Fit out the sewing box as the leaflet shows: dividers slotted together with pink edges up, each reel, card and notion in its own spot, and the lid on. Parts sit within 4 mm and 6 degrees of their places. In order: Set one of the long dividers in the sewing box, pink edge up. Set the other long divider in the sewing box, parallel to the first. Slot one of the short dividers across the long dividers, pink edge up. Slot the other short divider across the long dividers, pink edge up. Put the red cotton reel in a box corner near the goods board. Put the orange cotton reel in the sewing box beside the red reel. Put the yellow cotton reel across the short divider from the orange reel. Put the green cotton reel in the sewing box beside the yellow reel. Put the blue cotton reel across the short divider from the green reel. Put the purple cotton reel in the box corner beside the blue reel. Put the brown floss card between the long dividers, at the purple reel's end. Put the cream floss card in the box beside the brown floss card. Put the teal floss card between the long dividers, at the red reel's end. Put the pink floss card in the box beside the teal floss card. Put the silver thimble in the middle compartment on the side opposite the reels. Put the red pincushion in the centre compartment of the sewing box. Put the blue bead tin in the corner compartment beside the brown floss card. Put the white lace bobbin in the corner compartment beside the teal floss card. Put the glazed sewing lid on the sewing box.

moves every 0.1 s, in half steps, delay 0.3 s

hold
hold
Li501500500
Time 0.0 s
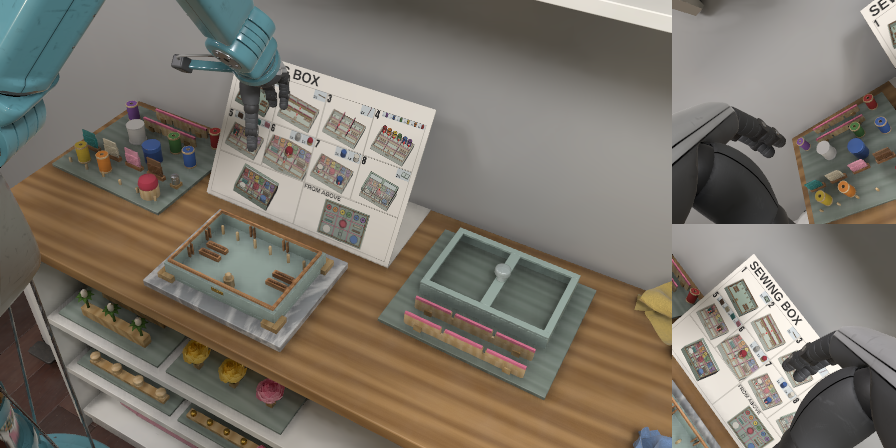C543 R475654475500600500526500596096t515488623i523605624m506606625e451552409 L377651518500600500474500404096t515512623i523394624m506394625e306627519

Li502500500m501500500
Li502500500m502500500
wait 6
Ri501500500
Ri502500500m501500500
Rm502500500
hold
hold
Ri501500500
hold
hold
B499496497
B497486488
B495472476
B492459465
B489449458
B487443453
B487441451
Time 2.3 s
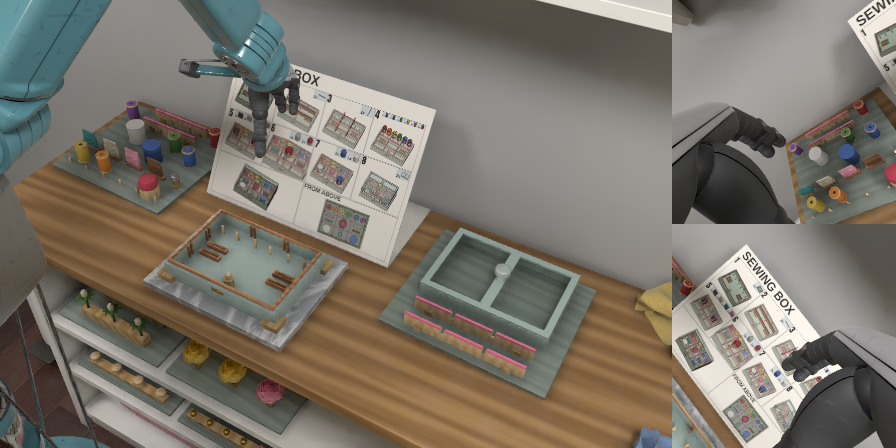C543 R481653469501600500530500595096t515488623i524605624m506606625e455552403 L385651514501600500470500404096t515512623i523394624m506394625e315627518

B488443451
B489448456
B491457463
B493468473
B496482484
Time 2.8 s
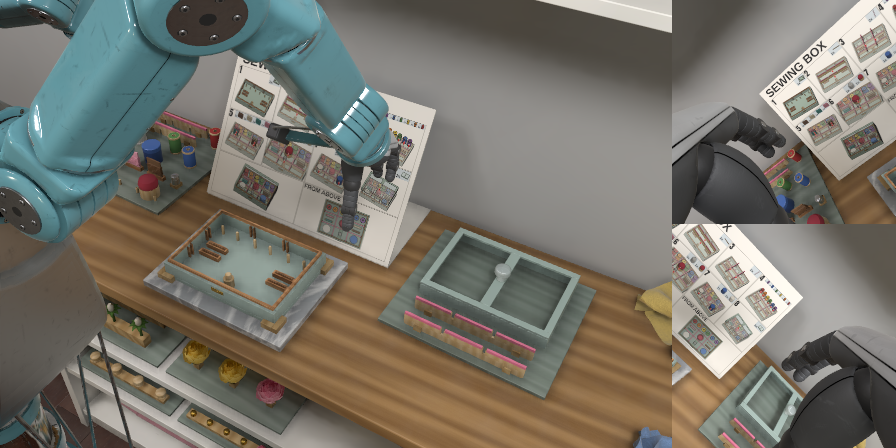C543 R515654428500600500546500589096t515488623i524605624m506606625e477552368 L428651490500600500454500411096t515512623i523394624m506394625e359627506

hold
hold
hold
hold
hold
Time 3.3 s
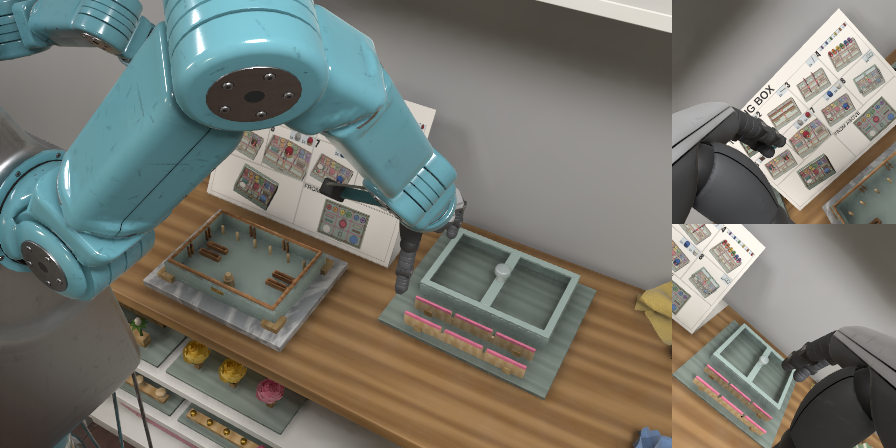C543 R529654405500600500554500584096t515488623i524605624m506606625e486552349 L448651474500600500446500416096t515512623i523394624m506394625e380627497

hold
hold
R524500524501500498500t500501500i500496501m500498500 L485502514501514498500t500499500i501505501m500502500e469492519
R551500545503500499500t500507501i500490501m500493500 L472502523501530498500t500493501i501510501m500507500e437494534
R569500566505500497500t500512501i500486501m500488500 L465504531501536498500t500488501i500514501m500512500e421500536
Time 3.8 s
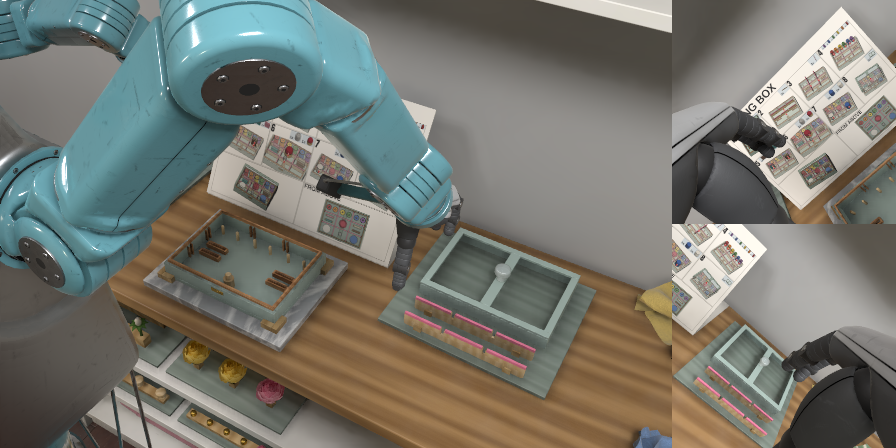C543 R528654406500600500554500584096t515488623i524605624m506606625e485552350 L447651475500600500447500415096t515512623i523394624m506394625e379627497

R579500575506500495500t500515501i500488500m500488500 L464504533501536496500t500485501i500512500m500512500
R581500576506500495500t500513500i500489500m500488500e542530572 L464504528501536496500t500487500i500511500m500512500
R578498571505500497500t500512500i500489500m500488500e539534563 L464502528501536498500t500488500i500511500m500512500
R565498560505500497500t500513500i500489500m501488500 L466504529501536498500t500487500i500512500m500512500
R549500545505500497500t500513500i500489500m501488500 L465504531501536496500t500487500i500512500m500512500
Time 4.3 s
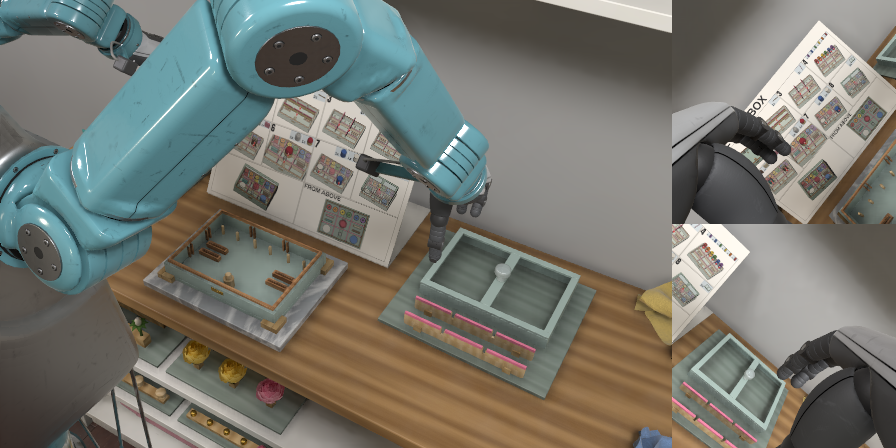C543 R542654419502600502553497584078t515500624i524591626m506595625e493555364 L441652481502600501428502430078t515500624i524409626m506405625e365627504

R528500526t500511500i500488500m500488500 L465504531501536498500t500489500i500512500m500512500
Rt500509500i500487500m500488500 L464504528501536498500t500491500i500512500m500512500
Rt500509500i500494500m500489500 L464504528501534498500t500491500i500506500m500511500
Rt500508500i500495500m500495500 L464504528501534498500t500492500i500504500m500505500
Rt500503500m500496500 L465504531501536496500t500497500m500504500
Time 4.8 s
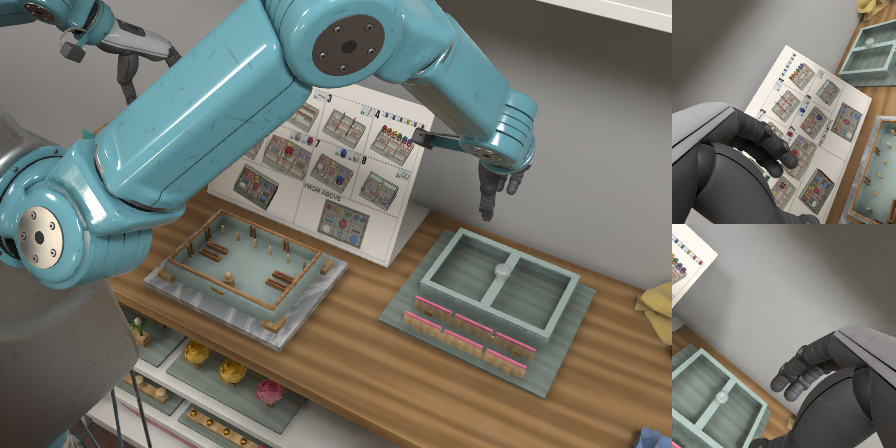C543 R556654432503600505553494585041t515518624i524574626m507576625e499562377 L431653489505600501409505458041t515482624i524427626m506423625e343629507

L467504531501536496500i500502500
Rt500506499i499496499m500495499 L468504530501536498500t500494499i499504499m500505499
Rt500502500i500500499m500499500 L471502524501532498500t500498500i500501500m500501500
Rt500501500i500501500 L483502515501520498500i500499500
L491502508
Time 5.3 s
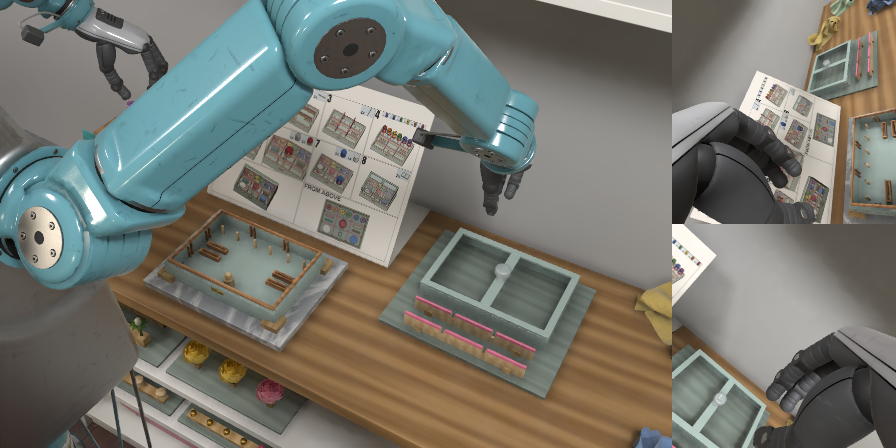C543 R556654433503600506553493584023t515527625i524565626m507566625e499562377 L422654496508600500401508489024t515473625i524435626m506434625e326629505

hold
hold
L500500500
hold
hold
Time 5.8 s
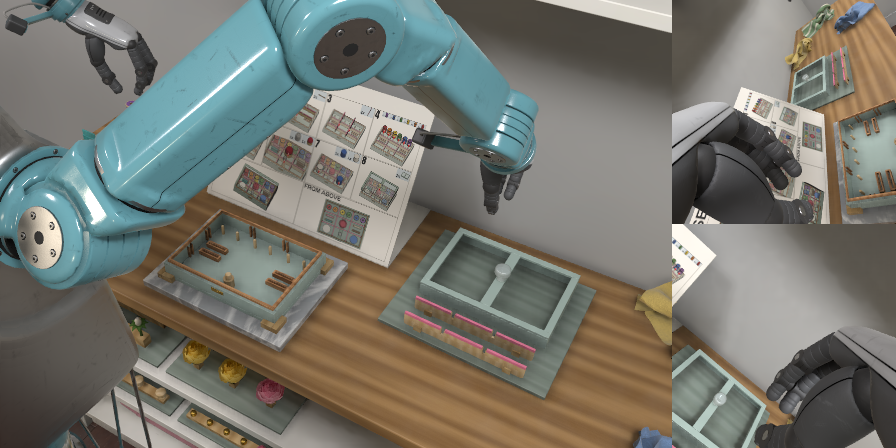C543 R556654432503600506553493584021t515529624i524565626m507565625e499562377 L418654500509600499400509504021t515471624i524435626m506435625e321629504

R500506500e502508492 L500506500e502506501
R500516500e504518493 L500518500e504524501
R502530501e503528497 L500530500e506542502
R502540501e504538499 L502540501e505552504
R500550500e507546498 L501550503e505558504
R500558500e512550495 L500558500e503564503
R500552500e509548497 L500552500e503558503
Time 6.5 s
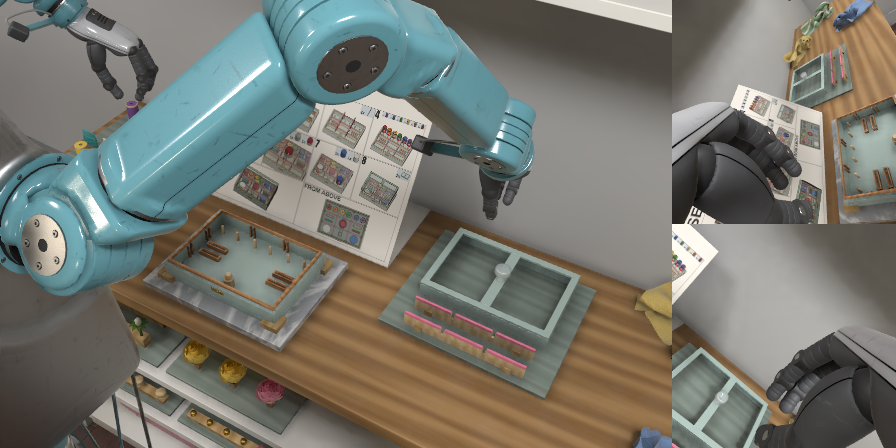C543 R557657433504600506553493584021t515529624i524565626m507565625e500565376 L418658500509600499400509504021t515471624i524435626m506435625e321633504

R500546500e505542497 L500544500e505552506
R500542500e504540499 L499540502e504550508
R499544502e504542499 L500544500e505550506
R500544500e504542499 L500546500e504550508
R500544500e504542499 L500544500e504550508
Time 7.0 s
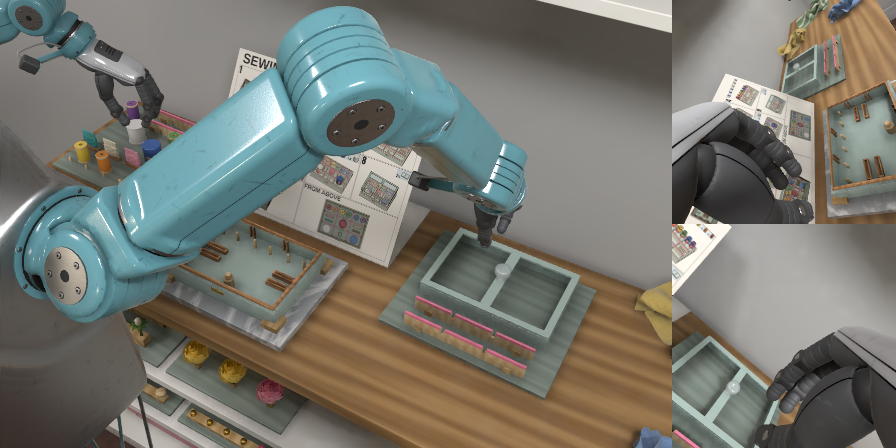C543 R557671433503600506553493584021t515529624i524565626m507565625e502578375 L418671500509600499400509504021t515471624i524435626m506435625e322649505

R500544500498500499500e504542499 L500544500e504550508
R500544500e504540499 L500544500e504550508
R500542500e504540501 L500542500e504550508
R500540500e502538501 L500540500e506548508
R500542500e504540499 L500542500e505548510
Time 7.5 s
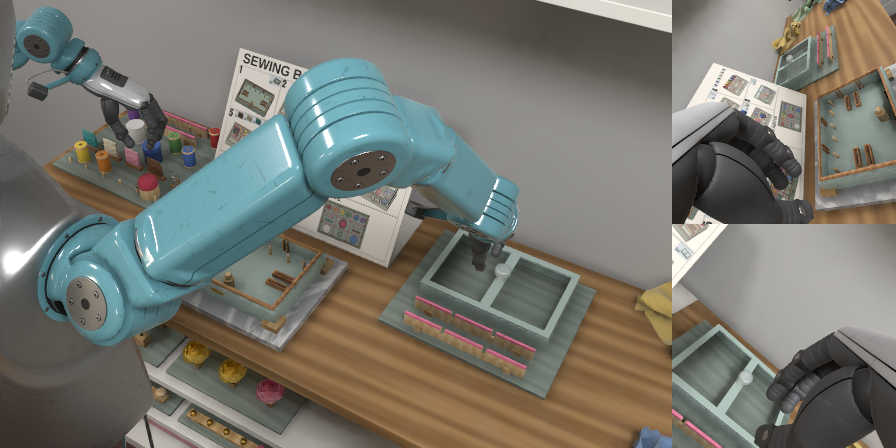C543 R557683433504600505553493585021t515529624i524565626m507565625e503589374 L418683500509600499400509504021t515471624i524435626m506435625e323662507

R500544500e505542497 L500542500e503550509
R500544500e505542497 L500544500e505550510
R500540500e503538499 L500542500e505550510
R501532498e497532501 L500532500e507546511
R498520499502500501500e493524502 L499522497e509538511
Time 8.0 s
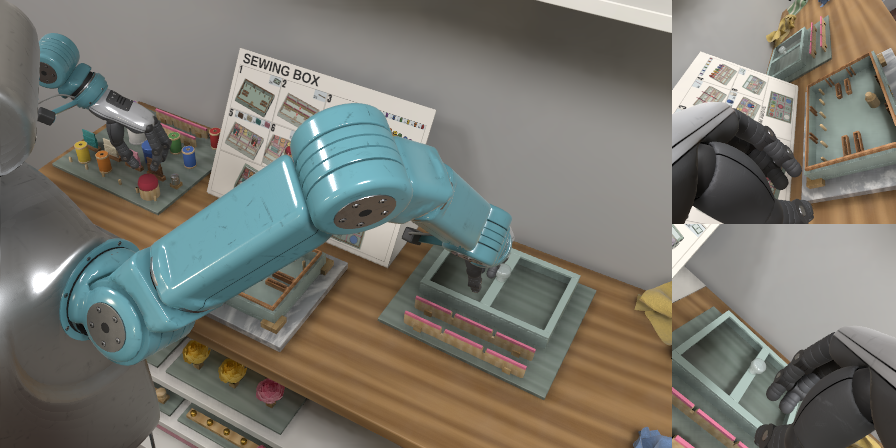C543 R557694433504600505553494585021t515529624i524565626m507565625e504599374 L418694500509600499400509504021t515471624i524435626m506435625e324675509

R498508499e494512500 Le506522506
Re498502499
hold
hold
hold
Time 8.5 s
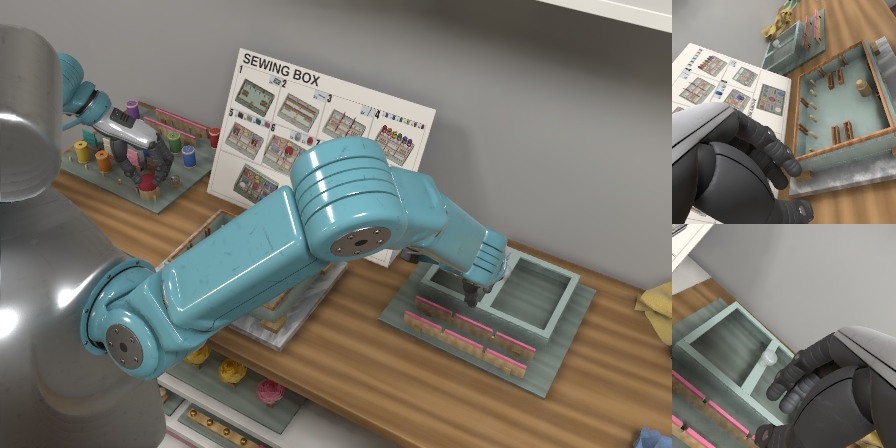C543 R557701433504600506553493584021t515529624i524565626m507565625e504607374 L418701500509600499400509504021t515471624i524435626m506435625e325686512

R497532501t500501500i500498500m500499500
R495562503t500502500
R495584503t501510497i499495498m500495498
R497588503t500501500i500499500m500499500
R497576501t501507498i500496499m500496499
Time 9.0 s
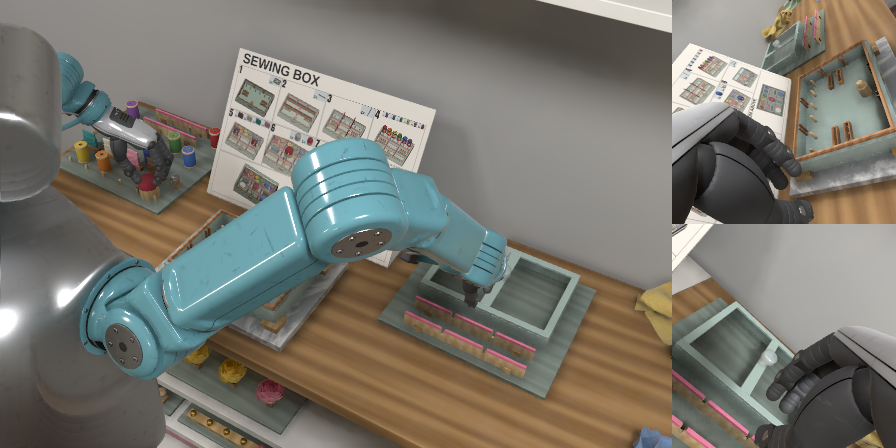C543 R556703433504600506553493584021t515529624i524565626m507565625e505608373 L418701500509600499400509504021t515471624i524435626m506435625e325686511

R500558500501500498500t501512497i499493499m499494498
R500534500t500498500i500501500m499500500
R500514500t500502500i500499500m500498500
Rt499491503i501504501m501504502
hold
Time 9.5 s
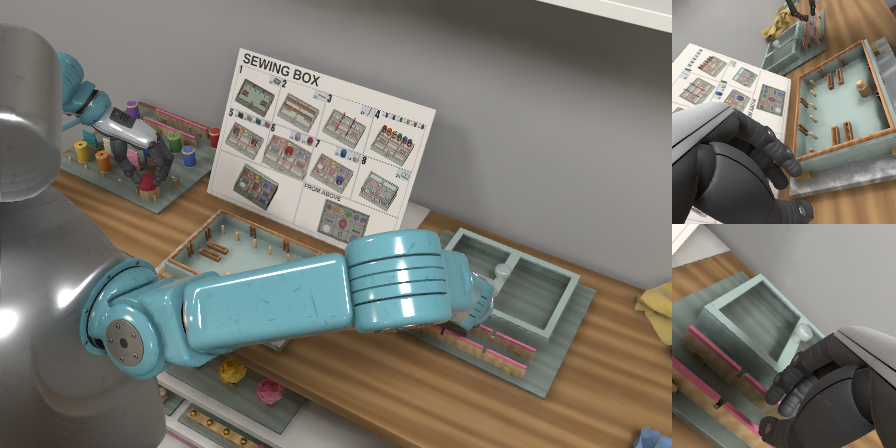C543 R556723433504600506553493584006t516538622i523559624m506559624e517626365 L418701500509600499400509504021t515471624i524435626m506435625e325686511

hold
R500502500m500501500
hold
R500508500
R501516498
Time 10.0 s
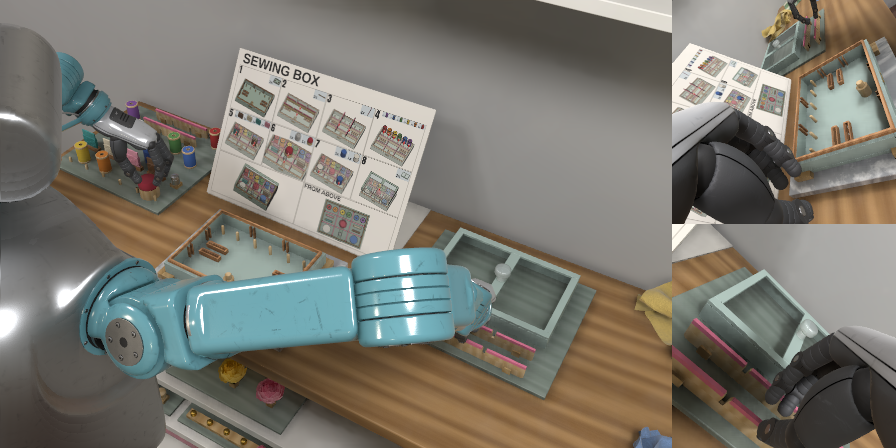C543 R556725433504600506553493584013t515533624i524561625m507561625e517629364 L418701500509600499400509504021t515471624i524435626m506435625e325686511

R501528498 L500500500
R500532500499500502500
R500522500
R500508500
hold
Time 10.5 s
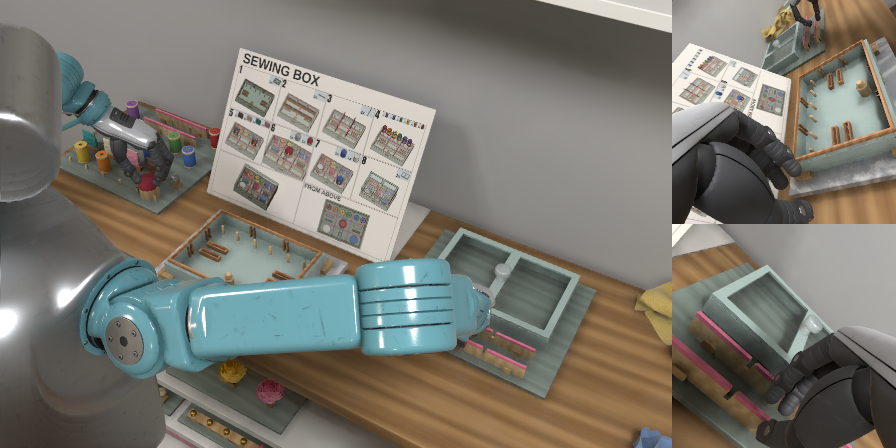C543 R556728433504600506553493584014t515532625i524561625m507562625e519632363 L418701500509600499400509504021t515471624i524435626m506435625e325686511

hold
Rt500504500i500498500m500497500
Rt500506500i500496500m500495500
Rt500506500i500496500
Rt500506500i500496500m500495500
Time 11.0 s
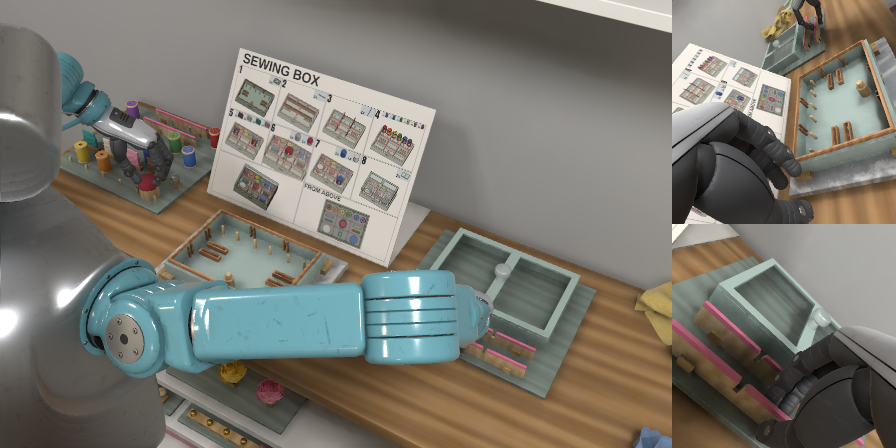C543 R556731433503600506553493584014t515532625i524561625m507562625e520634363 L418701500509600499400509504021t515471624i524435626m506435625e325686511

Rt500505500i500496500m500495500
Rt500501499i500495500m500495500
Rt500500499i500495500m500499500
Rt500504499i500499500m500498499
Rt501511497i499499499m499497498e500514485
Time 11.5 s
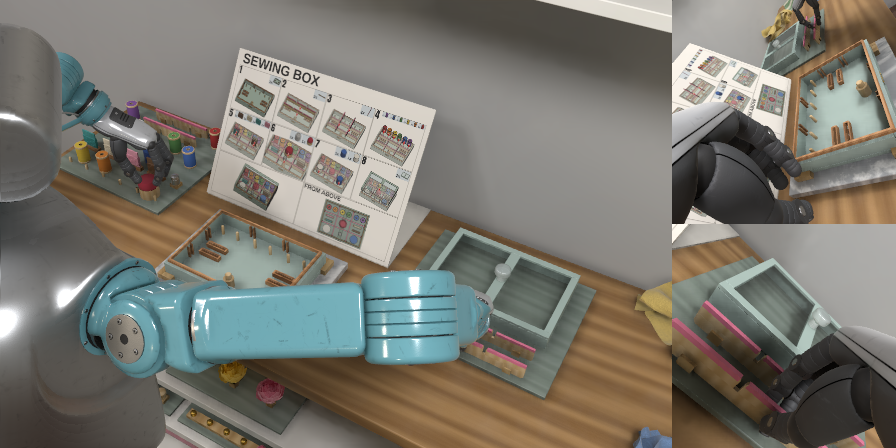C543 R556731433503600506553493584002t515538625i524556625m507555626e520634363 L418701500509600499400509504021t515471624i524435626m506435625e325686511

Rt501517495i498497498m499494497
Rt501518494i498494497m499492496e501522477
R499500502e502526475
Rt502516494e500528473
Re500534473
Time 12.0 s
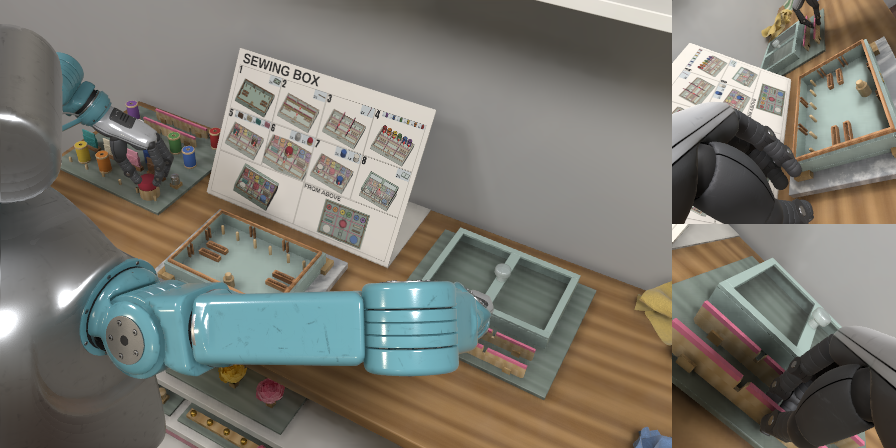C543 R556731433503600506553493584000t515540625i524555625m506554626e520636361 L418701500509600499400509504021t515471624i524435626m506435625e325686512

Re498542466
Re497550463
Re495558463
Re493560468
R502500501e493556475
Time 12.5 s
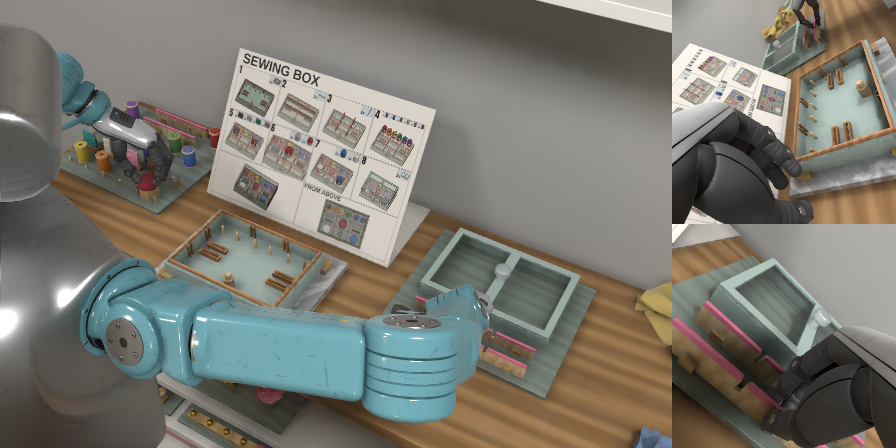C543 R555731433503600505553494584000t515540625i523554625m507554625e520644354 L418701500509600499400509504021t515471624i524435626m506435625e325686511

Re495546482
Re497532489
Re498520493
hold
hold
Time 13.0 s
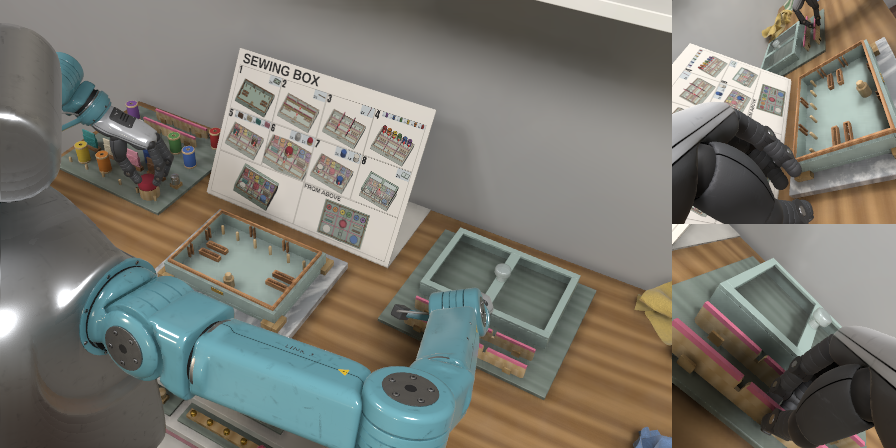C543 R555731433503600506553494585000t515540625i523554625m507554625e518658346 L418701500509600499400509504021t515471624i524435626m506435625e325686511

Re500500500
Re500500500
Re500500500
Re500500500
Re500500500
Re500500500
Re500500500
Re500500500
Re500500500
Re500500500
Re500500500
Re500498500
R499496502
R499486502e496512492 Le502500501
R500464500e493510487 Le499500502
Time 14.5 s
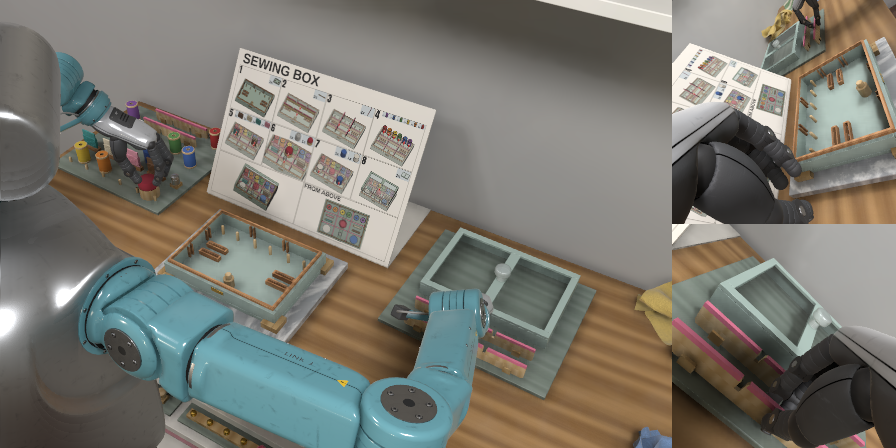C543 R555731433503600505553494585000t515540625i523554625m507554625e518660345 L418701500509600499400509504021t515471624i524435626m506435625e325685511

R497440503e490506484
R484408510
R467386519
R437396533502498501500
R410424545
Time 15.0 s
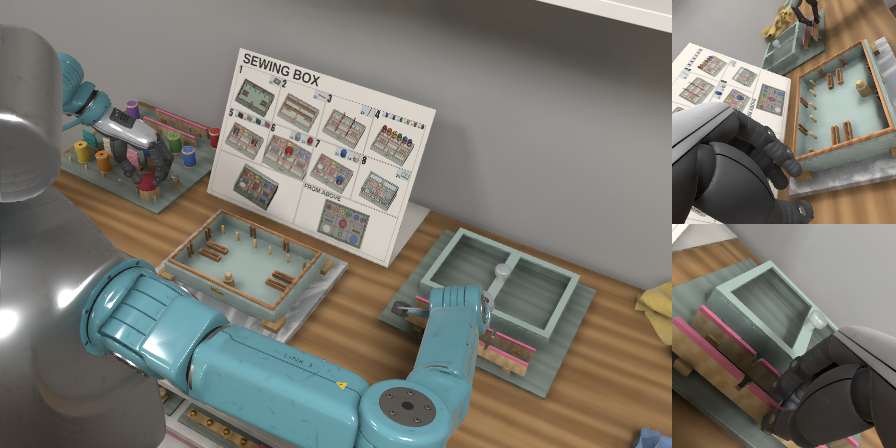C543 R556728433504600505553494584000t515540625i523554625m507554625e518661345 L418701500509600499400509504021t515471624i524435626m506435625e325686512

R400464552
R401494555
R403500555500498500500
R401500555e524522562
R401500555
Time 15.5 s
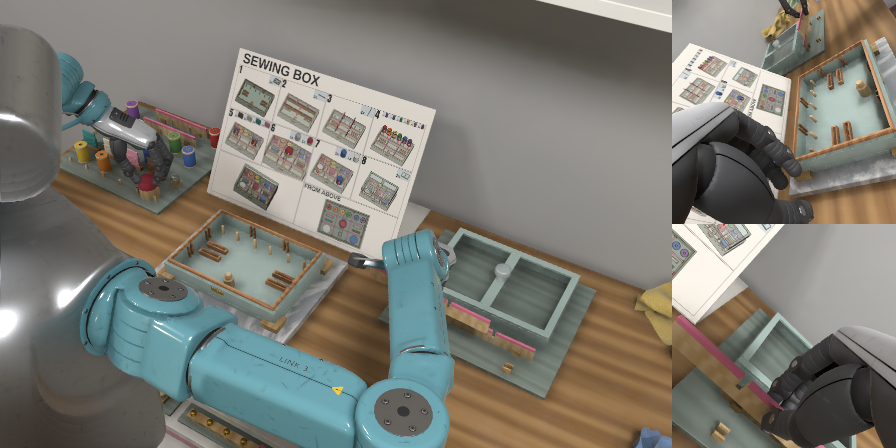C543 R537712442504600506553493585000t515540625i523555625m507554625e518660345 L418701500509600499400509504021t515471624i524435626m506435625e325686512

R401498555t501515495
R400502552500498500500
R400500552
R401500553
R401500555
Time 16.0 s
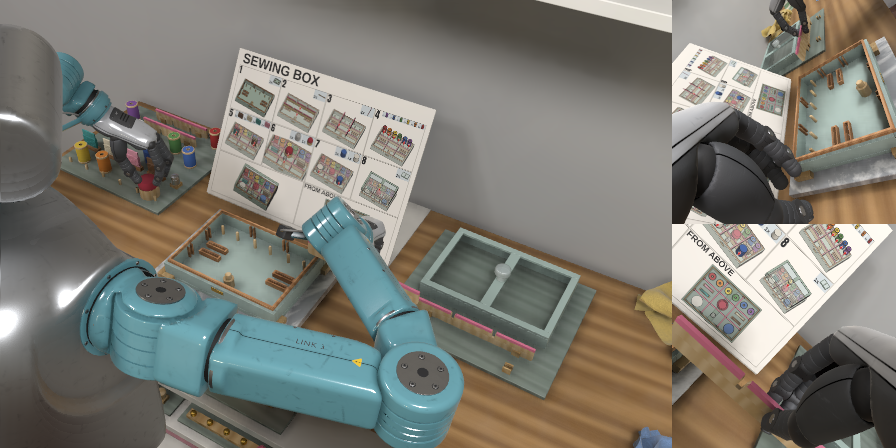C543 R511712457504600506552493585000t515540625i523555625m507554625e524667362 L418701500509600499400509504021t515471624i524435626m506435625e325686512

R399500554500498500500e483526625
R401500553e473518624
R412500547
R422502540
R437502533
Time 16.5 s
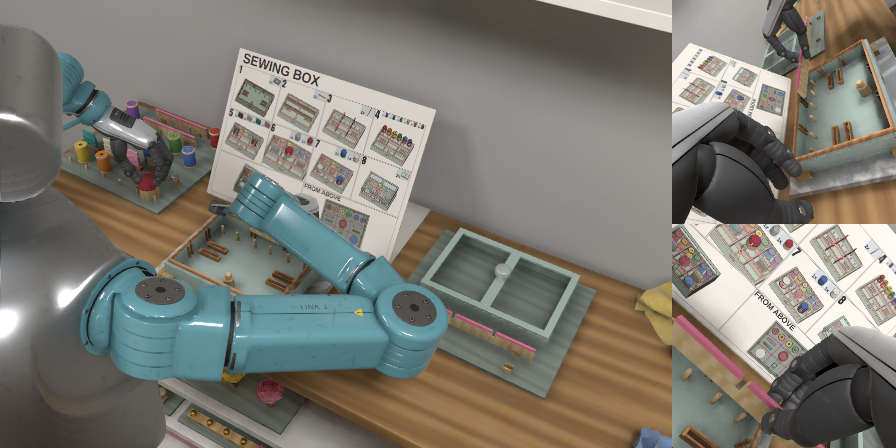C543 R485712471504600506551493586000t515540625i523555625m507554625e524676393 L418701500509600499400509504021t515471624i524435626m506435625e325686512

R454508525500498500500
R472518516
R483526507
R491520503
R497510503502500501500
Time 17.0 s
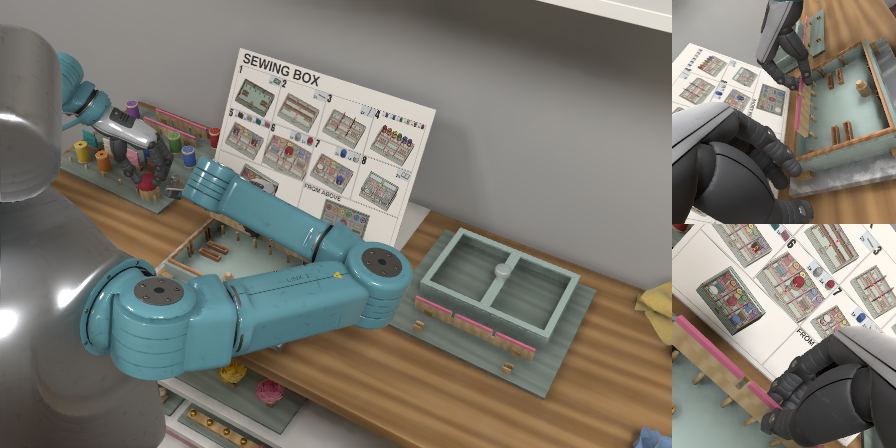C543 R468714480504600506550493586000t515540625i523555625m507554625e515680415 L418701500509600499400509504021t515471624i524435626m506435625e325686512

hold
hold
R501500498
R501504496501496498500
R501508496501494498500
R501514496499494497500
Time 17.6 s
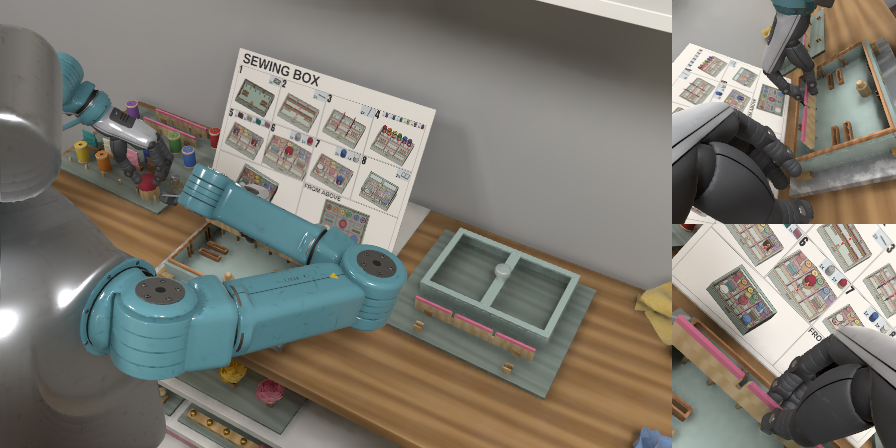C543 R466717481504600507550492586000t515540625i523555625m507554625e513682417 L418701500509600499400509504021t515471624i524435626m506435625e325686512

R501516498
R499514502500500500500e501500498
R501508503
R501504498
R497504495
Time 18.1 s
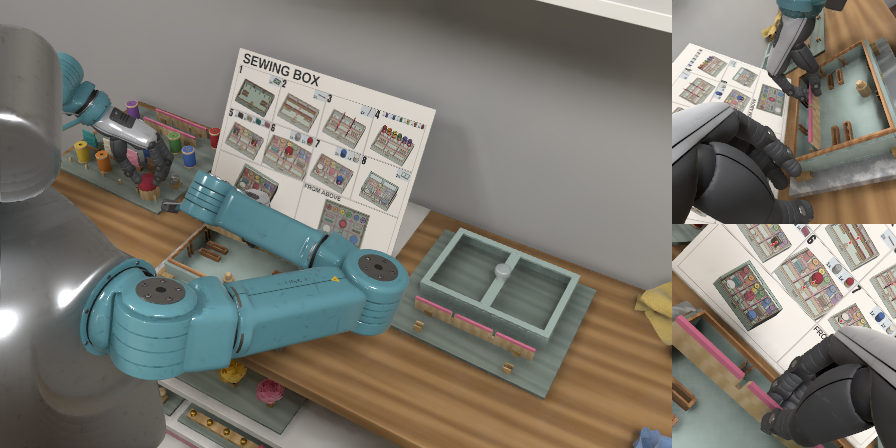C543 R466720480505600506547492588000t515540625i523555625m507554625e513683415 L418701500509600499400509504021t515471624i524435626m506435625e325686512

R499504497
R501504503
R501506503
R500506500
R500504500
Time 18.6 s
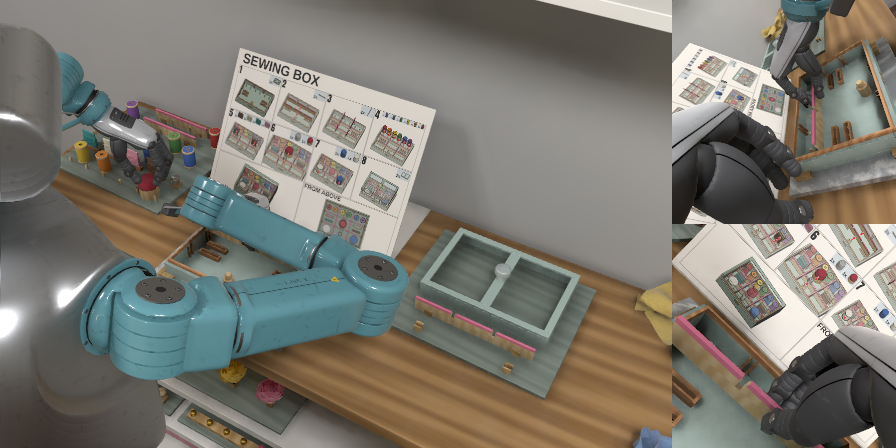C543 R466721480505600507547492588000t515540625i523555625m507554625e514683415 L418701500509600499400509504021t515471624i524435626m506435625e325685512

R500502500
hold
hold
R500510500
R500520500497500501500t500515495
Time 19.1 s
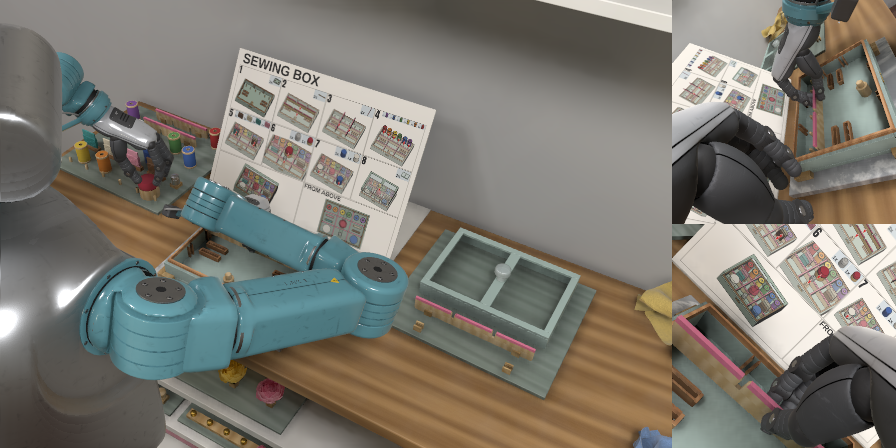C543 R466723480505600507547492588000t515540625i523555625m507554625e513684415 L418701500509600499400509504021t515471624i524435626m506435625e325685512

R500524500
R500522500
R501514498
hold
R500502500
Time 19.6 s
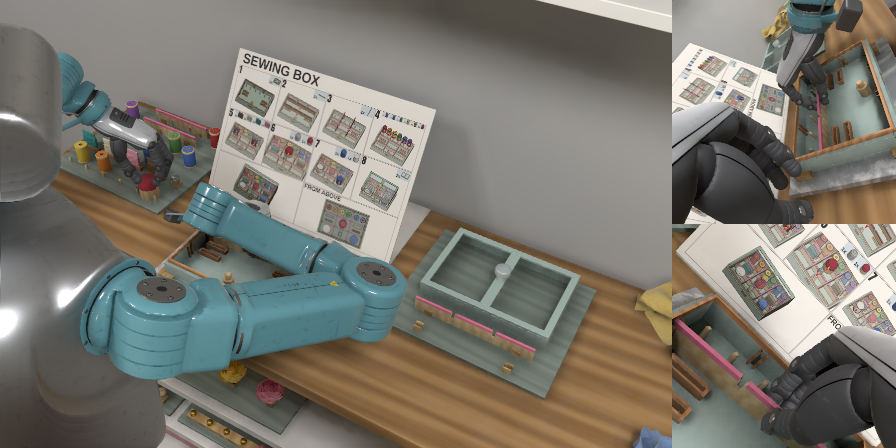C543 R466726480504600505547493588000t515540625i523555625m507554625e513686414 L418701500509600499400509504021t515471624i524435626m506435625e325685512

hold
Rt500511496i499495498m499494497
Rt500504499i500498500m500498499
R501500498t500499500i500501500m500501500
Rt500499500i500501500m500501500
R500500500t500498500i500502500m500502500
Rt500498500i500502500m500502500
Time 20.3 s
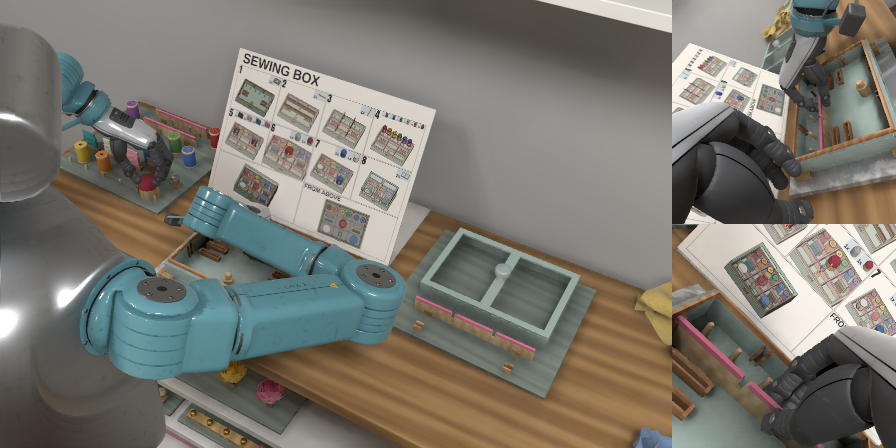C543 R466727480505600506547493588000t515540625i524555625m506554626e513686414 L418701500509600499400509504021t515471624i524435626m506435625e325685512

R500496500t500493500i500506500m500505500
R500486500t500495500i500504500
R500476500t500497499i500502500
R504458499i500499500
R512448495i500499500
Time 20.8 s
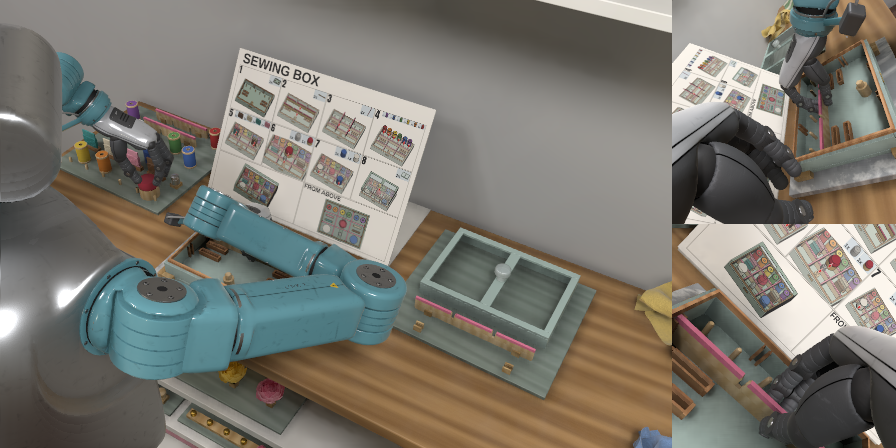C543 R466727480504600506547493588007t515536625i524559625m506558626e513686414 L418701500509600499400509504021t515471624i524435626m506435625e325685512

R531452487500502500500m500499500e523466480
R551468478e531468455
R570484472
R582494467500502500500
R592500462
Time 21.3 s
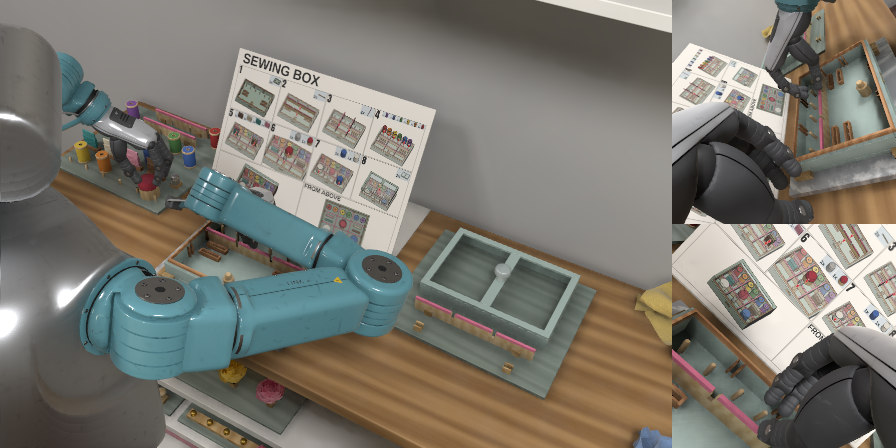C543 R469717479505600506548493588012t515533624i524560625m506561626e516681413 L418701500509600499400509504021t515471624i524435626m506435625e325686512

R601500461500502500500
R603500459
R603500459500502500500
R603500459
R604500457499502502500
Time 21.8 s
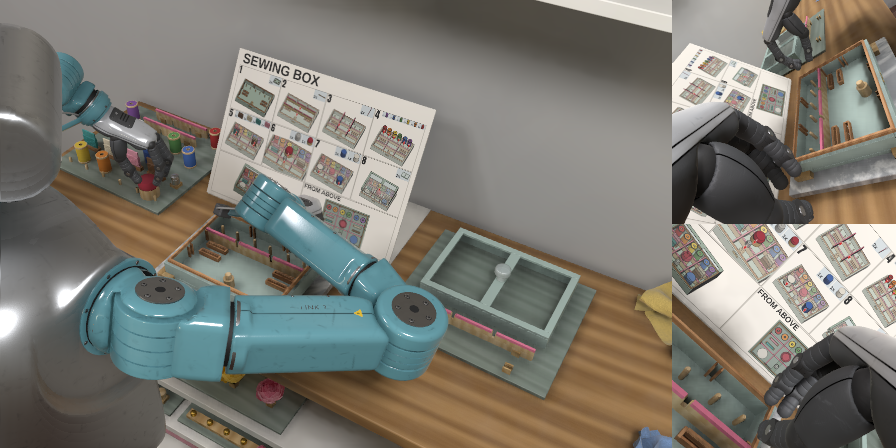C543 R491715470504600506549493587011t515533624i524560625m506560626e524676389 L418701500509600499400509504021t515471624i524435626m506435625e325685512

R604500457
R603500459500504500500
R603498459
R603500459
R601500459500502500500
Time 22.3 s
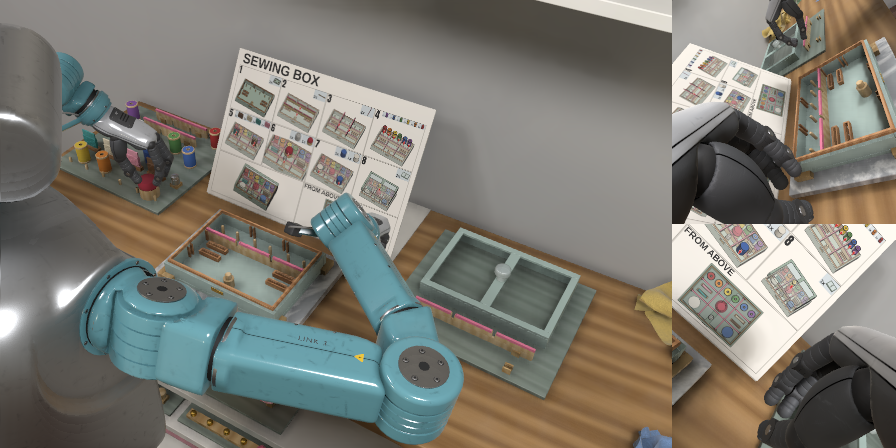C543 R519715459504600505550494586011t515533624i524560625m506560626e524669364 L418701500509600499400509504021t515471624i524435626m506435625e325685512

R596502461
R584514466502502501500
R570528472
R546540481500502500500
R522544490
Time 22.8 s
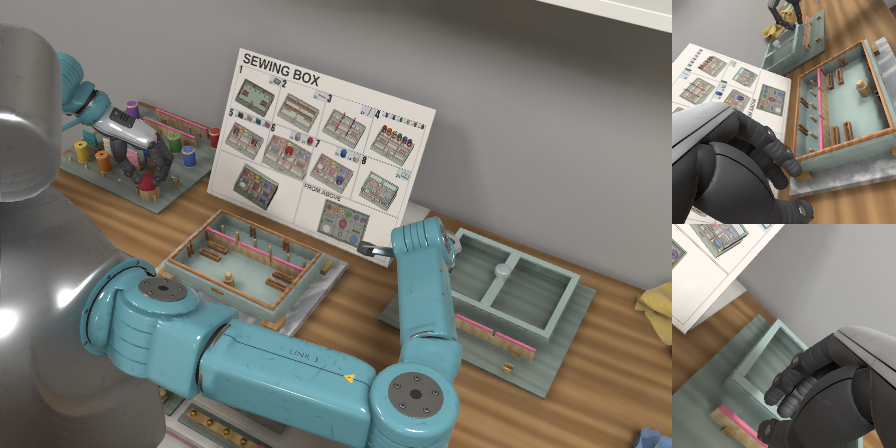C543 R545715448504600505552494585011t515533624i524560625m506560626e521664353 L418701500509600499400509504021t515471624i524435626m506435625e325685512

R507532498
R502516501
hold
hold
R500500500
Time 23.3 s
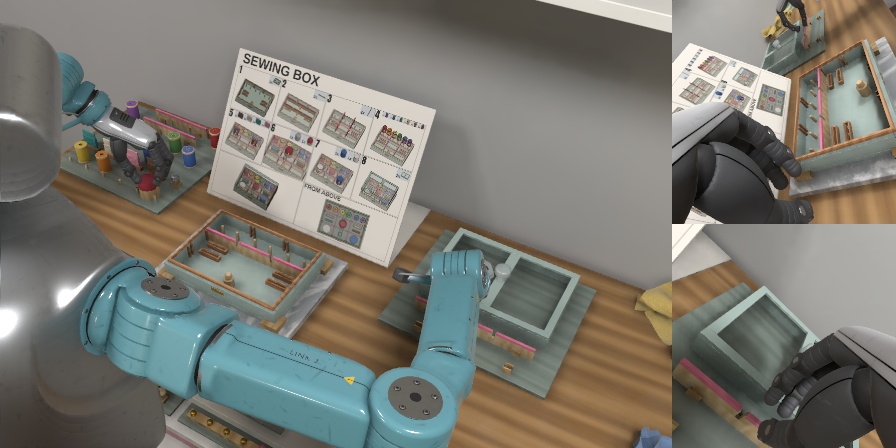C543 R556723444503600506553494585011t515533624i524560625m506560626e521665352 L418701500509600499400509504021t515471624i524435626m506435625e325685512

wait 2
R500508500501502498500
R498516499
R498530499
R498536499
R500526500
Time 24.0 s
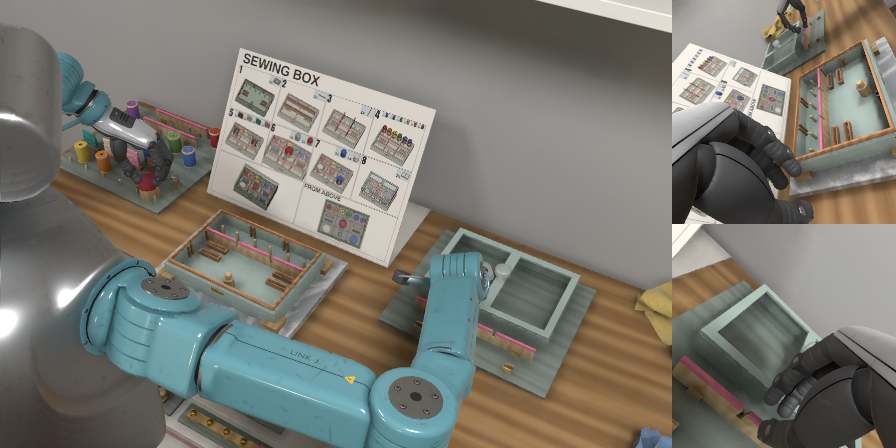C543 R556725444504600506553493584011t515533624i524560625m506560626e521666352 L418701500509600499400509504021t515471624i524435626m506435625e325685512

hold
Rm500501500
hold
Rt500502500i500497500m500497500
Rt500505500i500495500m500495500
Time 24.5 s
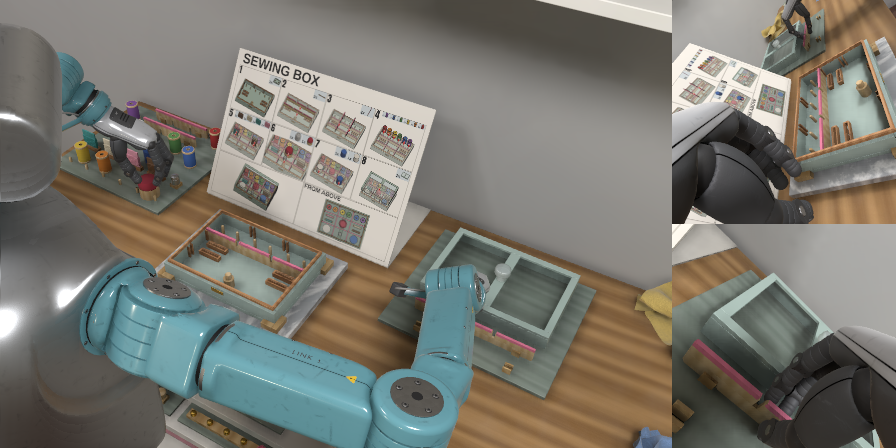C543 R556731444504600506554493584011t515533624i524560625m506559625e521667353 L418701500509600499400509504021t515471624i524435626m506435625e325685512

Ri500495500m500495500
Rt500505500i500494500m500494500
Rt500504500i500494500m500495500
Rt500502499i500499499m500498499
Rt501508497i499497498m499497497
Rt502514495i498496497m499495496
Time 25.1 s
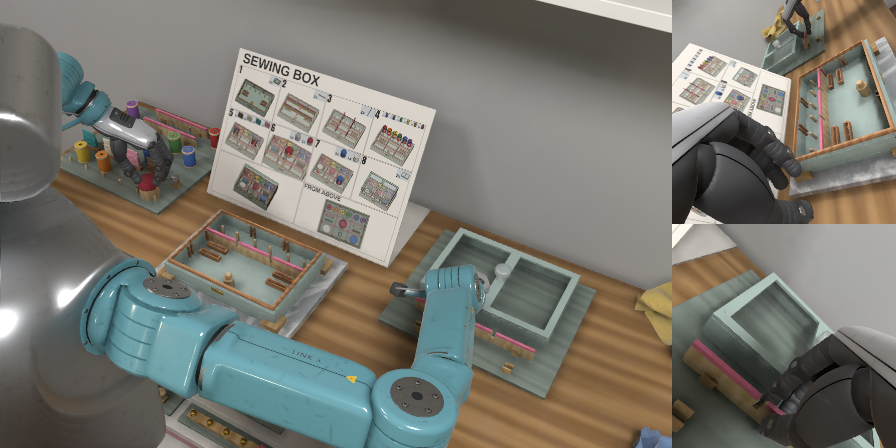C543 R556731444504600506554493584001t515538625i524554626m507554626e521667353 L418701500509600499400509504021t515471624i524435626m506435625e325685512

Rt502514495i498495498m499494497
R500496500i499494498m500493497
R500488500
R500466500
R497444501
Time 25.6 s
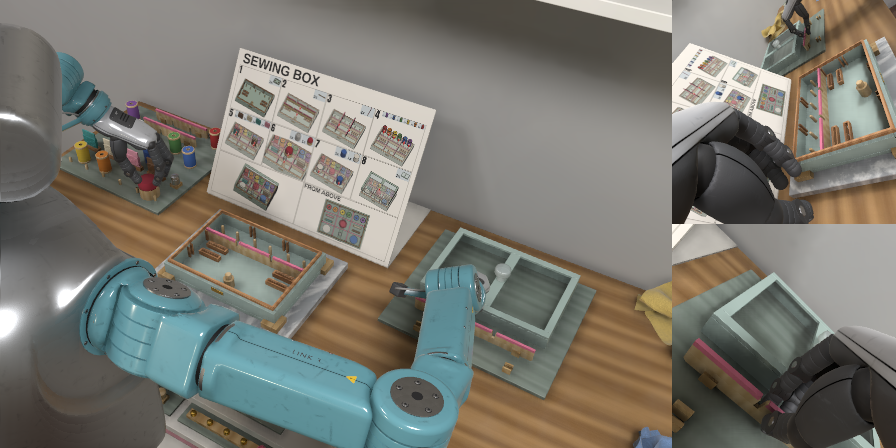C543 R556731444504600506554493584000t515539624i523554625m506554625e521667353 L418701500509600499400509504021t515471624i524435626m506435625e325685512

R484428503
R468424509
R440444519
R417472524
R402492530500498500500e507500513
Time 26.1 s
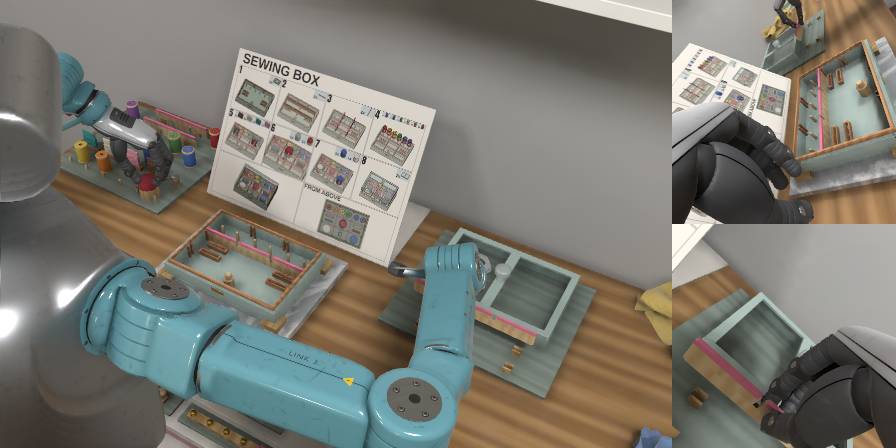C543 R554718444504600506554493584000t515539624i524554625m507554625e520665351 L418701500509600499400509504021t515471624i524435626m506435625e325685512

R395498534e511504526
R392500535
R392502535499498502500
R394500538
R394500538
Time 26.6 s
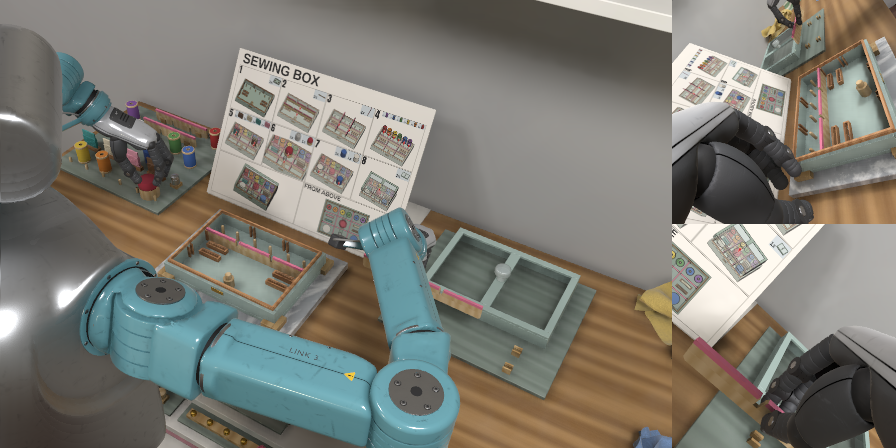C543 R530712452505600506553492584000t515539624i524554625m507554625e522664354 L418701500509600499400509504021t515471624i524435626m506435625e325686512

R393500540
R393500540499498502500
R392500537e499524609
R392500535e488522616
R391500533500498500500e476524622
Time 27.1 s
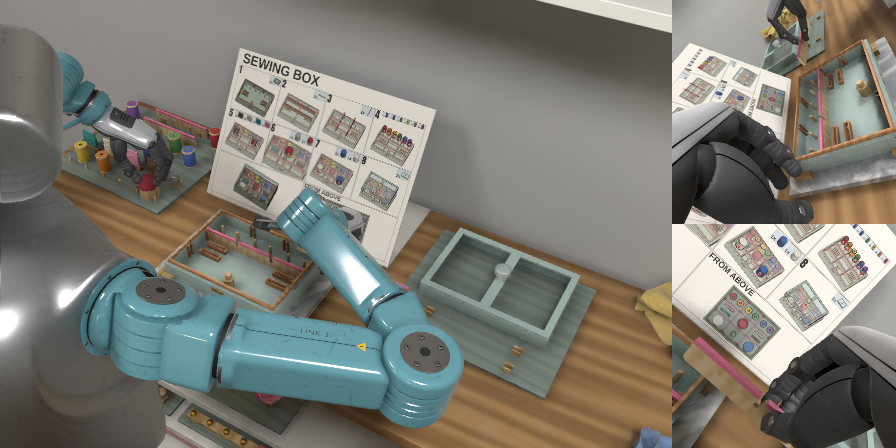C543 R502712462504600506552493585000t515539624i524554625m507554625e525670372 L418701500509600499400509504021t515471624i524435626m506435625e325686512

R390502530e465524623
R397500528
R407500523500498500500
R420502513e459494583
R434506502e469472566
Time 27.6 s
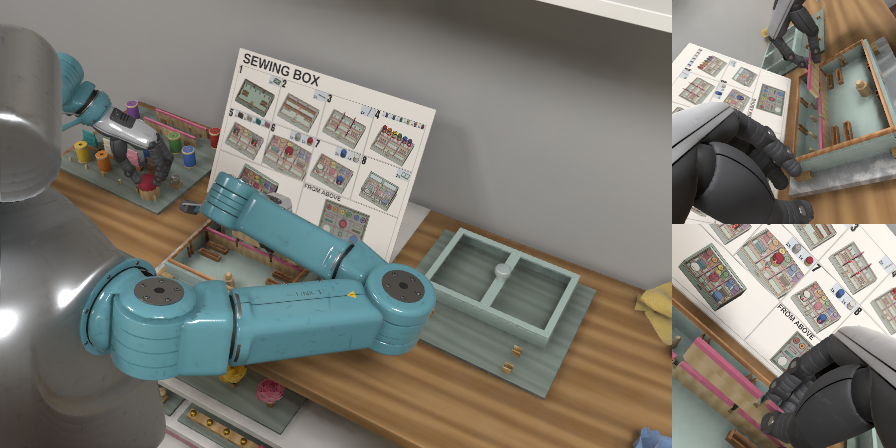C543 R473712470503600506551493586000t515539624i524554625m507554625e521677402 L418701500509600499400509504021t515471624i524435626m506435625e325686512

R456516499e480470542
R474524496e488480524
R488520498e494484513
R494510500e498486508
Re499490502
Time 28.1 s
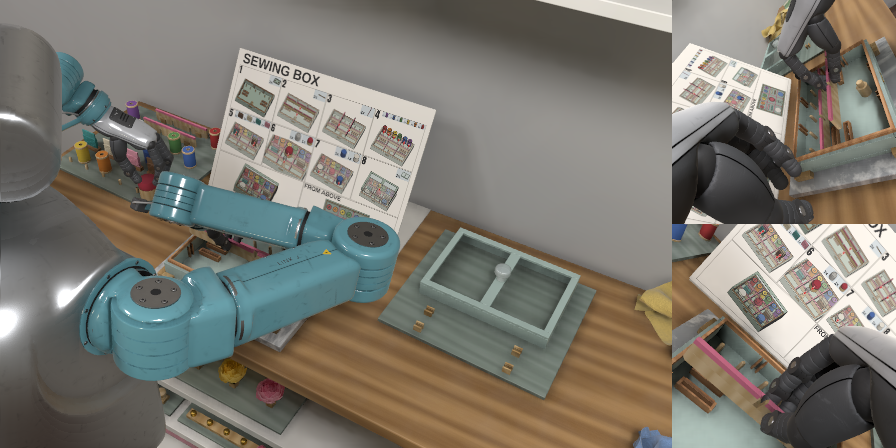C543 R456715472503600506551493586000t515539624i524554625m507554625e511675423 L418701500509600499400509504021t515471624i524435626m506435625e325685512

hold
hold
hold
R501504498499498497500
R501508496499498496500
R501514498499500496500
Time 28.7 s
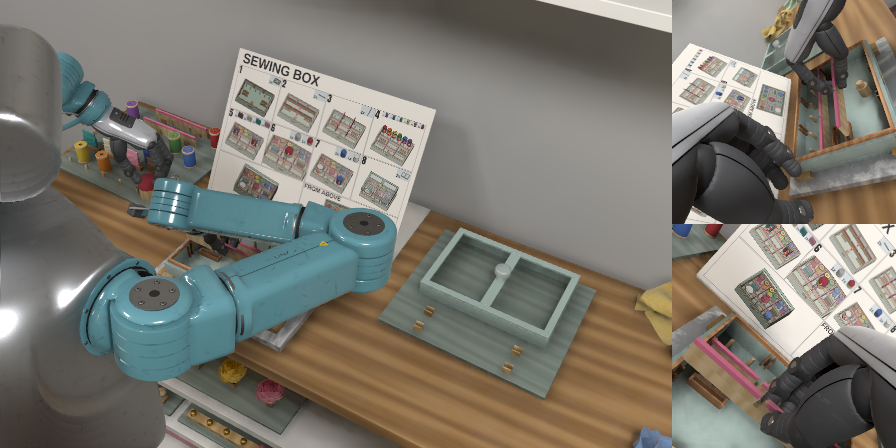C543 R455717472503600506551493586000t515539624i524554625m507554625e511672425 L418701500509600499400509504021t515471624i524435626m506435625e325686512

R500518500
R502516501
R501508503
R499504497
R497504495
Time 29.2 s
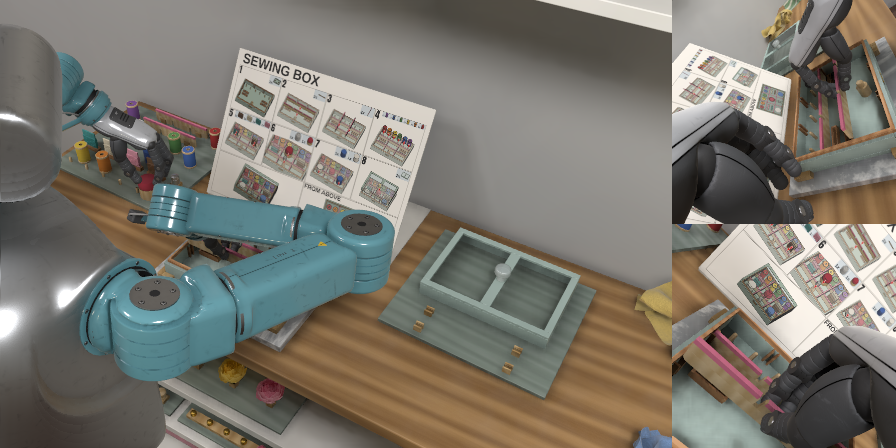C543 R455719472506600505550492586000t515539624i524554625m507554625e510673425 L418701500509600499400509504021t515471624i524435626m506435625e325686512

R499504497
R501504503
R501506503
R500506500
hold
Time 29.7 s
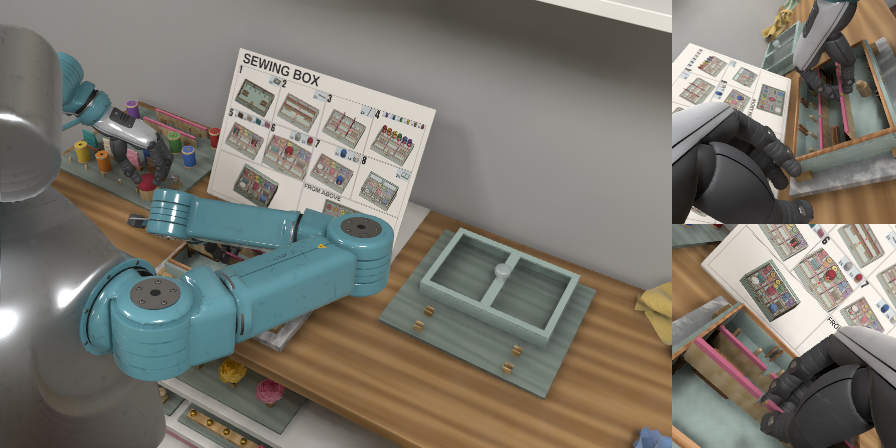C543 R455721471506600506550492586000t515539624i524554625m507554625e510675425 L418701500509600499400509504021t515471624i524435626m506435625e325686512

R500502500
hold
hold
R500510500
R500520500
R501524498
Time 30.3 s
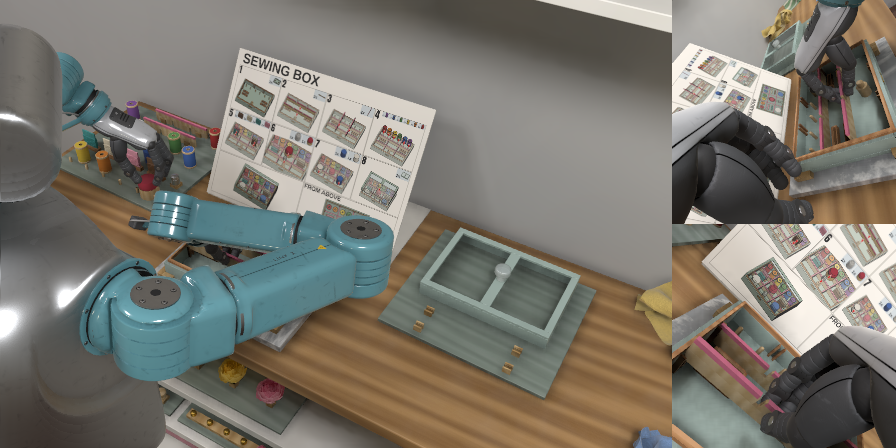C543 R455722472506600506550492586000t515539624i524554625m507554625e510675425 L418701500509600499400509504021t515471624i524435626m506435625e325686512

R501522498503498499500
R500514500
hold
hold
R500498500t500506498i499497499m499496498 L499506529503492499500t500496500i500505500m500505500
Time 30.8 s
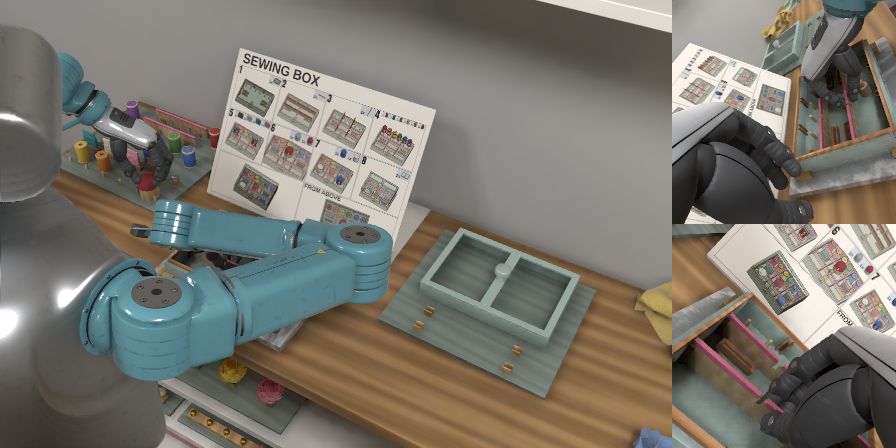C543 R455727472506600506549492587000t516539624i524554625m507554625e510678424 L418701500509600499400509504021t515471624i524435626m506435625e325686512

R500496500t501500500i500499500m500499500 L500512561503482497500t500492498i500504499m500504499
Rt500499500i500501500m500501500 L498514585502472494500t500498500i500502500m500502500
Rt500499500i500502500m500502500 L497514596502468492500t500496499i500503499m500502499
Rt500499500i500503500m500503500 L496514604504466493500t501489496i499507498m500506497
R500496500t500498500i500503500m500503500 L496516606504466493500t500499500i500501500m500501500
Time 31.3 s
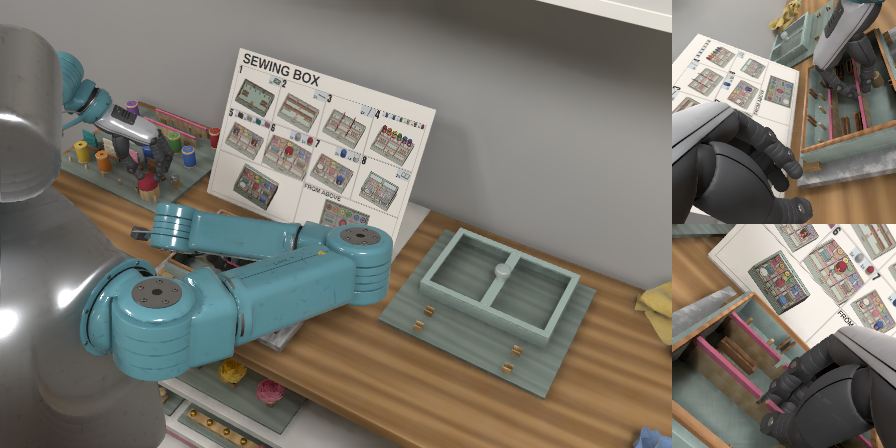C543 R455727472506600507549491587000t515538624i524554626m507554626e510678424 L418702506510600501400510498014t515468624i524438625m506439625e324686511

R500488500t500496500i500503500m500503500 L496516604504466493500t501495498i499502499m500503499
R501476498t500498500i500503500m500504500e503480503 L496516604506466494500t499507503i501497502m500497502
R504456499500494500500t500498500 L498516604506466494500t500501500i500500501m500500501
R512438502500488500500 L498516604504466493500t500495498i500503499m500502499
R529436501500482500500 L498516604504466493500t500503501i500499500m500499501
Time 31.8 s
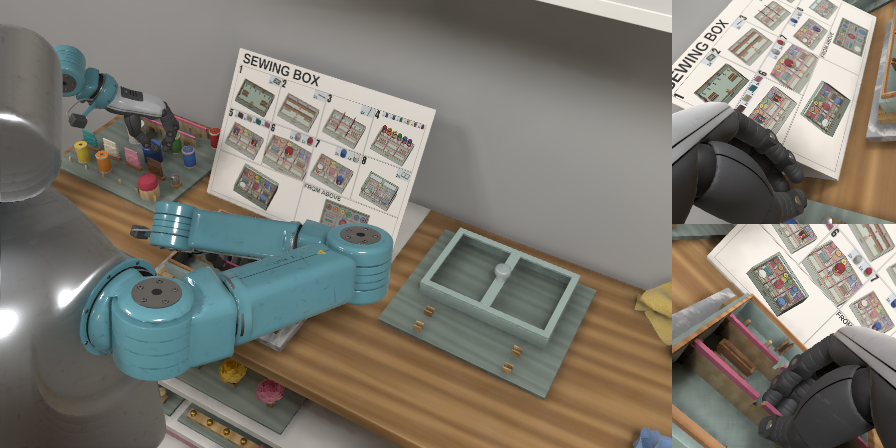C543 R455726472506600507549491587007t515535624i524558626m507558626e510677424 L417706533515599507406516469005t516461622i523442624m506442624e321687509

R547446498500476500500 L498514604506466494500
R558462497500470500500 L499514602506466494500
R559476498499466502500 L500514601506466494500
R564486491499462502500 L499514594504466493500
R569488480499462502500 L501516584504468493500
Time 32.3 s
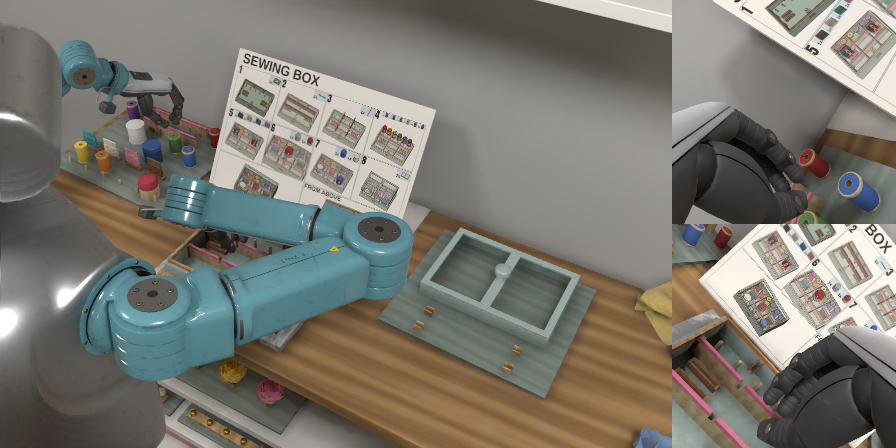C543 R461712471505600507538491592011t515534624i524560626m507561626e517668416 L416711561517597515421522443008t515464624i524441625m506441625e326689510

R568488469500462500500 L502524568506472494500
R566486464500464500500 L500536552506476495500
R563486459499464502500 L502546534503482497500
R560488456499462502500 L503548518503488497500
R560488456500462500500 L502532507
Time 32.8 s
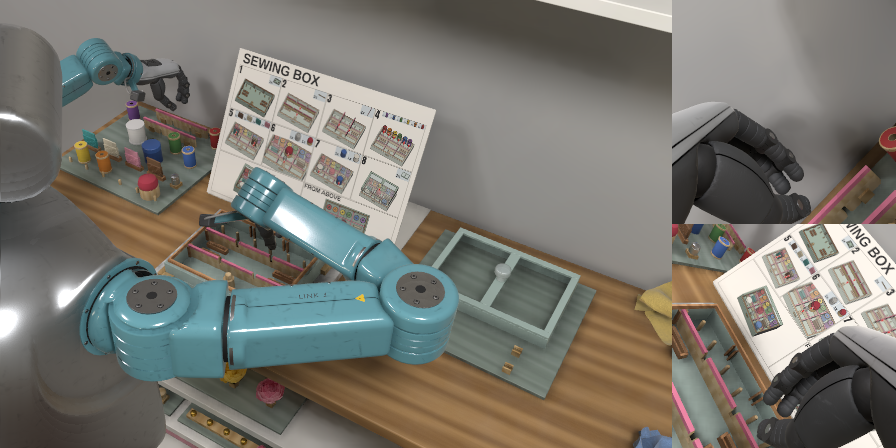C543 R478707468502600508506492600011t515534624i524560626m507561626e526663386 L416715584517596523442529424011t515466624i524440625m506440626e337692512

R559486458500462500500
R561486459499462502500
R561488461499462502500
R553490464500466500500
R541492469500470500500
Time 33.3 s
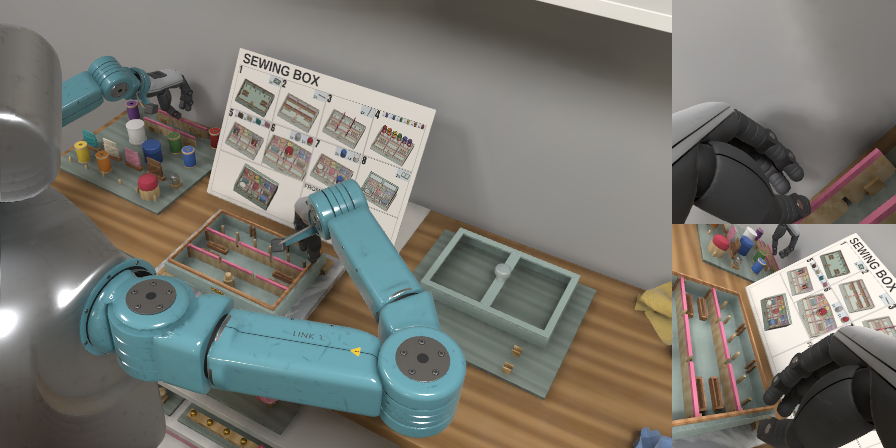C543 R494703456498600508473492596011t515534624i524560626m507561626e524661361 L416724590517595526450531419011t515466624i524440625m506440626e341696511

R525494481500482500500
R511496491
R503500497498498499500
hold
hold
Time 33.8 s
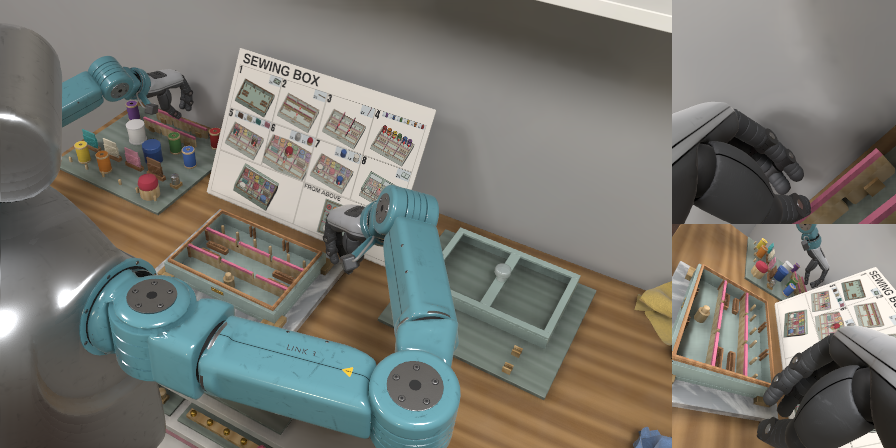C543 R506701448495600508448491585011t515534624i524560626m507561626e522660354 L416724590516595526449531420011t515466624i524440625m506440626e341696511

hold
L499508496500498500500
L496518492
L497530495
L498536499
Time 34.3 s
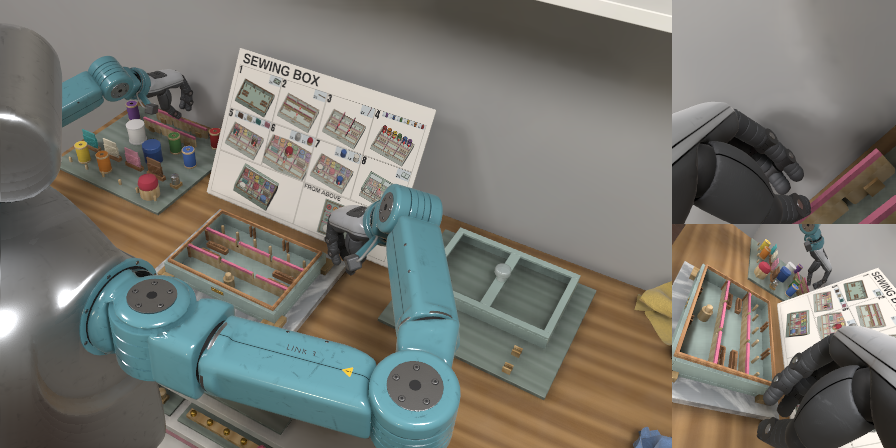C543 R507701448495600507448491585011t515534624i524560626m507561626e522660354 L416724590516595526450531419011t515466624i524440625m506440626e341696511

L501526498
hold
hold
hold
hold
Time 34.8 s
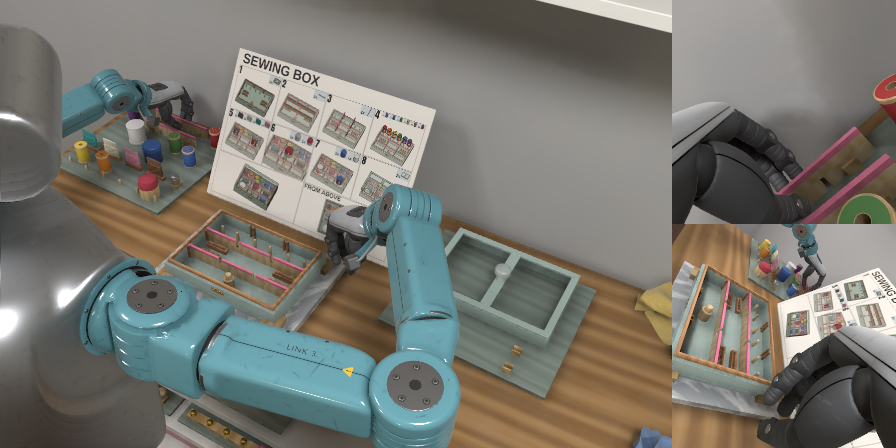C543 R507701448495600507448491585011t515534624i524560626m507561626e522660354 L415731588516595526450531419011t515466624i524440625m506440626e340698509

hold
Lt500495500i500505500m500506500
hold
Lt500495500i500506500m500506500
Lt500495500i500506500m500505499
Lt500499500i500503500m500502499
L499496502t500493498i499502499m500503498
L499480502500502500500t501487495i499504497m500505497
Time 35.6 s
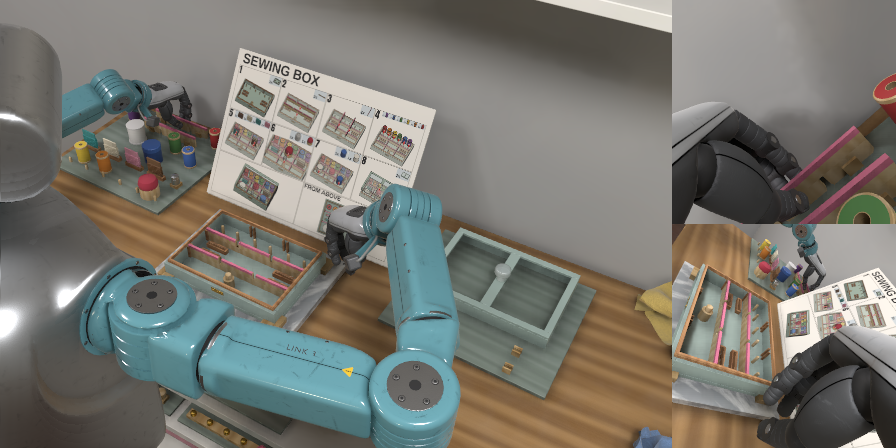C543 R507701448495600507448491585011t515534624i524560626m507561626e522660354 L415731588516595527450531419002t515463625i524445626m506445626e340698509

L500456500499508502500t502484493i498505497m500507496
L501436492499512502500t502485494
L505424478499516504500i498507498m499508497
L507434458499522504500t501486495e474468511
L512458435499528504500m499507497
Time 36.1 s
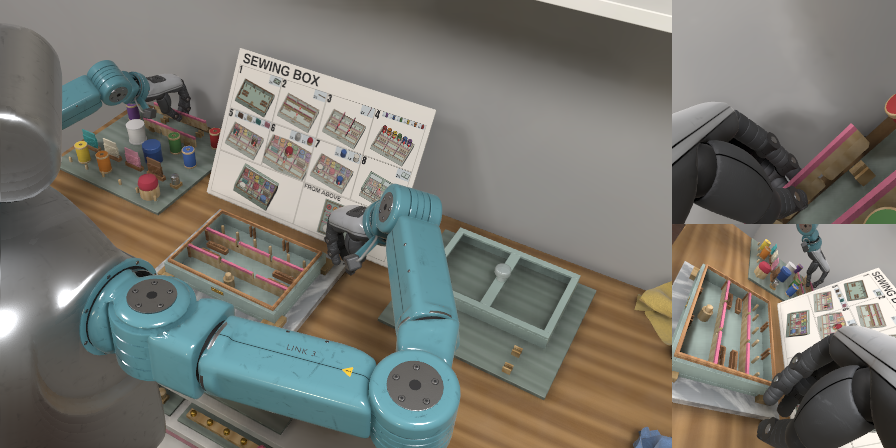C543 R507701448495600507448491585011t515534624i524560626m507561626e522660354 L415724588516595526447531421000t516461624i523446625m507447625e339696510

L514480416498530506500
L519496401496530505500
L523500394497528503500
L526502391497526503500
L530502392496524505500
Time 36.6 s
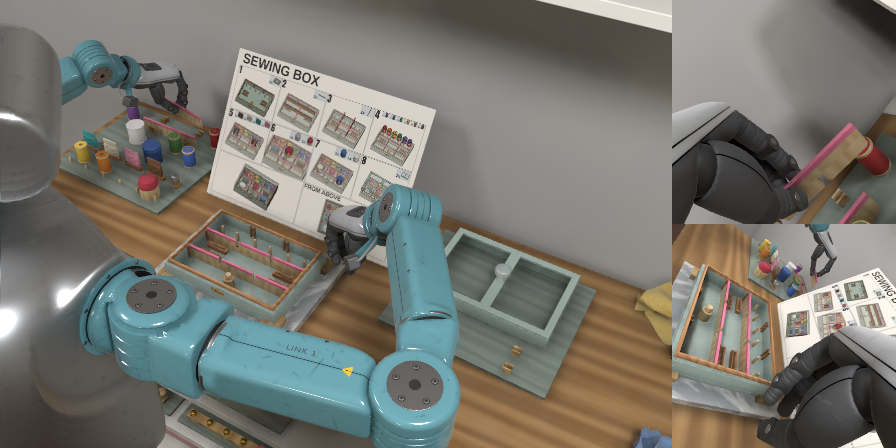C543 R507701448495600507448491585011t515534624i524560626m507561626e522660354 L418712573518596522430528435000t516461624i523446625m507448625e333691511

L535502396496526505500
L540502401497528503500
L541502410498532506500
L547500412498536506500
L551498411498536506500
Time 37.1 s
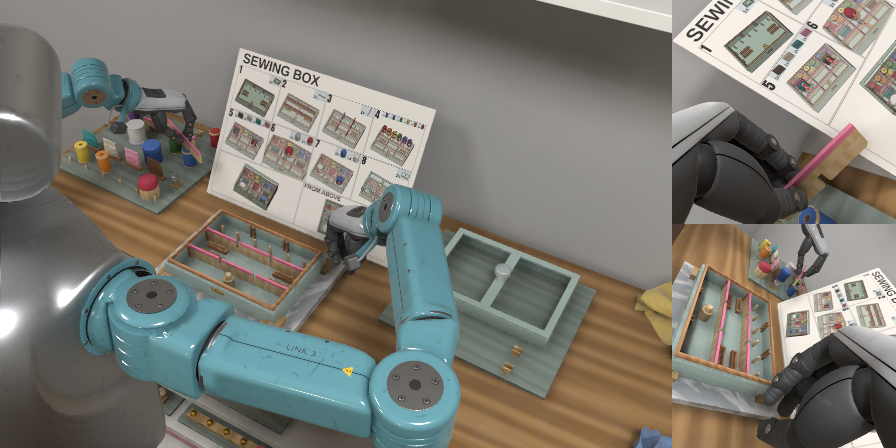C543 R507701448495600507448491585011t515534624i524560626m507561626e522660354 L426712545518597516415524453000t516461624i523446625m507448625e329693509

L556500409496536505500
L559500406496536505500
L559500406498534506500e565500508
L559500406498534506500
L559498406498534506500
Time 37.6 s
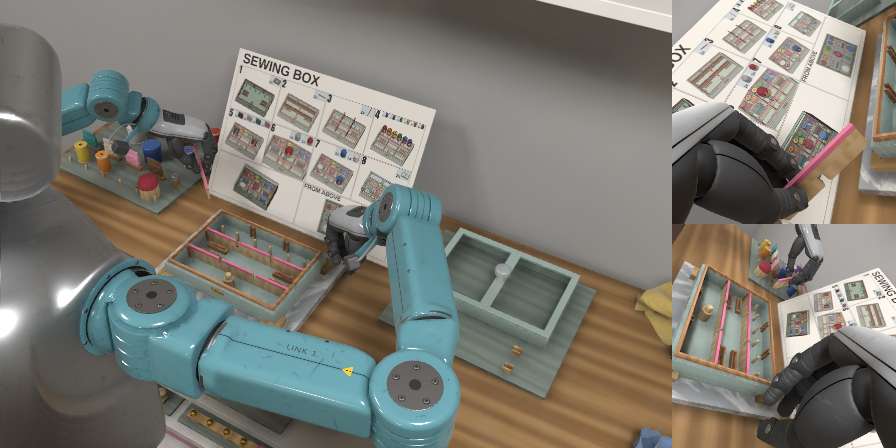C543 R507701448495600507448491585011t515534624i524560626m507561626e522660354 L439713521517598508404519481000t516461624i523446625m507448625e338695511

L559500406498534506500
L559500406498534506500
L559500407498534506500
L556498411498532506500
L551500420497530503500
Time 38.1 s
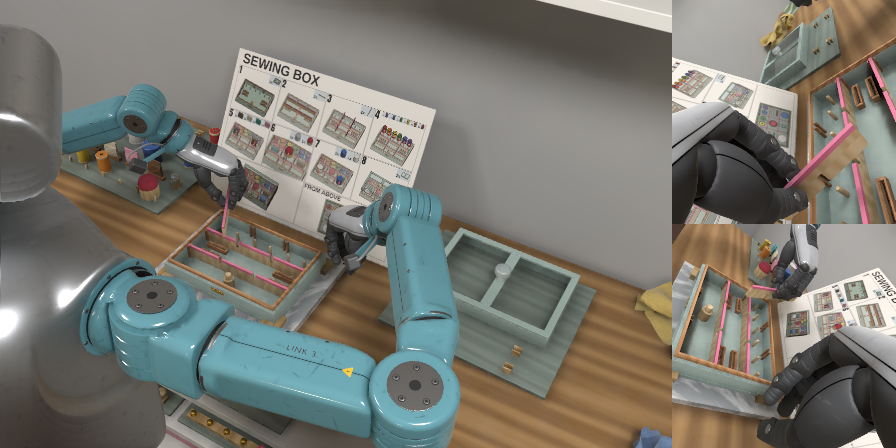C543 R507701448495600507448491585011t515534624i524560626m507561626e522660354 L455713495513599502402513512000t516461624i523446625m507448625e357695511

L542500434497526503500
L531504449499522504500
L522510465499522504500
L515520478499522504500
L508522488499518502500
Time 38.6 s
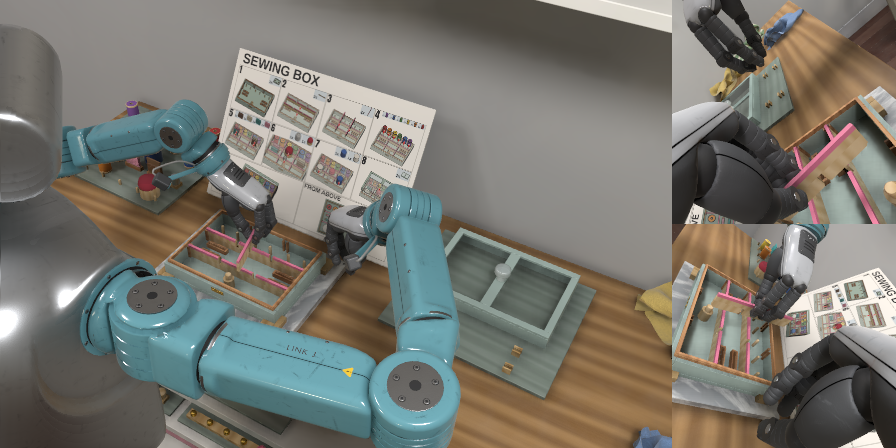C543 R507701448495600507448492585011t515534624i524560626m507561626e522660354 L468713474509600498408509538000t516461624i523446626m507448625e377694506

L504516495t500485495i499507497m499506497
hold
L501502498
hold
L500500500
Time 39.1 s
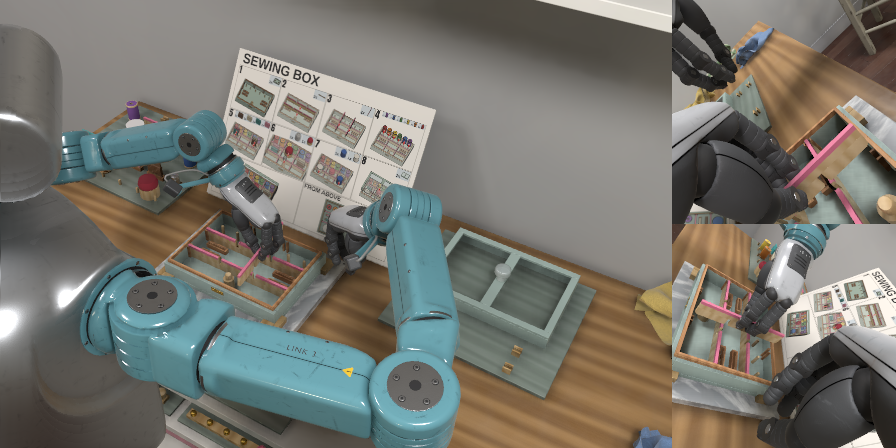C543 R507701448495600507448491585011t515534624i524560626m507561626e522661354 L470717470506600496414507550000t515461624i523447625m506448625e383694503

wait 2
L499504502497504495500
L499508502495510488500
L499514502
L498516499
L497514501
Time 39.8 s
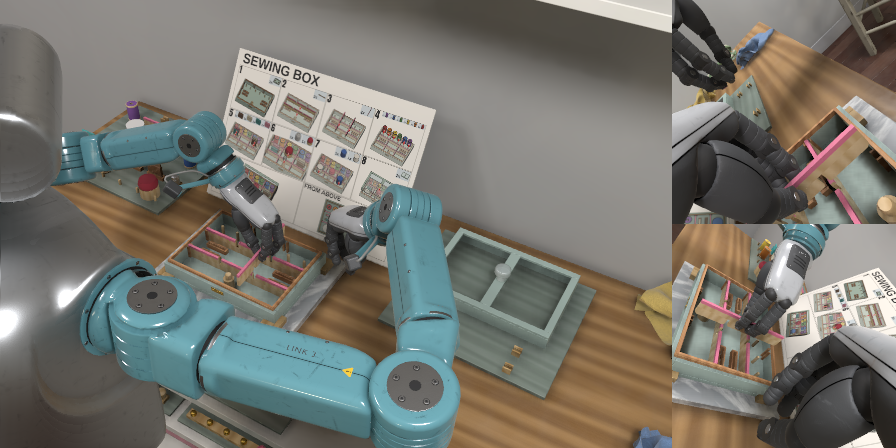C543 R507701448495600507448491585011t515534624i524560626m507561626e522660354 L471717470507600496414509551000t515461624i524447625m506447625e382694503

L497510501
L502506501
L505504497
L503502499
L497502501
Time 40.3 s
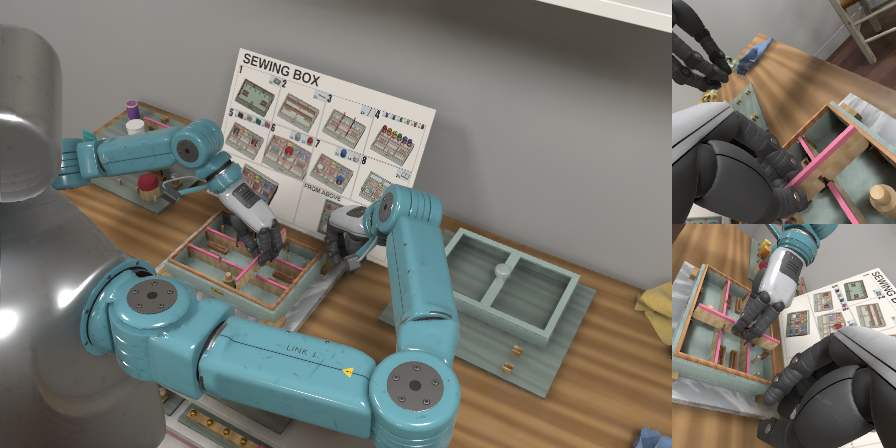C543 R507701448495600507448491585011t515534624i524560626m507561626e522660354 L470720470511599494417513554000t515461624i524447625m506447625e380697503

L497504501
L500506500
L500506500
Li499506498
L500500500
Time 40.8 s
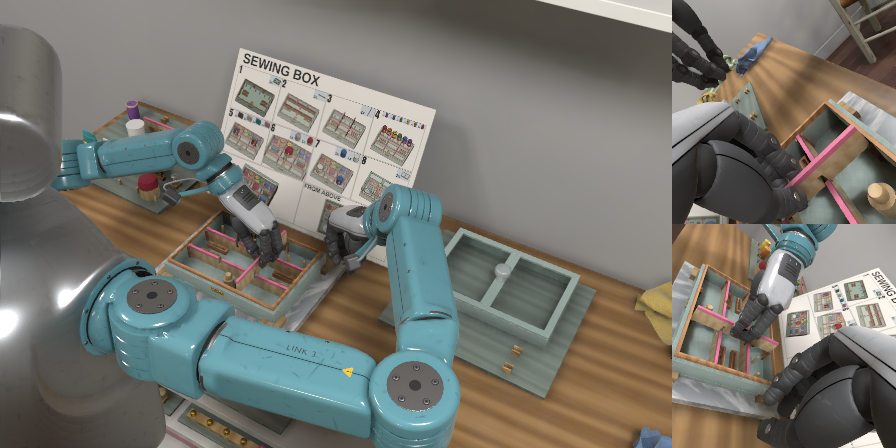C543 R507701448495600507448491585011t515534624i524560626m507561626e522660354 L470721470511599494417513554000t515461624i524447625m506447625e380698502

hold
L500502500
L500510500
L500520500
L500524500
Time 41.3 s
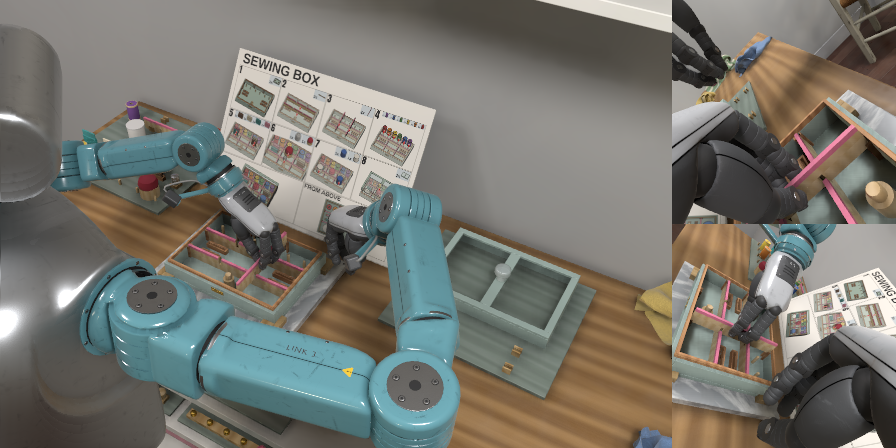C543 R507701448495600507448491585011t515534624i524560626m507561626e522660354 L471722470511599494417513554000t515461624i524446625m506447625e380698502

L500522500501500503500
L500514500
L500504500500500500500
hold
hold
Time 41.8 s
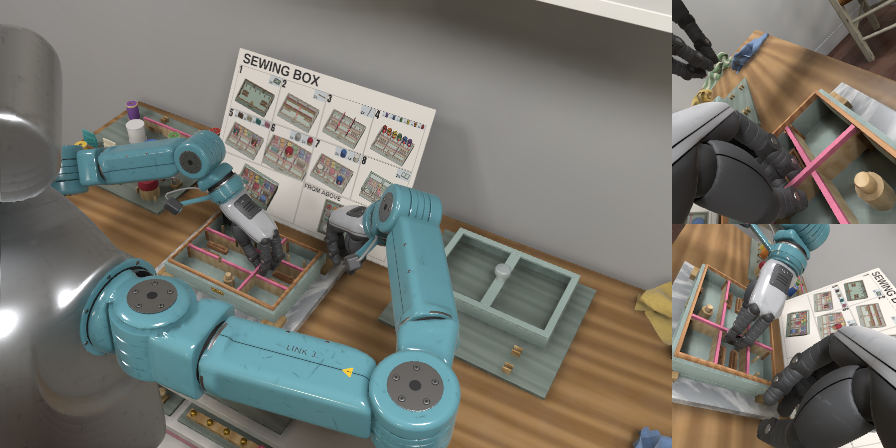C543 R507701448495600507448491585011t515534624i524560626m507561626e522661354 L470727470511599494417512554000t515461624i524446625m506447625e379700501

Lt500489496i499504498m500505498
L500498500t500496499i500502500m500502500
Lt500501500i500499500m500499500
Lt500501500i500499500
Lt500502499i500498499m500498499
L500496500t500502500i500497500m500498500
L500488500t500506500i500494500m500493500
L499476502500498500500t500507500i500492500m500491500
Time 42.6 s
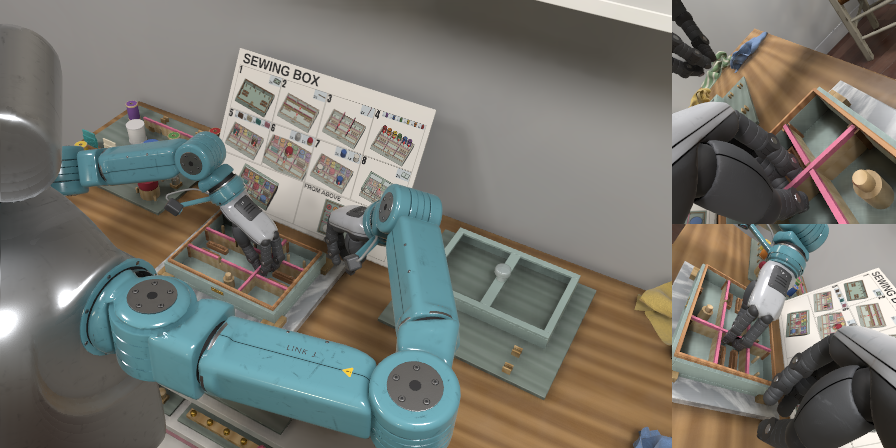C543 R507701448495600507448491585011t515534624i524560626m507561626e522661354 L470727470511599494417512554002t515463625i524445626m506446626e379700501

L498460506500490500500
L494448511499480502500
L486452523499474502500
L475468538499472502500
L465486556500472500500
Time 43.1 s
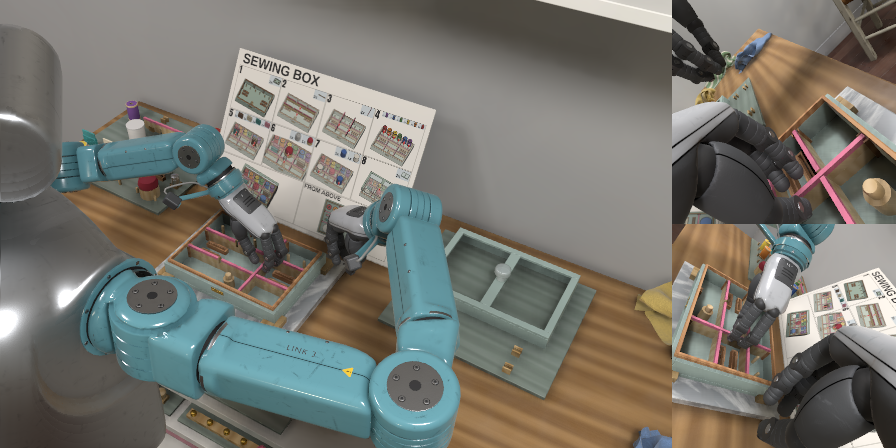C543 R507701448495600507448491585011t515534624i524560626m507561626e522661354 L470722470511599495415512551017t515469624i524437625m507437625e379698502

L457496568500470500500
L449500582499468502500
L444500591499466502500e426494523
L443500595499464502500
L441500594499464502500
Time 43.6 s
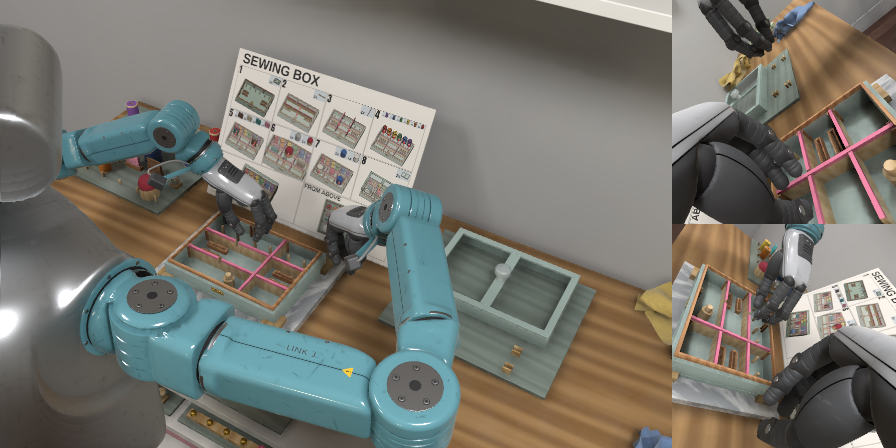C543 R507701448495600507448491585011t515534624i524560626m507561626e522661354 L463715482511599497405512528019t515470624i524436625m507436626e371696507

L441500594499464502500
L441502594499464502500
L442500597499464502500
L443500595499464502500
L443500593499464502500
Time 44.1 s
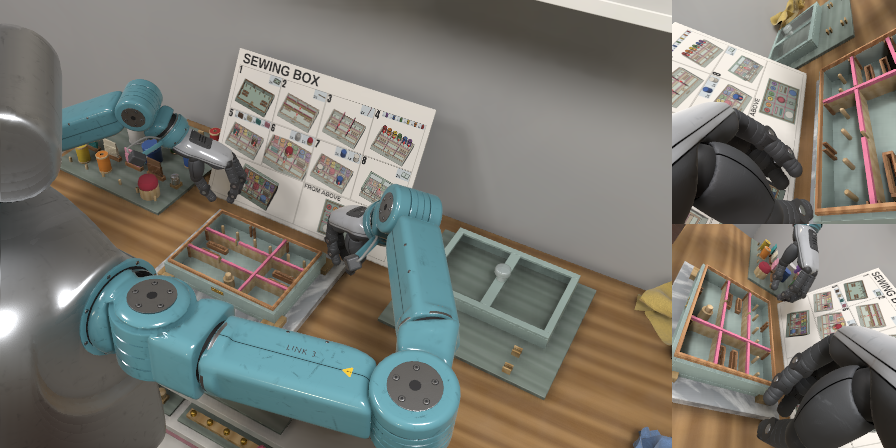C543 R507701448495600507448491585011t515534624i524560626m507561626e522660354 L448715507510599499401510496019t515470624i524436625m507436626e352695512

L444500591501462503500
L450500585501462503500
L456500578499464502500
L457502583499468502500
L456500591502470501500
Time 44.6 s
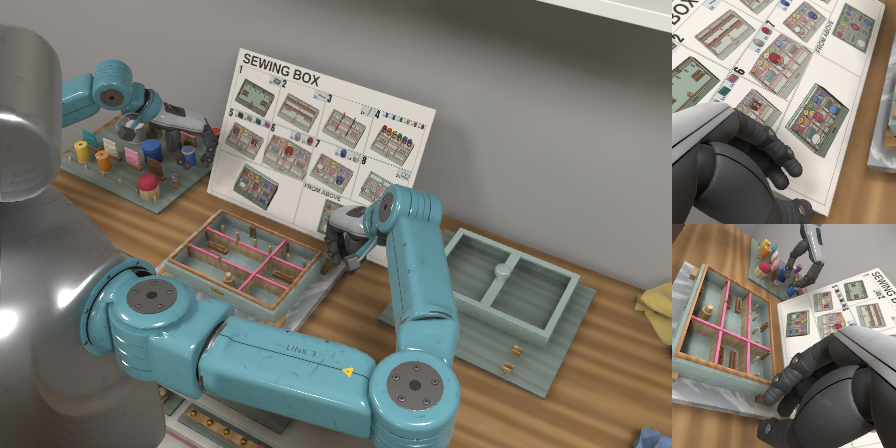C543 R507701448495600507448491585011t515534624i524560626m507561626e522660354 L432715532509600502407509463019t515470624i524436625m507436626e338692512

L457500597502472501500
L455500601499474502500
L458500600499472502500e505480510
L463502595502472501500
L470512581502470501500
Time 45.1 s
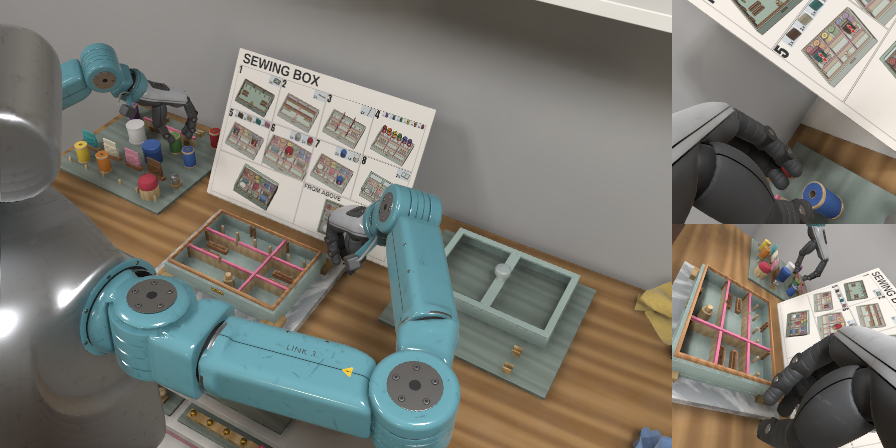C543 R507701448495600507448491585011t515534624i524560626m507561626e522660354 L421715555507600504422508438019t515470624i524436625m507436626e334690512

L476526564502470501500
L485540541502474501500
L493548521501482503500
L499534508501490503500
L501516503
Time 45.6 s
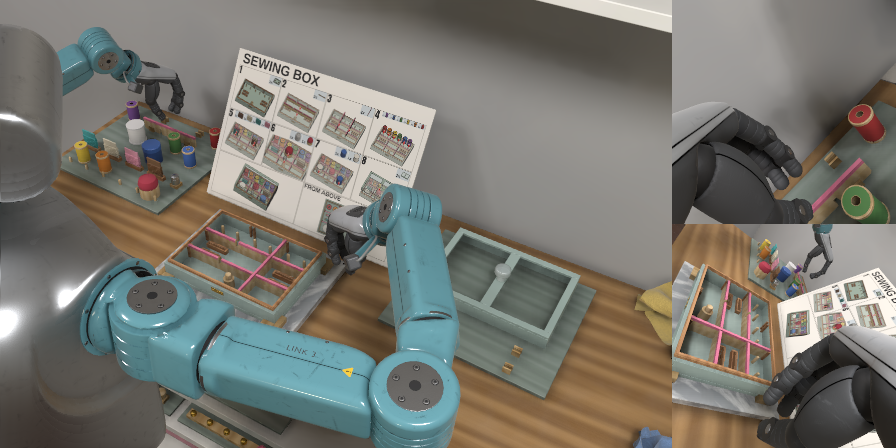C543 R507701448495600507448491585011t515534624i524560626m507561626e522661354 L411717578505600505441507420019t515470624i524436625m507436626e337687514

hold
hold
hold
L499520496501500498500t500495500i499505500m500506500
L498536493
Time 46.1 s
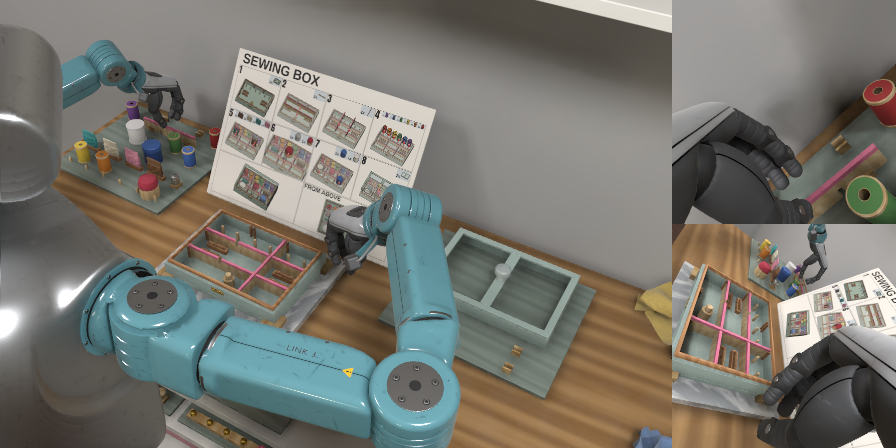C543 R507701448495600507448491585011t515534624i524560626m507561626e522661354 L410724581503600506448507415019t515470624i524436625m507436626e339689514

L499534496i500505500m500506500
L500520500t500496500i500505500m500506500
Lt500496500i500505500m500506500
L500504500i500505500m500506499
Lt500496500i500505500m500505499
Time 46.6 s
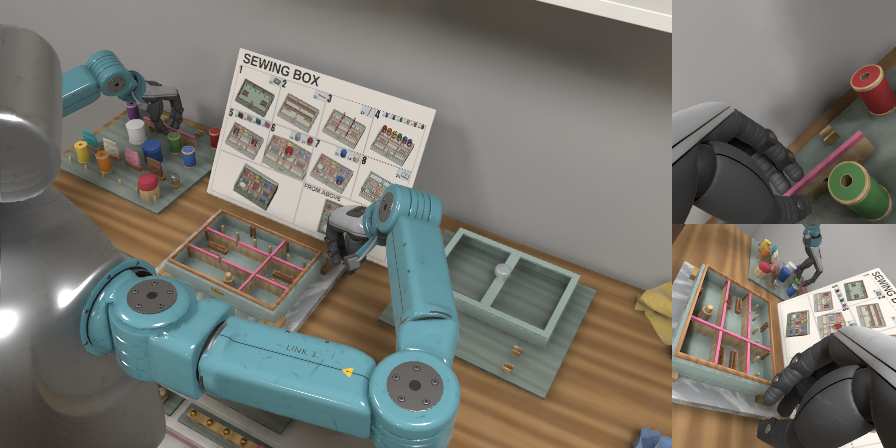C543 R507701448495600507448491585011t515534624i524560626m507561626e522661354 L410730580504600506448507415010t515466624i524440625m507441626e338692512

Lt500499500i500501500m500502499
Lt500494498i499502499m499503498
Lt501489496i499504498m499506497
L500500500t501486494i499505497m499507496
L500496500t501487495
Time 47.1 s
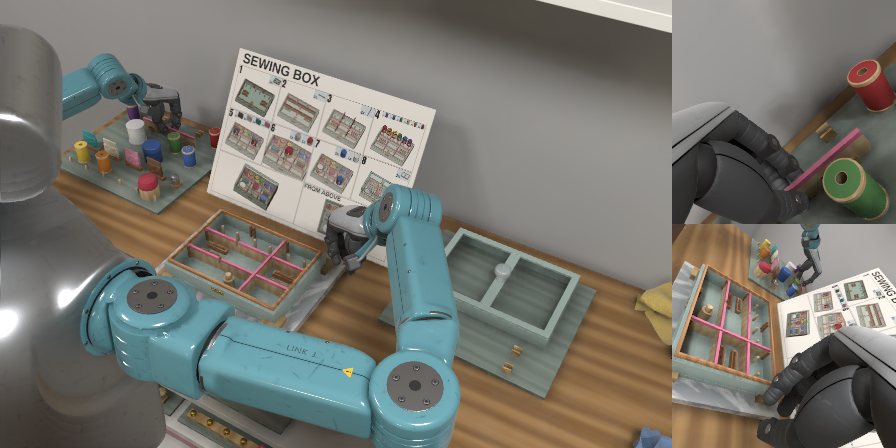C543 R507701448495600507448491585011t515534624i524560626m507561626e522661354 L410731580504600506448507415001t515463625i524446626m507447626e338692512

L501486498i498506498m499508497
L501464498501506498500
L501442498501512498500
L507426485500516500500
L514424469499518502500
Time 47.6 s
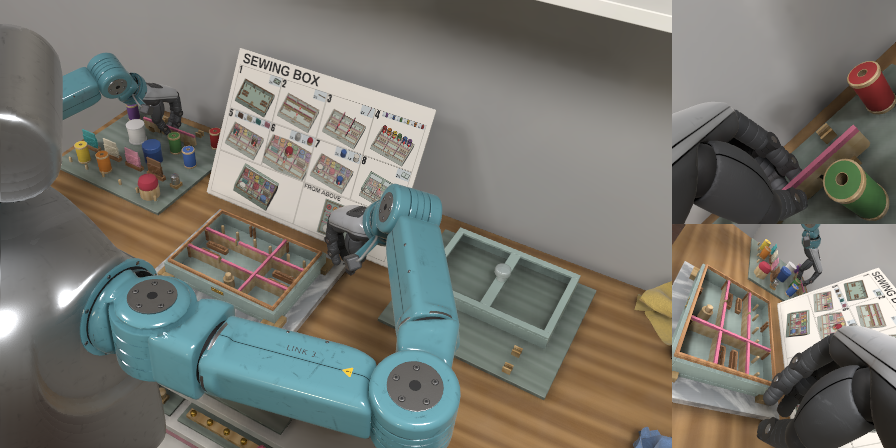C543 R507701448495600507448491585011t515534624i524560626m507561626e522661354 L410730580504600506448507415000t515461624i524447625m506447625e338692512

L518446455500526500500
L524472445498532499500
L532492426498536499500e486498498
L542498408500538500500
R500500500 L545500399500540500500
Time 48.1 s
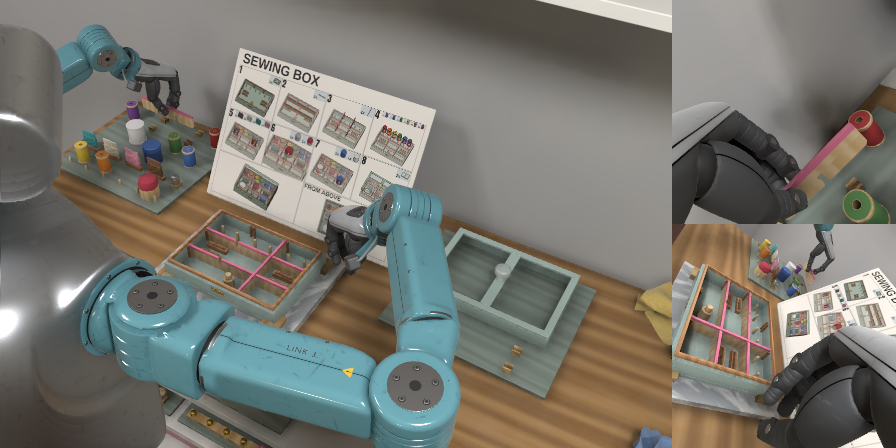C543 R507701448495600507448491585011t515534624i524560626m507561626e522661354 L413713574505600506435508424000t515461624i523447625m506448626e336687514

L545502397498540499500
L545502397497540501500
L545500397500540500500
L545498397500538500500
L545500397498538499500
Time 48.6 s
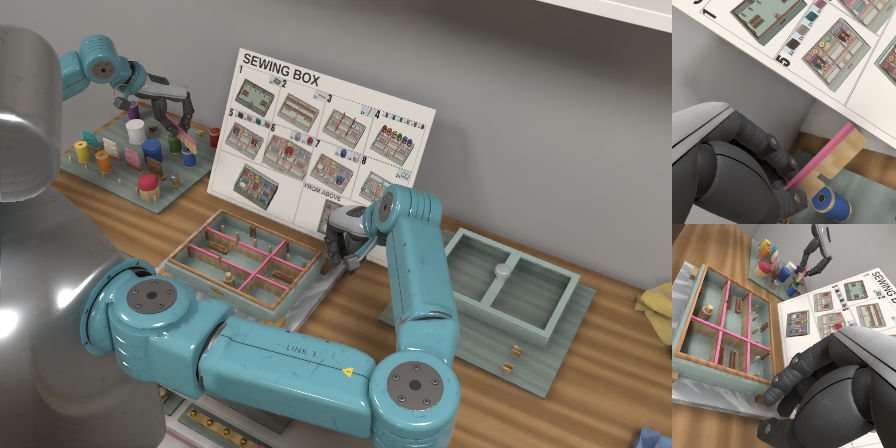C543 R507701448495600507448491585011t515534624i524560626m507561626e522660354 L423712551507600504413508451000t515461624i523447625m506448626e334688513

L545500399498540499500
L545500397498540499500
L545500397500540500500
L547500399500538500500
L547500399500538500500
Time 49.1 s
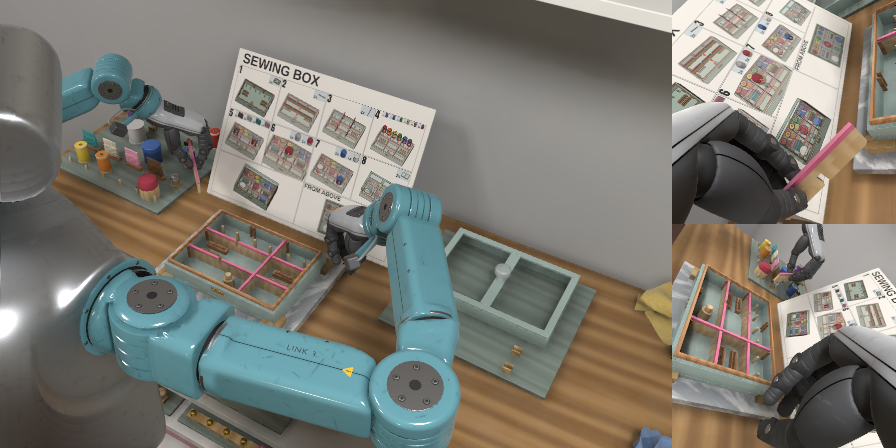C543 R507701448495600507448491585011t515534624i524560626m507561626e522660354 L435712524508600501402508485000t515461624i523447625m506448626e341691513

L545500399500538500500
L541500404500536500500
L537500415498534499500
L529500434498530499500
L521504452500526500500t500488496m500507496
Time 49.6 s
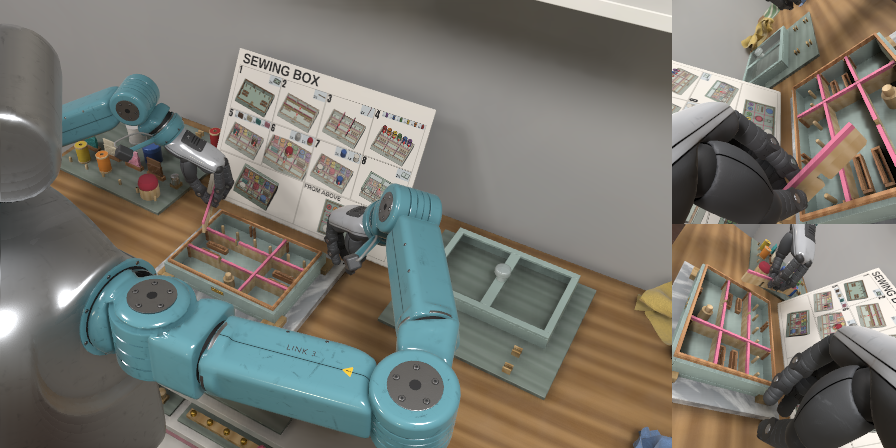C543 R507701448495600507448492585011t515534624i524560626m507561626e522660354 L447712496508600499402508520000t515461624i523446625m506448626e355694512

L514516469500524500500
L508526482500522500500
L505520491498514499500
L503510497
L501504498500500500500
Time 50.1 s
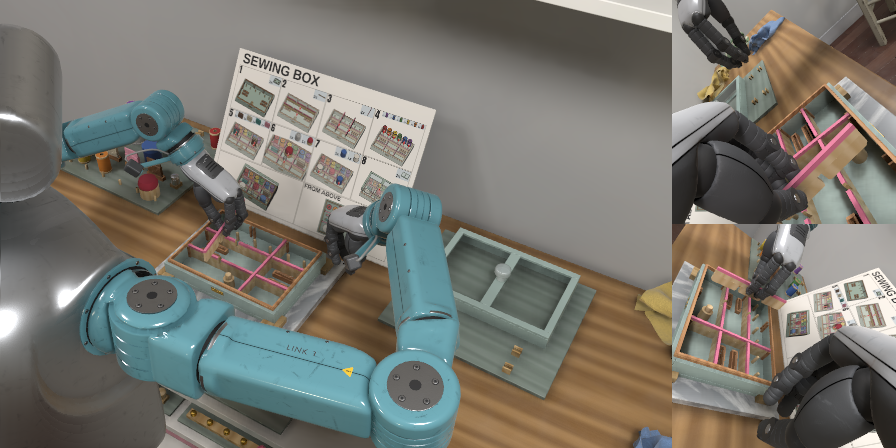C543 R507701448495600507448491585011t515534624i524560626m507561626e522660354 L454714480507600497411507545000t515462624i523447625m506448625e366695509

hold
hold
hold
hold
L497504501497508495500
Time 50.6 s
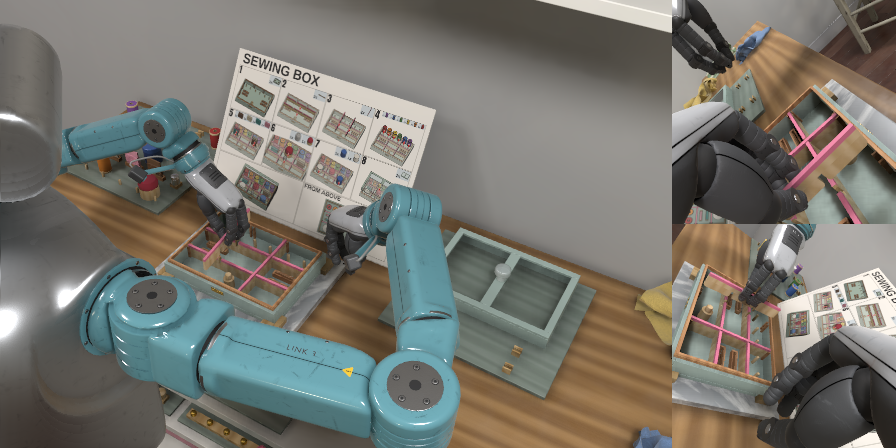C543 R507701448495600507448491585011t515534624i524560626m507561626e522660354 L455717479507600496414508550000t515462624i523447625m506448625e367696508

L497508503496516492500
L499514504497514495500
L499518502
L498516499
L497510501
L503506499
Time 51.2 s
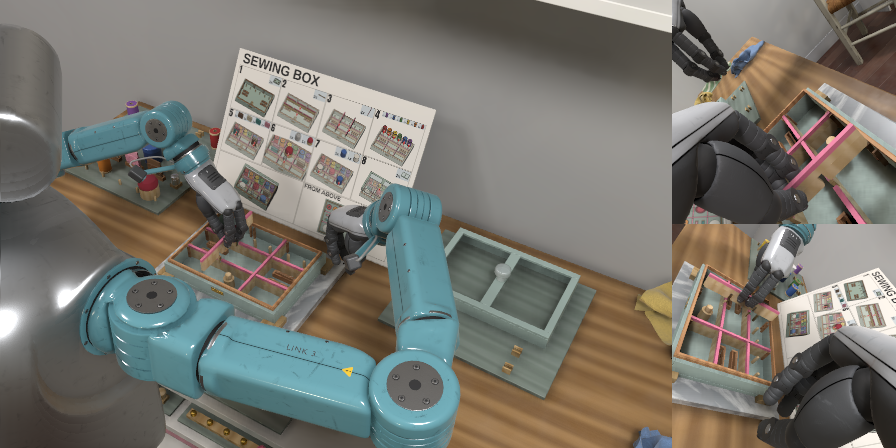C543 R507701448495600507448491585011t515534624i524560626m507561626e522660354 L455719479510599494419512557000t515462624i523447625m506448625e366698508

L505504497
L503504499
L497504501
L497506501
L500506500
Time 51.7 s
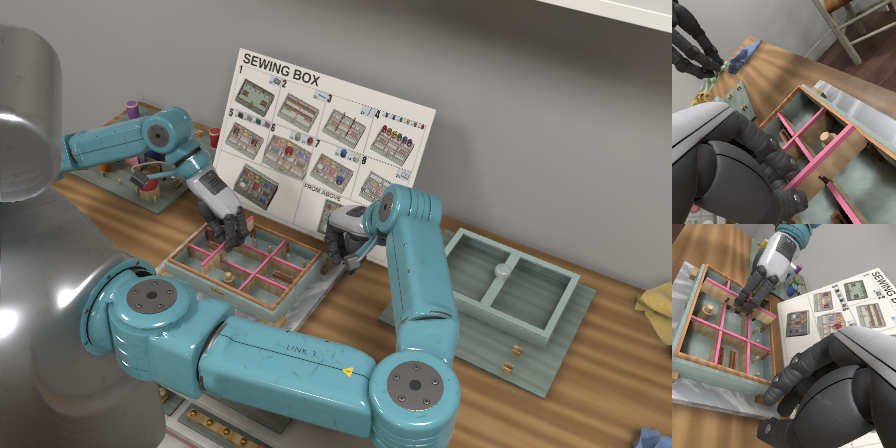C543 R507701448495600507448491585011t515534624i524560626m507561626e522660354 L455721479510599494419511557000t515462624i523447625m506448625e366699507

hold
hold
hold
L500510500
L500520500
L500524500
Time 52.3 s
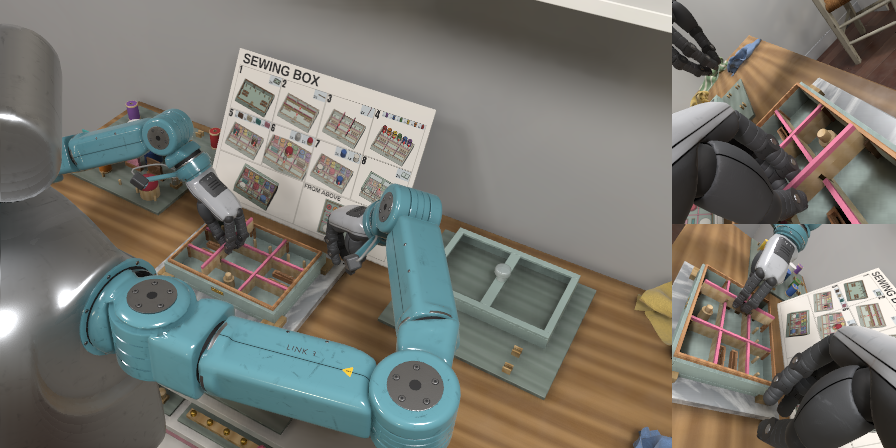C543 R507701448495600507448491585011t515534624i524560626m507561626e522660354 L455722479510599494419511557000t515462624i523447625m506448625e365700507

L500522500
L500514500t499487496
L500506500
hold
hold
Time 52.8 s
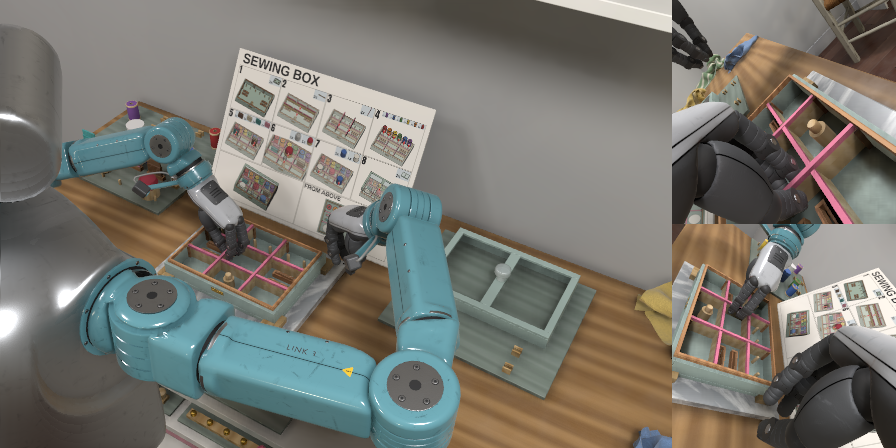C543 R507701448495600507448491585011t515534624i524560626m507561626e522660354 L455727479509599494419511557000t515462624i523447625m506448625e364701506

L500500500t499494498i500503499m500503498
L500498500t500501500i500501500m500501500
Li500499500m500499500
Lt500501500i499498500m500499500
Lt500502500i500498500m500498500
L500496500t500503500i500497500m500497500
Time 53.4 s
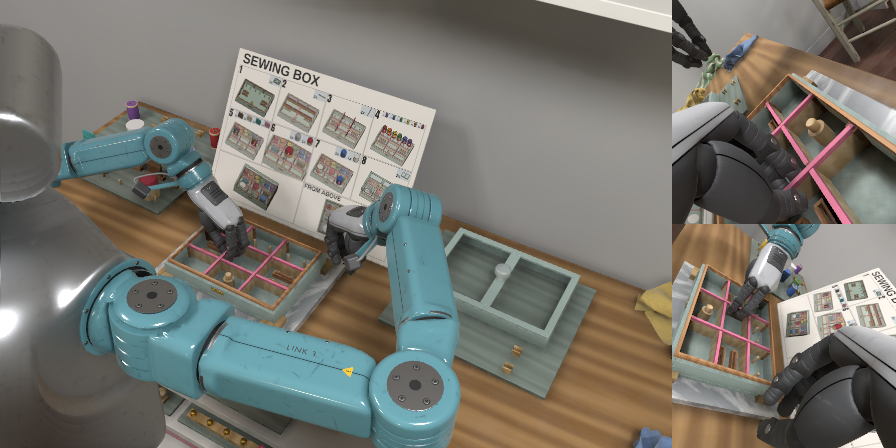C543 R507701448495600507448491585011t515534624i524560626m507561626e522660354 L455727479510599494419511557001t515463624i523446626m506447626e364702506

L500488500t500508500i500492500m500489500e502488507
L500476500500498500500t500513500i500487500m500485500
L498458506499486502500t500515500i500485500m500484500
L494446513499474502500t500510500i501489500m500489500
L489454522499468502500
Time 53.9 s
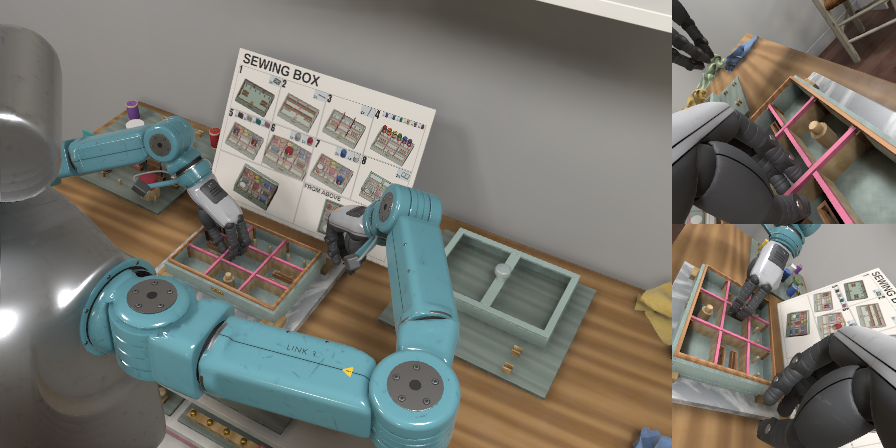C543 R507701448495600507448491585011t515534624i524560626m507561626e522660354 L455725479510599494419511557014t515469624i523440625m506440626e364701506

L483470533499468502500t500501500
L479484546499466502500i500499500
L474494557499464502500
L471500564499462502500
L468500568499462504500
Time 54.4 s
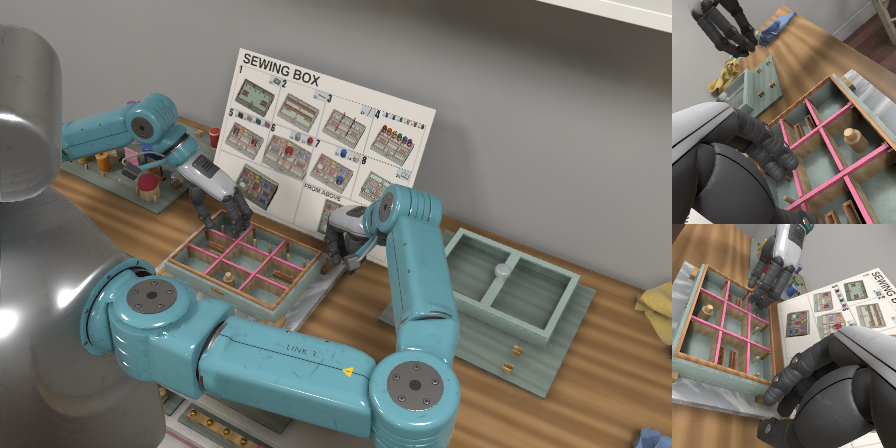C543 R507701448495600507448491585011t515534624i524560626m507561626e522660354 L452715485509599496407510536039t515481624i524427626m506426626e362696510

L467500569499462504500
L467500569499462502500
L467502569499462502500
L467500569499462502500
L467500569499462502500
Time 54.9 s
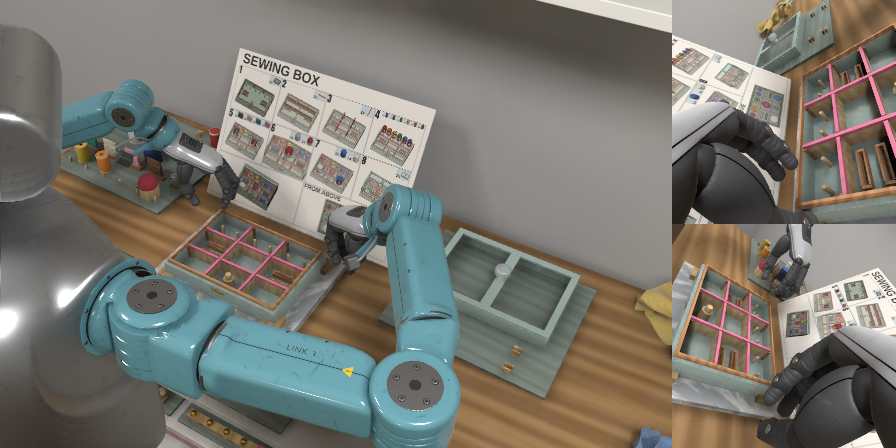C543 R507701448495600507448491585011t515534624i524560626m507561626e522660354 L444714502508600498400508502039t515480624i524426626m506426626e351695511

L467500571499462502500
L467502571499462504500
L469500570499462504500
L473500565499462502500
L477500560499462502500
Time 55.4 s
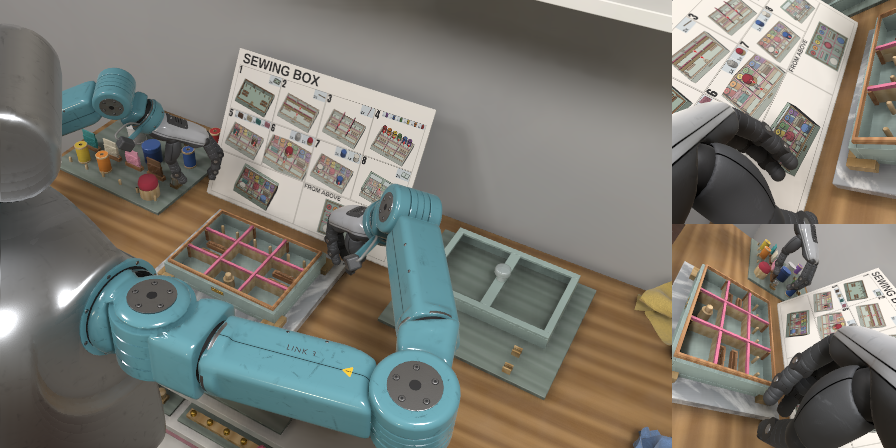C543 R507701448495600507448491585011t515534624i524560626m507561626e522660354 L435714521507600499406506467039t515480624i524426626m506426626e342694512

L482500555501460504500
L489500553501460504500
L494500559499462502500
L497500570499464502500
L504500585499462502500
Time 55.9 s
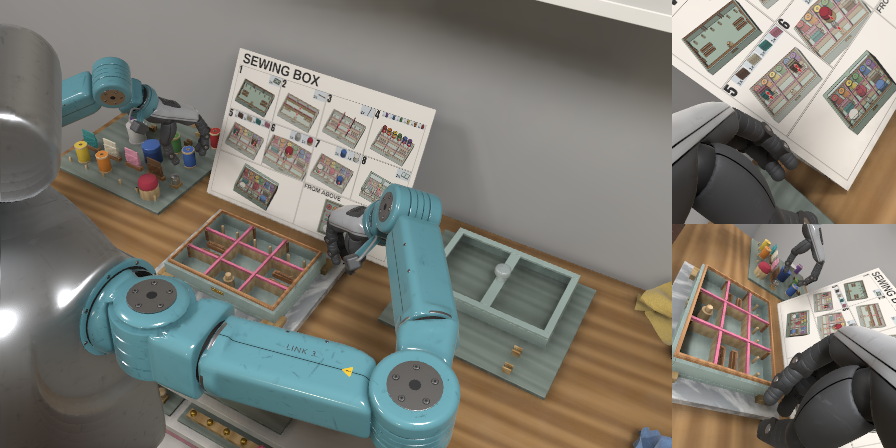C543 R507701448495600507448491585011t515534624i524560626m507561626e522660354 L429715537504600500423503436039t515480624i524426626m506426626e339692512

L517500593501462503500
L527500588501464503500e568474511
L534500578501464503500
L533504563501466503500
L527510548501468503500
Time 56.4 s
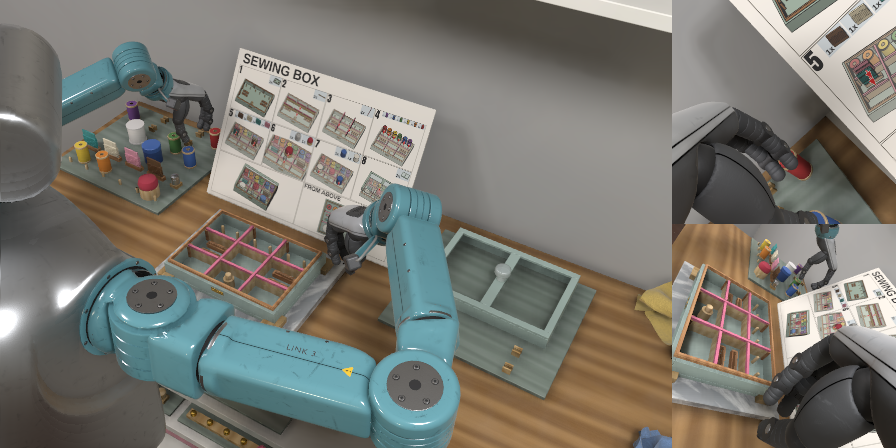C543 R507701448495600507448492585011t515534624i524560626m507561626e522660354 L430715558502600500449501414039t515480624i524426626m506426626e349690514

L518522531501470503500
L513532519502472501500
L508526509502482501500
L503514505
hold
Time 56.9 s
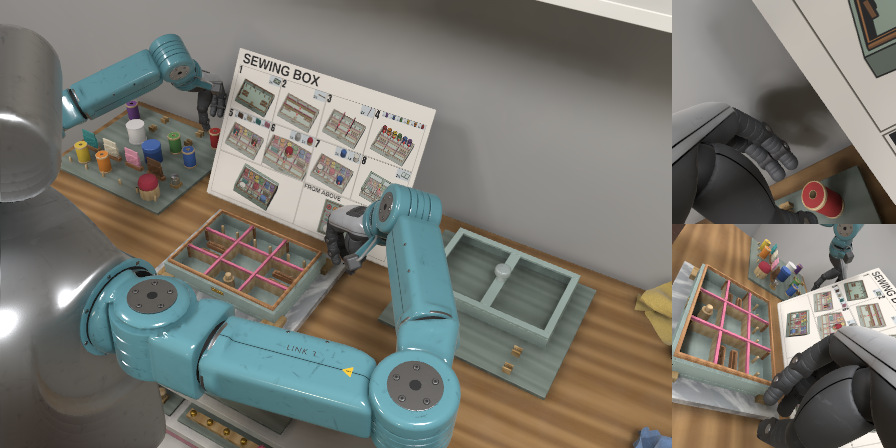C543 R507701448495600507448491585011t515534624i524560626m507561626e522660354 L436718571500600499477499403039t515480624i524426626m506426626e366685514

hold
hold
L501508498
L501518498
L501528498
L500530500
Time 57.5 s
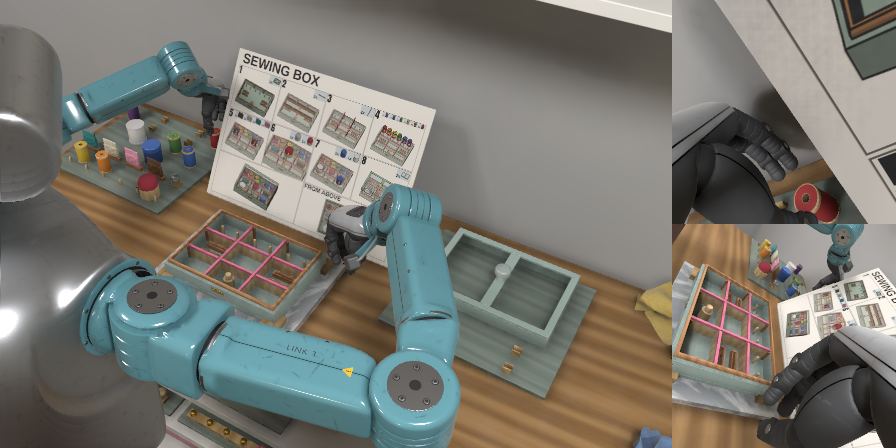C543 R507701448495600507448491585011t515534624i524560626m507561626e522660354 L437721572500600500482500402039t515480624i524426626m506426626e369685513

L500520500
hold
hold
hold
Lt500494500i500506500m500506500
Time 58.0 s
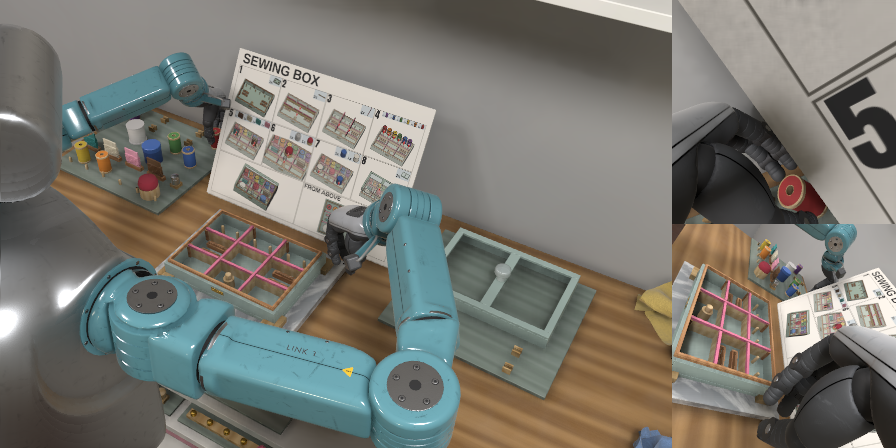C543 R507701448495600507448491585011t515534624i524560626m507561626e522660354 L437726572500600500482500402039t515480624i524426626m506426626e369688512

hold
Li500506500m500506500
Lt500496500i500506500m500506500
Lt500496500i500506500m500506500
Lt500496500i500506500m500506500
Lt500498500i500506500m500506500
Lt500497499i500502499m500502499
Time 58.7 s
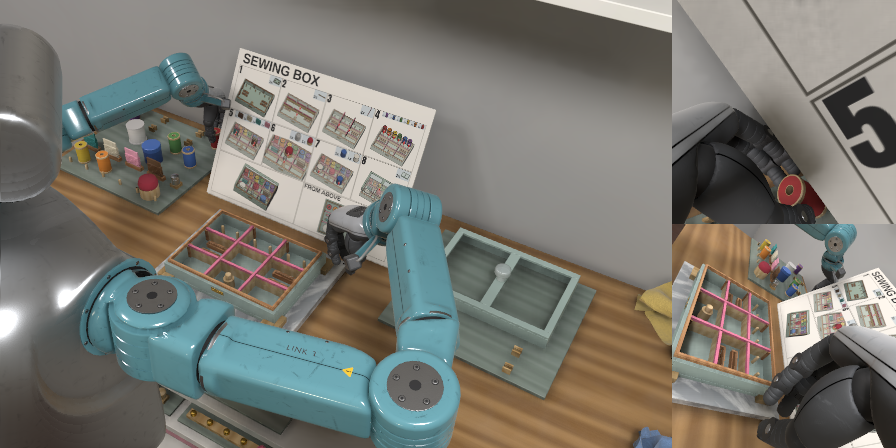C543 R507701448495600507448491585011t515534624i524560626m507561626e522660354 L437726572500600500482500402024t515474625i524434626m506434626e369688512

Lt501491498i499504499m500503498
Lt502484496i499505498m500505497
L500498500t502484495i499507497
L500494500t501484495i499509497m499507497
L502478501500502500500t501485496m499508497
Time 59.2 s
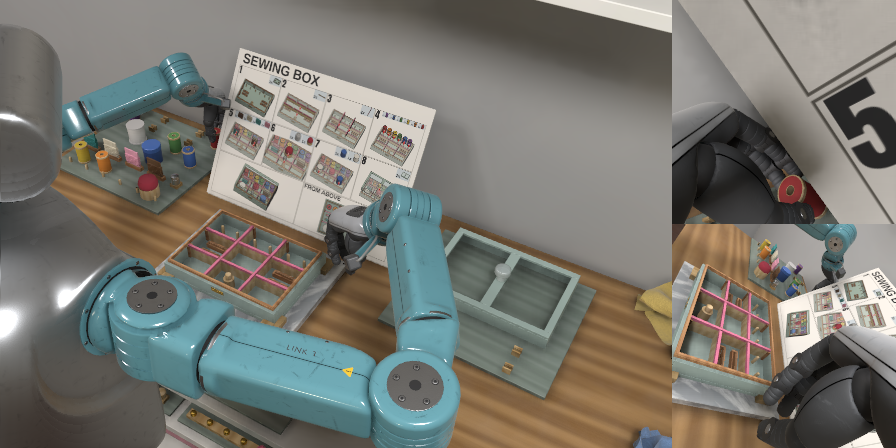C543 R507701448495600507448491585011t515534624i524560626m507561626e522660354 L437726572500600500482500402020t515473625i524438626m507438625e369688512

L500458500
L497438495500504500500
L495428490
L486434477500504500500e475480513
L475456454498508499500e457496511
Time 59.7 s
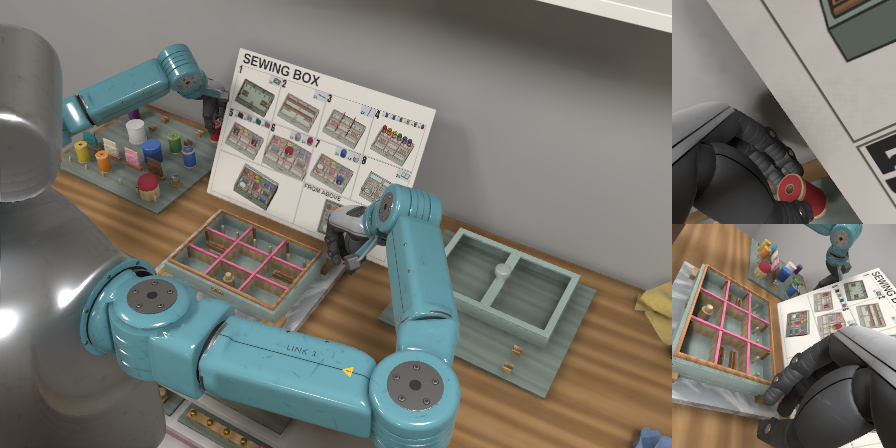C543 R507701448495600507448491585011t515534624i524560626m507561626e522660354 L437720572500600500481500402018t515471624i525438625m506439625e369686513

L464476434498510499500
L461490416500508500500
L470500404499508502500
L483502396497510501500
L503502392497512501500
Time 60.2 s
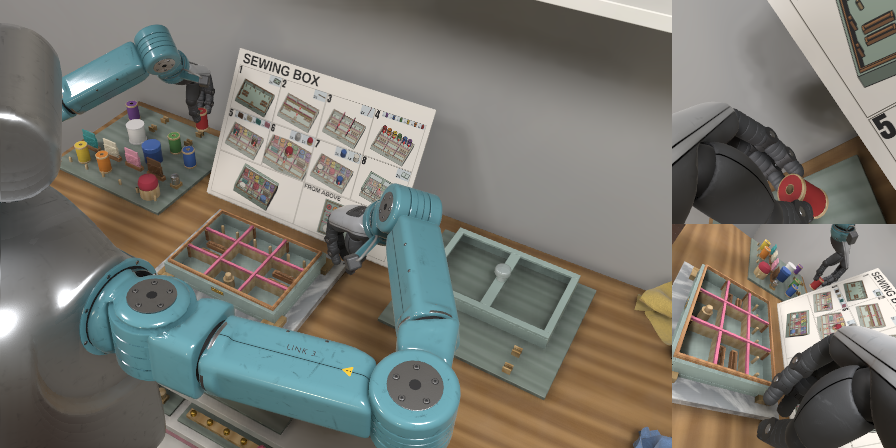C543 R507701448495600507448491585011t515534624i524560626m507561626e522660354 L431708561501600501475501403018t515471624i525438625m506439625e361684515

L519502393497514501500
L536502394497514501500e532512493
L545500397498514499500e546504494
L550500401500512500500e551486497
L552500401500512500500e552466502
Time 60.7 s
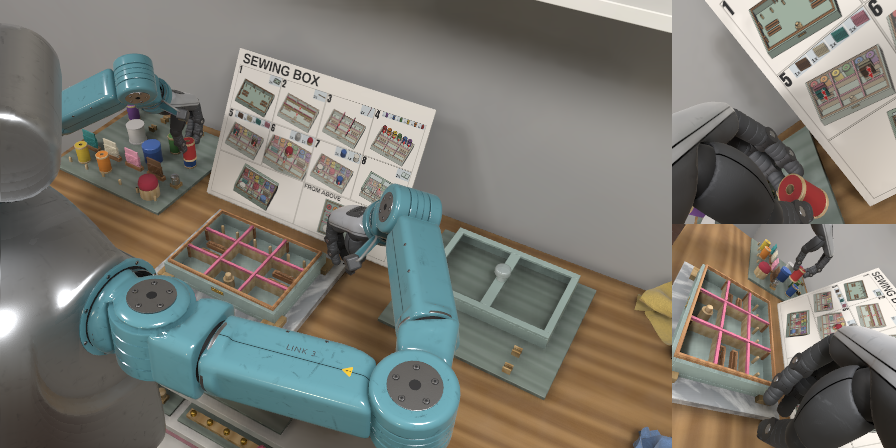C543 R507701448495600507448491585011t515534624i524560626m507561626e522660354 L431708534500600501465501406018t515471624i525438625m506439625e355691513

L550500409498512499500t502484496m500506498e551456504
L545500418497510501500e549458503
L536502432497508501500e544462499
L528504446498508499500e532468500
L518510462498508499500e518476502
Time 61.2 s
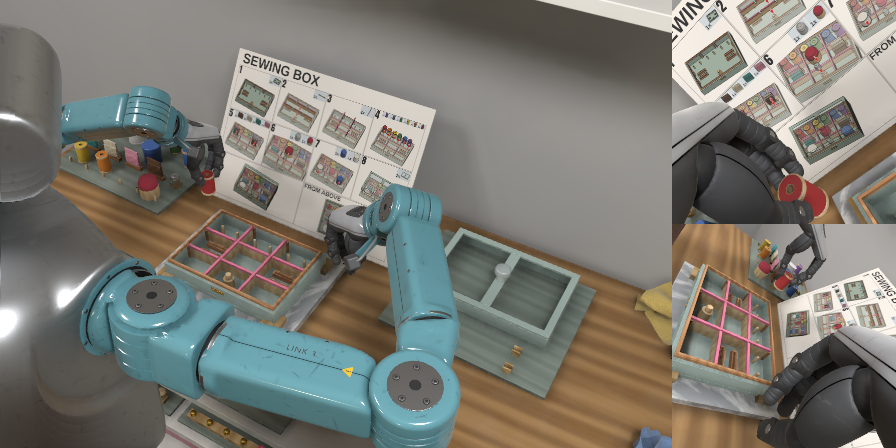C543 R507701448495600507448491585011t515534624i524560626m507561626e522660354 L444708508501600501455501411018t515471624i525438625m506439625e367686513

L511522478500506500500e508482502
L508522488500504500500e501488503
L504514495e497496501
L501506498e497500501
hold
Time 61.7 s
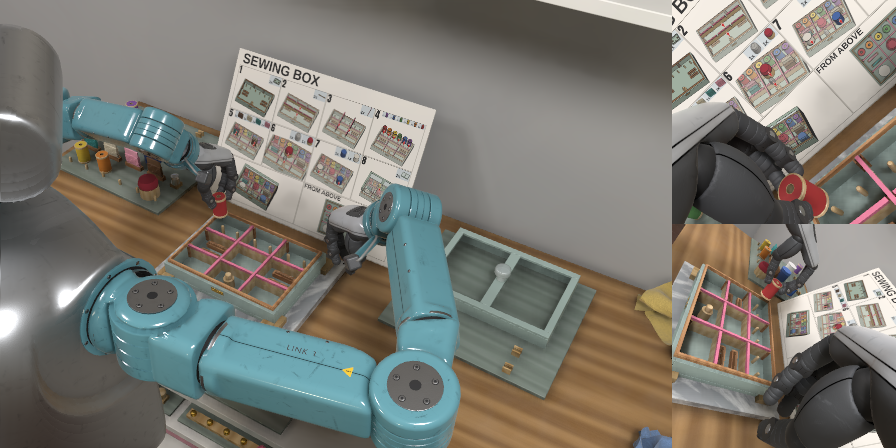C543 R507701448495600507448491585011t515534624i524560626m507561626e522661354 L449711498500600501450500414018t515471624i525438626m506439626e375678513

hold
L500500500
hold
L500504500
L499508502501500498500
L499514504
L499522502
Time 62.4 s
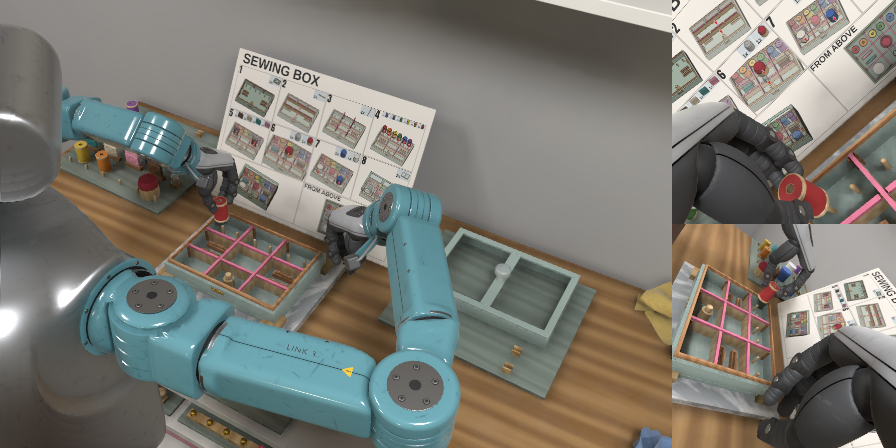C543 R507701448495600507448491585011t515534624i524560626m507561626e522660354 L450712497500600500449500414018t515471624i525438626m506439626e375678513

L499526502
L500528500
L500528500i497510497
L500526500
L498520499
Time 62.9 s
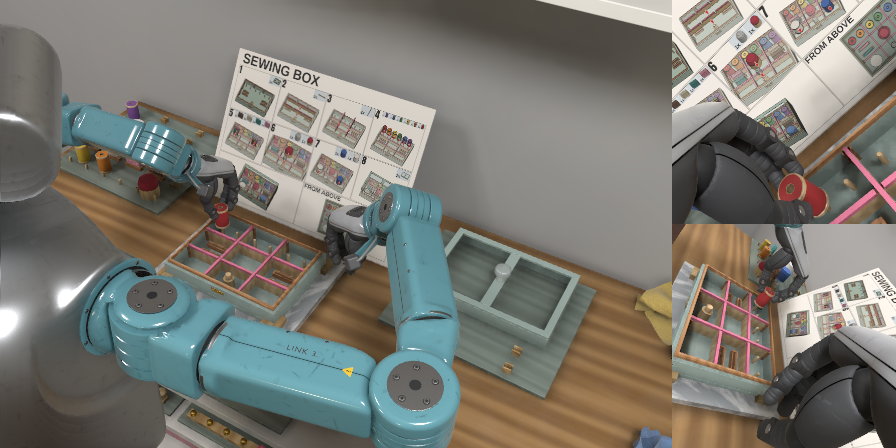C543 R507701448495600507448491585011t515534624i524560626m507561626e522660354 L450717498501600500449501414018t515471624i525438626m506439626e374680513

hold
L500502500
hold
hold
Lt501492498i499505499m500503499
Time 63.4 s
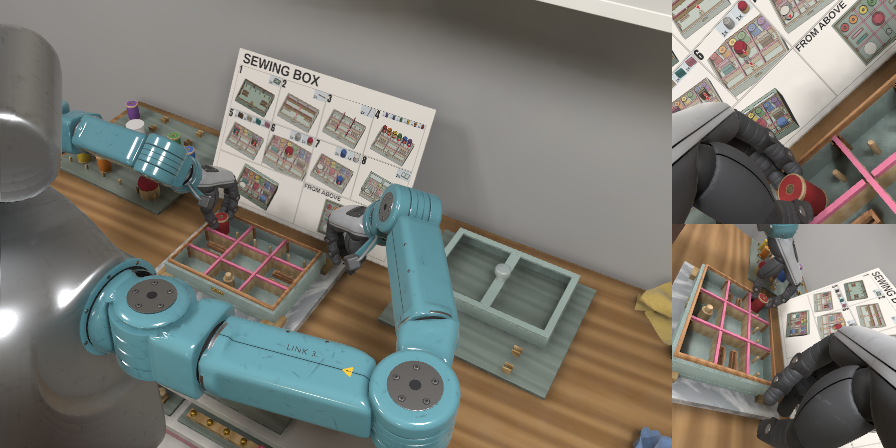C543 R507701448495600507448491585011t515534624i524560626m507561626e522660354 L449722497501600500449501414018t515471624i523438626m506439626e373683512

Lt500499500i500501500m500501500
Lt500501500i500499500m500499500
Lt500501500i500498500m500498500
Lt500502500i500498500m500497500
L500496500t500502500i500497500m500497500
L500488500t500508499i500490499m500489499
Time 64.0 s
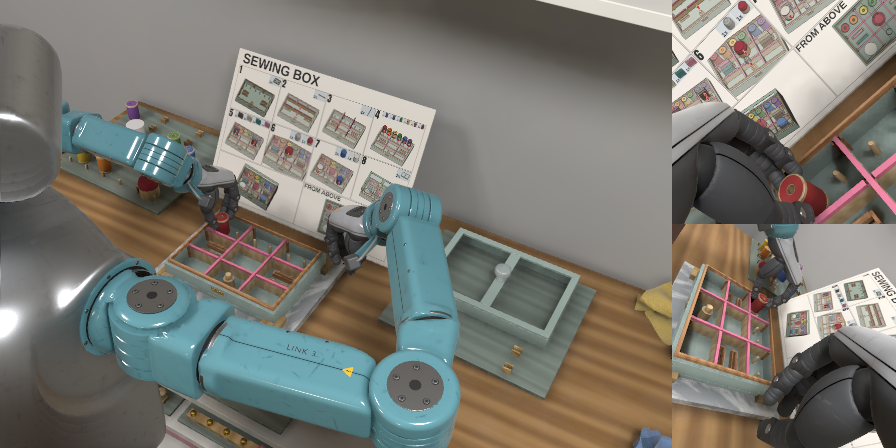C543 R507701448495600507448491585011t515534624i524560626m507561626e522660354 L450722497501600500449501414021t515473625i524436626m506438626e373683512

L500476500500502500500t500511499i500487499m500486499
L497460503500508500500t500507500i500491500m500490500
L491450508500516500500
L478456516500522500500e462468520
L467472525500524500500
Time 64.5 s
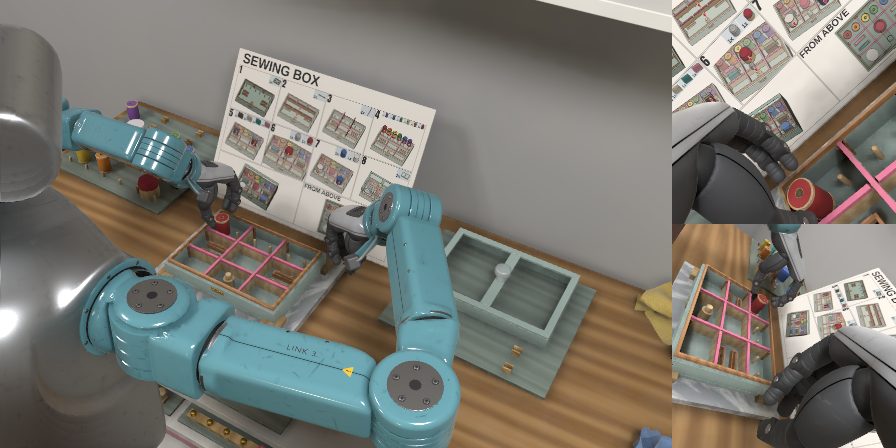C543 R507701448495600507448491585011t515534624i524560626m507561626e522660354 L449719497501600500448501414041t515482624i523425625m506425625e373682513

L452488537500528500500
L441500546500530500500
L427504557500532500500
L419506563499536502500
L414506565499536502500
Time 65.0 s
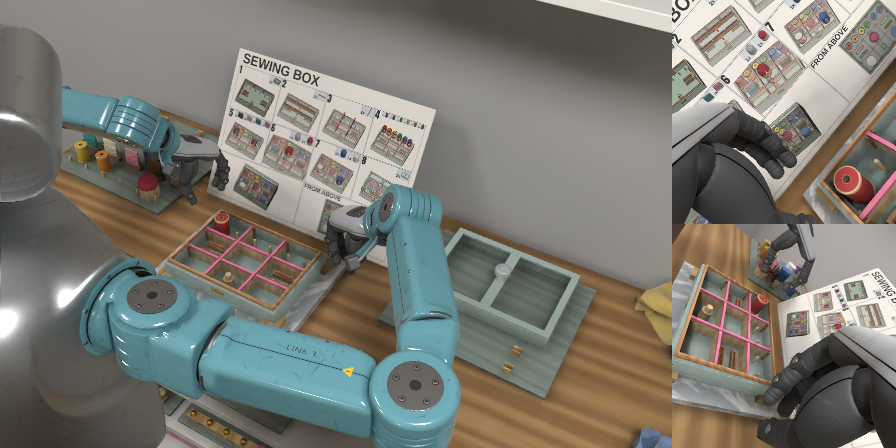C543 R507701448495600507448491585011t515534624i524560626m507561626e522660354 L441711504501600501431501428045t515483625i524423626m506423626e361676517

L414506565500536500500e377480478
L416506566500538500500e385474472
L416504566500538500500
L416506566500538500500
L414506567500538500500
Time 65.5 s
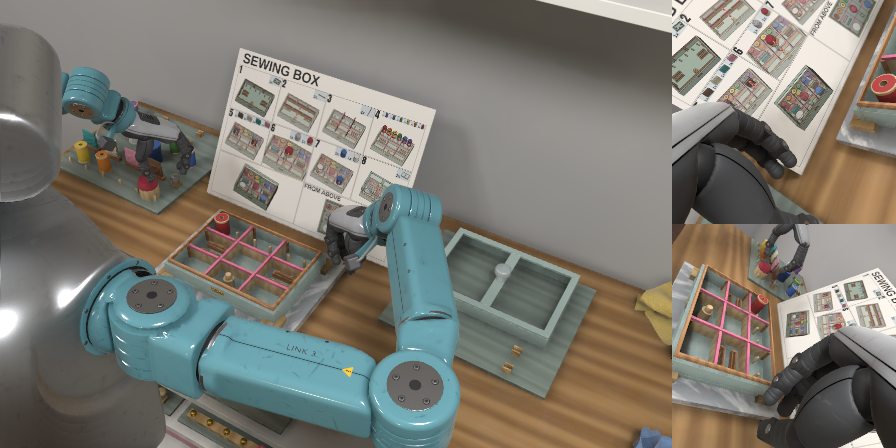C543 R507701448495600507448491585011t515534624i524560626m507561626e522660354 L420712520501600500411501454045t515483625i524423626m506423626e328674516

L416506568500538500500
L417506564499536502500
L425506558499534502500
L434506550500532500500
L447508540502530501500
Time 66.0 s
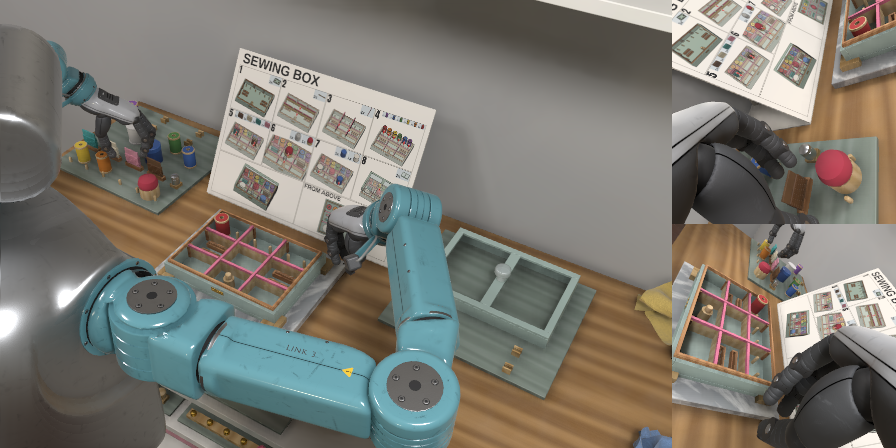C543 R507701448495600507448491585011t515534624i524560626m507561626e522661354 L397714538501600500401501486045t515483625i524423626m506423626e308669508

L461514532501526503500
L474526521501522503500
L486534512500518500500
L492528506
L497514503
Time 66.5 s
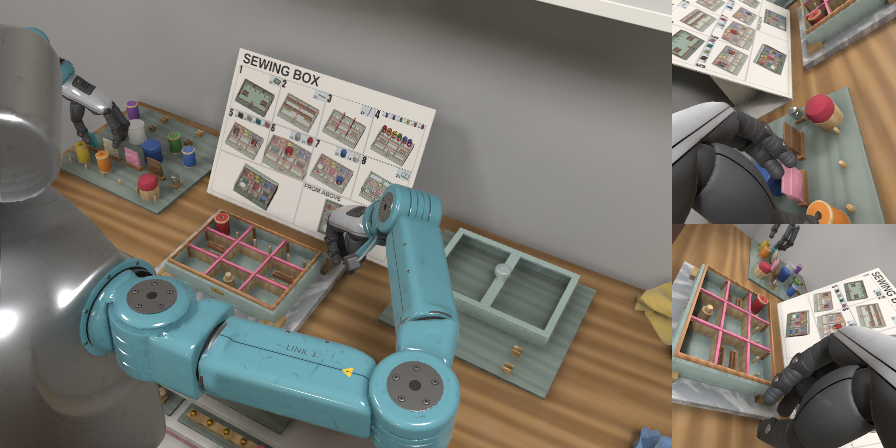C543 R507701448495600507448491585011t515534624i524560626m507561626e522661354 L383716549501600500401501512045t515483625i524423626m506423626e307670507

L500504500501500503500
hold
hold
hold
L499516497t500493500i500506500m500505500
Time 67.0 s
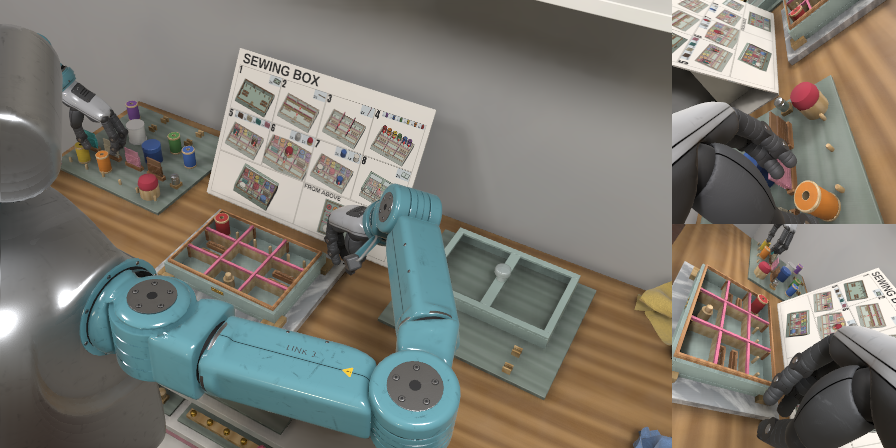C543 R507701448495600507448491585011t515534624i524560626m507561626e522661354 L381721550500600500402500518045t515483625i524423626m506423626e309672507

L499530496
L499530497t500494500i500506500m500505500
L500518500t500495500i500506500m500505500
Lt500495500i500506500m500505500
Lt500495500i500506500m500506500
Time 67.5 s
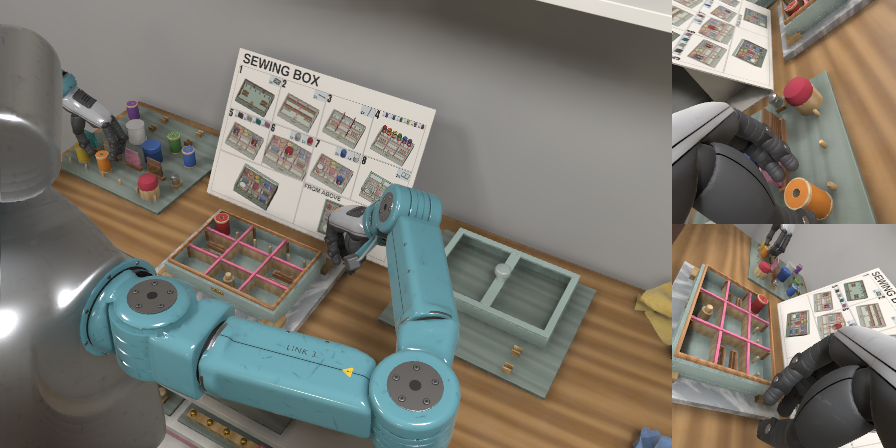C543 R507701448495600507448491585011t515534624i524560626m507561626e522661354 L381725550500600500402500518034t515477625i524428626m506427626e308673507

Lt500495500i500506500m500506500
Lt500495500i500506500m500506500
Lt500499500i500502500m500501500
Lt501493498i500503499m500502499
Lt501487496i499505498m500504497
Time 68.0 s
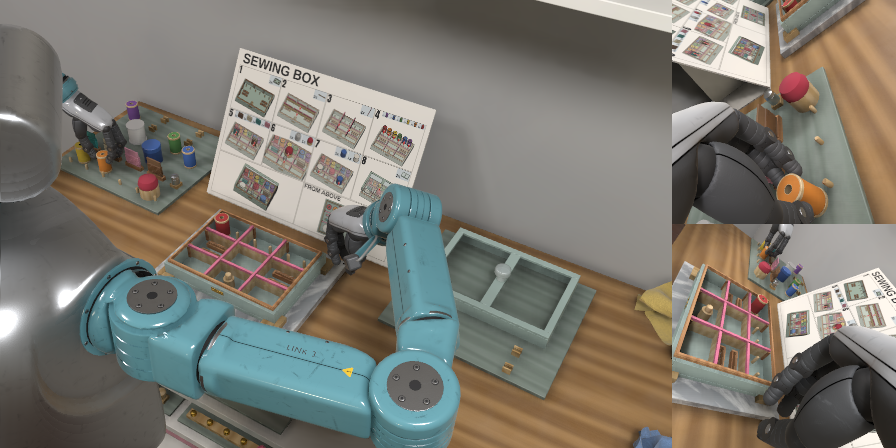C543 R507701448495600507448491585011t515534624i524560626m507561626e522661354 L381726550500600500402500518021t515472625i524437626m506435626e309674507

L500496500t502484495i499507497m500507497
L500488500
L500466500i499509498m500508498e497484501
L503444499500498500500t501486496m499508497e496476501
L514426490500496500500
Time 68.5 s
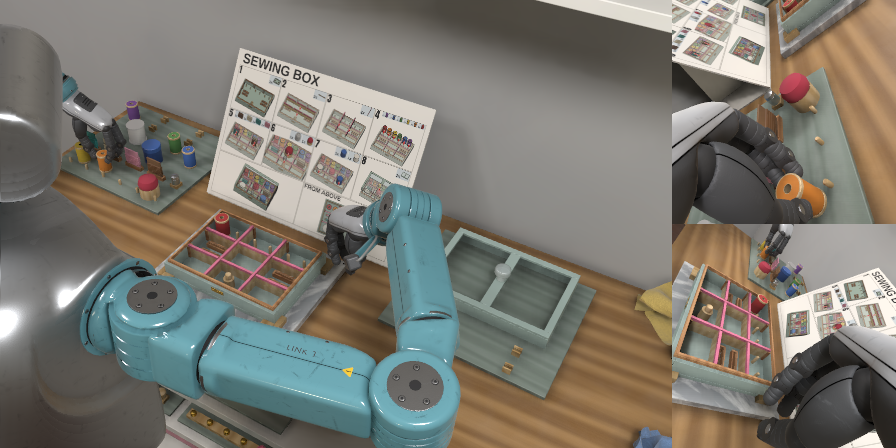C543 R507701448495600507448491585011t515534624i524560626m507561626e522661354 L381726550500600500402500518018t515470624i524438625m507436625e309674507

L528424477500494500500
L553446460498492499500
L571474447498490499500
L585492437500488500500
L591498430500488500500
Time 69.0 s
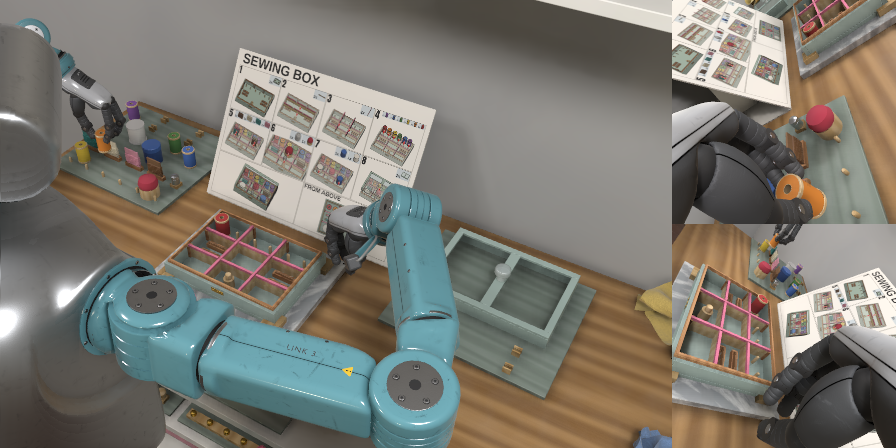C543 R507701448495600507448491585011t515534624i524560626m507561626e522660354 L385710547500600500401500515017t515470624i525439626m506436625e308669507

L594498429501490498500e541502522
L594498429501490498500e551500525
L594500429498490499500e561504526
L594500429498488499500e569506526
L593500431500488500500
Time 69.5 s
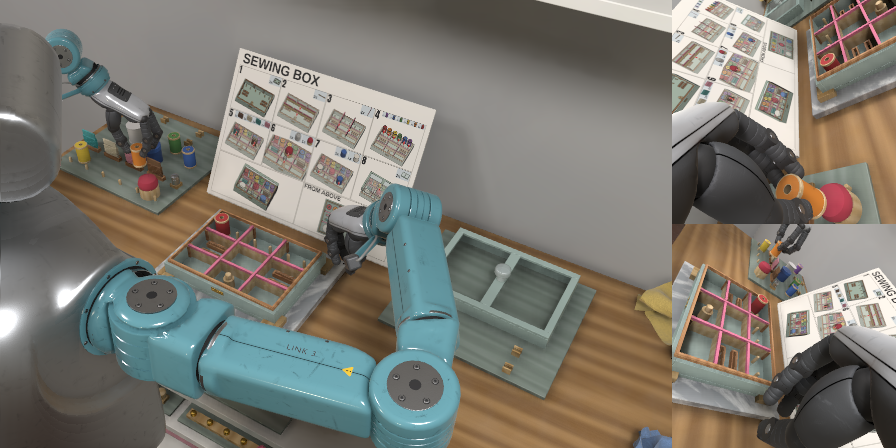C543 R507701448495600507448492585011t515534624i524560626m507561626e522660354 L408708529500600500400500505017t515470624i525439626m506436625e315669512

L593500431501490498500
L594500429501490498500
L591498430500490500500
L588498434500490500500
L580500439499490497500
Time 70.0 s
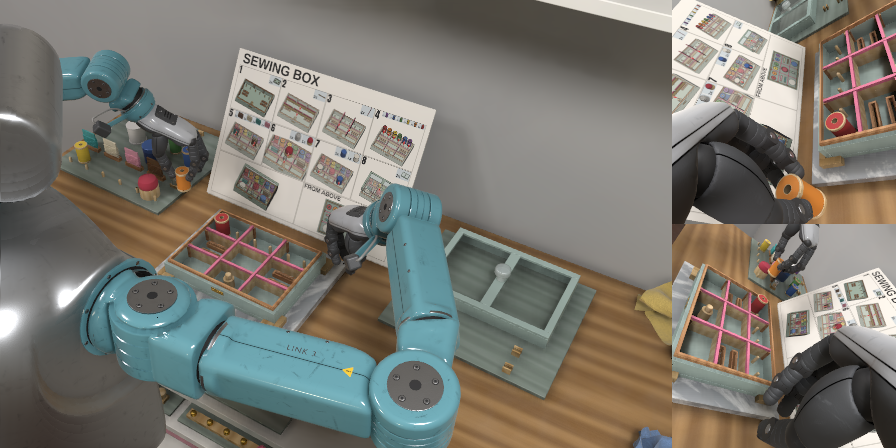C543 R507701448495600507448492585011t515534624i524560626m507561626e522661354 L433708511500600500400500495017t515470624i525439626m506436625e335671518

L564502451499492497500e574498492
L547504465500492500500
L531514476500494500500
L519526485501494498500
L510522495
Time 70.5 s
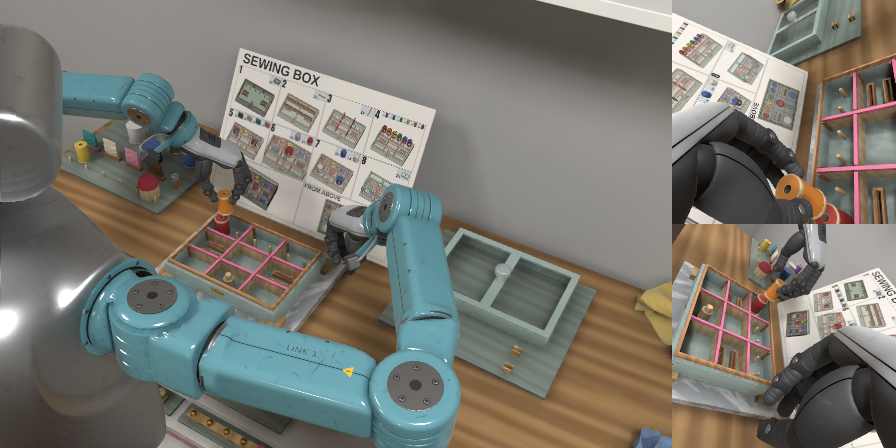C543 R507701448495600507448491585011t515534624i524560626m507561626e522660354 L453708496500600499401500487017t515470624i525439626m506436625e360672518

L503510497
hold
hold
hold
hold
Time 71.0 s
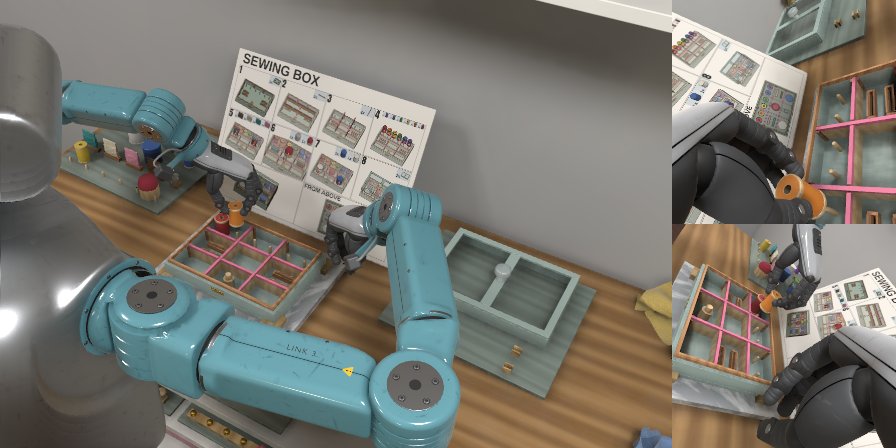C543 R507701448495600507448491585011t515534624i524560626m507561626e522660354 L457712493501600500401501483017t515470624i525439626m506436625e366674517

hold
L497506501499500497500
L496512501497500495500
L497520501
L500526500
L501530498t500486496i498508497m501507498
L500530500
L500530500
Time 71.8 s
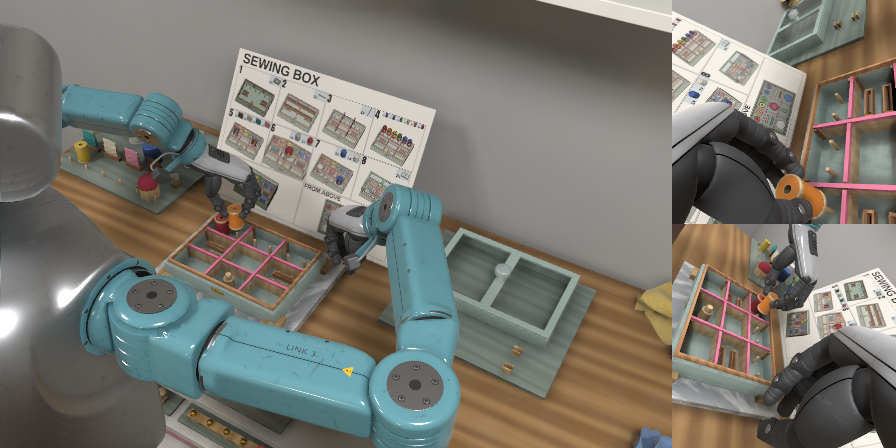C543 R507701448495600507448491585011t515534624i524560626m507561626e522660354 L457714493503600499401503483017t515470624i525439626m506436625e364676517

L500526500
L501516498
hold
hold
L500502500t501493498i499504499m500504499
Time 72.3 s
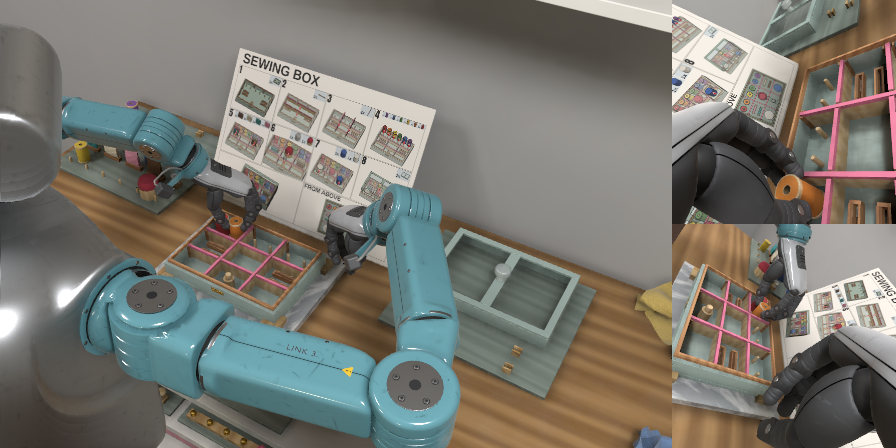C543 R507701448495600507448491585011t515534624i524560626m507561626e522660354 L457722493503600499401503483017t514470624i524439626m507436626e363680516

L499500502t501500500i500499500m500501500
Lt500501500m500499500
Lt500501500i500498500m500498500
L500498500t500501500i500498500m500497500
L500496500t500502500i500497500m500496500
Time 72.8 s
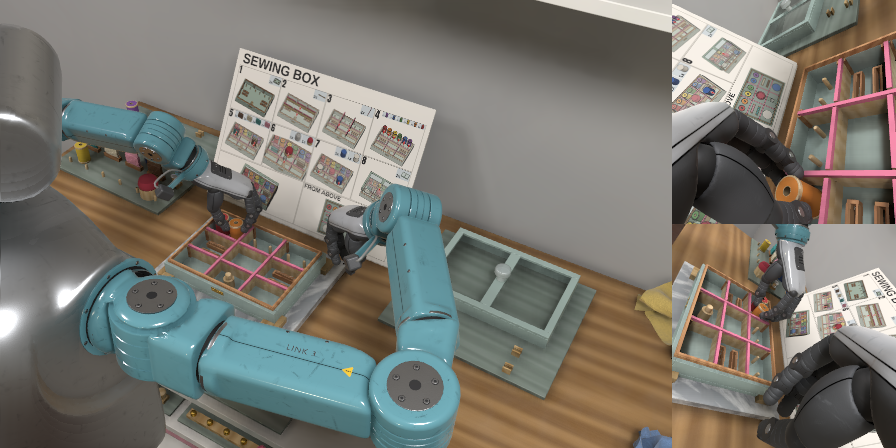C543 R507701448495600507448491585011t515534624i524560626m507561626e522660354 L457722493503600498401503483020t514472625i524439625m507435626e363680516

L500488500t500504500i500493500m500494500
L500476500t501503500m499494500
L497460503500502500500m499498500
L489448509500506500500m499501500
L472454521500508500500e471466512
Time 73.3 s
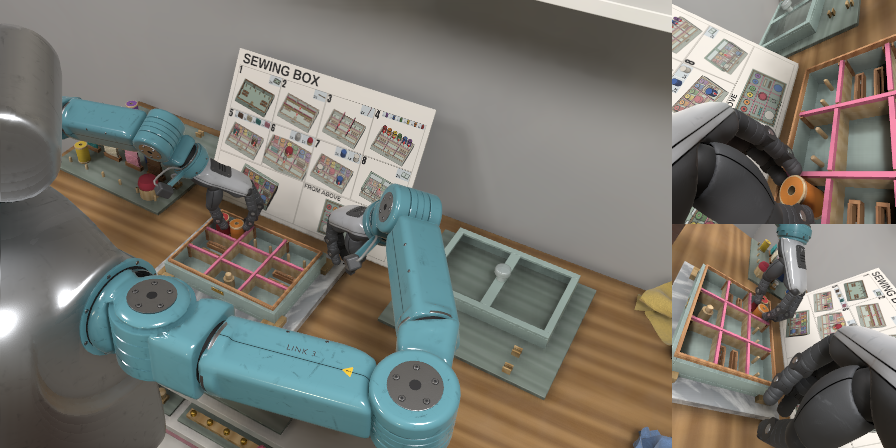C543 R507701448495600507448491585011t515534624i524560626m507561626e522660354 L457721493503600499401503483028t514475625i524433625m507430626e363680516

L456472534499508502500
L439490546499506502500
L426500554500506500500m500501500
L416504561500508500500
L409504568501510503500
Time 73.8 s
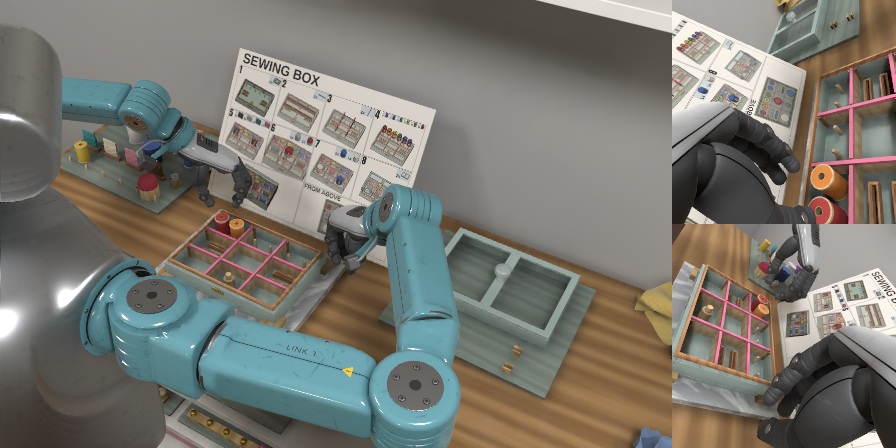C543 R507701448495600507448491585011t515534624i524560626m507561626e522660354 L450711498502600499401502489031t515476625i524431625m506430626e357673518

L407506569501510503500
L407506569499508502500
L407506569499508502500e415486477
L407504569499510502500e424482476
L406504571501510503500
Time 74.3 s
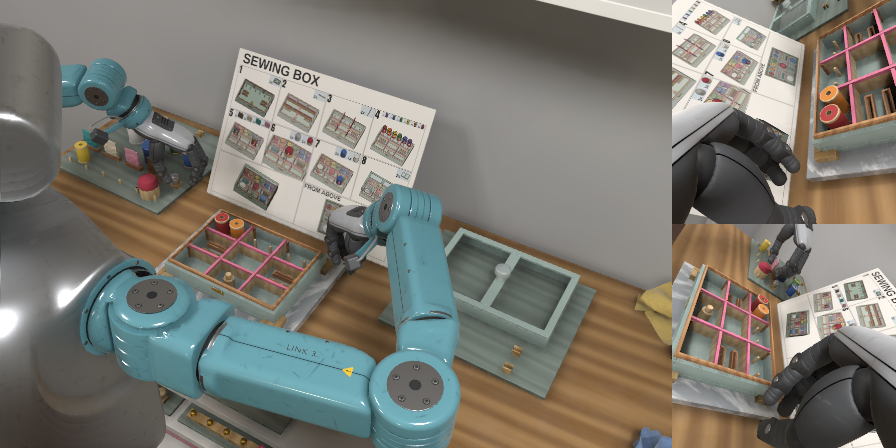C543 R507701448495600507448491585011t515534624i524560626m507561626e522660354 L427712515502600499400502496030t515476625i524431625m506431626e333672517

L406504571502510501500
L407506569500508500500
L407506569499508502500
L407506569501510503500
L407506567501510503500
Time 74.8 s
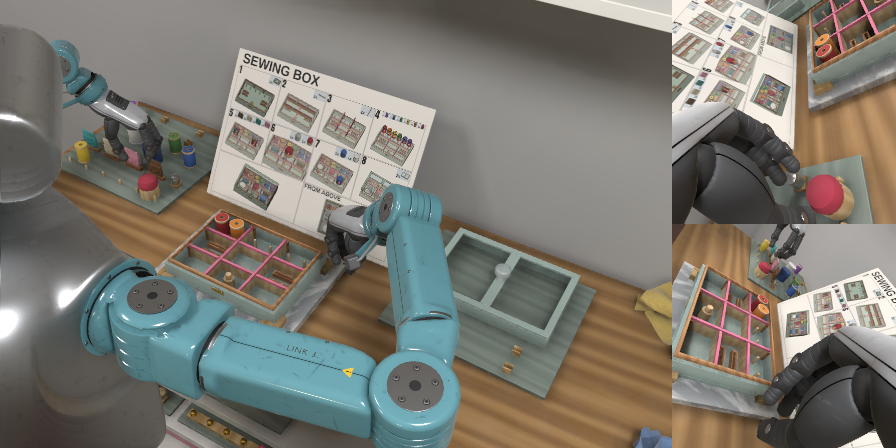C543 R507701448495600507448491585011t515534624i524560626m507561626e522661354 L402713533502600499400502505030t515476625i524431625m506431626e313669510

L412504565501508503500
L421504559501508503500
L436508549501508503500
L450514539502506501500e505496504
L467526525502506501500
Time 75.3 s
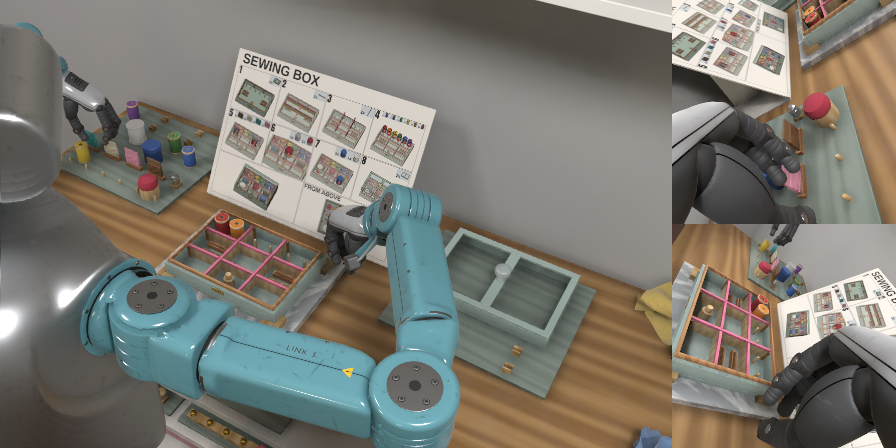C543 R507701448495600507448491585011t515534624i524560626m507561626e522661354 L378714551501600499401501512030t515476625i524431625m506431626e306669506

L481534515
L492528506499502502500
L497514503
hold
hold
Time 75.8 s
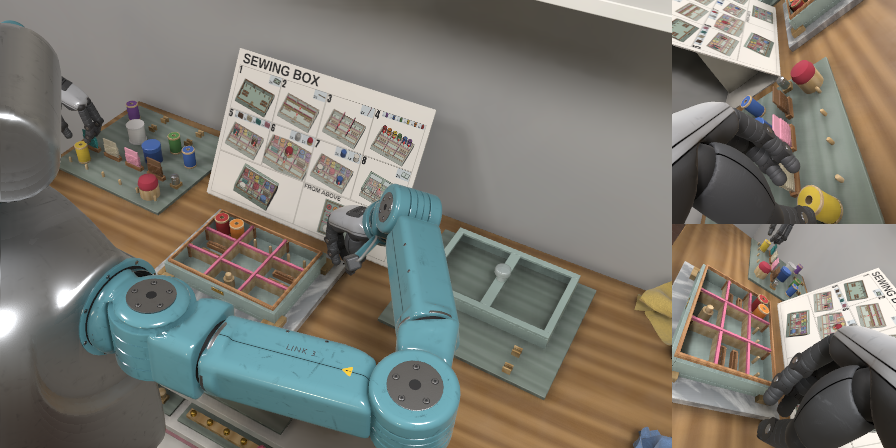C543 R507701448495600507448491585011t515534624i524560626m507561626e522660354 L368720558500600500402500517030t515476625i524431625m506431626e307669506

hold
L500506500500502500500t500505500i500495500m500495500
L501514498t500507500i500493500m500493500
L501524498
L501530498
L501522498
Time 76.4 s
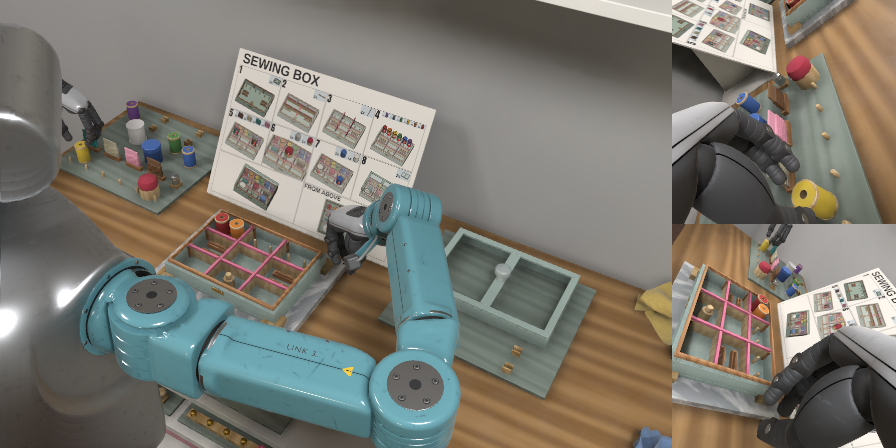C543 R507701448495600507448491585011t515534624i524560626m507561626e522660354 L367722558500600500402500519035t515478625i524428625m506428626e307670507

hold
L500500500
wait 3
Lt500494500i500505500m500506500
hold
Lt500494500i500505500m500506500
Lt500495500i500505500m500506500
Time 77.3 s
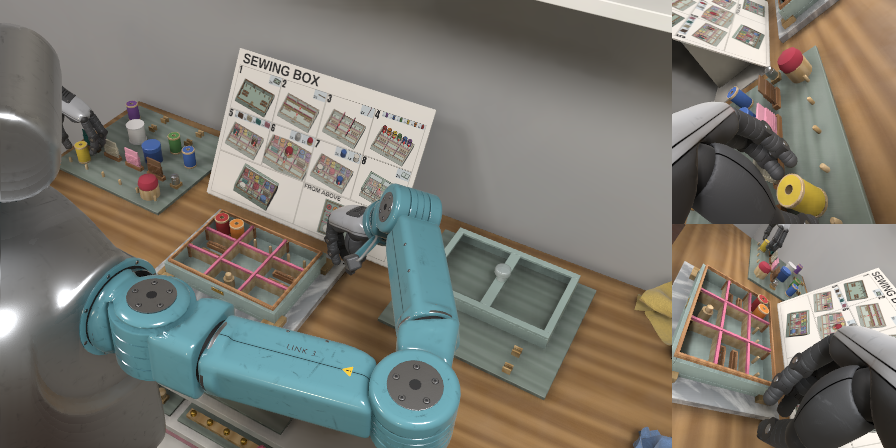C543 R507701448495600507448491585011t515534624i524560626m507561626e522660354 L368727558500600500402500519044t515483625i524424625m506424626e308672507

Lt500495500i500505500m500506500
Lt500495500i500505500m500506500
Lt500495500i500506500m500506500
Lt500495500i500505500m500506500
Lt500500499m500506500
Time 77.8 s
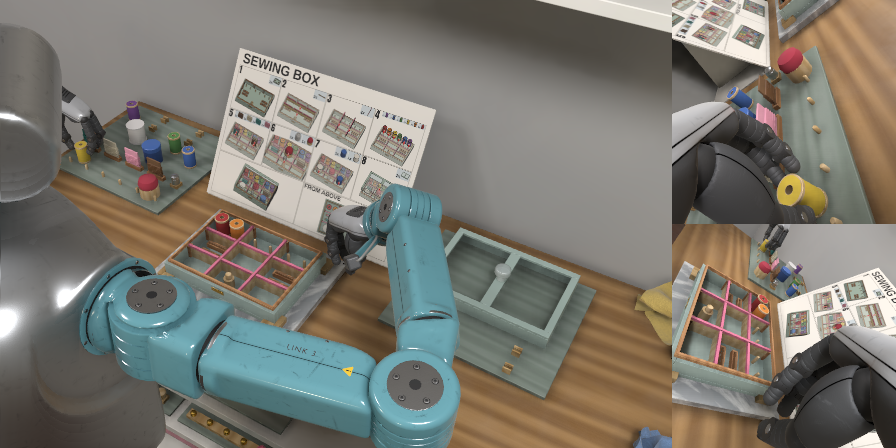C543 R507701448495600507448491585011t515534624i524560626m507561626e522660354 L368727558500600500402500519027t515475625i524432625m506433626e308672507

Lt500496498i499502499m500502498
Lt501489497i499504498m500503497
Lt502483496i499505498m500505497
L500498500i499506498
L500494500t501486496i499507498
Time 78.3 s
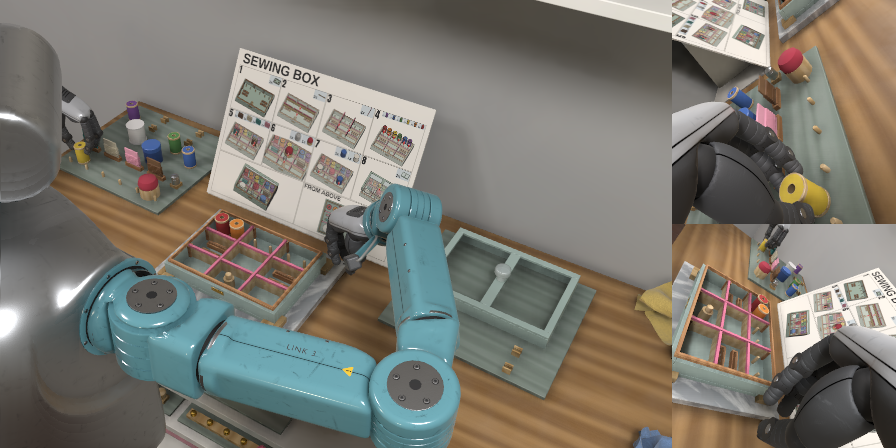C543 R507701448495600507448491585011t515534624i524560626m507561626e522660354 L368727558500600500402500519020t515473624i524437626m506440626e308672507

L500478500m500507497
L500454500
L508432494500498500500
L522422484
L543434470500496500500
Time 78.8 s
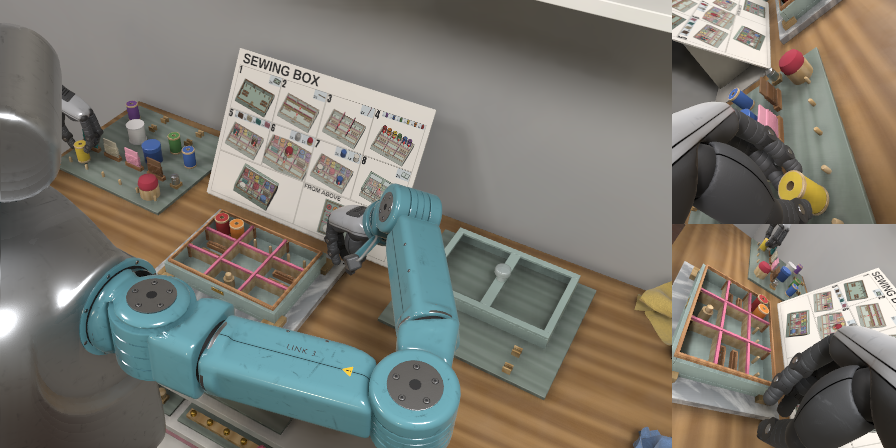C543 R507701448495600507448491585011t515534624i524560626m507561626e522660354 L368725558500600500402500519017t515470624i524436625m506439625e307671507

L565460455500496500500
L579484443500496500500e503494503
L590496434500496500500e510496507
L595500432500496500500
L598500430498496499500
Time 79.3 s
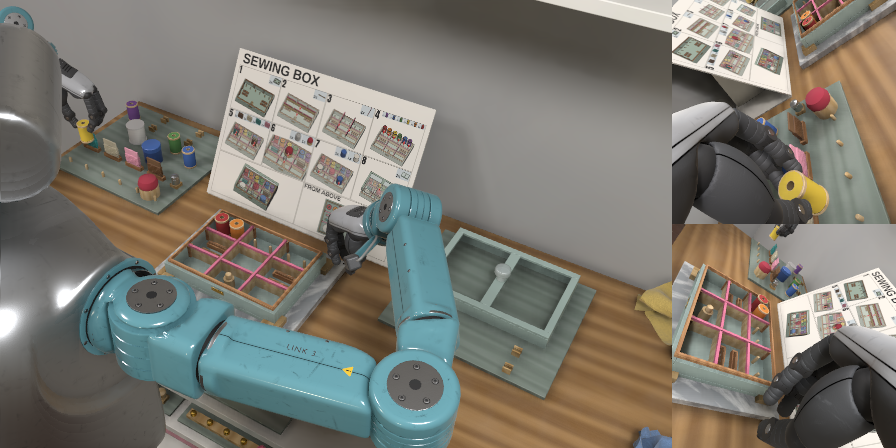C543 R507701448495600507448491585011t515534624i524560626m507561626e522660354 L376709552500600500401500516017t515470624i524436625m507439625e306667507

L597500432499496497500
L595500432501496498500
L595500432500494500500
L596498430e565502527
L596500430499496497500e572500525
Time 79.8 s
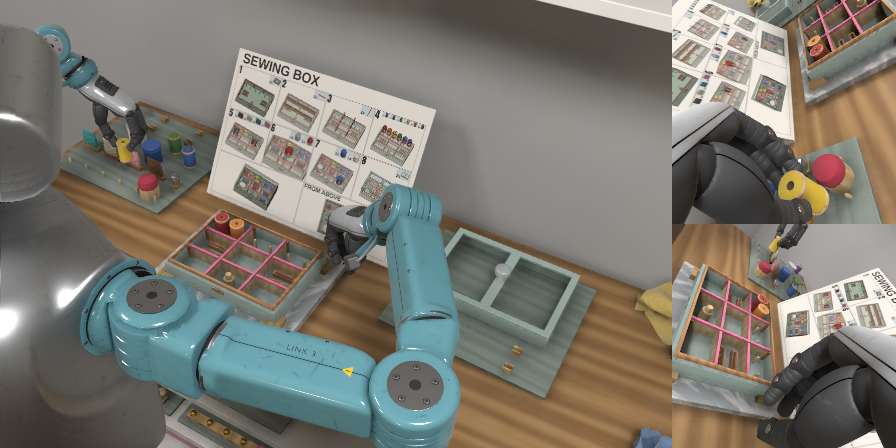C543 R507701448495600507448491585011t515534624i524560626m507561626e522660354 L401708535499600500401499512017t515470624i524436625m507439625e313668511

L595500432501496498500e579502523
L595500432500496500500e588504520
L595500432500496500500e594504513
L595500432501494498500e596502507
L595500432
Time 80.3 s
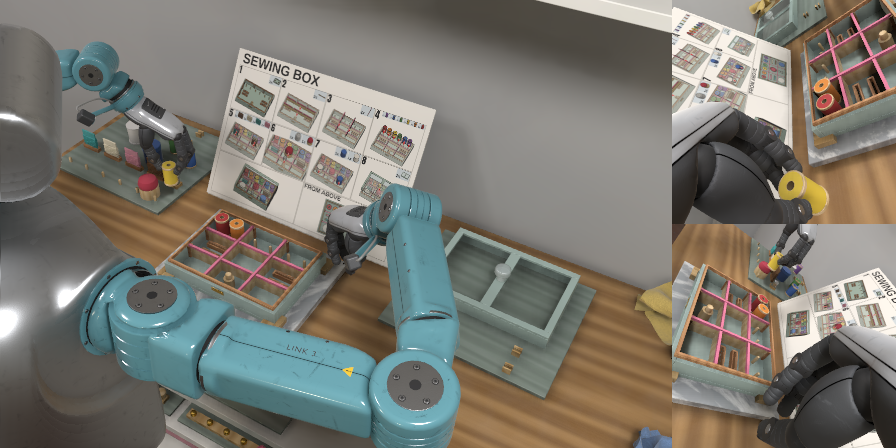C543 R507701448495600507448492585011t515534624i524560626m507561626e522660354 L426708516499600500400499508017t515470624i524436625m507439625e332669517

L592500435499496497500
L587500437498496499500
L574500446500496500500
L558502457
L538510472501498498500
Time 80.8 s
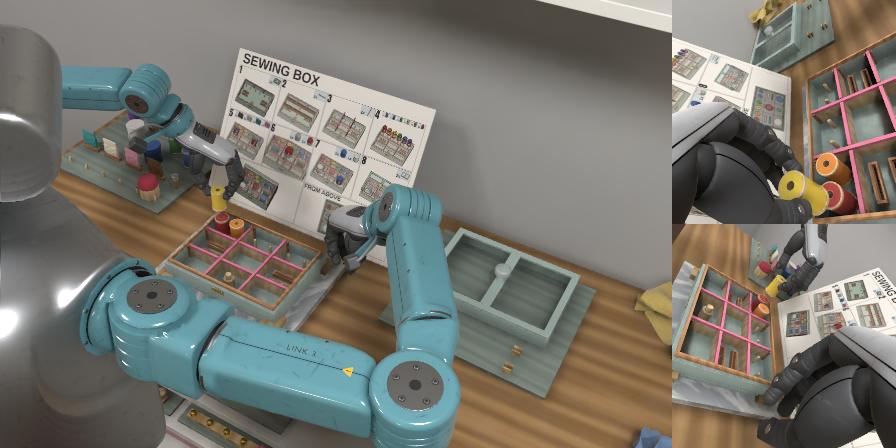C543 R507701448495600507448492585011t515534624i524560626m507561626e522660354 L451708498500600500400500504017t515470624i524436625m507439625e358670519

L524522483501496498500
L514524490
L506514495
L503506499
L500502500
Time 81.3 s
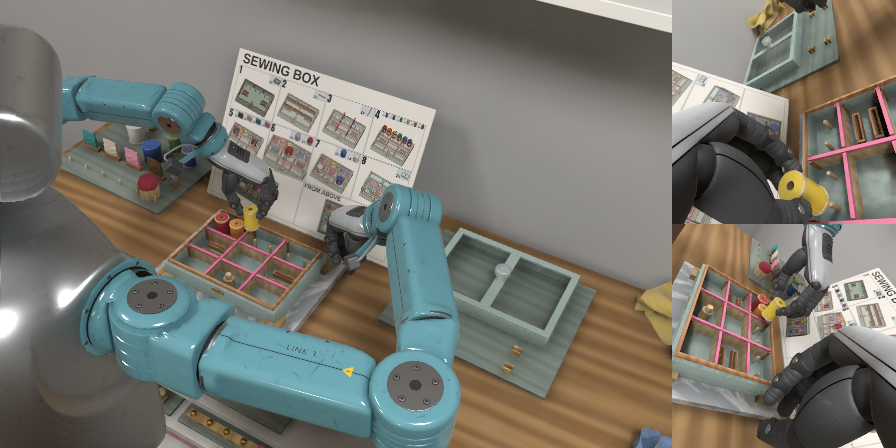C543 R507701448495600507448491585011t515534624i524560626m507561626e522660354 L465711488499600500400499501017t515470624i524436625m507439625e374671515

hold
hold
hold
L497504503499500497500
L496510507497500497500e486504504
L496518507497500497500e489506503
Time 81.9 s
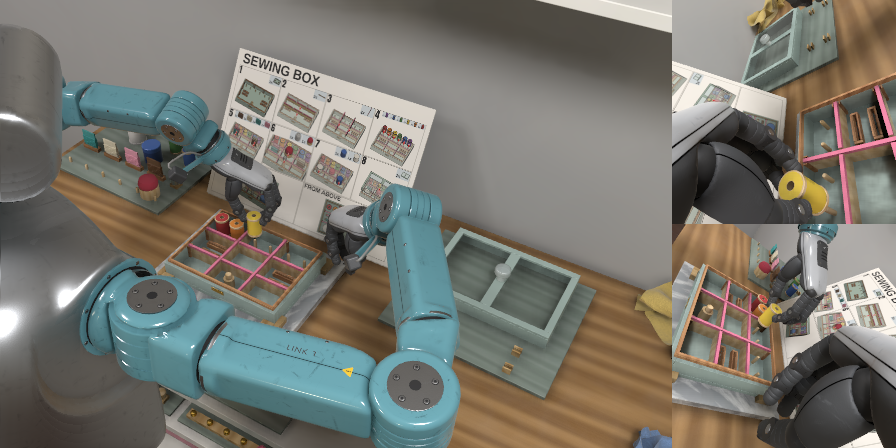C543 R507701448495600507448491585011t515534624i524560626m507561626e522660354 L466713488500600500400500501017t515470624i524436625m507439625e374673515

L499524504
L500528500
L500528500
L500526500
L500524500
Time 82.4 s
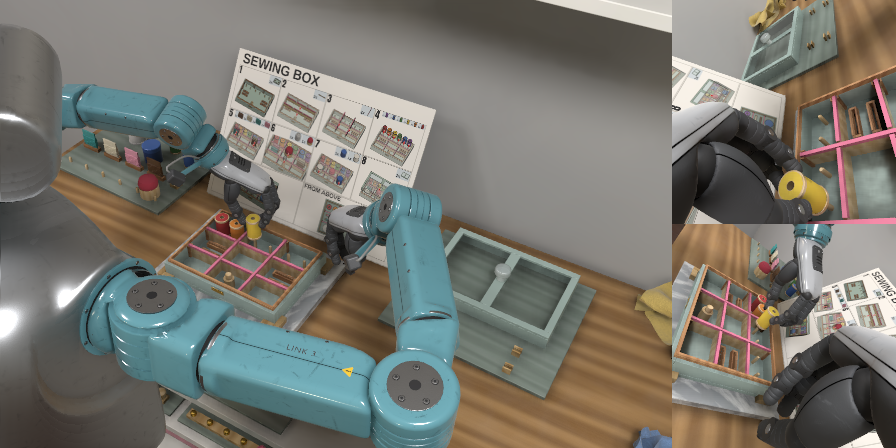C543 R507701448495600507448491585011t515534624i524560626m507561626e522660354 L465716489502600498400502501017t515470624i524436625m507439625e372674515

L500514500
hold
hold
L500498500t501493498i499504499m500503498
L500496500t501500500i500501500m500501500
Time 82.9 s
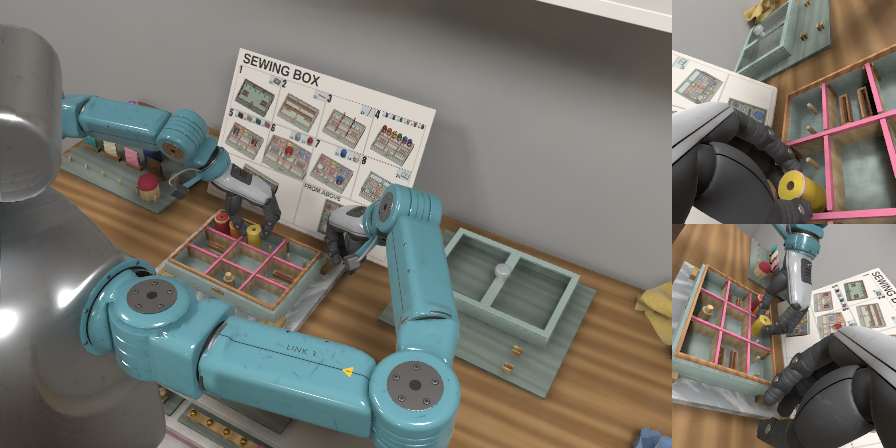C543 R507701448495600507448491585011t515534624i524560626m507561626e522660354 L465722489502600498400502501017t515470624i524436625m507439625e372678514

Lt500501500i500499500m500499500
Lt500501500i500498500m500498500
Lt500501500i500497500m500497500
L500496500t500502500i500497500m500497500
L500488500t500504500i500497500m500497500
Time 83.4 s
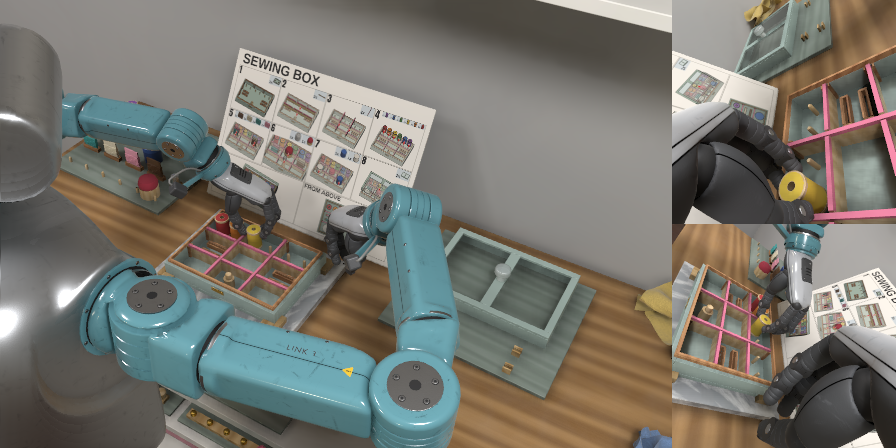C543 R507701448495600507448491585011t515534624i524560626m507561626e522660354 L465722489502600498400502501020t516472624i525435625m507438625e372678514

L500476500t500503500i500499500m500495500
L496460505500492500500
L493450510500484500500i499500500
L485456520500478500500
L475472532499476502500
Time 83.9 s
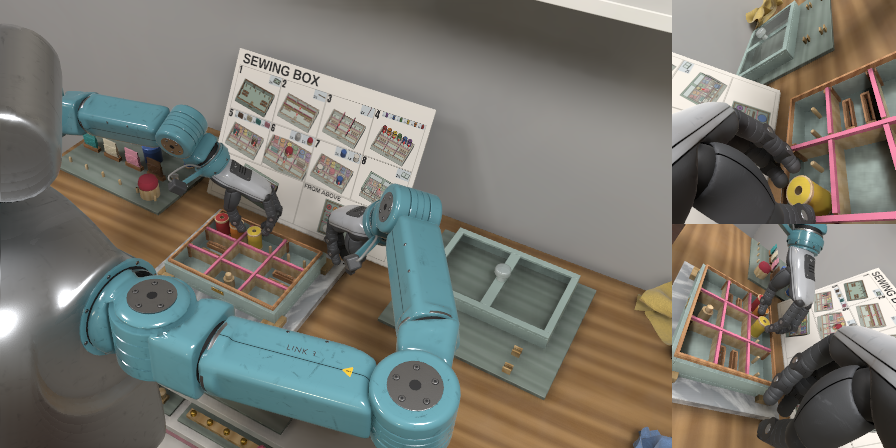C543 R507701448495600507448491585011t515534624i524560626m507561626e522660354 L465719489502600498400502501028t515475624i525431625m507433625e372676515

L465486550499474502500
L455496563500470500500e450490513
L445504575500468500500
L439504586501466503500
L436504589499464502500
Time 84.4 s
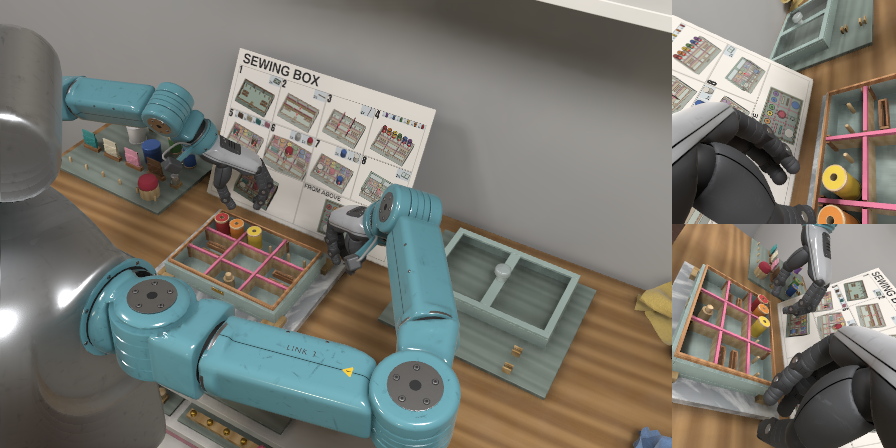C543 R507701448495600507448491585011t515534624i524560626m507561626e522660354 L460710496502600499402501482029t515475624i524431625m507430625e367672517

L436504591499462502500
L436504591501462503500
L436504589502462501500e446492500
L439506588502462501500
L442504584499464502500
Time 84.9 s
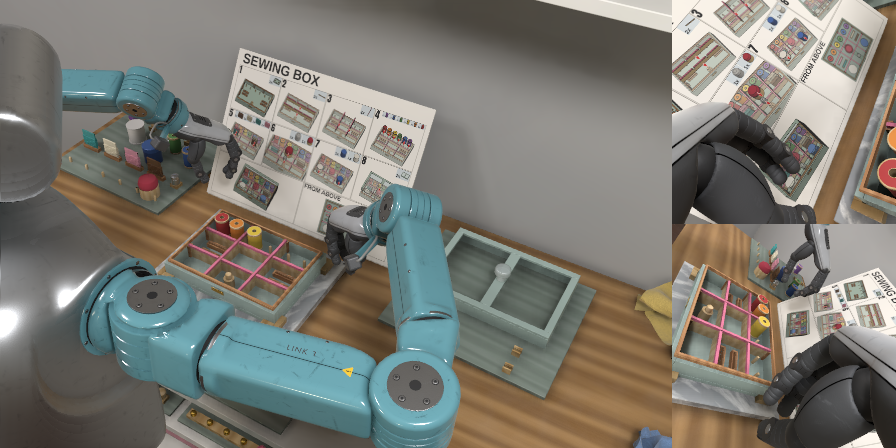C543 R507701448495600507448491585011t515534624i524560626m507561626e522660354 L444711518501600499413501452029t515475624i524431625m507430625e350671519

L449504574499464502500
L457504568502466501500
L457506577502470501500
L453508588499476502500
L458508585500478500500e490494499
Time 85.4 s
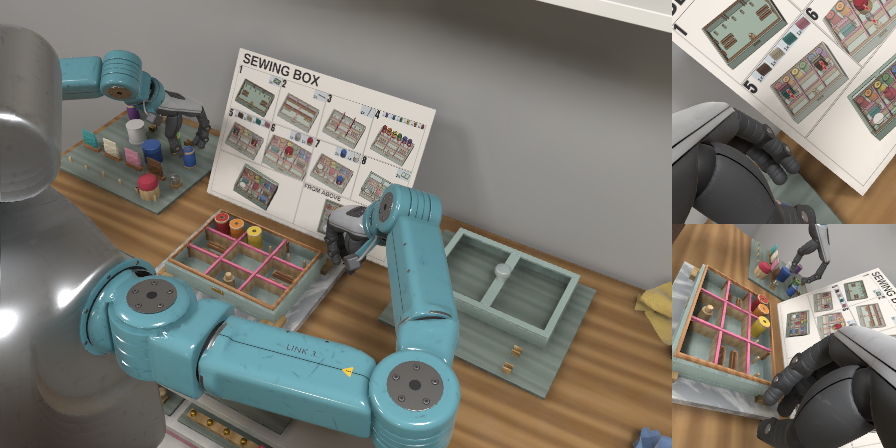C543 R507701448495600507448491585011t515534624i524560626m507561626e522660354 L429712540501600499434500425029t515475624i524431625m507430625e339670519

L468508574502480501500
L477512558502482501500
L484520543502482501500
L492528527502484501500
L496532511500486500500
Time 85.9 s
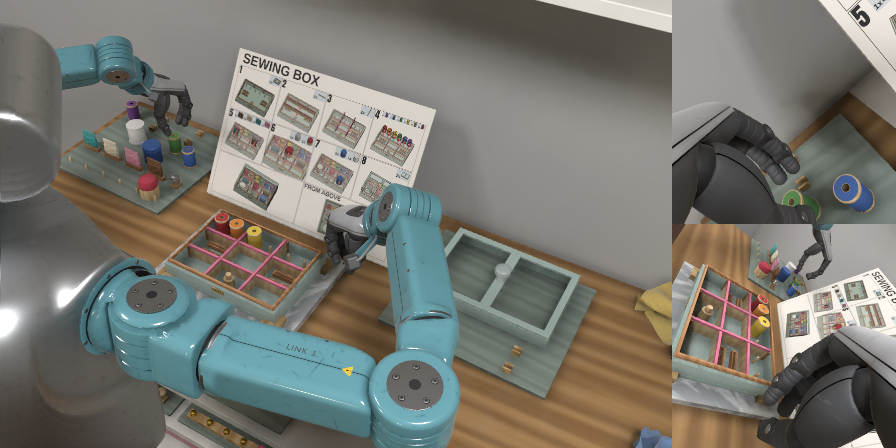C543 R507701448495600507448491585011t515534624i524560626m507561626e522660354 L418714561501600500453500412029t515475624i524431625m507430625e336670518

L499524504500490500500
L499512502
L500504500
hold
L500500500
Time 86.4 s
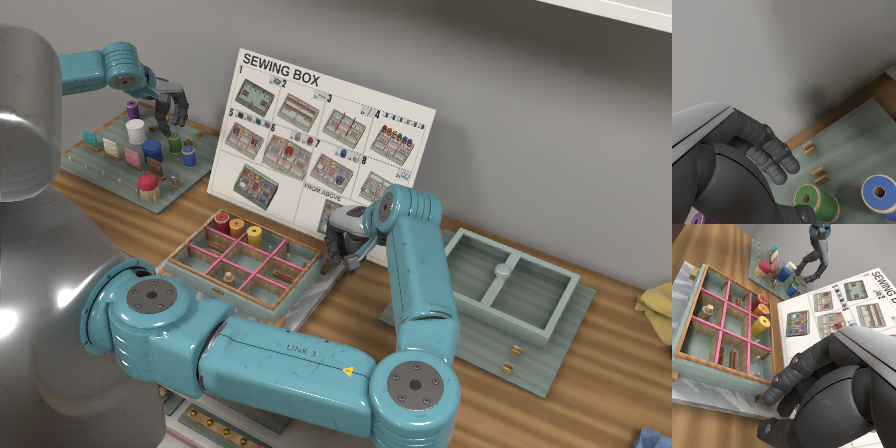C543 R507701448495600507448491585011t515534624i524560626m507561626e522660354 L415720567500600500465500406029t515475624i524431625m507430625e338673518

hold
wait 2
L500506500t500506500i500494500m500495500
L500514500t500508500i500492500m500493500
L501524498
L501530498
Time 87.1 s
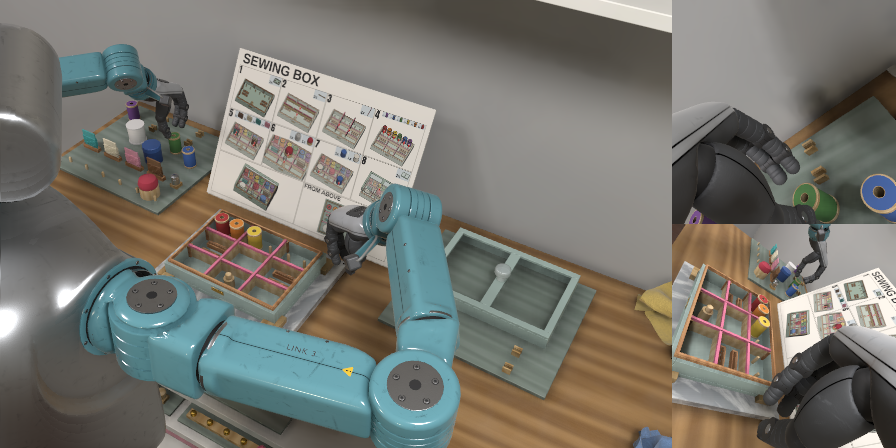C543 R507701448495600507448491585011t515534624i524560626m507561626e522660354 L415721568500600500465500406030t515475624i524431625m507430625e338673518

L498522499
L500508500
hold
hold
Lt500496500i500503500m500503500
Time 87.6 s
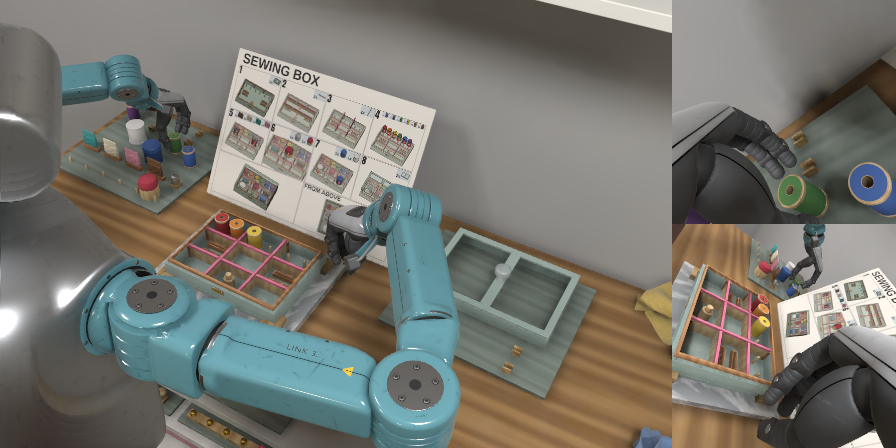C543 R507701448495600507448491585011t515534624i524560626m507561626e522660354 L415726568500600500465500406044t515483624i524423625m507424625e338675518

Lt500494500i500505500m500505500
Li500505500m500505500
Lt500496500i500505500m500505500
Lt500496500i500505500m500505500
Li500505500m500505500
Lt500496500i500505500m500505500
Lt500496500i500505500m500506500
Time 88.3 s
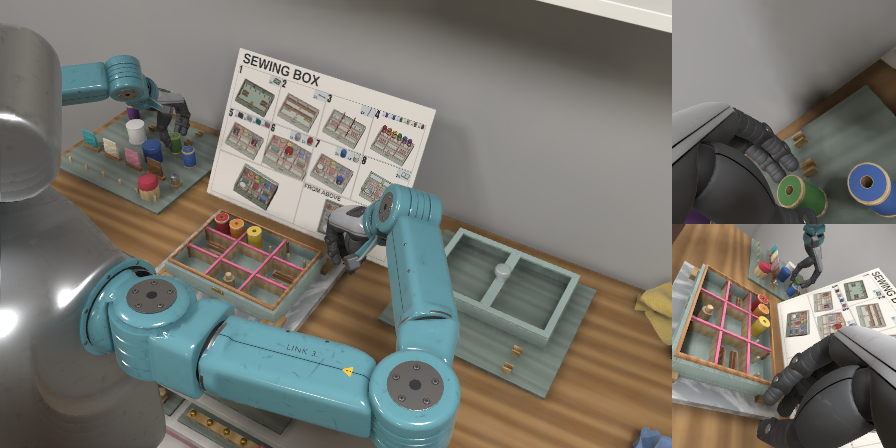C543 R507701448495600507448491585011t515534624i524560626m507561626e522660354 L415726567500600500465500406033t515477624i524429625m507429625e338675518

Lt500496500i500505500m500506500
Lt500496500i500505500m500503500
Lt499501500i500505500m500500499
L500498500t500498500i500501500m500502499
L500490500t500492498i500502499m499505498
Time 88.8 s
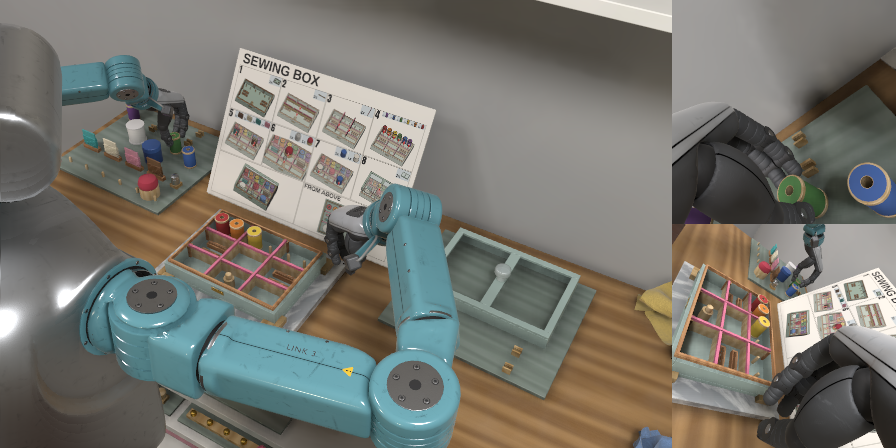C543 R507701448495600507448491585011t515534624i524560626m507561626e522660354 L415726567500600500465500406021t516473625i524436625m507436626e338675518

L500468500500502500500t501486497i499504498m499507498
L501444498t501488497e496472505
L507428490t501488497i499505499m500507498e500464506
L517426474500502500500
L534444452500504500500
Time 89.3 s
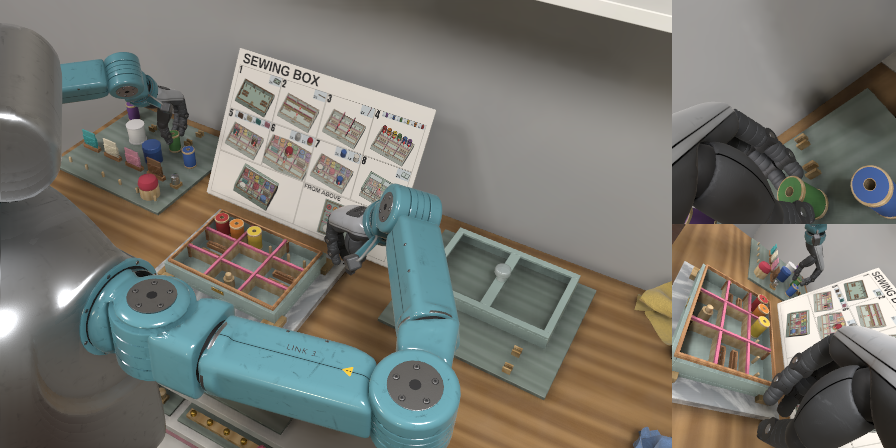C543 R507701448495600507448491585011t515534624i524560626m507561626e522660354 L416723567500600500465500406019t515472625i524439625m506437625e338674518

L547470431499506502500i499505498
L558490418499506502500t500488497m500508497
L562498411500504500500i499505498
L563500407500504500500t500487496e552500502
L563500407500506500500t501486496i499506498e559496500
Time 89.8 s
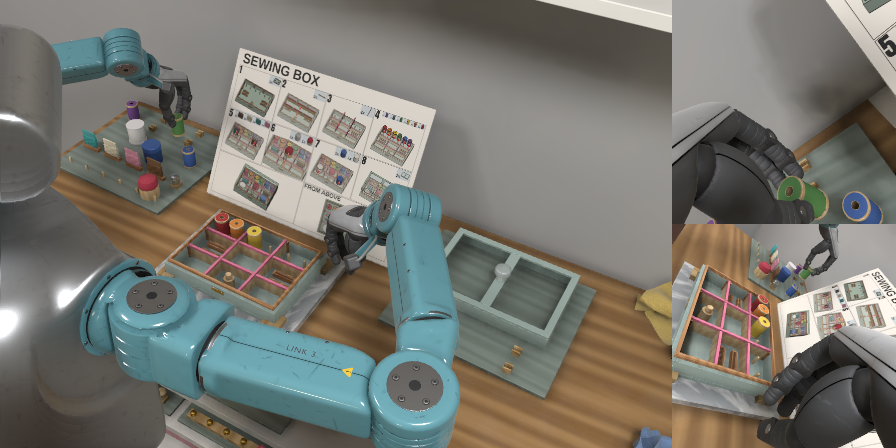C543 R507701448495600507448491585011t515534624i524560626m507561626e522661354 L422709558500600500462500408018t516472625i524439626m506438626e341668519

L563500407500506500500t501485495m499509496e564498497
L563502407t501485496
L563502407498504499500
L563500407498506499500m500508497
L563500407499506502500
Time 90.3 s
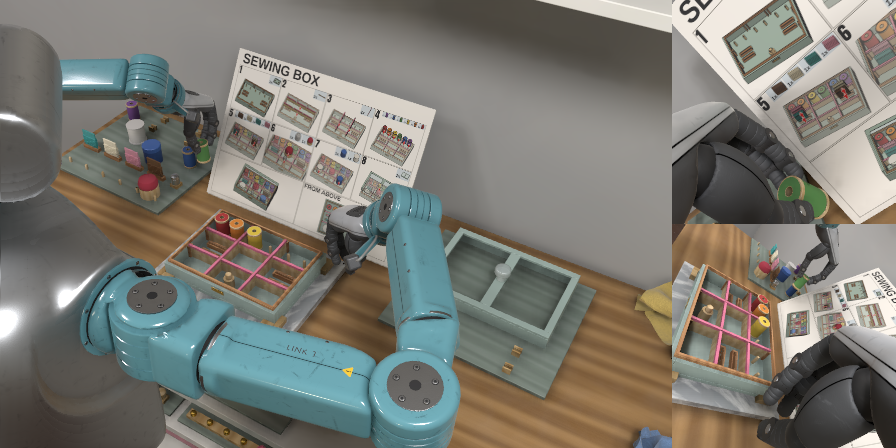C543 R507701448495600507448491585011t515534624i524560626m507561626e522661354 L438708534500600501458501409018t516471624i524439625m507438626e355668519

L563500409499506502500e584496472
L565500407500506500500e582494467
L563500409e582496461
L557500413500504500500
L551500424500504500500
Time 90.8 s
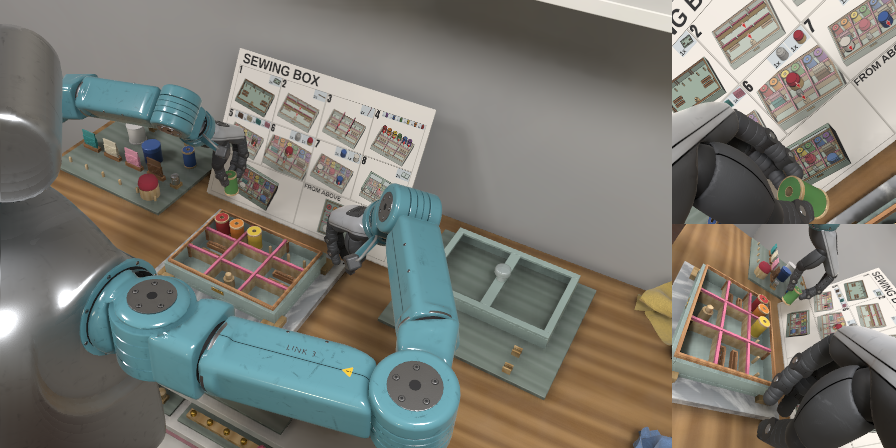C543 R507701448495600507448492585011t515534624i524560626m507561626e522661354 L455708509499600500454500411018t516471624i524439625m507438626e376669514

L542502440501504498500
L531506455501504498500e536488474
L520516471500504500500e521478486
L512522483e513480493
L507520492498502499500e505486497
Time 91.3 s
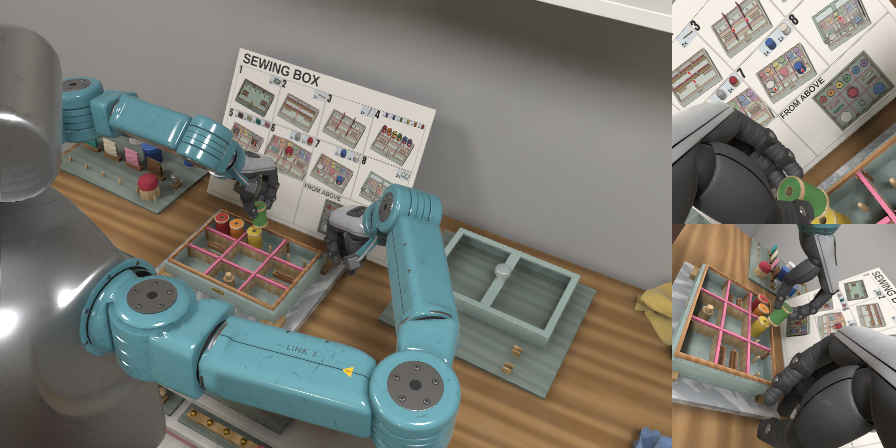C543 R507701448495600507448492585011t515534624i524560626m507561626e522660354 L470708488500600500451500413018t516471624i524439625m507438626e395669504

L503510497e500488500
Le500492500
hold
hold
hold
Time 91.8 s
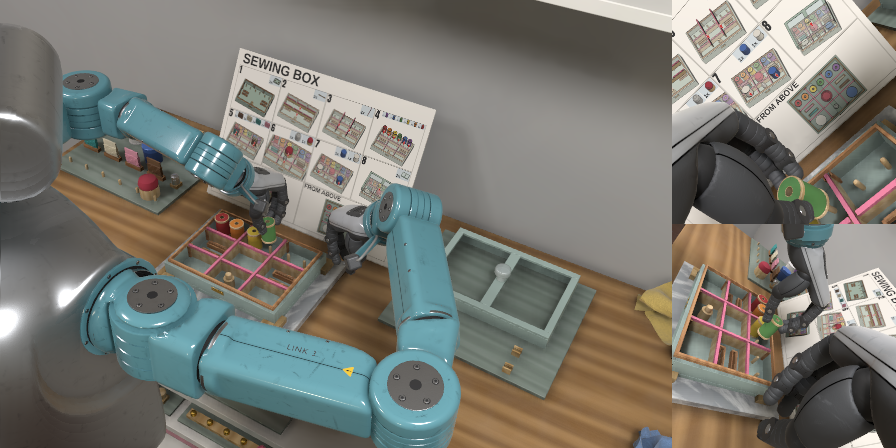C543 R507701448495600507448491585011t515534624i524560626m507561626e522660354 L473713483500600500449500414018t516471624i524439625m507438626e398665502

hold
hold
L502506501505498504500
L504510501509498505500
L504518501
L502524501
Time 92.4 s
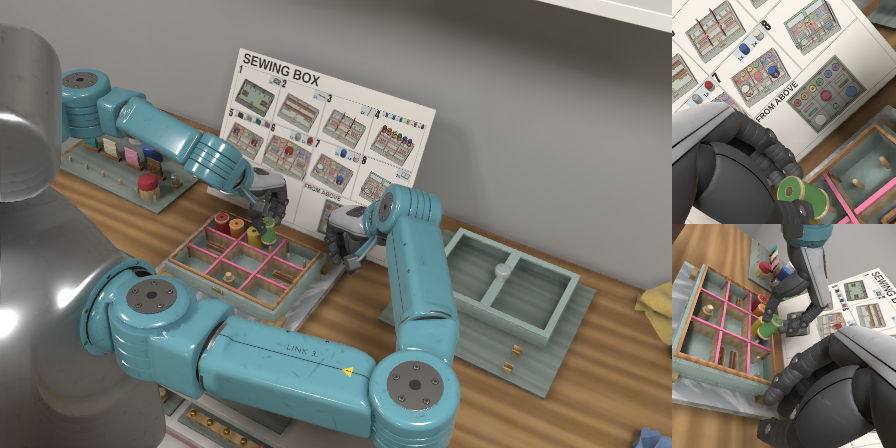C543 R507701448495600507448491585011t515534624i524560626m507561626e522660354 L473713483500600500449500414018t516471624i524439625m507438626e398664502

L500528500499500502500
L500526500
L500524500
L500522500
L500514500
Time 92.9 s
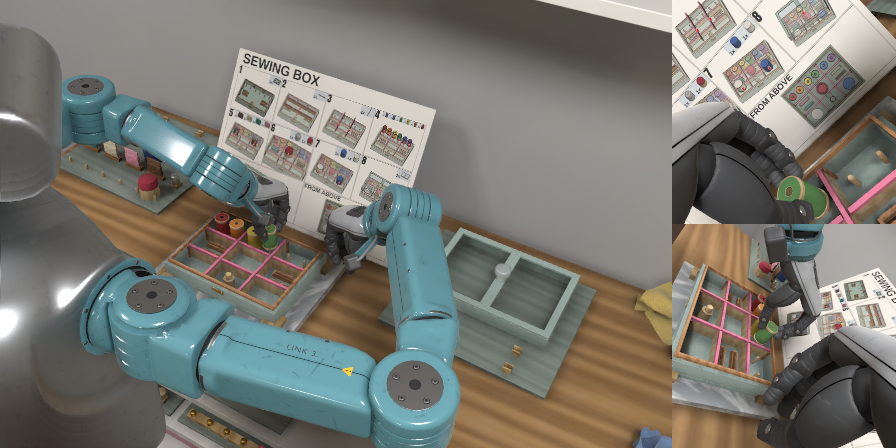C543 R507701448495600507448491585011t515534624i524560626m507561626e522660354 L473718484497600504449502414018t516471624i524439625m507438626e400666500

L500506500
hold
hold
Lt500488497i499504499m500506498
L500498500t500496499i500501499m500502499
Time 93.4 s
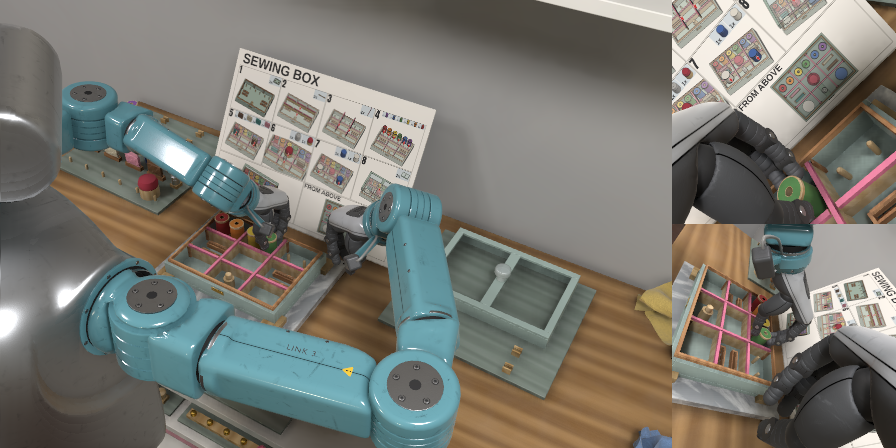C543 R507701448495600507448491585011t515534624i524560626m507561626e522660354 L473722484497600504449502414018t516471624i524439625m507438626e400669500

Lt500501500i500499500m500499500
Lt500501500i500499500m500499500
Lt500502500i500498500m500498500
L500498500t500502500i500498500m500498500
L500488500t500505500i500493500m500493499
L499476502t500510500i500488500m500488499
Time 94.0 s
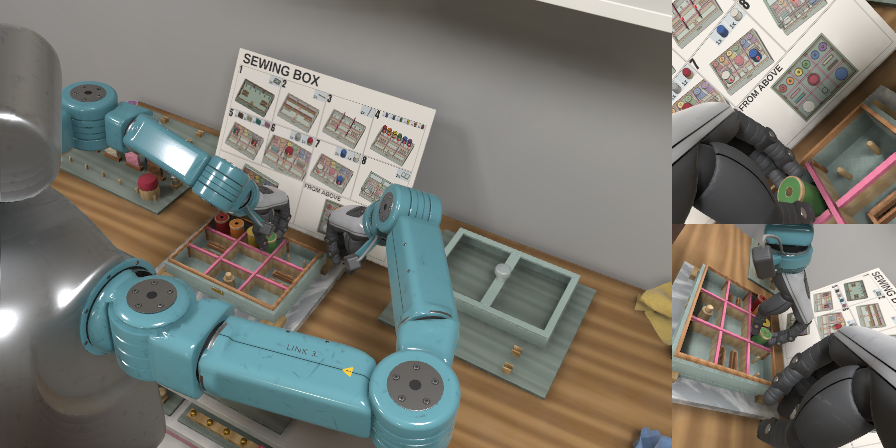C543 R507701448495600507448491585011t515534624i524560626m507561626e522660354 L473722484497600504449502414021t515473625i524438625m507436626e400669500

L496458505500506500500t500508500i500489500
L491448510500514500500i500493500e481464521
L478456522500522500500i500497500
L466472535498524499500
L452486552497526501500
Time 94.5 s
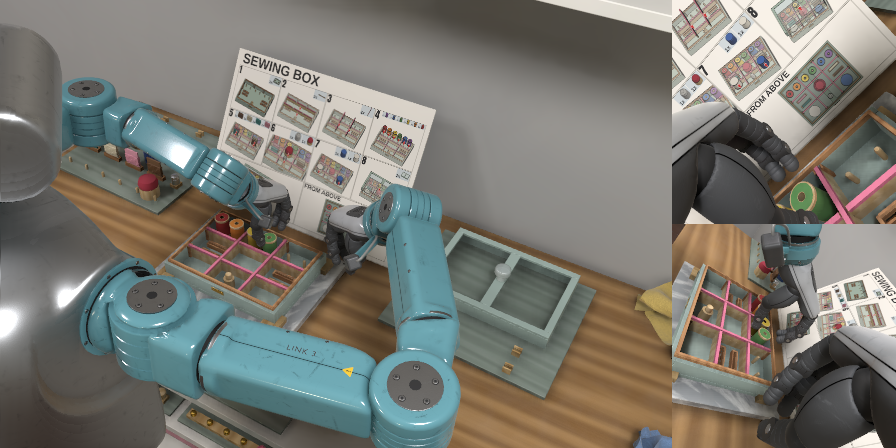C543 R507701448495600507448491585011t515534624i524560626m507561626e522660354 L473717484497600504448502415041t515482625i524427625m507425625e399666501

L440498563497528501500
L430504574498530499500e387500552
L423504583498532499500e374498546
L420502586498532499500e370500534
L418504585497534501500e374504521
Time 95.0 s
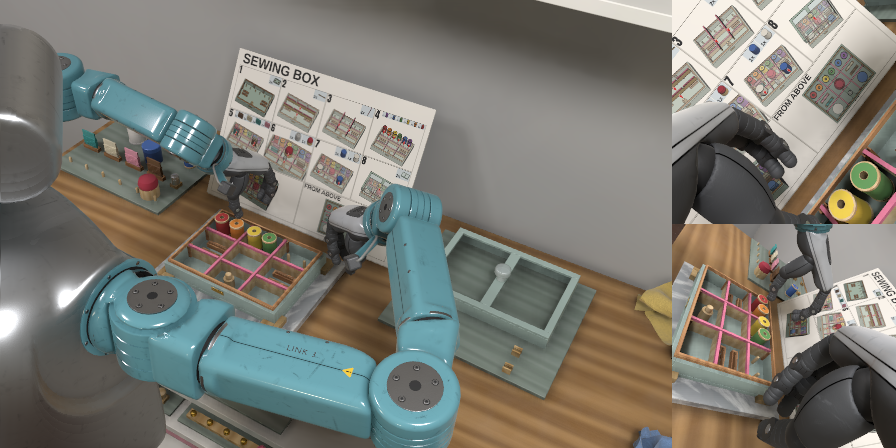C543 R507701448495600507448491585011t515534624i524560626m507561626e522661354 L463710495498600503430501428045t515483624i524424625m507423625e383662512

L420504586497534501500e379502510
L421504584498534499500e387500500
L420502586498534499500
L423502585500534500500
L435506578499534502500
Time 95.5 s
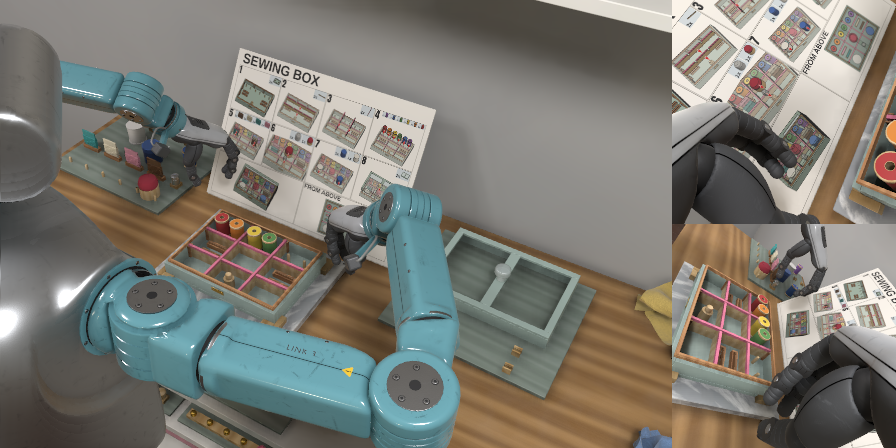C543 R507701448495600507448491585011t515534624i524560626m507561626e522661354 L442711517499600502412500452045t515483624i524424625m507423625e349663520

L451508575497534501500
L475508580498528499500
L492510586500520500500
L506514573500516500500
L514518555502516501500
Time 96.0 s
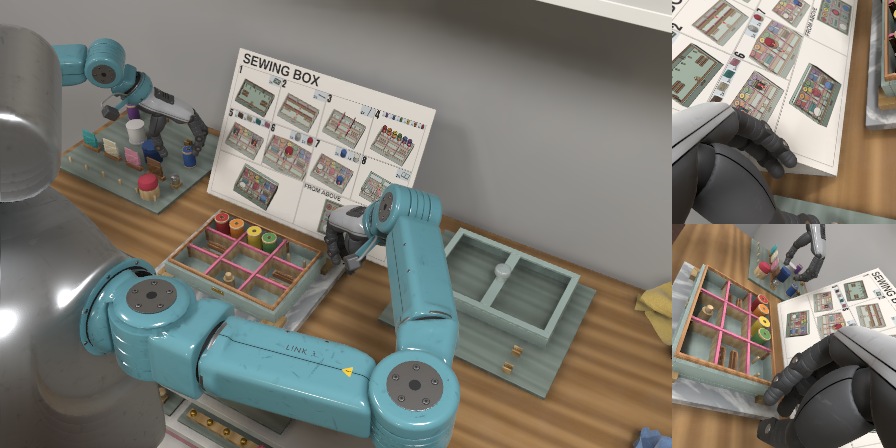C543 R507701448495600507448491585011t515534624i524560626m507561626e522660354 L424712538500600501402500481045t515483624i524424625m507423625e331664518

L511528531502514501500
L504536514502514501500
L501528504
L501514503
L502504501500500500500
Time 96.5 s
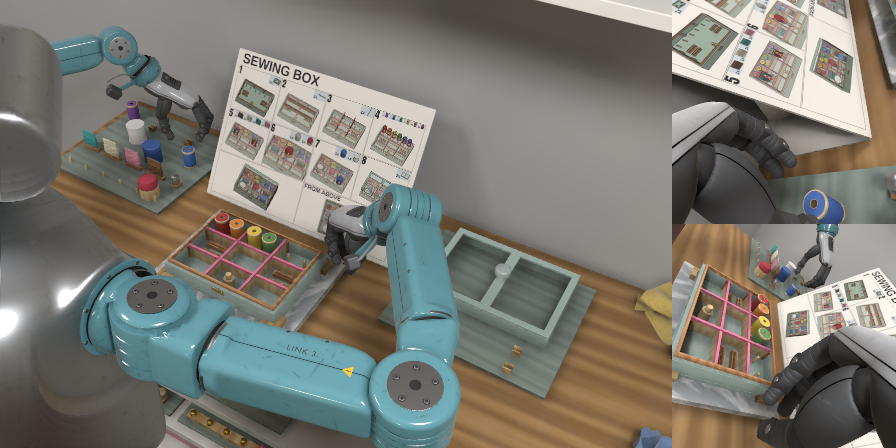C543 R507701448495600507448491585011t515534624i524560626m507561626e522660354 L425717554500600500400500497045t515483624i524424625m507423625e340668519

hold
hold
hold
L499518497t500494500i500505500m500505500e500500500
L497534495
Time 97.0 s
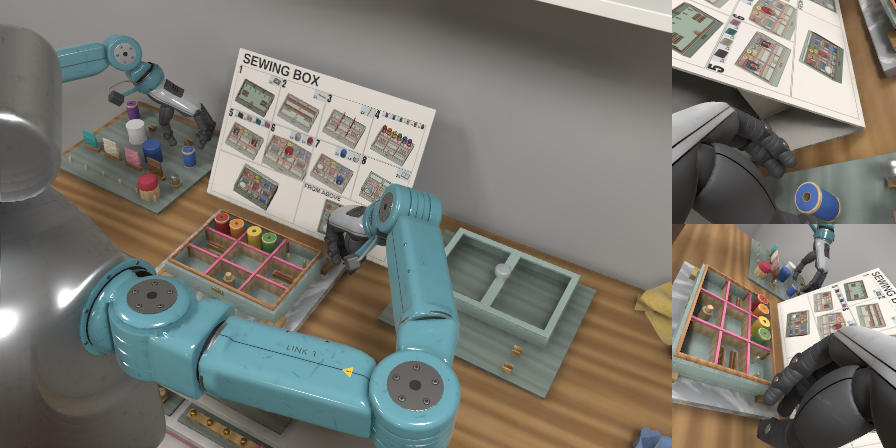C543 R507701448495600507448491585011t515534624i524560626m507561626e522660354 L425721555500600500400500501045t515483624i524424625m507423625e342670519

L499530497t500494500m500505500
L500518500t500495500i500504500m500505500
L500508500t500496500i500504500m500505500
Lt500496500i500504500m500505500
Lt500496500i500504500m500505500
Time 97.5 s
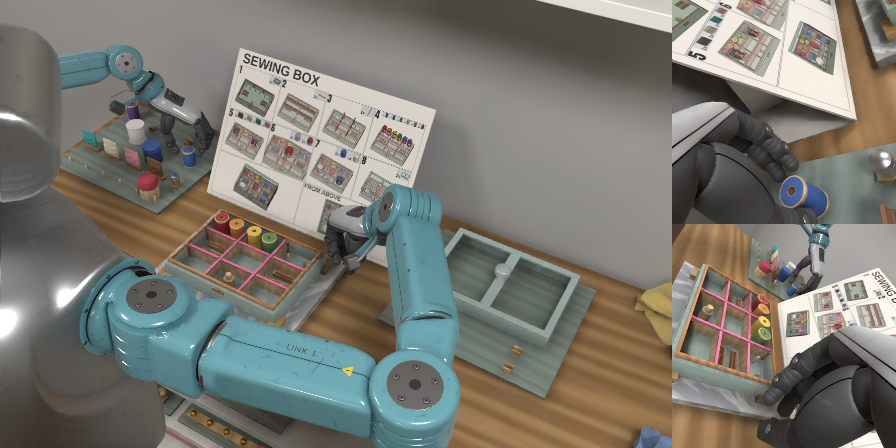C543 R507701448495600507448491585011t515534624i524560626m507561626e522660354 L425726555500600500400500501034t515477624i524429625m507428625e341671519

Lt500495500i500504500m500505500
Lt499495500i500504500m500505500
Lt499500500i500504500m499500500
Li500504500
Li500505500m500499499
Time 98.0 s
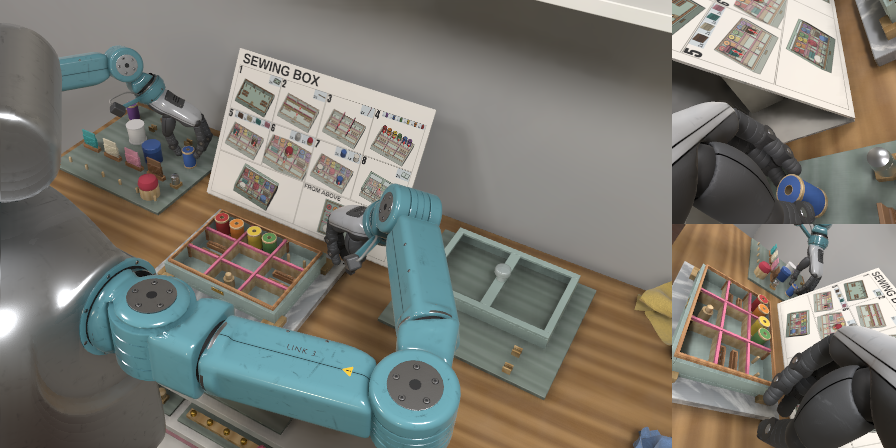C543 R507701448495600507448491585011t515534624i524560626m507561626e522660354 L425726555500600500400500501022t516472625i524435625m507435626e341672519

Lt500493499i500501500m500503499
L500498500t501488497i499501499m500505498
L500494500t501490498m500504499
L500476500t501491498i499503499m500505499
L500452500t501491498i499504499m500506499
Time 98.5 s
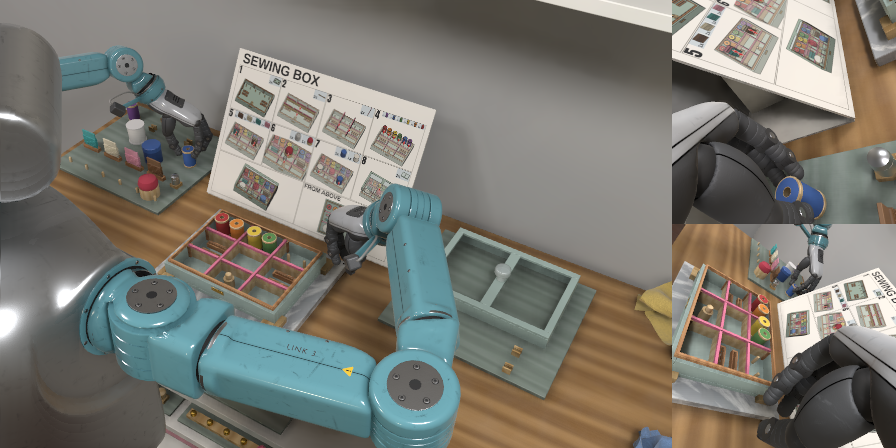C543 R507701448495600507448491585011t515534624i524560626m507561626e522660354 L425726555500600500400500501019t515471625i524439626m506435625e341672519

L501436498t501490498m500507498
L501430498t500490497
L498440493
L495458482i500504499
L497478463t500489497e477482499
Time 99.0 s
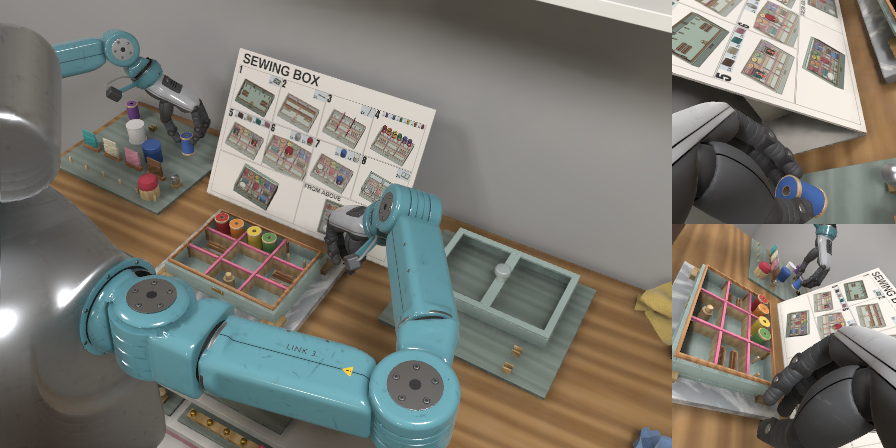C543 R507701448495600507448491585011t515534624i524560626m507561626e522660354 L425716554500600501400500501018t516470625i523438625m506435626e341668519

L504492447m500507497
L522498438
L542500434t500487496i499505498m499508496
L558500428t500486496i499506498m499509497
L568500419
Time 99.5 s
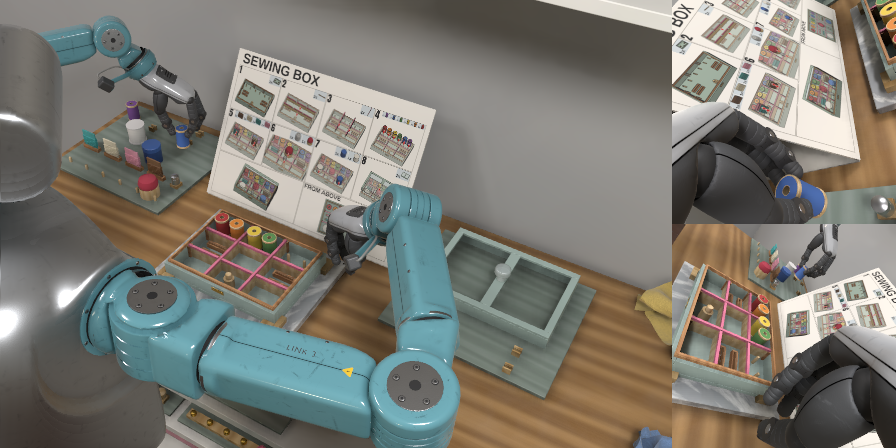C543 R507701448495600507448491585011t515534624i524560626m507561626e522661354 L425708546500600501400500500018t516470624i524438625m507435626e336663519

L571500414m500508497e551488504
L574500412e560486502
L574500412e567490500
L574502412e570494497
L574500412
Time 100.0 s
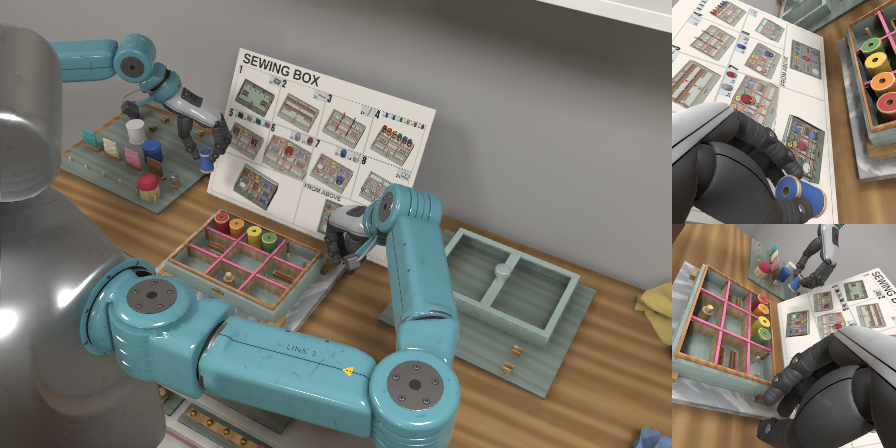C543 R507701448495600507448491585011t515534624i524560626m507561626e522660354 L442708525500600501400500500017t516470624i524439625m506436625e345662520

L574498412
L574500412
L573500414
L570500417e582492472
L564500424e575490469
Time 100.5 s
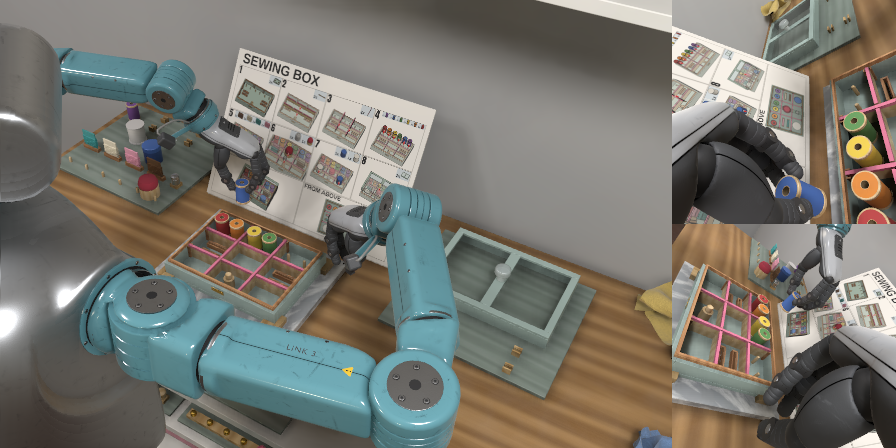C543 R507701448495600507448492585011t515534624i524560626m507561626e522660354 L461708502500600500400500501017t516470624i524439625m506436625e364660518

L552502437
L541502450
L527512467
L517522480
L509524490
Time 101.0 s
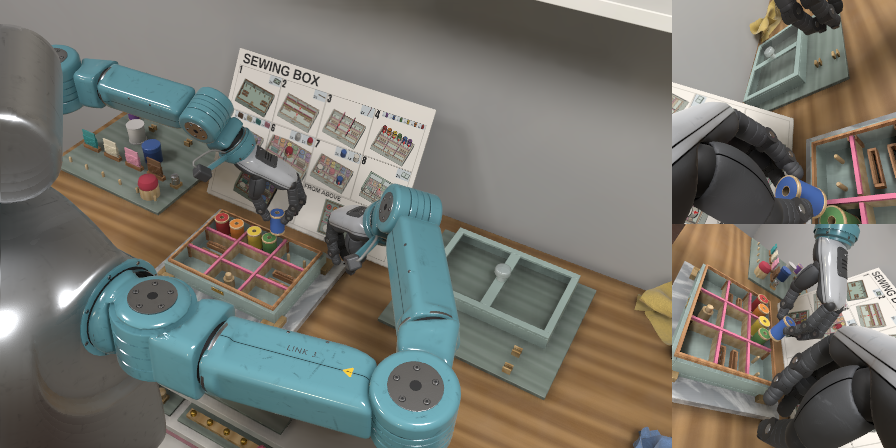C543 R507701448495600507448491585011t515534624i524560626m507561626e522661354 L478709483500600500400500501017t516470624i524439625m506436625e385659511

L504514495
L501506498
L500502500
hold
hold
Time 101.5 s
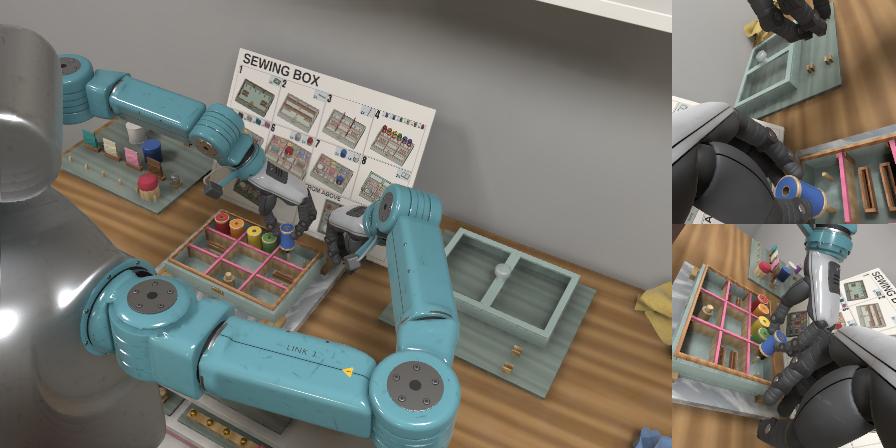C543 R507701448495600507448491585011t515534624i524560626m507561626e522661354 L481713478500600500400500501017t516470624i524439625m506436625e390661508

hold
L499506497507500498500
L499512496512500495500
L500518494i499504499m500509496
L501524498
L500528500
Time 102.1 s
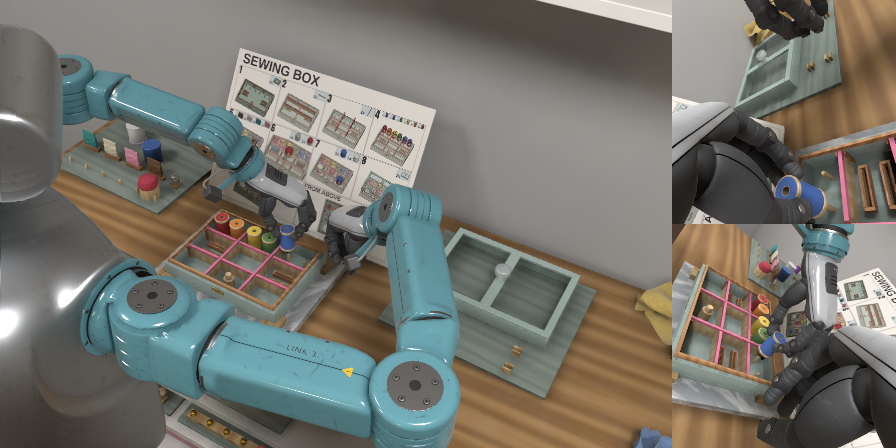C543 R507701448495600507448491585011t515534624i524560626m507561626e522661354 L481714478501600504400501501017t516470624i524439625m506436625e390661508

L500528500
L500528500e501510498
L500526500
L500516500
hold
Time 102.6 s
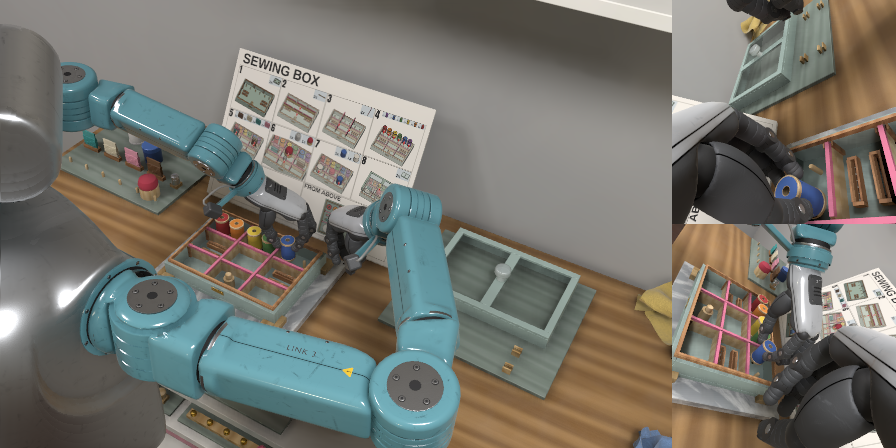C543 R507701448495600507448491585011t515534624i524560626m507561626e522661354 L481720478502600506400502501017t516470624i524439625m507436625e391665507

hold
L500500500t499490497i499503499m499507497
Lt500497499i500501500m500502499
L500498500t500501500i500499500m500499500
Lt500501500i500499500
Lt500502500i500498500m500499500
L500498500t500503500i500498500m500498500
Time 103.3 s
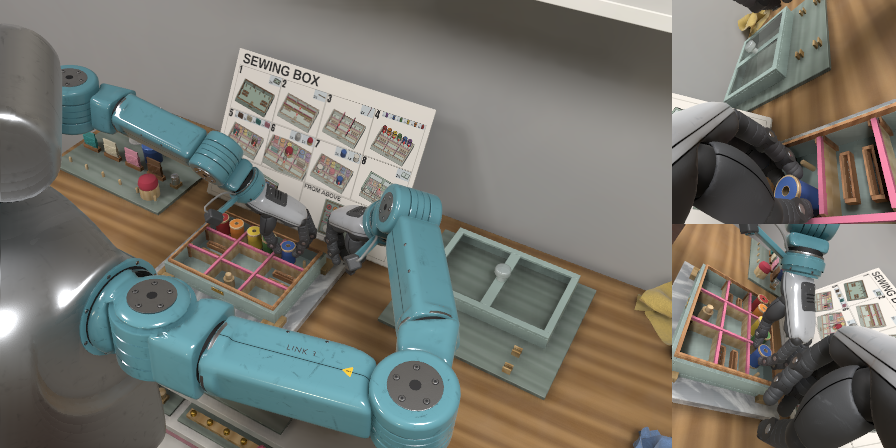C543 R507701448495600507448491585011t515534624i524560626m507561626e522660354 L481723478502600506400502501018t516470624i524439625m506435625e391666507

L500488500t500507500i500493500m500495500
L500476500t499514500i500488500m500489500
L496460505500494500500t499511500i500489500m500491500
L491450510498486499500t500506500m500495500
L476454522498482499500
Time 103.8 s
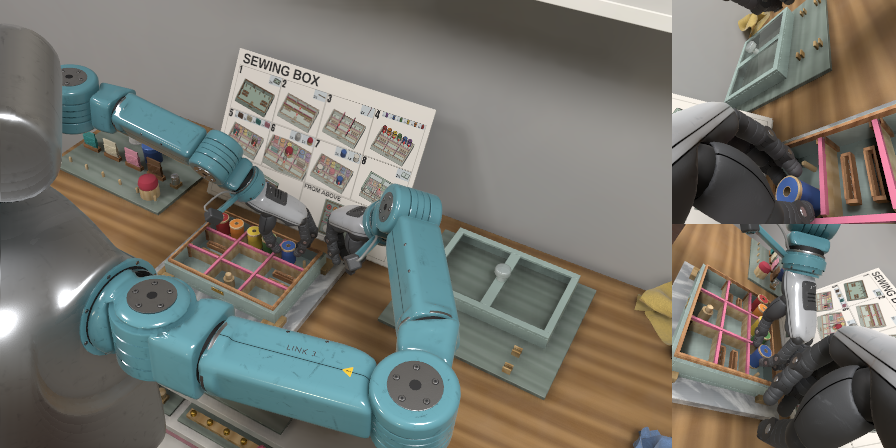C543 R507701448495600507448491585011t515534624i524560626m507561626e522660354 L481722478502600506400502501025t516473624i524435625m507432625e391665507

L463470538500482500500
L450488553500484500500e447484529
L440498563497484501500
L429502572497484501500
L423502578497482501500
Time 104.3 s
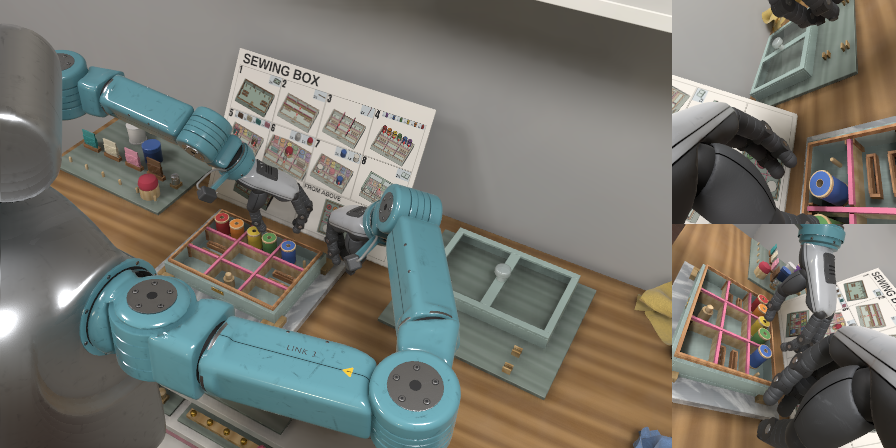C543 R507701448495600507448491585011t515534624i524560626m507561626e522660354 L477711482502600505401503489045t515483624i524424625m507423626e386660510

L422502580500482500500e412498525
L422504580500482500500e412496518
L422504580499480502500e412498512
L421502582497480501500e414500506
L421502582497482501500e413500502
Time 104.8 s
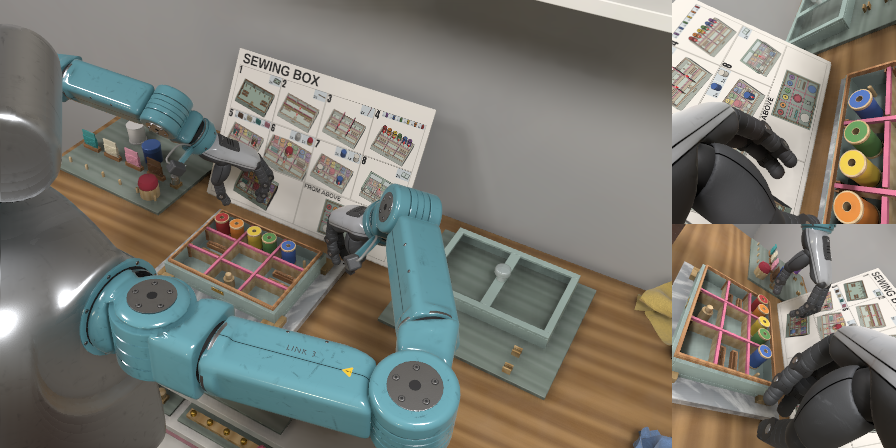C543 R507701448495600507448491585011t515534624i524560626m507561626e522661354 L458711501502600504403503474045t515483624i524424625m507423626e365659518

L420504581499482502500e419502497
L421502582500480500500e425500493
L424502581500480500500
L427502586500480500500
L430504589497480501500
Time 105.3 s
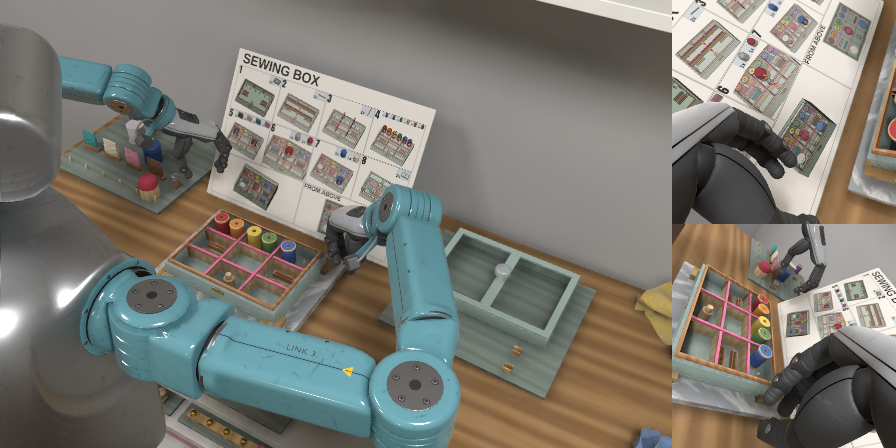C543 R507701448495600507448491585011t515534624i524560626m507561626e522660354 L437712523501600503409502458045t515483624i524424625m507423626e342659520

L434504590497480501500
L436504591500482500500
L437502593500482500500e475496492
L440502596500482500500e487494496
L443502599500482500500
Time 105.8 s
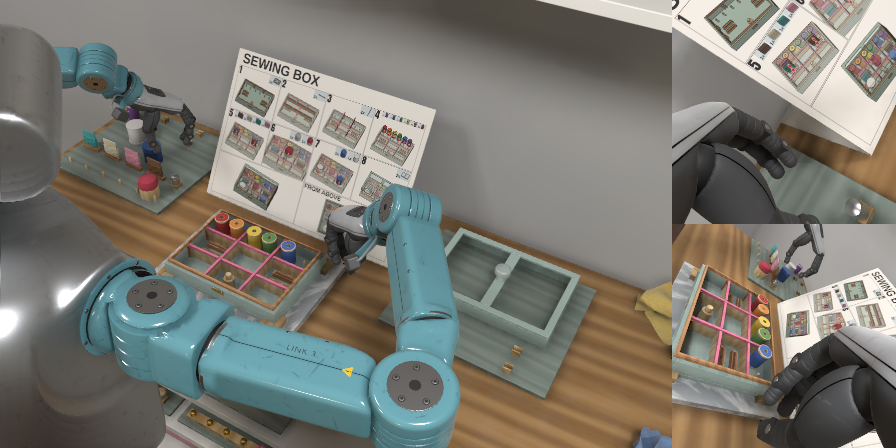C543 R507701448495600507448491585011t515534624i524560626m507561626e522660354 L418713546500600502419501442045t515483624i524424625m507423626e327660517

L444504598500480500500
L444504598500480500500
L446504598500482500500
L450504591500482500500
L453504582500484500500
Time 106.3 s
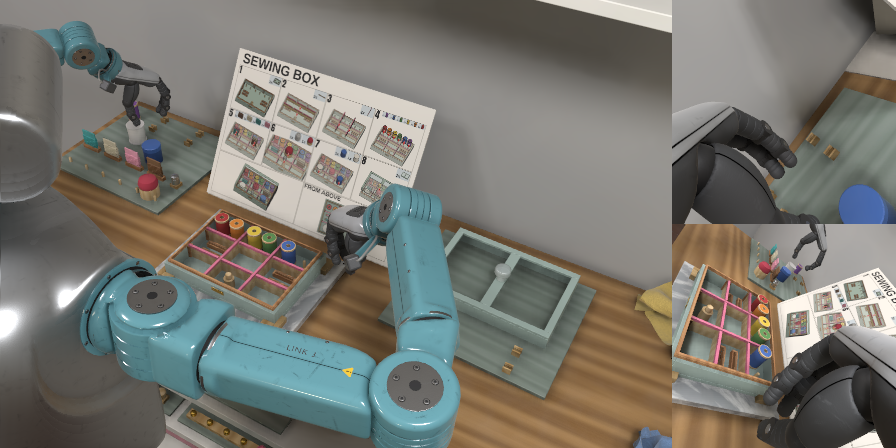C543 R507701448495600507448491585011t515534624i524560626m507561626e522661354 L402714571500600501429501429045t515483624i524424625m507423626e323661515

L462506568502484501500
L470512554502484501500
L480526536502484501500e523504505
L489534522500486500500
L495524509
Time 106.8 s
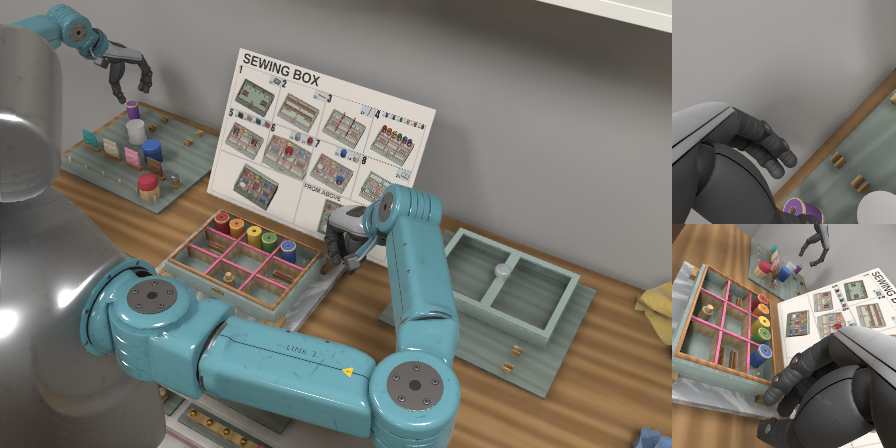C543 R507701448495600507448491585011t515534624i524560626m507561626e522661354 L389715593500600500441500419045t515483624i524424625m507423626e330663518

L497514503
hold
hold
hold
L501518498t500494500i500505500m500506500
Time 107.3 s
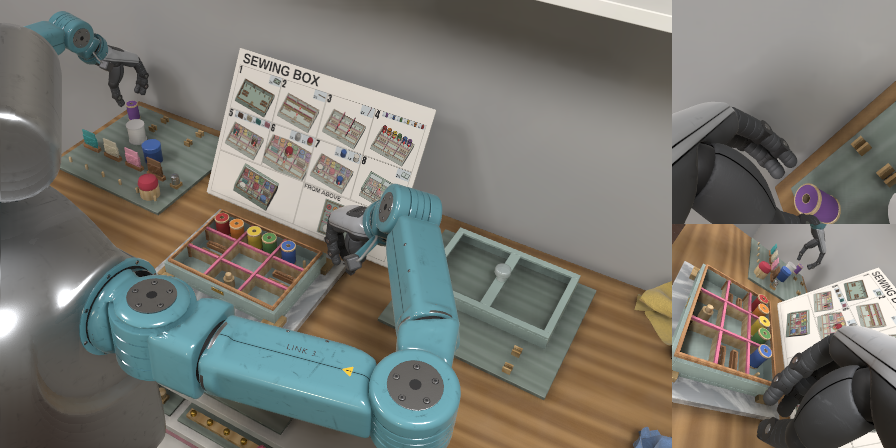C543 R507701448495600507448491585011t515534624i524560626m507561626e522660354 L386721599500600500449500414045t515483624i524424625m507423626e334665518

L501534496501498503500
L501532498i500505500m500506500
L502518501t500496500i500505500m500506500
L500508500t500496500i500505500m500506500
Lt500496500i500505500m500506500
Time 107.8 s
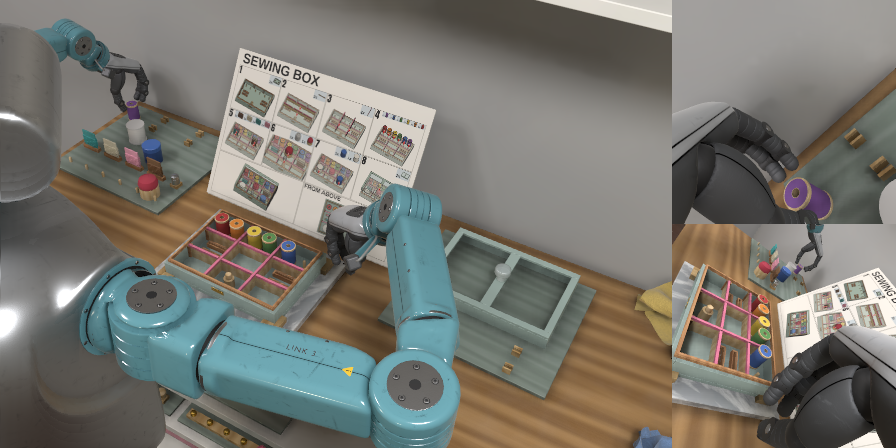C543 R507701448495600507448491585011t515534624i524560626m507561626e522660354 L386725598499600500449500414035t516479624i524428625m507428626e334666518

Lt500496500i500505500m500506500
Lt499496500i500505500m500506500
Lt499495500i500505500m500503500
Lt499500500i500505500m500500499
Li500505500
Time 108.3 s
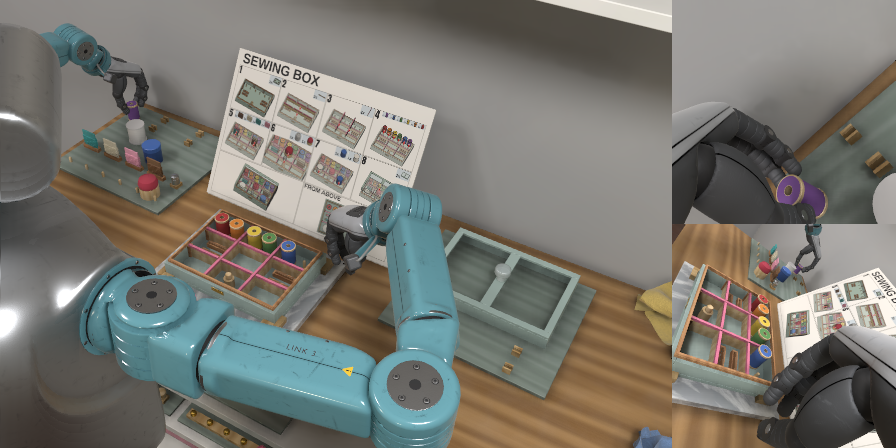C543 R507701448495600507448491585011t515534624i524560626m507561626e522660354 L386727598499600500450500414023t516474625i524435625m507437626e335667518

L500496500t500495499i500501500m499504499
L502490501t501489498i499502499m499506499
L502468501t502485497i499503498m499507498
L503446497t501487497i499504498m500507497
L508428488i499505499m500508497
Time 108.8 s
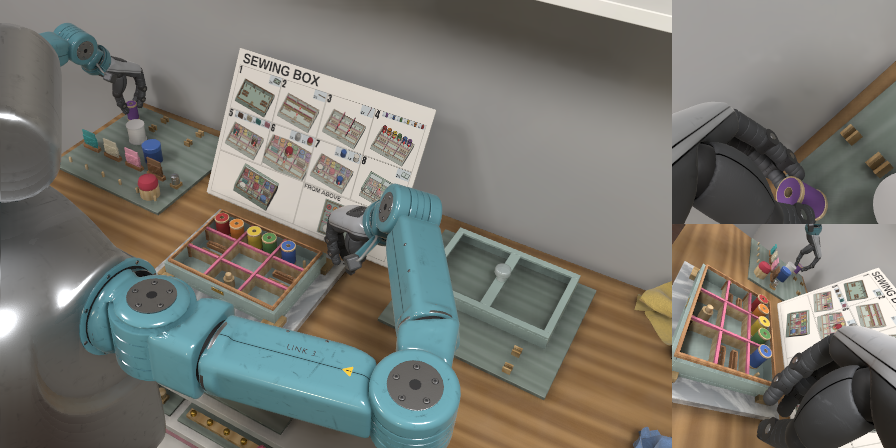C543 R507701448495600507448491585011t515534624i524560626m507561626e522660354 L386726598499600500450500414020t515474625i524440626m506438626e335667518

L520424477t500488497i499505499
L537442457t500487497e482466496
L552468437i499505498e484474497
L562490423t500486496i499506498m500509496e487484496
L569498415t500485496
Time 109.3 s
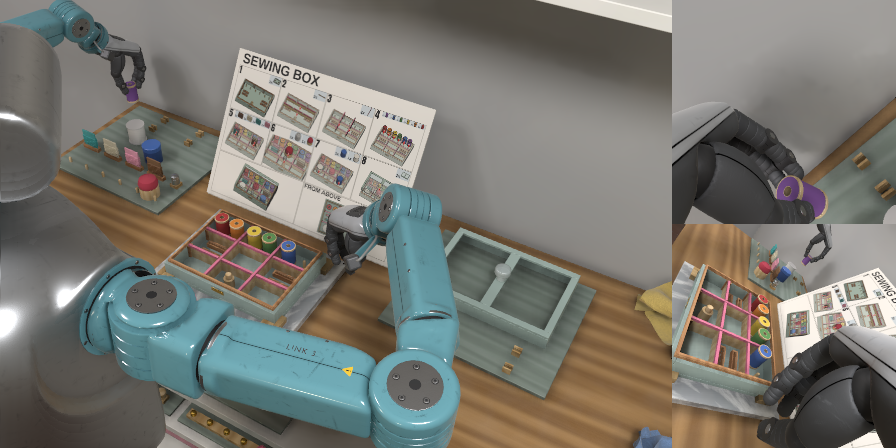C543 R507701448495600507448491585011t515534624i524560626m507561626e522660354 L389711595499600501450500414018t516472625i524440626m506438626e332661518

L572500412t500484495i499506498m500510496
L574500412
L573500414m499510496
L571500414e536490507
L572500412e544488508
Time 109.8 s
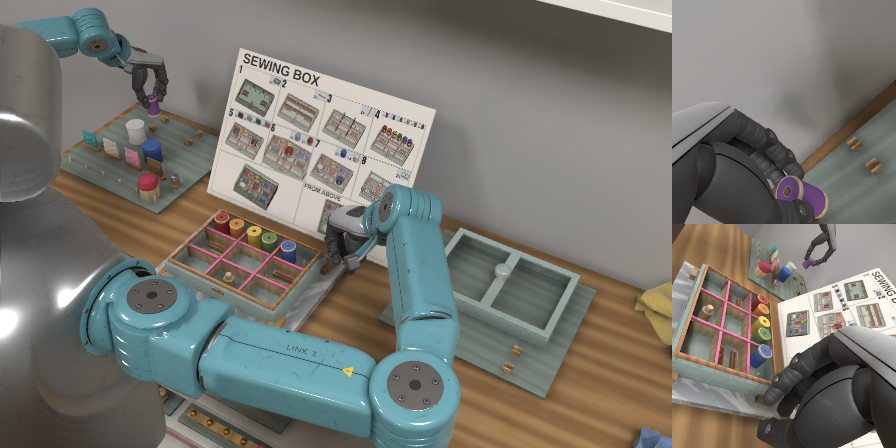C543 R507701448495600507448491585011t515534624i524560626m507561626e522660354 L407708574499600501450501414017t515472625i524440625m507438626e330657517

L572500412e550490507
L571502414
L571500414
L572500412
L572500412e576492497
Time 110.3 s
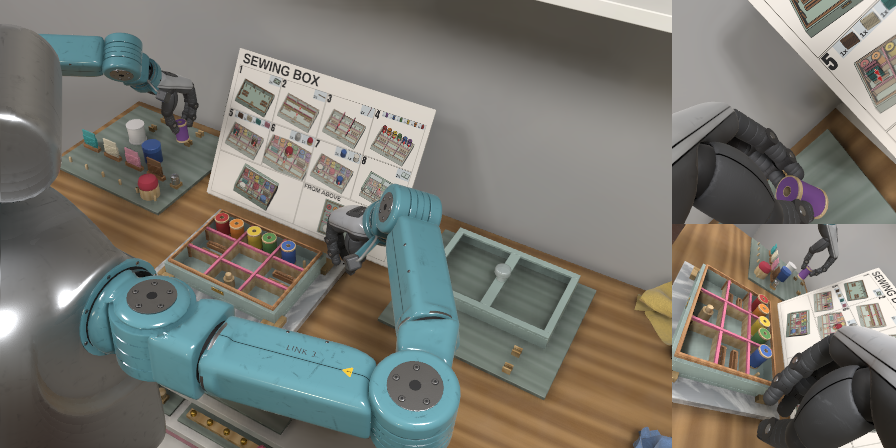C543 R507701448495600507448491585011t515534624i524560626m507561626e522661354 L426708551499600501450500414017t515471625i524440625m506438626e339655519

L571500414e582490492
L571500414e586494487
L571502414e590498482
L571500414
L572500412
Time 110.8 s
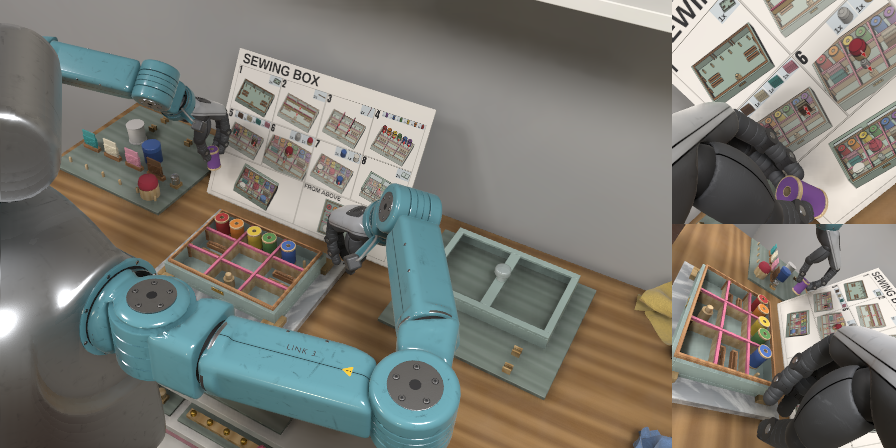C543 R507701448495600507448491585011t515534624i524560626m507561626e522660354 L445708528499600501450500414017t515471625i524440625m506438626e358654519

L572500412
L571500414e590498455
L571500414e588496448
L571500414e585512443
L571500414e581526437
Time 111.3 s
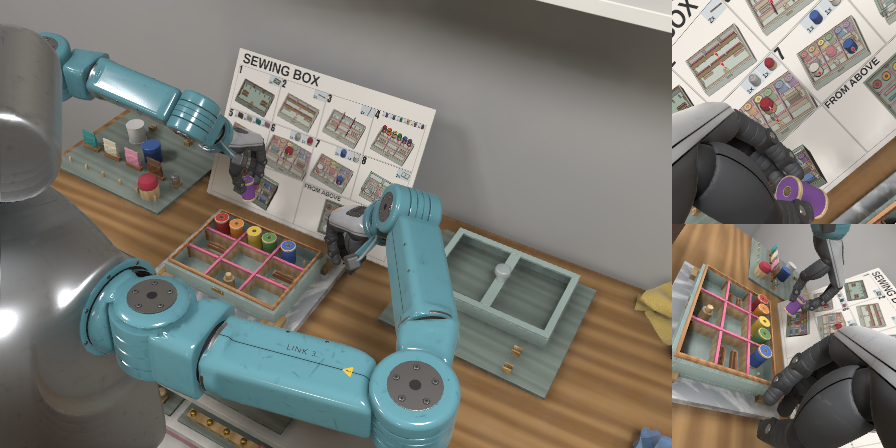C543 R507701448495600507448492585011t515534624i524560626m507561626e522660354 L464708505499600500450500414017t515471625i524440625m506438626e381654512

L565500420
L556500430
L545502445
L534506458
L523516474
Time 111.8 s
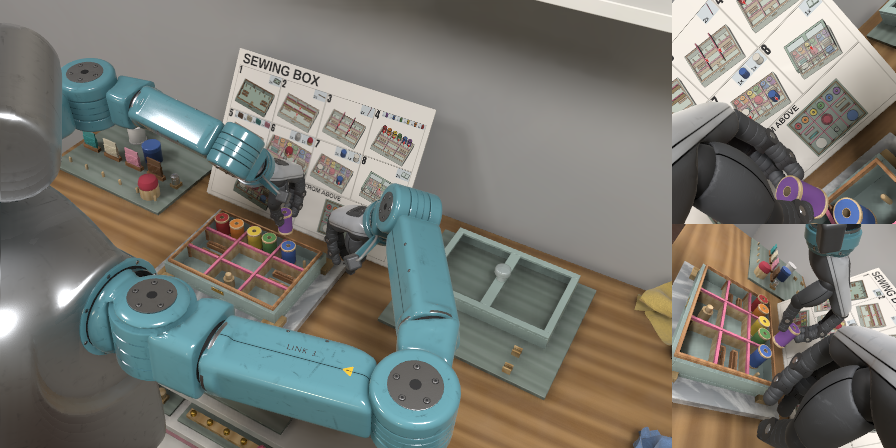C543 R507701448495600507448492585011t515534624i524560626m507561626e522660354 L482708483499600500450500414017t515471625i524440625m506438626e403657497

L514524483
L506522494
L503512497
hold
hold
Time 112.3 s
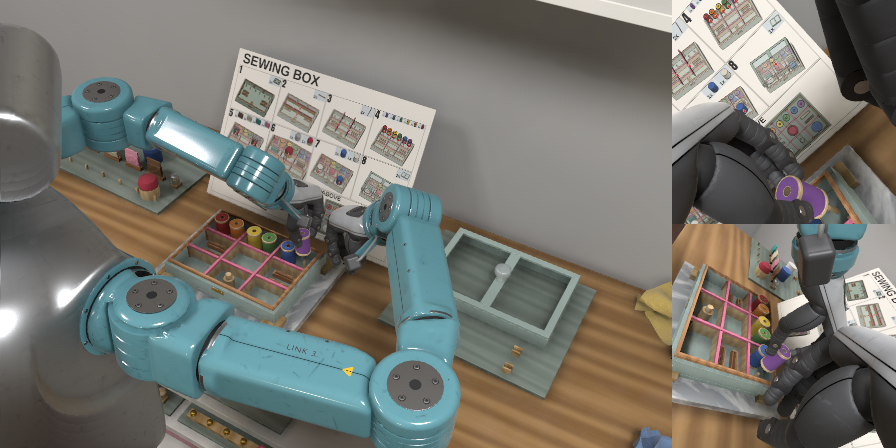C543 R507701448495600507448491585011t515534624i524560626m507561626e522660354 L489712474499600500450500414017t515471625i524440625m506438626e411660487

L500500500
hold
Lm500511495
L500504500505500504500
L501510503508502507500
L502518501e507518490
L500524500501500503500e504528495
L500526500e501530496
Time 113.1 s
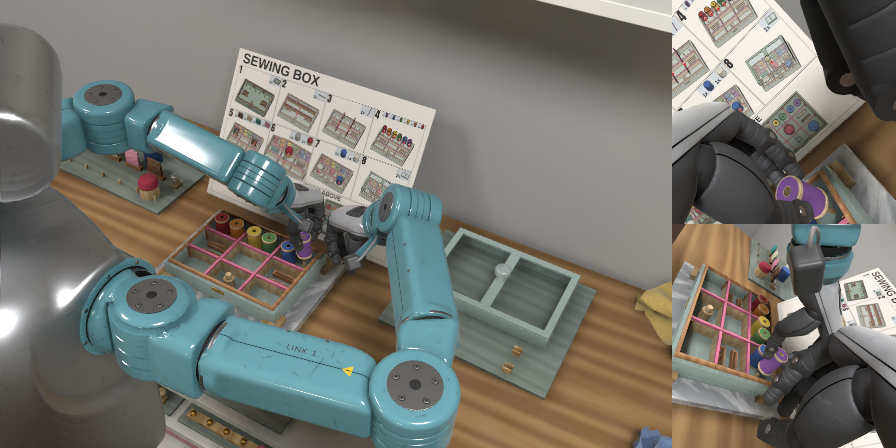C543 R507701448495600507448491585011t515534624i524560626m507561626e522660354 L489713474498600502450501414017t515472625i524440625m507438626e412661486

L500526500e499528497
L500526500e499526497
L500524500e498524499
L500514500e498516499
hold
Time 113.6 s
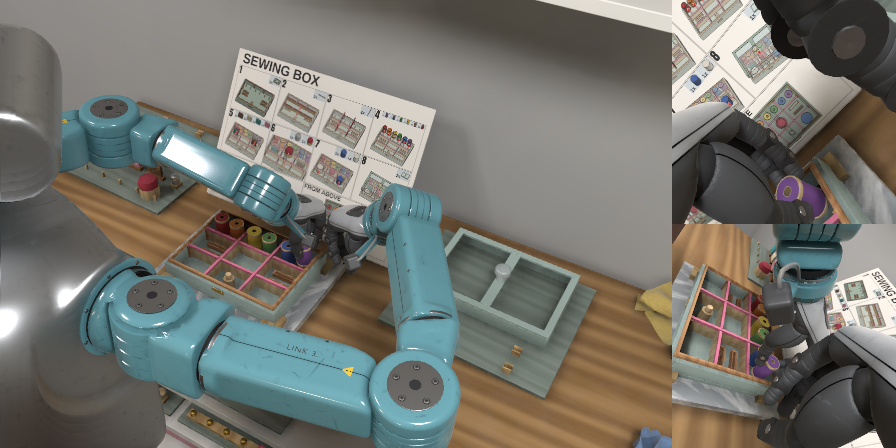C543 R507701448495600507448491585011t515534624i524560626m507561626e522660354 L489719474496600504449501414017t515472625i524440625m507438626e413667484

hold
hold
L500500500t500488497i499504499m499508497
Lt500496499i500501500m500503499
Lt500501500i500499500m500499500
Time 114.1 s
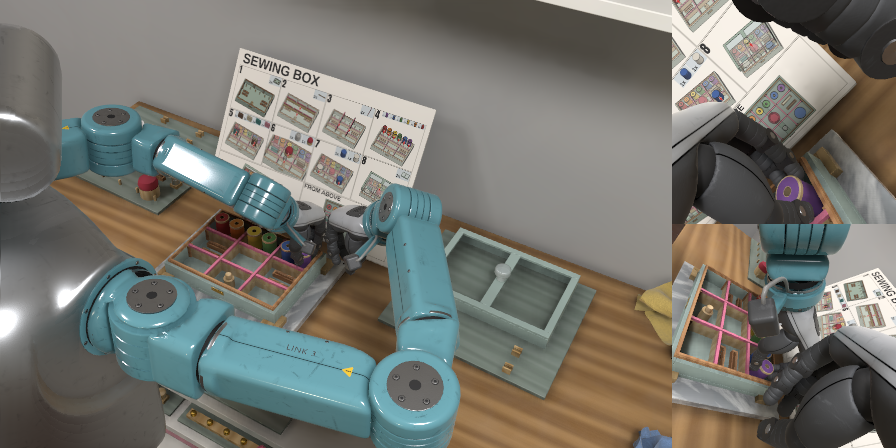C543 R507701448495600507448491585011t515534624i524560626m507561626e522660354 L489722474496600504449501414017t515472625i524440625m507438626e413670484

L500498500t500501500i500499500m500499500
Lt500502500i500498500m500498500
L500496500t500502500i500497500m500498500
L500488500t500505500i500493500m500493500
L500476500t500505500i500492500m500492499
L495460503t500502500m499495499
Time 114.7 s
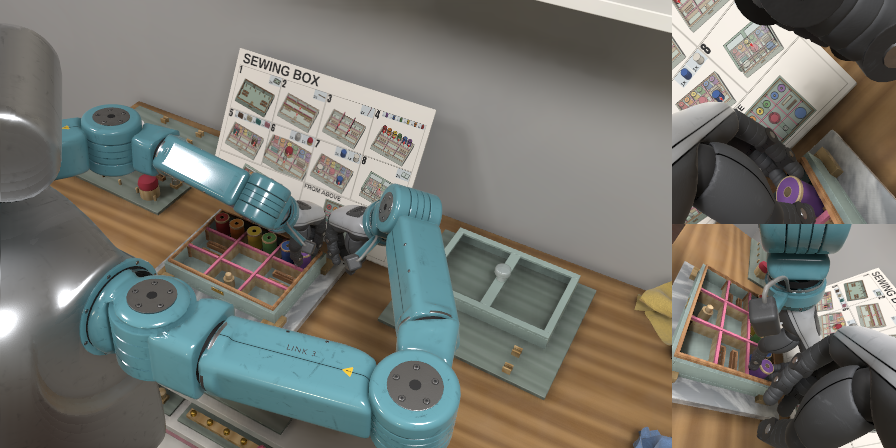C543 R507701448495600507448491585011t515534624i524560626m507561626e522660354 L489722474496600504449501414021t515474625i524438625m507436626e413670484

L489450509
L476456522t500499500
L459472535501502498500
L444488550e450492564
L433500559e438496569
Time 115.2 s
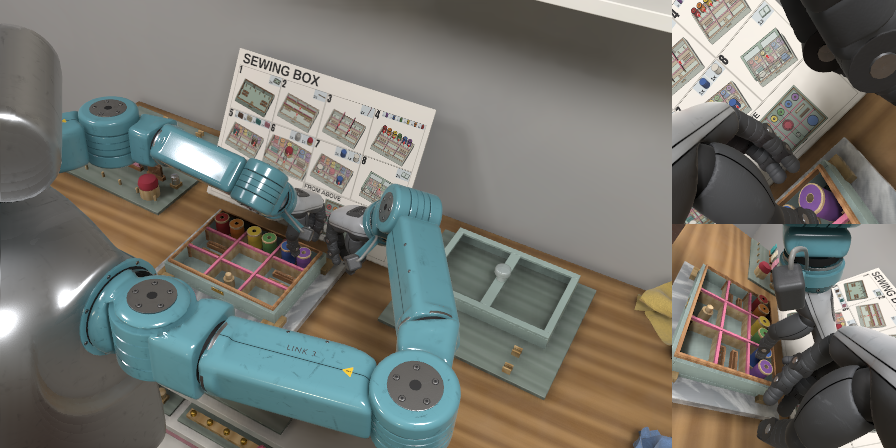C543 R507701448495600507448491585011t515534624i524560626m507561626e522660354 L488714475496600504449502414034t515478625i524430625m507429625e412666486

L424504566500500500500e425502571
L416506572e415504570
L413506575501500498500e406504565
L413506575e402504557
L413504575e398502550
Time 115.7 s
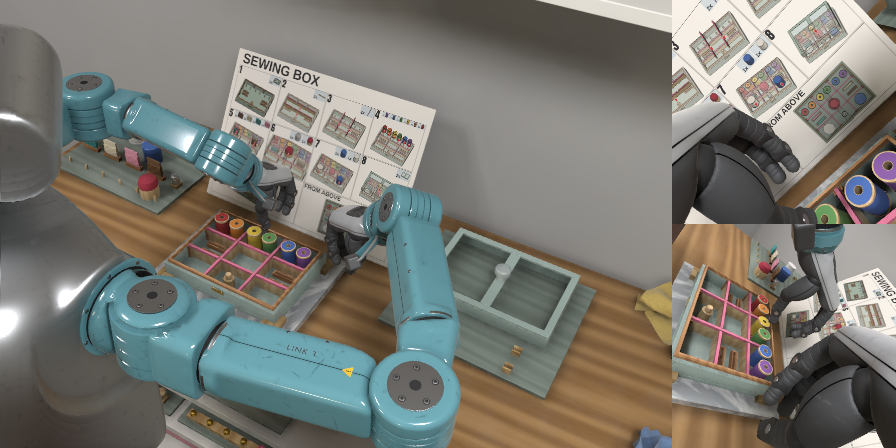C543 R507701448495600507448491585011t515534624i524560626m507561626e522660354 L473711488498600505448503414033t515478625i524430625m506429625e398665502

L415504576500500500500e395502540
L415504576501500498500e391500533
L414506573e390500524
L413506575e388500515
L415504576501500498500e389498505
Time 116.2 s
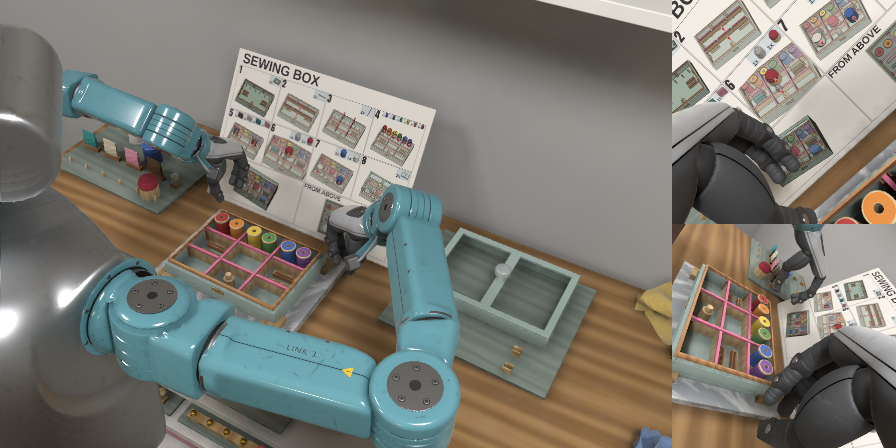C543 R507701448495600507448491585011t515534624i524560626m507561626e522660354 L450712508499600505448504415033t515478625i524430625m506429625e371666516

L413504575
L414504573
L422504568501500498500
L433504559
L446506546
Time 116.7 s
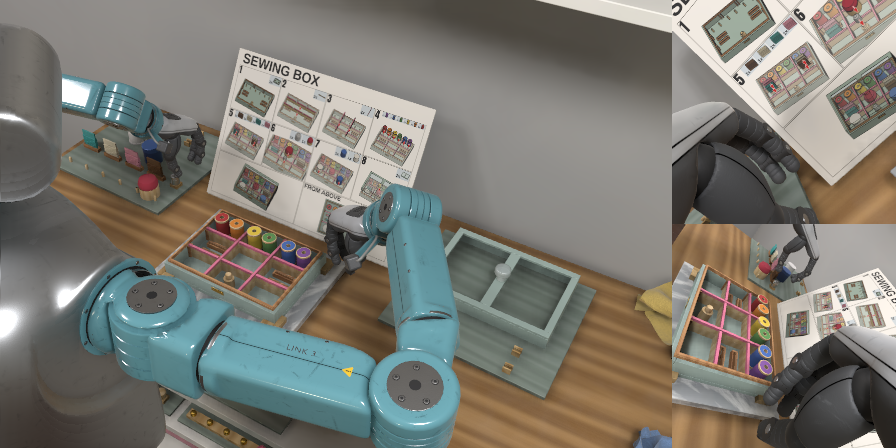C543 R507701448495600507448491585011t515534624i524560626m507561626e522660354 L428713528501600506448506415033t515478625i524430625m506429625e342666519

L459510537501500498500
L473522525
L483530514e483502495
L492524506
L497510503
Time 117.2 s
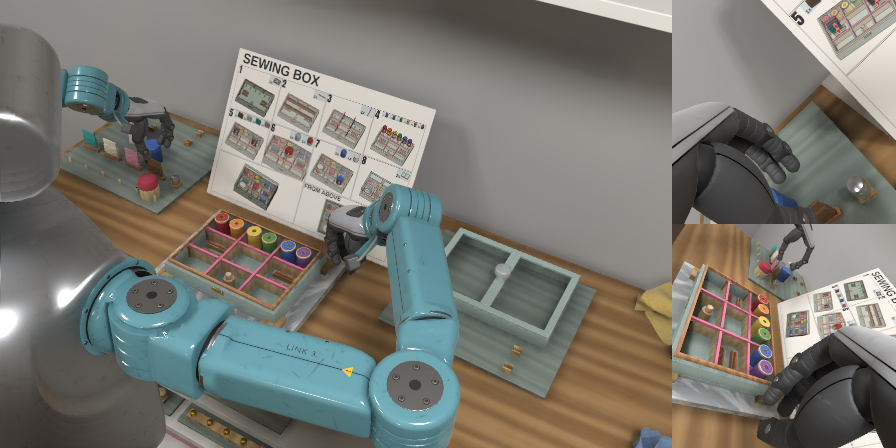C543 R507701448495600507448491585011t515534624i524560626m507561626e522660354 L411715542503600506448507415033t515478625i524430625m506429625e323666515

L499504502
hold
hold
hold
L501504498t500494500i499505500m500505500
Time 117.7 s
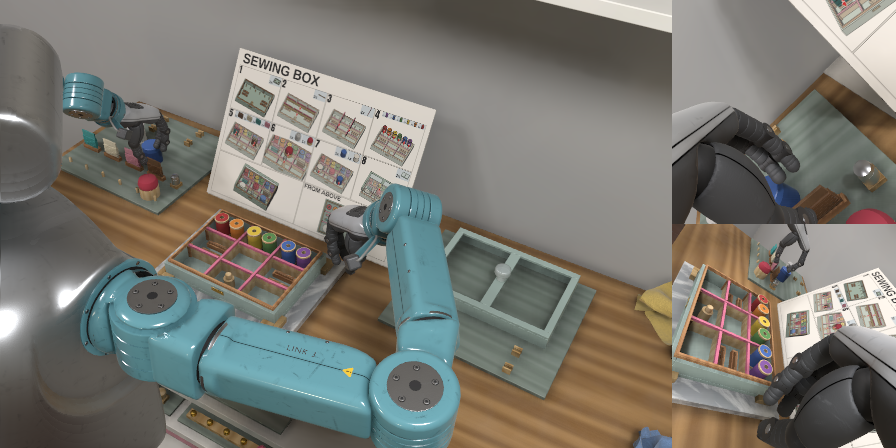C543 R507701448495600507448491585011t515534624i524560626m507561626e522661354 L409720544503600506448507415033t515478625i524430625m506429625e321667514

L501506498498502499500
L500512500t500494500i500505500m500505500
L499516502t500497499i500501500m500501500
L500524500t500493498i500503499m500502499
L500526500t500499500i500501500m500501500
L500520500t500496499i500503499m500502499
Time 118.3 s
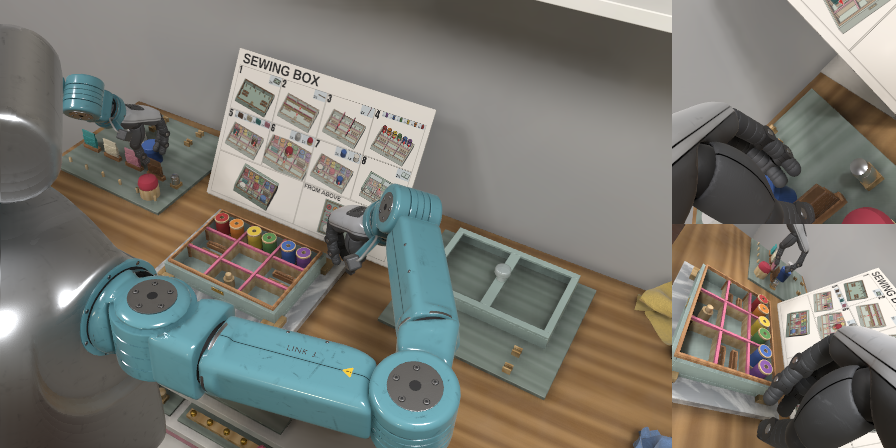C543 R507701448495600507448491585011t515534624i524560626m507561626e522661354 L409721544504600505447506415023t515472625i524434625m506434625e321667514

Lt500494498i499504499m500504499
Lt500502500i500499500m500500501
Lm500499501
Lt500503502i501500501m500500501
Lt500498501i500503500m500505500
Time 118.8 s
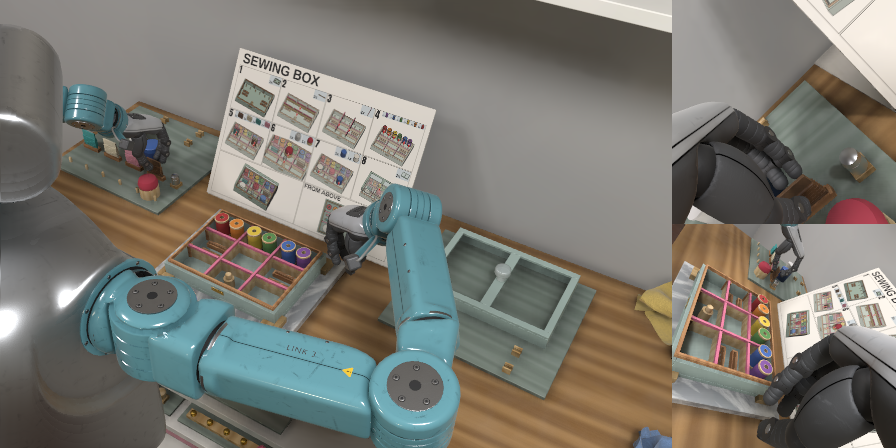C543 R507701448495600507448491585011t515534624i524560626m507561626e522661354 L409726544503600505447506415014t516466623i524438624m506436624e321669514

Li500504500
Lt500495500i500505500m500505500
Lt500495500m500505500
Li500505500m500505500
Lt500496500i500505500m500505500
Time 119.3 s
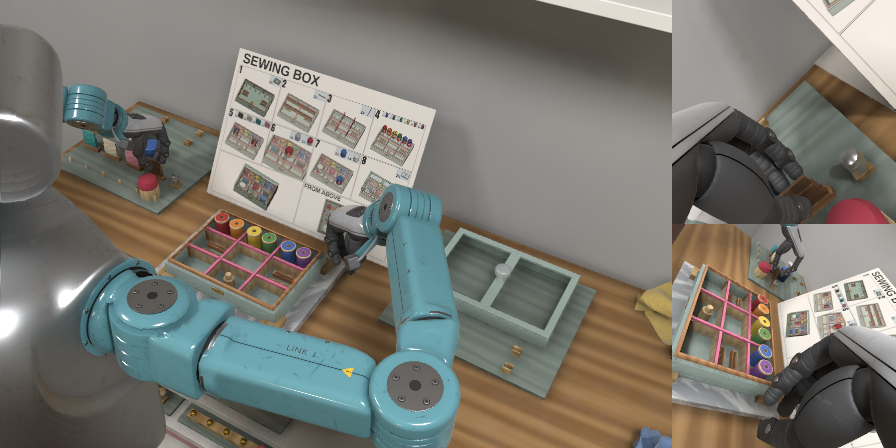C543 R507701448495600507448491585011t515534624i524560626m507561626e522661354 L409726544503600505447506415012t515467624i524439625m506440625e321669514

Lt500495500i500505500m500505500
Lt500499500i500502500m500501500
L500496500t500495498i499501499m500502498
L500490500t500492497i499502499m500503498
L500468500t500491497i499504499m500504498
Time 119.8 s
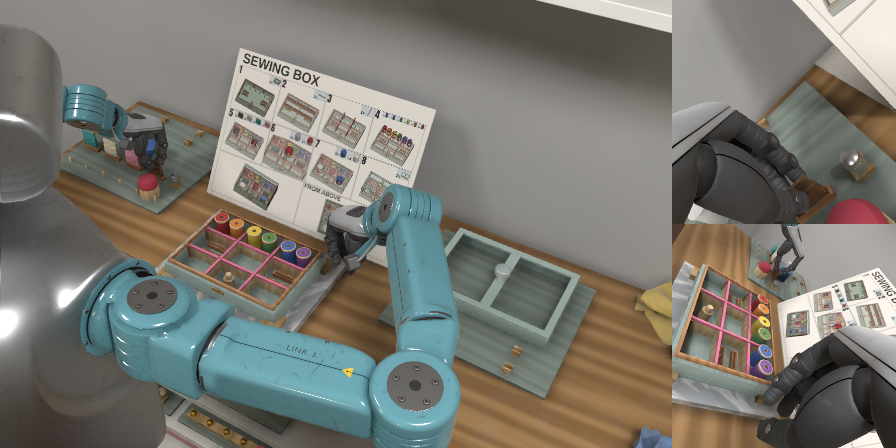C543 R507701448495600507448491585011t515534624i524560626m507561626e522661354 L409726544504600505447507415002t516463625i524445626m506446626e321669514

L503444499t501492498m500505499
L510426488t501491497i499505498m499505498
L523422474t501490497i499505498m499505498
L543444451500500500500t501488496i499505498m499506497e539476515
L557472432e559484519
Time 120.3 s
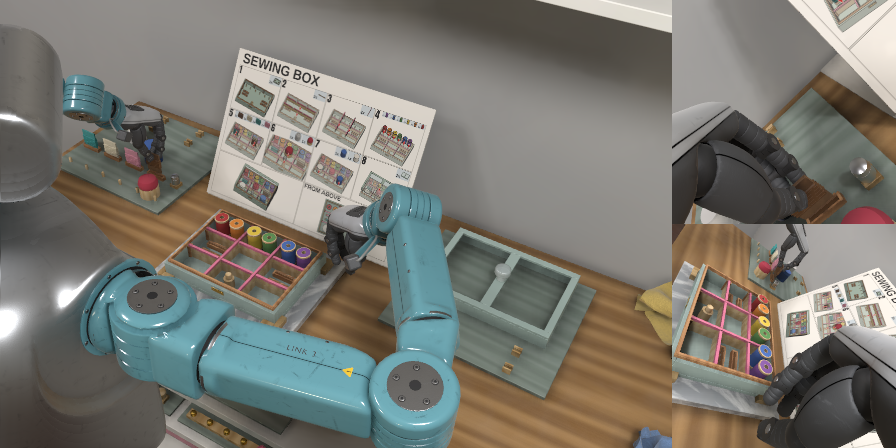C543 R507701448495600507448491585011t515534624i524560626m507561626e522661354 L409719544504600505447507415000t515461624i524446626m507447625e321667514

L568490419e577494520
L573498414e593502519
L576500413e603502514
L575500410e610502505
L575500408e612502498
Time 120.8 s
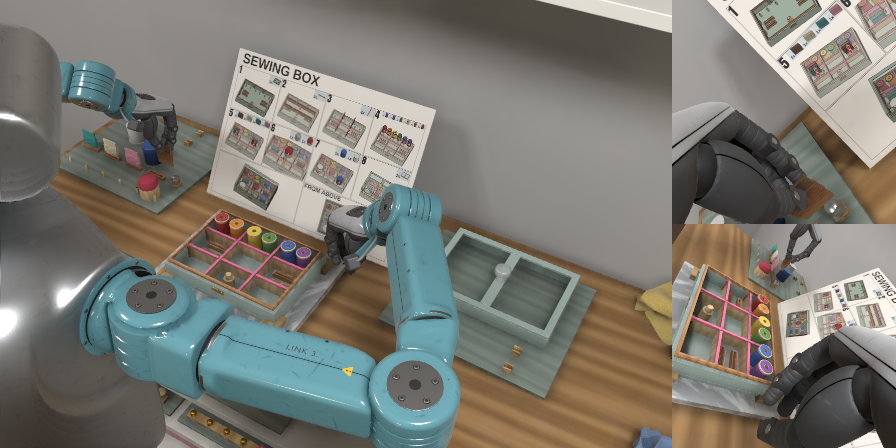C543 R507701448495600507448491585011t515534624i524560626m507561626e522660354 L421707530504600506447507415000t516460624i524447625m506447625e333662518

L575500408e615502488
L577502411500498500500e616502478
L577500411e615502469
L575500410e611502460
L575500410e606496452
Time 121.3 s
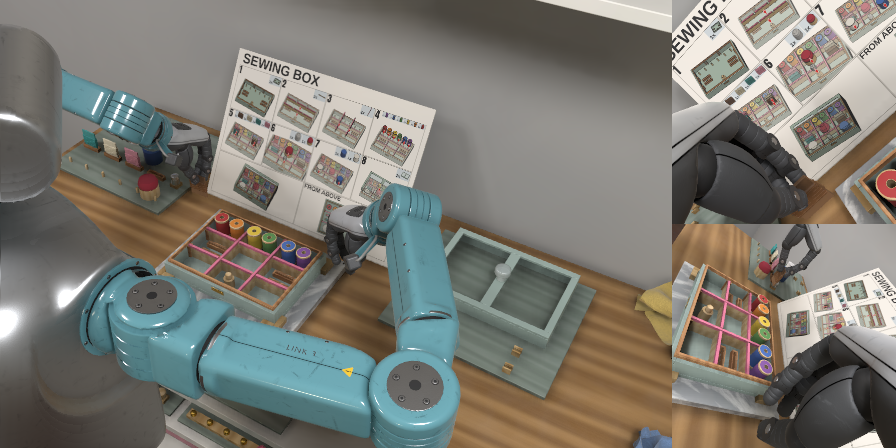C543 R507701448495600507448492585011t515534624i524560626m507561626e522660354 L440707507504600506447507415000t516460624i524447625m506447625e361663519

L575500410e602476442
L574500412501500498500e594476435
L570500419e582488434
L561500427
L548502440
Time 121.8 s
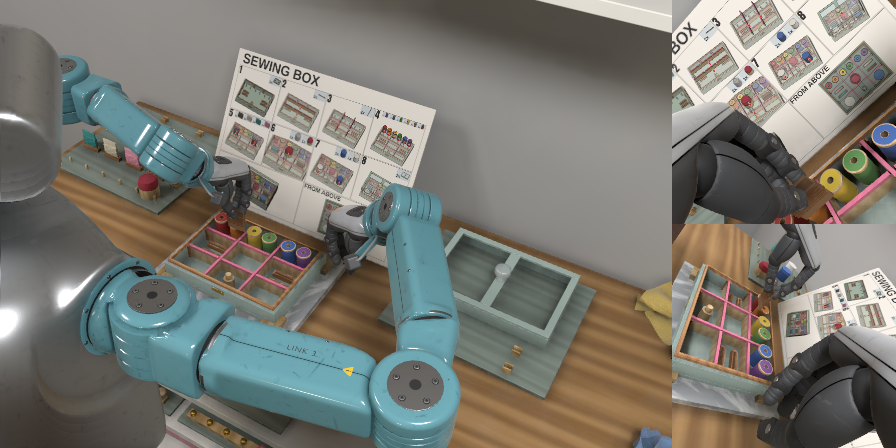C543 R507701448495600507448492585011t515534624i524560626m507561626e522660354 L460707483503600506448506415000t516460624i524447625m506447625e391661507

L537506455
L524516472
L514526483
L507522492
L503510497
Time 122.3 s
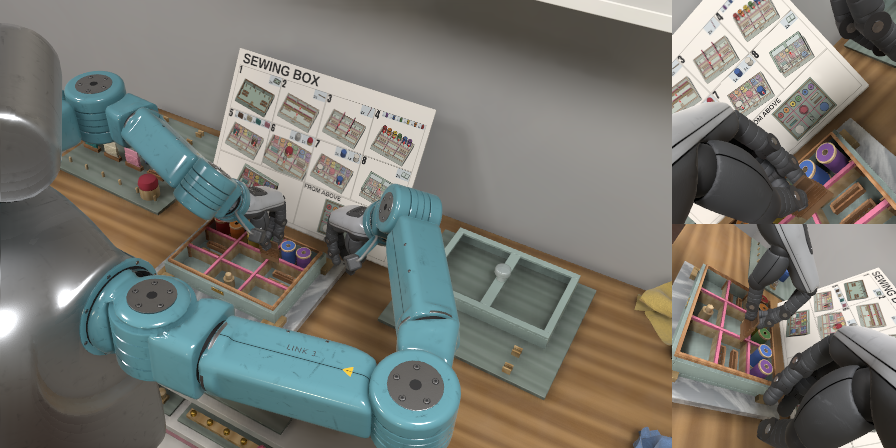C543 R507701448495600507448492585011t515534624i524560626m507561626e522660354 L475708465504600506449507415000t516460624i524447625m506447625e408660492

hold
hold
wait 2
L497514503498500493500
L494528505493502487500
L492534504492504485500
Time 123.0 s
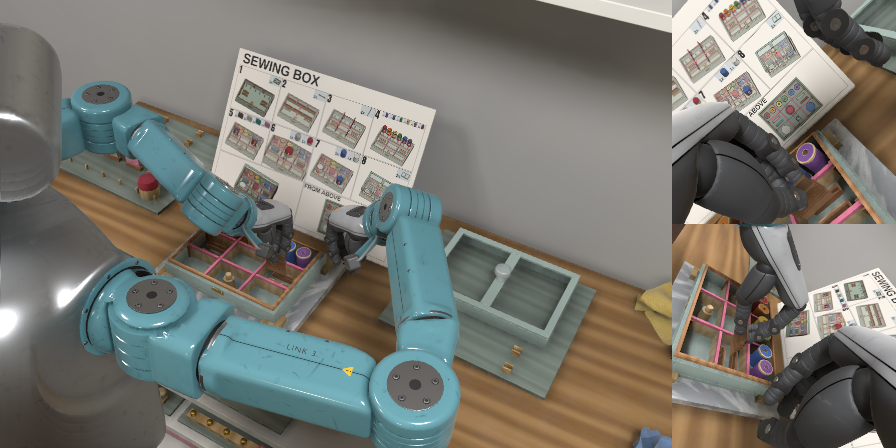C543 R507701448495600507448491585011t515534624i524560626m507561626e522660354 L477712463504600506448507415000t516460624i524447625m506447625e409663490

L492530504494504486500
L495524503497502491500e486532512
L497516501e492528504
L499508502503500505500e501514496
L500502500507500511500
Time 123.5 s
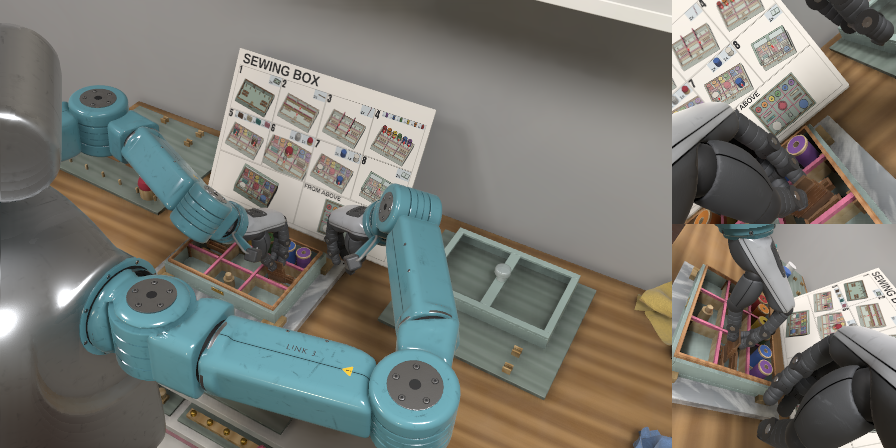C543 R507701448495600507448491585011t515534624i524560626m507561626e522660354 L476718464514599502447509415000t516460624i524447625m506447625e405668494

L506502495511500518500
L511506493512500521500
L510510495508500515500
L505512497e506512487
hold
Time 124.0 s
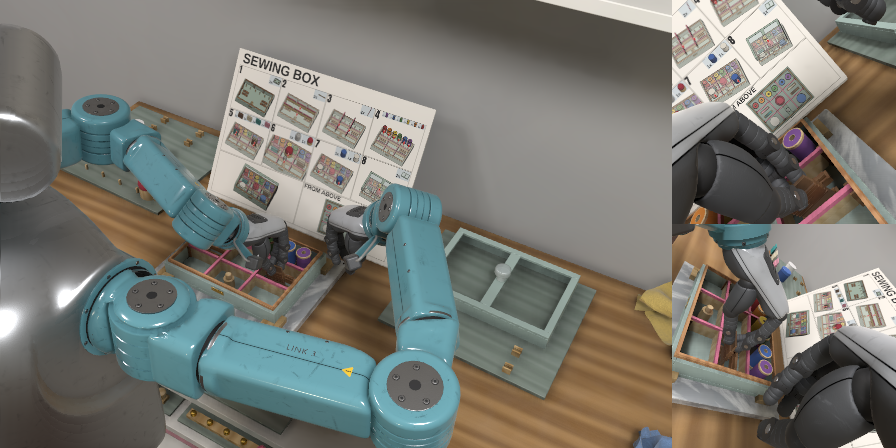C543 R507701448495600507448491585011t515534624i524560626m507561626e522660354 L476720464508599505447509416000t516460624i524447625m506447625e407671492

L500504500
hold
hold
L500502500t500491497m500504498
L500500500t500497499i500502499m500502499
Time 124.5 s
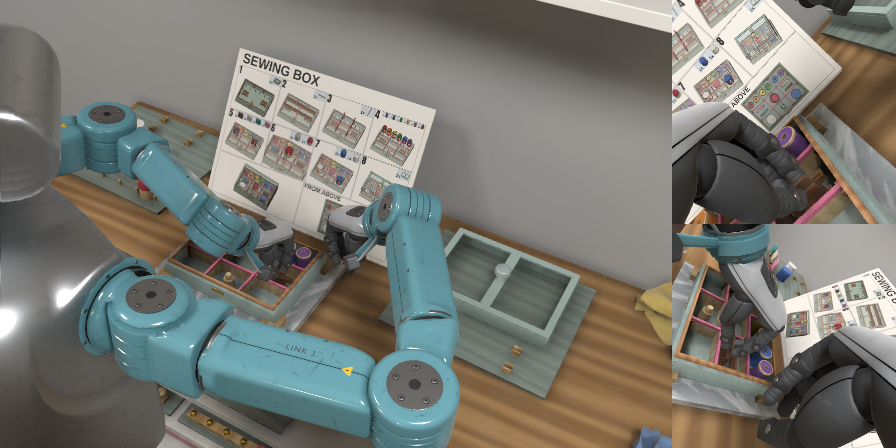C543 R507701448495600507448491585011t515534624i524560626m507561626e522660354 L477722463502600509446508416000t516460624i524447625m506447625e409671488

Lt500501500i500499500m500499500
Lt500501500i500498500m500499500
L500500500t500502500i500498500m500498500
L500498500t500502500i500497500m500497500
L500488500t500506500i500495500m500493500
L499476502t500508500i500492500m500491500
L496458505
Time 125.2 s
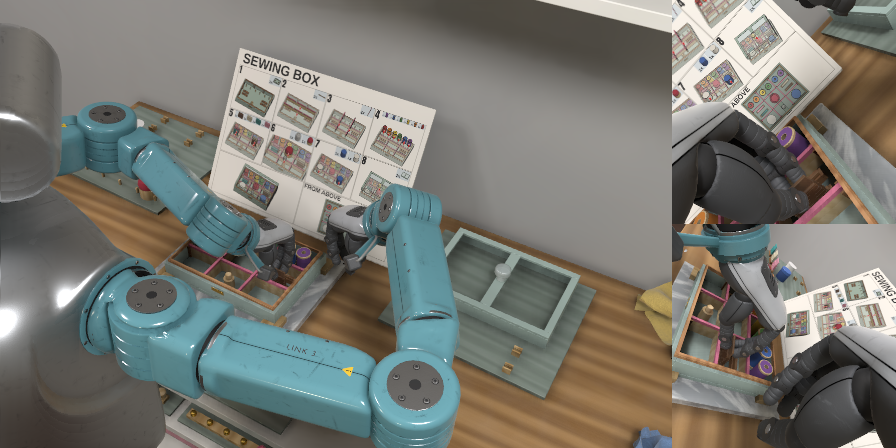C543 R507701448495600507448491585011t515534624i524560626m507561626e522660354 L477722463502600509446508416003t515463625i524444625m506445625e409671488

L488448511
L476456524e482468530
L462472540500498500500e467460544
L446488556e450472558
L435498567e433488565
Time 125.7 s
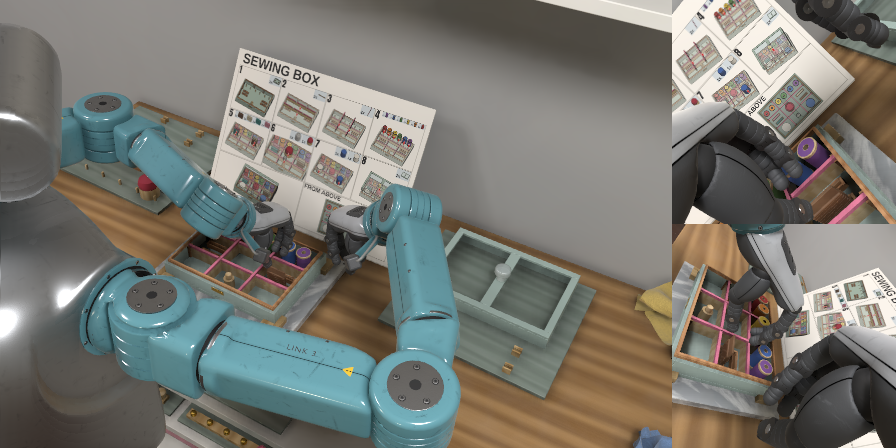C543 R507701448495600507448491585011t515534624i524560626m507561626e522660354 L476712465502600509446508416019t515471624i524436625m506436625e409668490

L425506577e417500570
L419504583e405500568
L416506585497500501500e397500562
L418504585e391498553
L419504583e385496545
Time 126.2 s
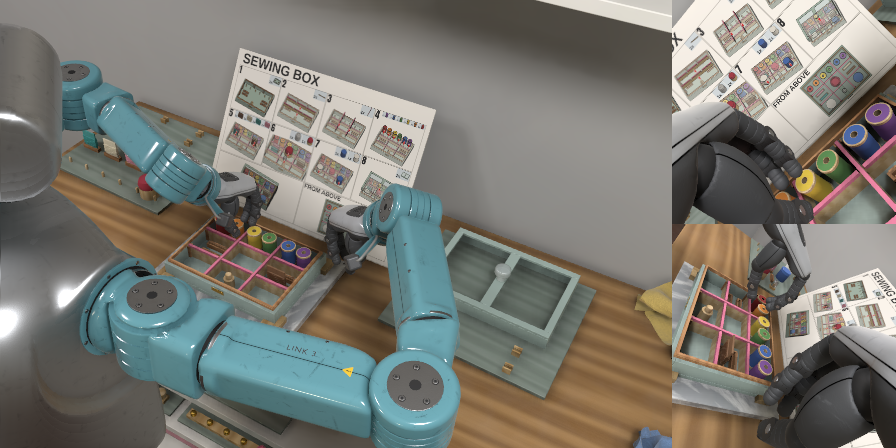C543 R507701448495600507448491585011t515534624i524560626m507561626e522660354 L459711482503600509447509416020t515471625i524436625m506436625e394662505

L419504583500498500500e382498534
L418504585
L416506585
L417506583
L419504583
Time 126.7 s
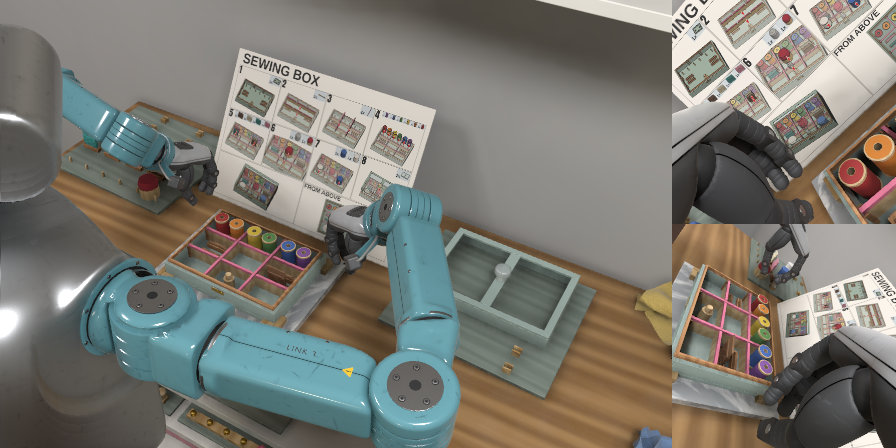C543 R507701448495600507448491585011t515534624i524560626m507561626e522660354 L438712504503600508447508415020t515471625i524436625m506436625e364662518

L418504585498500499500
L418504585
L416504585
L418504585
L418504585500498500500
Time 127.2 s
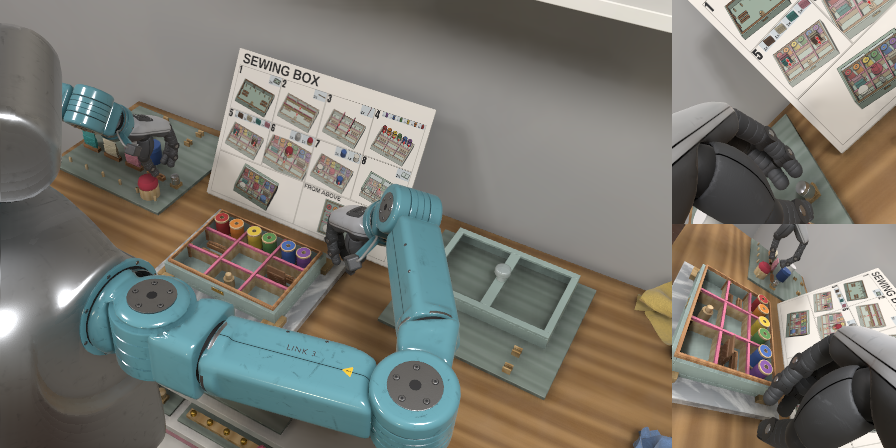C543 R507701448495600507448491585011t515534624i524560626m507561626e522660354 L416713526503600507447507415020t515471625i524436625m506436625e332663518

L419504583
L425504577e445492468
L432504569e462488475
L447506555e471498480
L459510542e483502488
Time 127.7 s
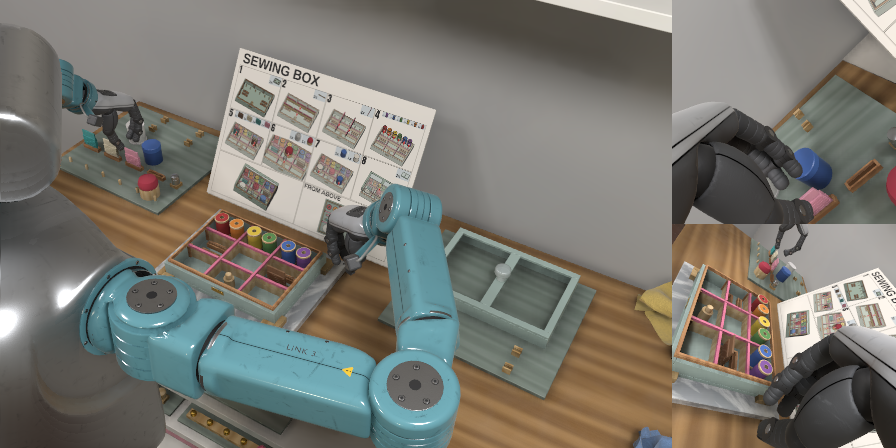C543 R507701448495600507448491585011t515534624i524560626m507561626e522660354 L394714548503600506448507415020t515471625i524436625m506436625e310663509

L473520527
L484528518499498497500
L493524508
L497512503500500500500
hold
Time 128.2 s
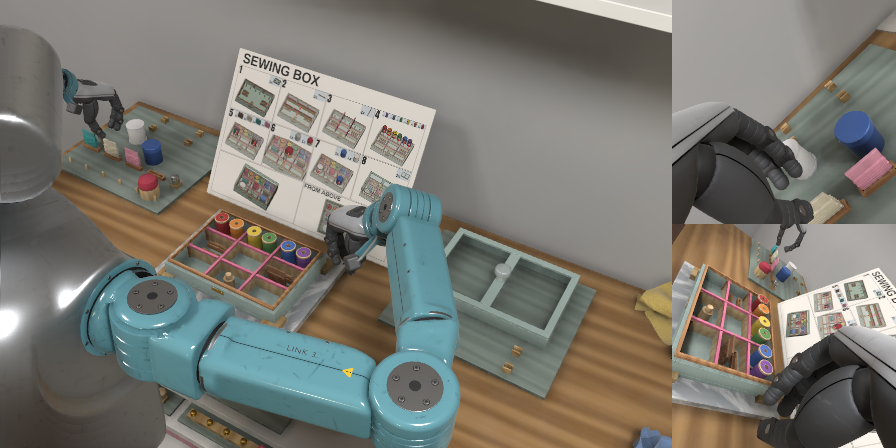C543 R507701448495600507448491585011t515534624i524560626m507561626e522661354 L383717560503600506448507415020t515471625i524436625m506436625e303662505

L500502500
hold
hold
L500516500t500496500i500503500m500503500
L503532499t500494500i500505500m500505500
L502530501m500505500
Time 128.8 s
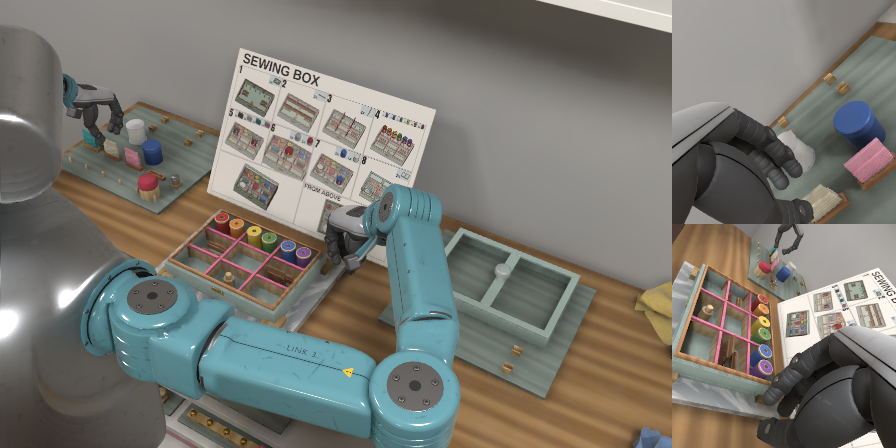C543 R507701448495600507448491585011t515534624i524560626m507561626e522661354 L382720561504600506448507415020t515471625i524436625m506436625e303663504

L500518500t500495500i500505500m500506500
Lt500495500i500505500m500506500
L500502500t500495500i500505500m500506500
Lt500495500i499506500m500506500
Lt500499499i499503500m500501499
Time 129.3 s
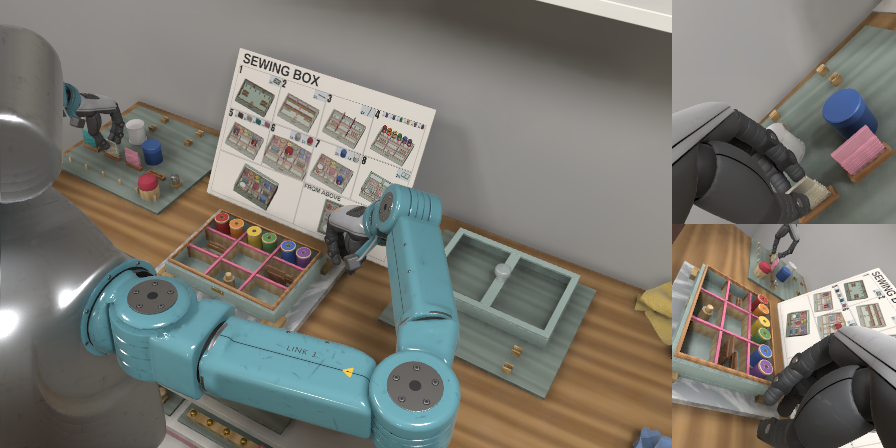C543 R507701448495600507448491585011t515534624i524560626m507561626e522661354 L382725561503600506448507415007t516464625i524442625m506442626e304665505

Lt500494498i499502499m500502498
Lt500491497m499503498
L500500500t501490497i499503498m499505498
L500496500t501490497i499504498
L500488500t501489496i499505498m500506497
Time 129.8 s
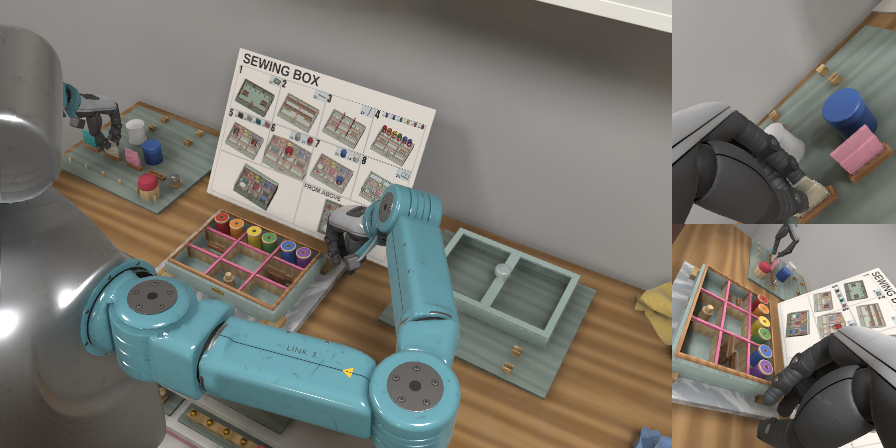C543 R507701448495600507448491585011t515534624i524560626m507561626e522661354 L382725561504600506448507415000t515462625i524446626m507446625e304665505

L500468500t501488496
L503446499
L509430490
L521426479
L539444462
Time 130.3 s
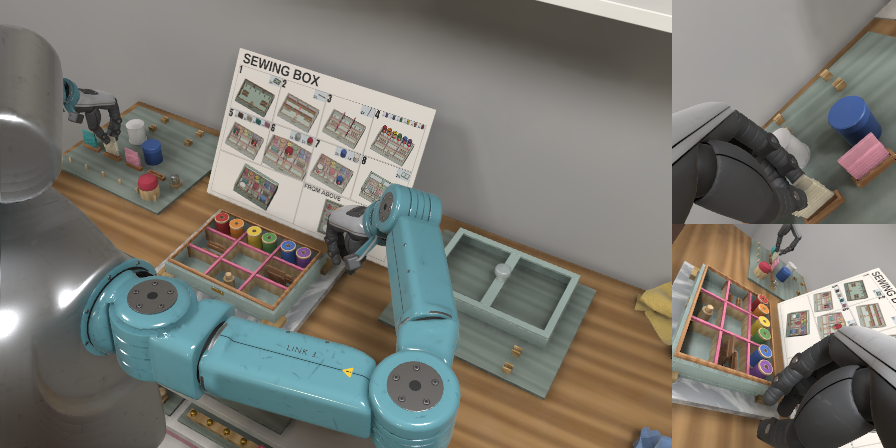C543 R507701448495600507448491585011t515534624i524560626m507561626e522661354 L382721561504600506448507415000t515460624i524446625m507447625e303664505

L559468445500498500500
L572488433e542492528
L578496426e555492532
L581500425e562496535
L581502423e573500536
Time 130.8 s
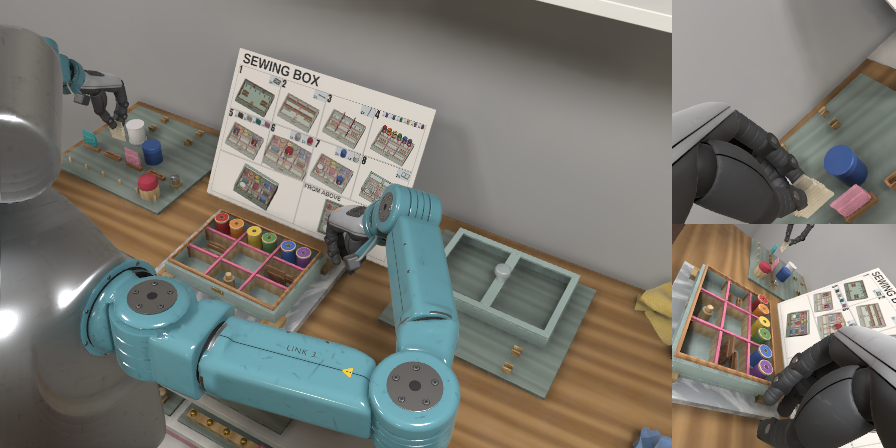C543 R507701448495600507448491585011t515534624i524560626m507561626e522661354 L392707551504600506449507414000t515460624i524446625m507447625e306661507

L581502423e581500534
L581498425e591498531
L579498424e599498525
L581500423e605500521
L581500423e612500512
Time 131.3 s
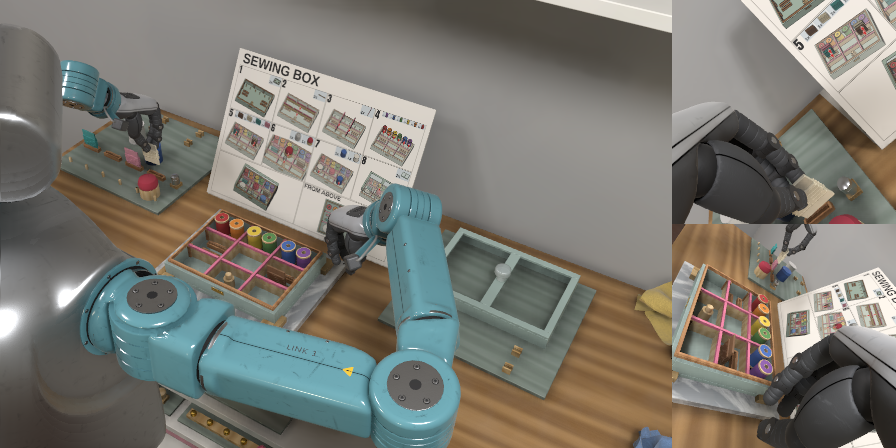C543 R507701448495600507448492585011t515534624i524560626m507561626e522660354 L413707531504600506449507414000t515460624i524446625m507447625e323660516

L581502423e612500504
L581500425e613500494
L579500424e616500484
L579500422e615500476
L581500423e611502466
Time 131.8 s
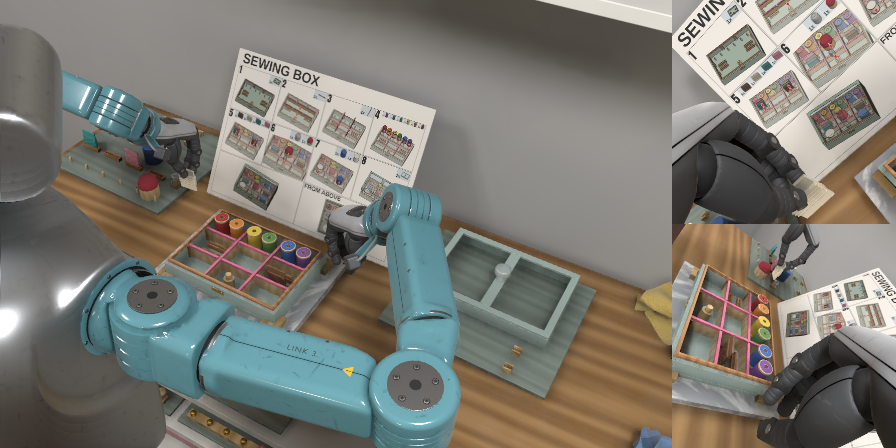C543 R507701448495600507448492585011t515534624i524560626m507561626e522660354 L435707511504600506449507414000t515460624i524446625m507447625e351660520

L581500423e608502457
L581500423e602502450
L581500425500498500500e595502444
L578500426e589500438
L570500430e576500438
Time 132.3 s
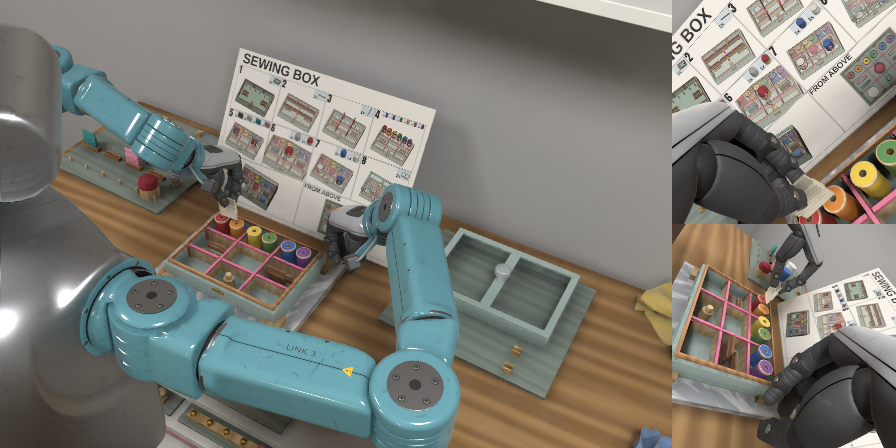C543 R507701448495600507448492585011t515534624i524560626m507561626e522660354 L456707491503600506449507414000t515460624i524446625m507447625e381660513

L564500438e562500442
L551502451
L539506462
L526516477
L515524486
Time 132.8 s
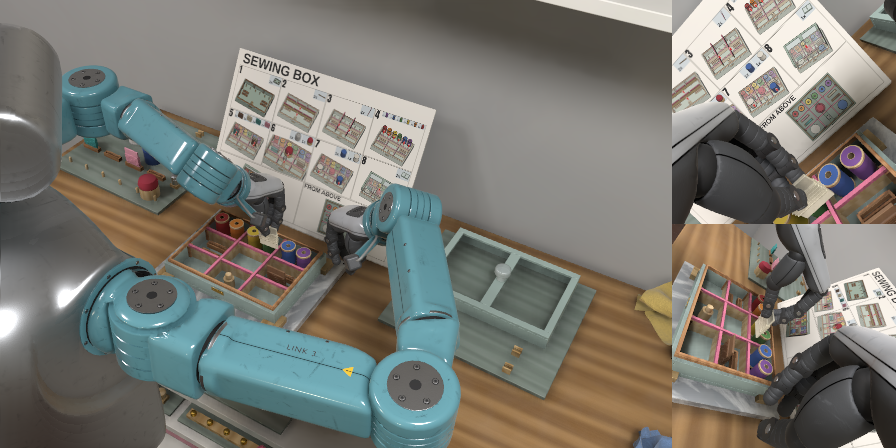C543 R507701448495600507448492585011t515534624i524560626m507561626e522660354 L475707473503600506450507414000t515460624i524446625m507447625e403660497

L506520494
L503510497
hold
hold
hold
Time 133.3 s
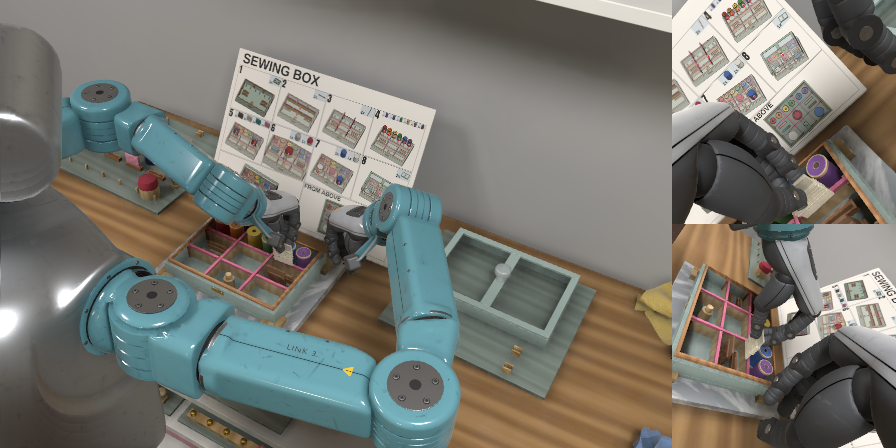C543 R507701448495600507448491585011t515534624i524560626m507561626e522660354 L480711468503600506450507414000t515460624i524446625m507447625e409663490

hold
L497514503496502492500
L494528505490504486500
L492534504488506484500
L492530504490506484500
L496522501
L497514501
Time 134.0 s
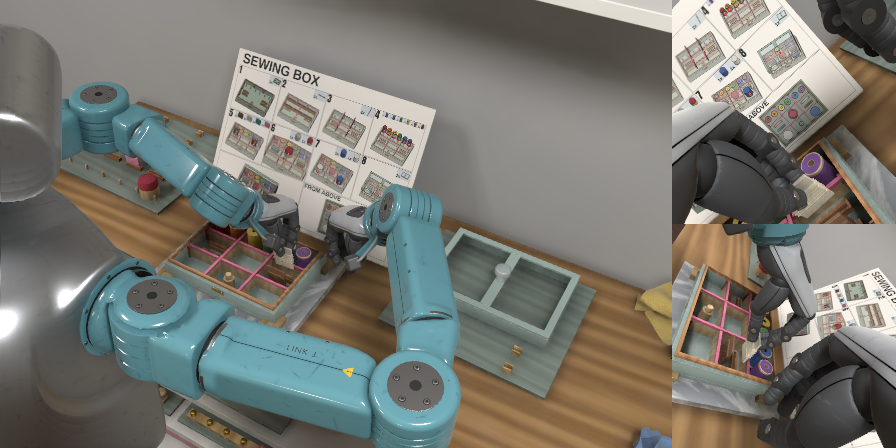C543 R507701448495600507448491585011t515534624i524560626m507561626e522660354 L480714468508600503449507414000t515460624i524446625m507447625e407665493

L500508500503500505500e502514494
L500504500505500510500e511512487
L506504495510500516500
L511506493512500521500
L510508495508500515500
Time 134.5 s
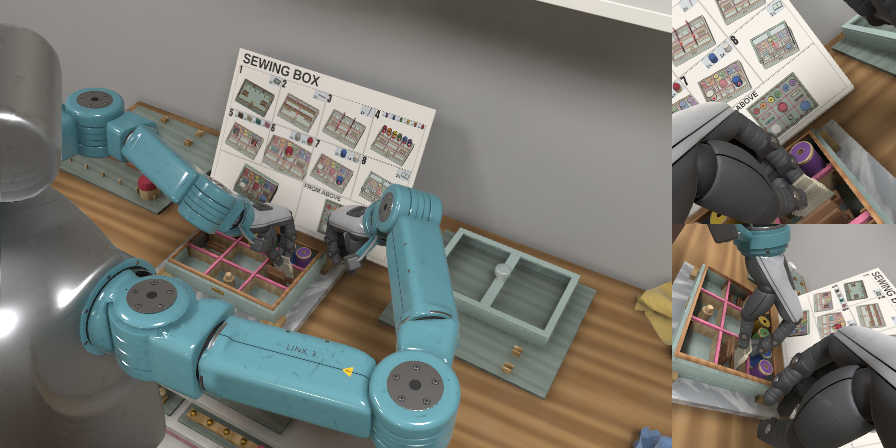C543 R507701448495600507448491585011t515534624i524560626m507561626e522660354 L479719469514599499447507415000t515460624i524446625m507447625e403670496

L505510497
L500508500
hold
hold
Lt501491497i500503499m499505498
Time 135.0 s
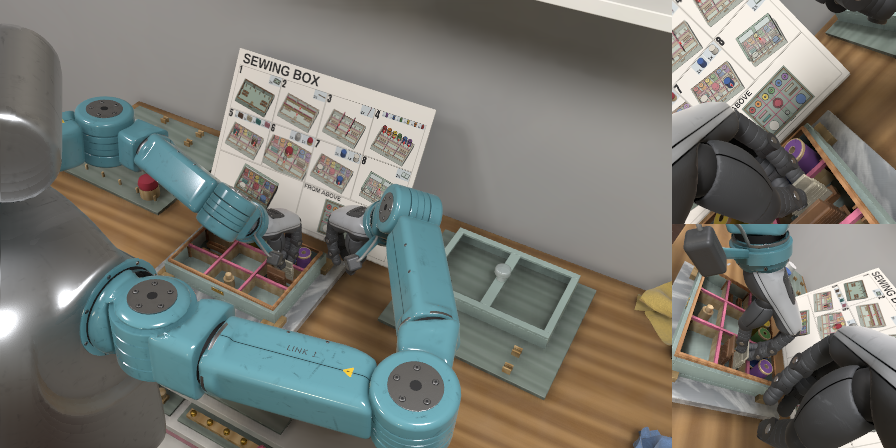C543 R507701448495600507448491585011t515534624i524560626m507561626e522660354 L480721468502600505446506416000t515460624i524446625m507447625e408670490

L501498503t500497499i500501499m500502499
Lt500501500i500499500m500499500
L501498503t500501500m500499500
Lt500502500i500498500m500498500
L500498500t500502500i500497500m500497500
L500488500t500503500i500497500m500497500
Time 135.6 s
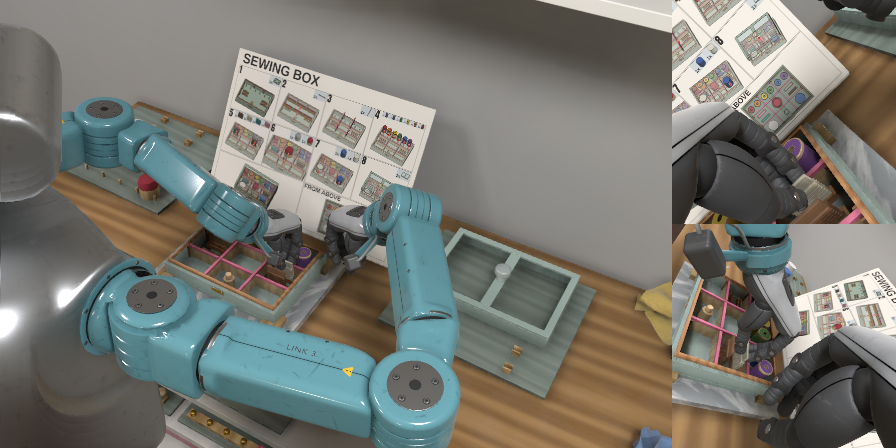C543 R507701448495600507448491585011t515534624i524560626m507561626e522660354 L480721468502600505446506416000t515461624i524445625m507446625e408670490

L500476500m500497500
L497460503
L489450509
L476456522
L462472534500498500500
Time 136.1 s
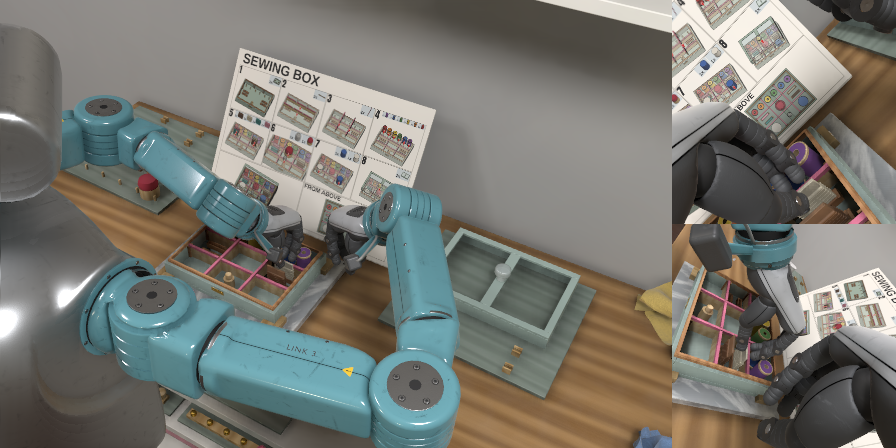C543 R507701448495600507448491585011t515534624i524560626m507561626e522660354 L480719468502600505446506416007t515464624i524442625m507442625e408669490

L449488547e453490550
L438498556
L427504565
L421504571
L418504575e406500558
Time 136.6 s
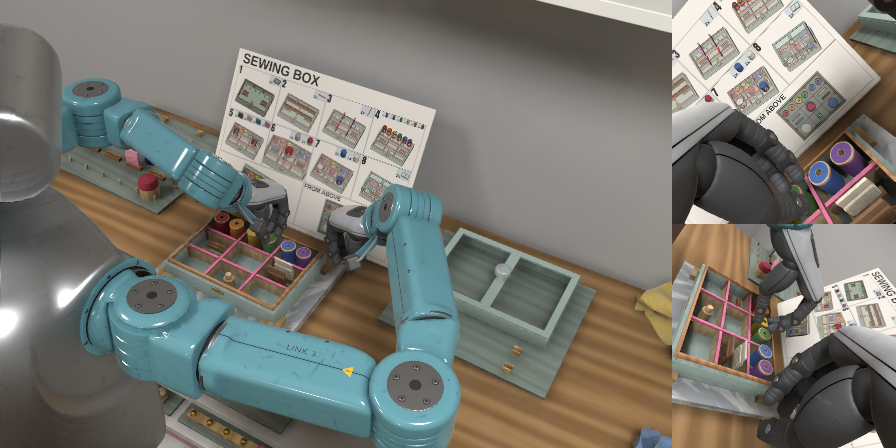C543 R507701448495600507448491585011t515534624i524560626m507561626e522660354 L473710475503600505447506415008t515465625i524442625m507441625e402665498

L418504575e400496552
L418504575500500500500e394496544
L418504575e390498534
L418504575e389498526
L418504575e386498516
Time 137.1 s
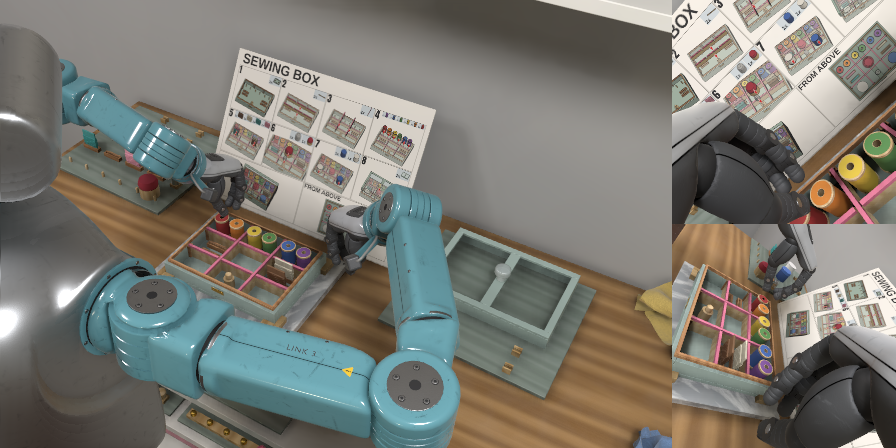C543 R507701448495600507448491585011t515534624i524560626m507561626e522660354 L452711494503600505447506415008t515465625i524442625m507441625e378665514

L418504575500498500500e384498507
L418504575e385498497
L418506575e388496488
L418504575
L418504575
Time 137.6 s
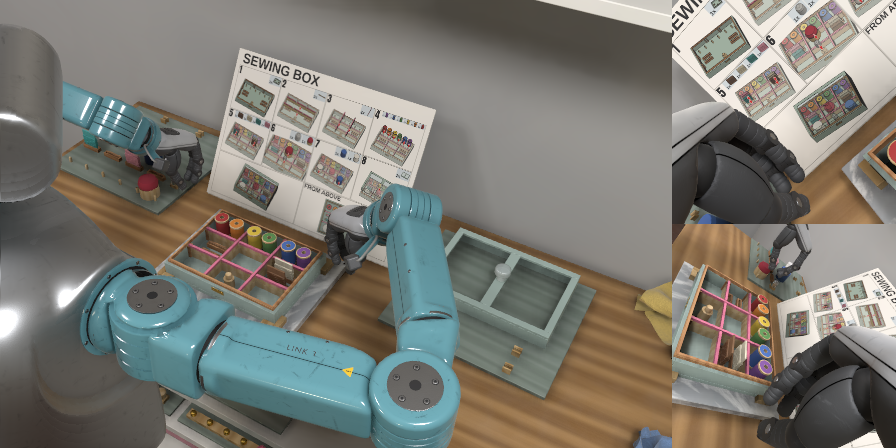C543 R507701448495600507448491585011t515534624i524560626m507561626e522660354 L430712513503600506447506415008t515465625i524442625m507441625e348665520

L418504575
L418504575
L418504575
L418504575
L418504575
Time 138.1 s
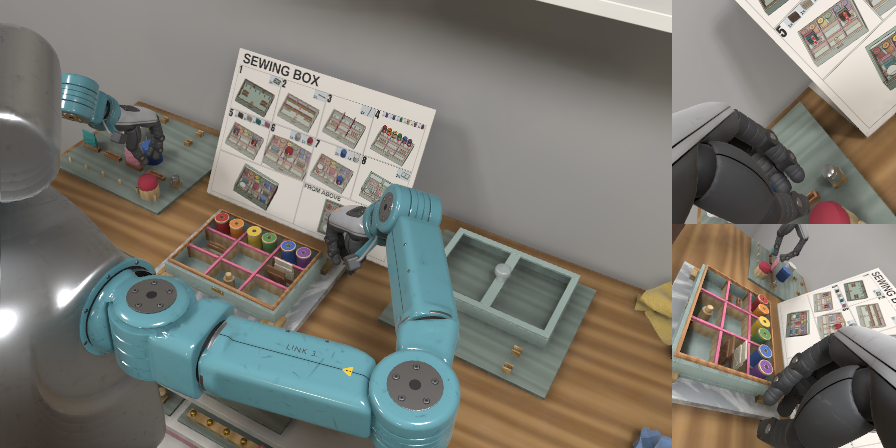C543 R507701448495600507448491585011t515534624i524560626m507561626e522660354 L408713533503600505447506415008t515465625i524442625m507441625e320664514

L418504575501498498500
L420504573
L427502565
L438502558
L450506545
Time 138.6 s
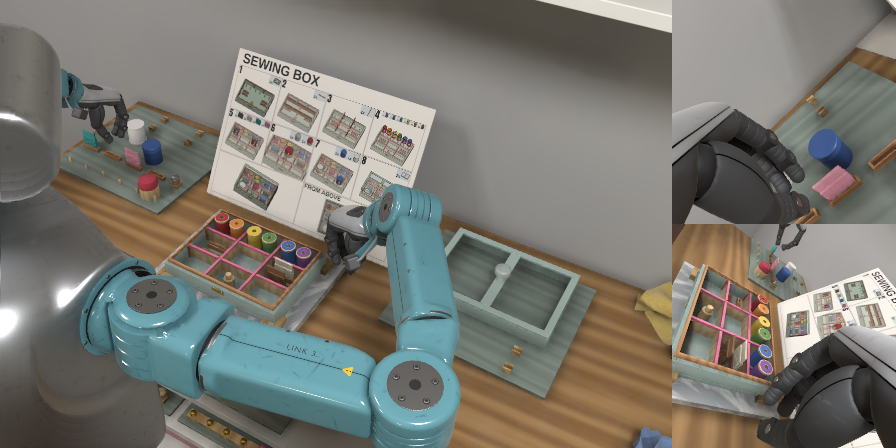C543 R507701448495600507448491585011t515534624i524560626m507561626e522660354 L387714553504600505448506415008t515465625i524442625m507441625e303663504

L459512535
L474522523
L485528514
L494524506
L497512501
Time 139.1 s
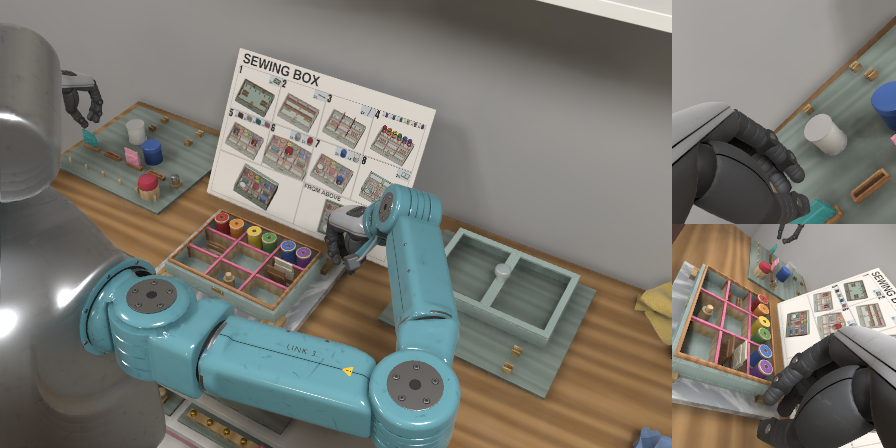C543 R507701448495600507448491585011t515534624i524560626m507561626e522660354 L371716567504600505448507415008t515465625i524442625m507441625e298663500

hold
L500500500
hold
hold
L502508501t500505500i500495500m500495500
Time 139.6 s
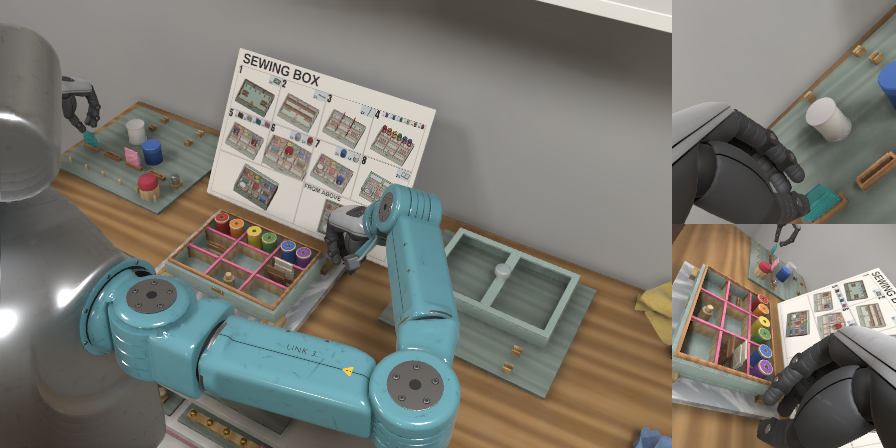C543 R507701448495600507448491585011t515534624i524560626m507561626e522660354 L369720569504600506448507415008t515465625i524442625m507441625e298664500

L501516503500502500500t500506500i500494500m500494500e501494503
L501526503t500505500e503498503
L502530501
L501524498
hold
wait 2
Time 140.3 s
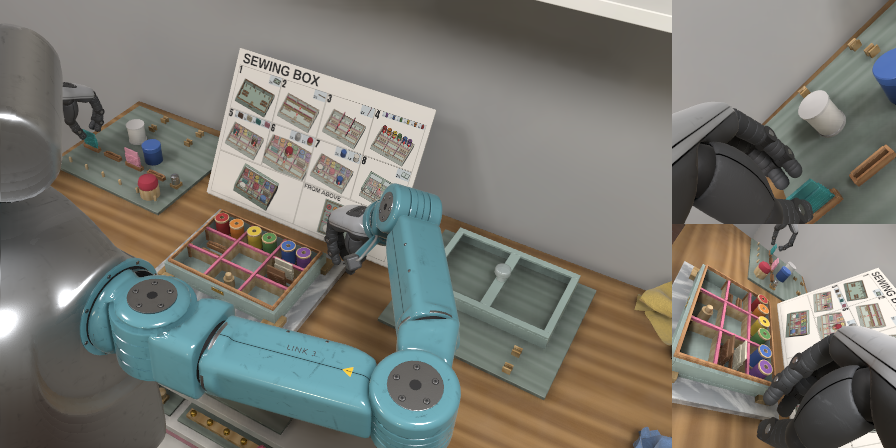C543 R507701448495600507448491585011t515534624i524560626m507561626e522660354 L369725569504600506447507415020t515470624i524436625m507436625e299664501

Lt500494500i500504500m500505500
hold
Lt500494500i500505500m500506500
Lt500495500i500505500m500506500
Lt500495500i500505500m500506500
Lt500495500i500505500m500506500
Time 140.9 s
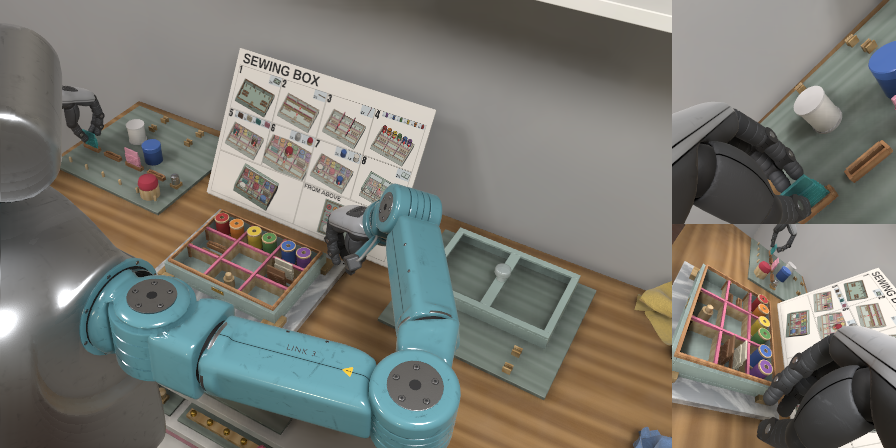C543 R507701448495600507448491585011t515534624i524560626m507561626e522660354 L369726569504600506447507415011t515466625i524439625m507440626e299664501

Lt500500499i500505500m500501500
Lt500500499i500505500
L500500500t500493498i499501499m499504498
L500496500t501488498i499501499m499506498
L500480500t501489498m499505498
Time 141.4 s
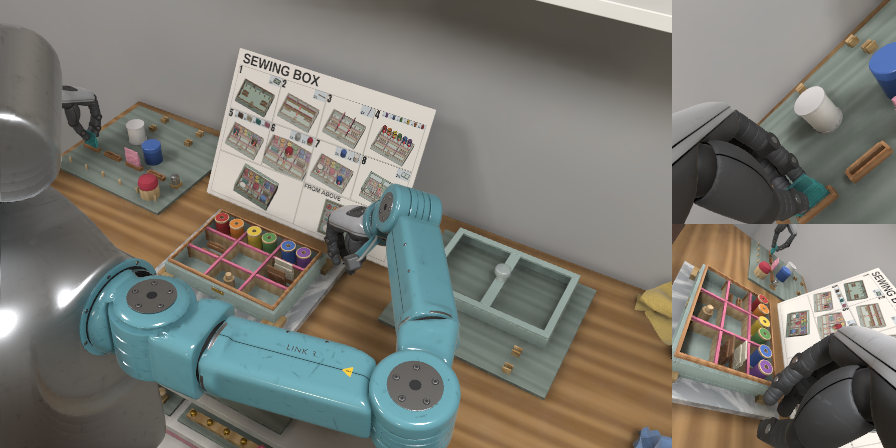C543 R507701448495600507448491585011t515534624i524560626m507561626e522660354 L369726569504600506447507415003t515463625i524445626m507445626e299664501

L500456500t501492498i499503499
L506434494t501492497
L516422484t501491497i499505498m500505497
L530432465t501490496m500506497
L547456446
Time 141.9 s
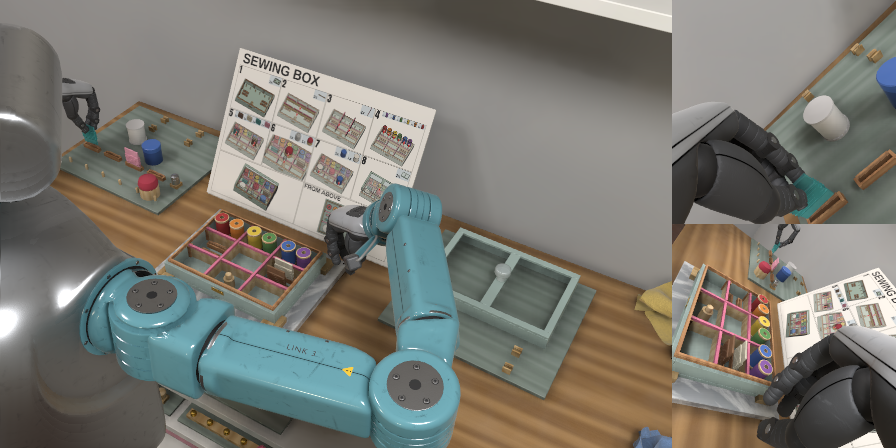C543 R507701448495600507448491585011t515534624i524560626m507561626e522660354 L369719569504600506447507415000t515460625i524445626m506446626e298663500

L562480430500498500500t501488496i499505498
L572494420
L577500415e533498527
Re500496500 L578502413e542496532
L576500413
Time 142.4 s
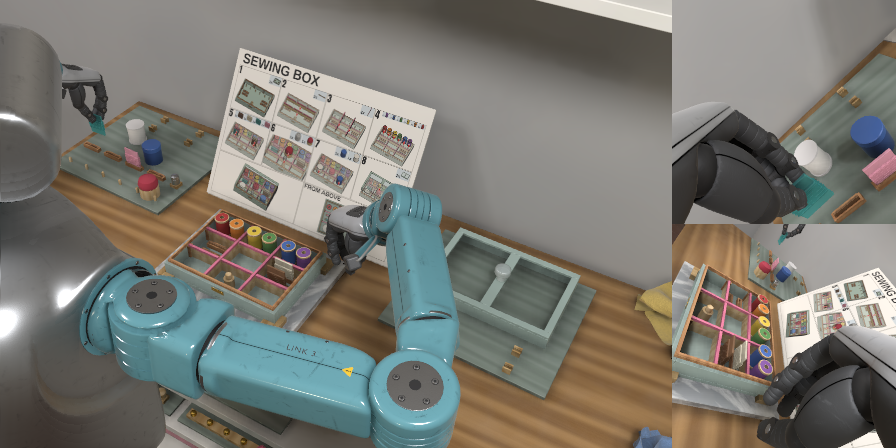C543 R507701448495600507448491585011t515534624i524560626m507561626e522660354 L381707556504600506448507415000t515460624i524446625m507446625e299661501

L574500412
L576502413499500502500
L577502415
L577500415e601498540
L576500413e611496535
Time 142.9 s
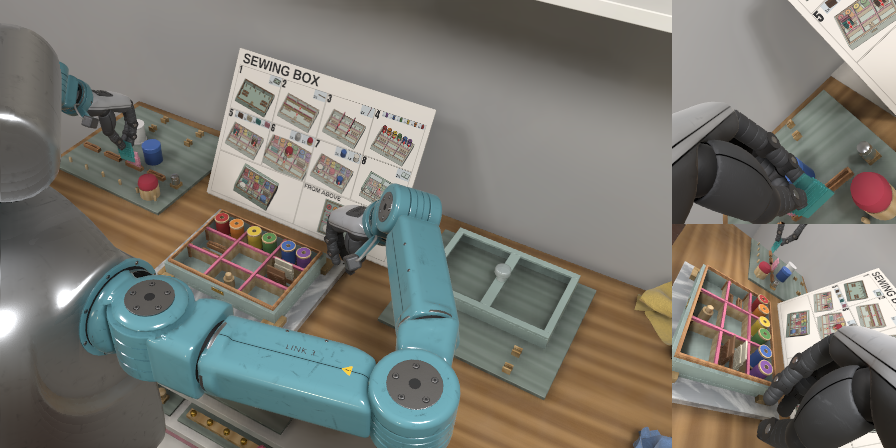C543 R507701448495600507448491585011t515534624i524560626m507561626e522660354 L401707533504600506448507415000t515459624i524446625m507446626e310661509

L576500413e619498527
L576500413e625502517
L575500415e631502504
L576500413e633504492
L574502419500498500500e628488482
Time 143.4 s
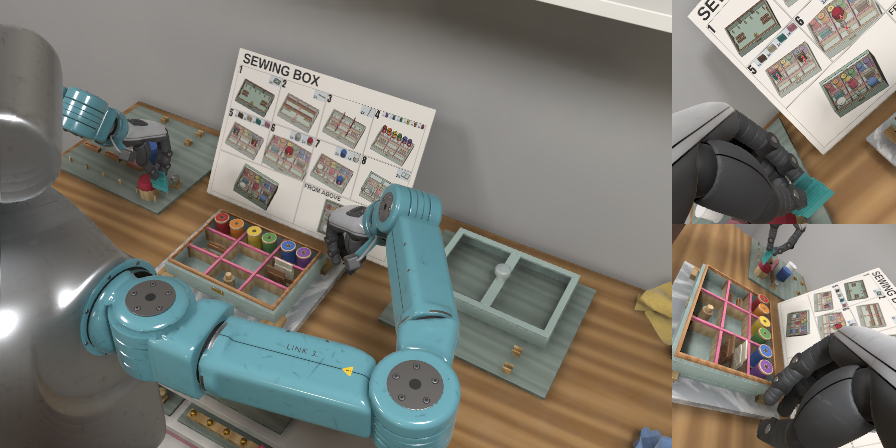C543 R507701448495600507448492585011t515534624i524560626m507561626e522660354 L421707510503600506448507415000t515459624i524446625m507446626e338662519

L568500425e613460475
L553500437e591454472
L541502450e567476475
L530512465e546500481
L519522481
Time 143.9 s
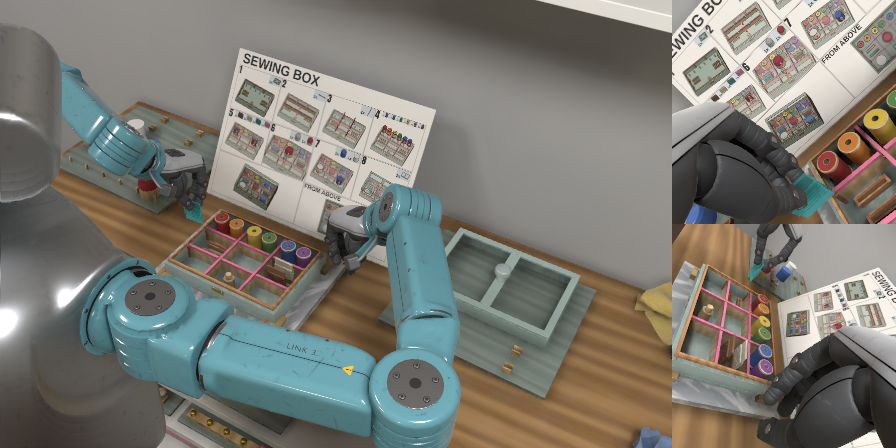C543 R507701448495600507448492585011t515534624i524560626m507561626e522660354 L440707489503600507449507414000t515459624i524446625m507446626e371659517

L510524488
L504516495t500489496m499507497
L501508498
hold
hold
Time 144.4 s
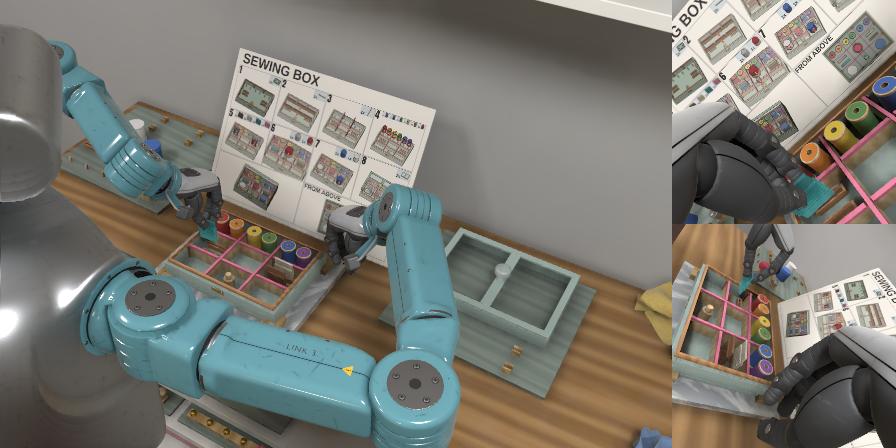C543 R507701448495600507448491585011t515534624i524560626m507561626e522660354 L446712482503600506449507414000t515459624i524446625m507446626e383658512

L497512501496502492500
L495526503494506486500
L491532503495506484500
L491530501495506484500
L496522501
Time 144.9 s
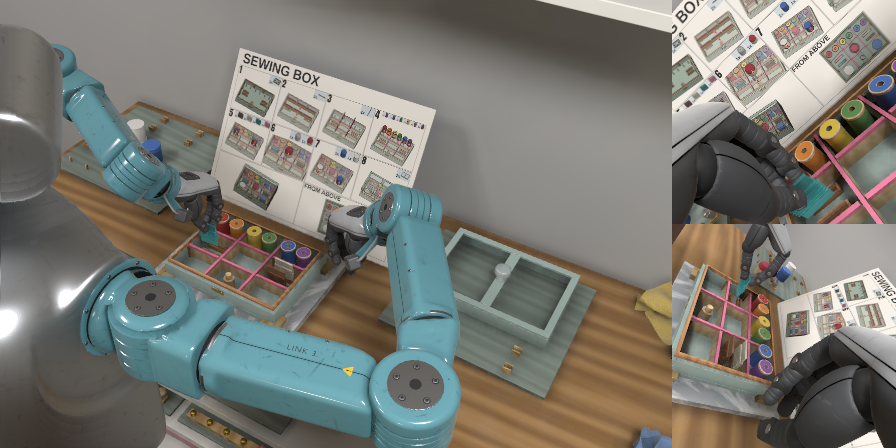C543 R507701448495600507448491585011t515534624i524560626m507561626e522660354 L446714482507600505449507415000t515460624i524446625m506447626e382659512

L497514501
L498506499503500505500
L500504500507500511500
L508504496511500518500e538484485
L513506493512500521500
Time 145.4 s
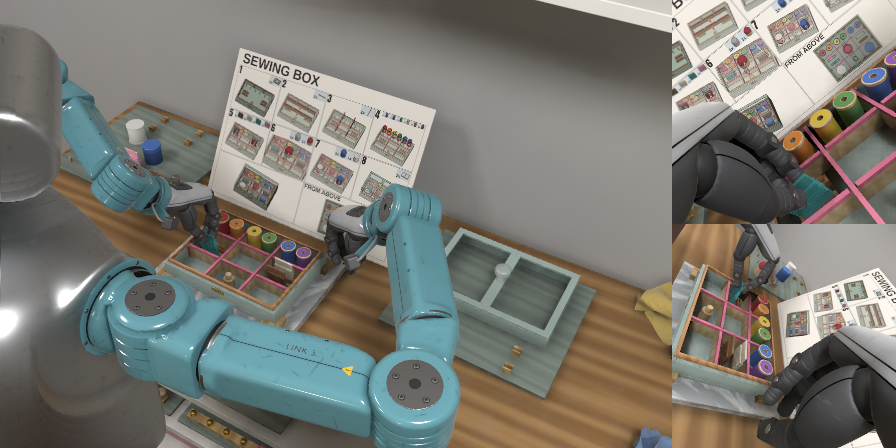C543 R507701448495600507448491585011t515534624i524560626m507561626e522660354 L444720482515599502446510416000t515460624i524446625m506447626e375665515

L508510494508500513500
L503512499503500505500
L500508500
hold
hold
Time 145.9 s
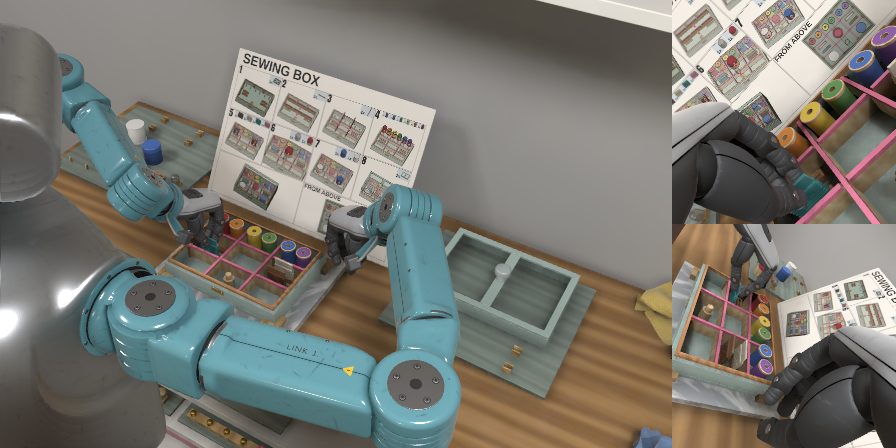C543 R507701448495600507448491585011t515534624i524560626m507561626e522660354 L446722482502600509445509417000t515460624i524446625m506447626e384663511

hold
L500500500t500492497i499504499m500505498
Lt500497499i500501499m500502499
L502500501t500501500i500499500m500499500
Lt500501500i500498500
Lt500502500i500498500m500498500
L500496500t500502500i500497500m500497500
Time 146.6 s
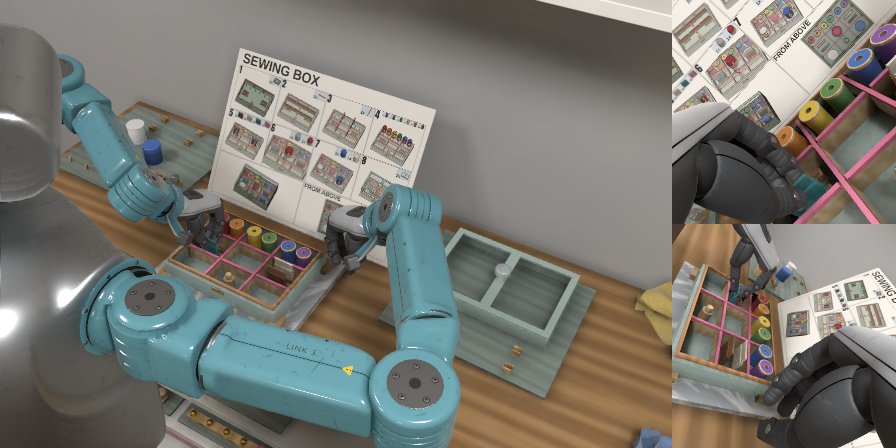C543 R507701448495600507448491585011t515534624i524560626m507561626e522660354 L446722482502600509445509417000t515461625i524445625m507447626e384663511

L500488500t500505500i500495500m500494500
L500476500i500497500
L497462503
L493450510e487466507
L482456524e468466515
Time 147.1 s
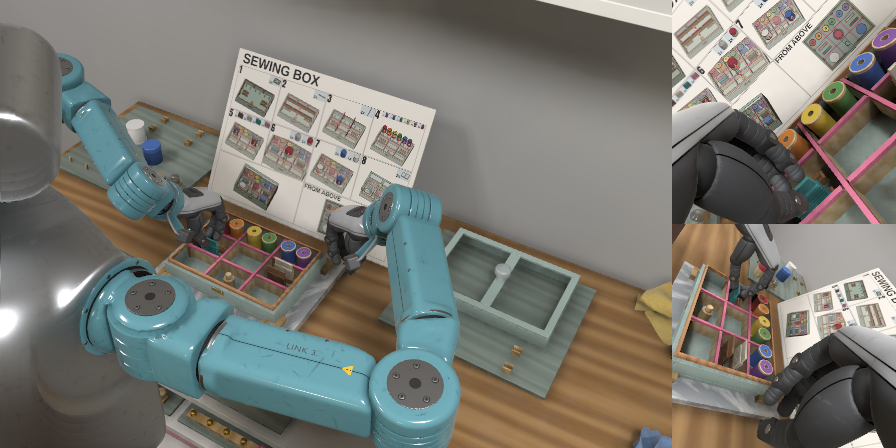C543 R507701448495600507448491585011t515534624i524560626m507561626e522660354 L446720482502600509445509417008t515465625i524441625m506441626e384663511

L473472540498498499500e449478522
L462488555
L452500565
L445504575
L440506584e386500521
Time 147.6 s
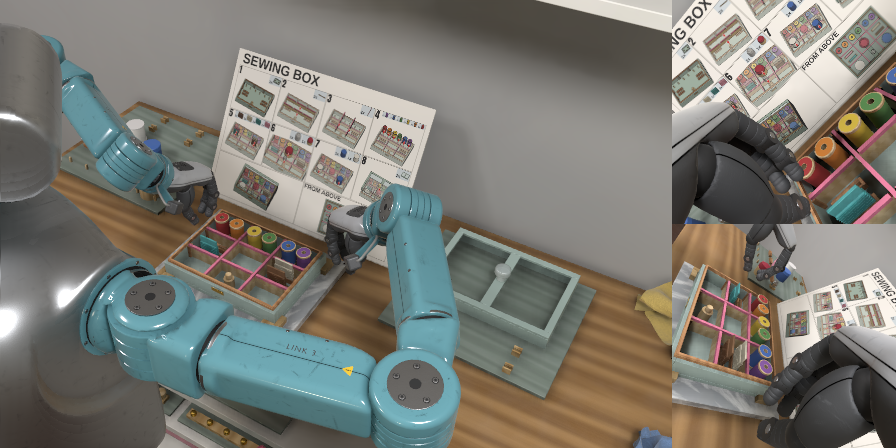C543 R507701448495600507448491585011t515534624i524560626m507561626e522660354 L441710488503600509446509416012t515467625i524440625m506439626e377656514

L437506587498498499500e383498511
L436506589e384500501
L436506589e385504493
L436506589e394506485
L437506587498498499500e406506479
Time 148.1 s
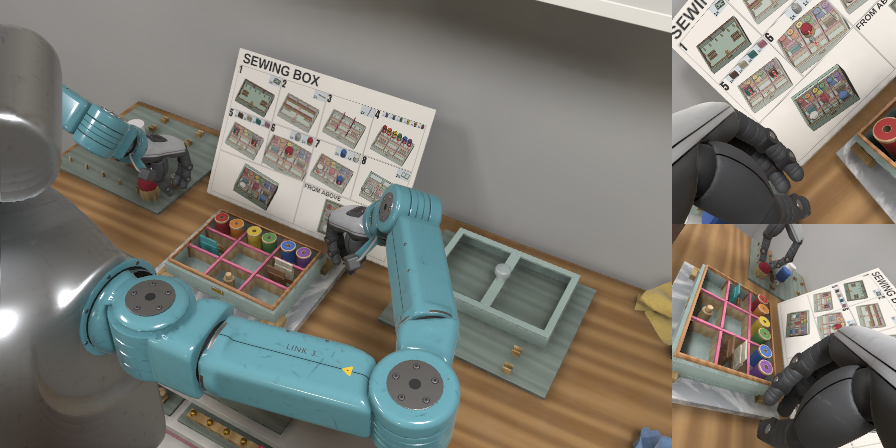C543 R507701448495600507448491585011t515534624i524560626m507561626e522660354 L426711509503600508446508416012t515467625i524440625m506439626e351656520

L438506589e414504475
L436506589e425504472
L437508585e433506473
L444506577501500498500e449506475
L452506566e462504480
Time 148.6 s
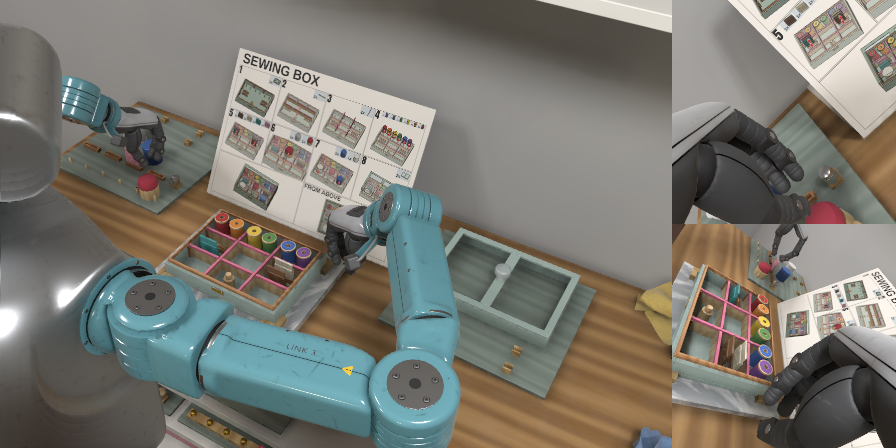C543 R507701448495600507448491585011t515534624i524560626m507561626e522660354 L409713532503600507447507416012t515467625i524440625m506439626e324657516

L462506553500498500500
L470512541
L481522527
L488528517
L496522507501500498500
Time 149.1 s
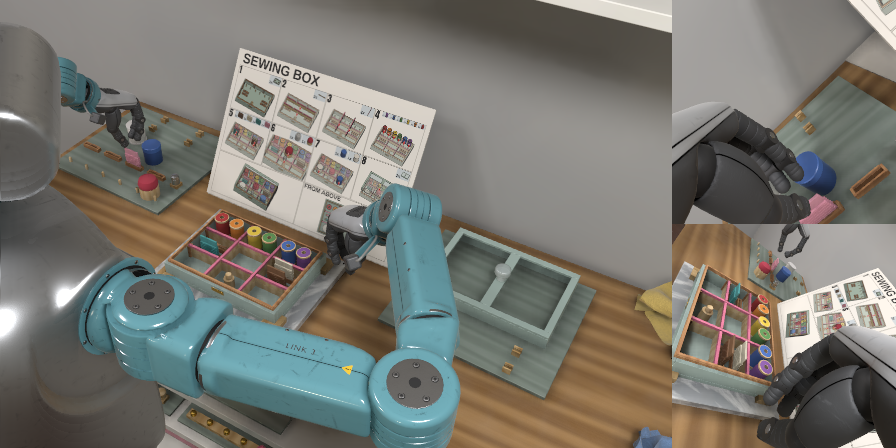C543 R507701448495600507448491585011t515534624i524560626m507561626e522660354 L397715550503600506447507415012t515467625i524440625m506439626e311658510

L499512502
hold
hold
L500500500
hold
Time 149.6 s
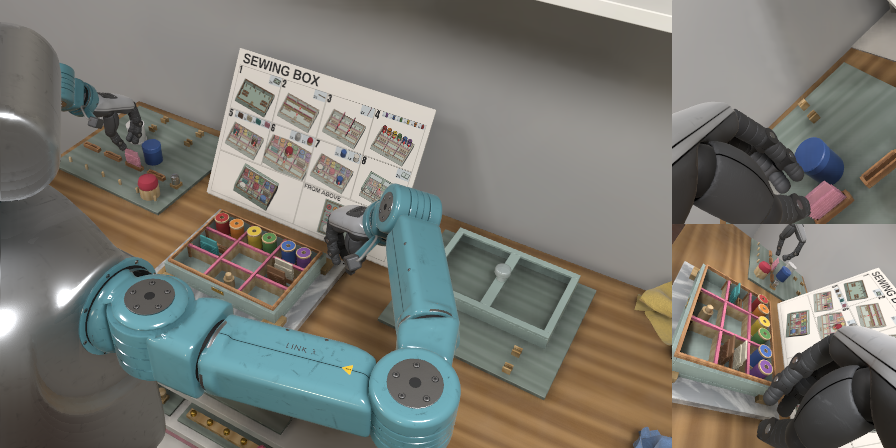C543 R507701448495600507448491585011t515534624i524560626m507561626e522660354 L394720553504600506448508415012t515467625i524440625m506439626e310660509

hold
L499506502499498502500
L499514502
L501524503
L500530500498500499500
L500522500
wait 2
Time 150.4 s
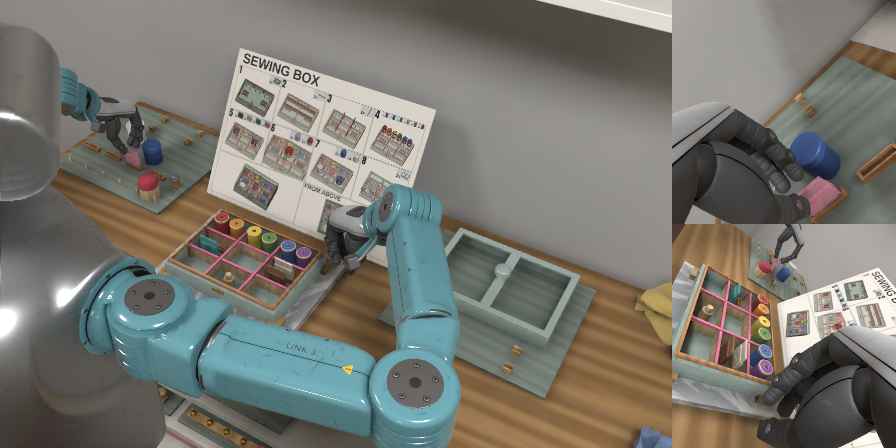C543 R507701448495600507448491585011t515534624i524560626m507561626e522660354 L394723553503600506448507415012t515467625i524440625m506439626e311661510

hold
Lt500494500i500504501m500506500
hold
Lt500494500i500505500m500506500
Lt500494499i500507499m500506499
L500498500t501497499i499503499m500502499
L500494500t501493497i499504498m500503497
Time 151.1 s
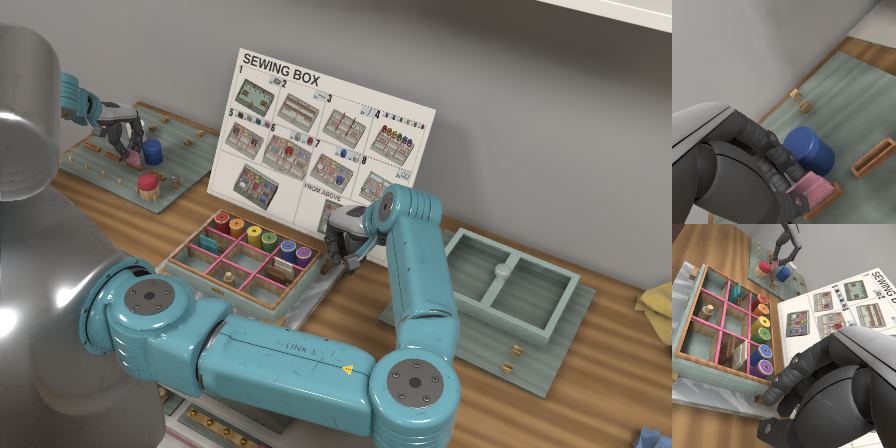C543 R507701448495600507448491585011t515534624i524560626m507561626e522660354 L394725553504600505448506415005t515463625i524442626m506443626e311662510

L500480500t501488496i498504498m499505497
L500458500t501488495i499505498
L504438495t501489496
L511424487
L524432470e511470506
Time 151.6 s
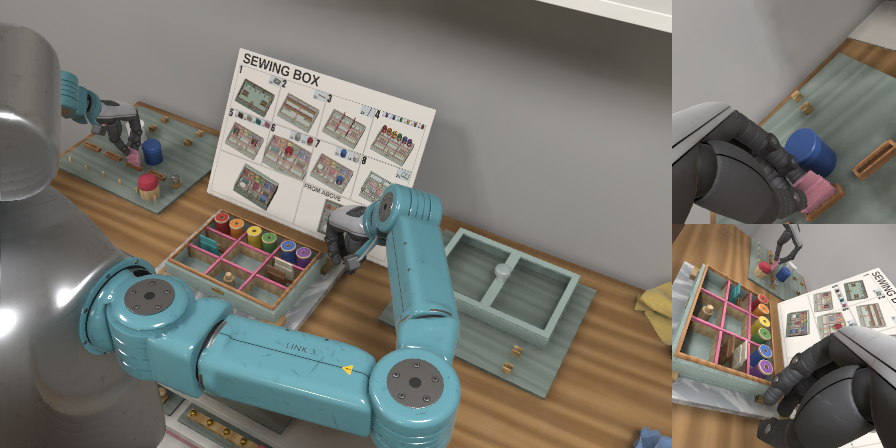C543 R507701448495600507448491585011t515534624i524560626m507561626e522660354 L394723553504600505448506415000t515460624i524446625m507446625e311662510

L541456450
L555478432
L563492421
L566498416
L569502415e581488528
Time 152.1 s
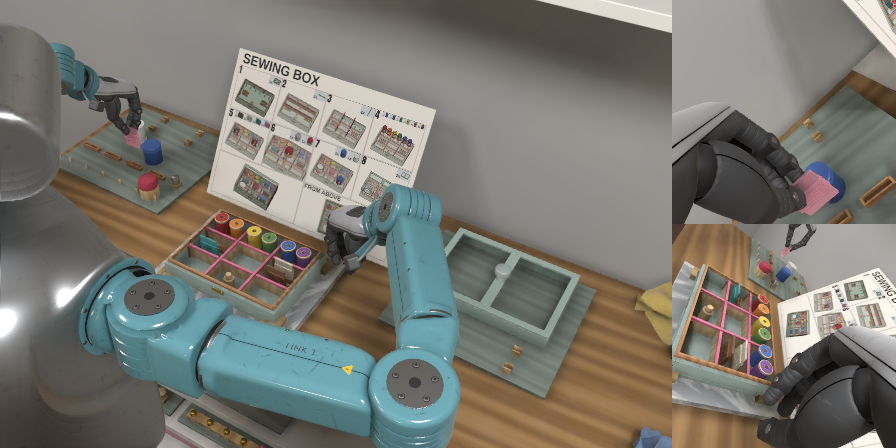C543 R507701448495600507448491585011t515534624i524560626m507561626e522660354 L399708547504600506448507415000t515460624i524446625m506446625e312656510

L569500415
L569500415500498500500
L569500415
L569502415e608488509
L567500414
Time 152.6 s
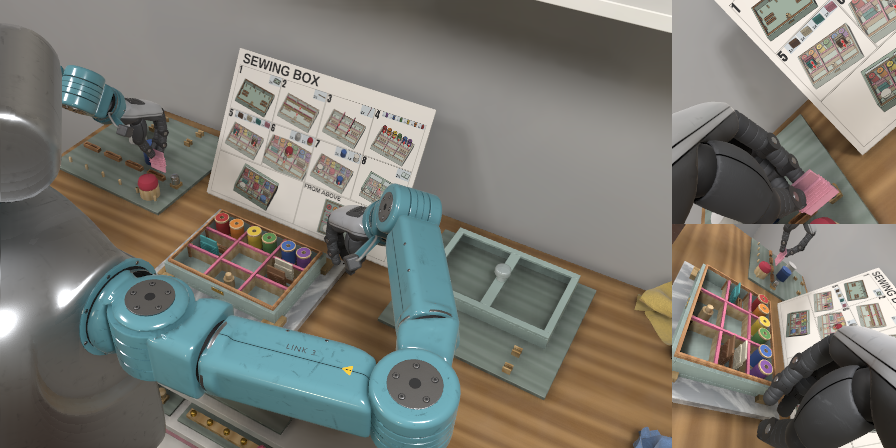C543 R507701448495600507448492585011t515534624i524560626m507561626e522660354 L417707526504600506448507415000t515460624i524446625m506446625e330654517

L566500416
L563500421
L556500430
L548502442
L536504453e564498476
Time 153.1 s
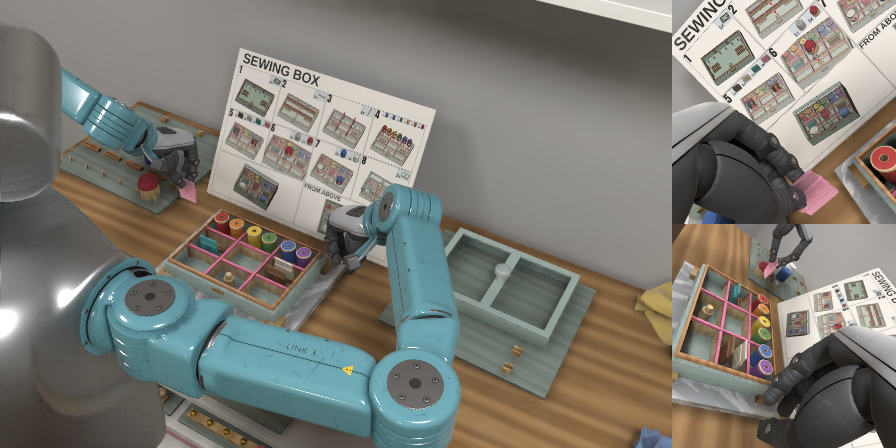C543 R507701448495600507448492585011t515534624i524560626m507561626e522660354 L435707503504600506449507414000t515460624i524446625m506446625e359652519

L525512468
L514522481
L507524490500500500500
L504516495
L503506499
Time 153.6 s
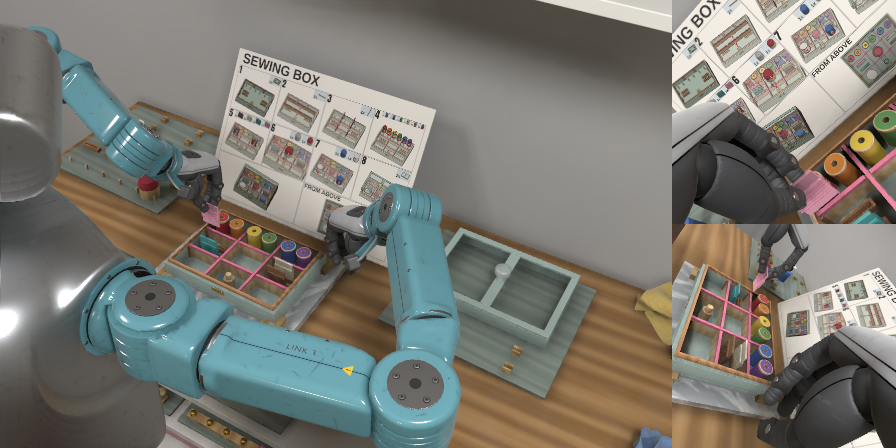C543 R507701448495600507448491585011t515534624i524560626m507561626e522660354 L446708489503600506449507414000t515460624i524446625m506446625e378653514

hold
hold
L496516501499500491500
L493530502495500482500
L491536503494500479500
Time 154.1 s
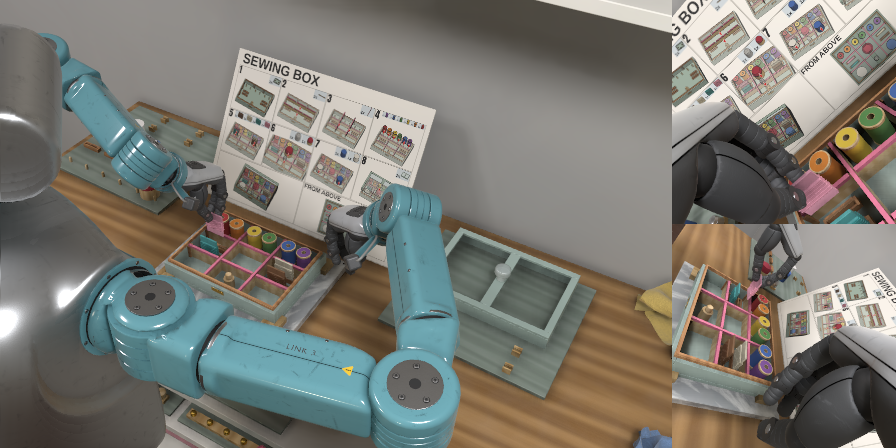C543 R507701448495600507448491585011t515534624i524560626m507561626e522660354 L447711487503600506449507414000t515460624i524446625m506446625e380655513

L493532502496500480500
L496524501
L497516501
L498506499503500505500
L500502500505500510500e519486493
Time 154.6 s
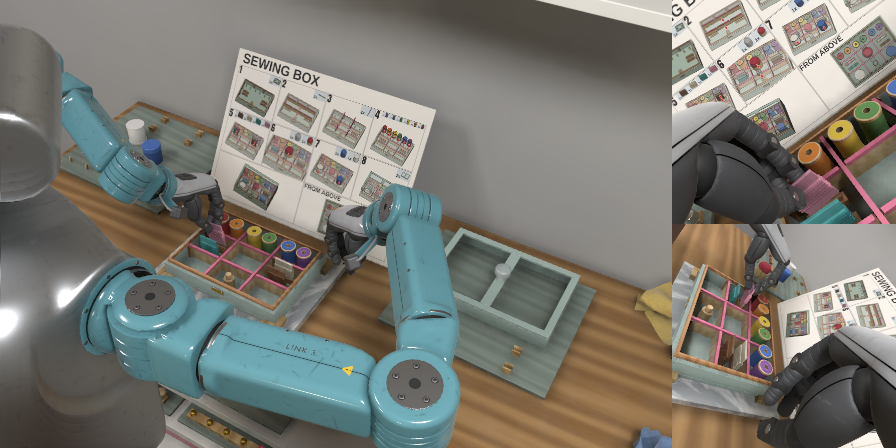C543 R507701448495600507448491585011t515534624i524560626m507561626e522660354 L446718488518598503451511414000t515460624i524446625m506446625e374662516

L508502496510500516500
L511506493512500521500
L508508494510500516500
L504510499
L500508500
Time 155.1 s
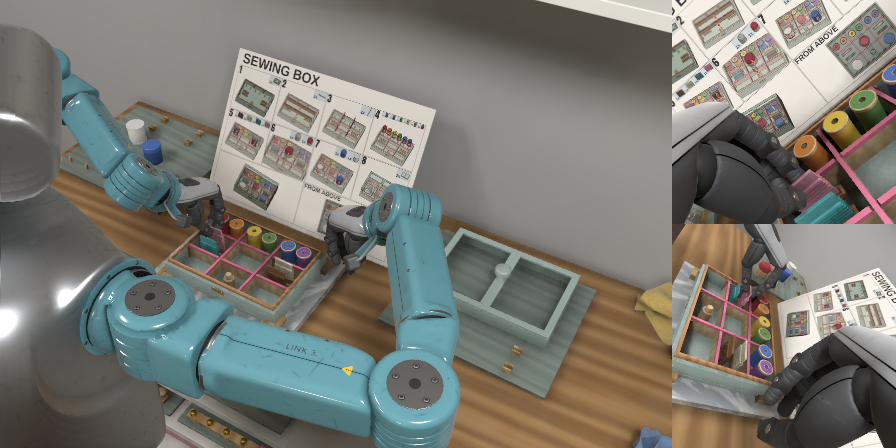C543 R507701448495600507448491585011t515534624i524560626m507561626e522660354 L446720487510599508450512414000t515460624i524446625m506446625e378661514

hold
hold
hold
L500500500t500495499i499503499m500503499
L501500503t501500500i500501500m500501500
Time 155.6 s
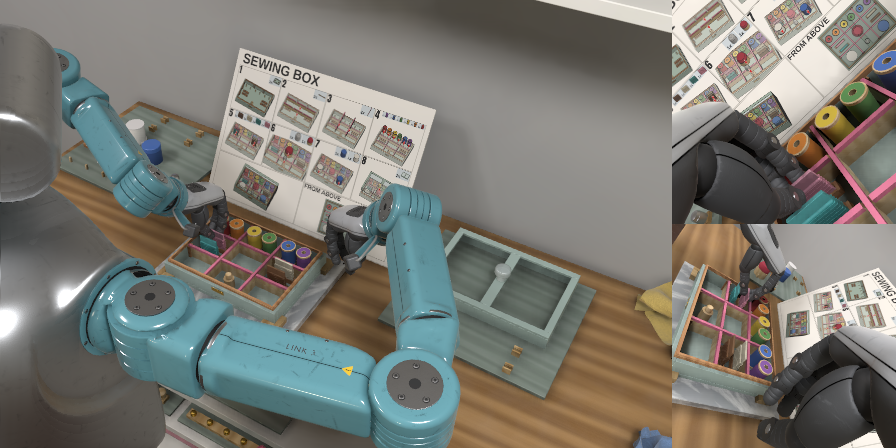C543 R507701448495600507448491585011t515534624i524560626m507561626e522660354 L447722487505599511449512415000t515460624i524446625m506446625e382661512

L501498503t500501500i500499500m500499500
Lt500501500i500498500m500498500
Lt500502500i500497500m500497500
L500498500t500502500i500497500m500497500
L500488500
L499476502t500502500i500498500m500498500
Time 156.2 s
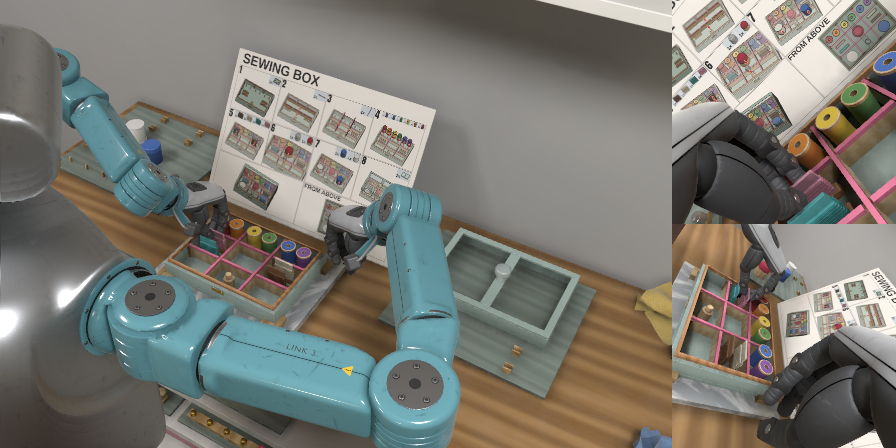C543 R507701448495600507448491585011t515534624i524560626m507561626e522660354 L447722487505599510449512415002t515462624i524445625m506445626e382661512

L498460506499508502500
L494450511499518502500e469460511
L489456522499524502500
L481474532499528502500
L477490545499534504500t501501500
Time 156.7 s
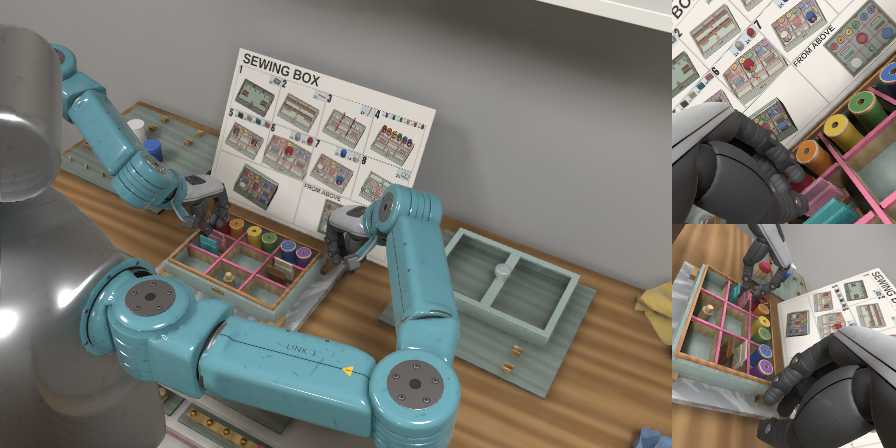C543 R507701448495600507448491585011t515534624i524560626m507561626e522660354 L447717488505599510447511416008t514464624i524441625m506441626e381658513

L472500556497538503500
L467504563497540503500
L465506564497540503500
L464508566499538504500e408496500
L464508566499538504500
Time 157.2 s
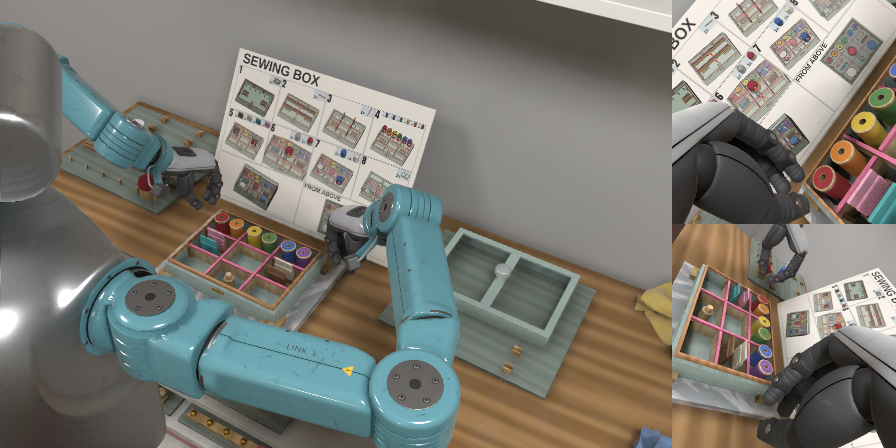C543 R507701448495600507448491585011t515534624i524560626m507561626e522660354 L442711497505600508426509433009t515465624i524441625m506441626e361653519

L465506564497540503500
L465506564497540503500
L466506567499540504500
L467506565499540504500
L468506561499540504500
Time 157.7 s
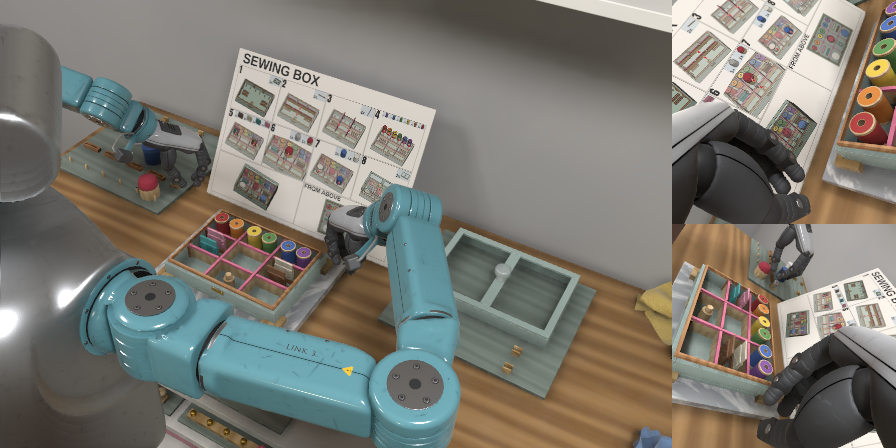C543 R507701448495600507448491585011t515534624i524560626m507561626e522660354 L433713514503600504407505464009t515466624i524441625m506441626e337653519

L472508554499538504500
L477516547499536504500
L479526540499532502500
L485540527499526502500
L491546516499518502500
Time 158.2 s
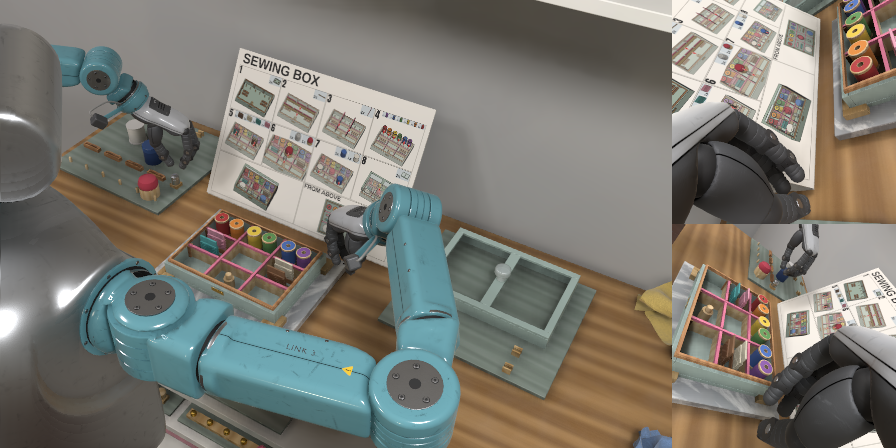C543 R507701448495600507448491585011t515534624i524560626m507561626e522660354 L424714531501600502400501498009t515466624i524441625m506441626e330655517

L495534509
L499516504
L500504500e504494501
L500502500500502500500
L500500500
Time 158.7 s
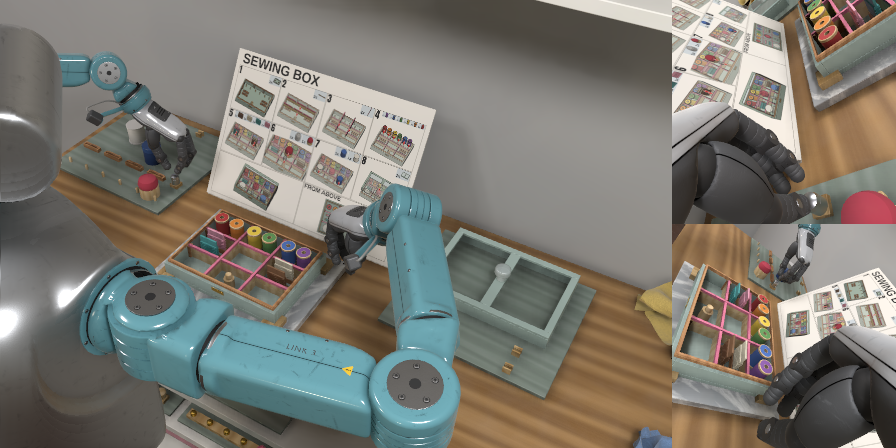C543 R507701448495600507448491585011t515534624i524560626m507561626e522660354 L420723537500600500402500518009t515466624i524441625m506441626e332662518

L500500500500500500500
hold
hold
L500504500t500503500i500497500m500497500
L500508500t500508500i500492500m500492500
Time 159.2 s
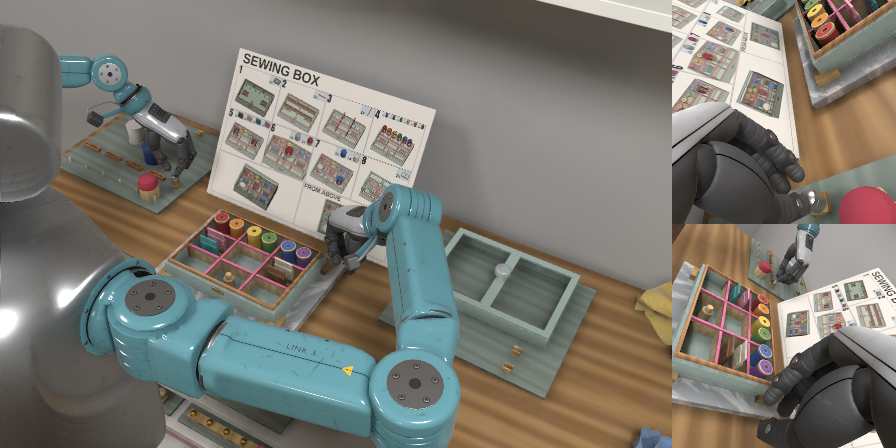C543 R507701448495600507448491585011t515534624i524560626m507561626e522660354 L420724537500600500402500518009t515466624i524441625m506441626e332661518

L500514500t500512500i500488500m500488500
L500520500
L500528500
L500532500
L500520500
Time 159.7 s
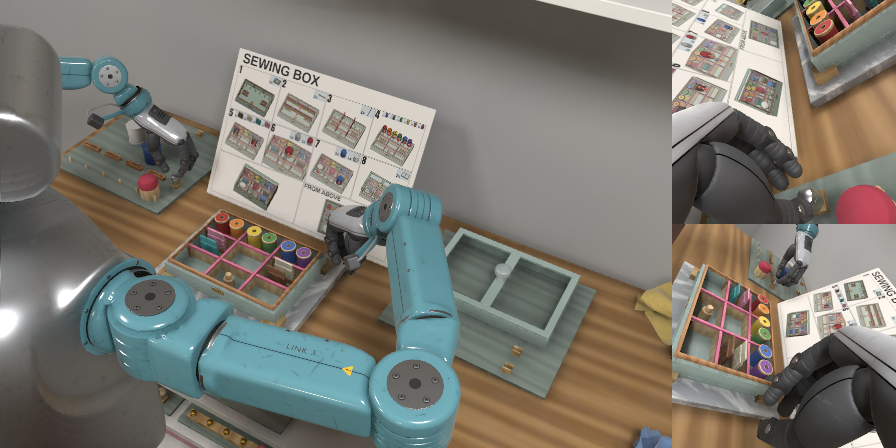C543 R507701448495600507448491585011t515534624i524560626m507561626e522660354 L420725537500600500402500518023t515472624i524434625m506434626e333662518

L500508500
hold
hold
Lt500497500i500503500m500504500
Lt500495500i500505500m500506500
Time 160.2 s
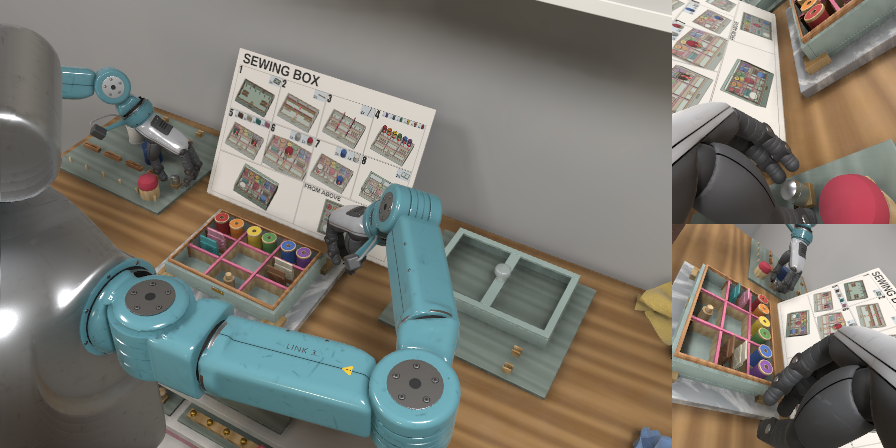C543 R507701448495600507448491585011t515534624i524560626m507561626e522660354 L420731537500600500402500518034t515478624i524429625m506429626e333665518

Lt500495500i500505500
Lt500496500i500505500m500506500
Lt500496500i500505500m500506500
Lt500496500i500505500m500506500
Lt500496500i500506500m500506499
Lt500496500i500506500m500506500
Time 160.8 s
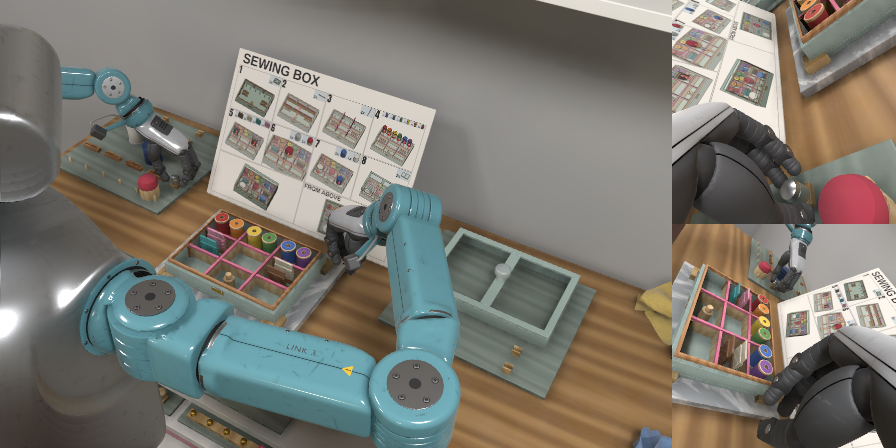C543 R507701448495600507448491585011t515534624i524560626m507561626e522660354 L420731537500600500402500518023t515473624i524434625m506435626e333665518

Lt500496500i500506500m500506500
Lt499500500i500506500m501500500
Lt500496499i499502499m500501499
Lt500492497i499502498m500503497
Lt501489497i499502498m499505498
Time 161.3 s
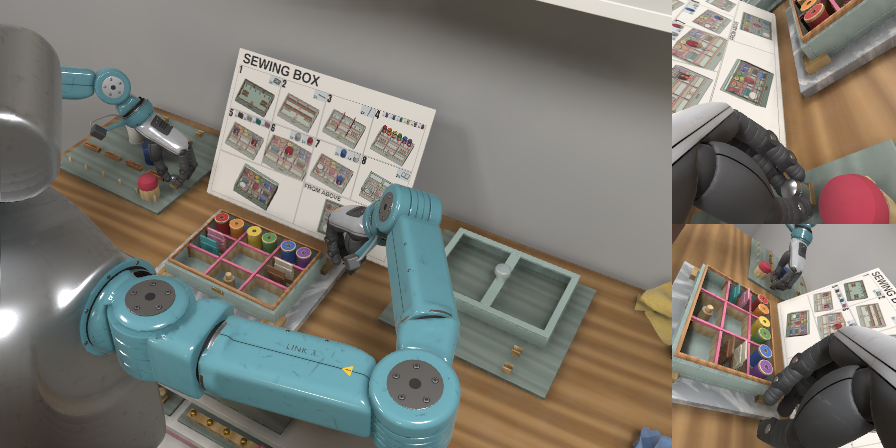C543 R507701448495600507448491585011t515534624i524560626m507561626e522660354 L420731537500600500402500518011t516469625i524442626m506443626e333665518

Lt501492498m500504498
hold
L500496500t501494498i499504499
L500488500
L500466500
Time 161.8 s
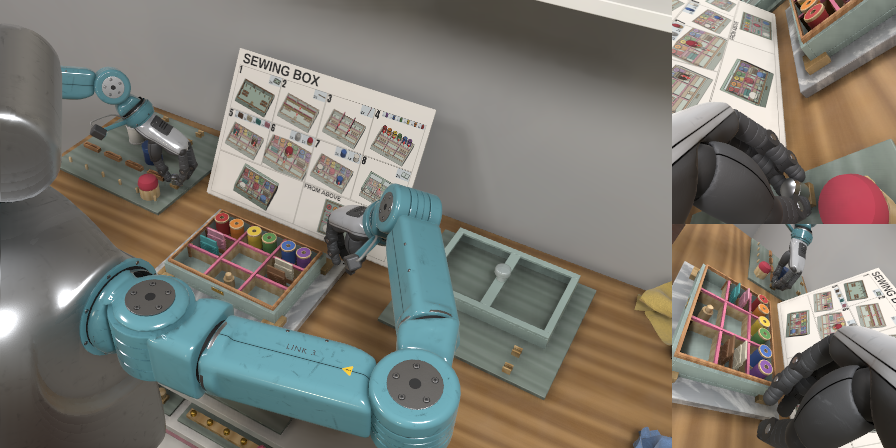C543 R507701448495600507448491585011t515534624i524560626m507561626e522660354 L420731537500600500402500518009t515467624i524442625m506443625e333665518

L503446497t500492498
L510432480e498464499
L521432460e502460501
L531454434e512464502
L539482416i499505498m499504498
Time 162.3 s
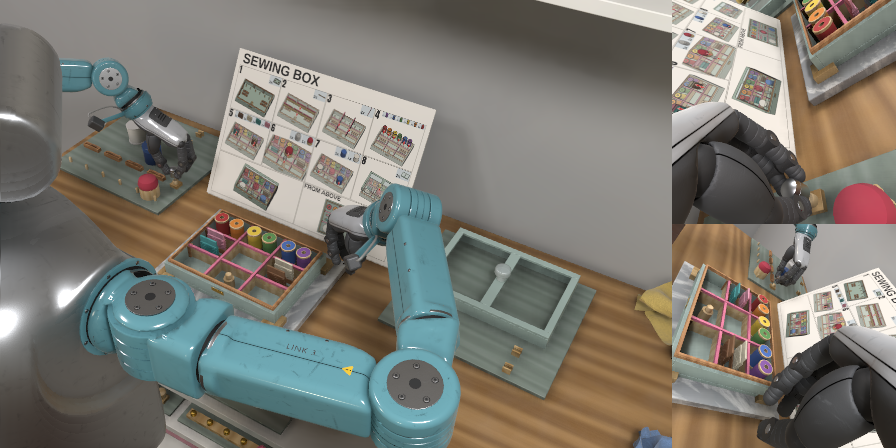C543 R507701448495600507448491585011t515534624i524560626m507561626e522660354 L421724537500600500402500518009t516468624i524443625m507444625e332662518

L547494406t501490497m499505498
L549500398
L550500396
L550500396e558480504
L549498398e571476500
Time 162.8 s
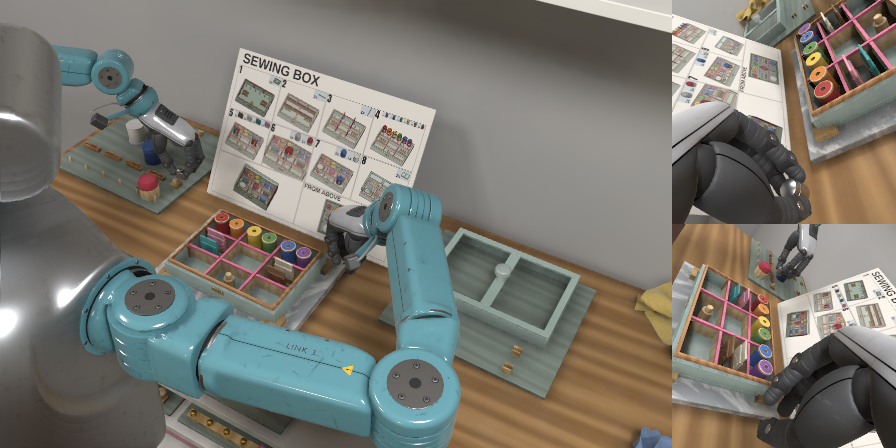C543 R507701448495600507448491585011t515534624i524560626m507561626e522660354 L429714519500600501402500518009t516467624i524443625m506444625e336654519

L550500396e576480497
L550500396498500499500e580488494
L549500398
L545500405
L542500415
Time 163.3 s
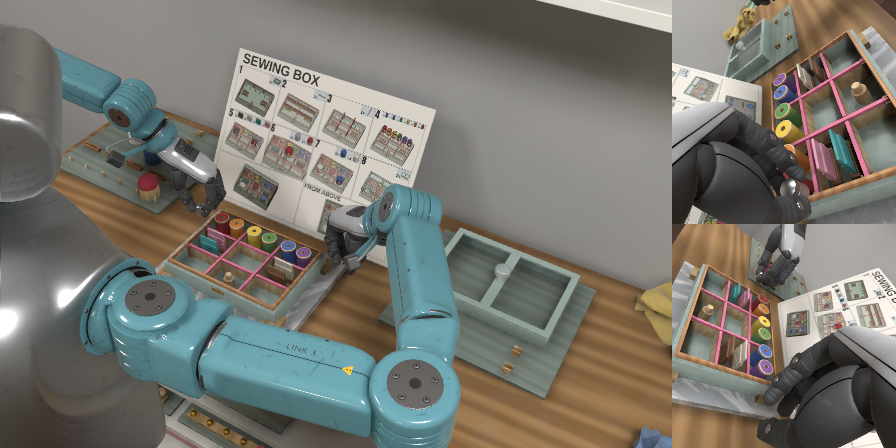C543 R507701448495600507448491585011t515534624i524560626m507561626e522660354 L442714492500600501402500518008t516467624i524443625m506444625e352649519

L532502432
L525506449
L517516467
L510524482e521512494
L505520491
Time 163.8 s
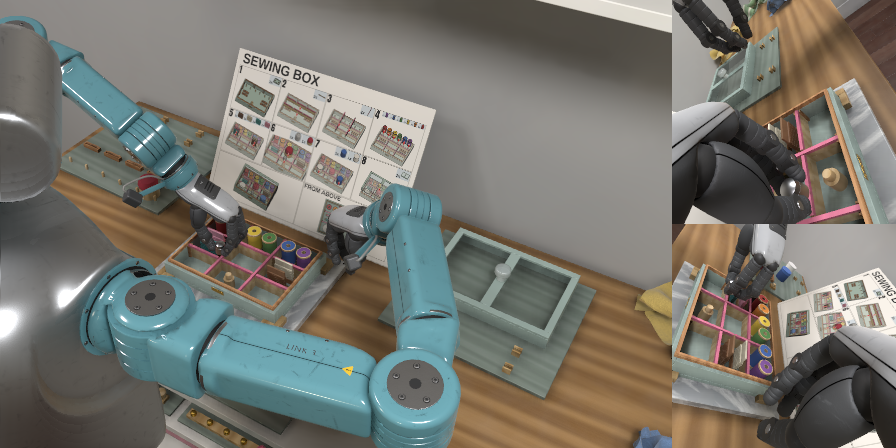C543 R507701448495600507448491585011t515534624i524560626m507561626e522660354 L454715469500600500402500518008t516467624i524443625m506444625e373649515

L501512496
hold
hold
hold
L501504498504500501500
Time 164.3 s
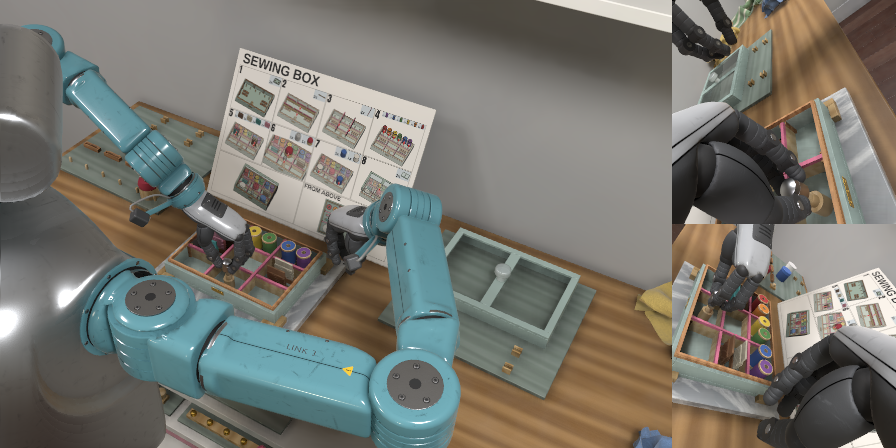C543 R507701448495600507448491585011t515534624i524560626m507561626e522660354 L456719464500600500402500518008t516467624i524443625m506444625e378652514

L499508497508500502500
L501512498
L500514500
L500512500
L503506499
L501502503
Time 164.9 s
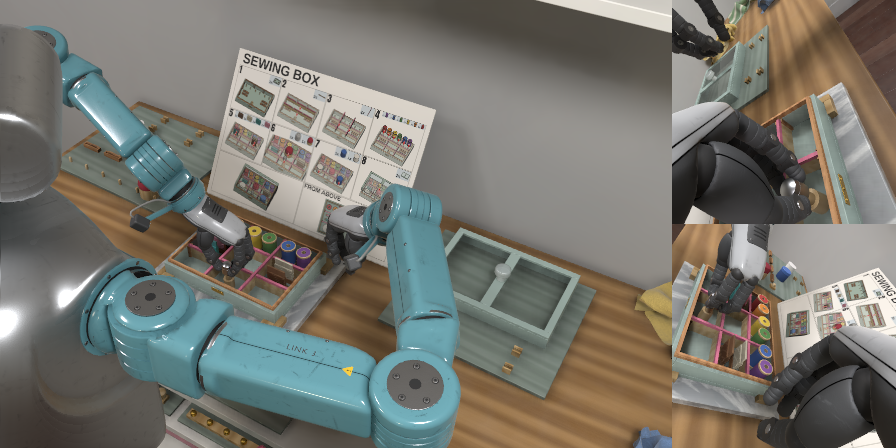C543 R507701448495600507448491585011t515534624i524560626m507561626e522660354 L456720463499600503402499518008t516467624i524443625m506444625e380652513

L498500506
L495502503t500491497
L495502496
L499510496
L501516498
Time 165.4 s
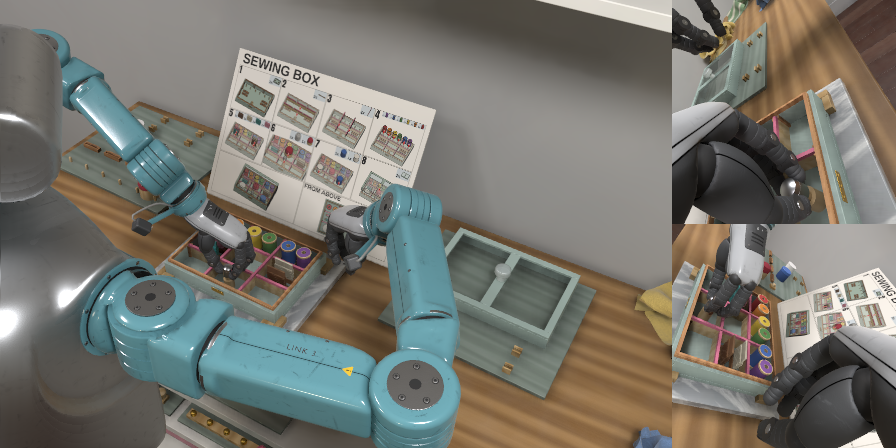C543 R507701448495600507448491585011t515534624i524560626m507561626e522660354 L456722464499600503402498518008t516467624i524443625m506444625e380653513

L500514500
hold
hold
Lt500493499i499504499m500503499
L500498500t500498500i500501500m500501500
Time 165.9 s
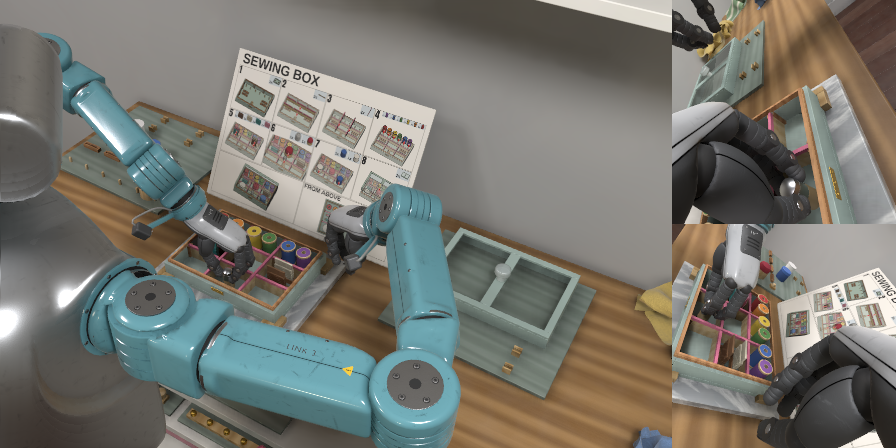C543 R507701448495600507448491585011t515534624i524560626m507561626e522660354 L456724464499600503402498518008t516467624i524443625m506444625e380655513

Lt500501500i500499500m500499500
Li500499500m500499500
Lt500502500i500498500m500498500
L500496500t500502500i500497500m500498500
L500488500t500505500i500493500m500494500
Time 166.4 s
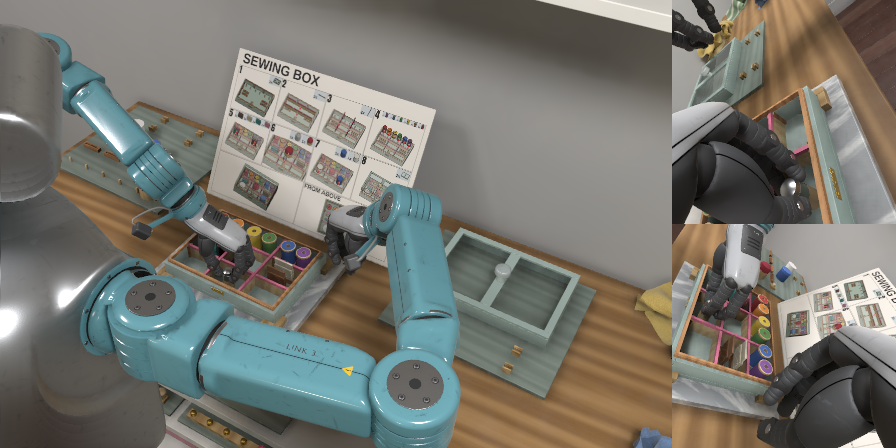C543 R507701448495600507448491585011t515534624i524560626m507561626e522660354 L456724464499600503402498518010t515468624i525442625m506443626e380655513

L500476500t500504500m500492500
L497460503500502500500t500501500i499496500m500494500
L492448512e480456502
L481456527500504500500
L470472543
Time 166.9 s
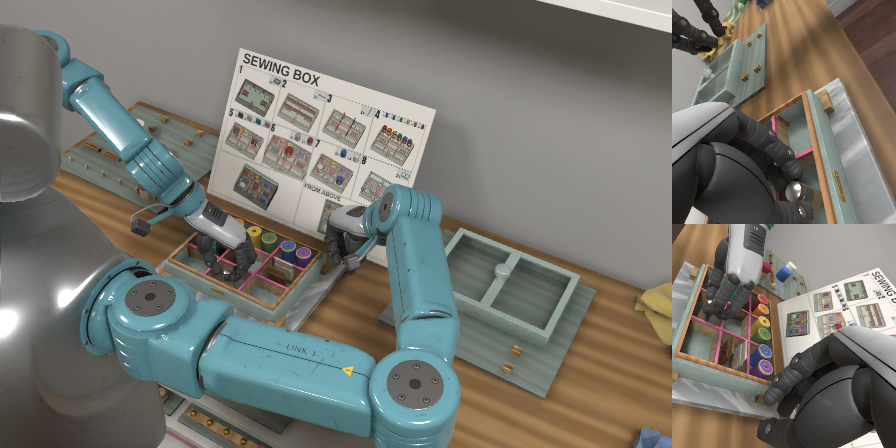C543 R507701448495600507448491585011t515534624i524560626m507561626e522660354 L456721464499600503402499518021t515472624i525436625m506437625e380653513

L456488559497506501500
L448498572497506501500
L442502582498506499500t500501500
L436504589500506500500e400504512
L432506594500506500500e402506505
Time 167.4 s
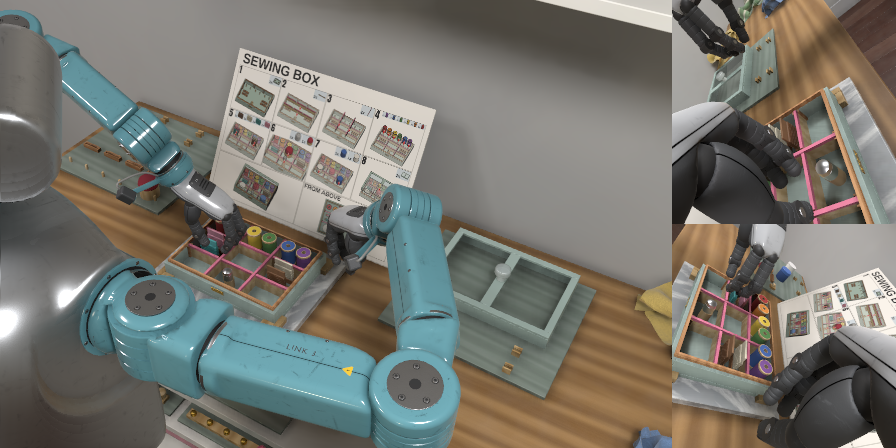C543 R507701448495600507448491585011t515534624i524560626m507561626e522660354 L450712472499600503402498522022t515472624i524434625m506434626e368646516

L434504595500506500500
L435504593497506501500
L433504592499506502500
L433504592499506502500
L436504591500506500500e445516487
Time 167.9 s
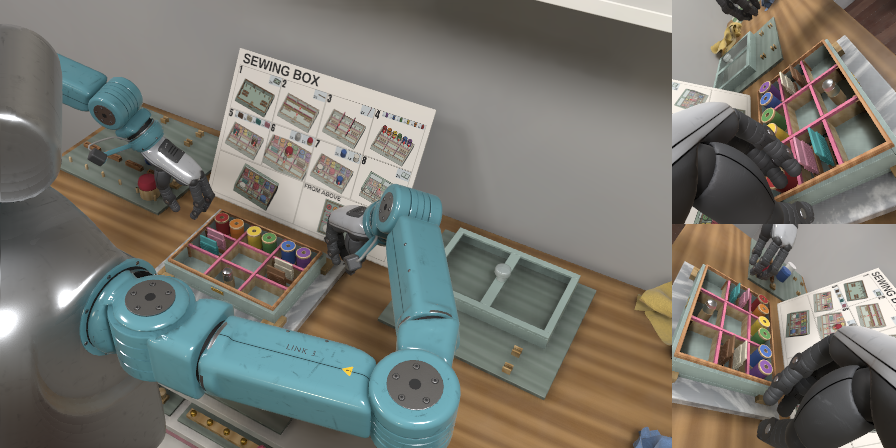C543 R507701448495600507448491585011t515534624i524560626m507561626e522660354 L433713496500600502404500527023t515472624i524434625m506434626e342649519

L440504584500506500500
L447502574500506500500
L458506558
L469510545499504502500
L480520529
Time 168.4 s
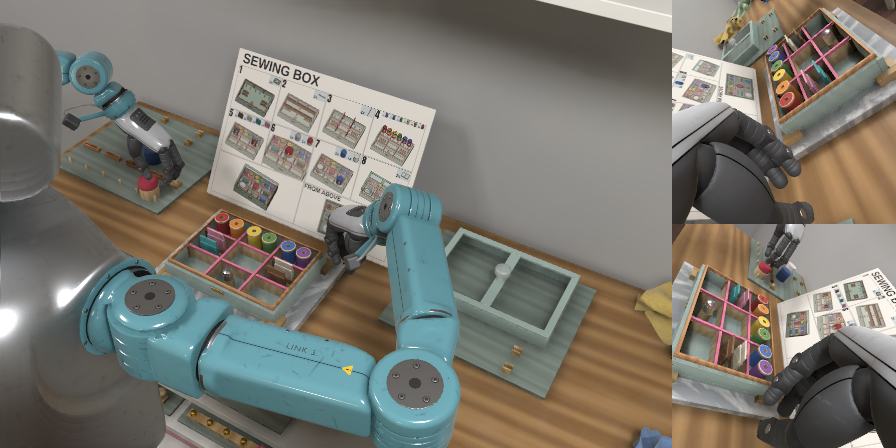C543 R507701448495600507448491585011t515534624i524560626m507561626e522660354 L416714519500600500405500532023t515472624i524434625m506434626e325655516

L488528517502502501500
L495524509502502501500
L499512504
hold
hold
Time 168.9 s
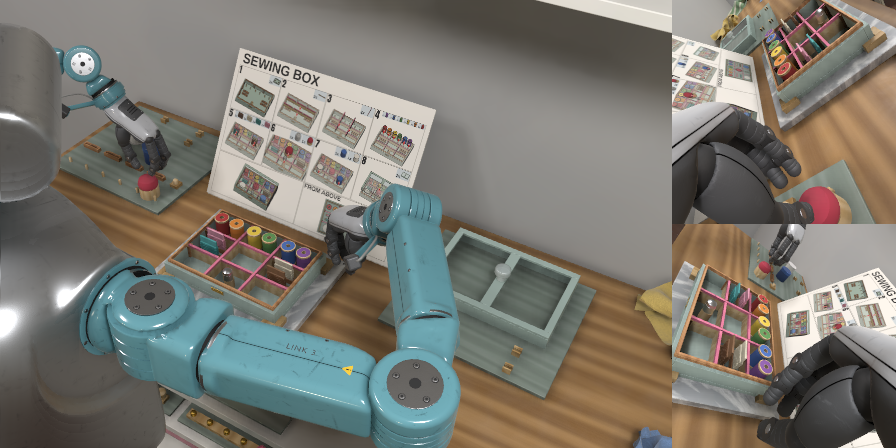C543 R507701448495600507448491585011t515534624i524560626m507561626e522660354 L408718530500600500406500535023t515472624i524434625m506434626e322658515

hold
L500504500t500506500i500494500m501494500
L500508500t500512500i500488500m501488500
L498518499t500516500i500484500m500484500
L498526499i500488500
L500534500
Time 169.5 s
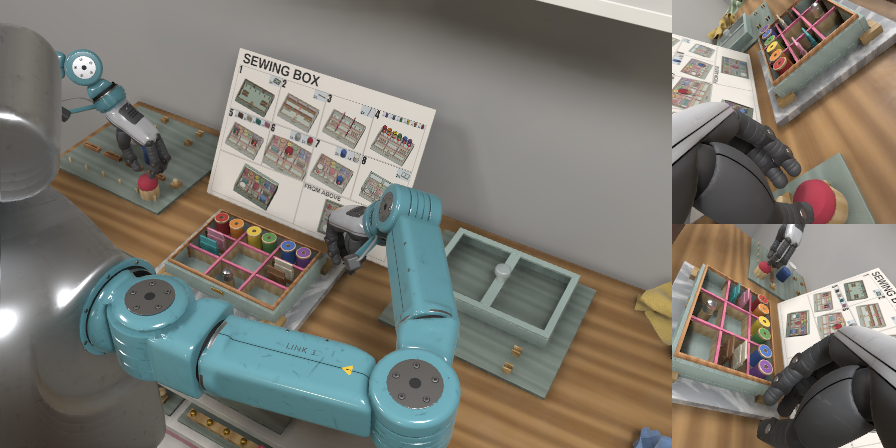C543 R507701448495600507448491585011t515534624i524560626m507561626e522660354 L408720530500600500406500535026t515474624i524433625m506433626e322659515

L502536501
L500524500
hold
hold
hold
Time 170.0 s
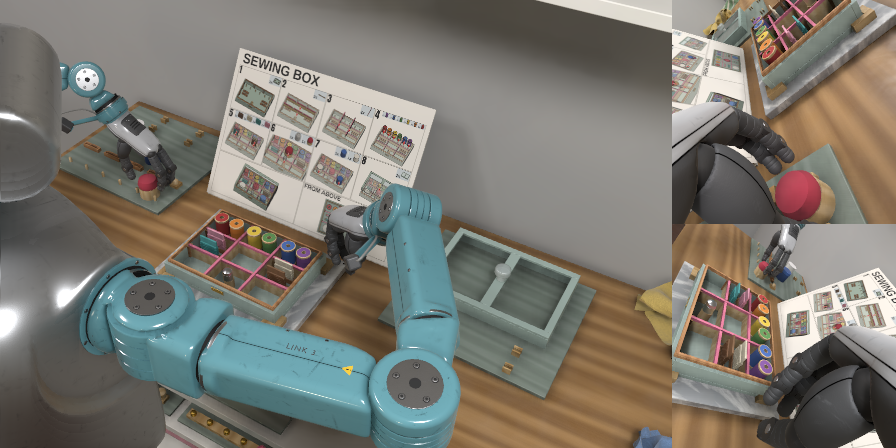C543 R507701448495600507448491585011t515534624i524560626m507561626e522660354 L408727530500600500406500535057t515489624i524417625m506417626e323662515

Lt500494500i500505500m500505500
hold
Li500505500m500505500
Lt500496500i500505500m500506500
Lt500496500i500505500m500506500
Li500505500m500506500
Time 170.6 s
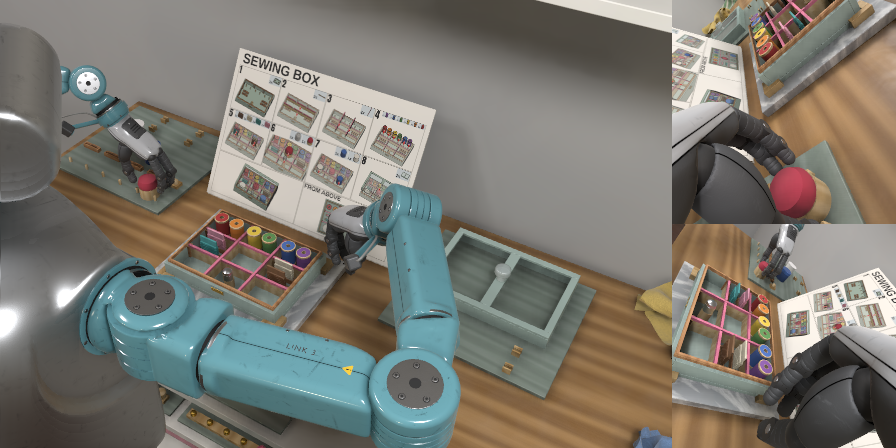C543 R507701448495600507448491585011t515534624i524560626m507561626e522660354 L408728530500600500406500535050t515486624i524421625m506420626e323663515

Lt500497500i500505500m500506500
Lt500496500i500505500m500506500
Li500505500m500506500
Lt500501500i500506500m500500499
Lt500496499i500502499m500503498
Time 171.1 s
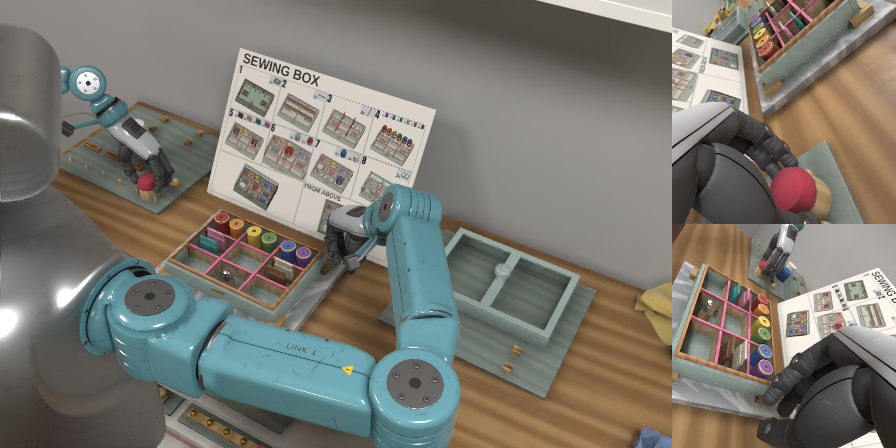C543 R507701448495600507448491585011t515534624i524560626m507561626e522660354 L408728530500600500406500535037t515481624i524428626m506429626e323663515

Lt500490498i500503499m500504498
L500498500t501486498i499503499m500505499
L500494500t501490499i499503499m500504499
L500478500i499504499m500505499e496486499
L500456500e494476498
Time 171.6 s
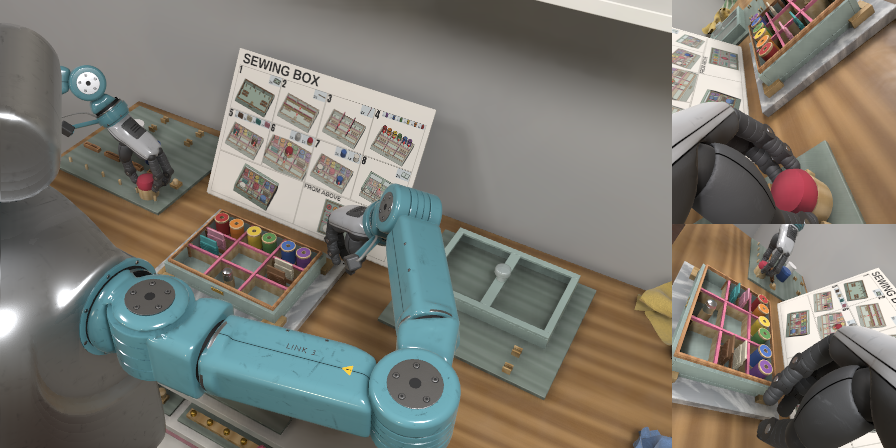C543 R507701448495600507448491585011t515534624i524560626m507561626e522660354 L408728530500600500406500535034t515481624i524431625m506432625e323663515

L506436494498500499500i500505499m500506498e496472499
L516424484t500490498e502472501
L533434469e513472504
L550458449i499505499e525476508
L565480435t500489498e544478512
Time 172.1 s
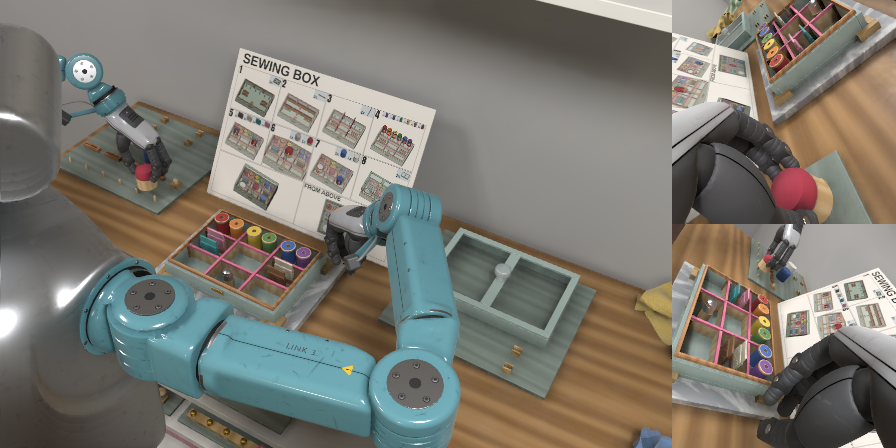C543 R507701448495600507448491585011t515534624i524560626m507561626e522660354 L408720530500600500406500535033t516479624i524431625m506432625e322659515

L574492425
L580498420
L579502418t501488498i499506499m500506498
L578500420t501487498m500507498e580476506
L578498420
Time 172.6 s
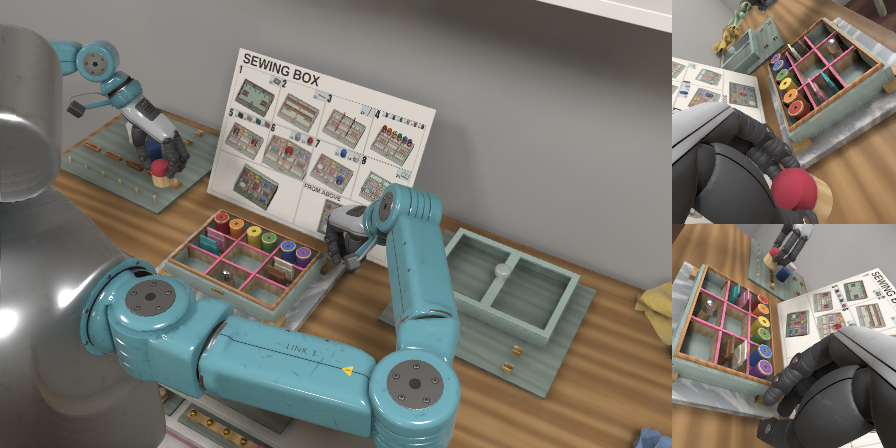C543 R507701448495600507448491585011t515534624i524560626m507561626e522660354 L422709516500600500406500535033t515479624i524431625m506432625e331652517

L580498419
L580500419
L577500424e593478483
L568500431
L556500442
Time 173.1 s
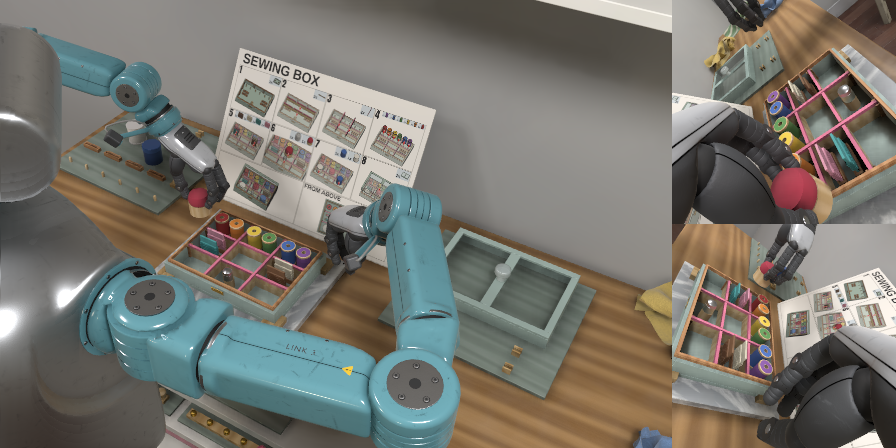C543 R507701448495600507448492585011t515534624i524560626m507561626e522660354 L443709494499600500406500535033t515479624i524431625m506432625e353647519

L544502455
L531510468
L519520481
L509524490
L506516495
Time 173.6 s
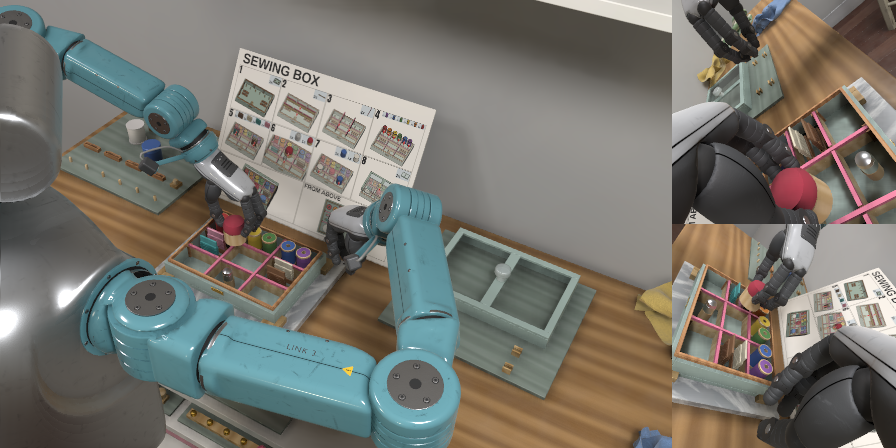C543 R507701448495600507448492585011t515534624i524560626m507561626e522660354 L460710478499600500406500535033t516479624i524431625m506432625e373644514

L503508499
L500502500
hold
hold
hold
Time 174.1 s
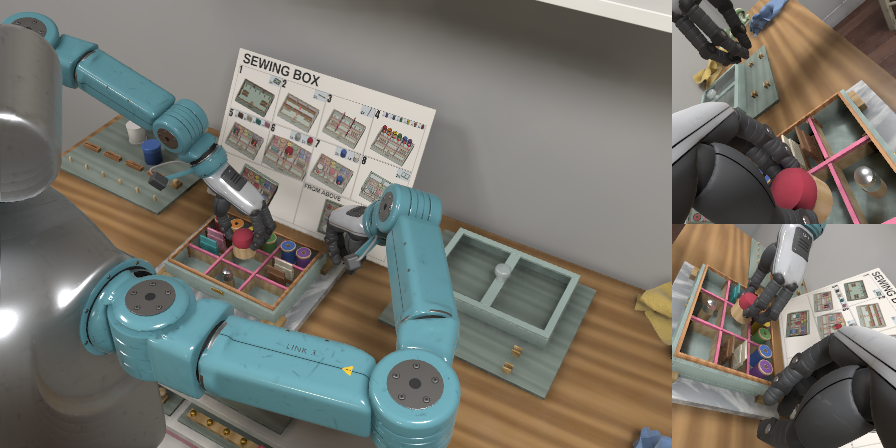C543 R507701448495600507448491585011t515534624i524560626m507561626e522660354 L463714475500600500406500535033t516479624i524431625m506432625e378646513

L500504500502500501500
L502510501
L502520501e505498497
L500526500e507504498
L500528500e506512500
L500530500
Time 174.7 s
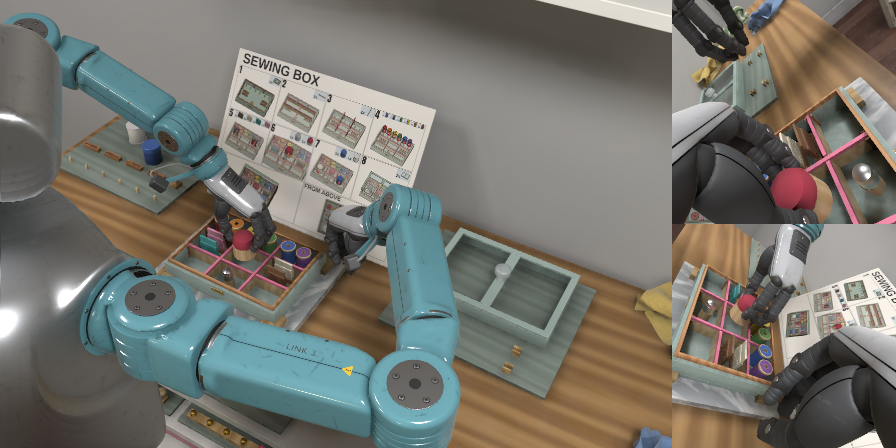C543 R507701448495600507448491585011t515534624i524560626m507561626e522660354 L463716475500600500406500535033t516479624i524431625m506432625e378646513

L500528500
L498526499
L498516499
hold
hold
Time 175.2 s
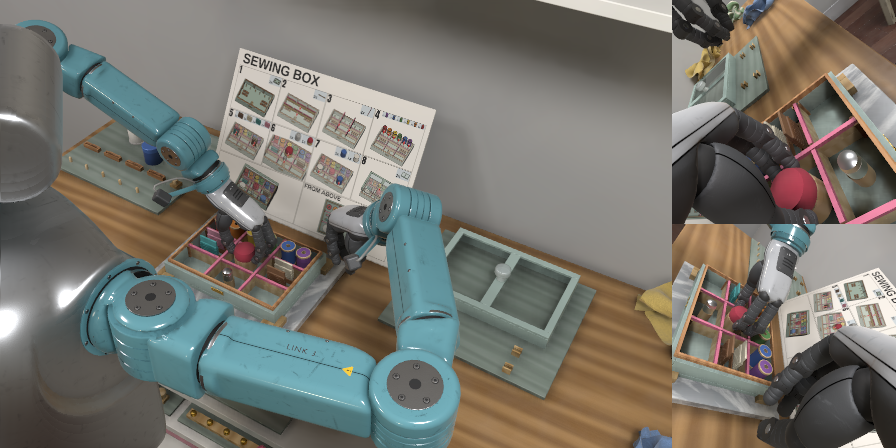C543 R507701448495600507448491585011t515534624i524560626m507561626e522660354 L463723475500600500406500535033t516479624i524431625m506432625e380649513

Lt500490498i500504499m500505499
L500498500t500497500i500502500m500502500
Lt500501500i500499500m500499500
Lt500501500i500499500
L500498500t500502500i500498500m500498500
Li500498500m500498500
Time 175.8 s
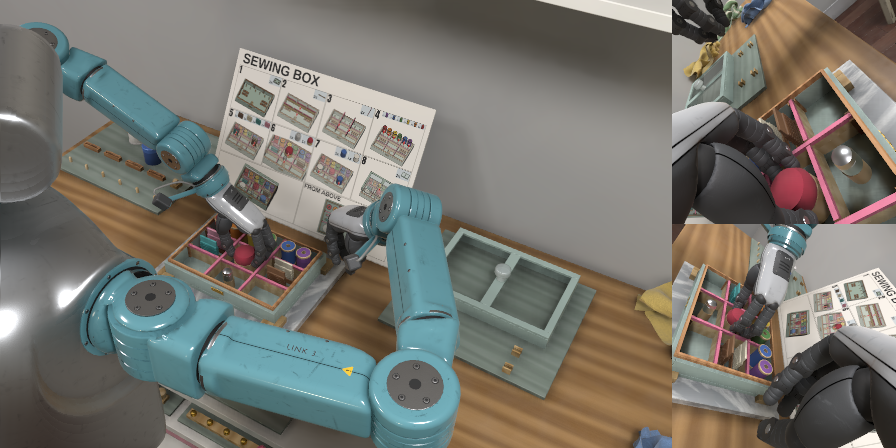C543 R507701448495600507448491585011t515534624i524560626m507561626e522660354 L463724475500600500406500535034t515480625i524430626m506431626e380650513

L500492500
L499484502
L498466506i500499500m500498500
L493452510500502500500t500498500
L481456526
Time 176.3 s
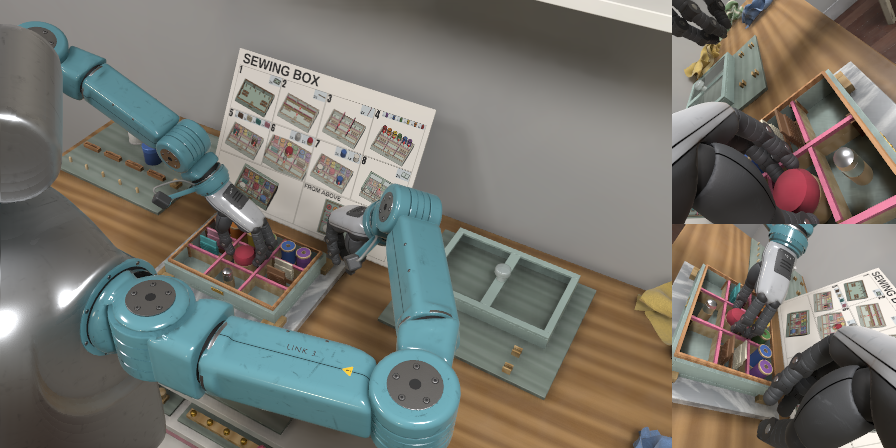C543 R507701448495600507448491585011t515534624i524560626m507561626e522660354 L463723475500600500406500535039t515482625i524428626m506429626e380650513

L470470541500504500500
L461486557500504500500e444500518
L454496567500504500500
L445502579500504500500
L441504586499504502500
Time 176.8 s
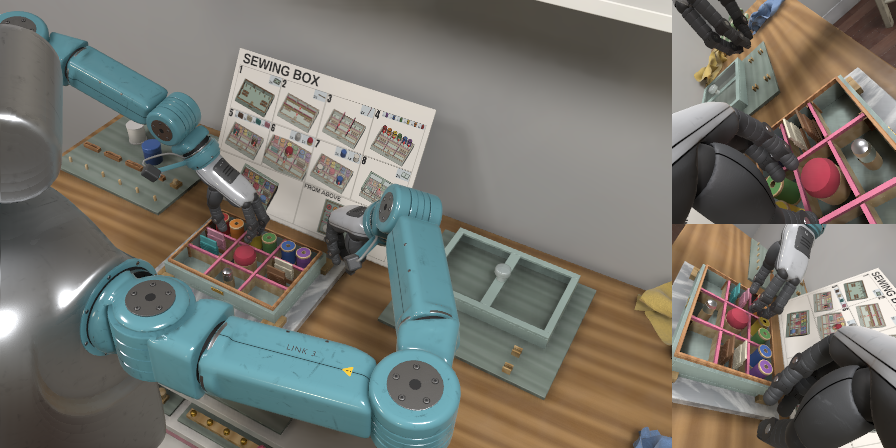C543 R507701448495600507448491585011t515534624i524560626m507561626e522660354 L458713481500600501407500537038t515480625i524427626m506427626e373647515

L438502589499504502500
L437502591500504500500e435520507
L437502591500506500500
L437502591
L438502589502504501500
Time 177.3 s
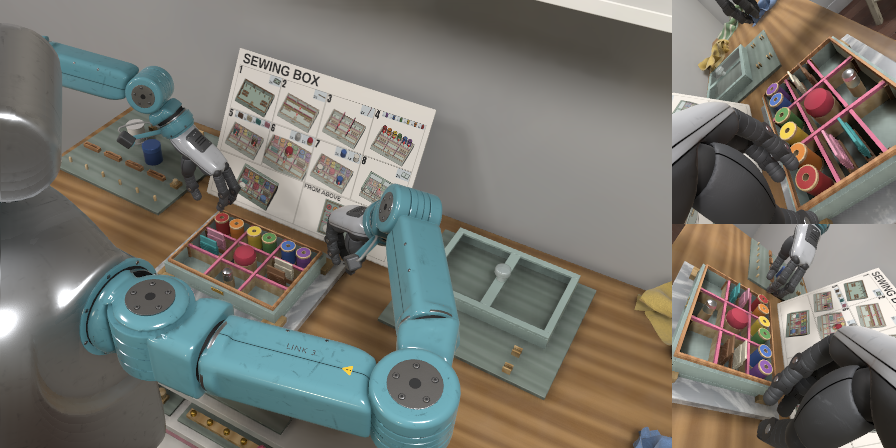C543 R507701448495600507448491585011t515534624i524560626m507561626e522660354 L443714503500600500409500541038t515480625i524427626m506427626e354652519

L438502589502504501500
L438502589499506502500e473510498
L439502592e480506496
L439500592502504501500e488506498
L439500588502504501500e497508501
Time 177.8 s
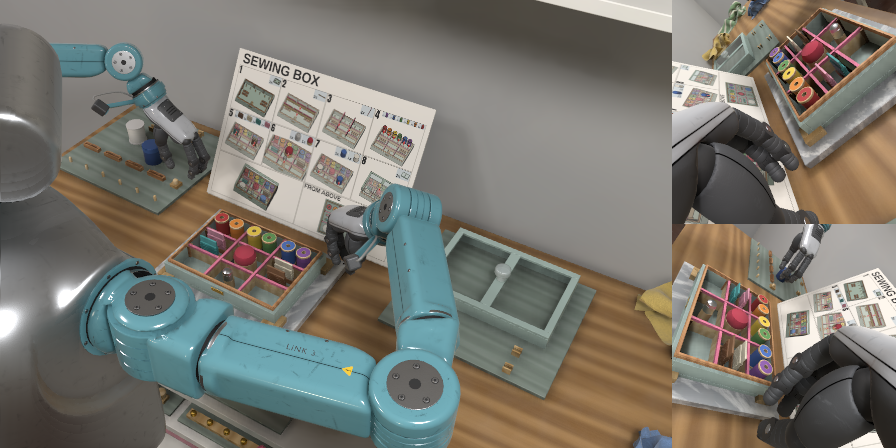C543 R507701448495600507448491585011t515534624i524560626m507561626e522660354 L426714527501600500410500544038t515480625i524427626m506427626e339658519

L443502581500504500500e506508502
L452502573500504500500
L460506559502504501500
L468514547501504503500
L480526531
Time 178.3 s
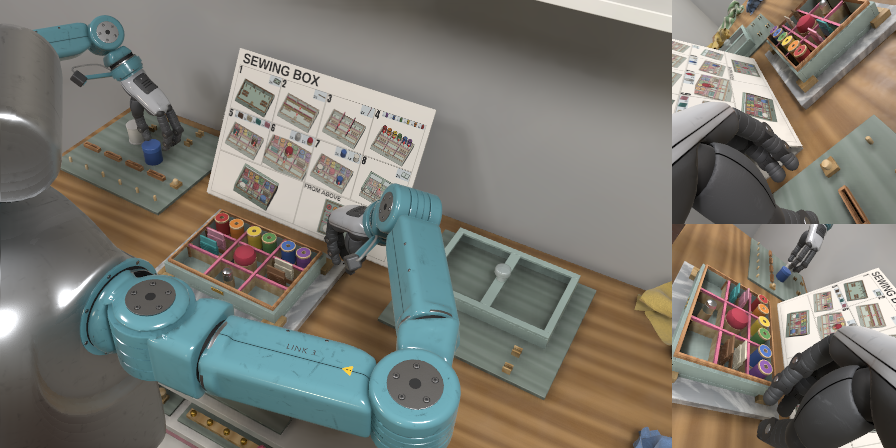C543 R507701448495600507448491585011t515534624i524560626m507561626e522660354 L411714550501600500412501548038t515480625i524427626m506427626e337660519

L488534517502502501500
L493526508
L499512504
L501504503
hold
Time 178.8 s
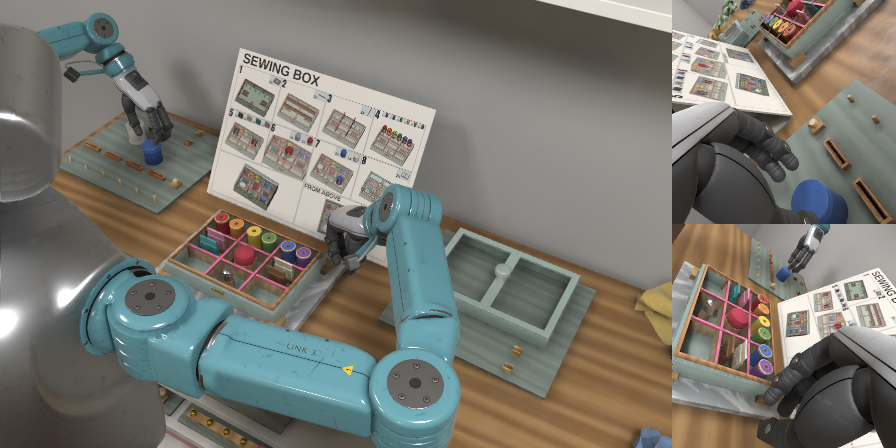C543 R507701448495600507448491585011t515534624i524560626m507561626e522660354 L404720559501600500414500550038t515480625i524427626m506427626e341664520

hold
hold
L500504500497500501500t500504500i500495500m500495500
L501512498t500510500i500490500m500490500
L501524498t500509500
L500530500
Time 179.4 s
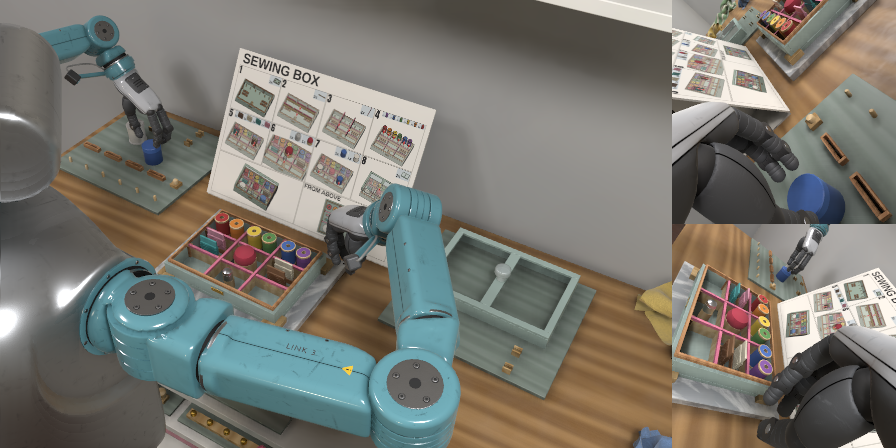C543 R507701448495600507448491585011t515534624i524560626m507561626e522660354 L404721559500600501414500550038t515480625i524427626m506427626e342664520

L500522500
hold
hold
hold
Lt500494500i500505500m500505500
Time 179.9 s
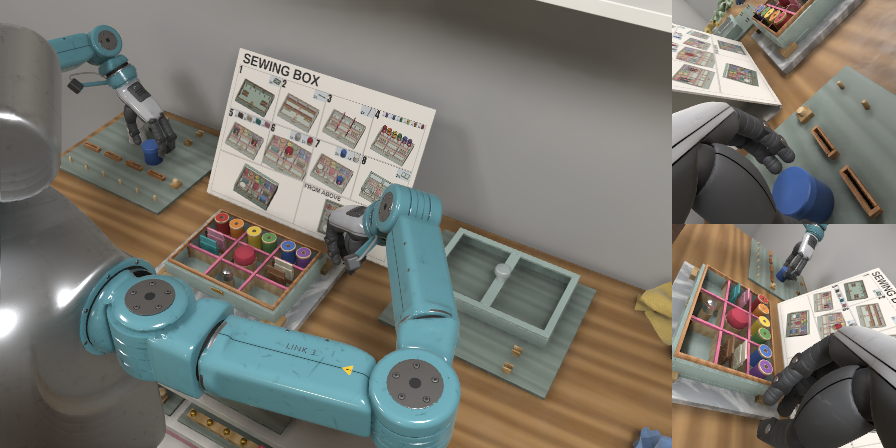C543 R507701448495600507448491585011t515534624i524560626m507561626e522660354 L404726559500600500414500550057t515489625i524417626m506417626e343667519

hold
Lt500494500i500505500m500506500
Lt500495500i500505500m500506500
Li500506500m500506500
Lt500496500i500506500m500506500
Lt500496500i500506500m500506500
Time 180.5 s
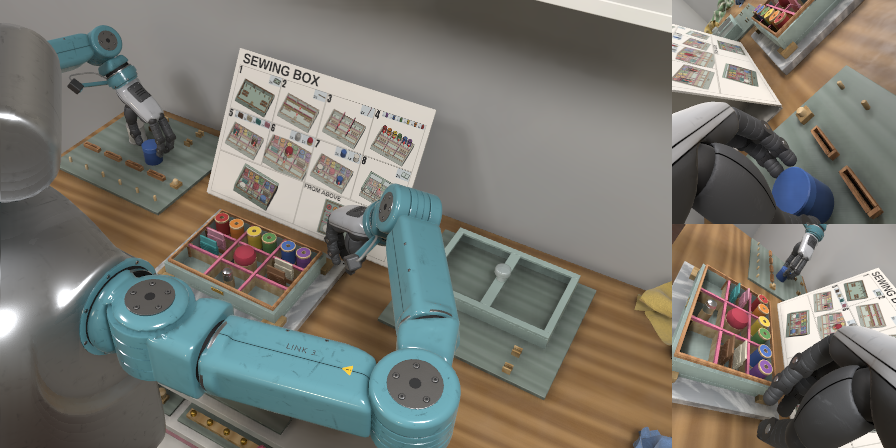C543 R507701448495600507448491585011t515534624i524560626m507561626e522660354 L404726559500600500414500551046t515484625i524422626m506423626e343667519

Lt500495500i500506500m500506500
Lt499500500i500507500m500501500
Lt500495499i499503499m500503499
Lt501489498i499504499m500504498
Lt501488498i499503499
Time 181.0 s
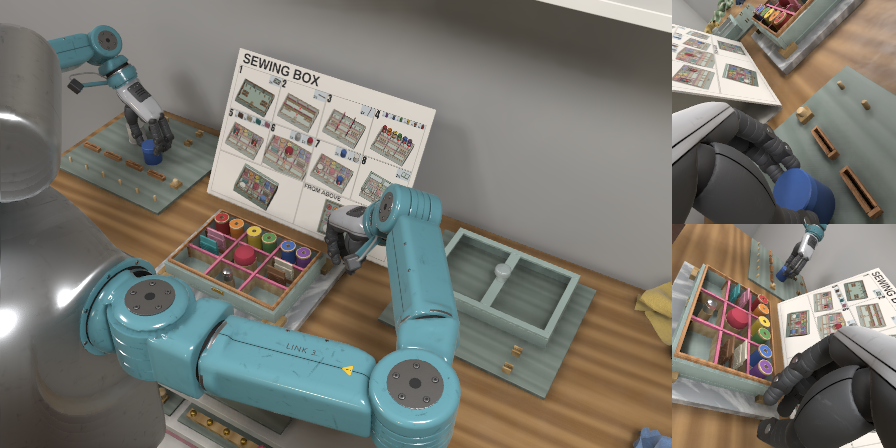C543 R507701448495600507448491585011t515534624i524560626m507561626e522660354 L404726559500600500414500551035t515480625i524430626m506430626e343667519

Li499504499
Lt501489498i499506499m500506499
L500498500m500506498
L500494500
L500478500
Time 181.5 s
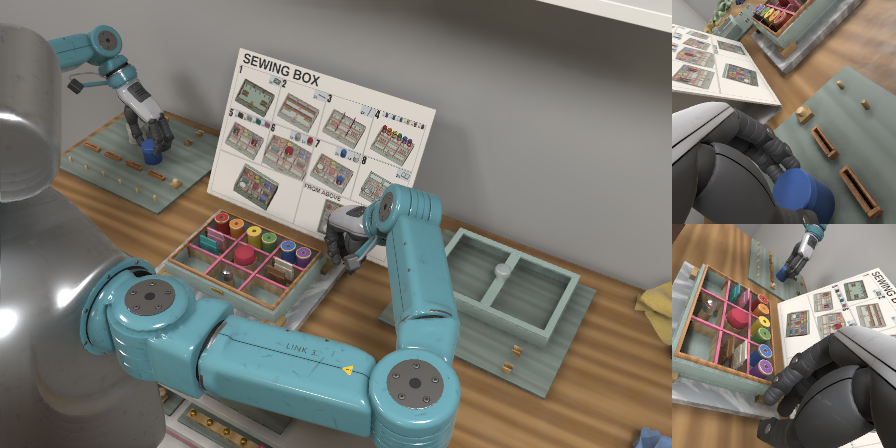C543 R507701448495600507448491585011t515534624i524560626m507561626e522660354 L404726559500600500414500550033t515479625i524431626m506431626e343667519

L500456500
L504436495e489464501
L511424485t500488497e485456500
L524432466i499506498
L537456443t500487497
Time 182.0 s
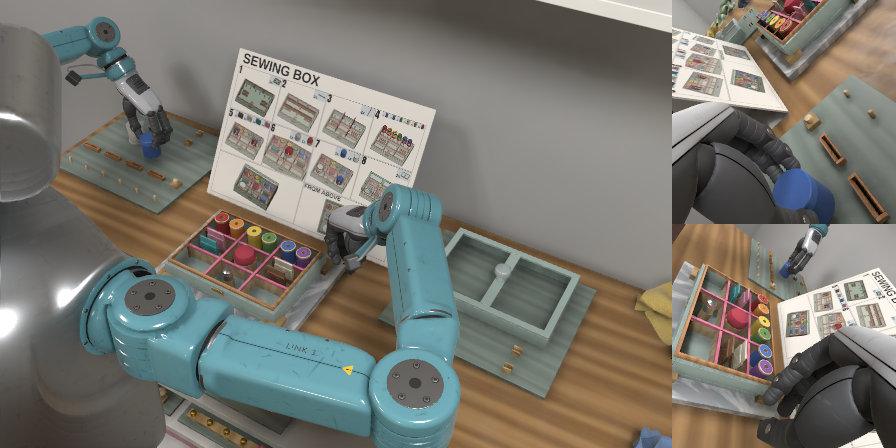C543 R507701448495600507448491585011t515534624i524560626m507561626e522660354 L405720559500600500414500550033t516479625i524431626m506431625e343665520

L547480425t501487498
L555492413
L559498407t501486497i499507498m500507498e498488499
L561498406t501485497e508486501
L561500406e516486501
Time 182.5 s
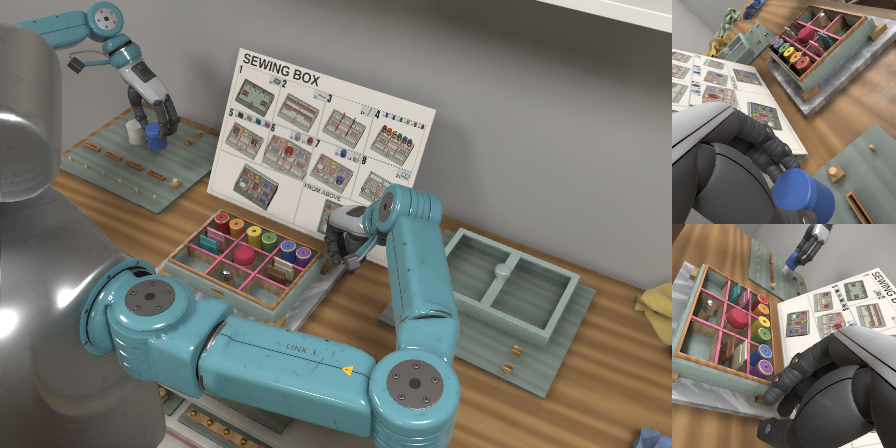C543 R507701448495600507448491585011t515534624i524560626m507561626e522660354 L413708545500600500414499550033t515479624i524431625m506431625e338658519

L559500406
L559500406i499507499
L559500406
L561500406e550482501
L561498406e555478499
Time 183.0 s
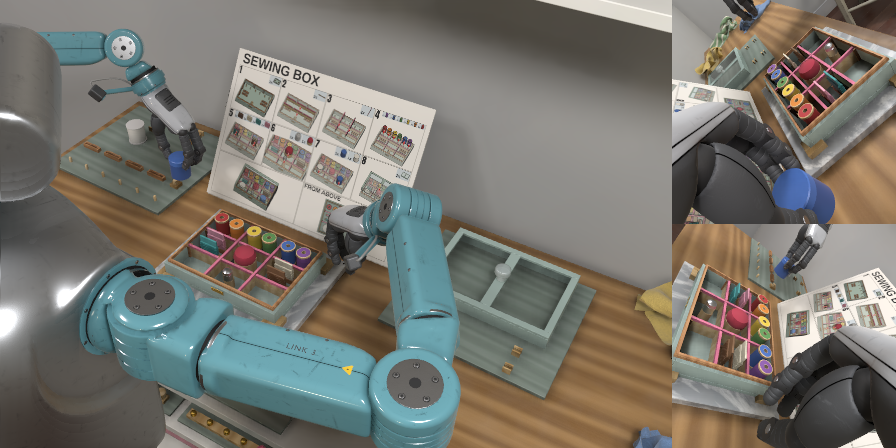C543 R507701448495600507448491585011t515534624i524560626m507561626e522660354 L429708521500600500414499550033t515479624i524431625m506431625e340654519

L559498406e564480495
L559498406e568482492
L559500406e576478486
L559500407e578474481
L559500407e579474475
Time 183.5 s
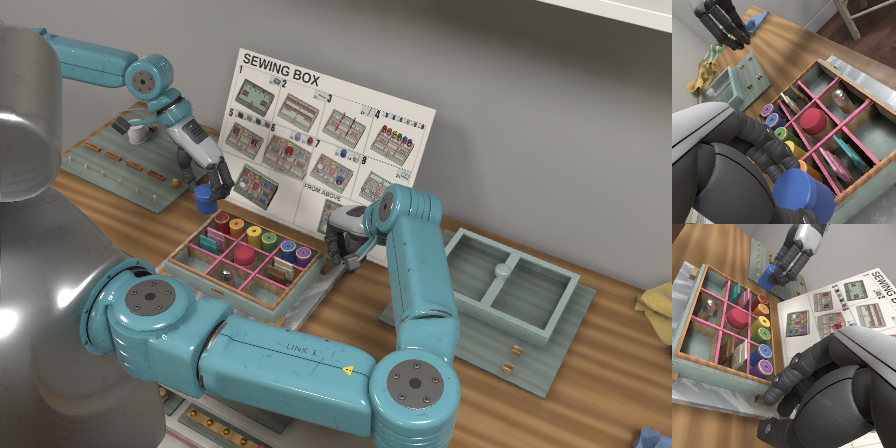C543 R507701448495600507448491585011t515534624i524560626m507561626e522660354 L445707495499600500414500550033t515479624i524431626m506431626e354650519

L559500406e583482470
L558500409e580484465
L556498417e575484461
L546498428e562486463
L535502444e550492468
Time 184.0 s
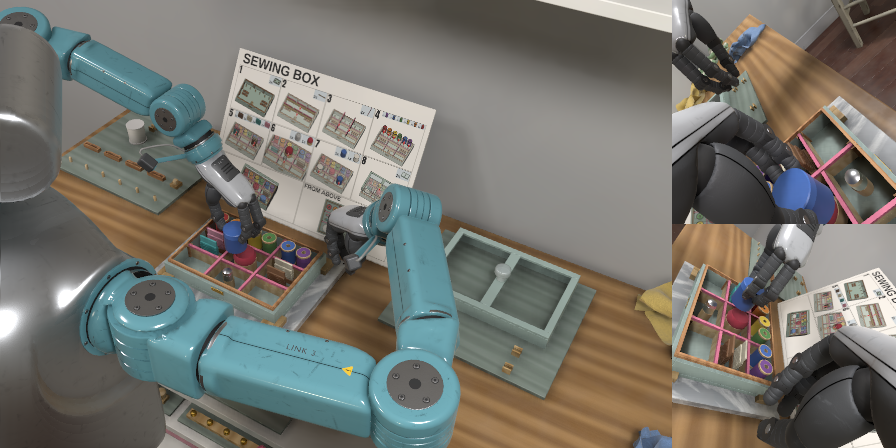C543 R507701448495600507448492585011t515534624i524560626m507561626e522660354 L461708471499600500414499551033t515479624i524431626m506431626e375644513

L525508460e534500477
L516520476500502500500e524504484
L509522486e515510492
L504514493e508506496
L501506498
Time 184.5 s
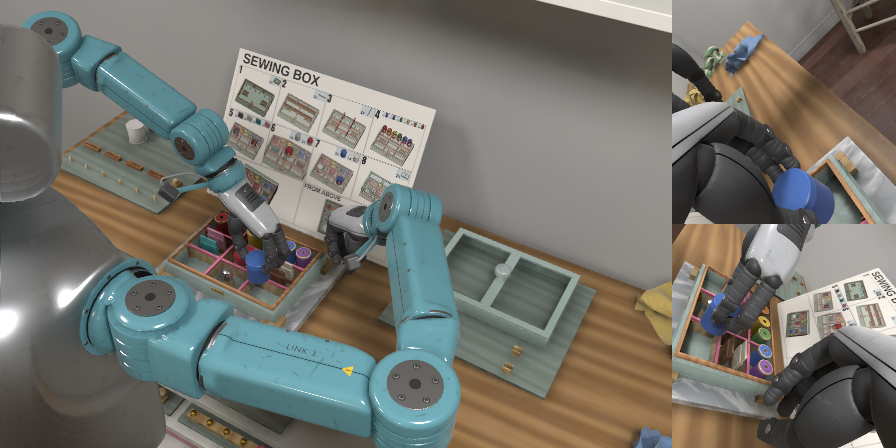C543 R507701448495600507448491585011t515534624i524560626m507561626e522660354 L471709455500600500414500551032t515479624i524431626m506431626e391641505

hold
hold
hold
L502504501
L504510499502498501500
L503520499
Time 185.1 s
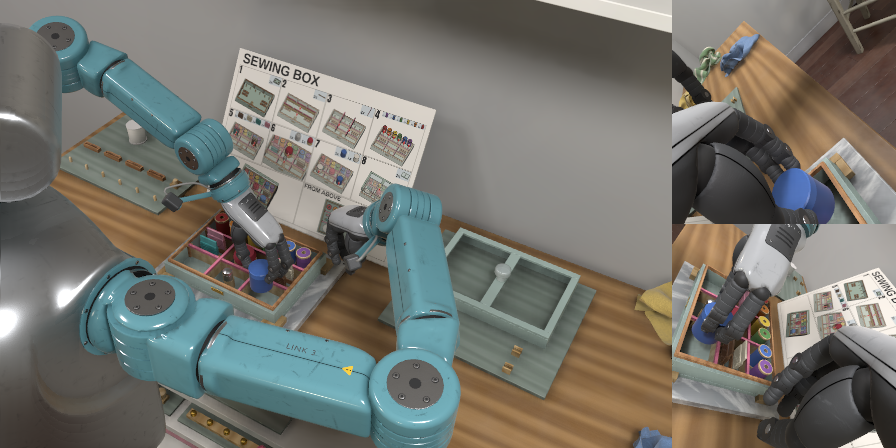C543 R507701448495600507448491585011t515534624i524560626m507561626e522660354 L472712454499600500414500551032t515479624i524431626m506431626e393643503

L502528501
L500532500
L500532500
L500530500
L500528500e508508496
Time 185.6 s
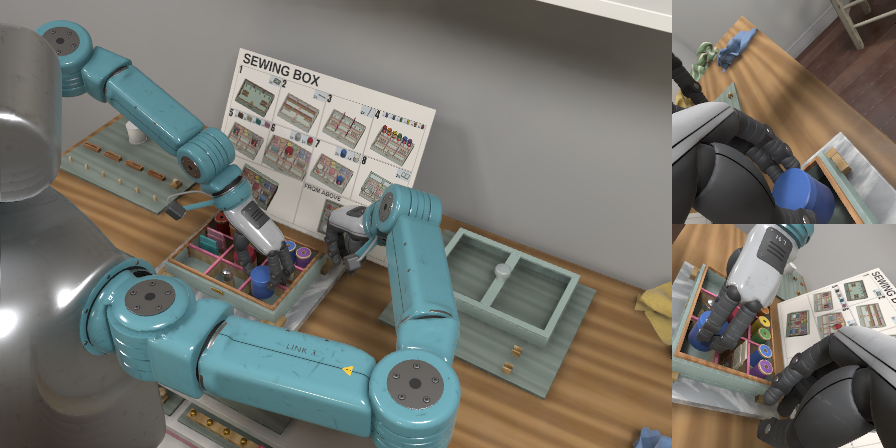C543 R507701448495600507448491585011t515534624i524560626m507561626e522660354 L472716454499600501414499551032t515479624i524431626m506431626e394644503

L500518500
hold
hold
hold
hold
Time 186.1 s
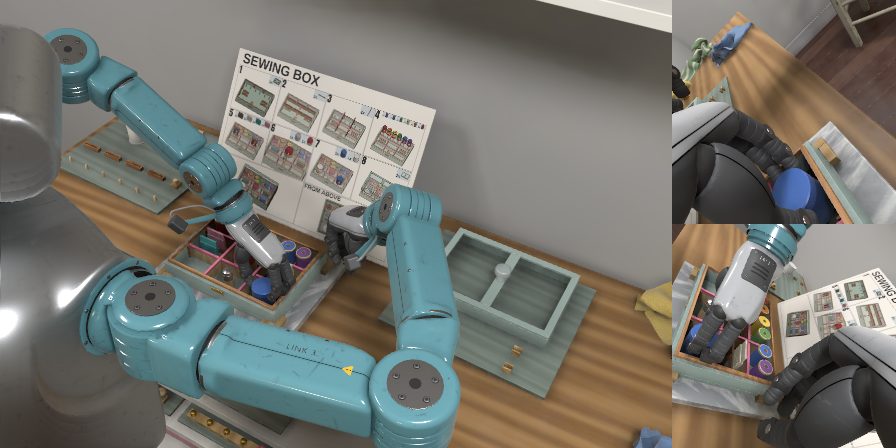C543 R507701448495600507448491585011t515534624i524560626m507561626e522660354 L472723454499600501414499551032t515479624i524431626m506431626e396647502

L500500500t501489498i499505498m500505498
Lt500496500i500502500m500502500
L502500501t500501500i500499500m500499500
Lt500501500i500499500m500499500
L500500500t500501500i500498500m500498500
L500498500t500502500i500497500m500497500
L500492500t500503500i500496500m500495500
L500484500
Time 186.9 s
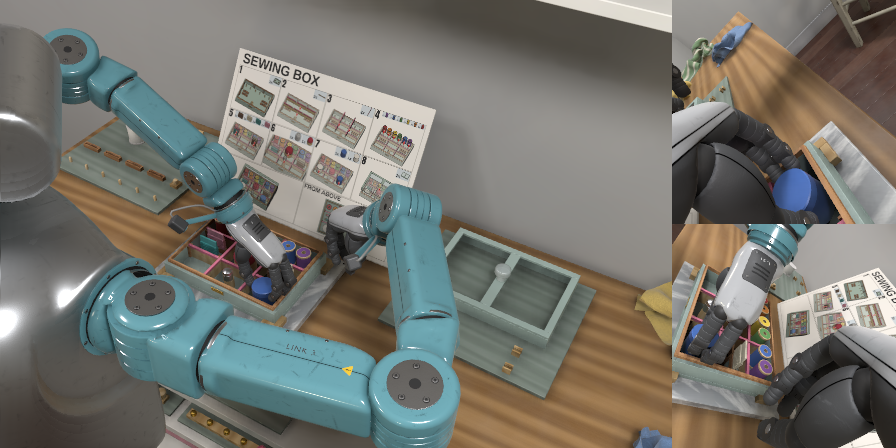C543 R507701448495600507448491585011t515534624i524560626m507561626e522660354 L473723454499600501414499550036t515481625i524430626m506430626e396647502

L496466505500494500500t500501500i500497500m500497500
L492450512500490500500t500498500
L482454530500488500500
L470472547500488500500e455474523
L459488564498488499500e442484532
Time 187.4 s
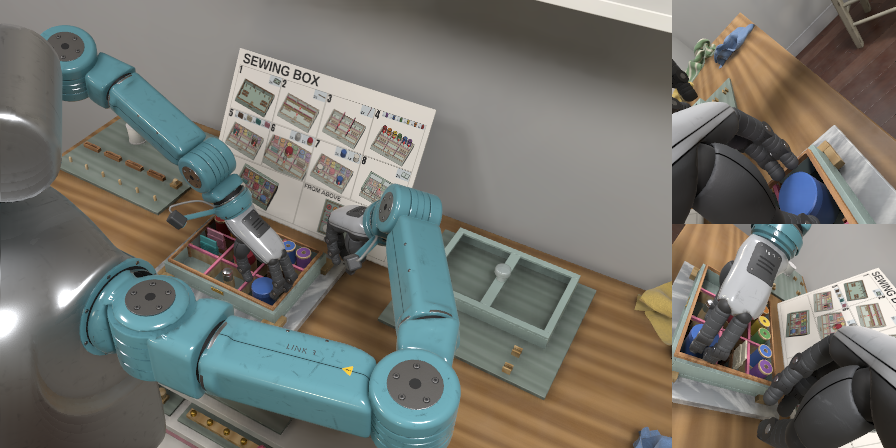C543 R507701448495600507448491585011t515534624i524560626m507561626e522660354 L472719454499600501413499549043t515484625i524426626m506425626e395645503

L451498577500488500500e432494537
L443502587500488500500e420502540
L439504594500488500500e413506537
L438502598500488500500e413508531
L436502597500486500500e412510525
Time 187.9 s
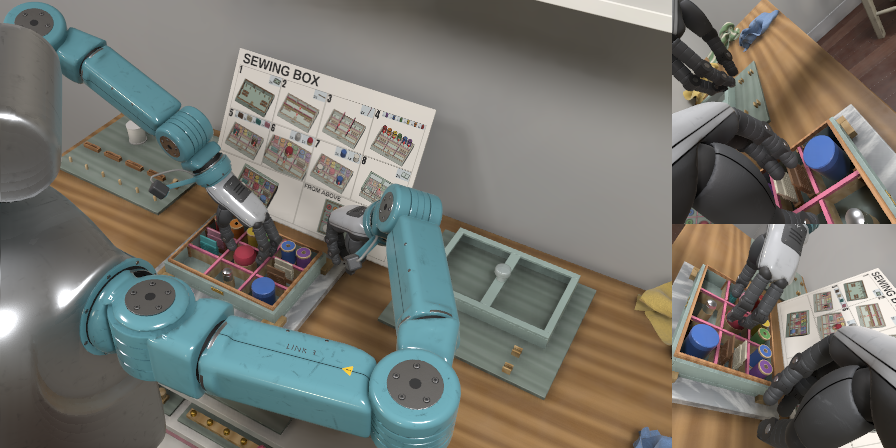C543 R507701448495600507448491585011t515534624i524560626m507561626e522660354 L464712468500600500408500539042t515482625i524425626m506424626e382639509

L436504597499486502500e412514520
L438502598499486502500e414518515
L438504598499486502500e419524510
L438504598502486501500e425518504
L438504598502486501500
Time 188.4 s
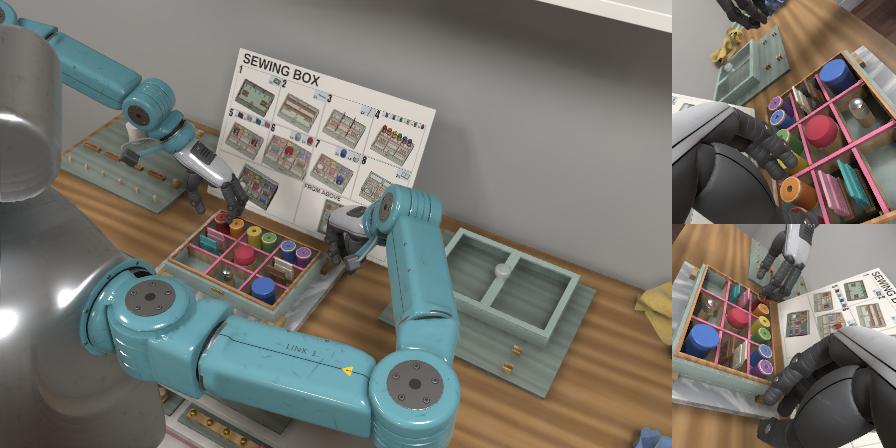C543 R507701448495600507448491585011t515534624i524560626m507561626e522660354 L447713493500600500404500528042t515482625i524425626m506424626e358642517

L439500598500486500500
L438502598499488502500
L436504597499488502500e454516494
L438504598500486500500
L438502598502486501500
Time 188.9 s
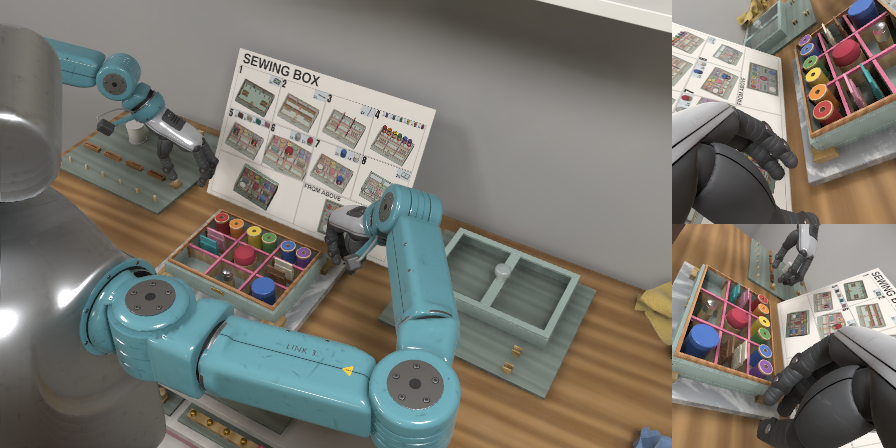C543 R507701448495600507448491585011t515534624i524560626m507561626e522660354 L431713519500600500401500515042t515482625i524425626m506424626e338648518

L438504598502486501500
L438502598500486500500
L438502598500486500500e494512500
L438502596500486500500e500506500
L442502591502486501500
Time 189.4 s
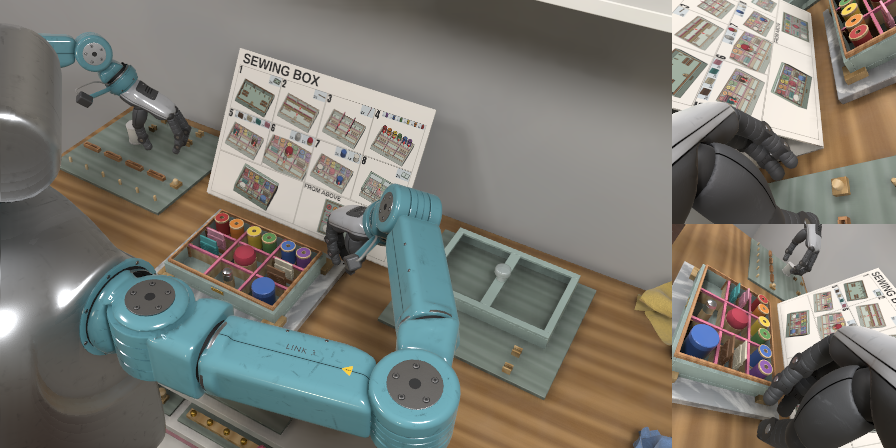C543 R507701448495600507448491585011t515534624i524560626m507561626e522660354 L414714545500600500400500504042t515482625i524425626m506424626e327653517

L447504582502488501500
L457508568502490501500
L467514552499490502500
L478524537499488502500
L487532521502490501500
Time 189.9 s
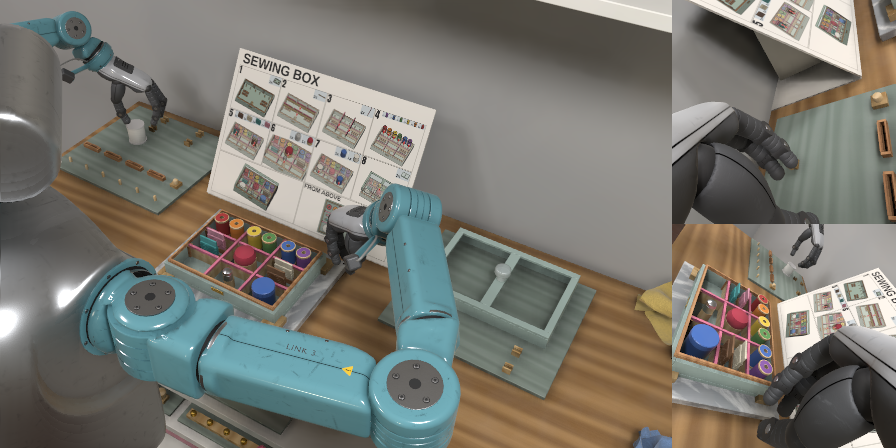C543 R507701448495600507448491585011t515534624i524560626m507561626e522660354 L398715569501600500400501492042t515482625i524425626m506424626e328657517

L493528510502494501500
L497514503
hold
hold
L500500500
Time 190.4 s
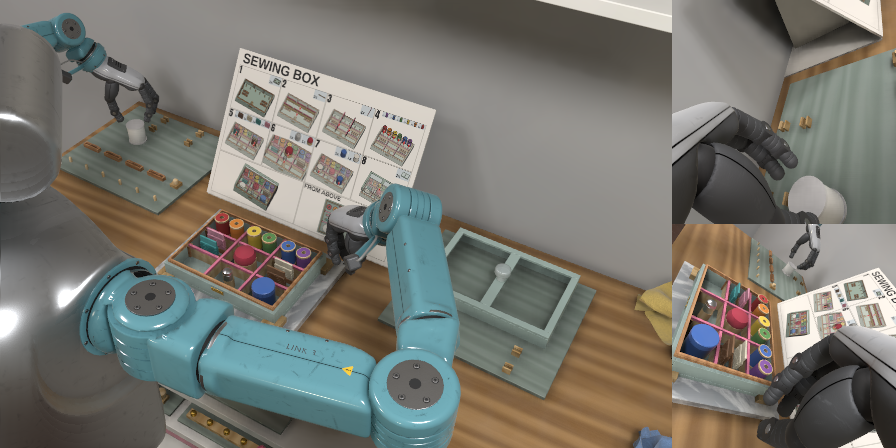C543 R507701448495600507448491585011t515534624i524560626m507561626e522660354 L392721578500600500401500483042t515482625i524425626m506424626e331661518

hold
Lt500502500i500498500m500498500
L500504500t500508500i500492500m500493500
L500512500m500493500
L501520498
L501526498
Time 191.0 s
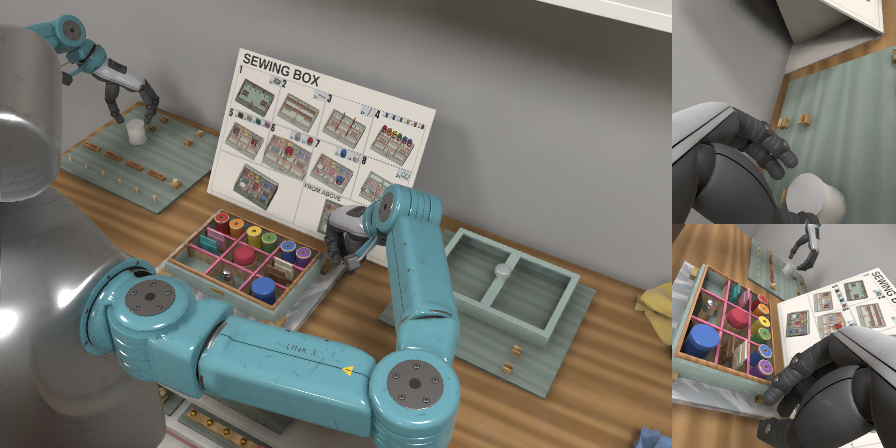C543 R507701448495600507448491585011t515534624i524560626m507561626e522660354 L392721578500600500401500483044t515482625i524424626m506423626e331661518

L500518500
hold
L502500501
hold
Lt500496500i500503500m500503500
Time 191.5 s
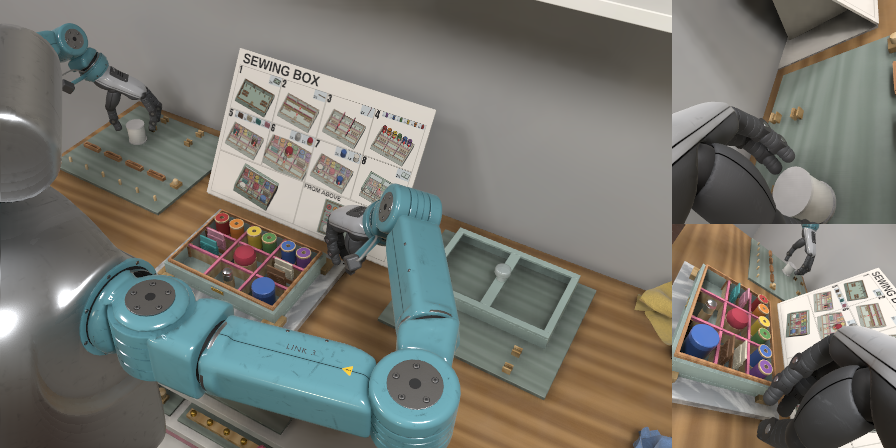C543 R507701448495600507448491585011t515534624i524560626m507561626e522660354 L392726578500600500401500483057t515489625i524417626m506417626e331664518

Lt500493500i500505500m500505500
Lm500505500
Lt500495500i500505500m500506500
Lt500496500i500505500m500506500
Lt500496500i500506500m500506500
Lt500496500i500506500m500506500
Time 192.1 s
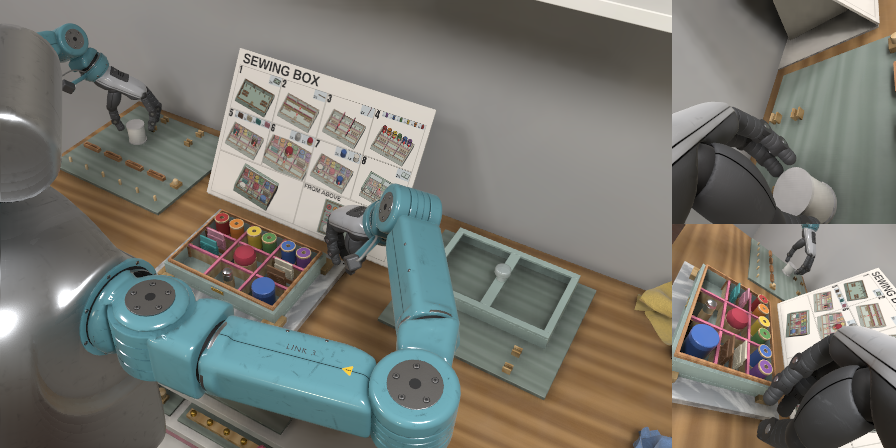C543 R507701448495600507448491585011t515534624i524560626m507561626e522660354 L393726578500600500401500483048t515484625i524421626m506421626e331664518

Lt500496500i500506500m500506500
Lt500495500i500506500m500506500
Lt499500500i500506500m500501500
Lt500495499i499502500m500502499
Lt501489498i499503499m500504498
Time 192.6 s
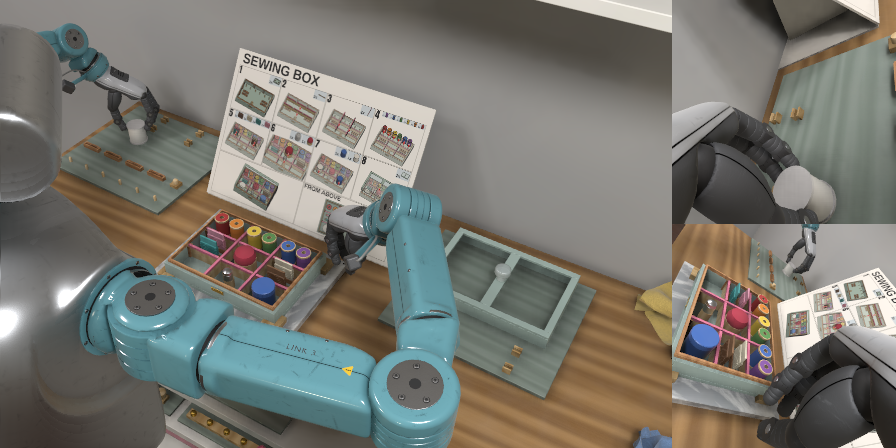C543 R507701448495600507448491585011t515534624i524560626m507561626e522660354 L393726578500600500401500483034t516479625i524429626m506430626e331664518

Lt502484496i499505498m500506497
L500496500
L500488500t501485497i499508498m500508498
L500466500500502500500t500487497e496478499
L501444498e494468498
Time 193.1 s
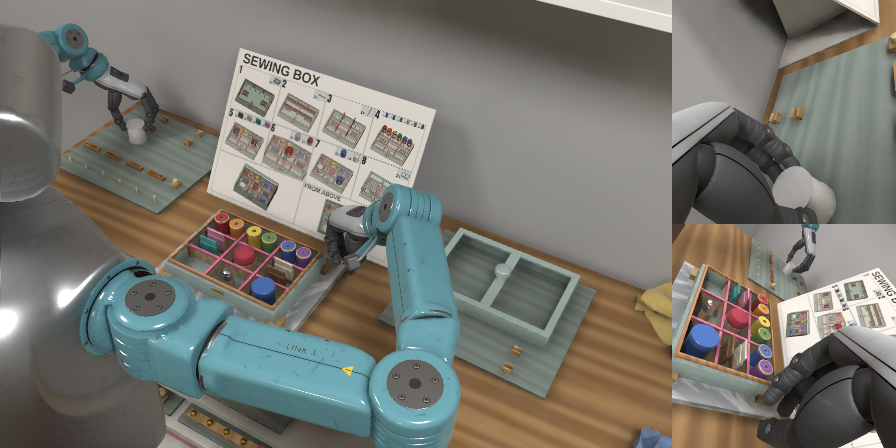C543 R507701448495600507448491585011t515534624i524560626m507561626e522660354 L393726578500600500401500483031t515477624i524431626m506432625e331664518

L504428487500502500500e485462495
L512424470500502500500e475462492
L524446445500504500500e466470489
L535472423500504500500e461476485
L542490408498506499500e468482488
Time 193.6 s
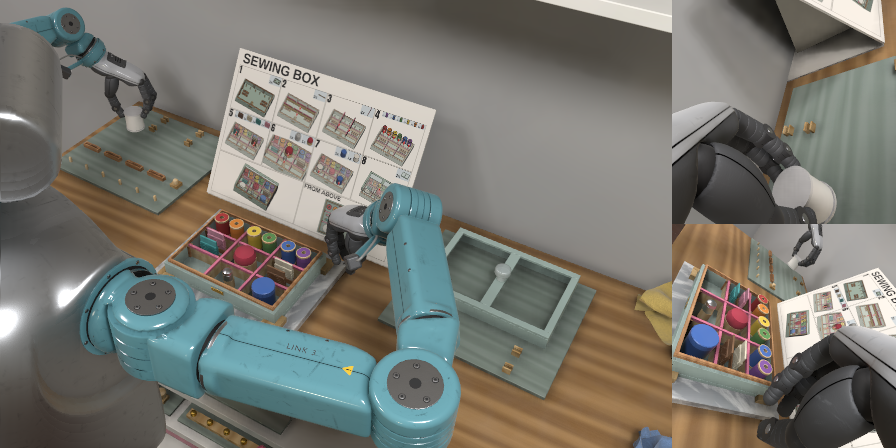C543 R507701448495600507448491585011t515534624i524560626m507561626e522660354 L393715577500600500401500484030t515477624i524432625m506432626e330658517

L547494399e473482487
L548500396498504499500
L548500396500504500500
L546500395500506500500
L548500396498506499500e508480501
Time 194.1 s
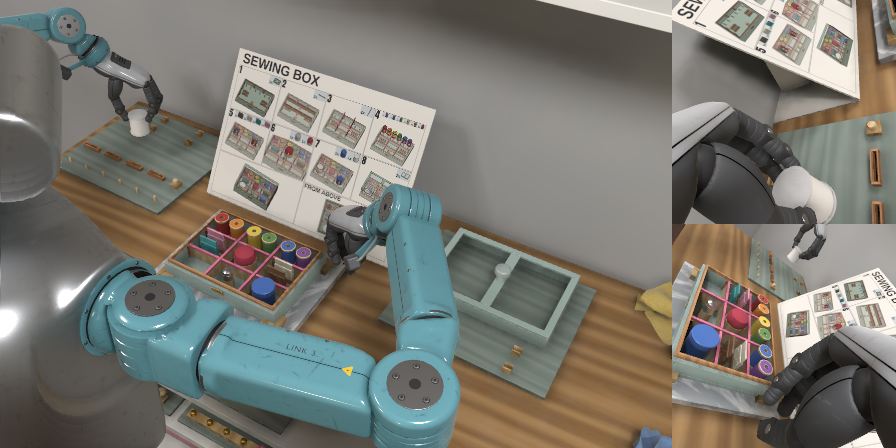C543 R507701448495600507448491585011t515534624i524560626m507561626e522660354 L402707557500600500401500488030t515477624i524432625m506432626e321651514

L548500396498504499500t502486497
L547500397498504499500
L547500397498506499500
L547500397
L548500396500504500500e556472509
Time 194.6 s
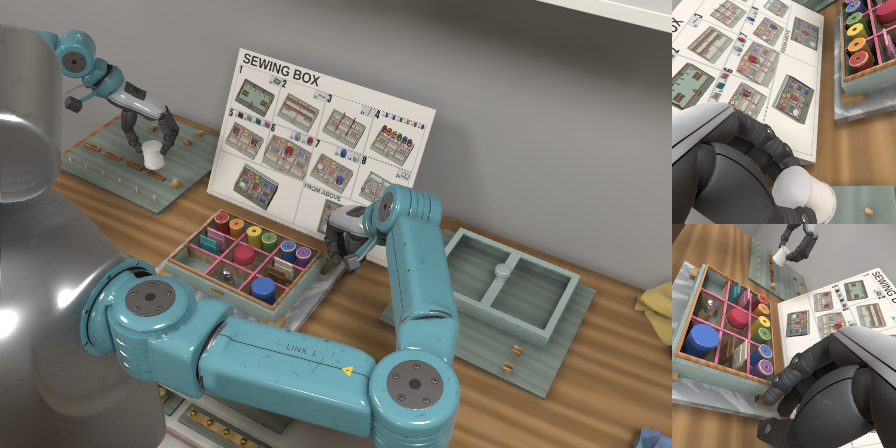C543 R507701448495600507448491585011t515534624i524560626m507561626e522660354 L415708529500600500400500492030t515477624i524432625m506432626e322647514

L548498396500504500500e564474510
L546498395498504499500e571478508
L545500397498504499500e577486508
L543500404500504500500e583488503
L540500414498504499500e580490498
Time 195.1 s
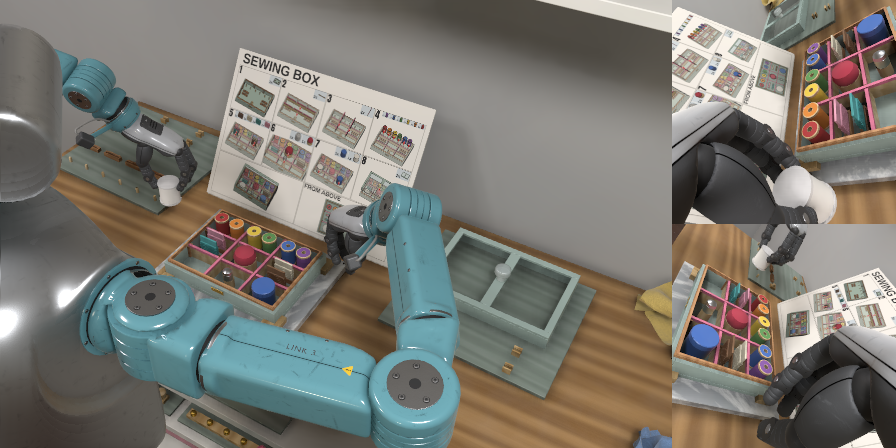C543 R507701448495600507448491585011t515534624i524560626m507561626e522660354 L427707502500600501400500496030t516477624i524432625m506432626e334640516

L533502431498504499500
L523506448
L515516467501502498500
L508524482
L503520490498502499500
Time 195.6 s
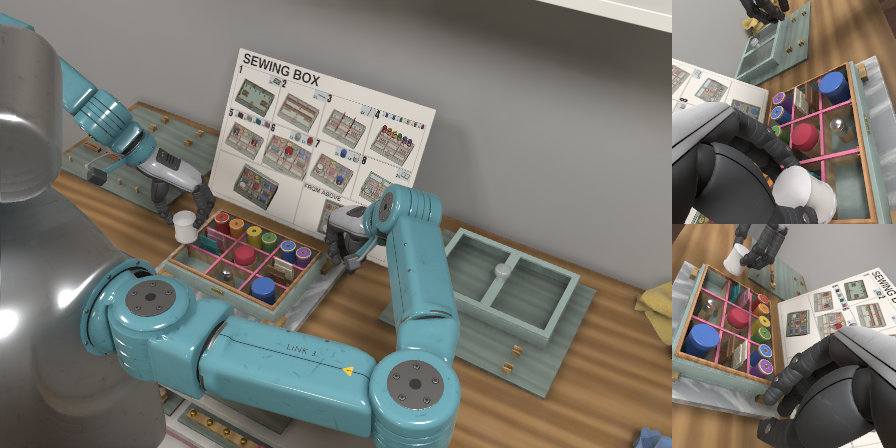C543 R507701448495600507448492585011t515534624i524560626m507561626e522660354 L438707478500600500400500500030t516477624i524432625m506432626e355637516

L501510496
L501504498
hold
hold
Lt500486497
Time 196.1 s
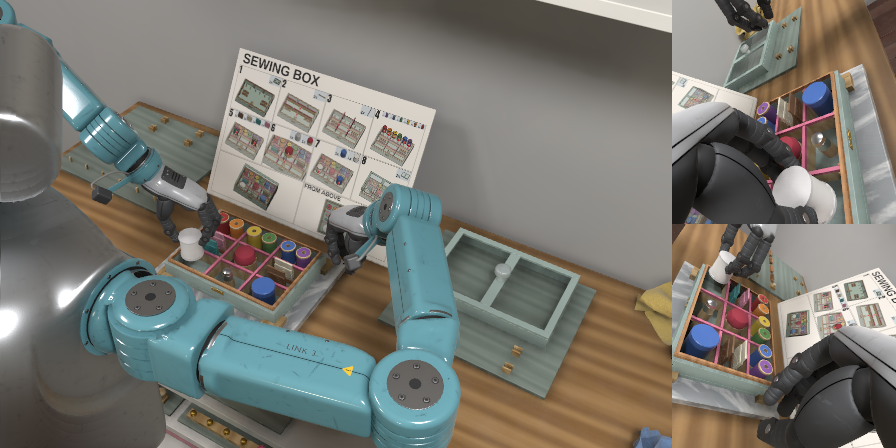C543 R507701448495600507448491585011t515534624i524560626m507561626e522660354 L440712473500600499400500501030t516477624i524432625m506432626e361641517

hold
L501504503503500499500
L503510505
L501520503501500498500
L500528500
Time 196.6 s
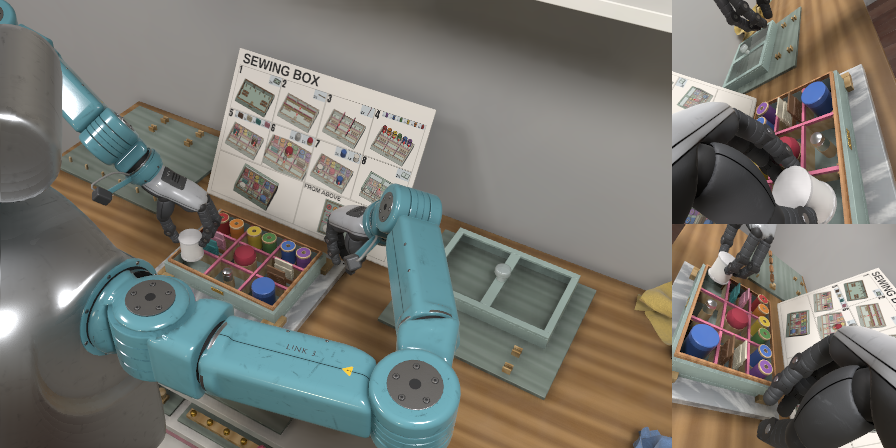C543 R507701448495600507448491585011t515534624i524560626m507561626e522660354 L440712473501600500400501501030t516477624i524432625m506432626e361641517

L500532500
L500532500
L500530500
L500526500
L500516500
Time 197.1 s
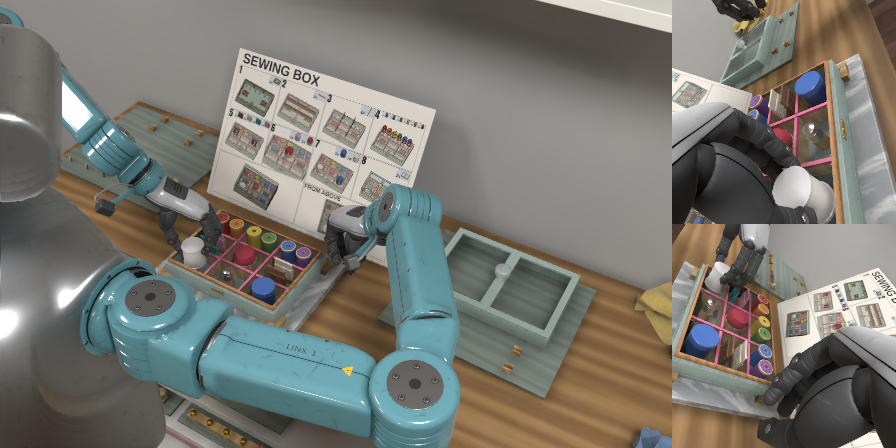C543 R507701448495600507448491585011t515534624i524560626m507561626e522660354 L441718473502600500400502501030t516477624i524432625m506432626e361646518

L500506500
hold
hold
R529506507500510500500t500495500i499505500m500505500 Lt500493499i499504499m500504499e503492499
R558512514498520499500t500489500i499511500m500510500 L499498502t500499500i500500501m500501500
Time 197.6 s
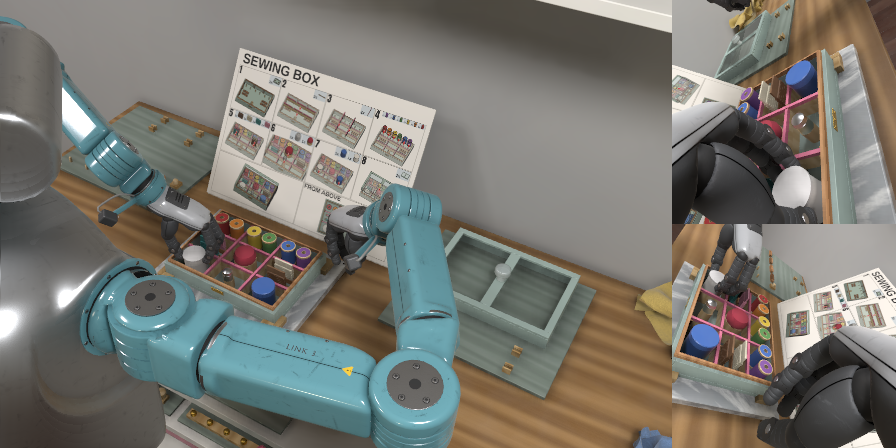C543 R507701448495600507448491585011t515534624i524560626m507561626e522660354 L441723473502600500400502501030t516477624i524432625m506432626e362650518

R582516520496528501500t500484500i500516500m500515500 Lt500501500i500499500m500499500
R593518525496534499500t500486500i500514500m500513500 Lt500501500i500498500m500498500
R600520528496536499500 L500500500t500502500i500498500m500498500
R602520528496536499500 L500498500t500502500i500497500m500497500
R603520526496536499500 L502494501t500506500i500493500m500491500
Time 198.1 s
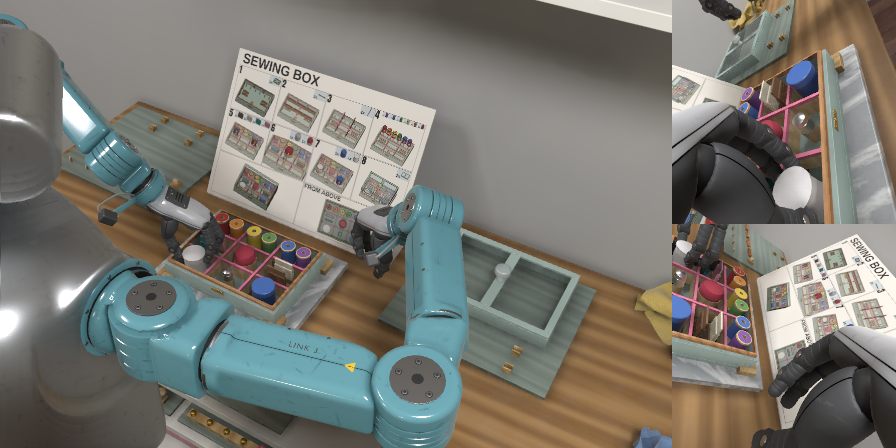C543 R520703451496600506461493592036t515521624i524573626m507573626e522661356 L440722474502600500400502501033t515479625i524431626m506431626e362649518

R601520526497536497500e509498538 L500484500m500491499
R600520528499536497500 L497464503t500502500m500495500
R602518528499536497500 L491444510m500499500
R600520528497536497500 L477442526501502498500m500501500
R598518527497536497500 L463448543501502496500
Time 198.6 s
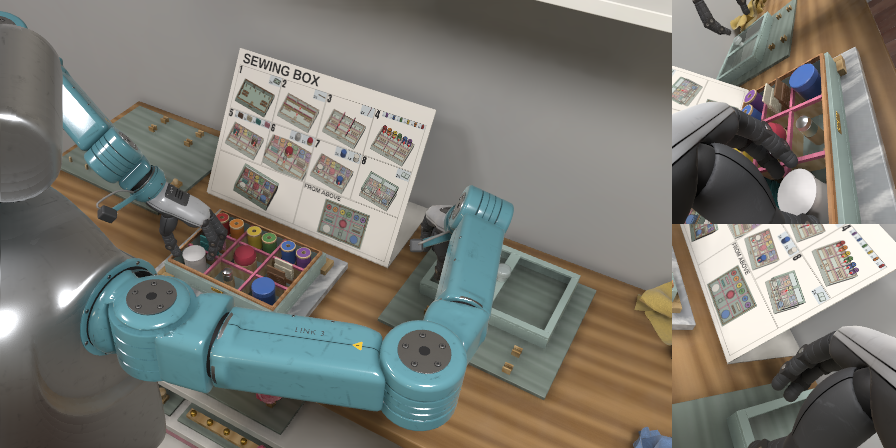C543 R546709458498600503493497600047t515515624i524578626m507578626e525662365 L440720474501600500400501501047t515484625i524423626m507422626e362648518

R584516525497532497500 L447460561499502496500
R569514520497526497500 L438468570499502496500e388484488
R548520513499524497500 L435472574499502496500e386492481
R531524510499522497500 L440474569499502496500e398504478
R515518505499514497500 L452478558499502496500e419508478
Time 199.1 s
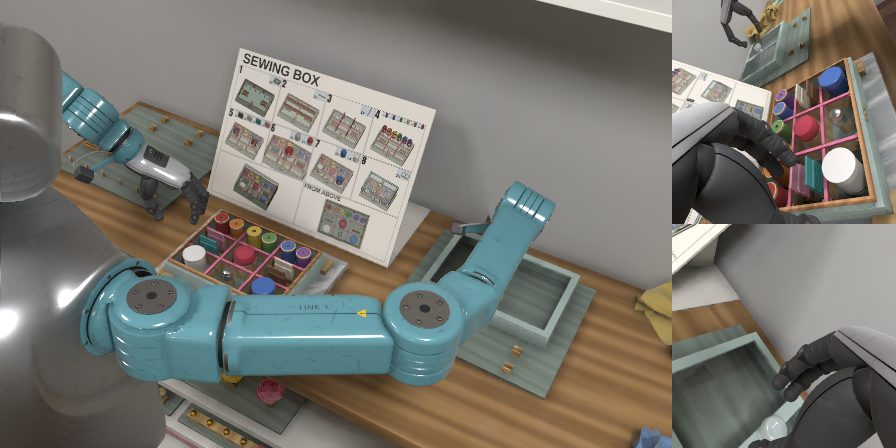C543 R571713464499600501523499597048t515515624i524578626m507578626e526663381 L431707484505600501400505503046t515484625i524422626m507422626e346639517

L463484543
L478492524501502498500
R500502500500500500500 L492496512
hold
L500500500
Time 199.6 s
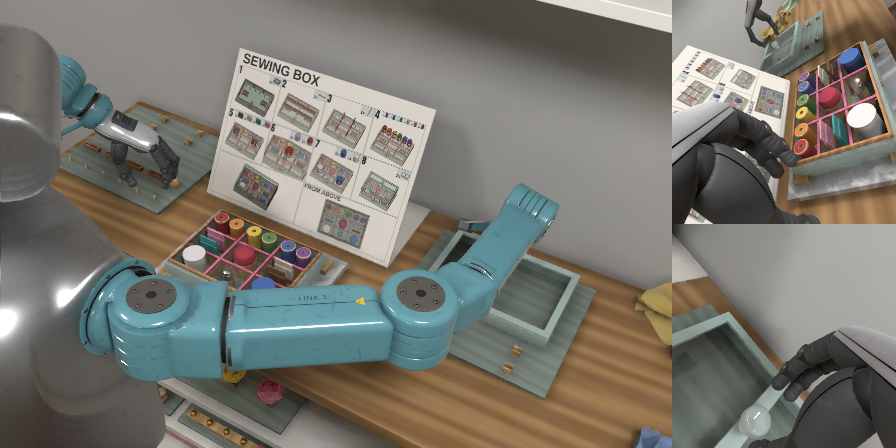C543 R576717466500600500535500594048t515515624i524578626m507578626e526664387 L418701499509600500400509504046t515484625i524422626m507422626e321640512

hold
hold
R499510502
R497522503
R497530501
R500532500
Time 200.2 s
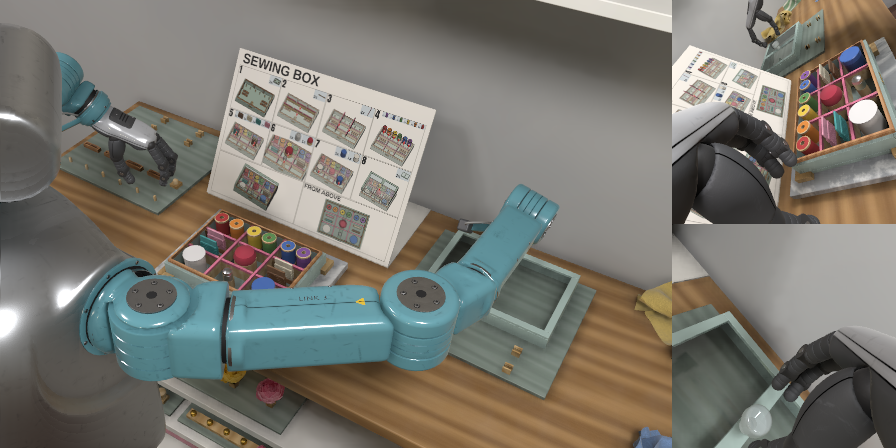C543 R576717466500600500535500594048t515515624i524578626m507578626e526664387 L418701500509600500401509505046t515484625i524422626m507422626e320640511

R500522500
hold
hold
hold
Rt500506500i500494500m500494500
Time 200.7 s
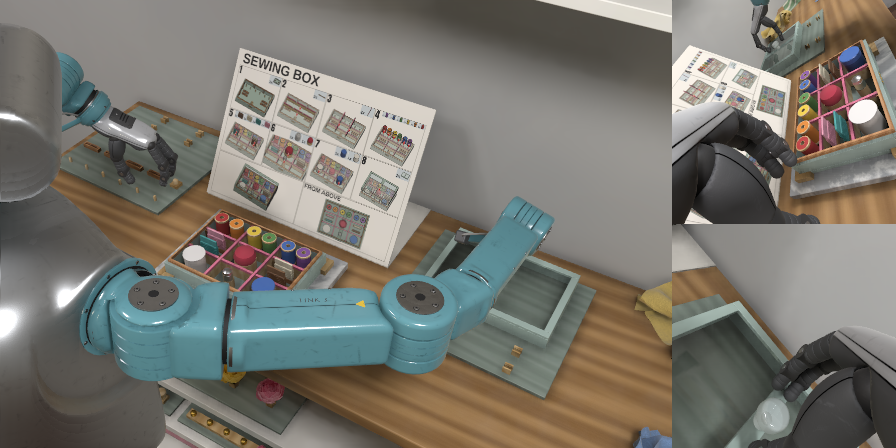C543 R576724466500600500535500594048t515515624i524578626m507578626e526667388 L418701500509600500401509505046t515484625i524422626m507422626e320640511

hold
Ri500494500m500494500
Rt500504500i500494500m500494500
Rt500504500i500494500m500494500
Ri500494500m500494500
Rt500504500i500494500m500494500
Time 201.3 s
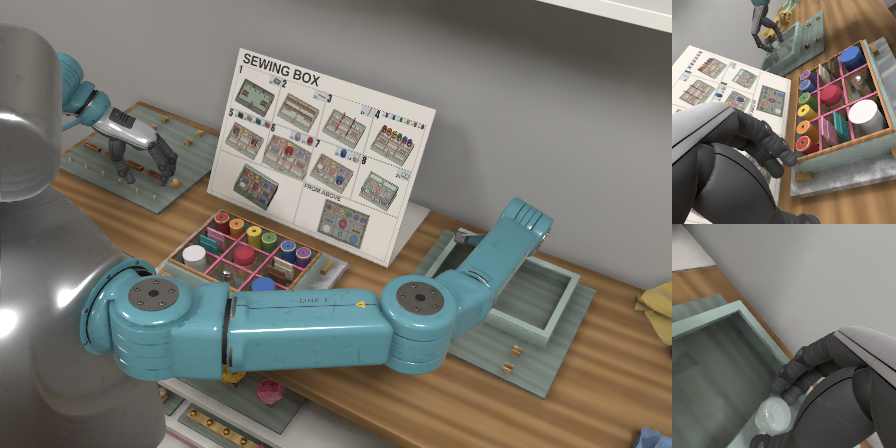C543 R576724466500600500535500594037t515521624i524573626m507572626e526667387 L418701500509600500401509505046t515484625i524422626m507422626e320640511

Rt500504500i500494500m500494500
Rt500504500i500493499m500498499
Rt500502499i500497499m499497498
Rt500510497i499496498m499495497
Rt501514497i499494498m499493498
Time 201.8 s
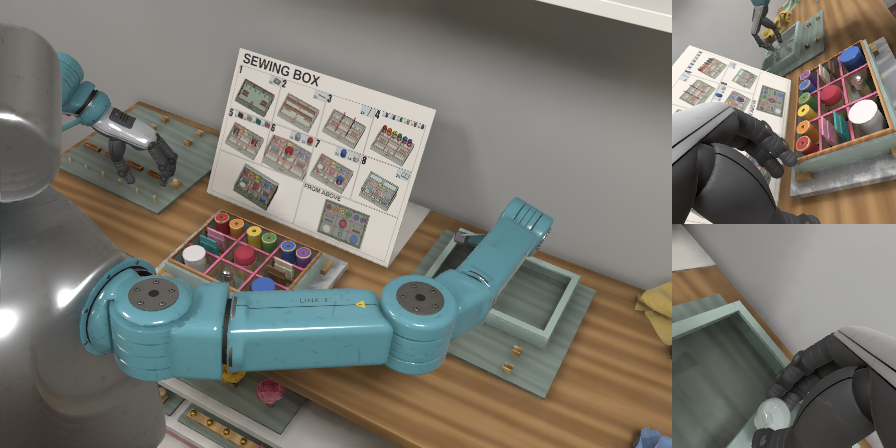C543 R576724466500600500535500594023t516525624i524564626m507564626e526667388 L418701500509600500401509505046t515484625i524422626m507422626e320640511

Rt501513497
hold
Rm500494498
Rt501513497
R502498501i498494498
R502496501t501514496i498493498
R500488500
R498480499m500493497
R500466500t501514496
R499446502e501474496
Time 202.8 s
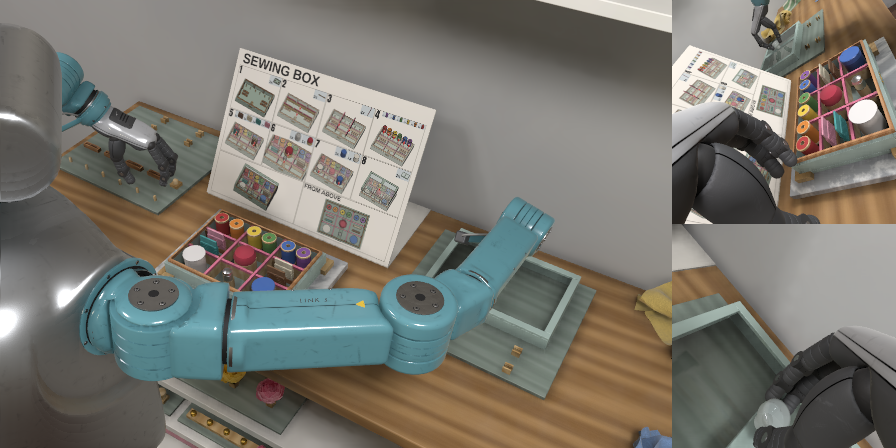C543 R576724466500600500535500594020t515527624i524562625m506562625e526667388 L418701500509600500401509505046t515484625i524422626m507422626e320640511

R489430496t501517495i499491497m500492497e504466482
R469424486e503466459
R446438472e502474435
R424464463500498500500e498484422
R407488456
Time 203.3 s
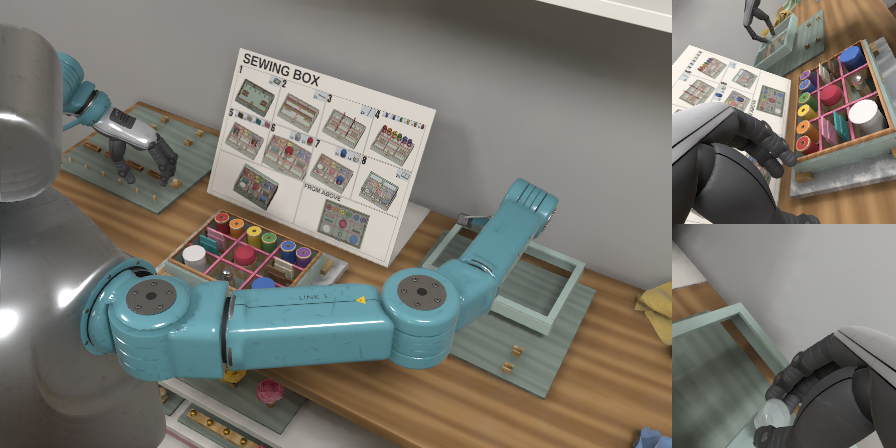C543 R575713466500600500535500594020t515527624i524562625m506562625e526662386 L418701500509600500401509505046t515484625i524422626m507422626e320641511

R398494451
R392496451
R391496455
R388496464
R384498476
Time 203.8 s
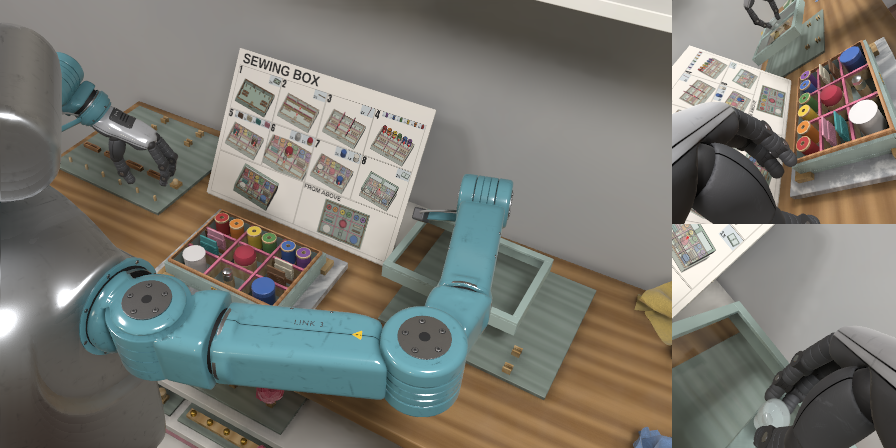C543 R555704456501600500534499594019t515527624i524562625m507562625e525658365 L418701500509600500401509505046t515484625i524422626m507422626e320640511

R383498492499498502500
R384498507
R385498524
R389500538e521488565
R393498548499498502500e522484591
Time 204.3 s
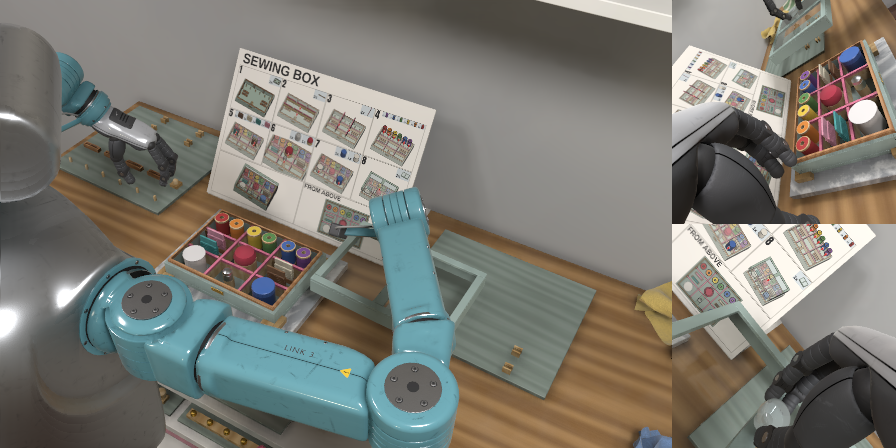C543 R526703448501600501534499594019t515527624i524562625m507562625e521659353 L418701500509600500401509505046t515484625i524422626m507422626e320640511

R394496550e519486605
R393498552e510484621
R395496553
R398496551
R403500549499498502500
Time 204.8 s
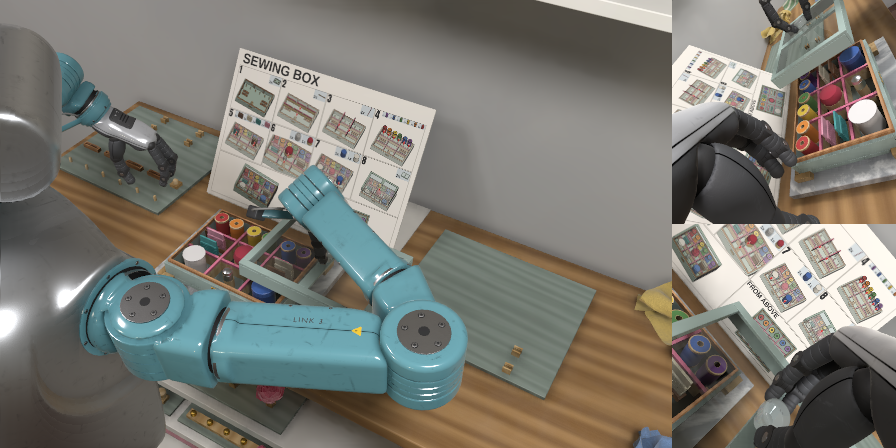C543 R496703458500600500533500594019t515527624i524562625m507562625e526657371 L418701500509600500401509505046t515484625i524422626m507422626e320641511

R415498542
R433498533e471490583
R453506523e475494559
R470518514
R483522507
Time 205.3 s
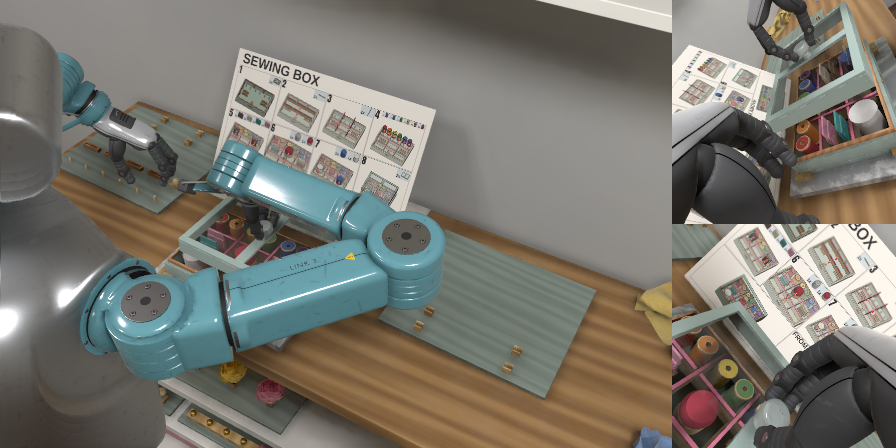C543 R471702471500600500532500595019t515527624i524562625m507562625e522654404 L418701500509600500401509505046t515484625i524422626m507422626e320640511

R492514504
R497506501
hold
hold
hold
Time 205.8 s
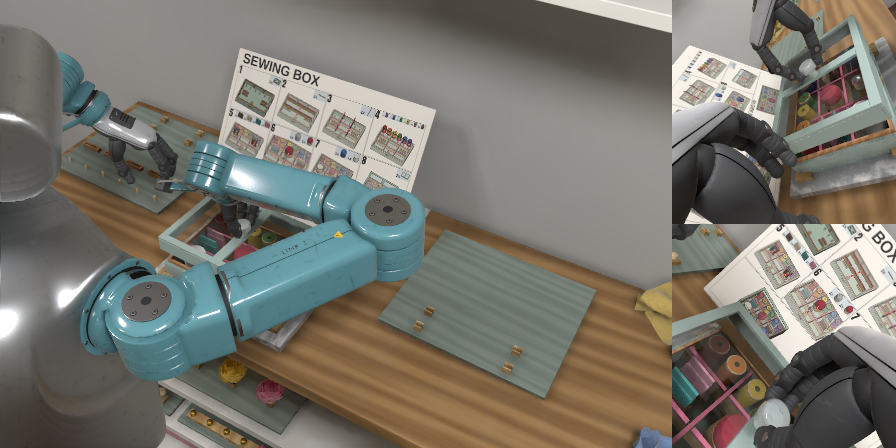C543 R463706475500600500532500595019t515528624i524562625m507562625e518654414 L418701500509600500401509505046t515484625i524422626m507422626e320640511

R502508492509500497500
R503518484514498494500
R502522486512498495500
R499520496
R499512502
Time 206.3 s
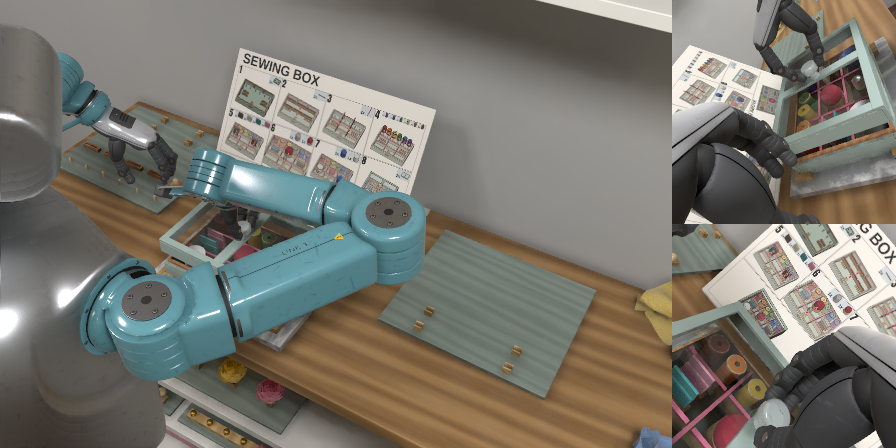C543 R463708474501600504532496595019t515528624i524562625m507562625e519655413 L418701500509600500401509505046t515484625i524422626m507422626e320640511

R498506506
R498500508
R496500511
R496500511498500499500
R498502508
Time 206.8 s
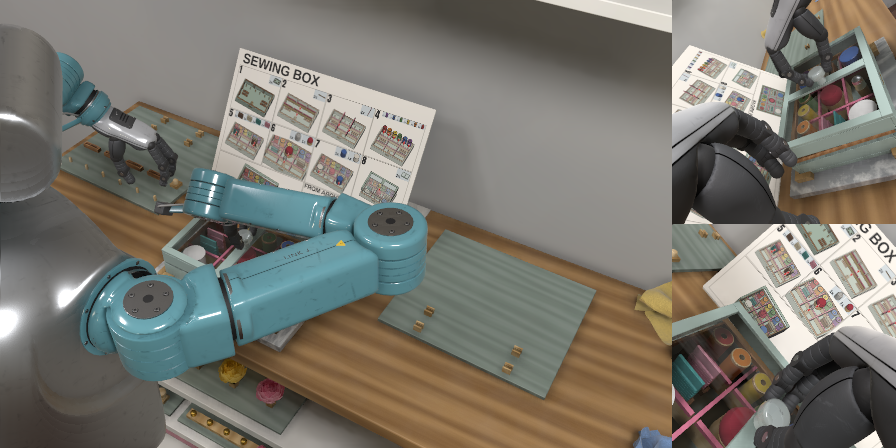C543 R463711474503600507531492595019t515528624i524562625m507562625e519659412 L418701500509600500401509505046t515484625i524422626m507422626e320641511

R500502506494500500500
R500506506492500499500
R499508502
R501508496498500499500
hold
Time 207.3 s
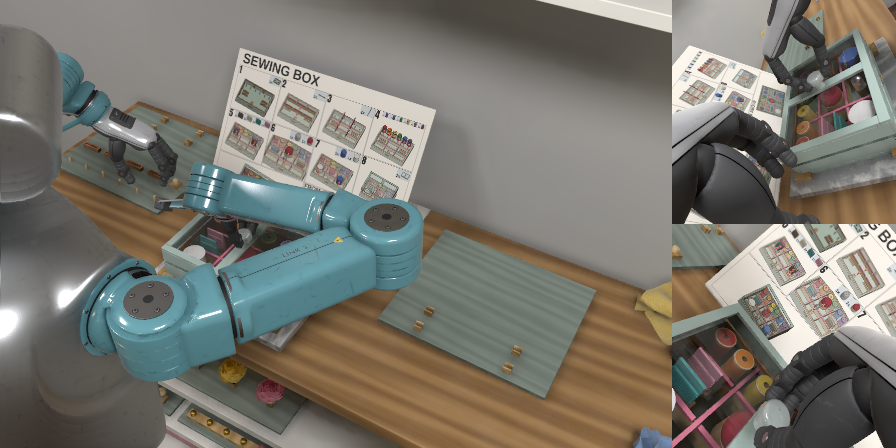C543 R463712475503600504532496595019t515527624i524561625m506562626e518659414 L418701500509600500401509505046t515484625i524422626m507422626e320640511

hold
R501502498
Rt503517495
Rt502513496i498494498m500494497
R500500500t500504499i499498499m500498499
R500498500t500499500i500501500m500501500
R500498500501500498500t500499500m500501500
Rt500498500i500502500m500502500
Rt500498500i500502500m500502500
R502496501t500494500i500507500m500507500
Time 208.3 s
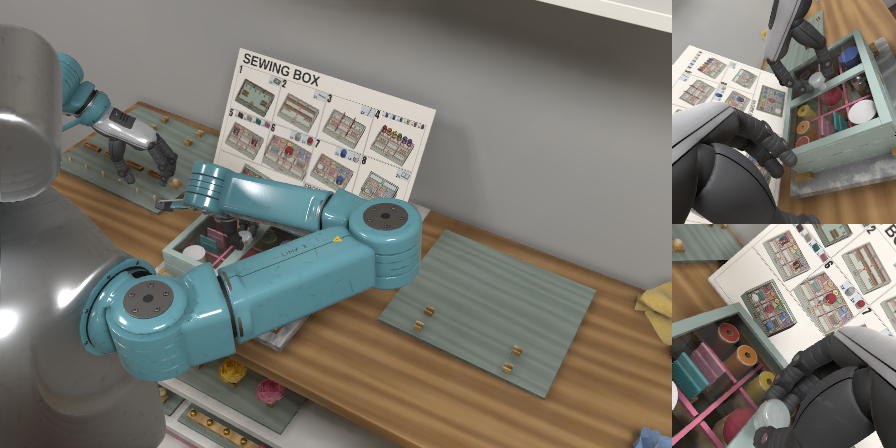C543 R463713475503600502532497595021t515526624i524563625m507563626e518659415 L418701500509600500401509505046t515484625i524422626m507422626e320641511

R502488501i500508500m500508500
R500476500t500498500m500506500e501480498
R503460497500494500500e507470485
R508450494502488501500e514468469
R519456487501482503500
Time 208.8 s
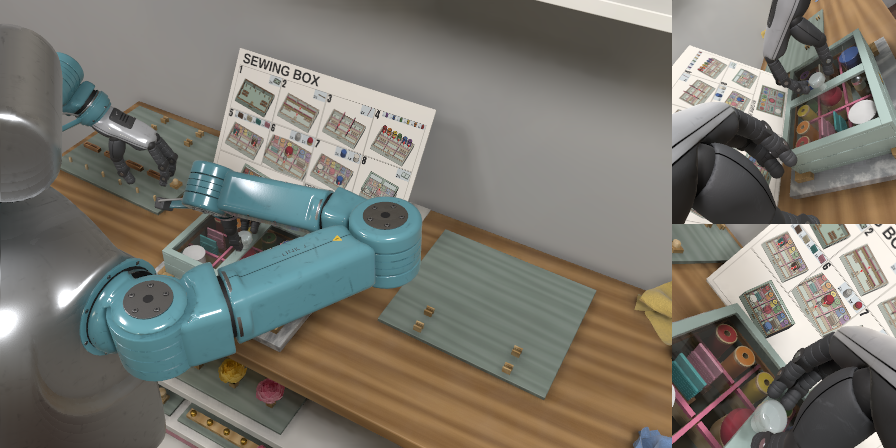C543 R463712475504600503531496595033t515521624i524569625m507570626e518659415 L418701500509600500401509505046t515484625i524422626m507422626e320641511

R529470482501478503500
R542484473502474501500
R553492466502468501500
R561498461502466501500
R566500458502464501500
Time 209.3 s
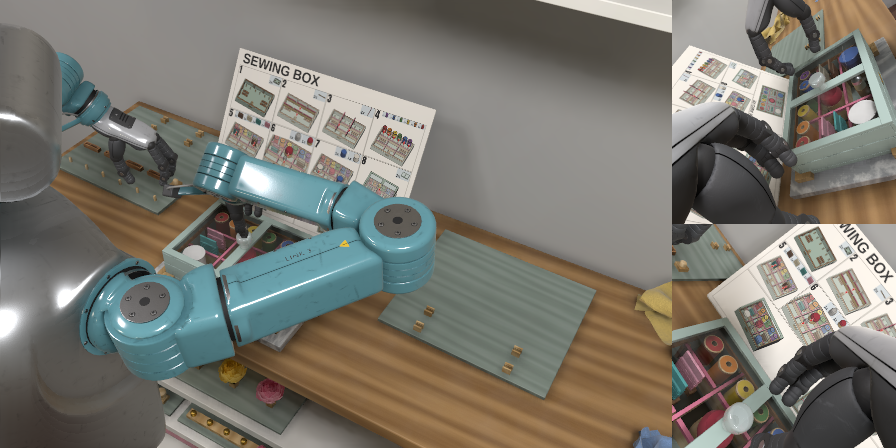C543 R467702473502600504520496598036t515521624i524572625m507573626e522653405 L418701500509600500401509505046t515484625i524422626m507422626e320640511

R568500459500464500500
R568500459499464502500
R568500459501464503500
R568500459502464501500
R568500457502464501500
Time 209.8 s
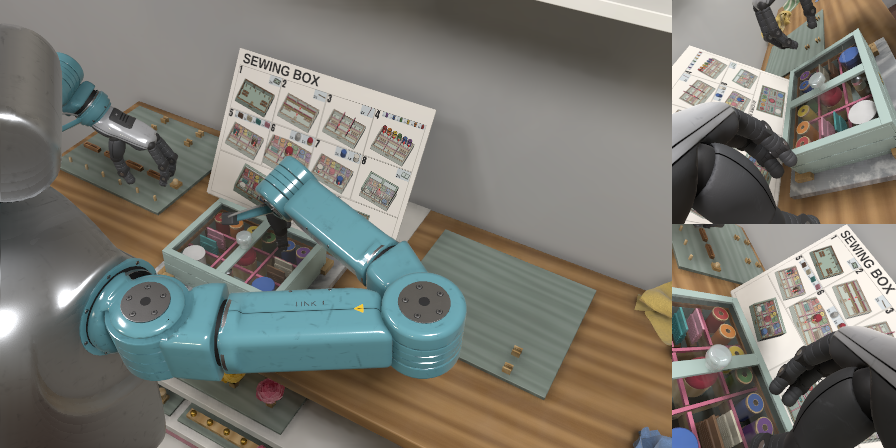C543 R482701463501600506489494599036t515521624i524572625m507573626e526656375 L418701500509600500401509505046t515484625i524422626m507422626e320641511

R566500458502466501500
R558500462502468501500
R547500471502474501500
R528500484500484500500
hold
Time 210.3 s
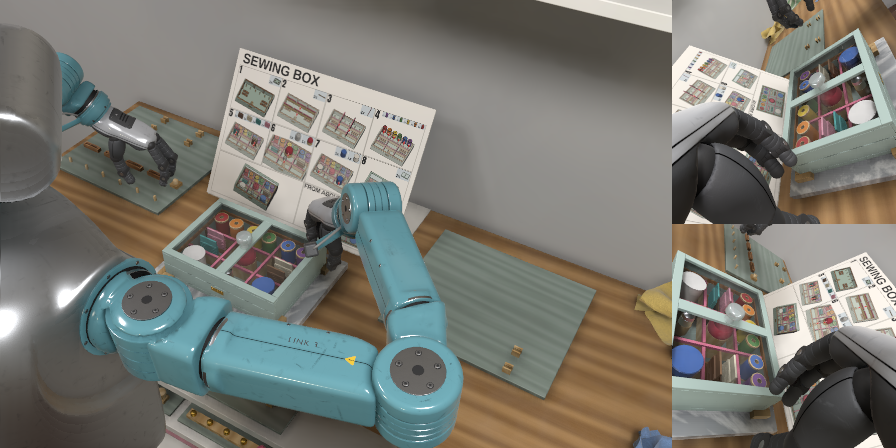C543 R500701452497600508459492591036t515521624i524572625m507573626e522659356 L418701500509600500401509505046t515484625i524422626m507422626e320640511

hold
hold
hold
hold
hold
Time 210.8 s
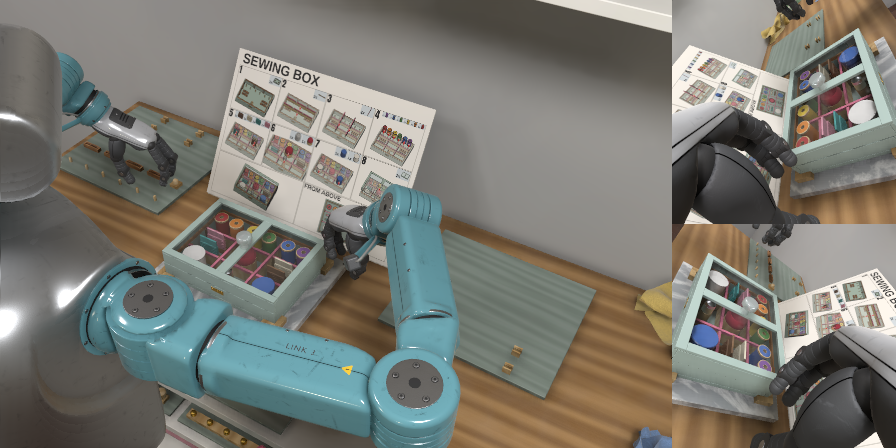C543 R507701448495600508448491585036t515521624i524572625m507573626e522659354 L418701500509600500401509505046t515484625i524422626m507422626e320640511

hold
hold
hold
hold
hold
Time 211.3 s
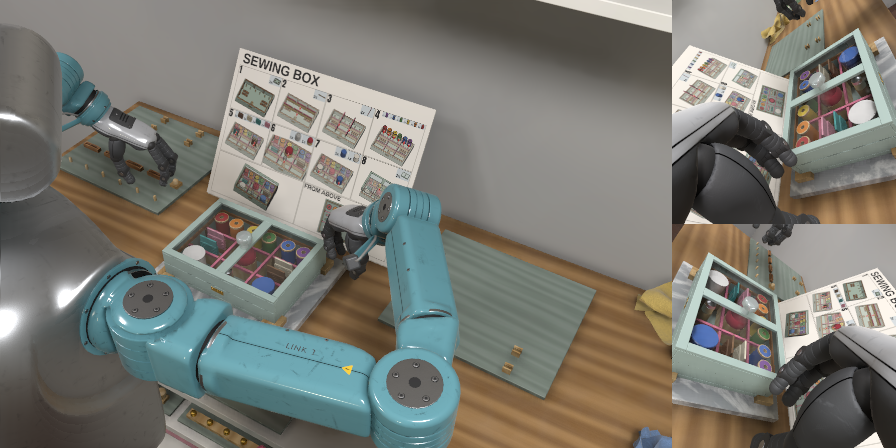C543 R506701448496600508448491585036t515521624i524572625m507573626e522659354 L418701500509600500401509505046t515484625i524422626m507422626e320640511

hold
hold
hold
hold
hold
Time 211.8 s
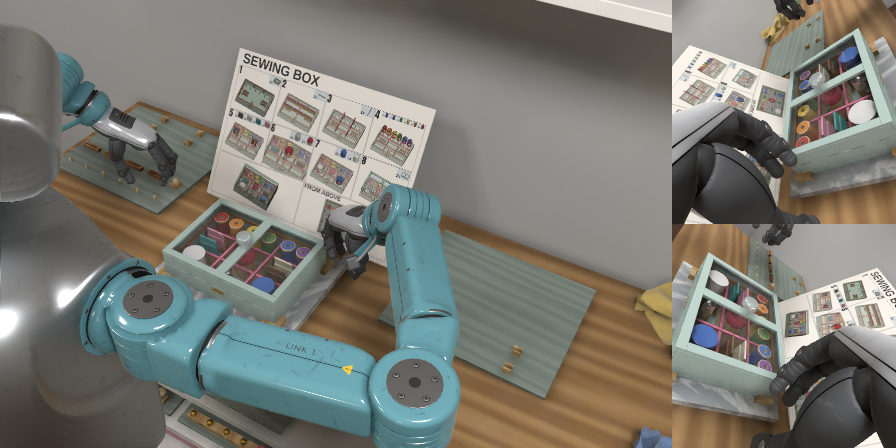C543 R506701448496600508448491585036t515521624i524572625m507573626e522659354 L418701500509600500401509505046t515484625i524422626m507422626e320640511

done
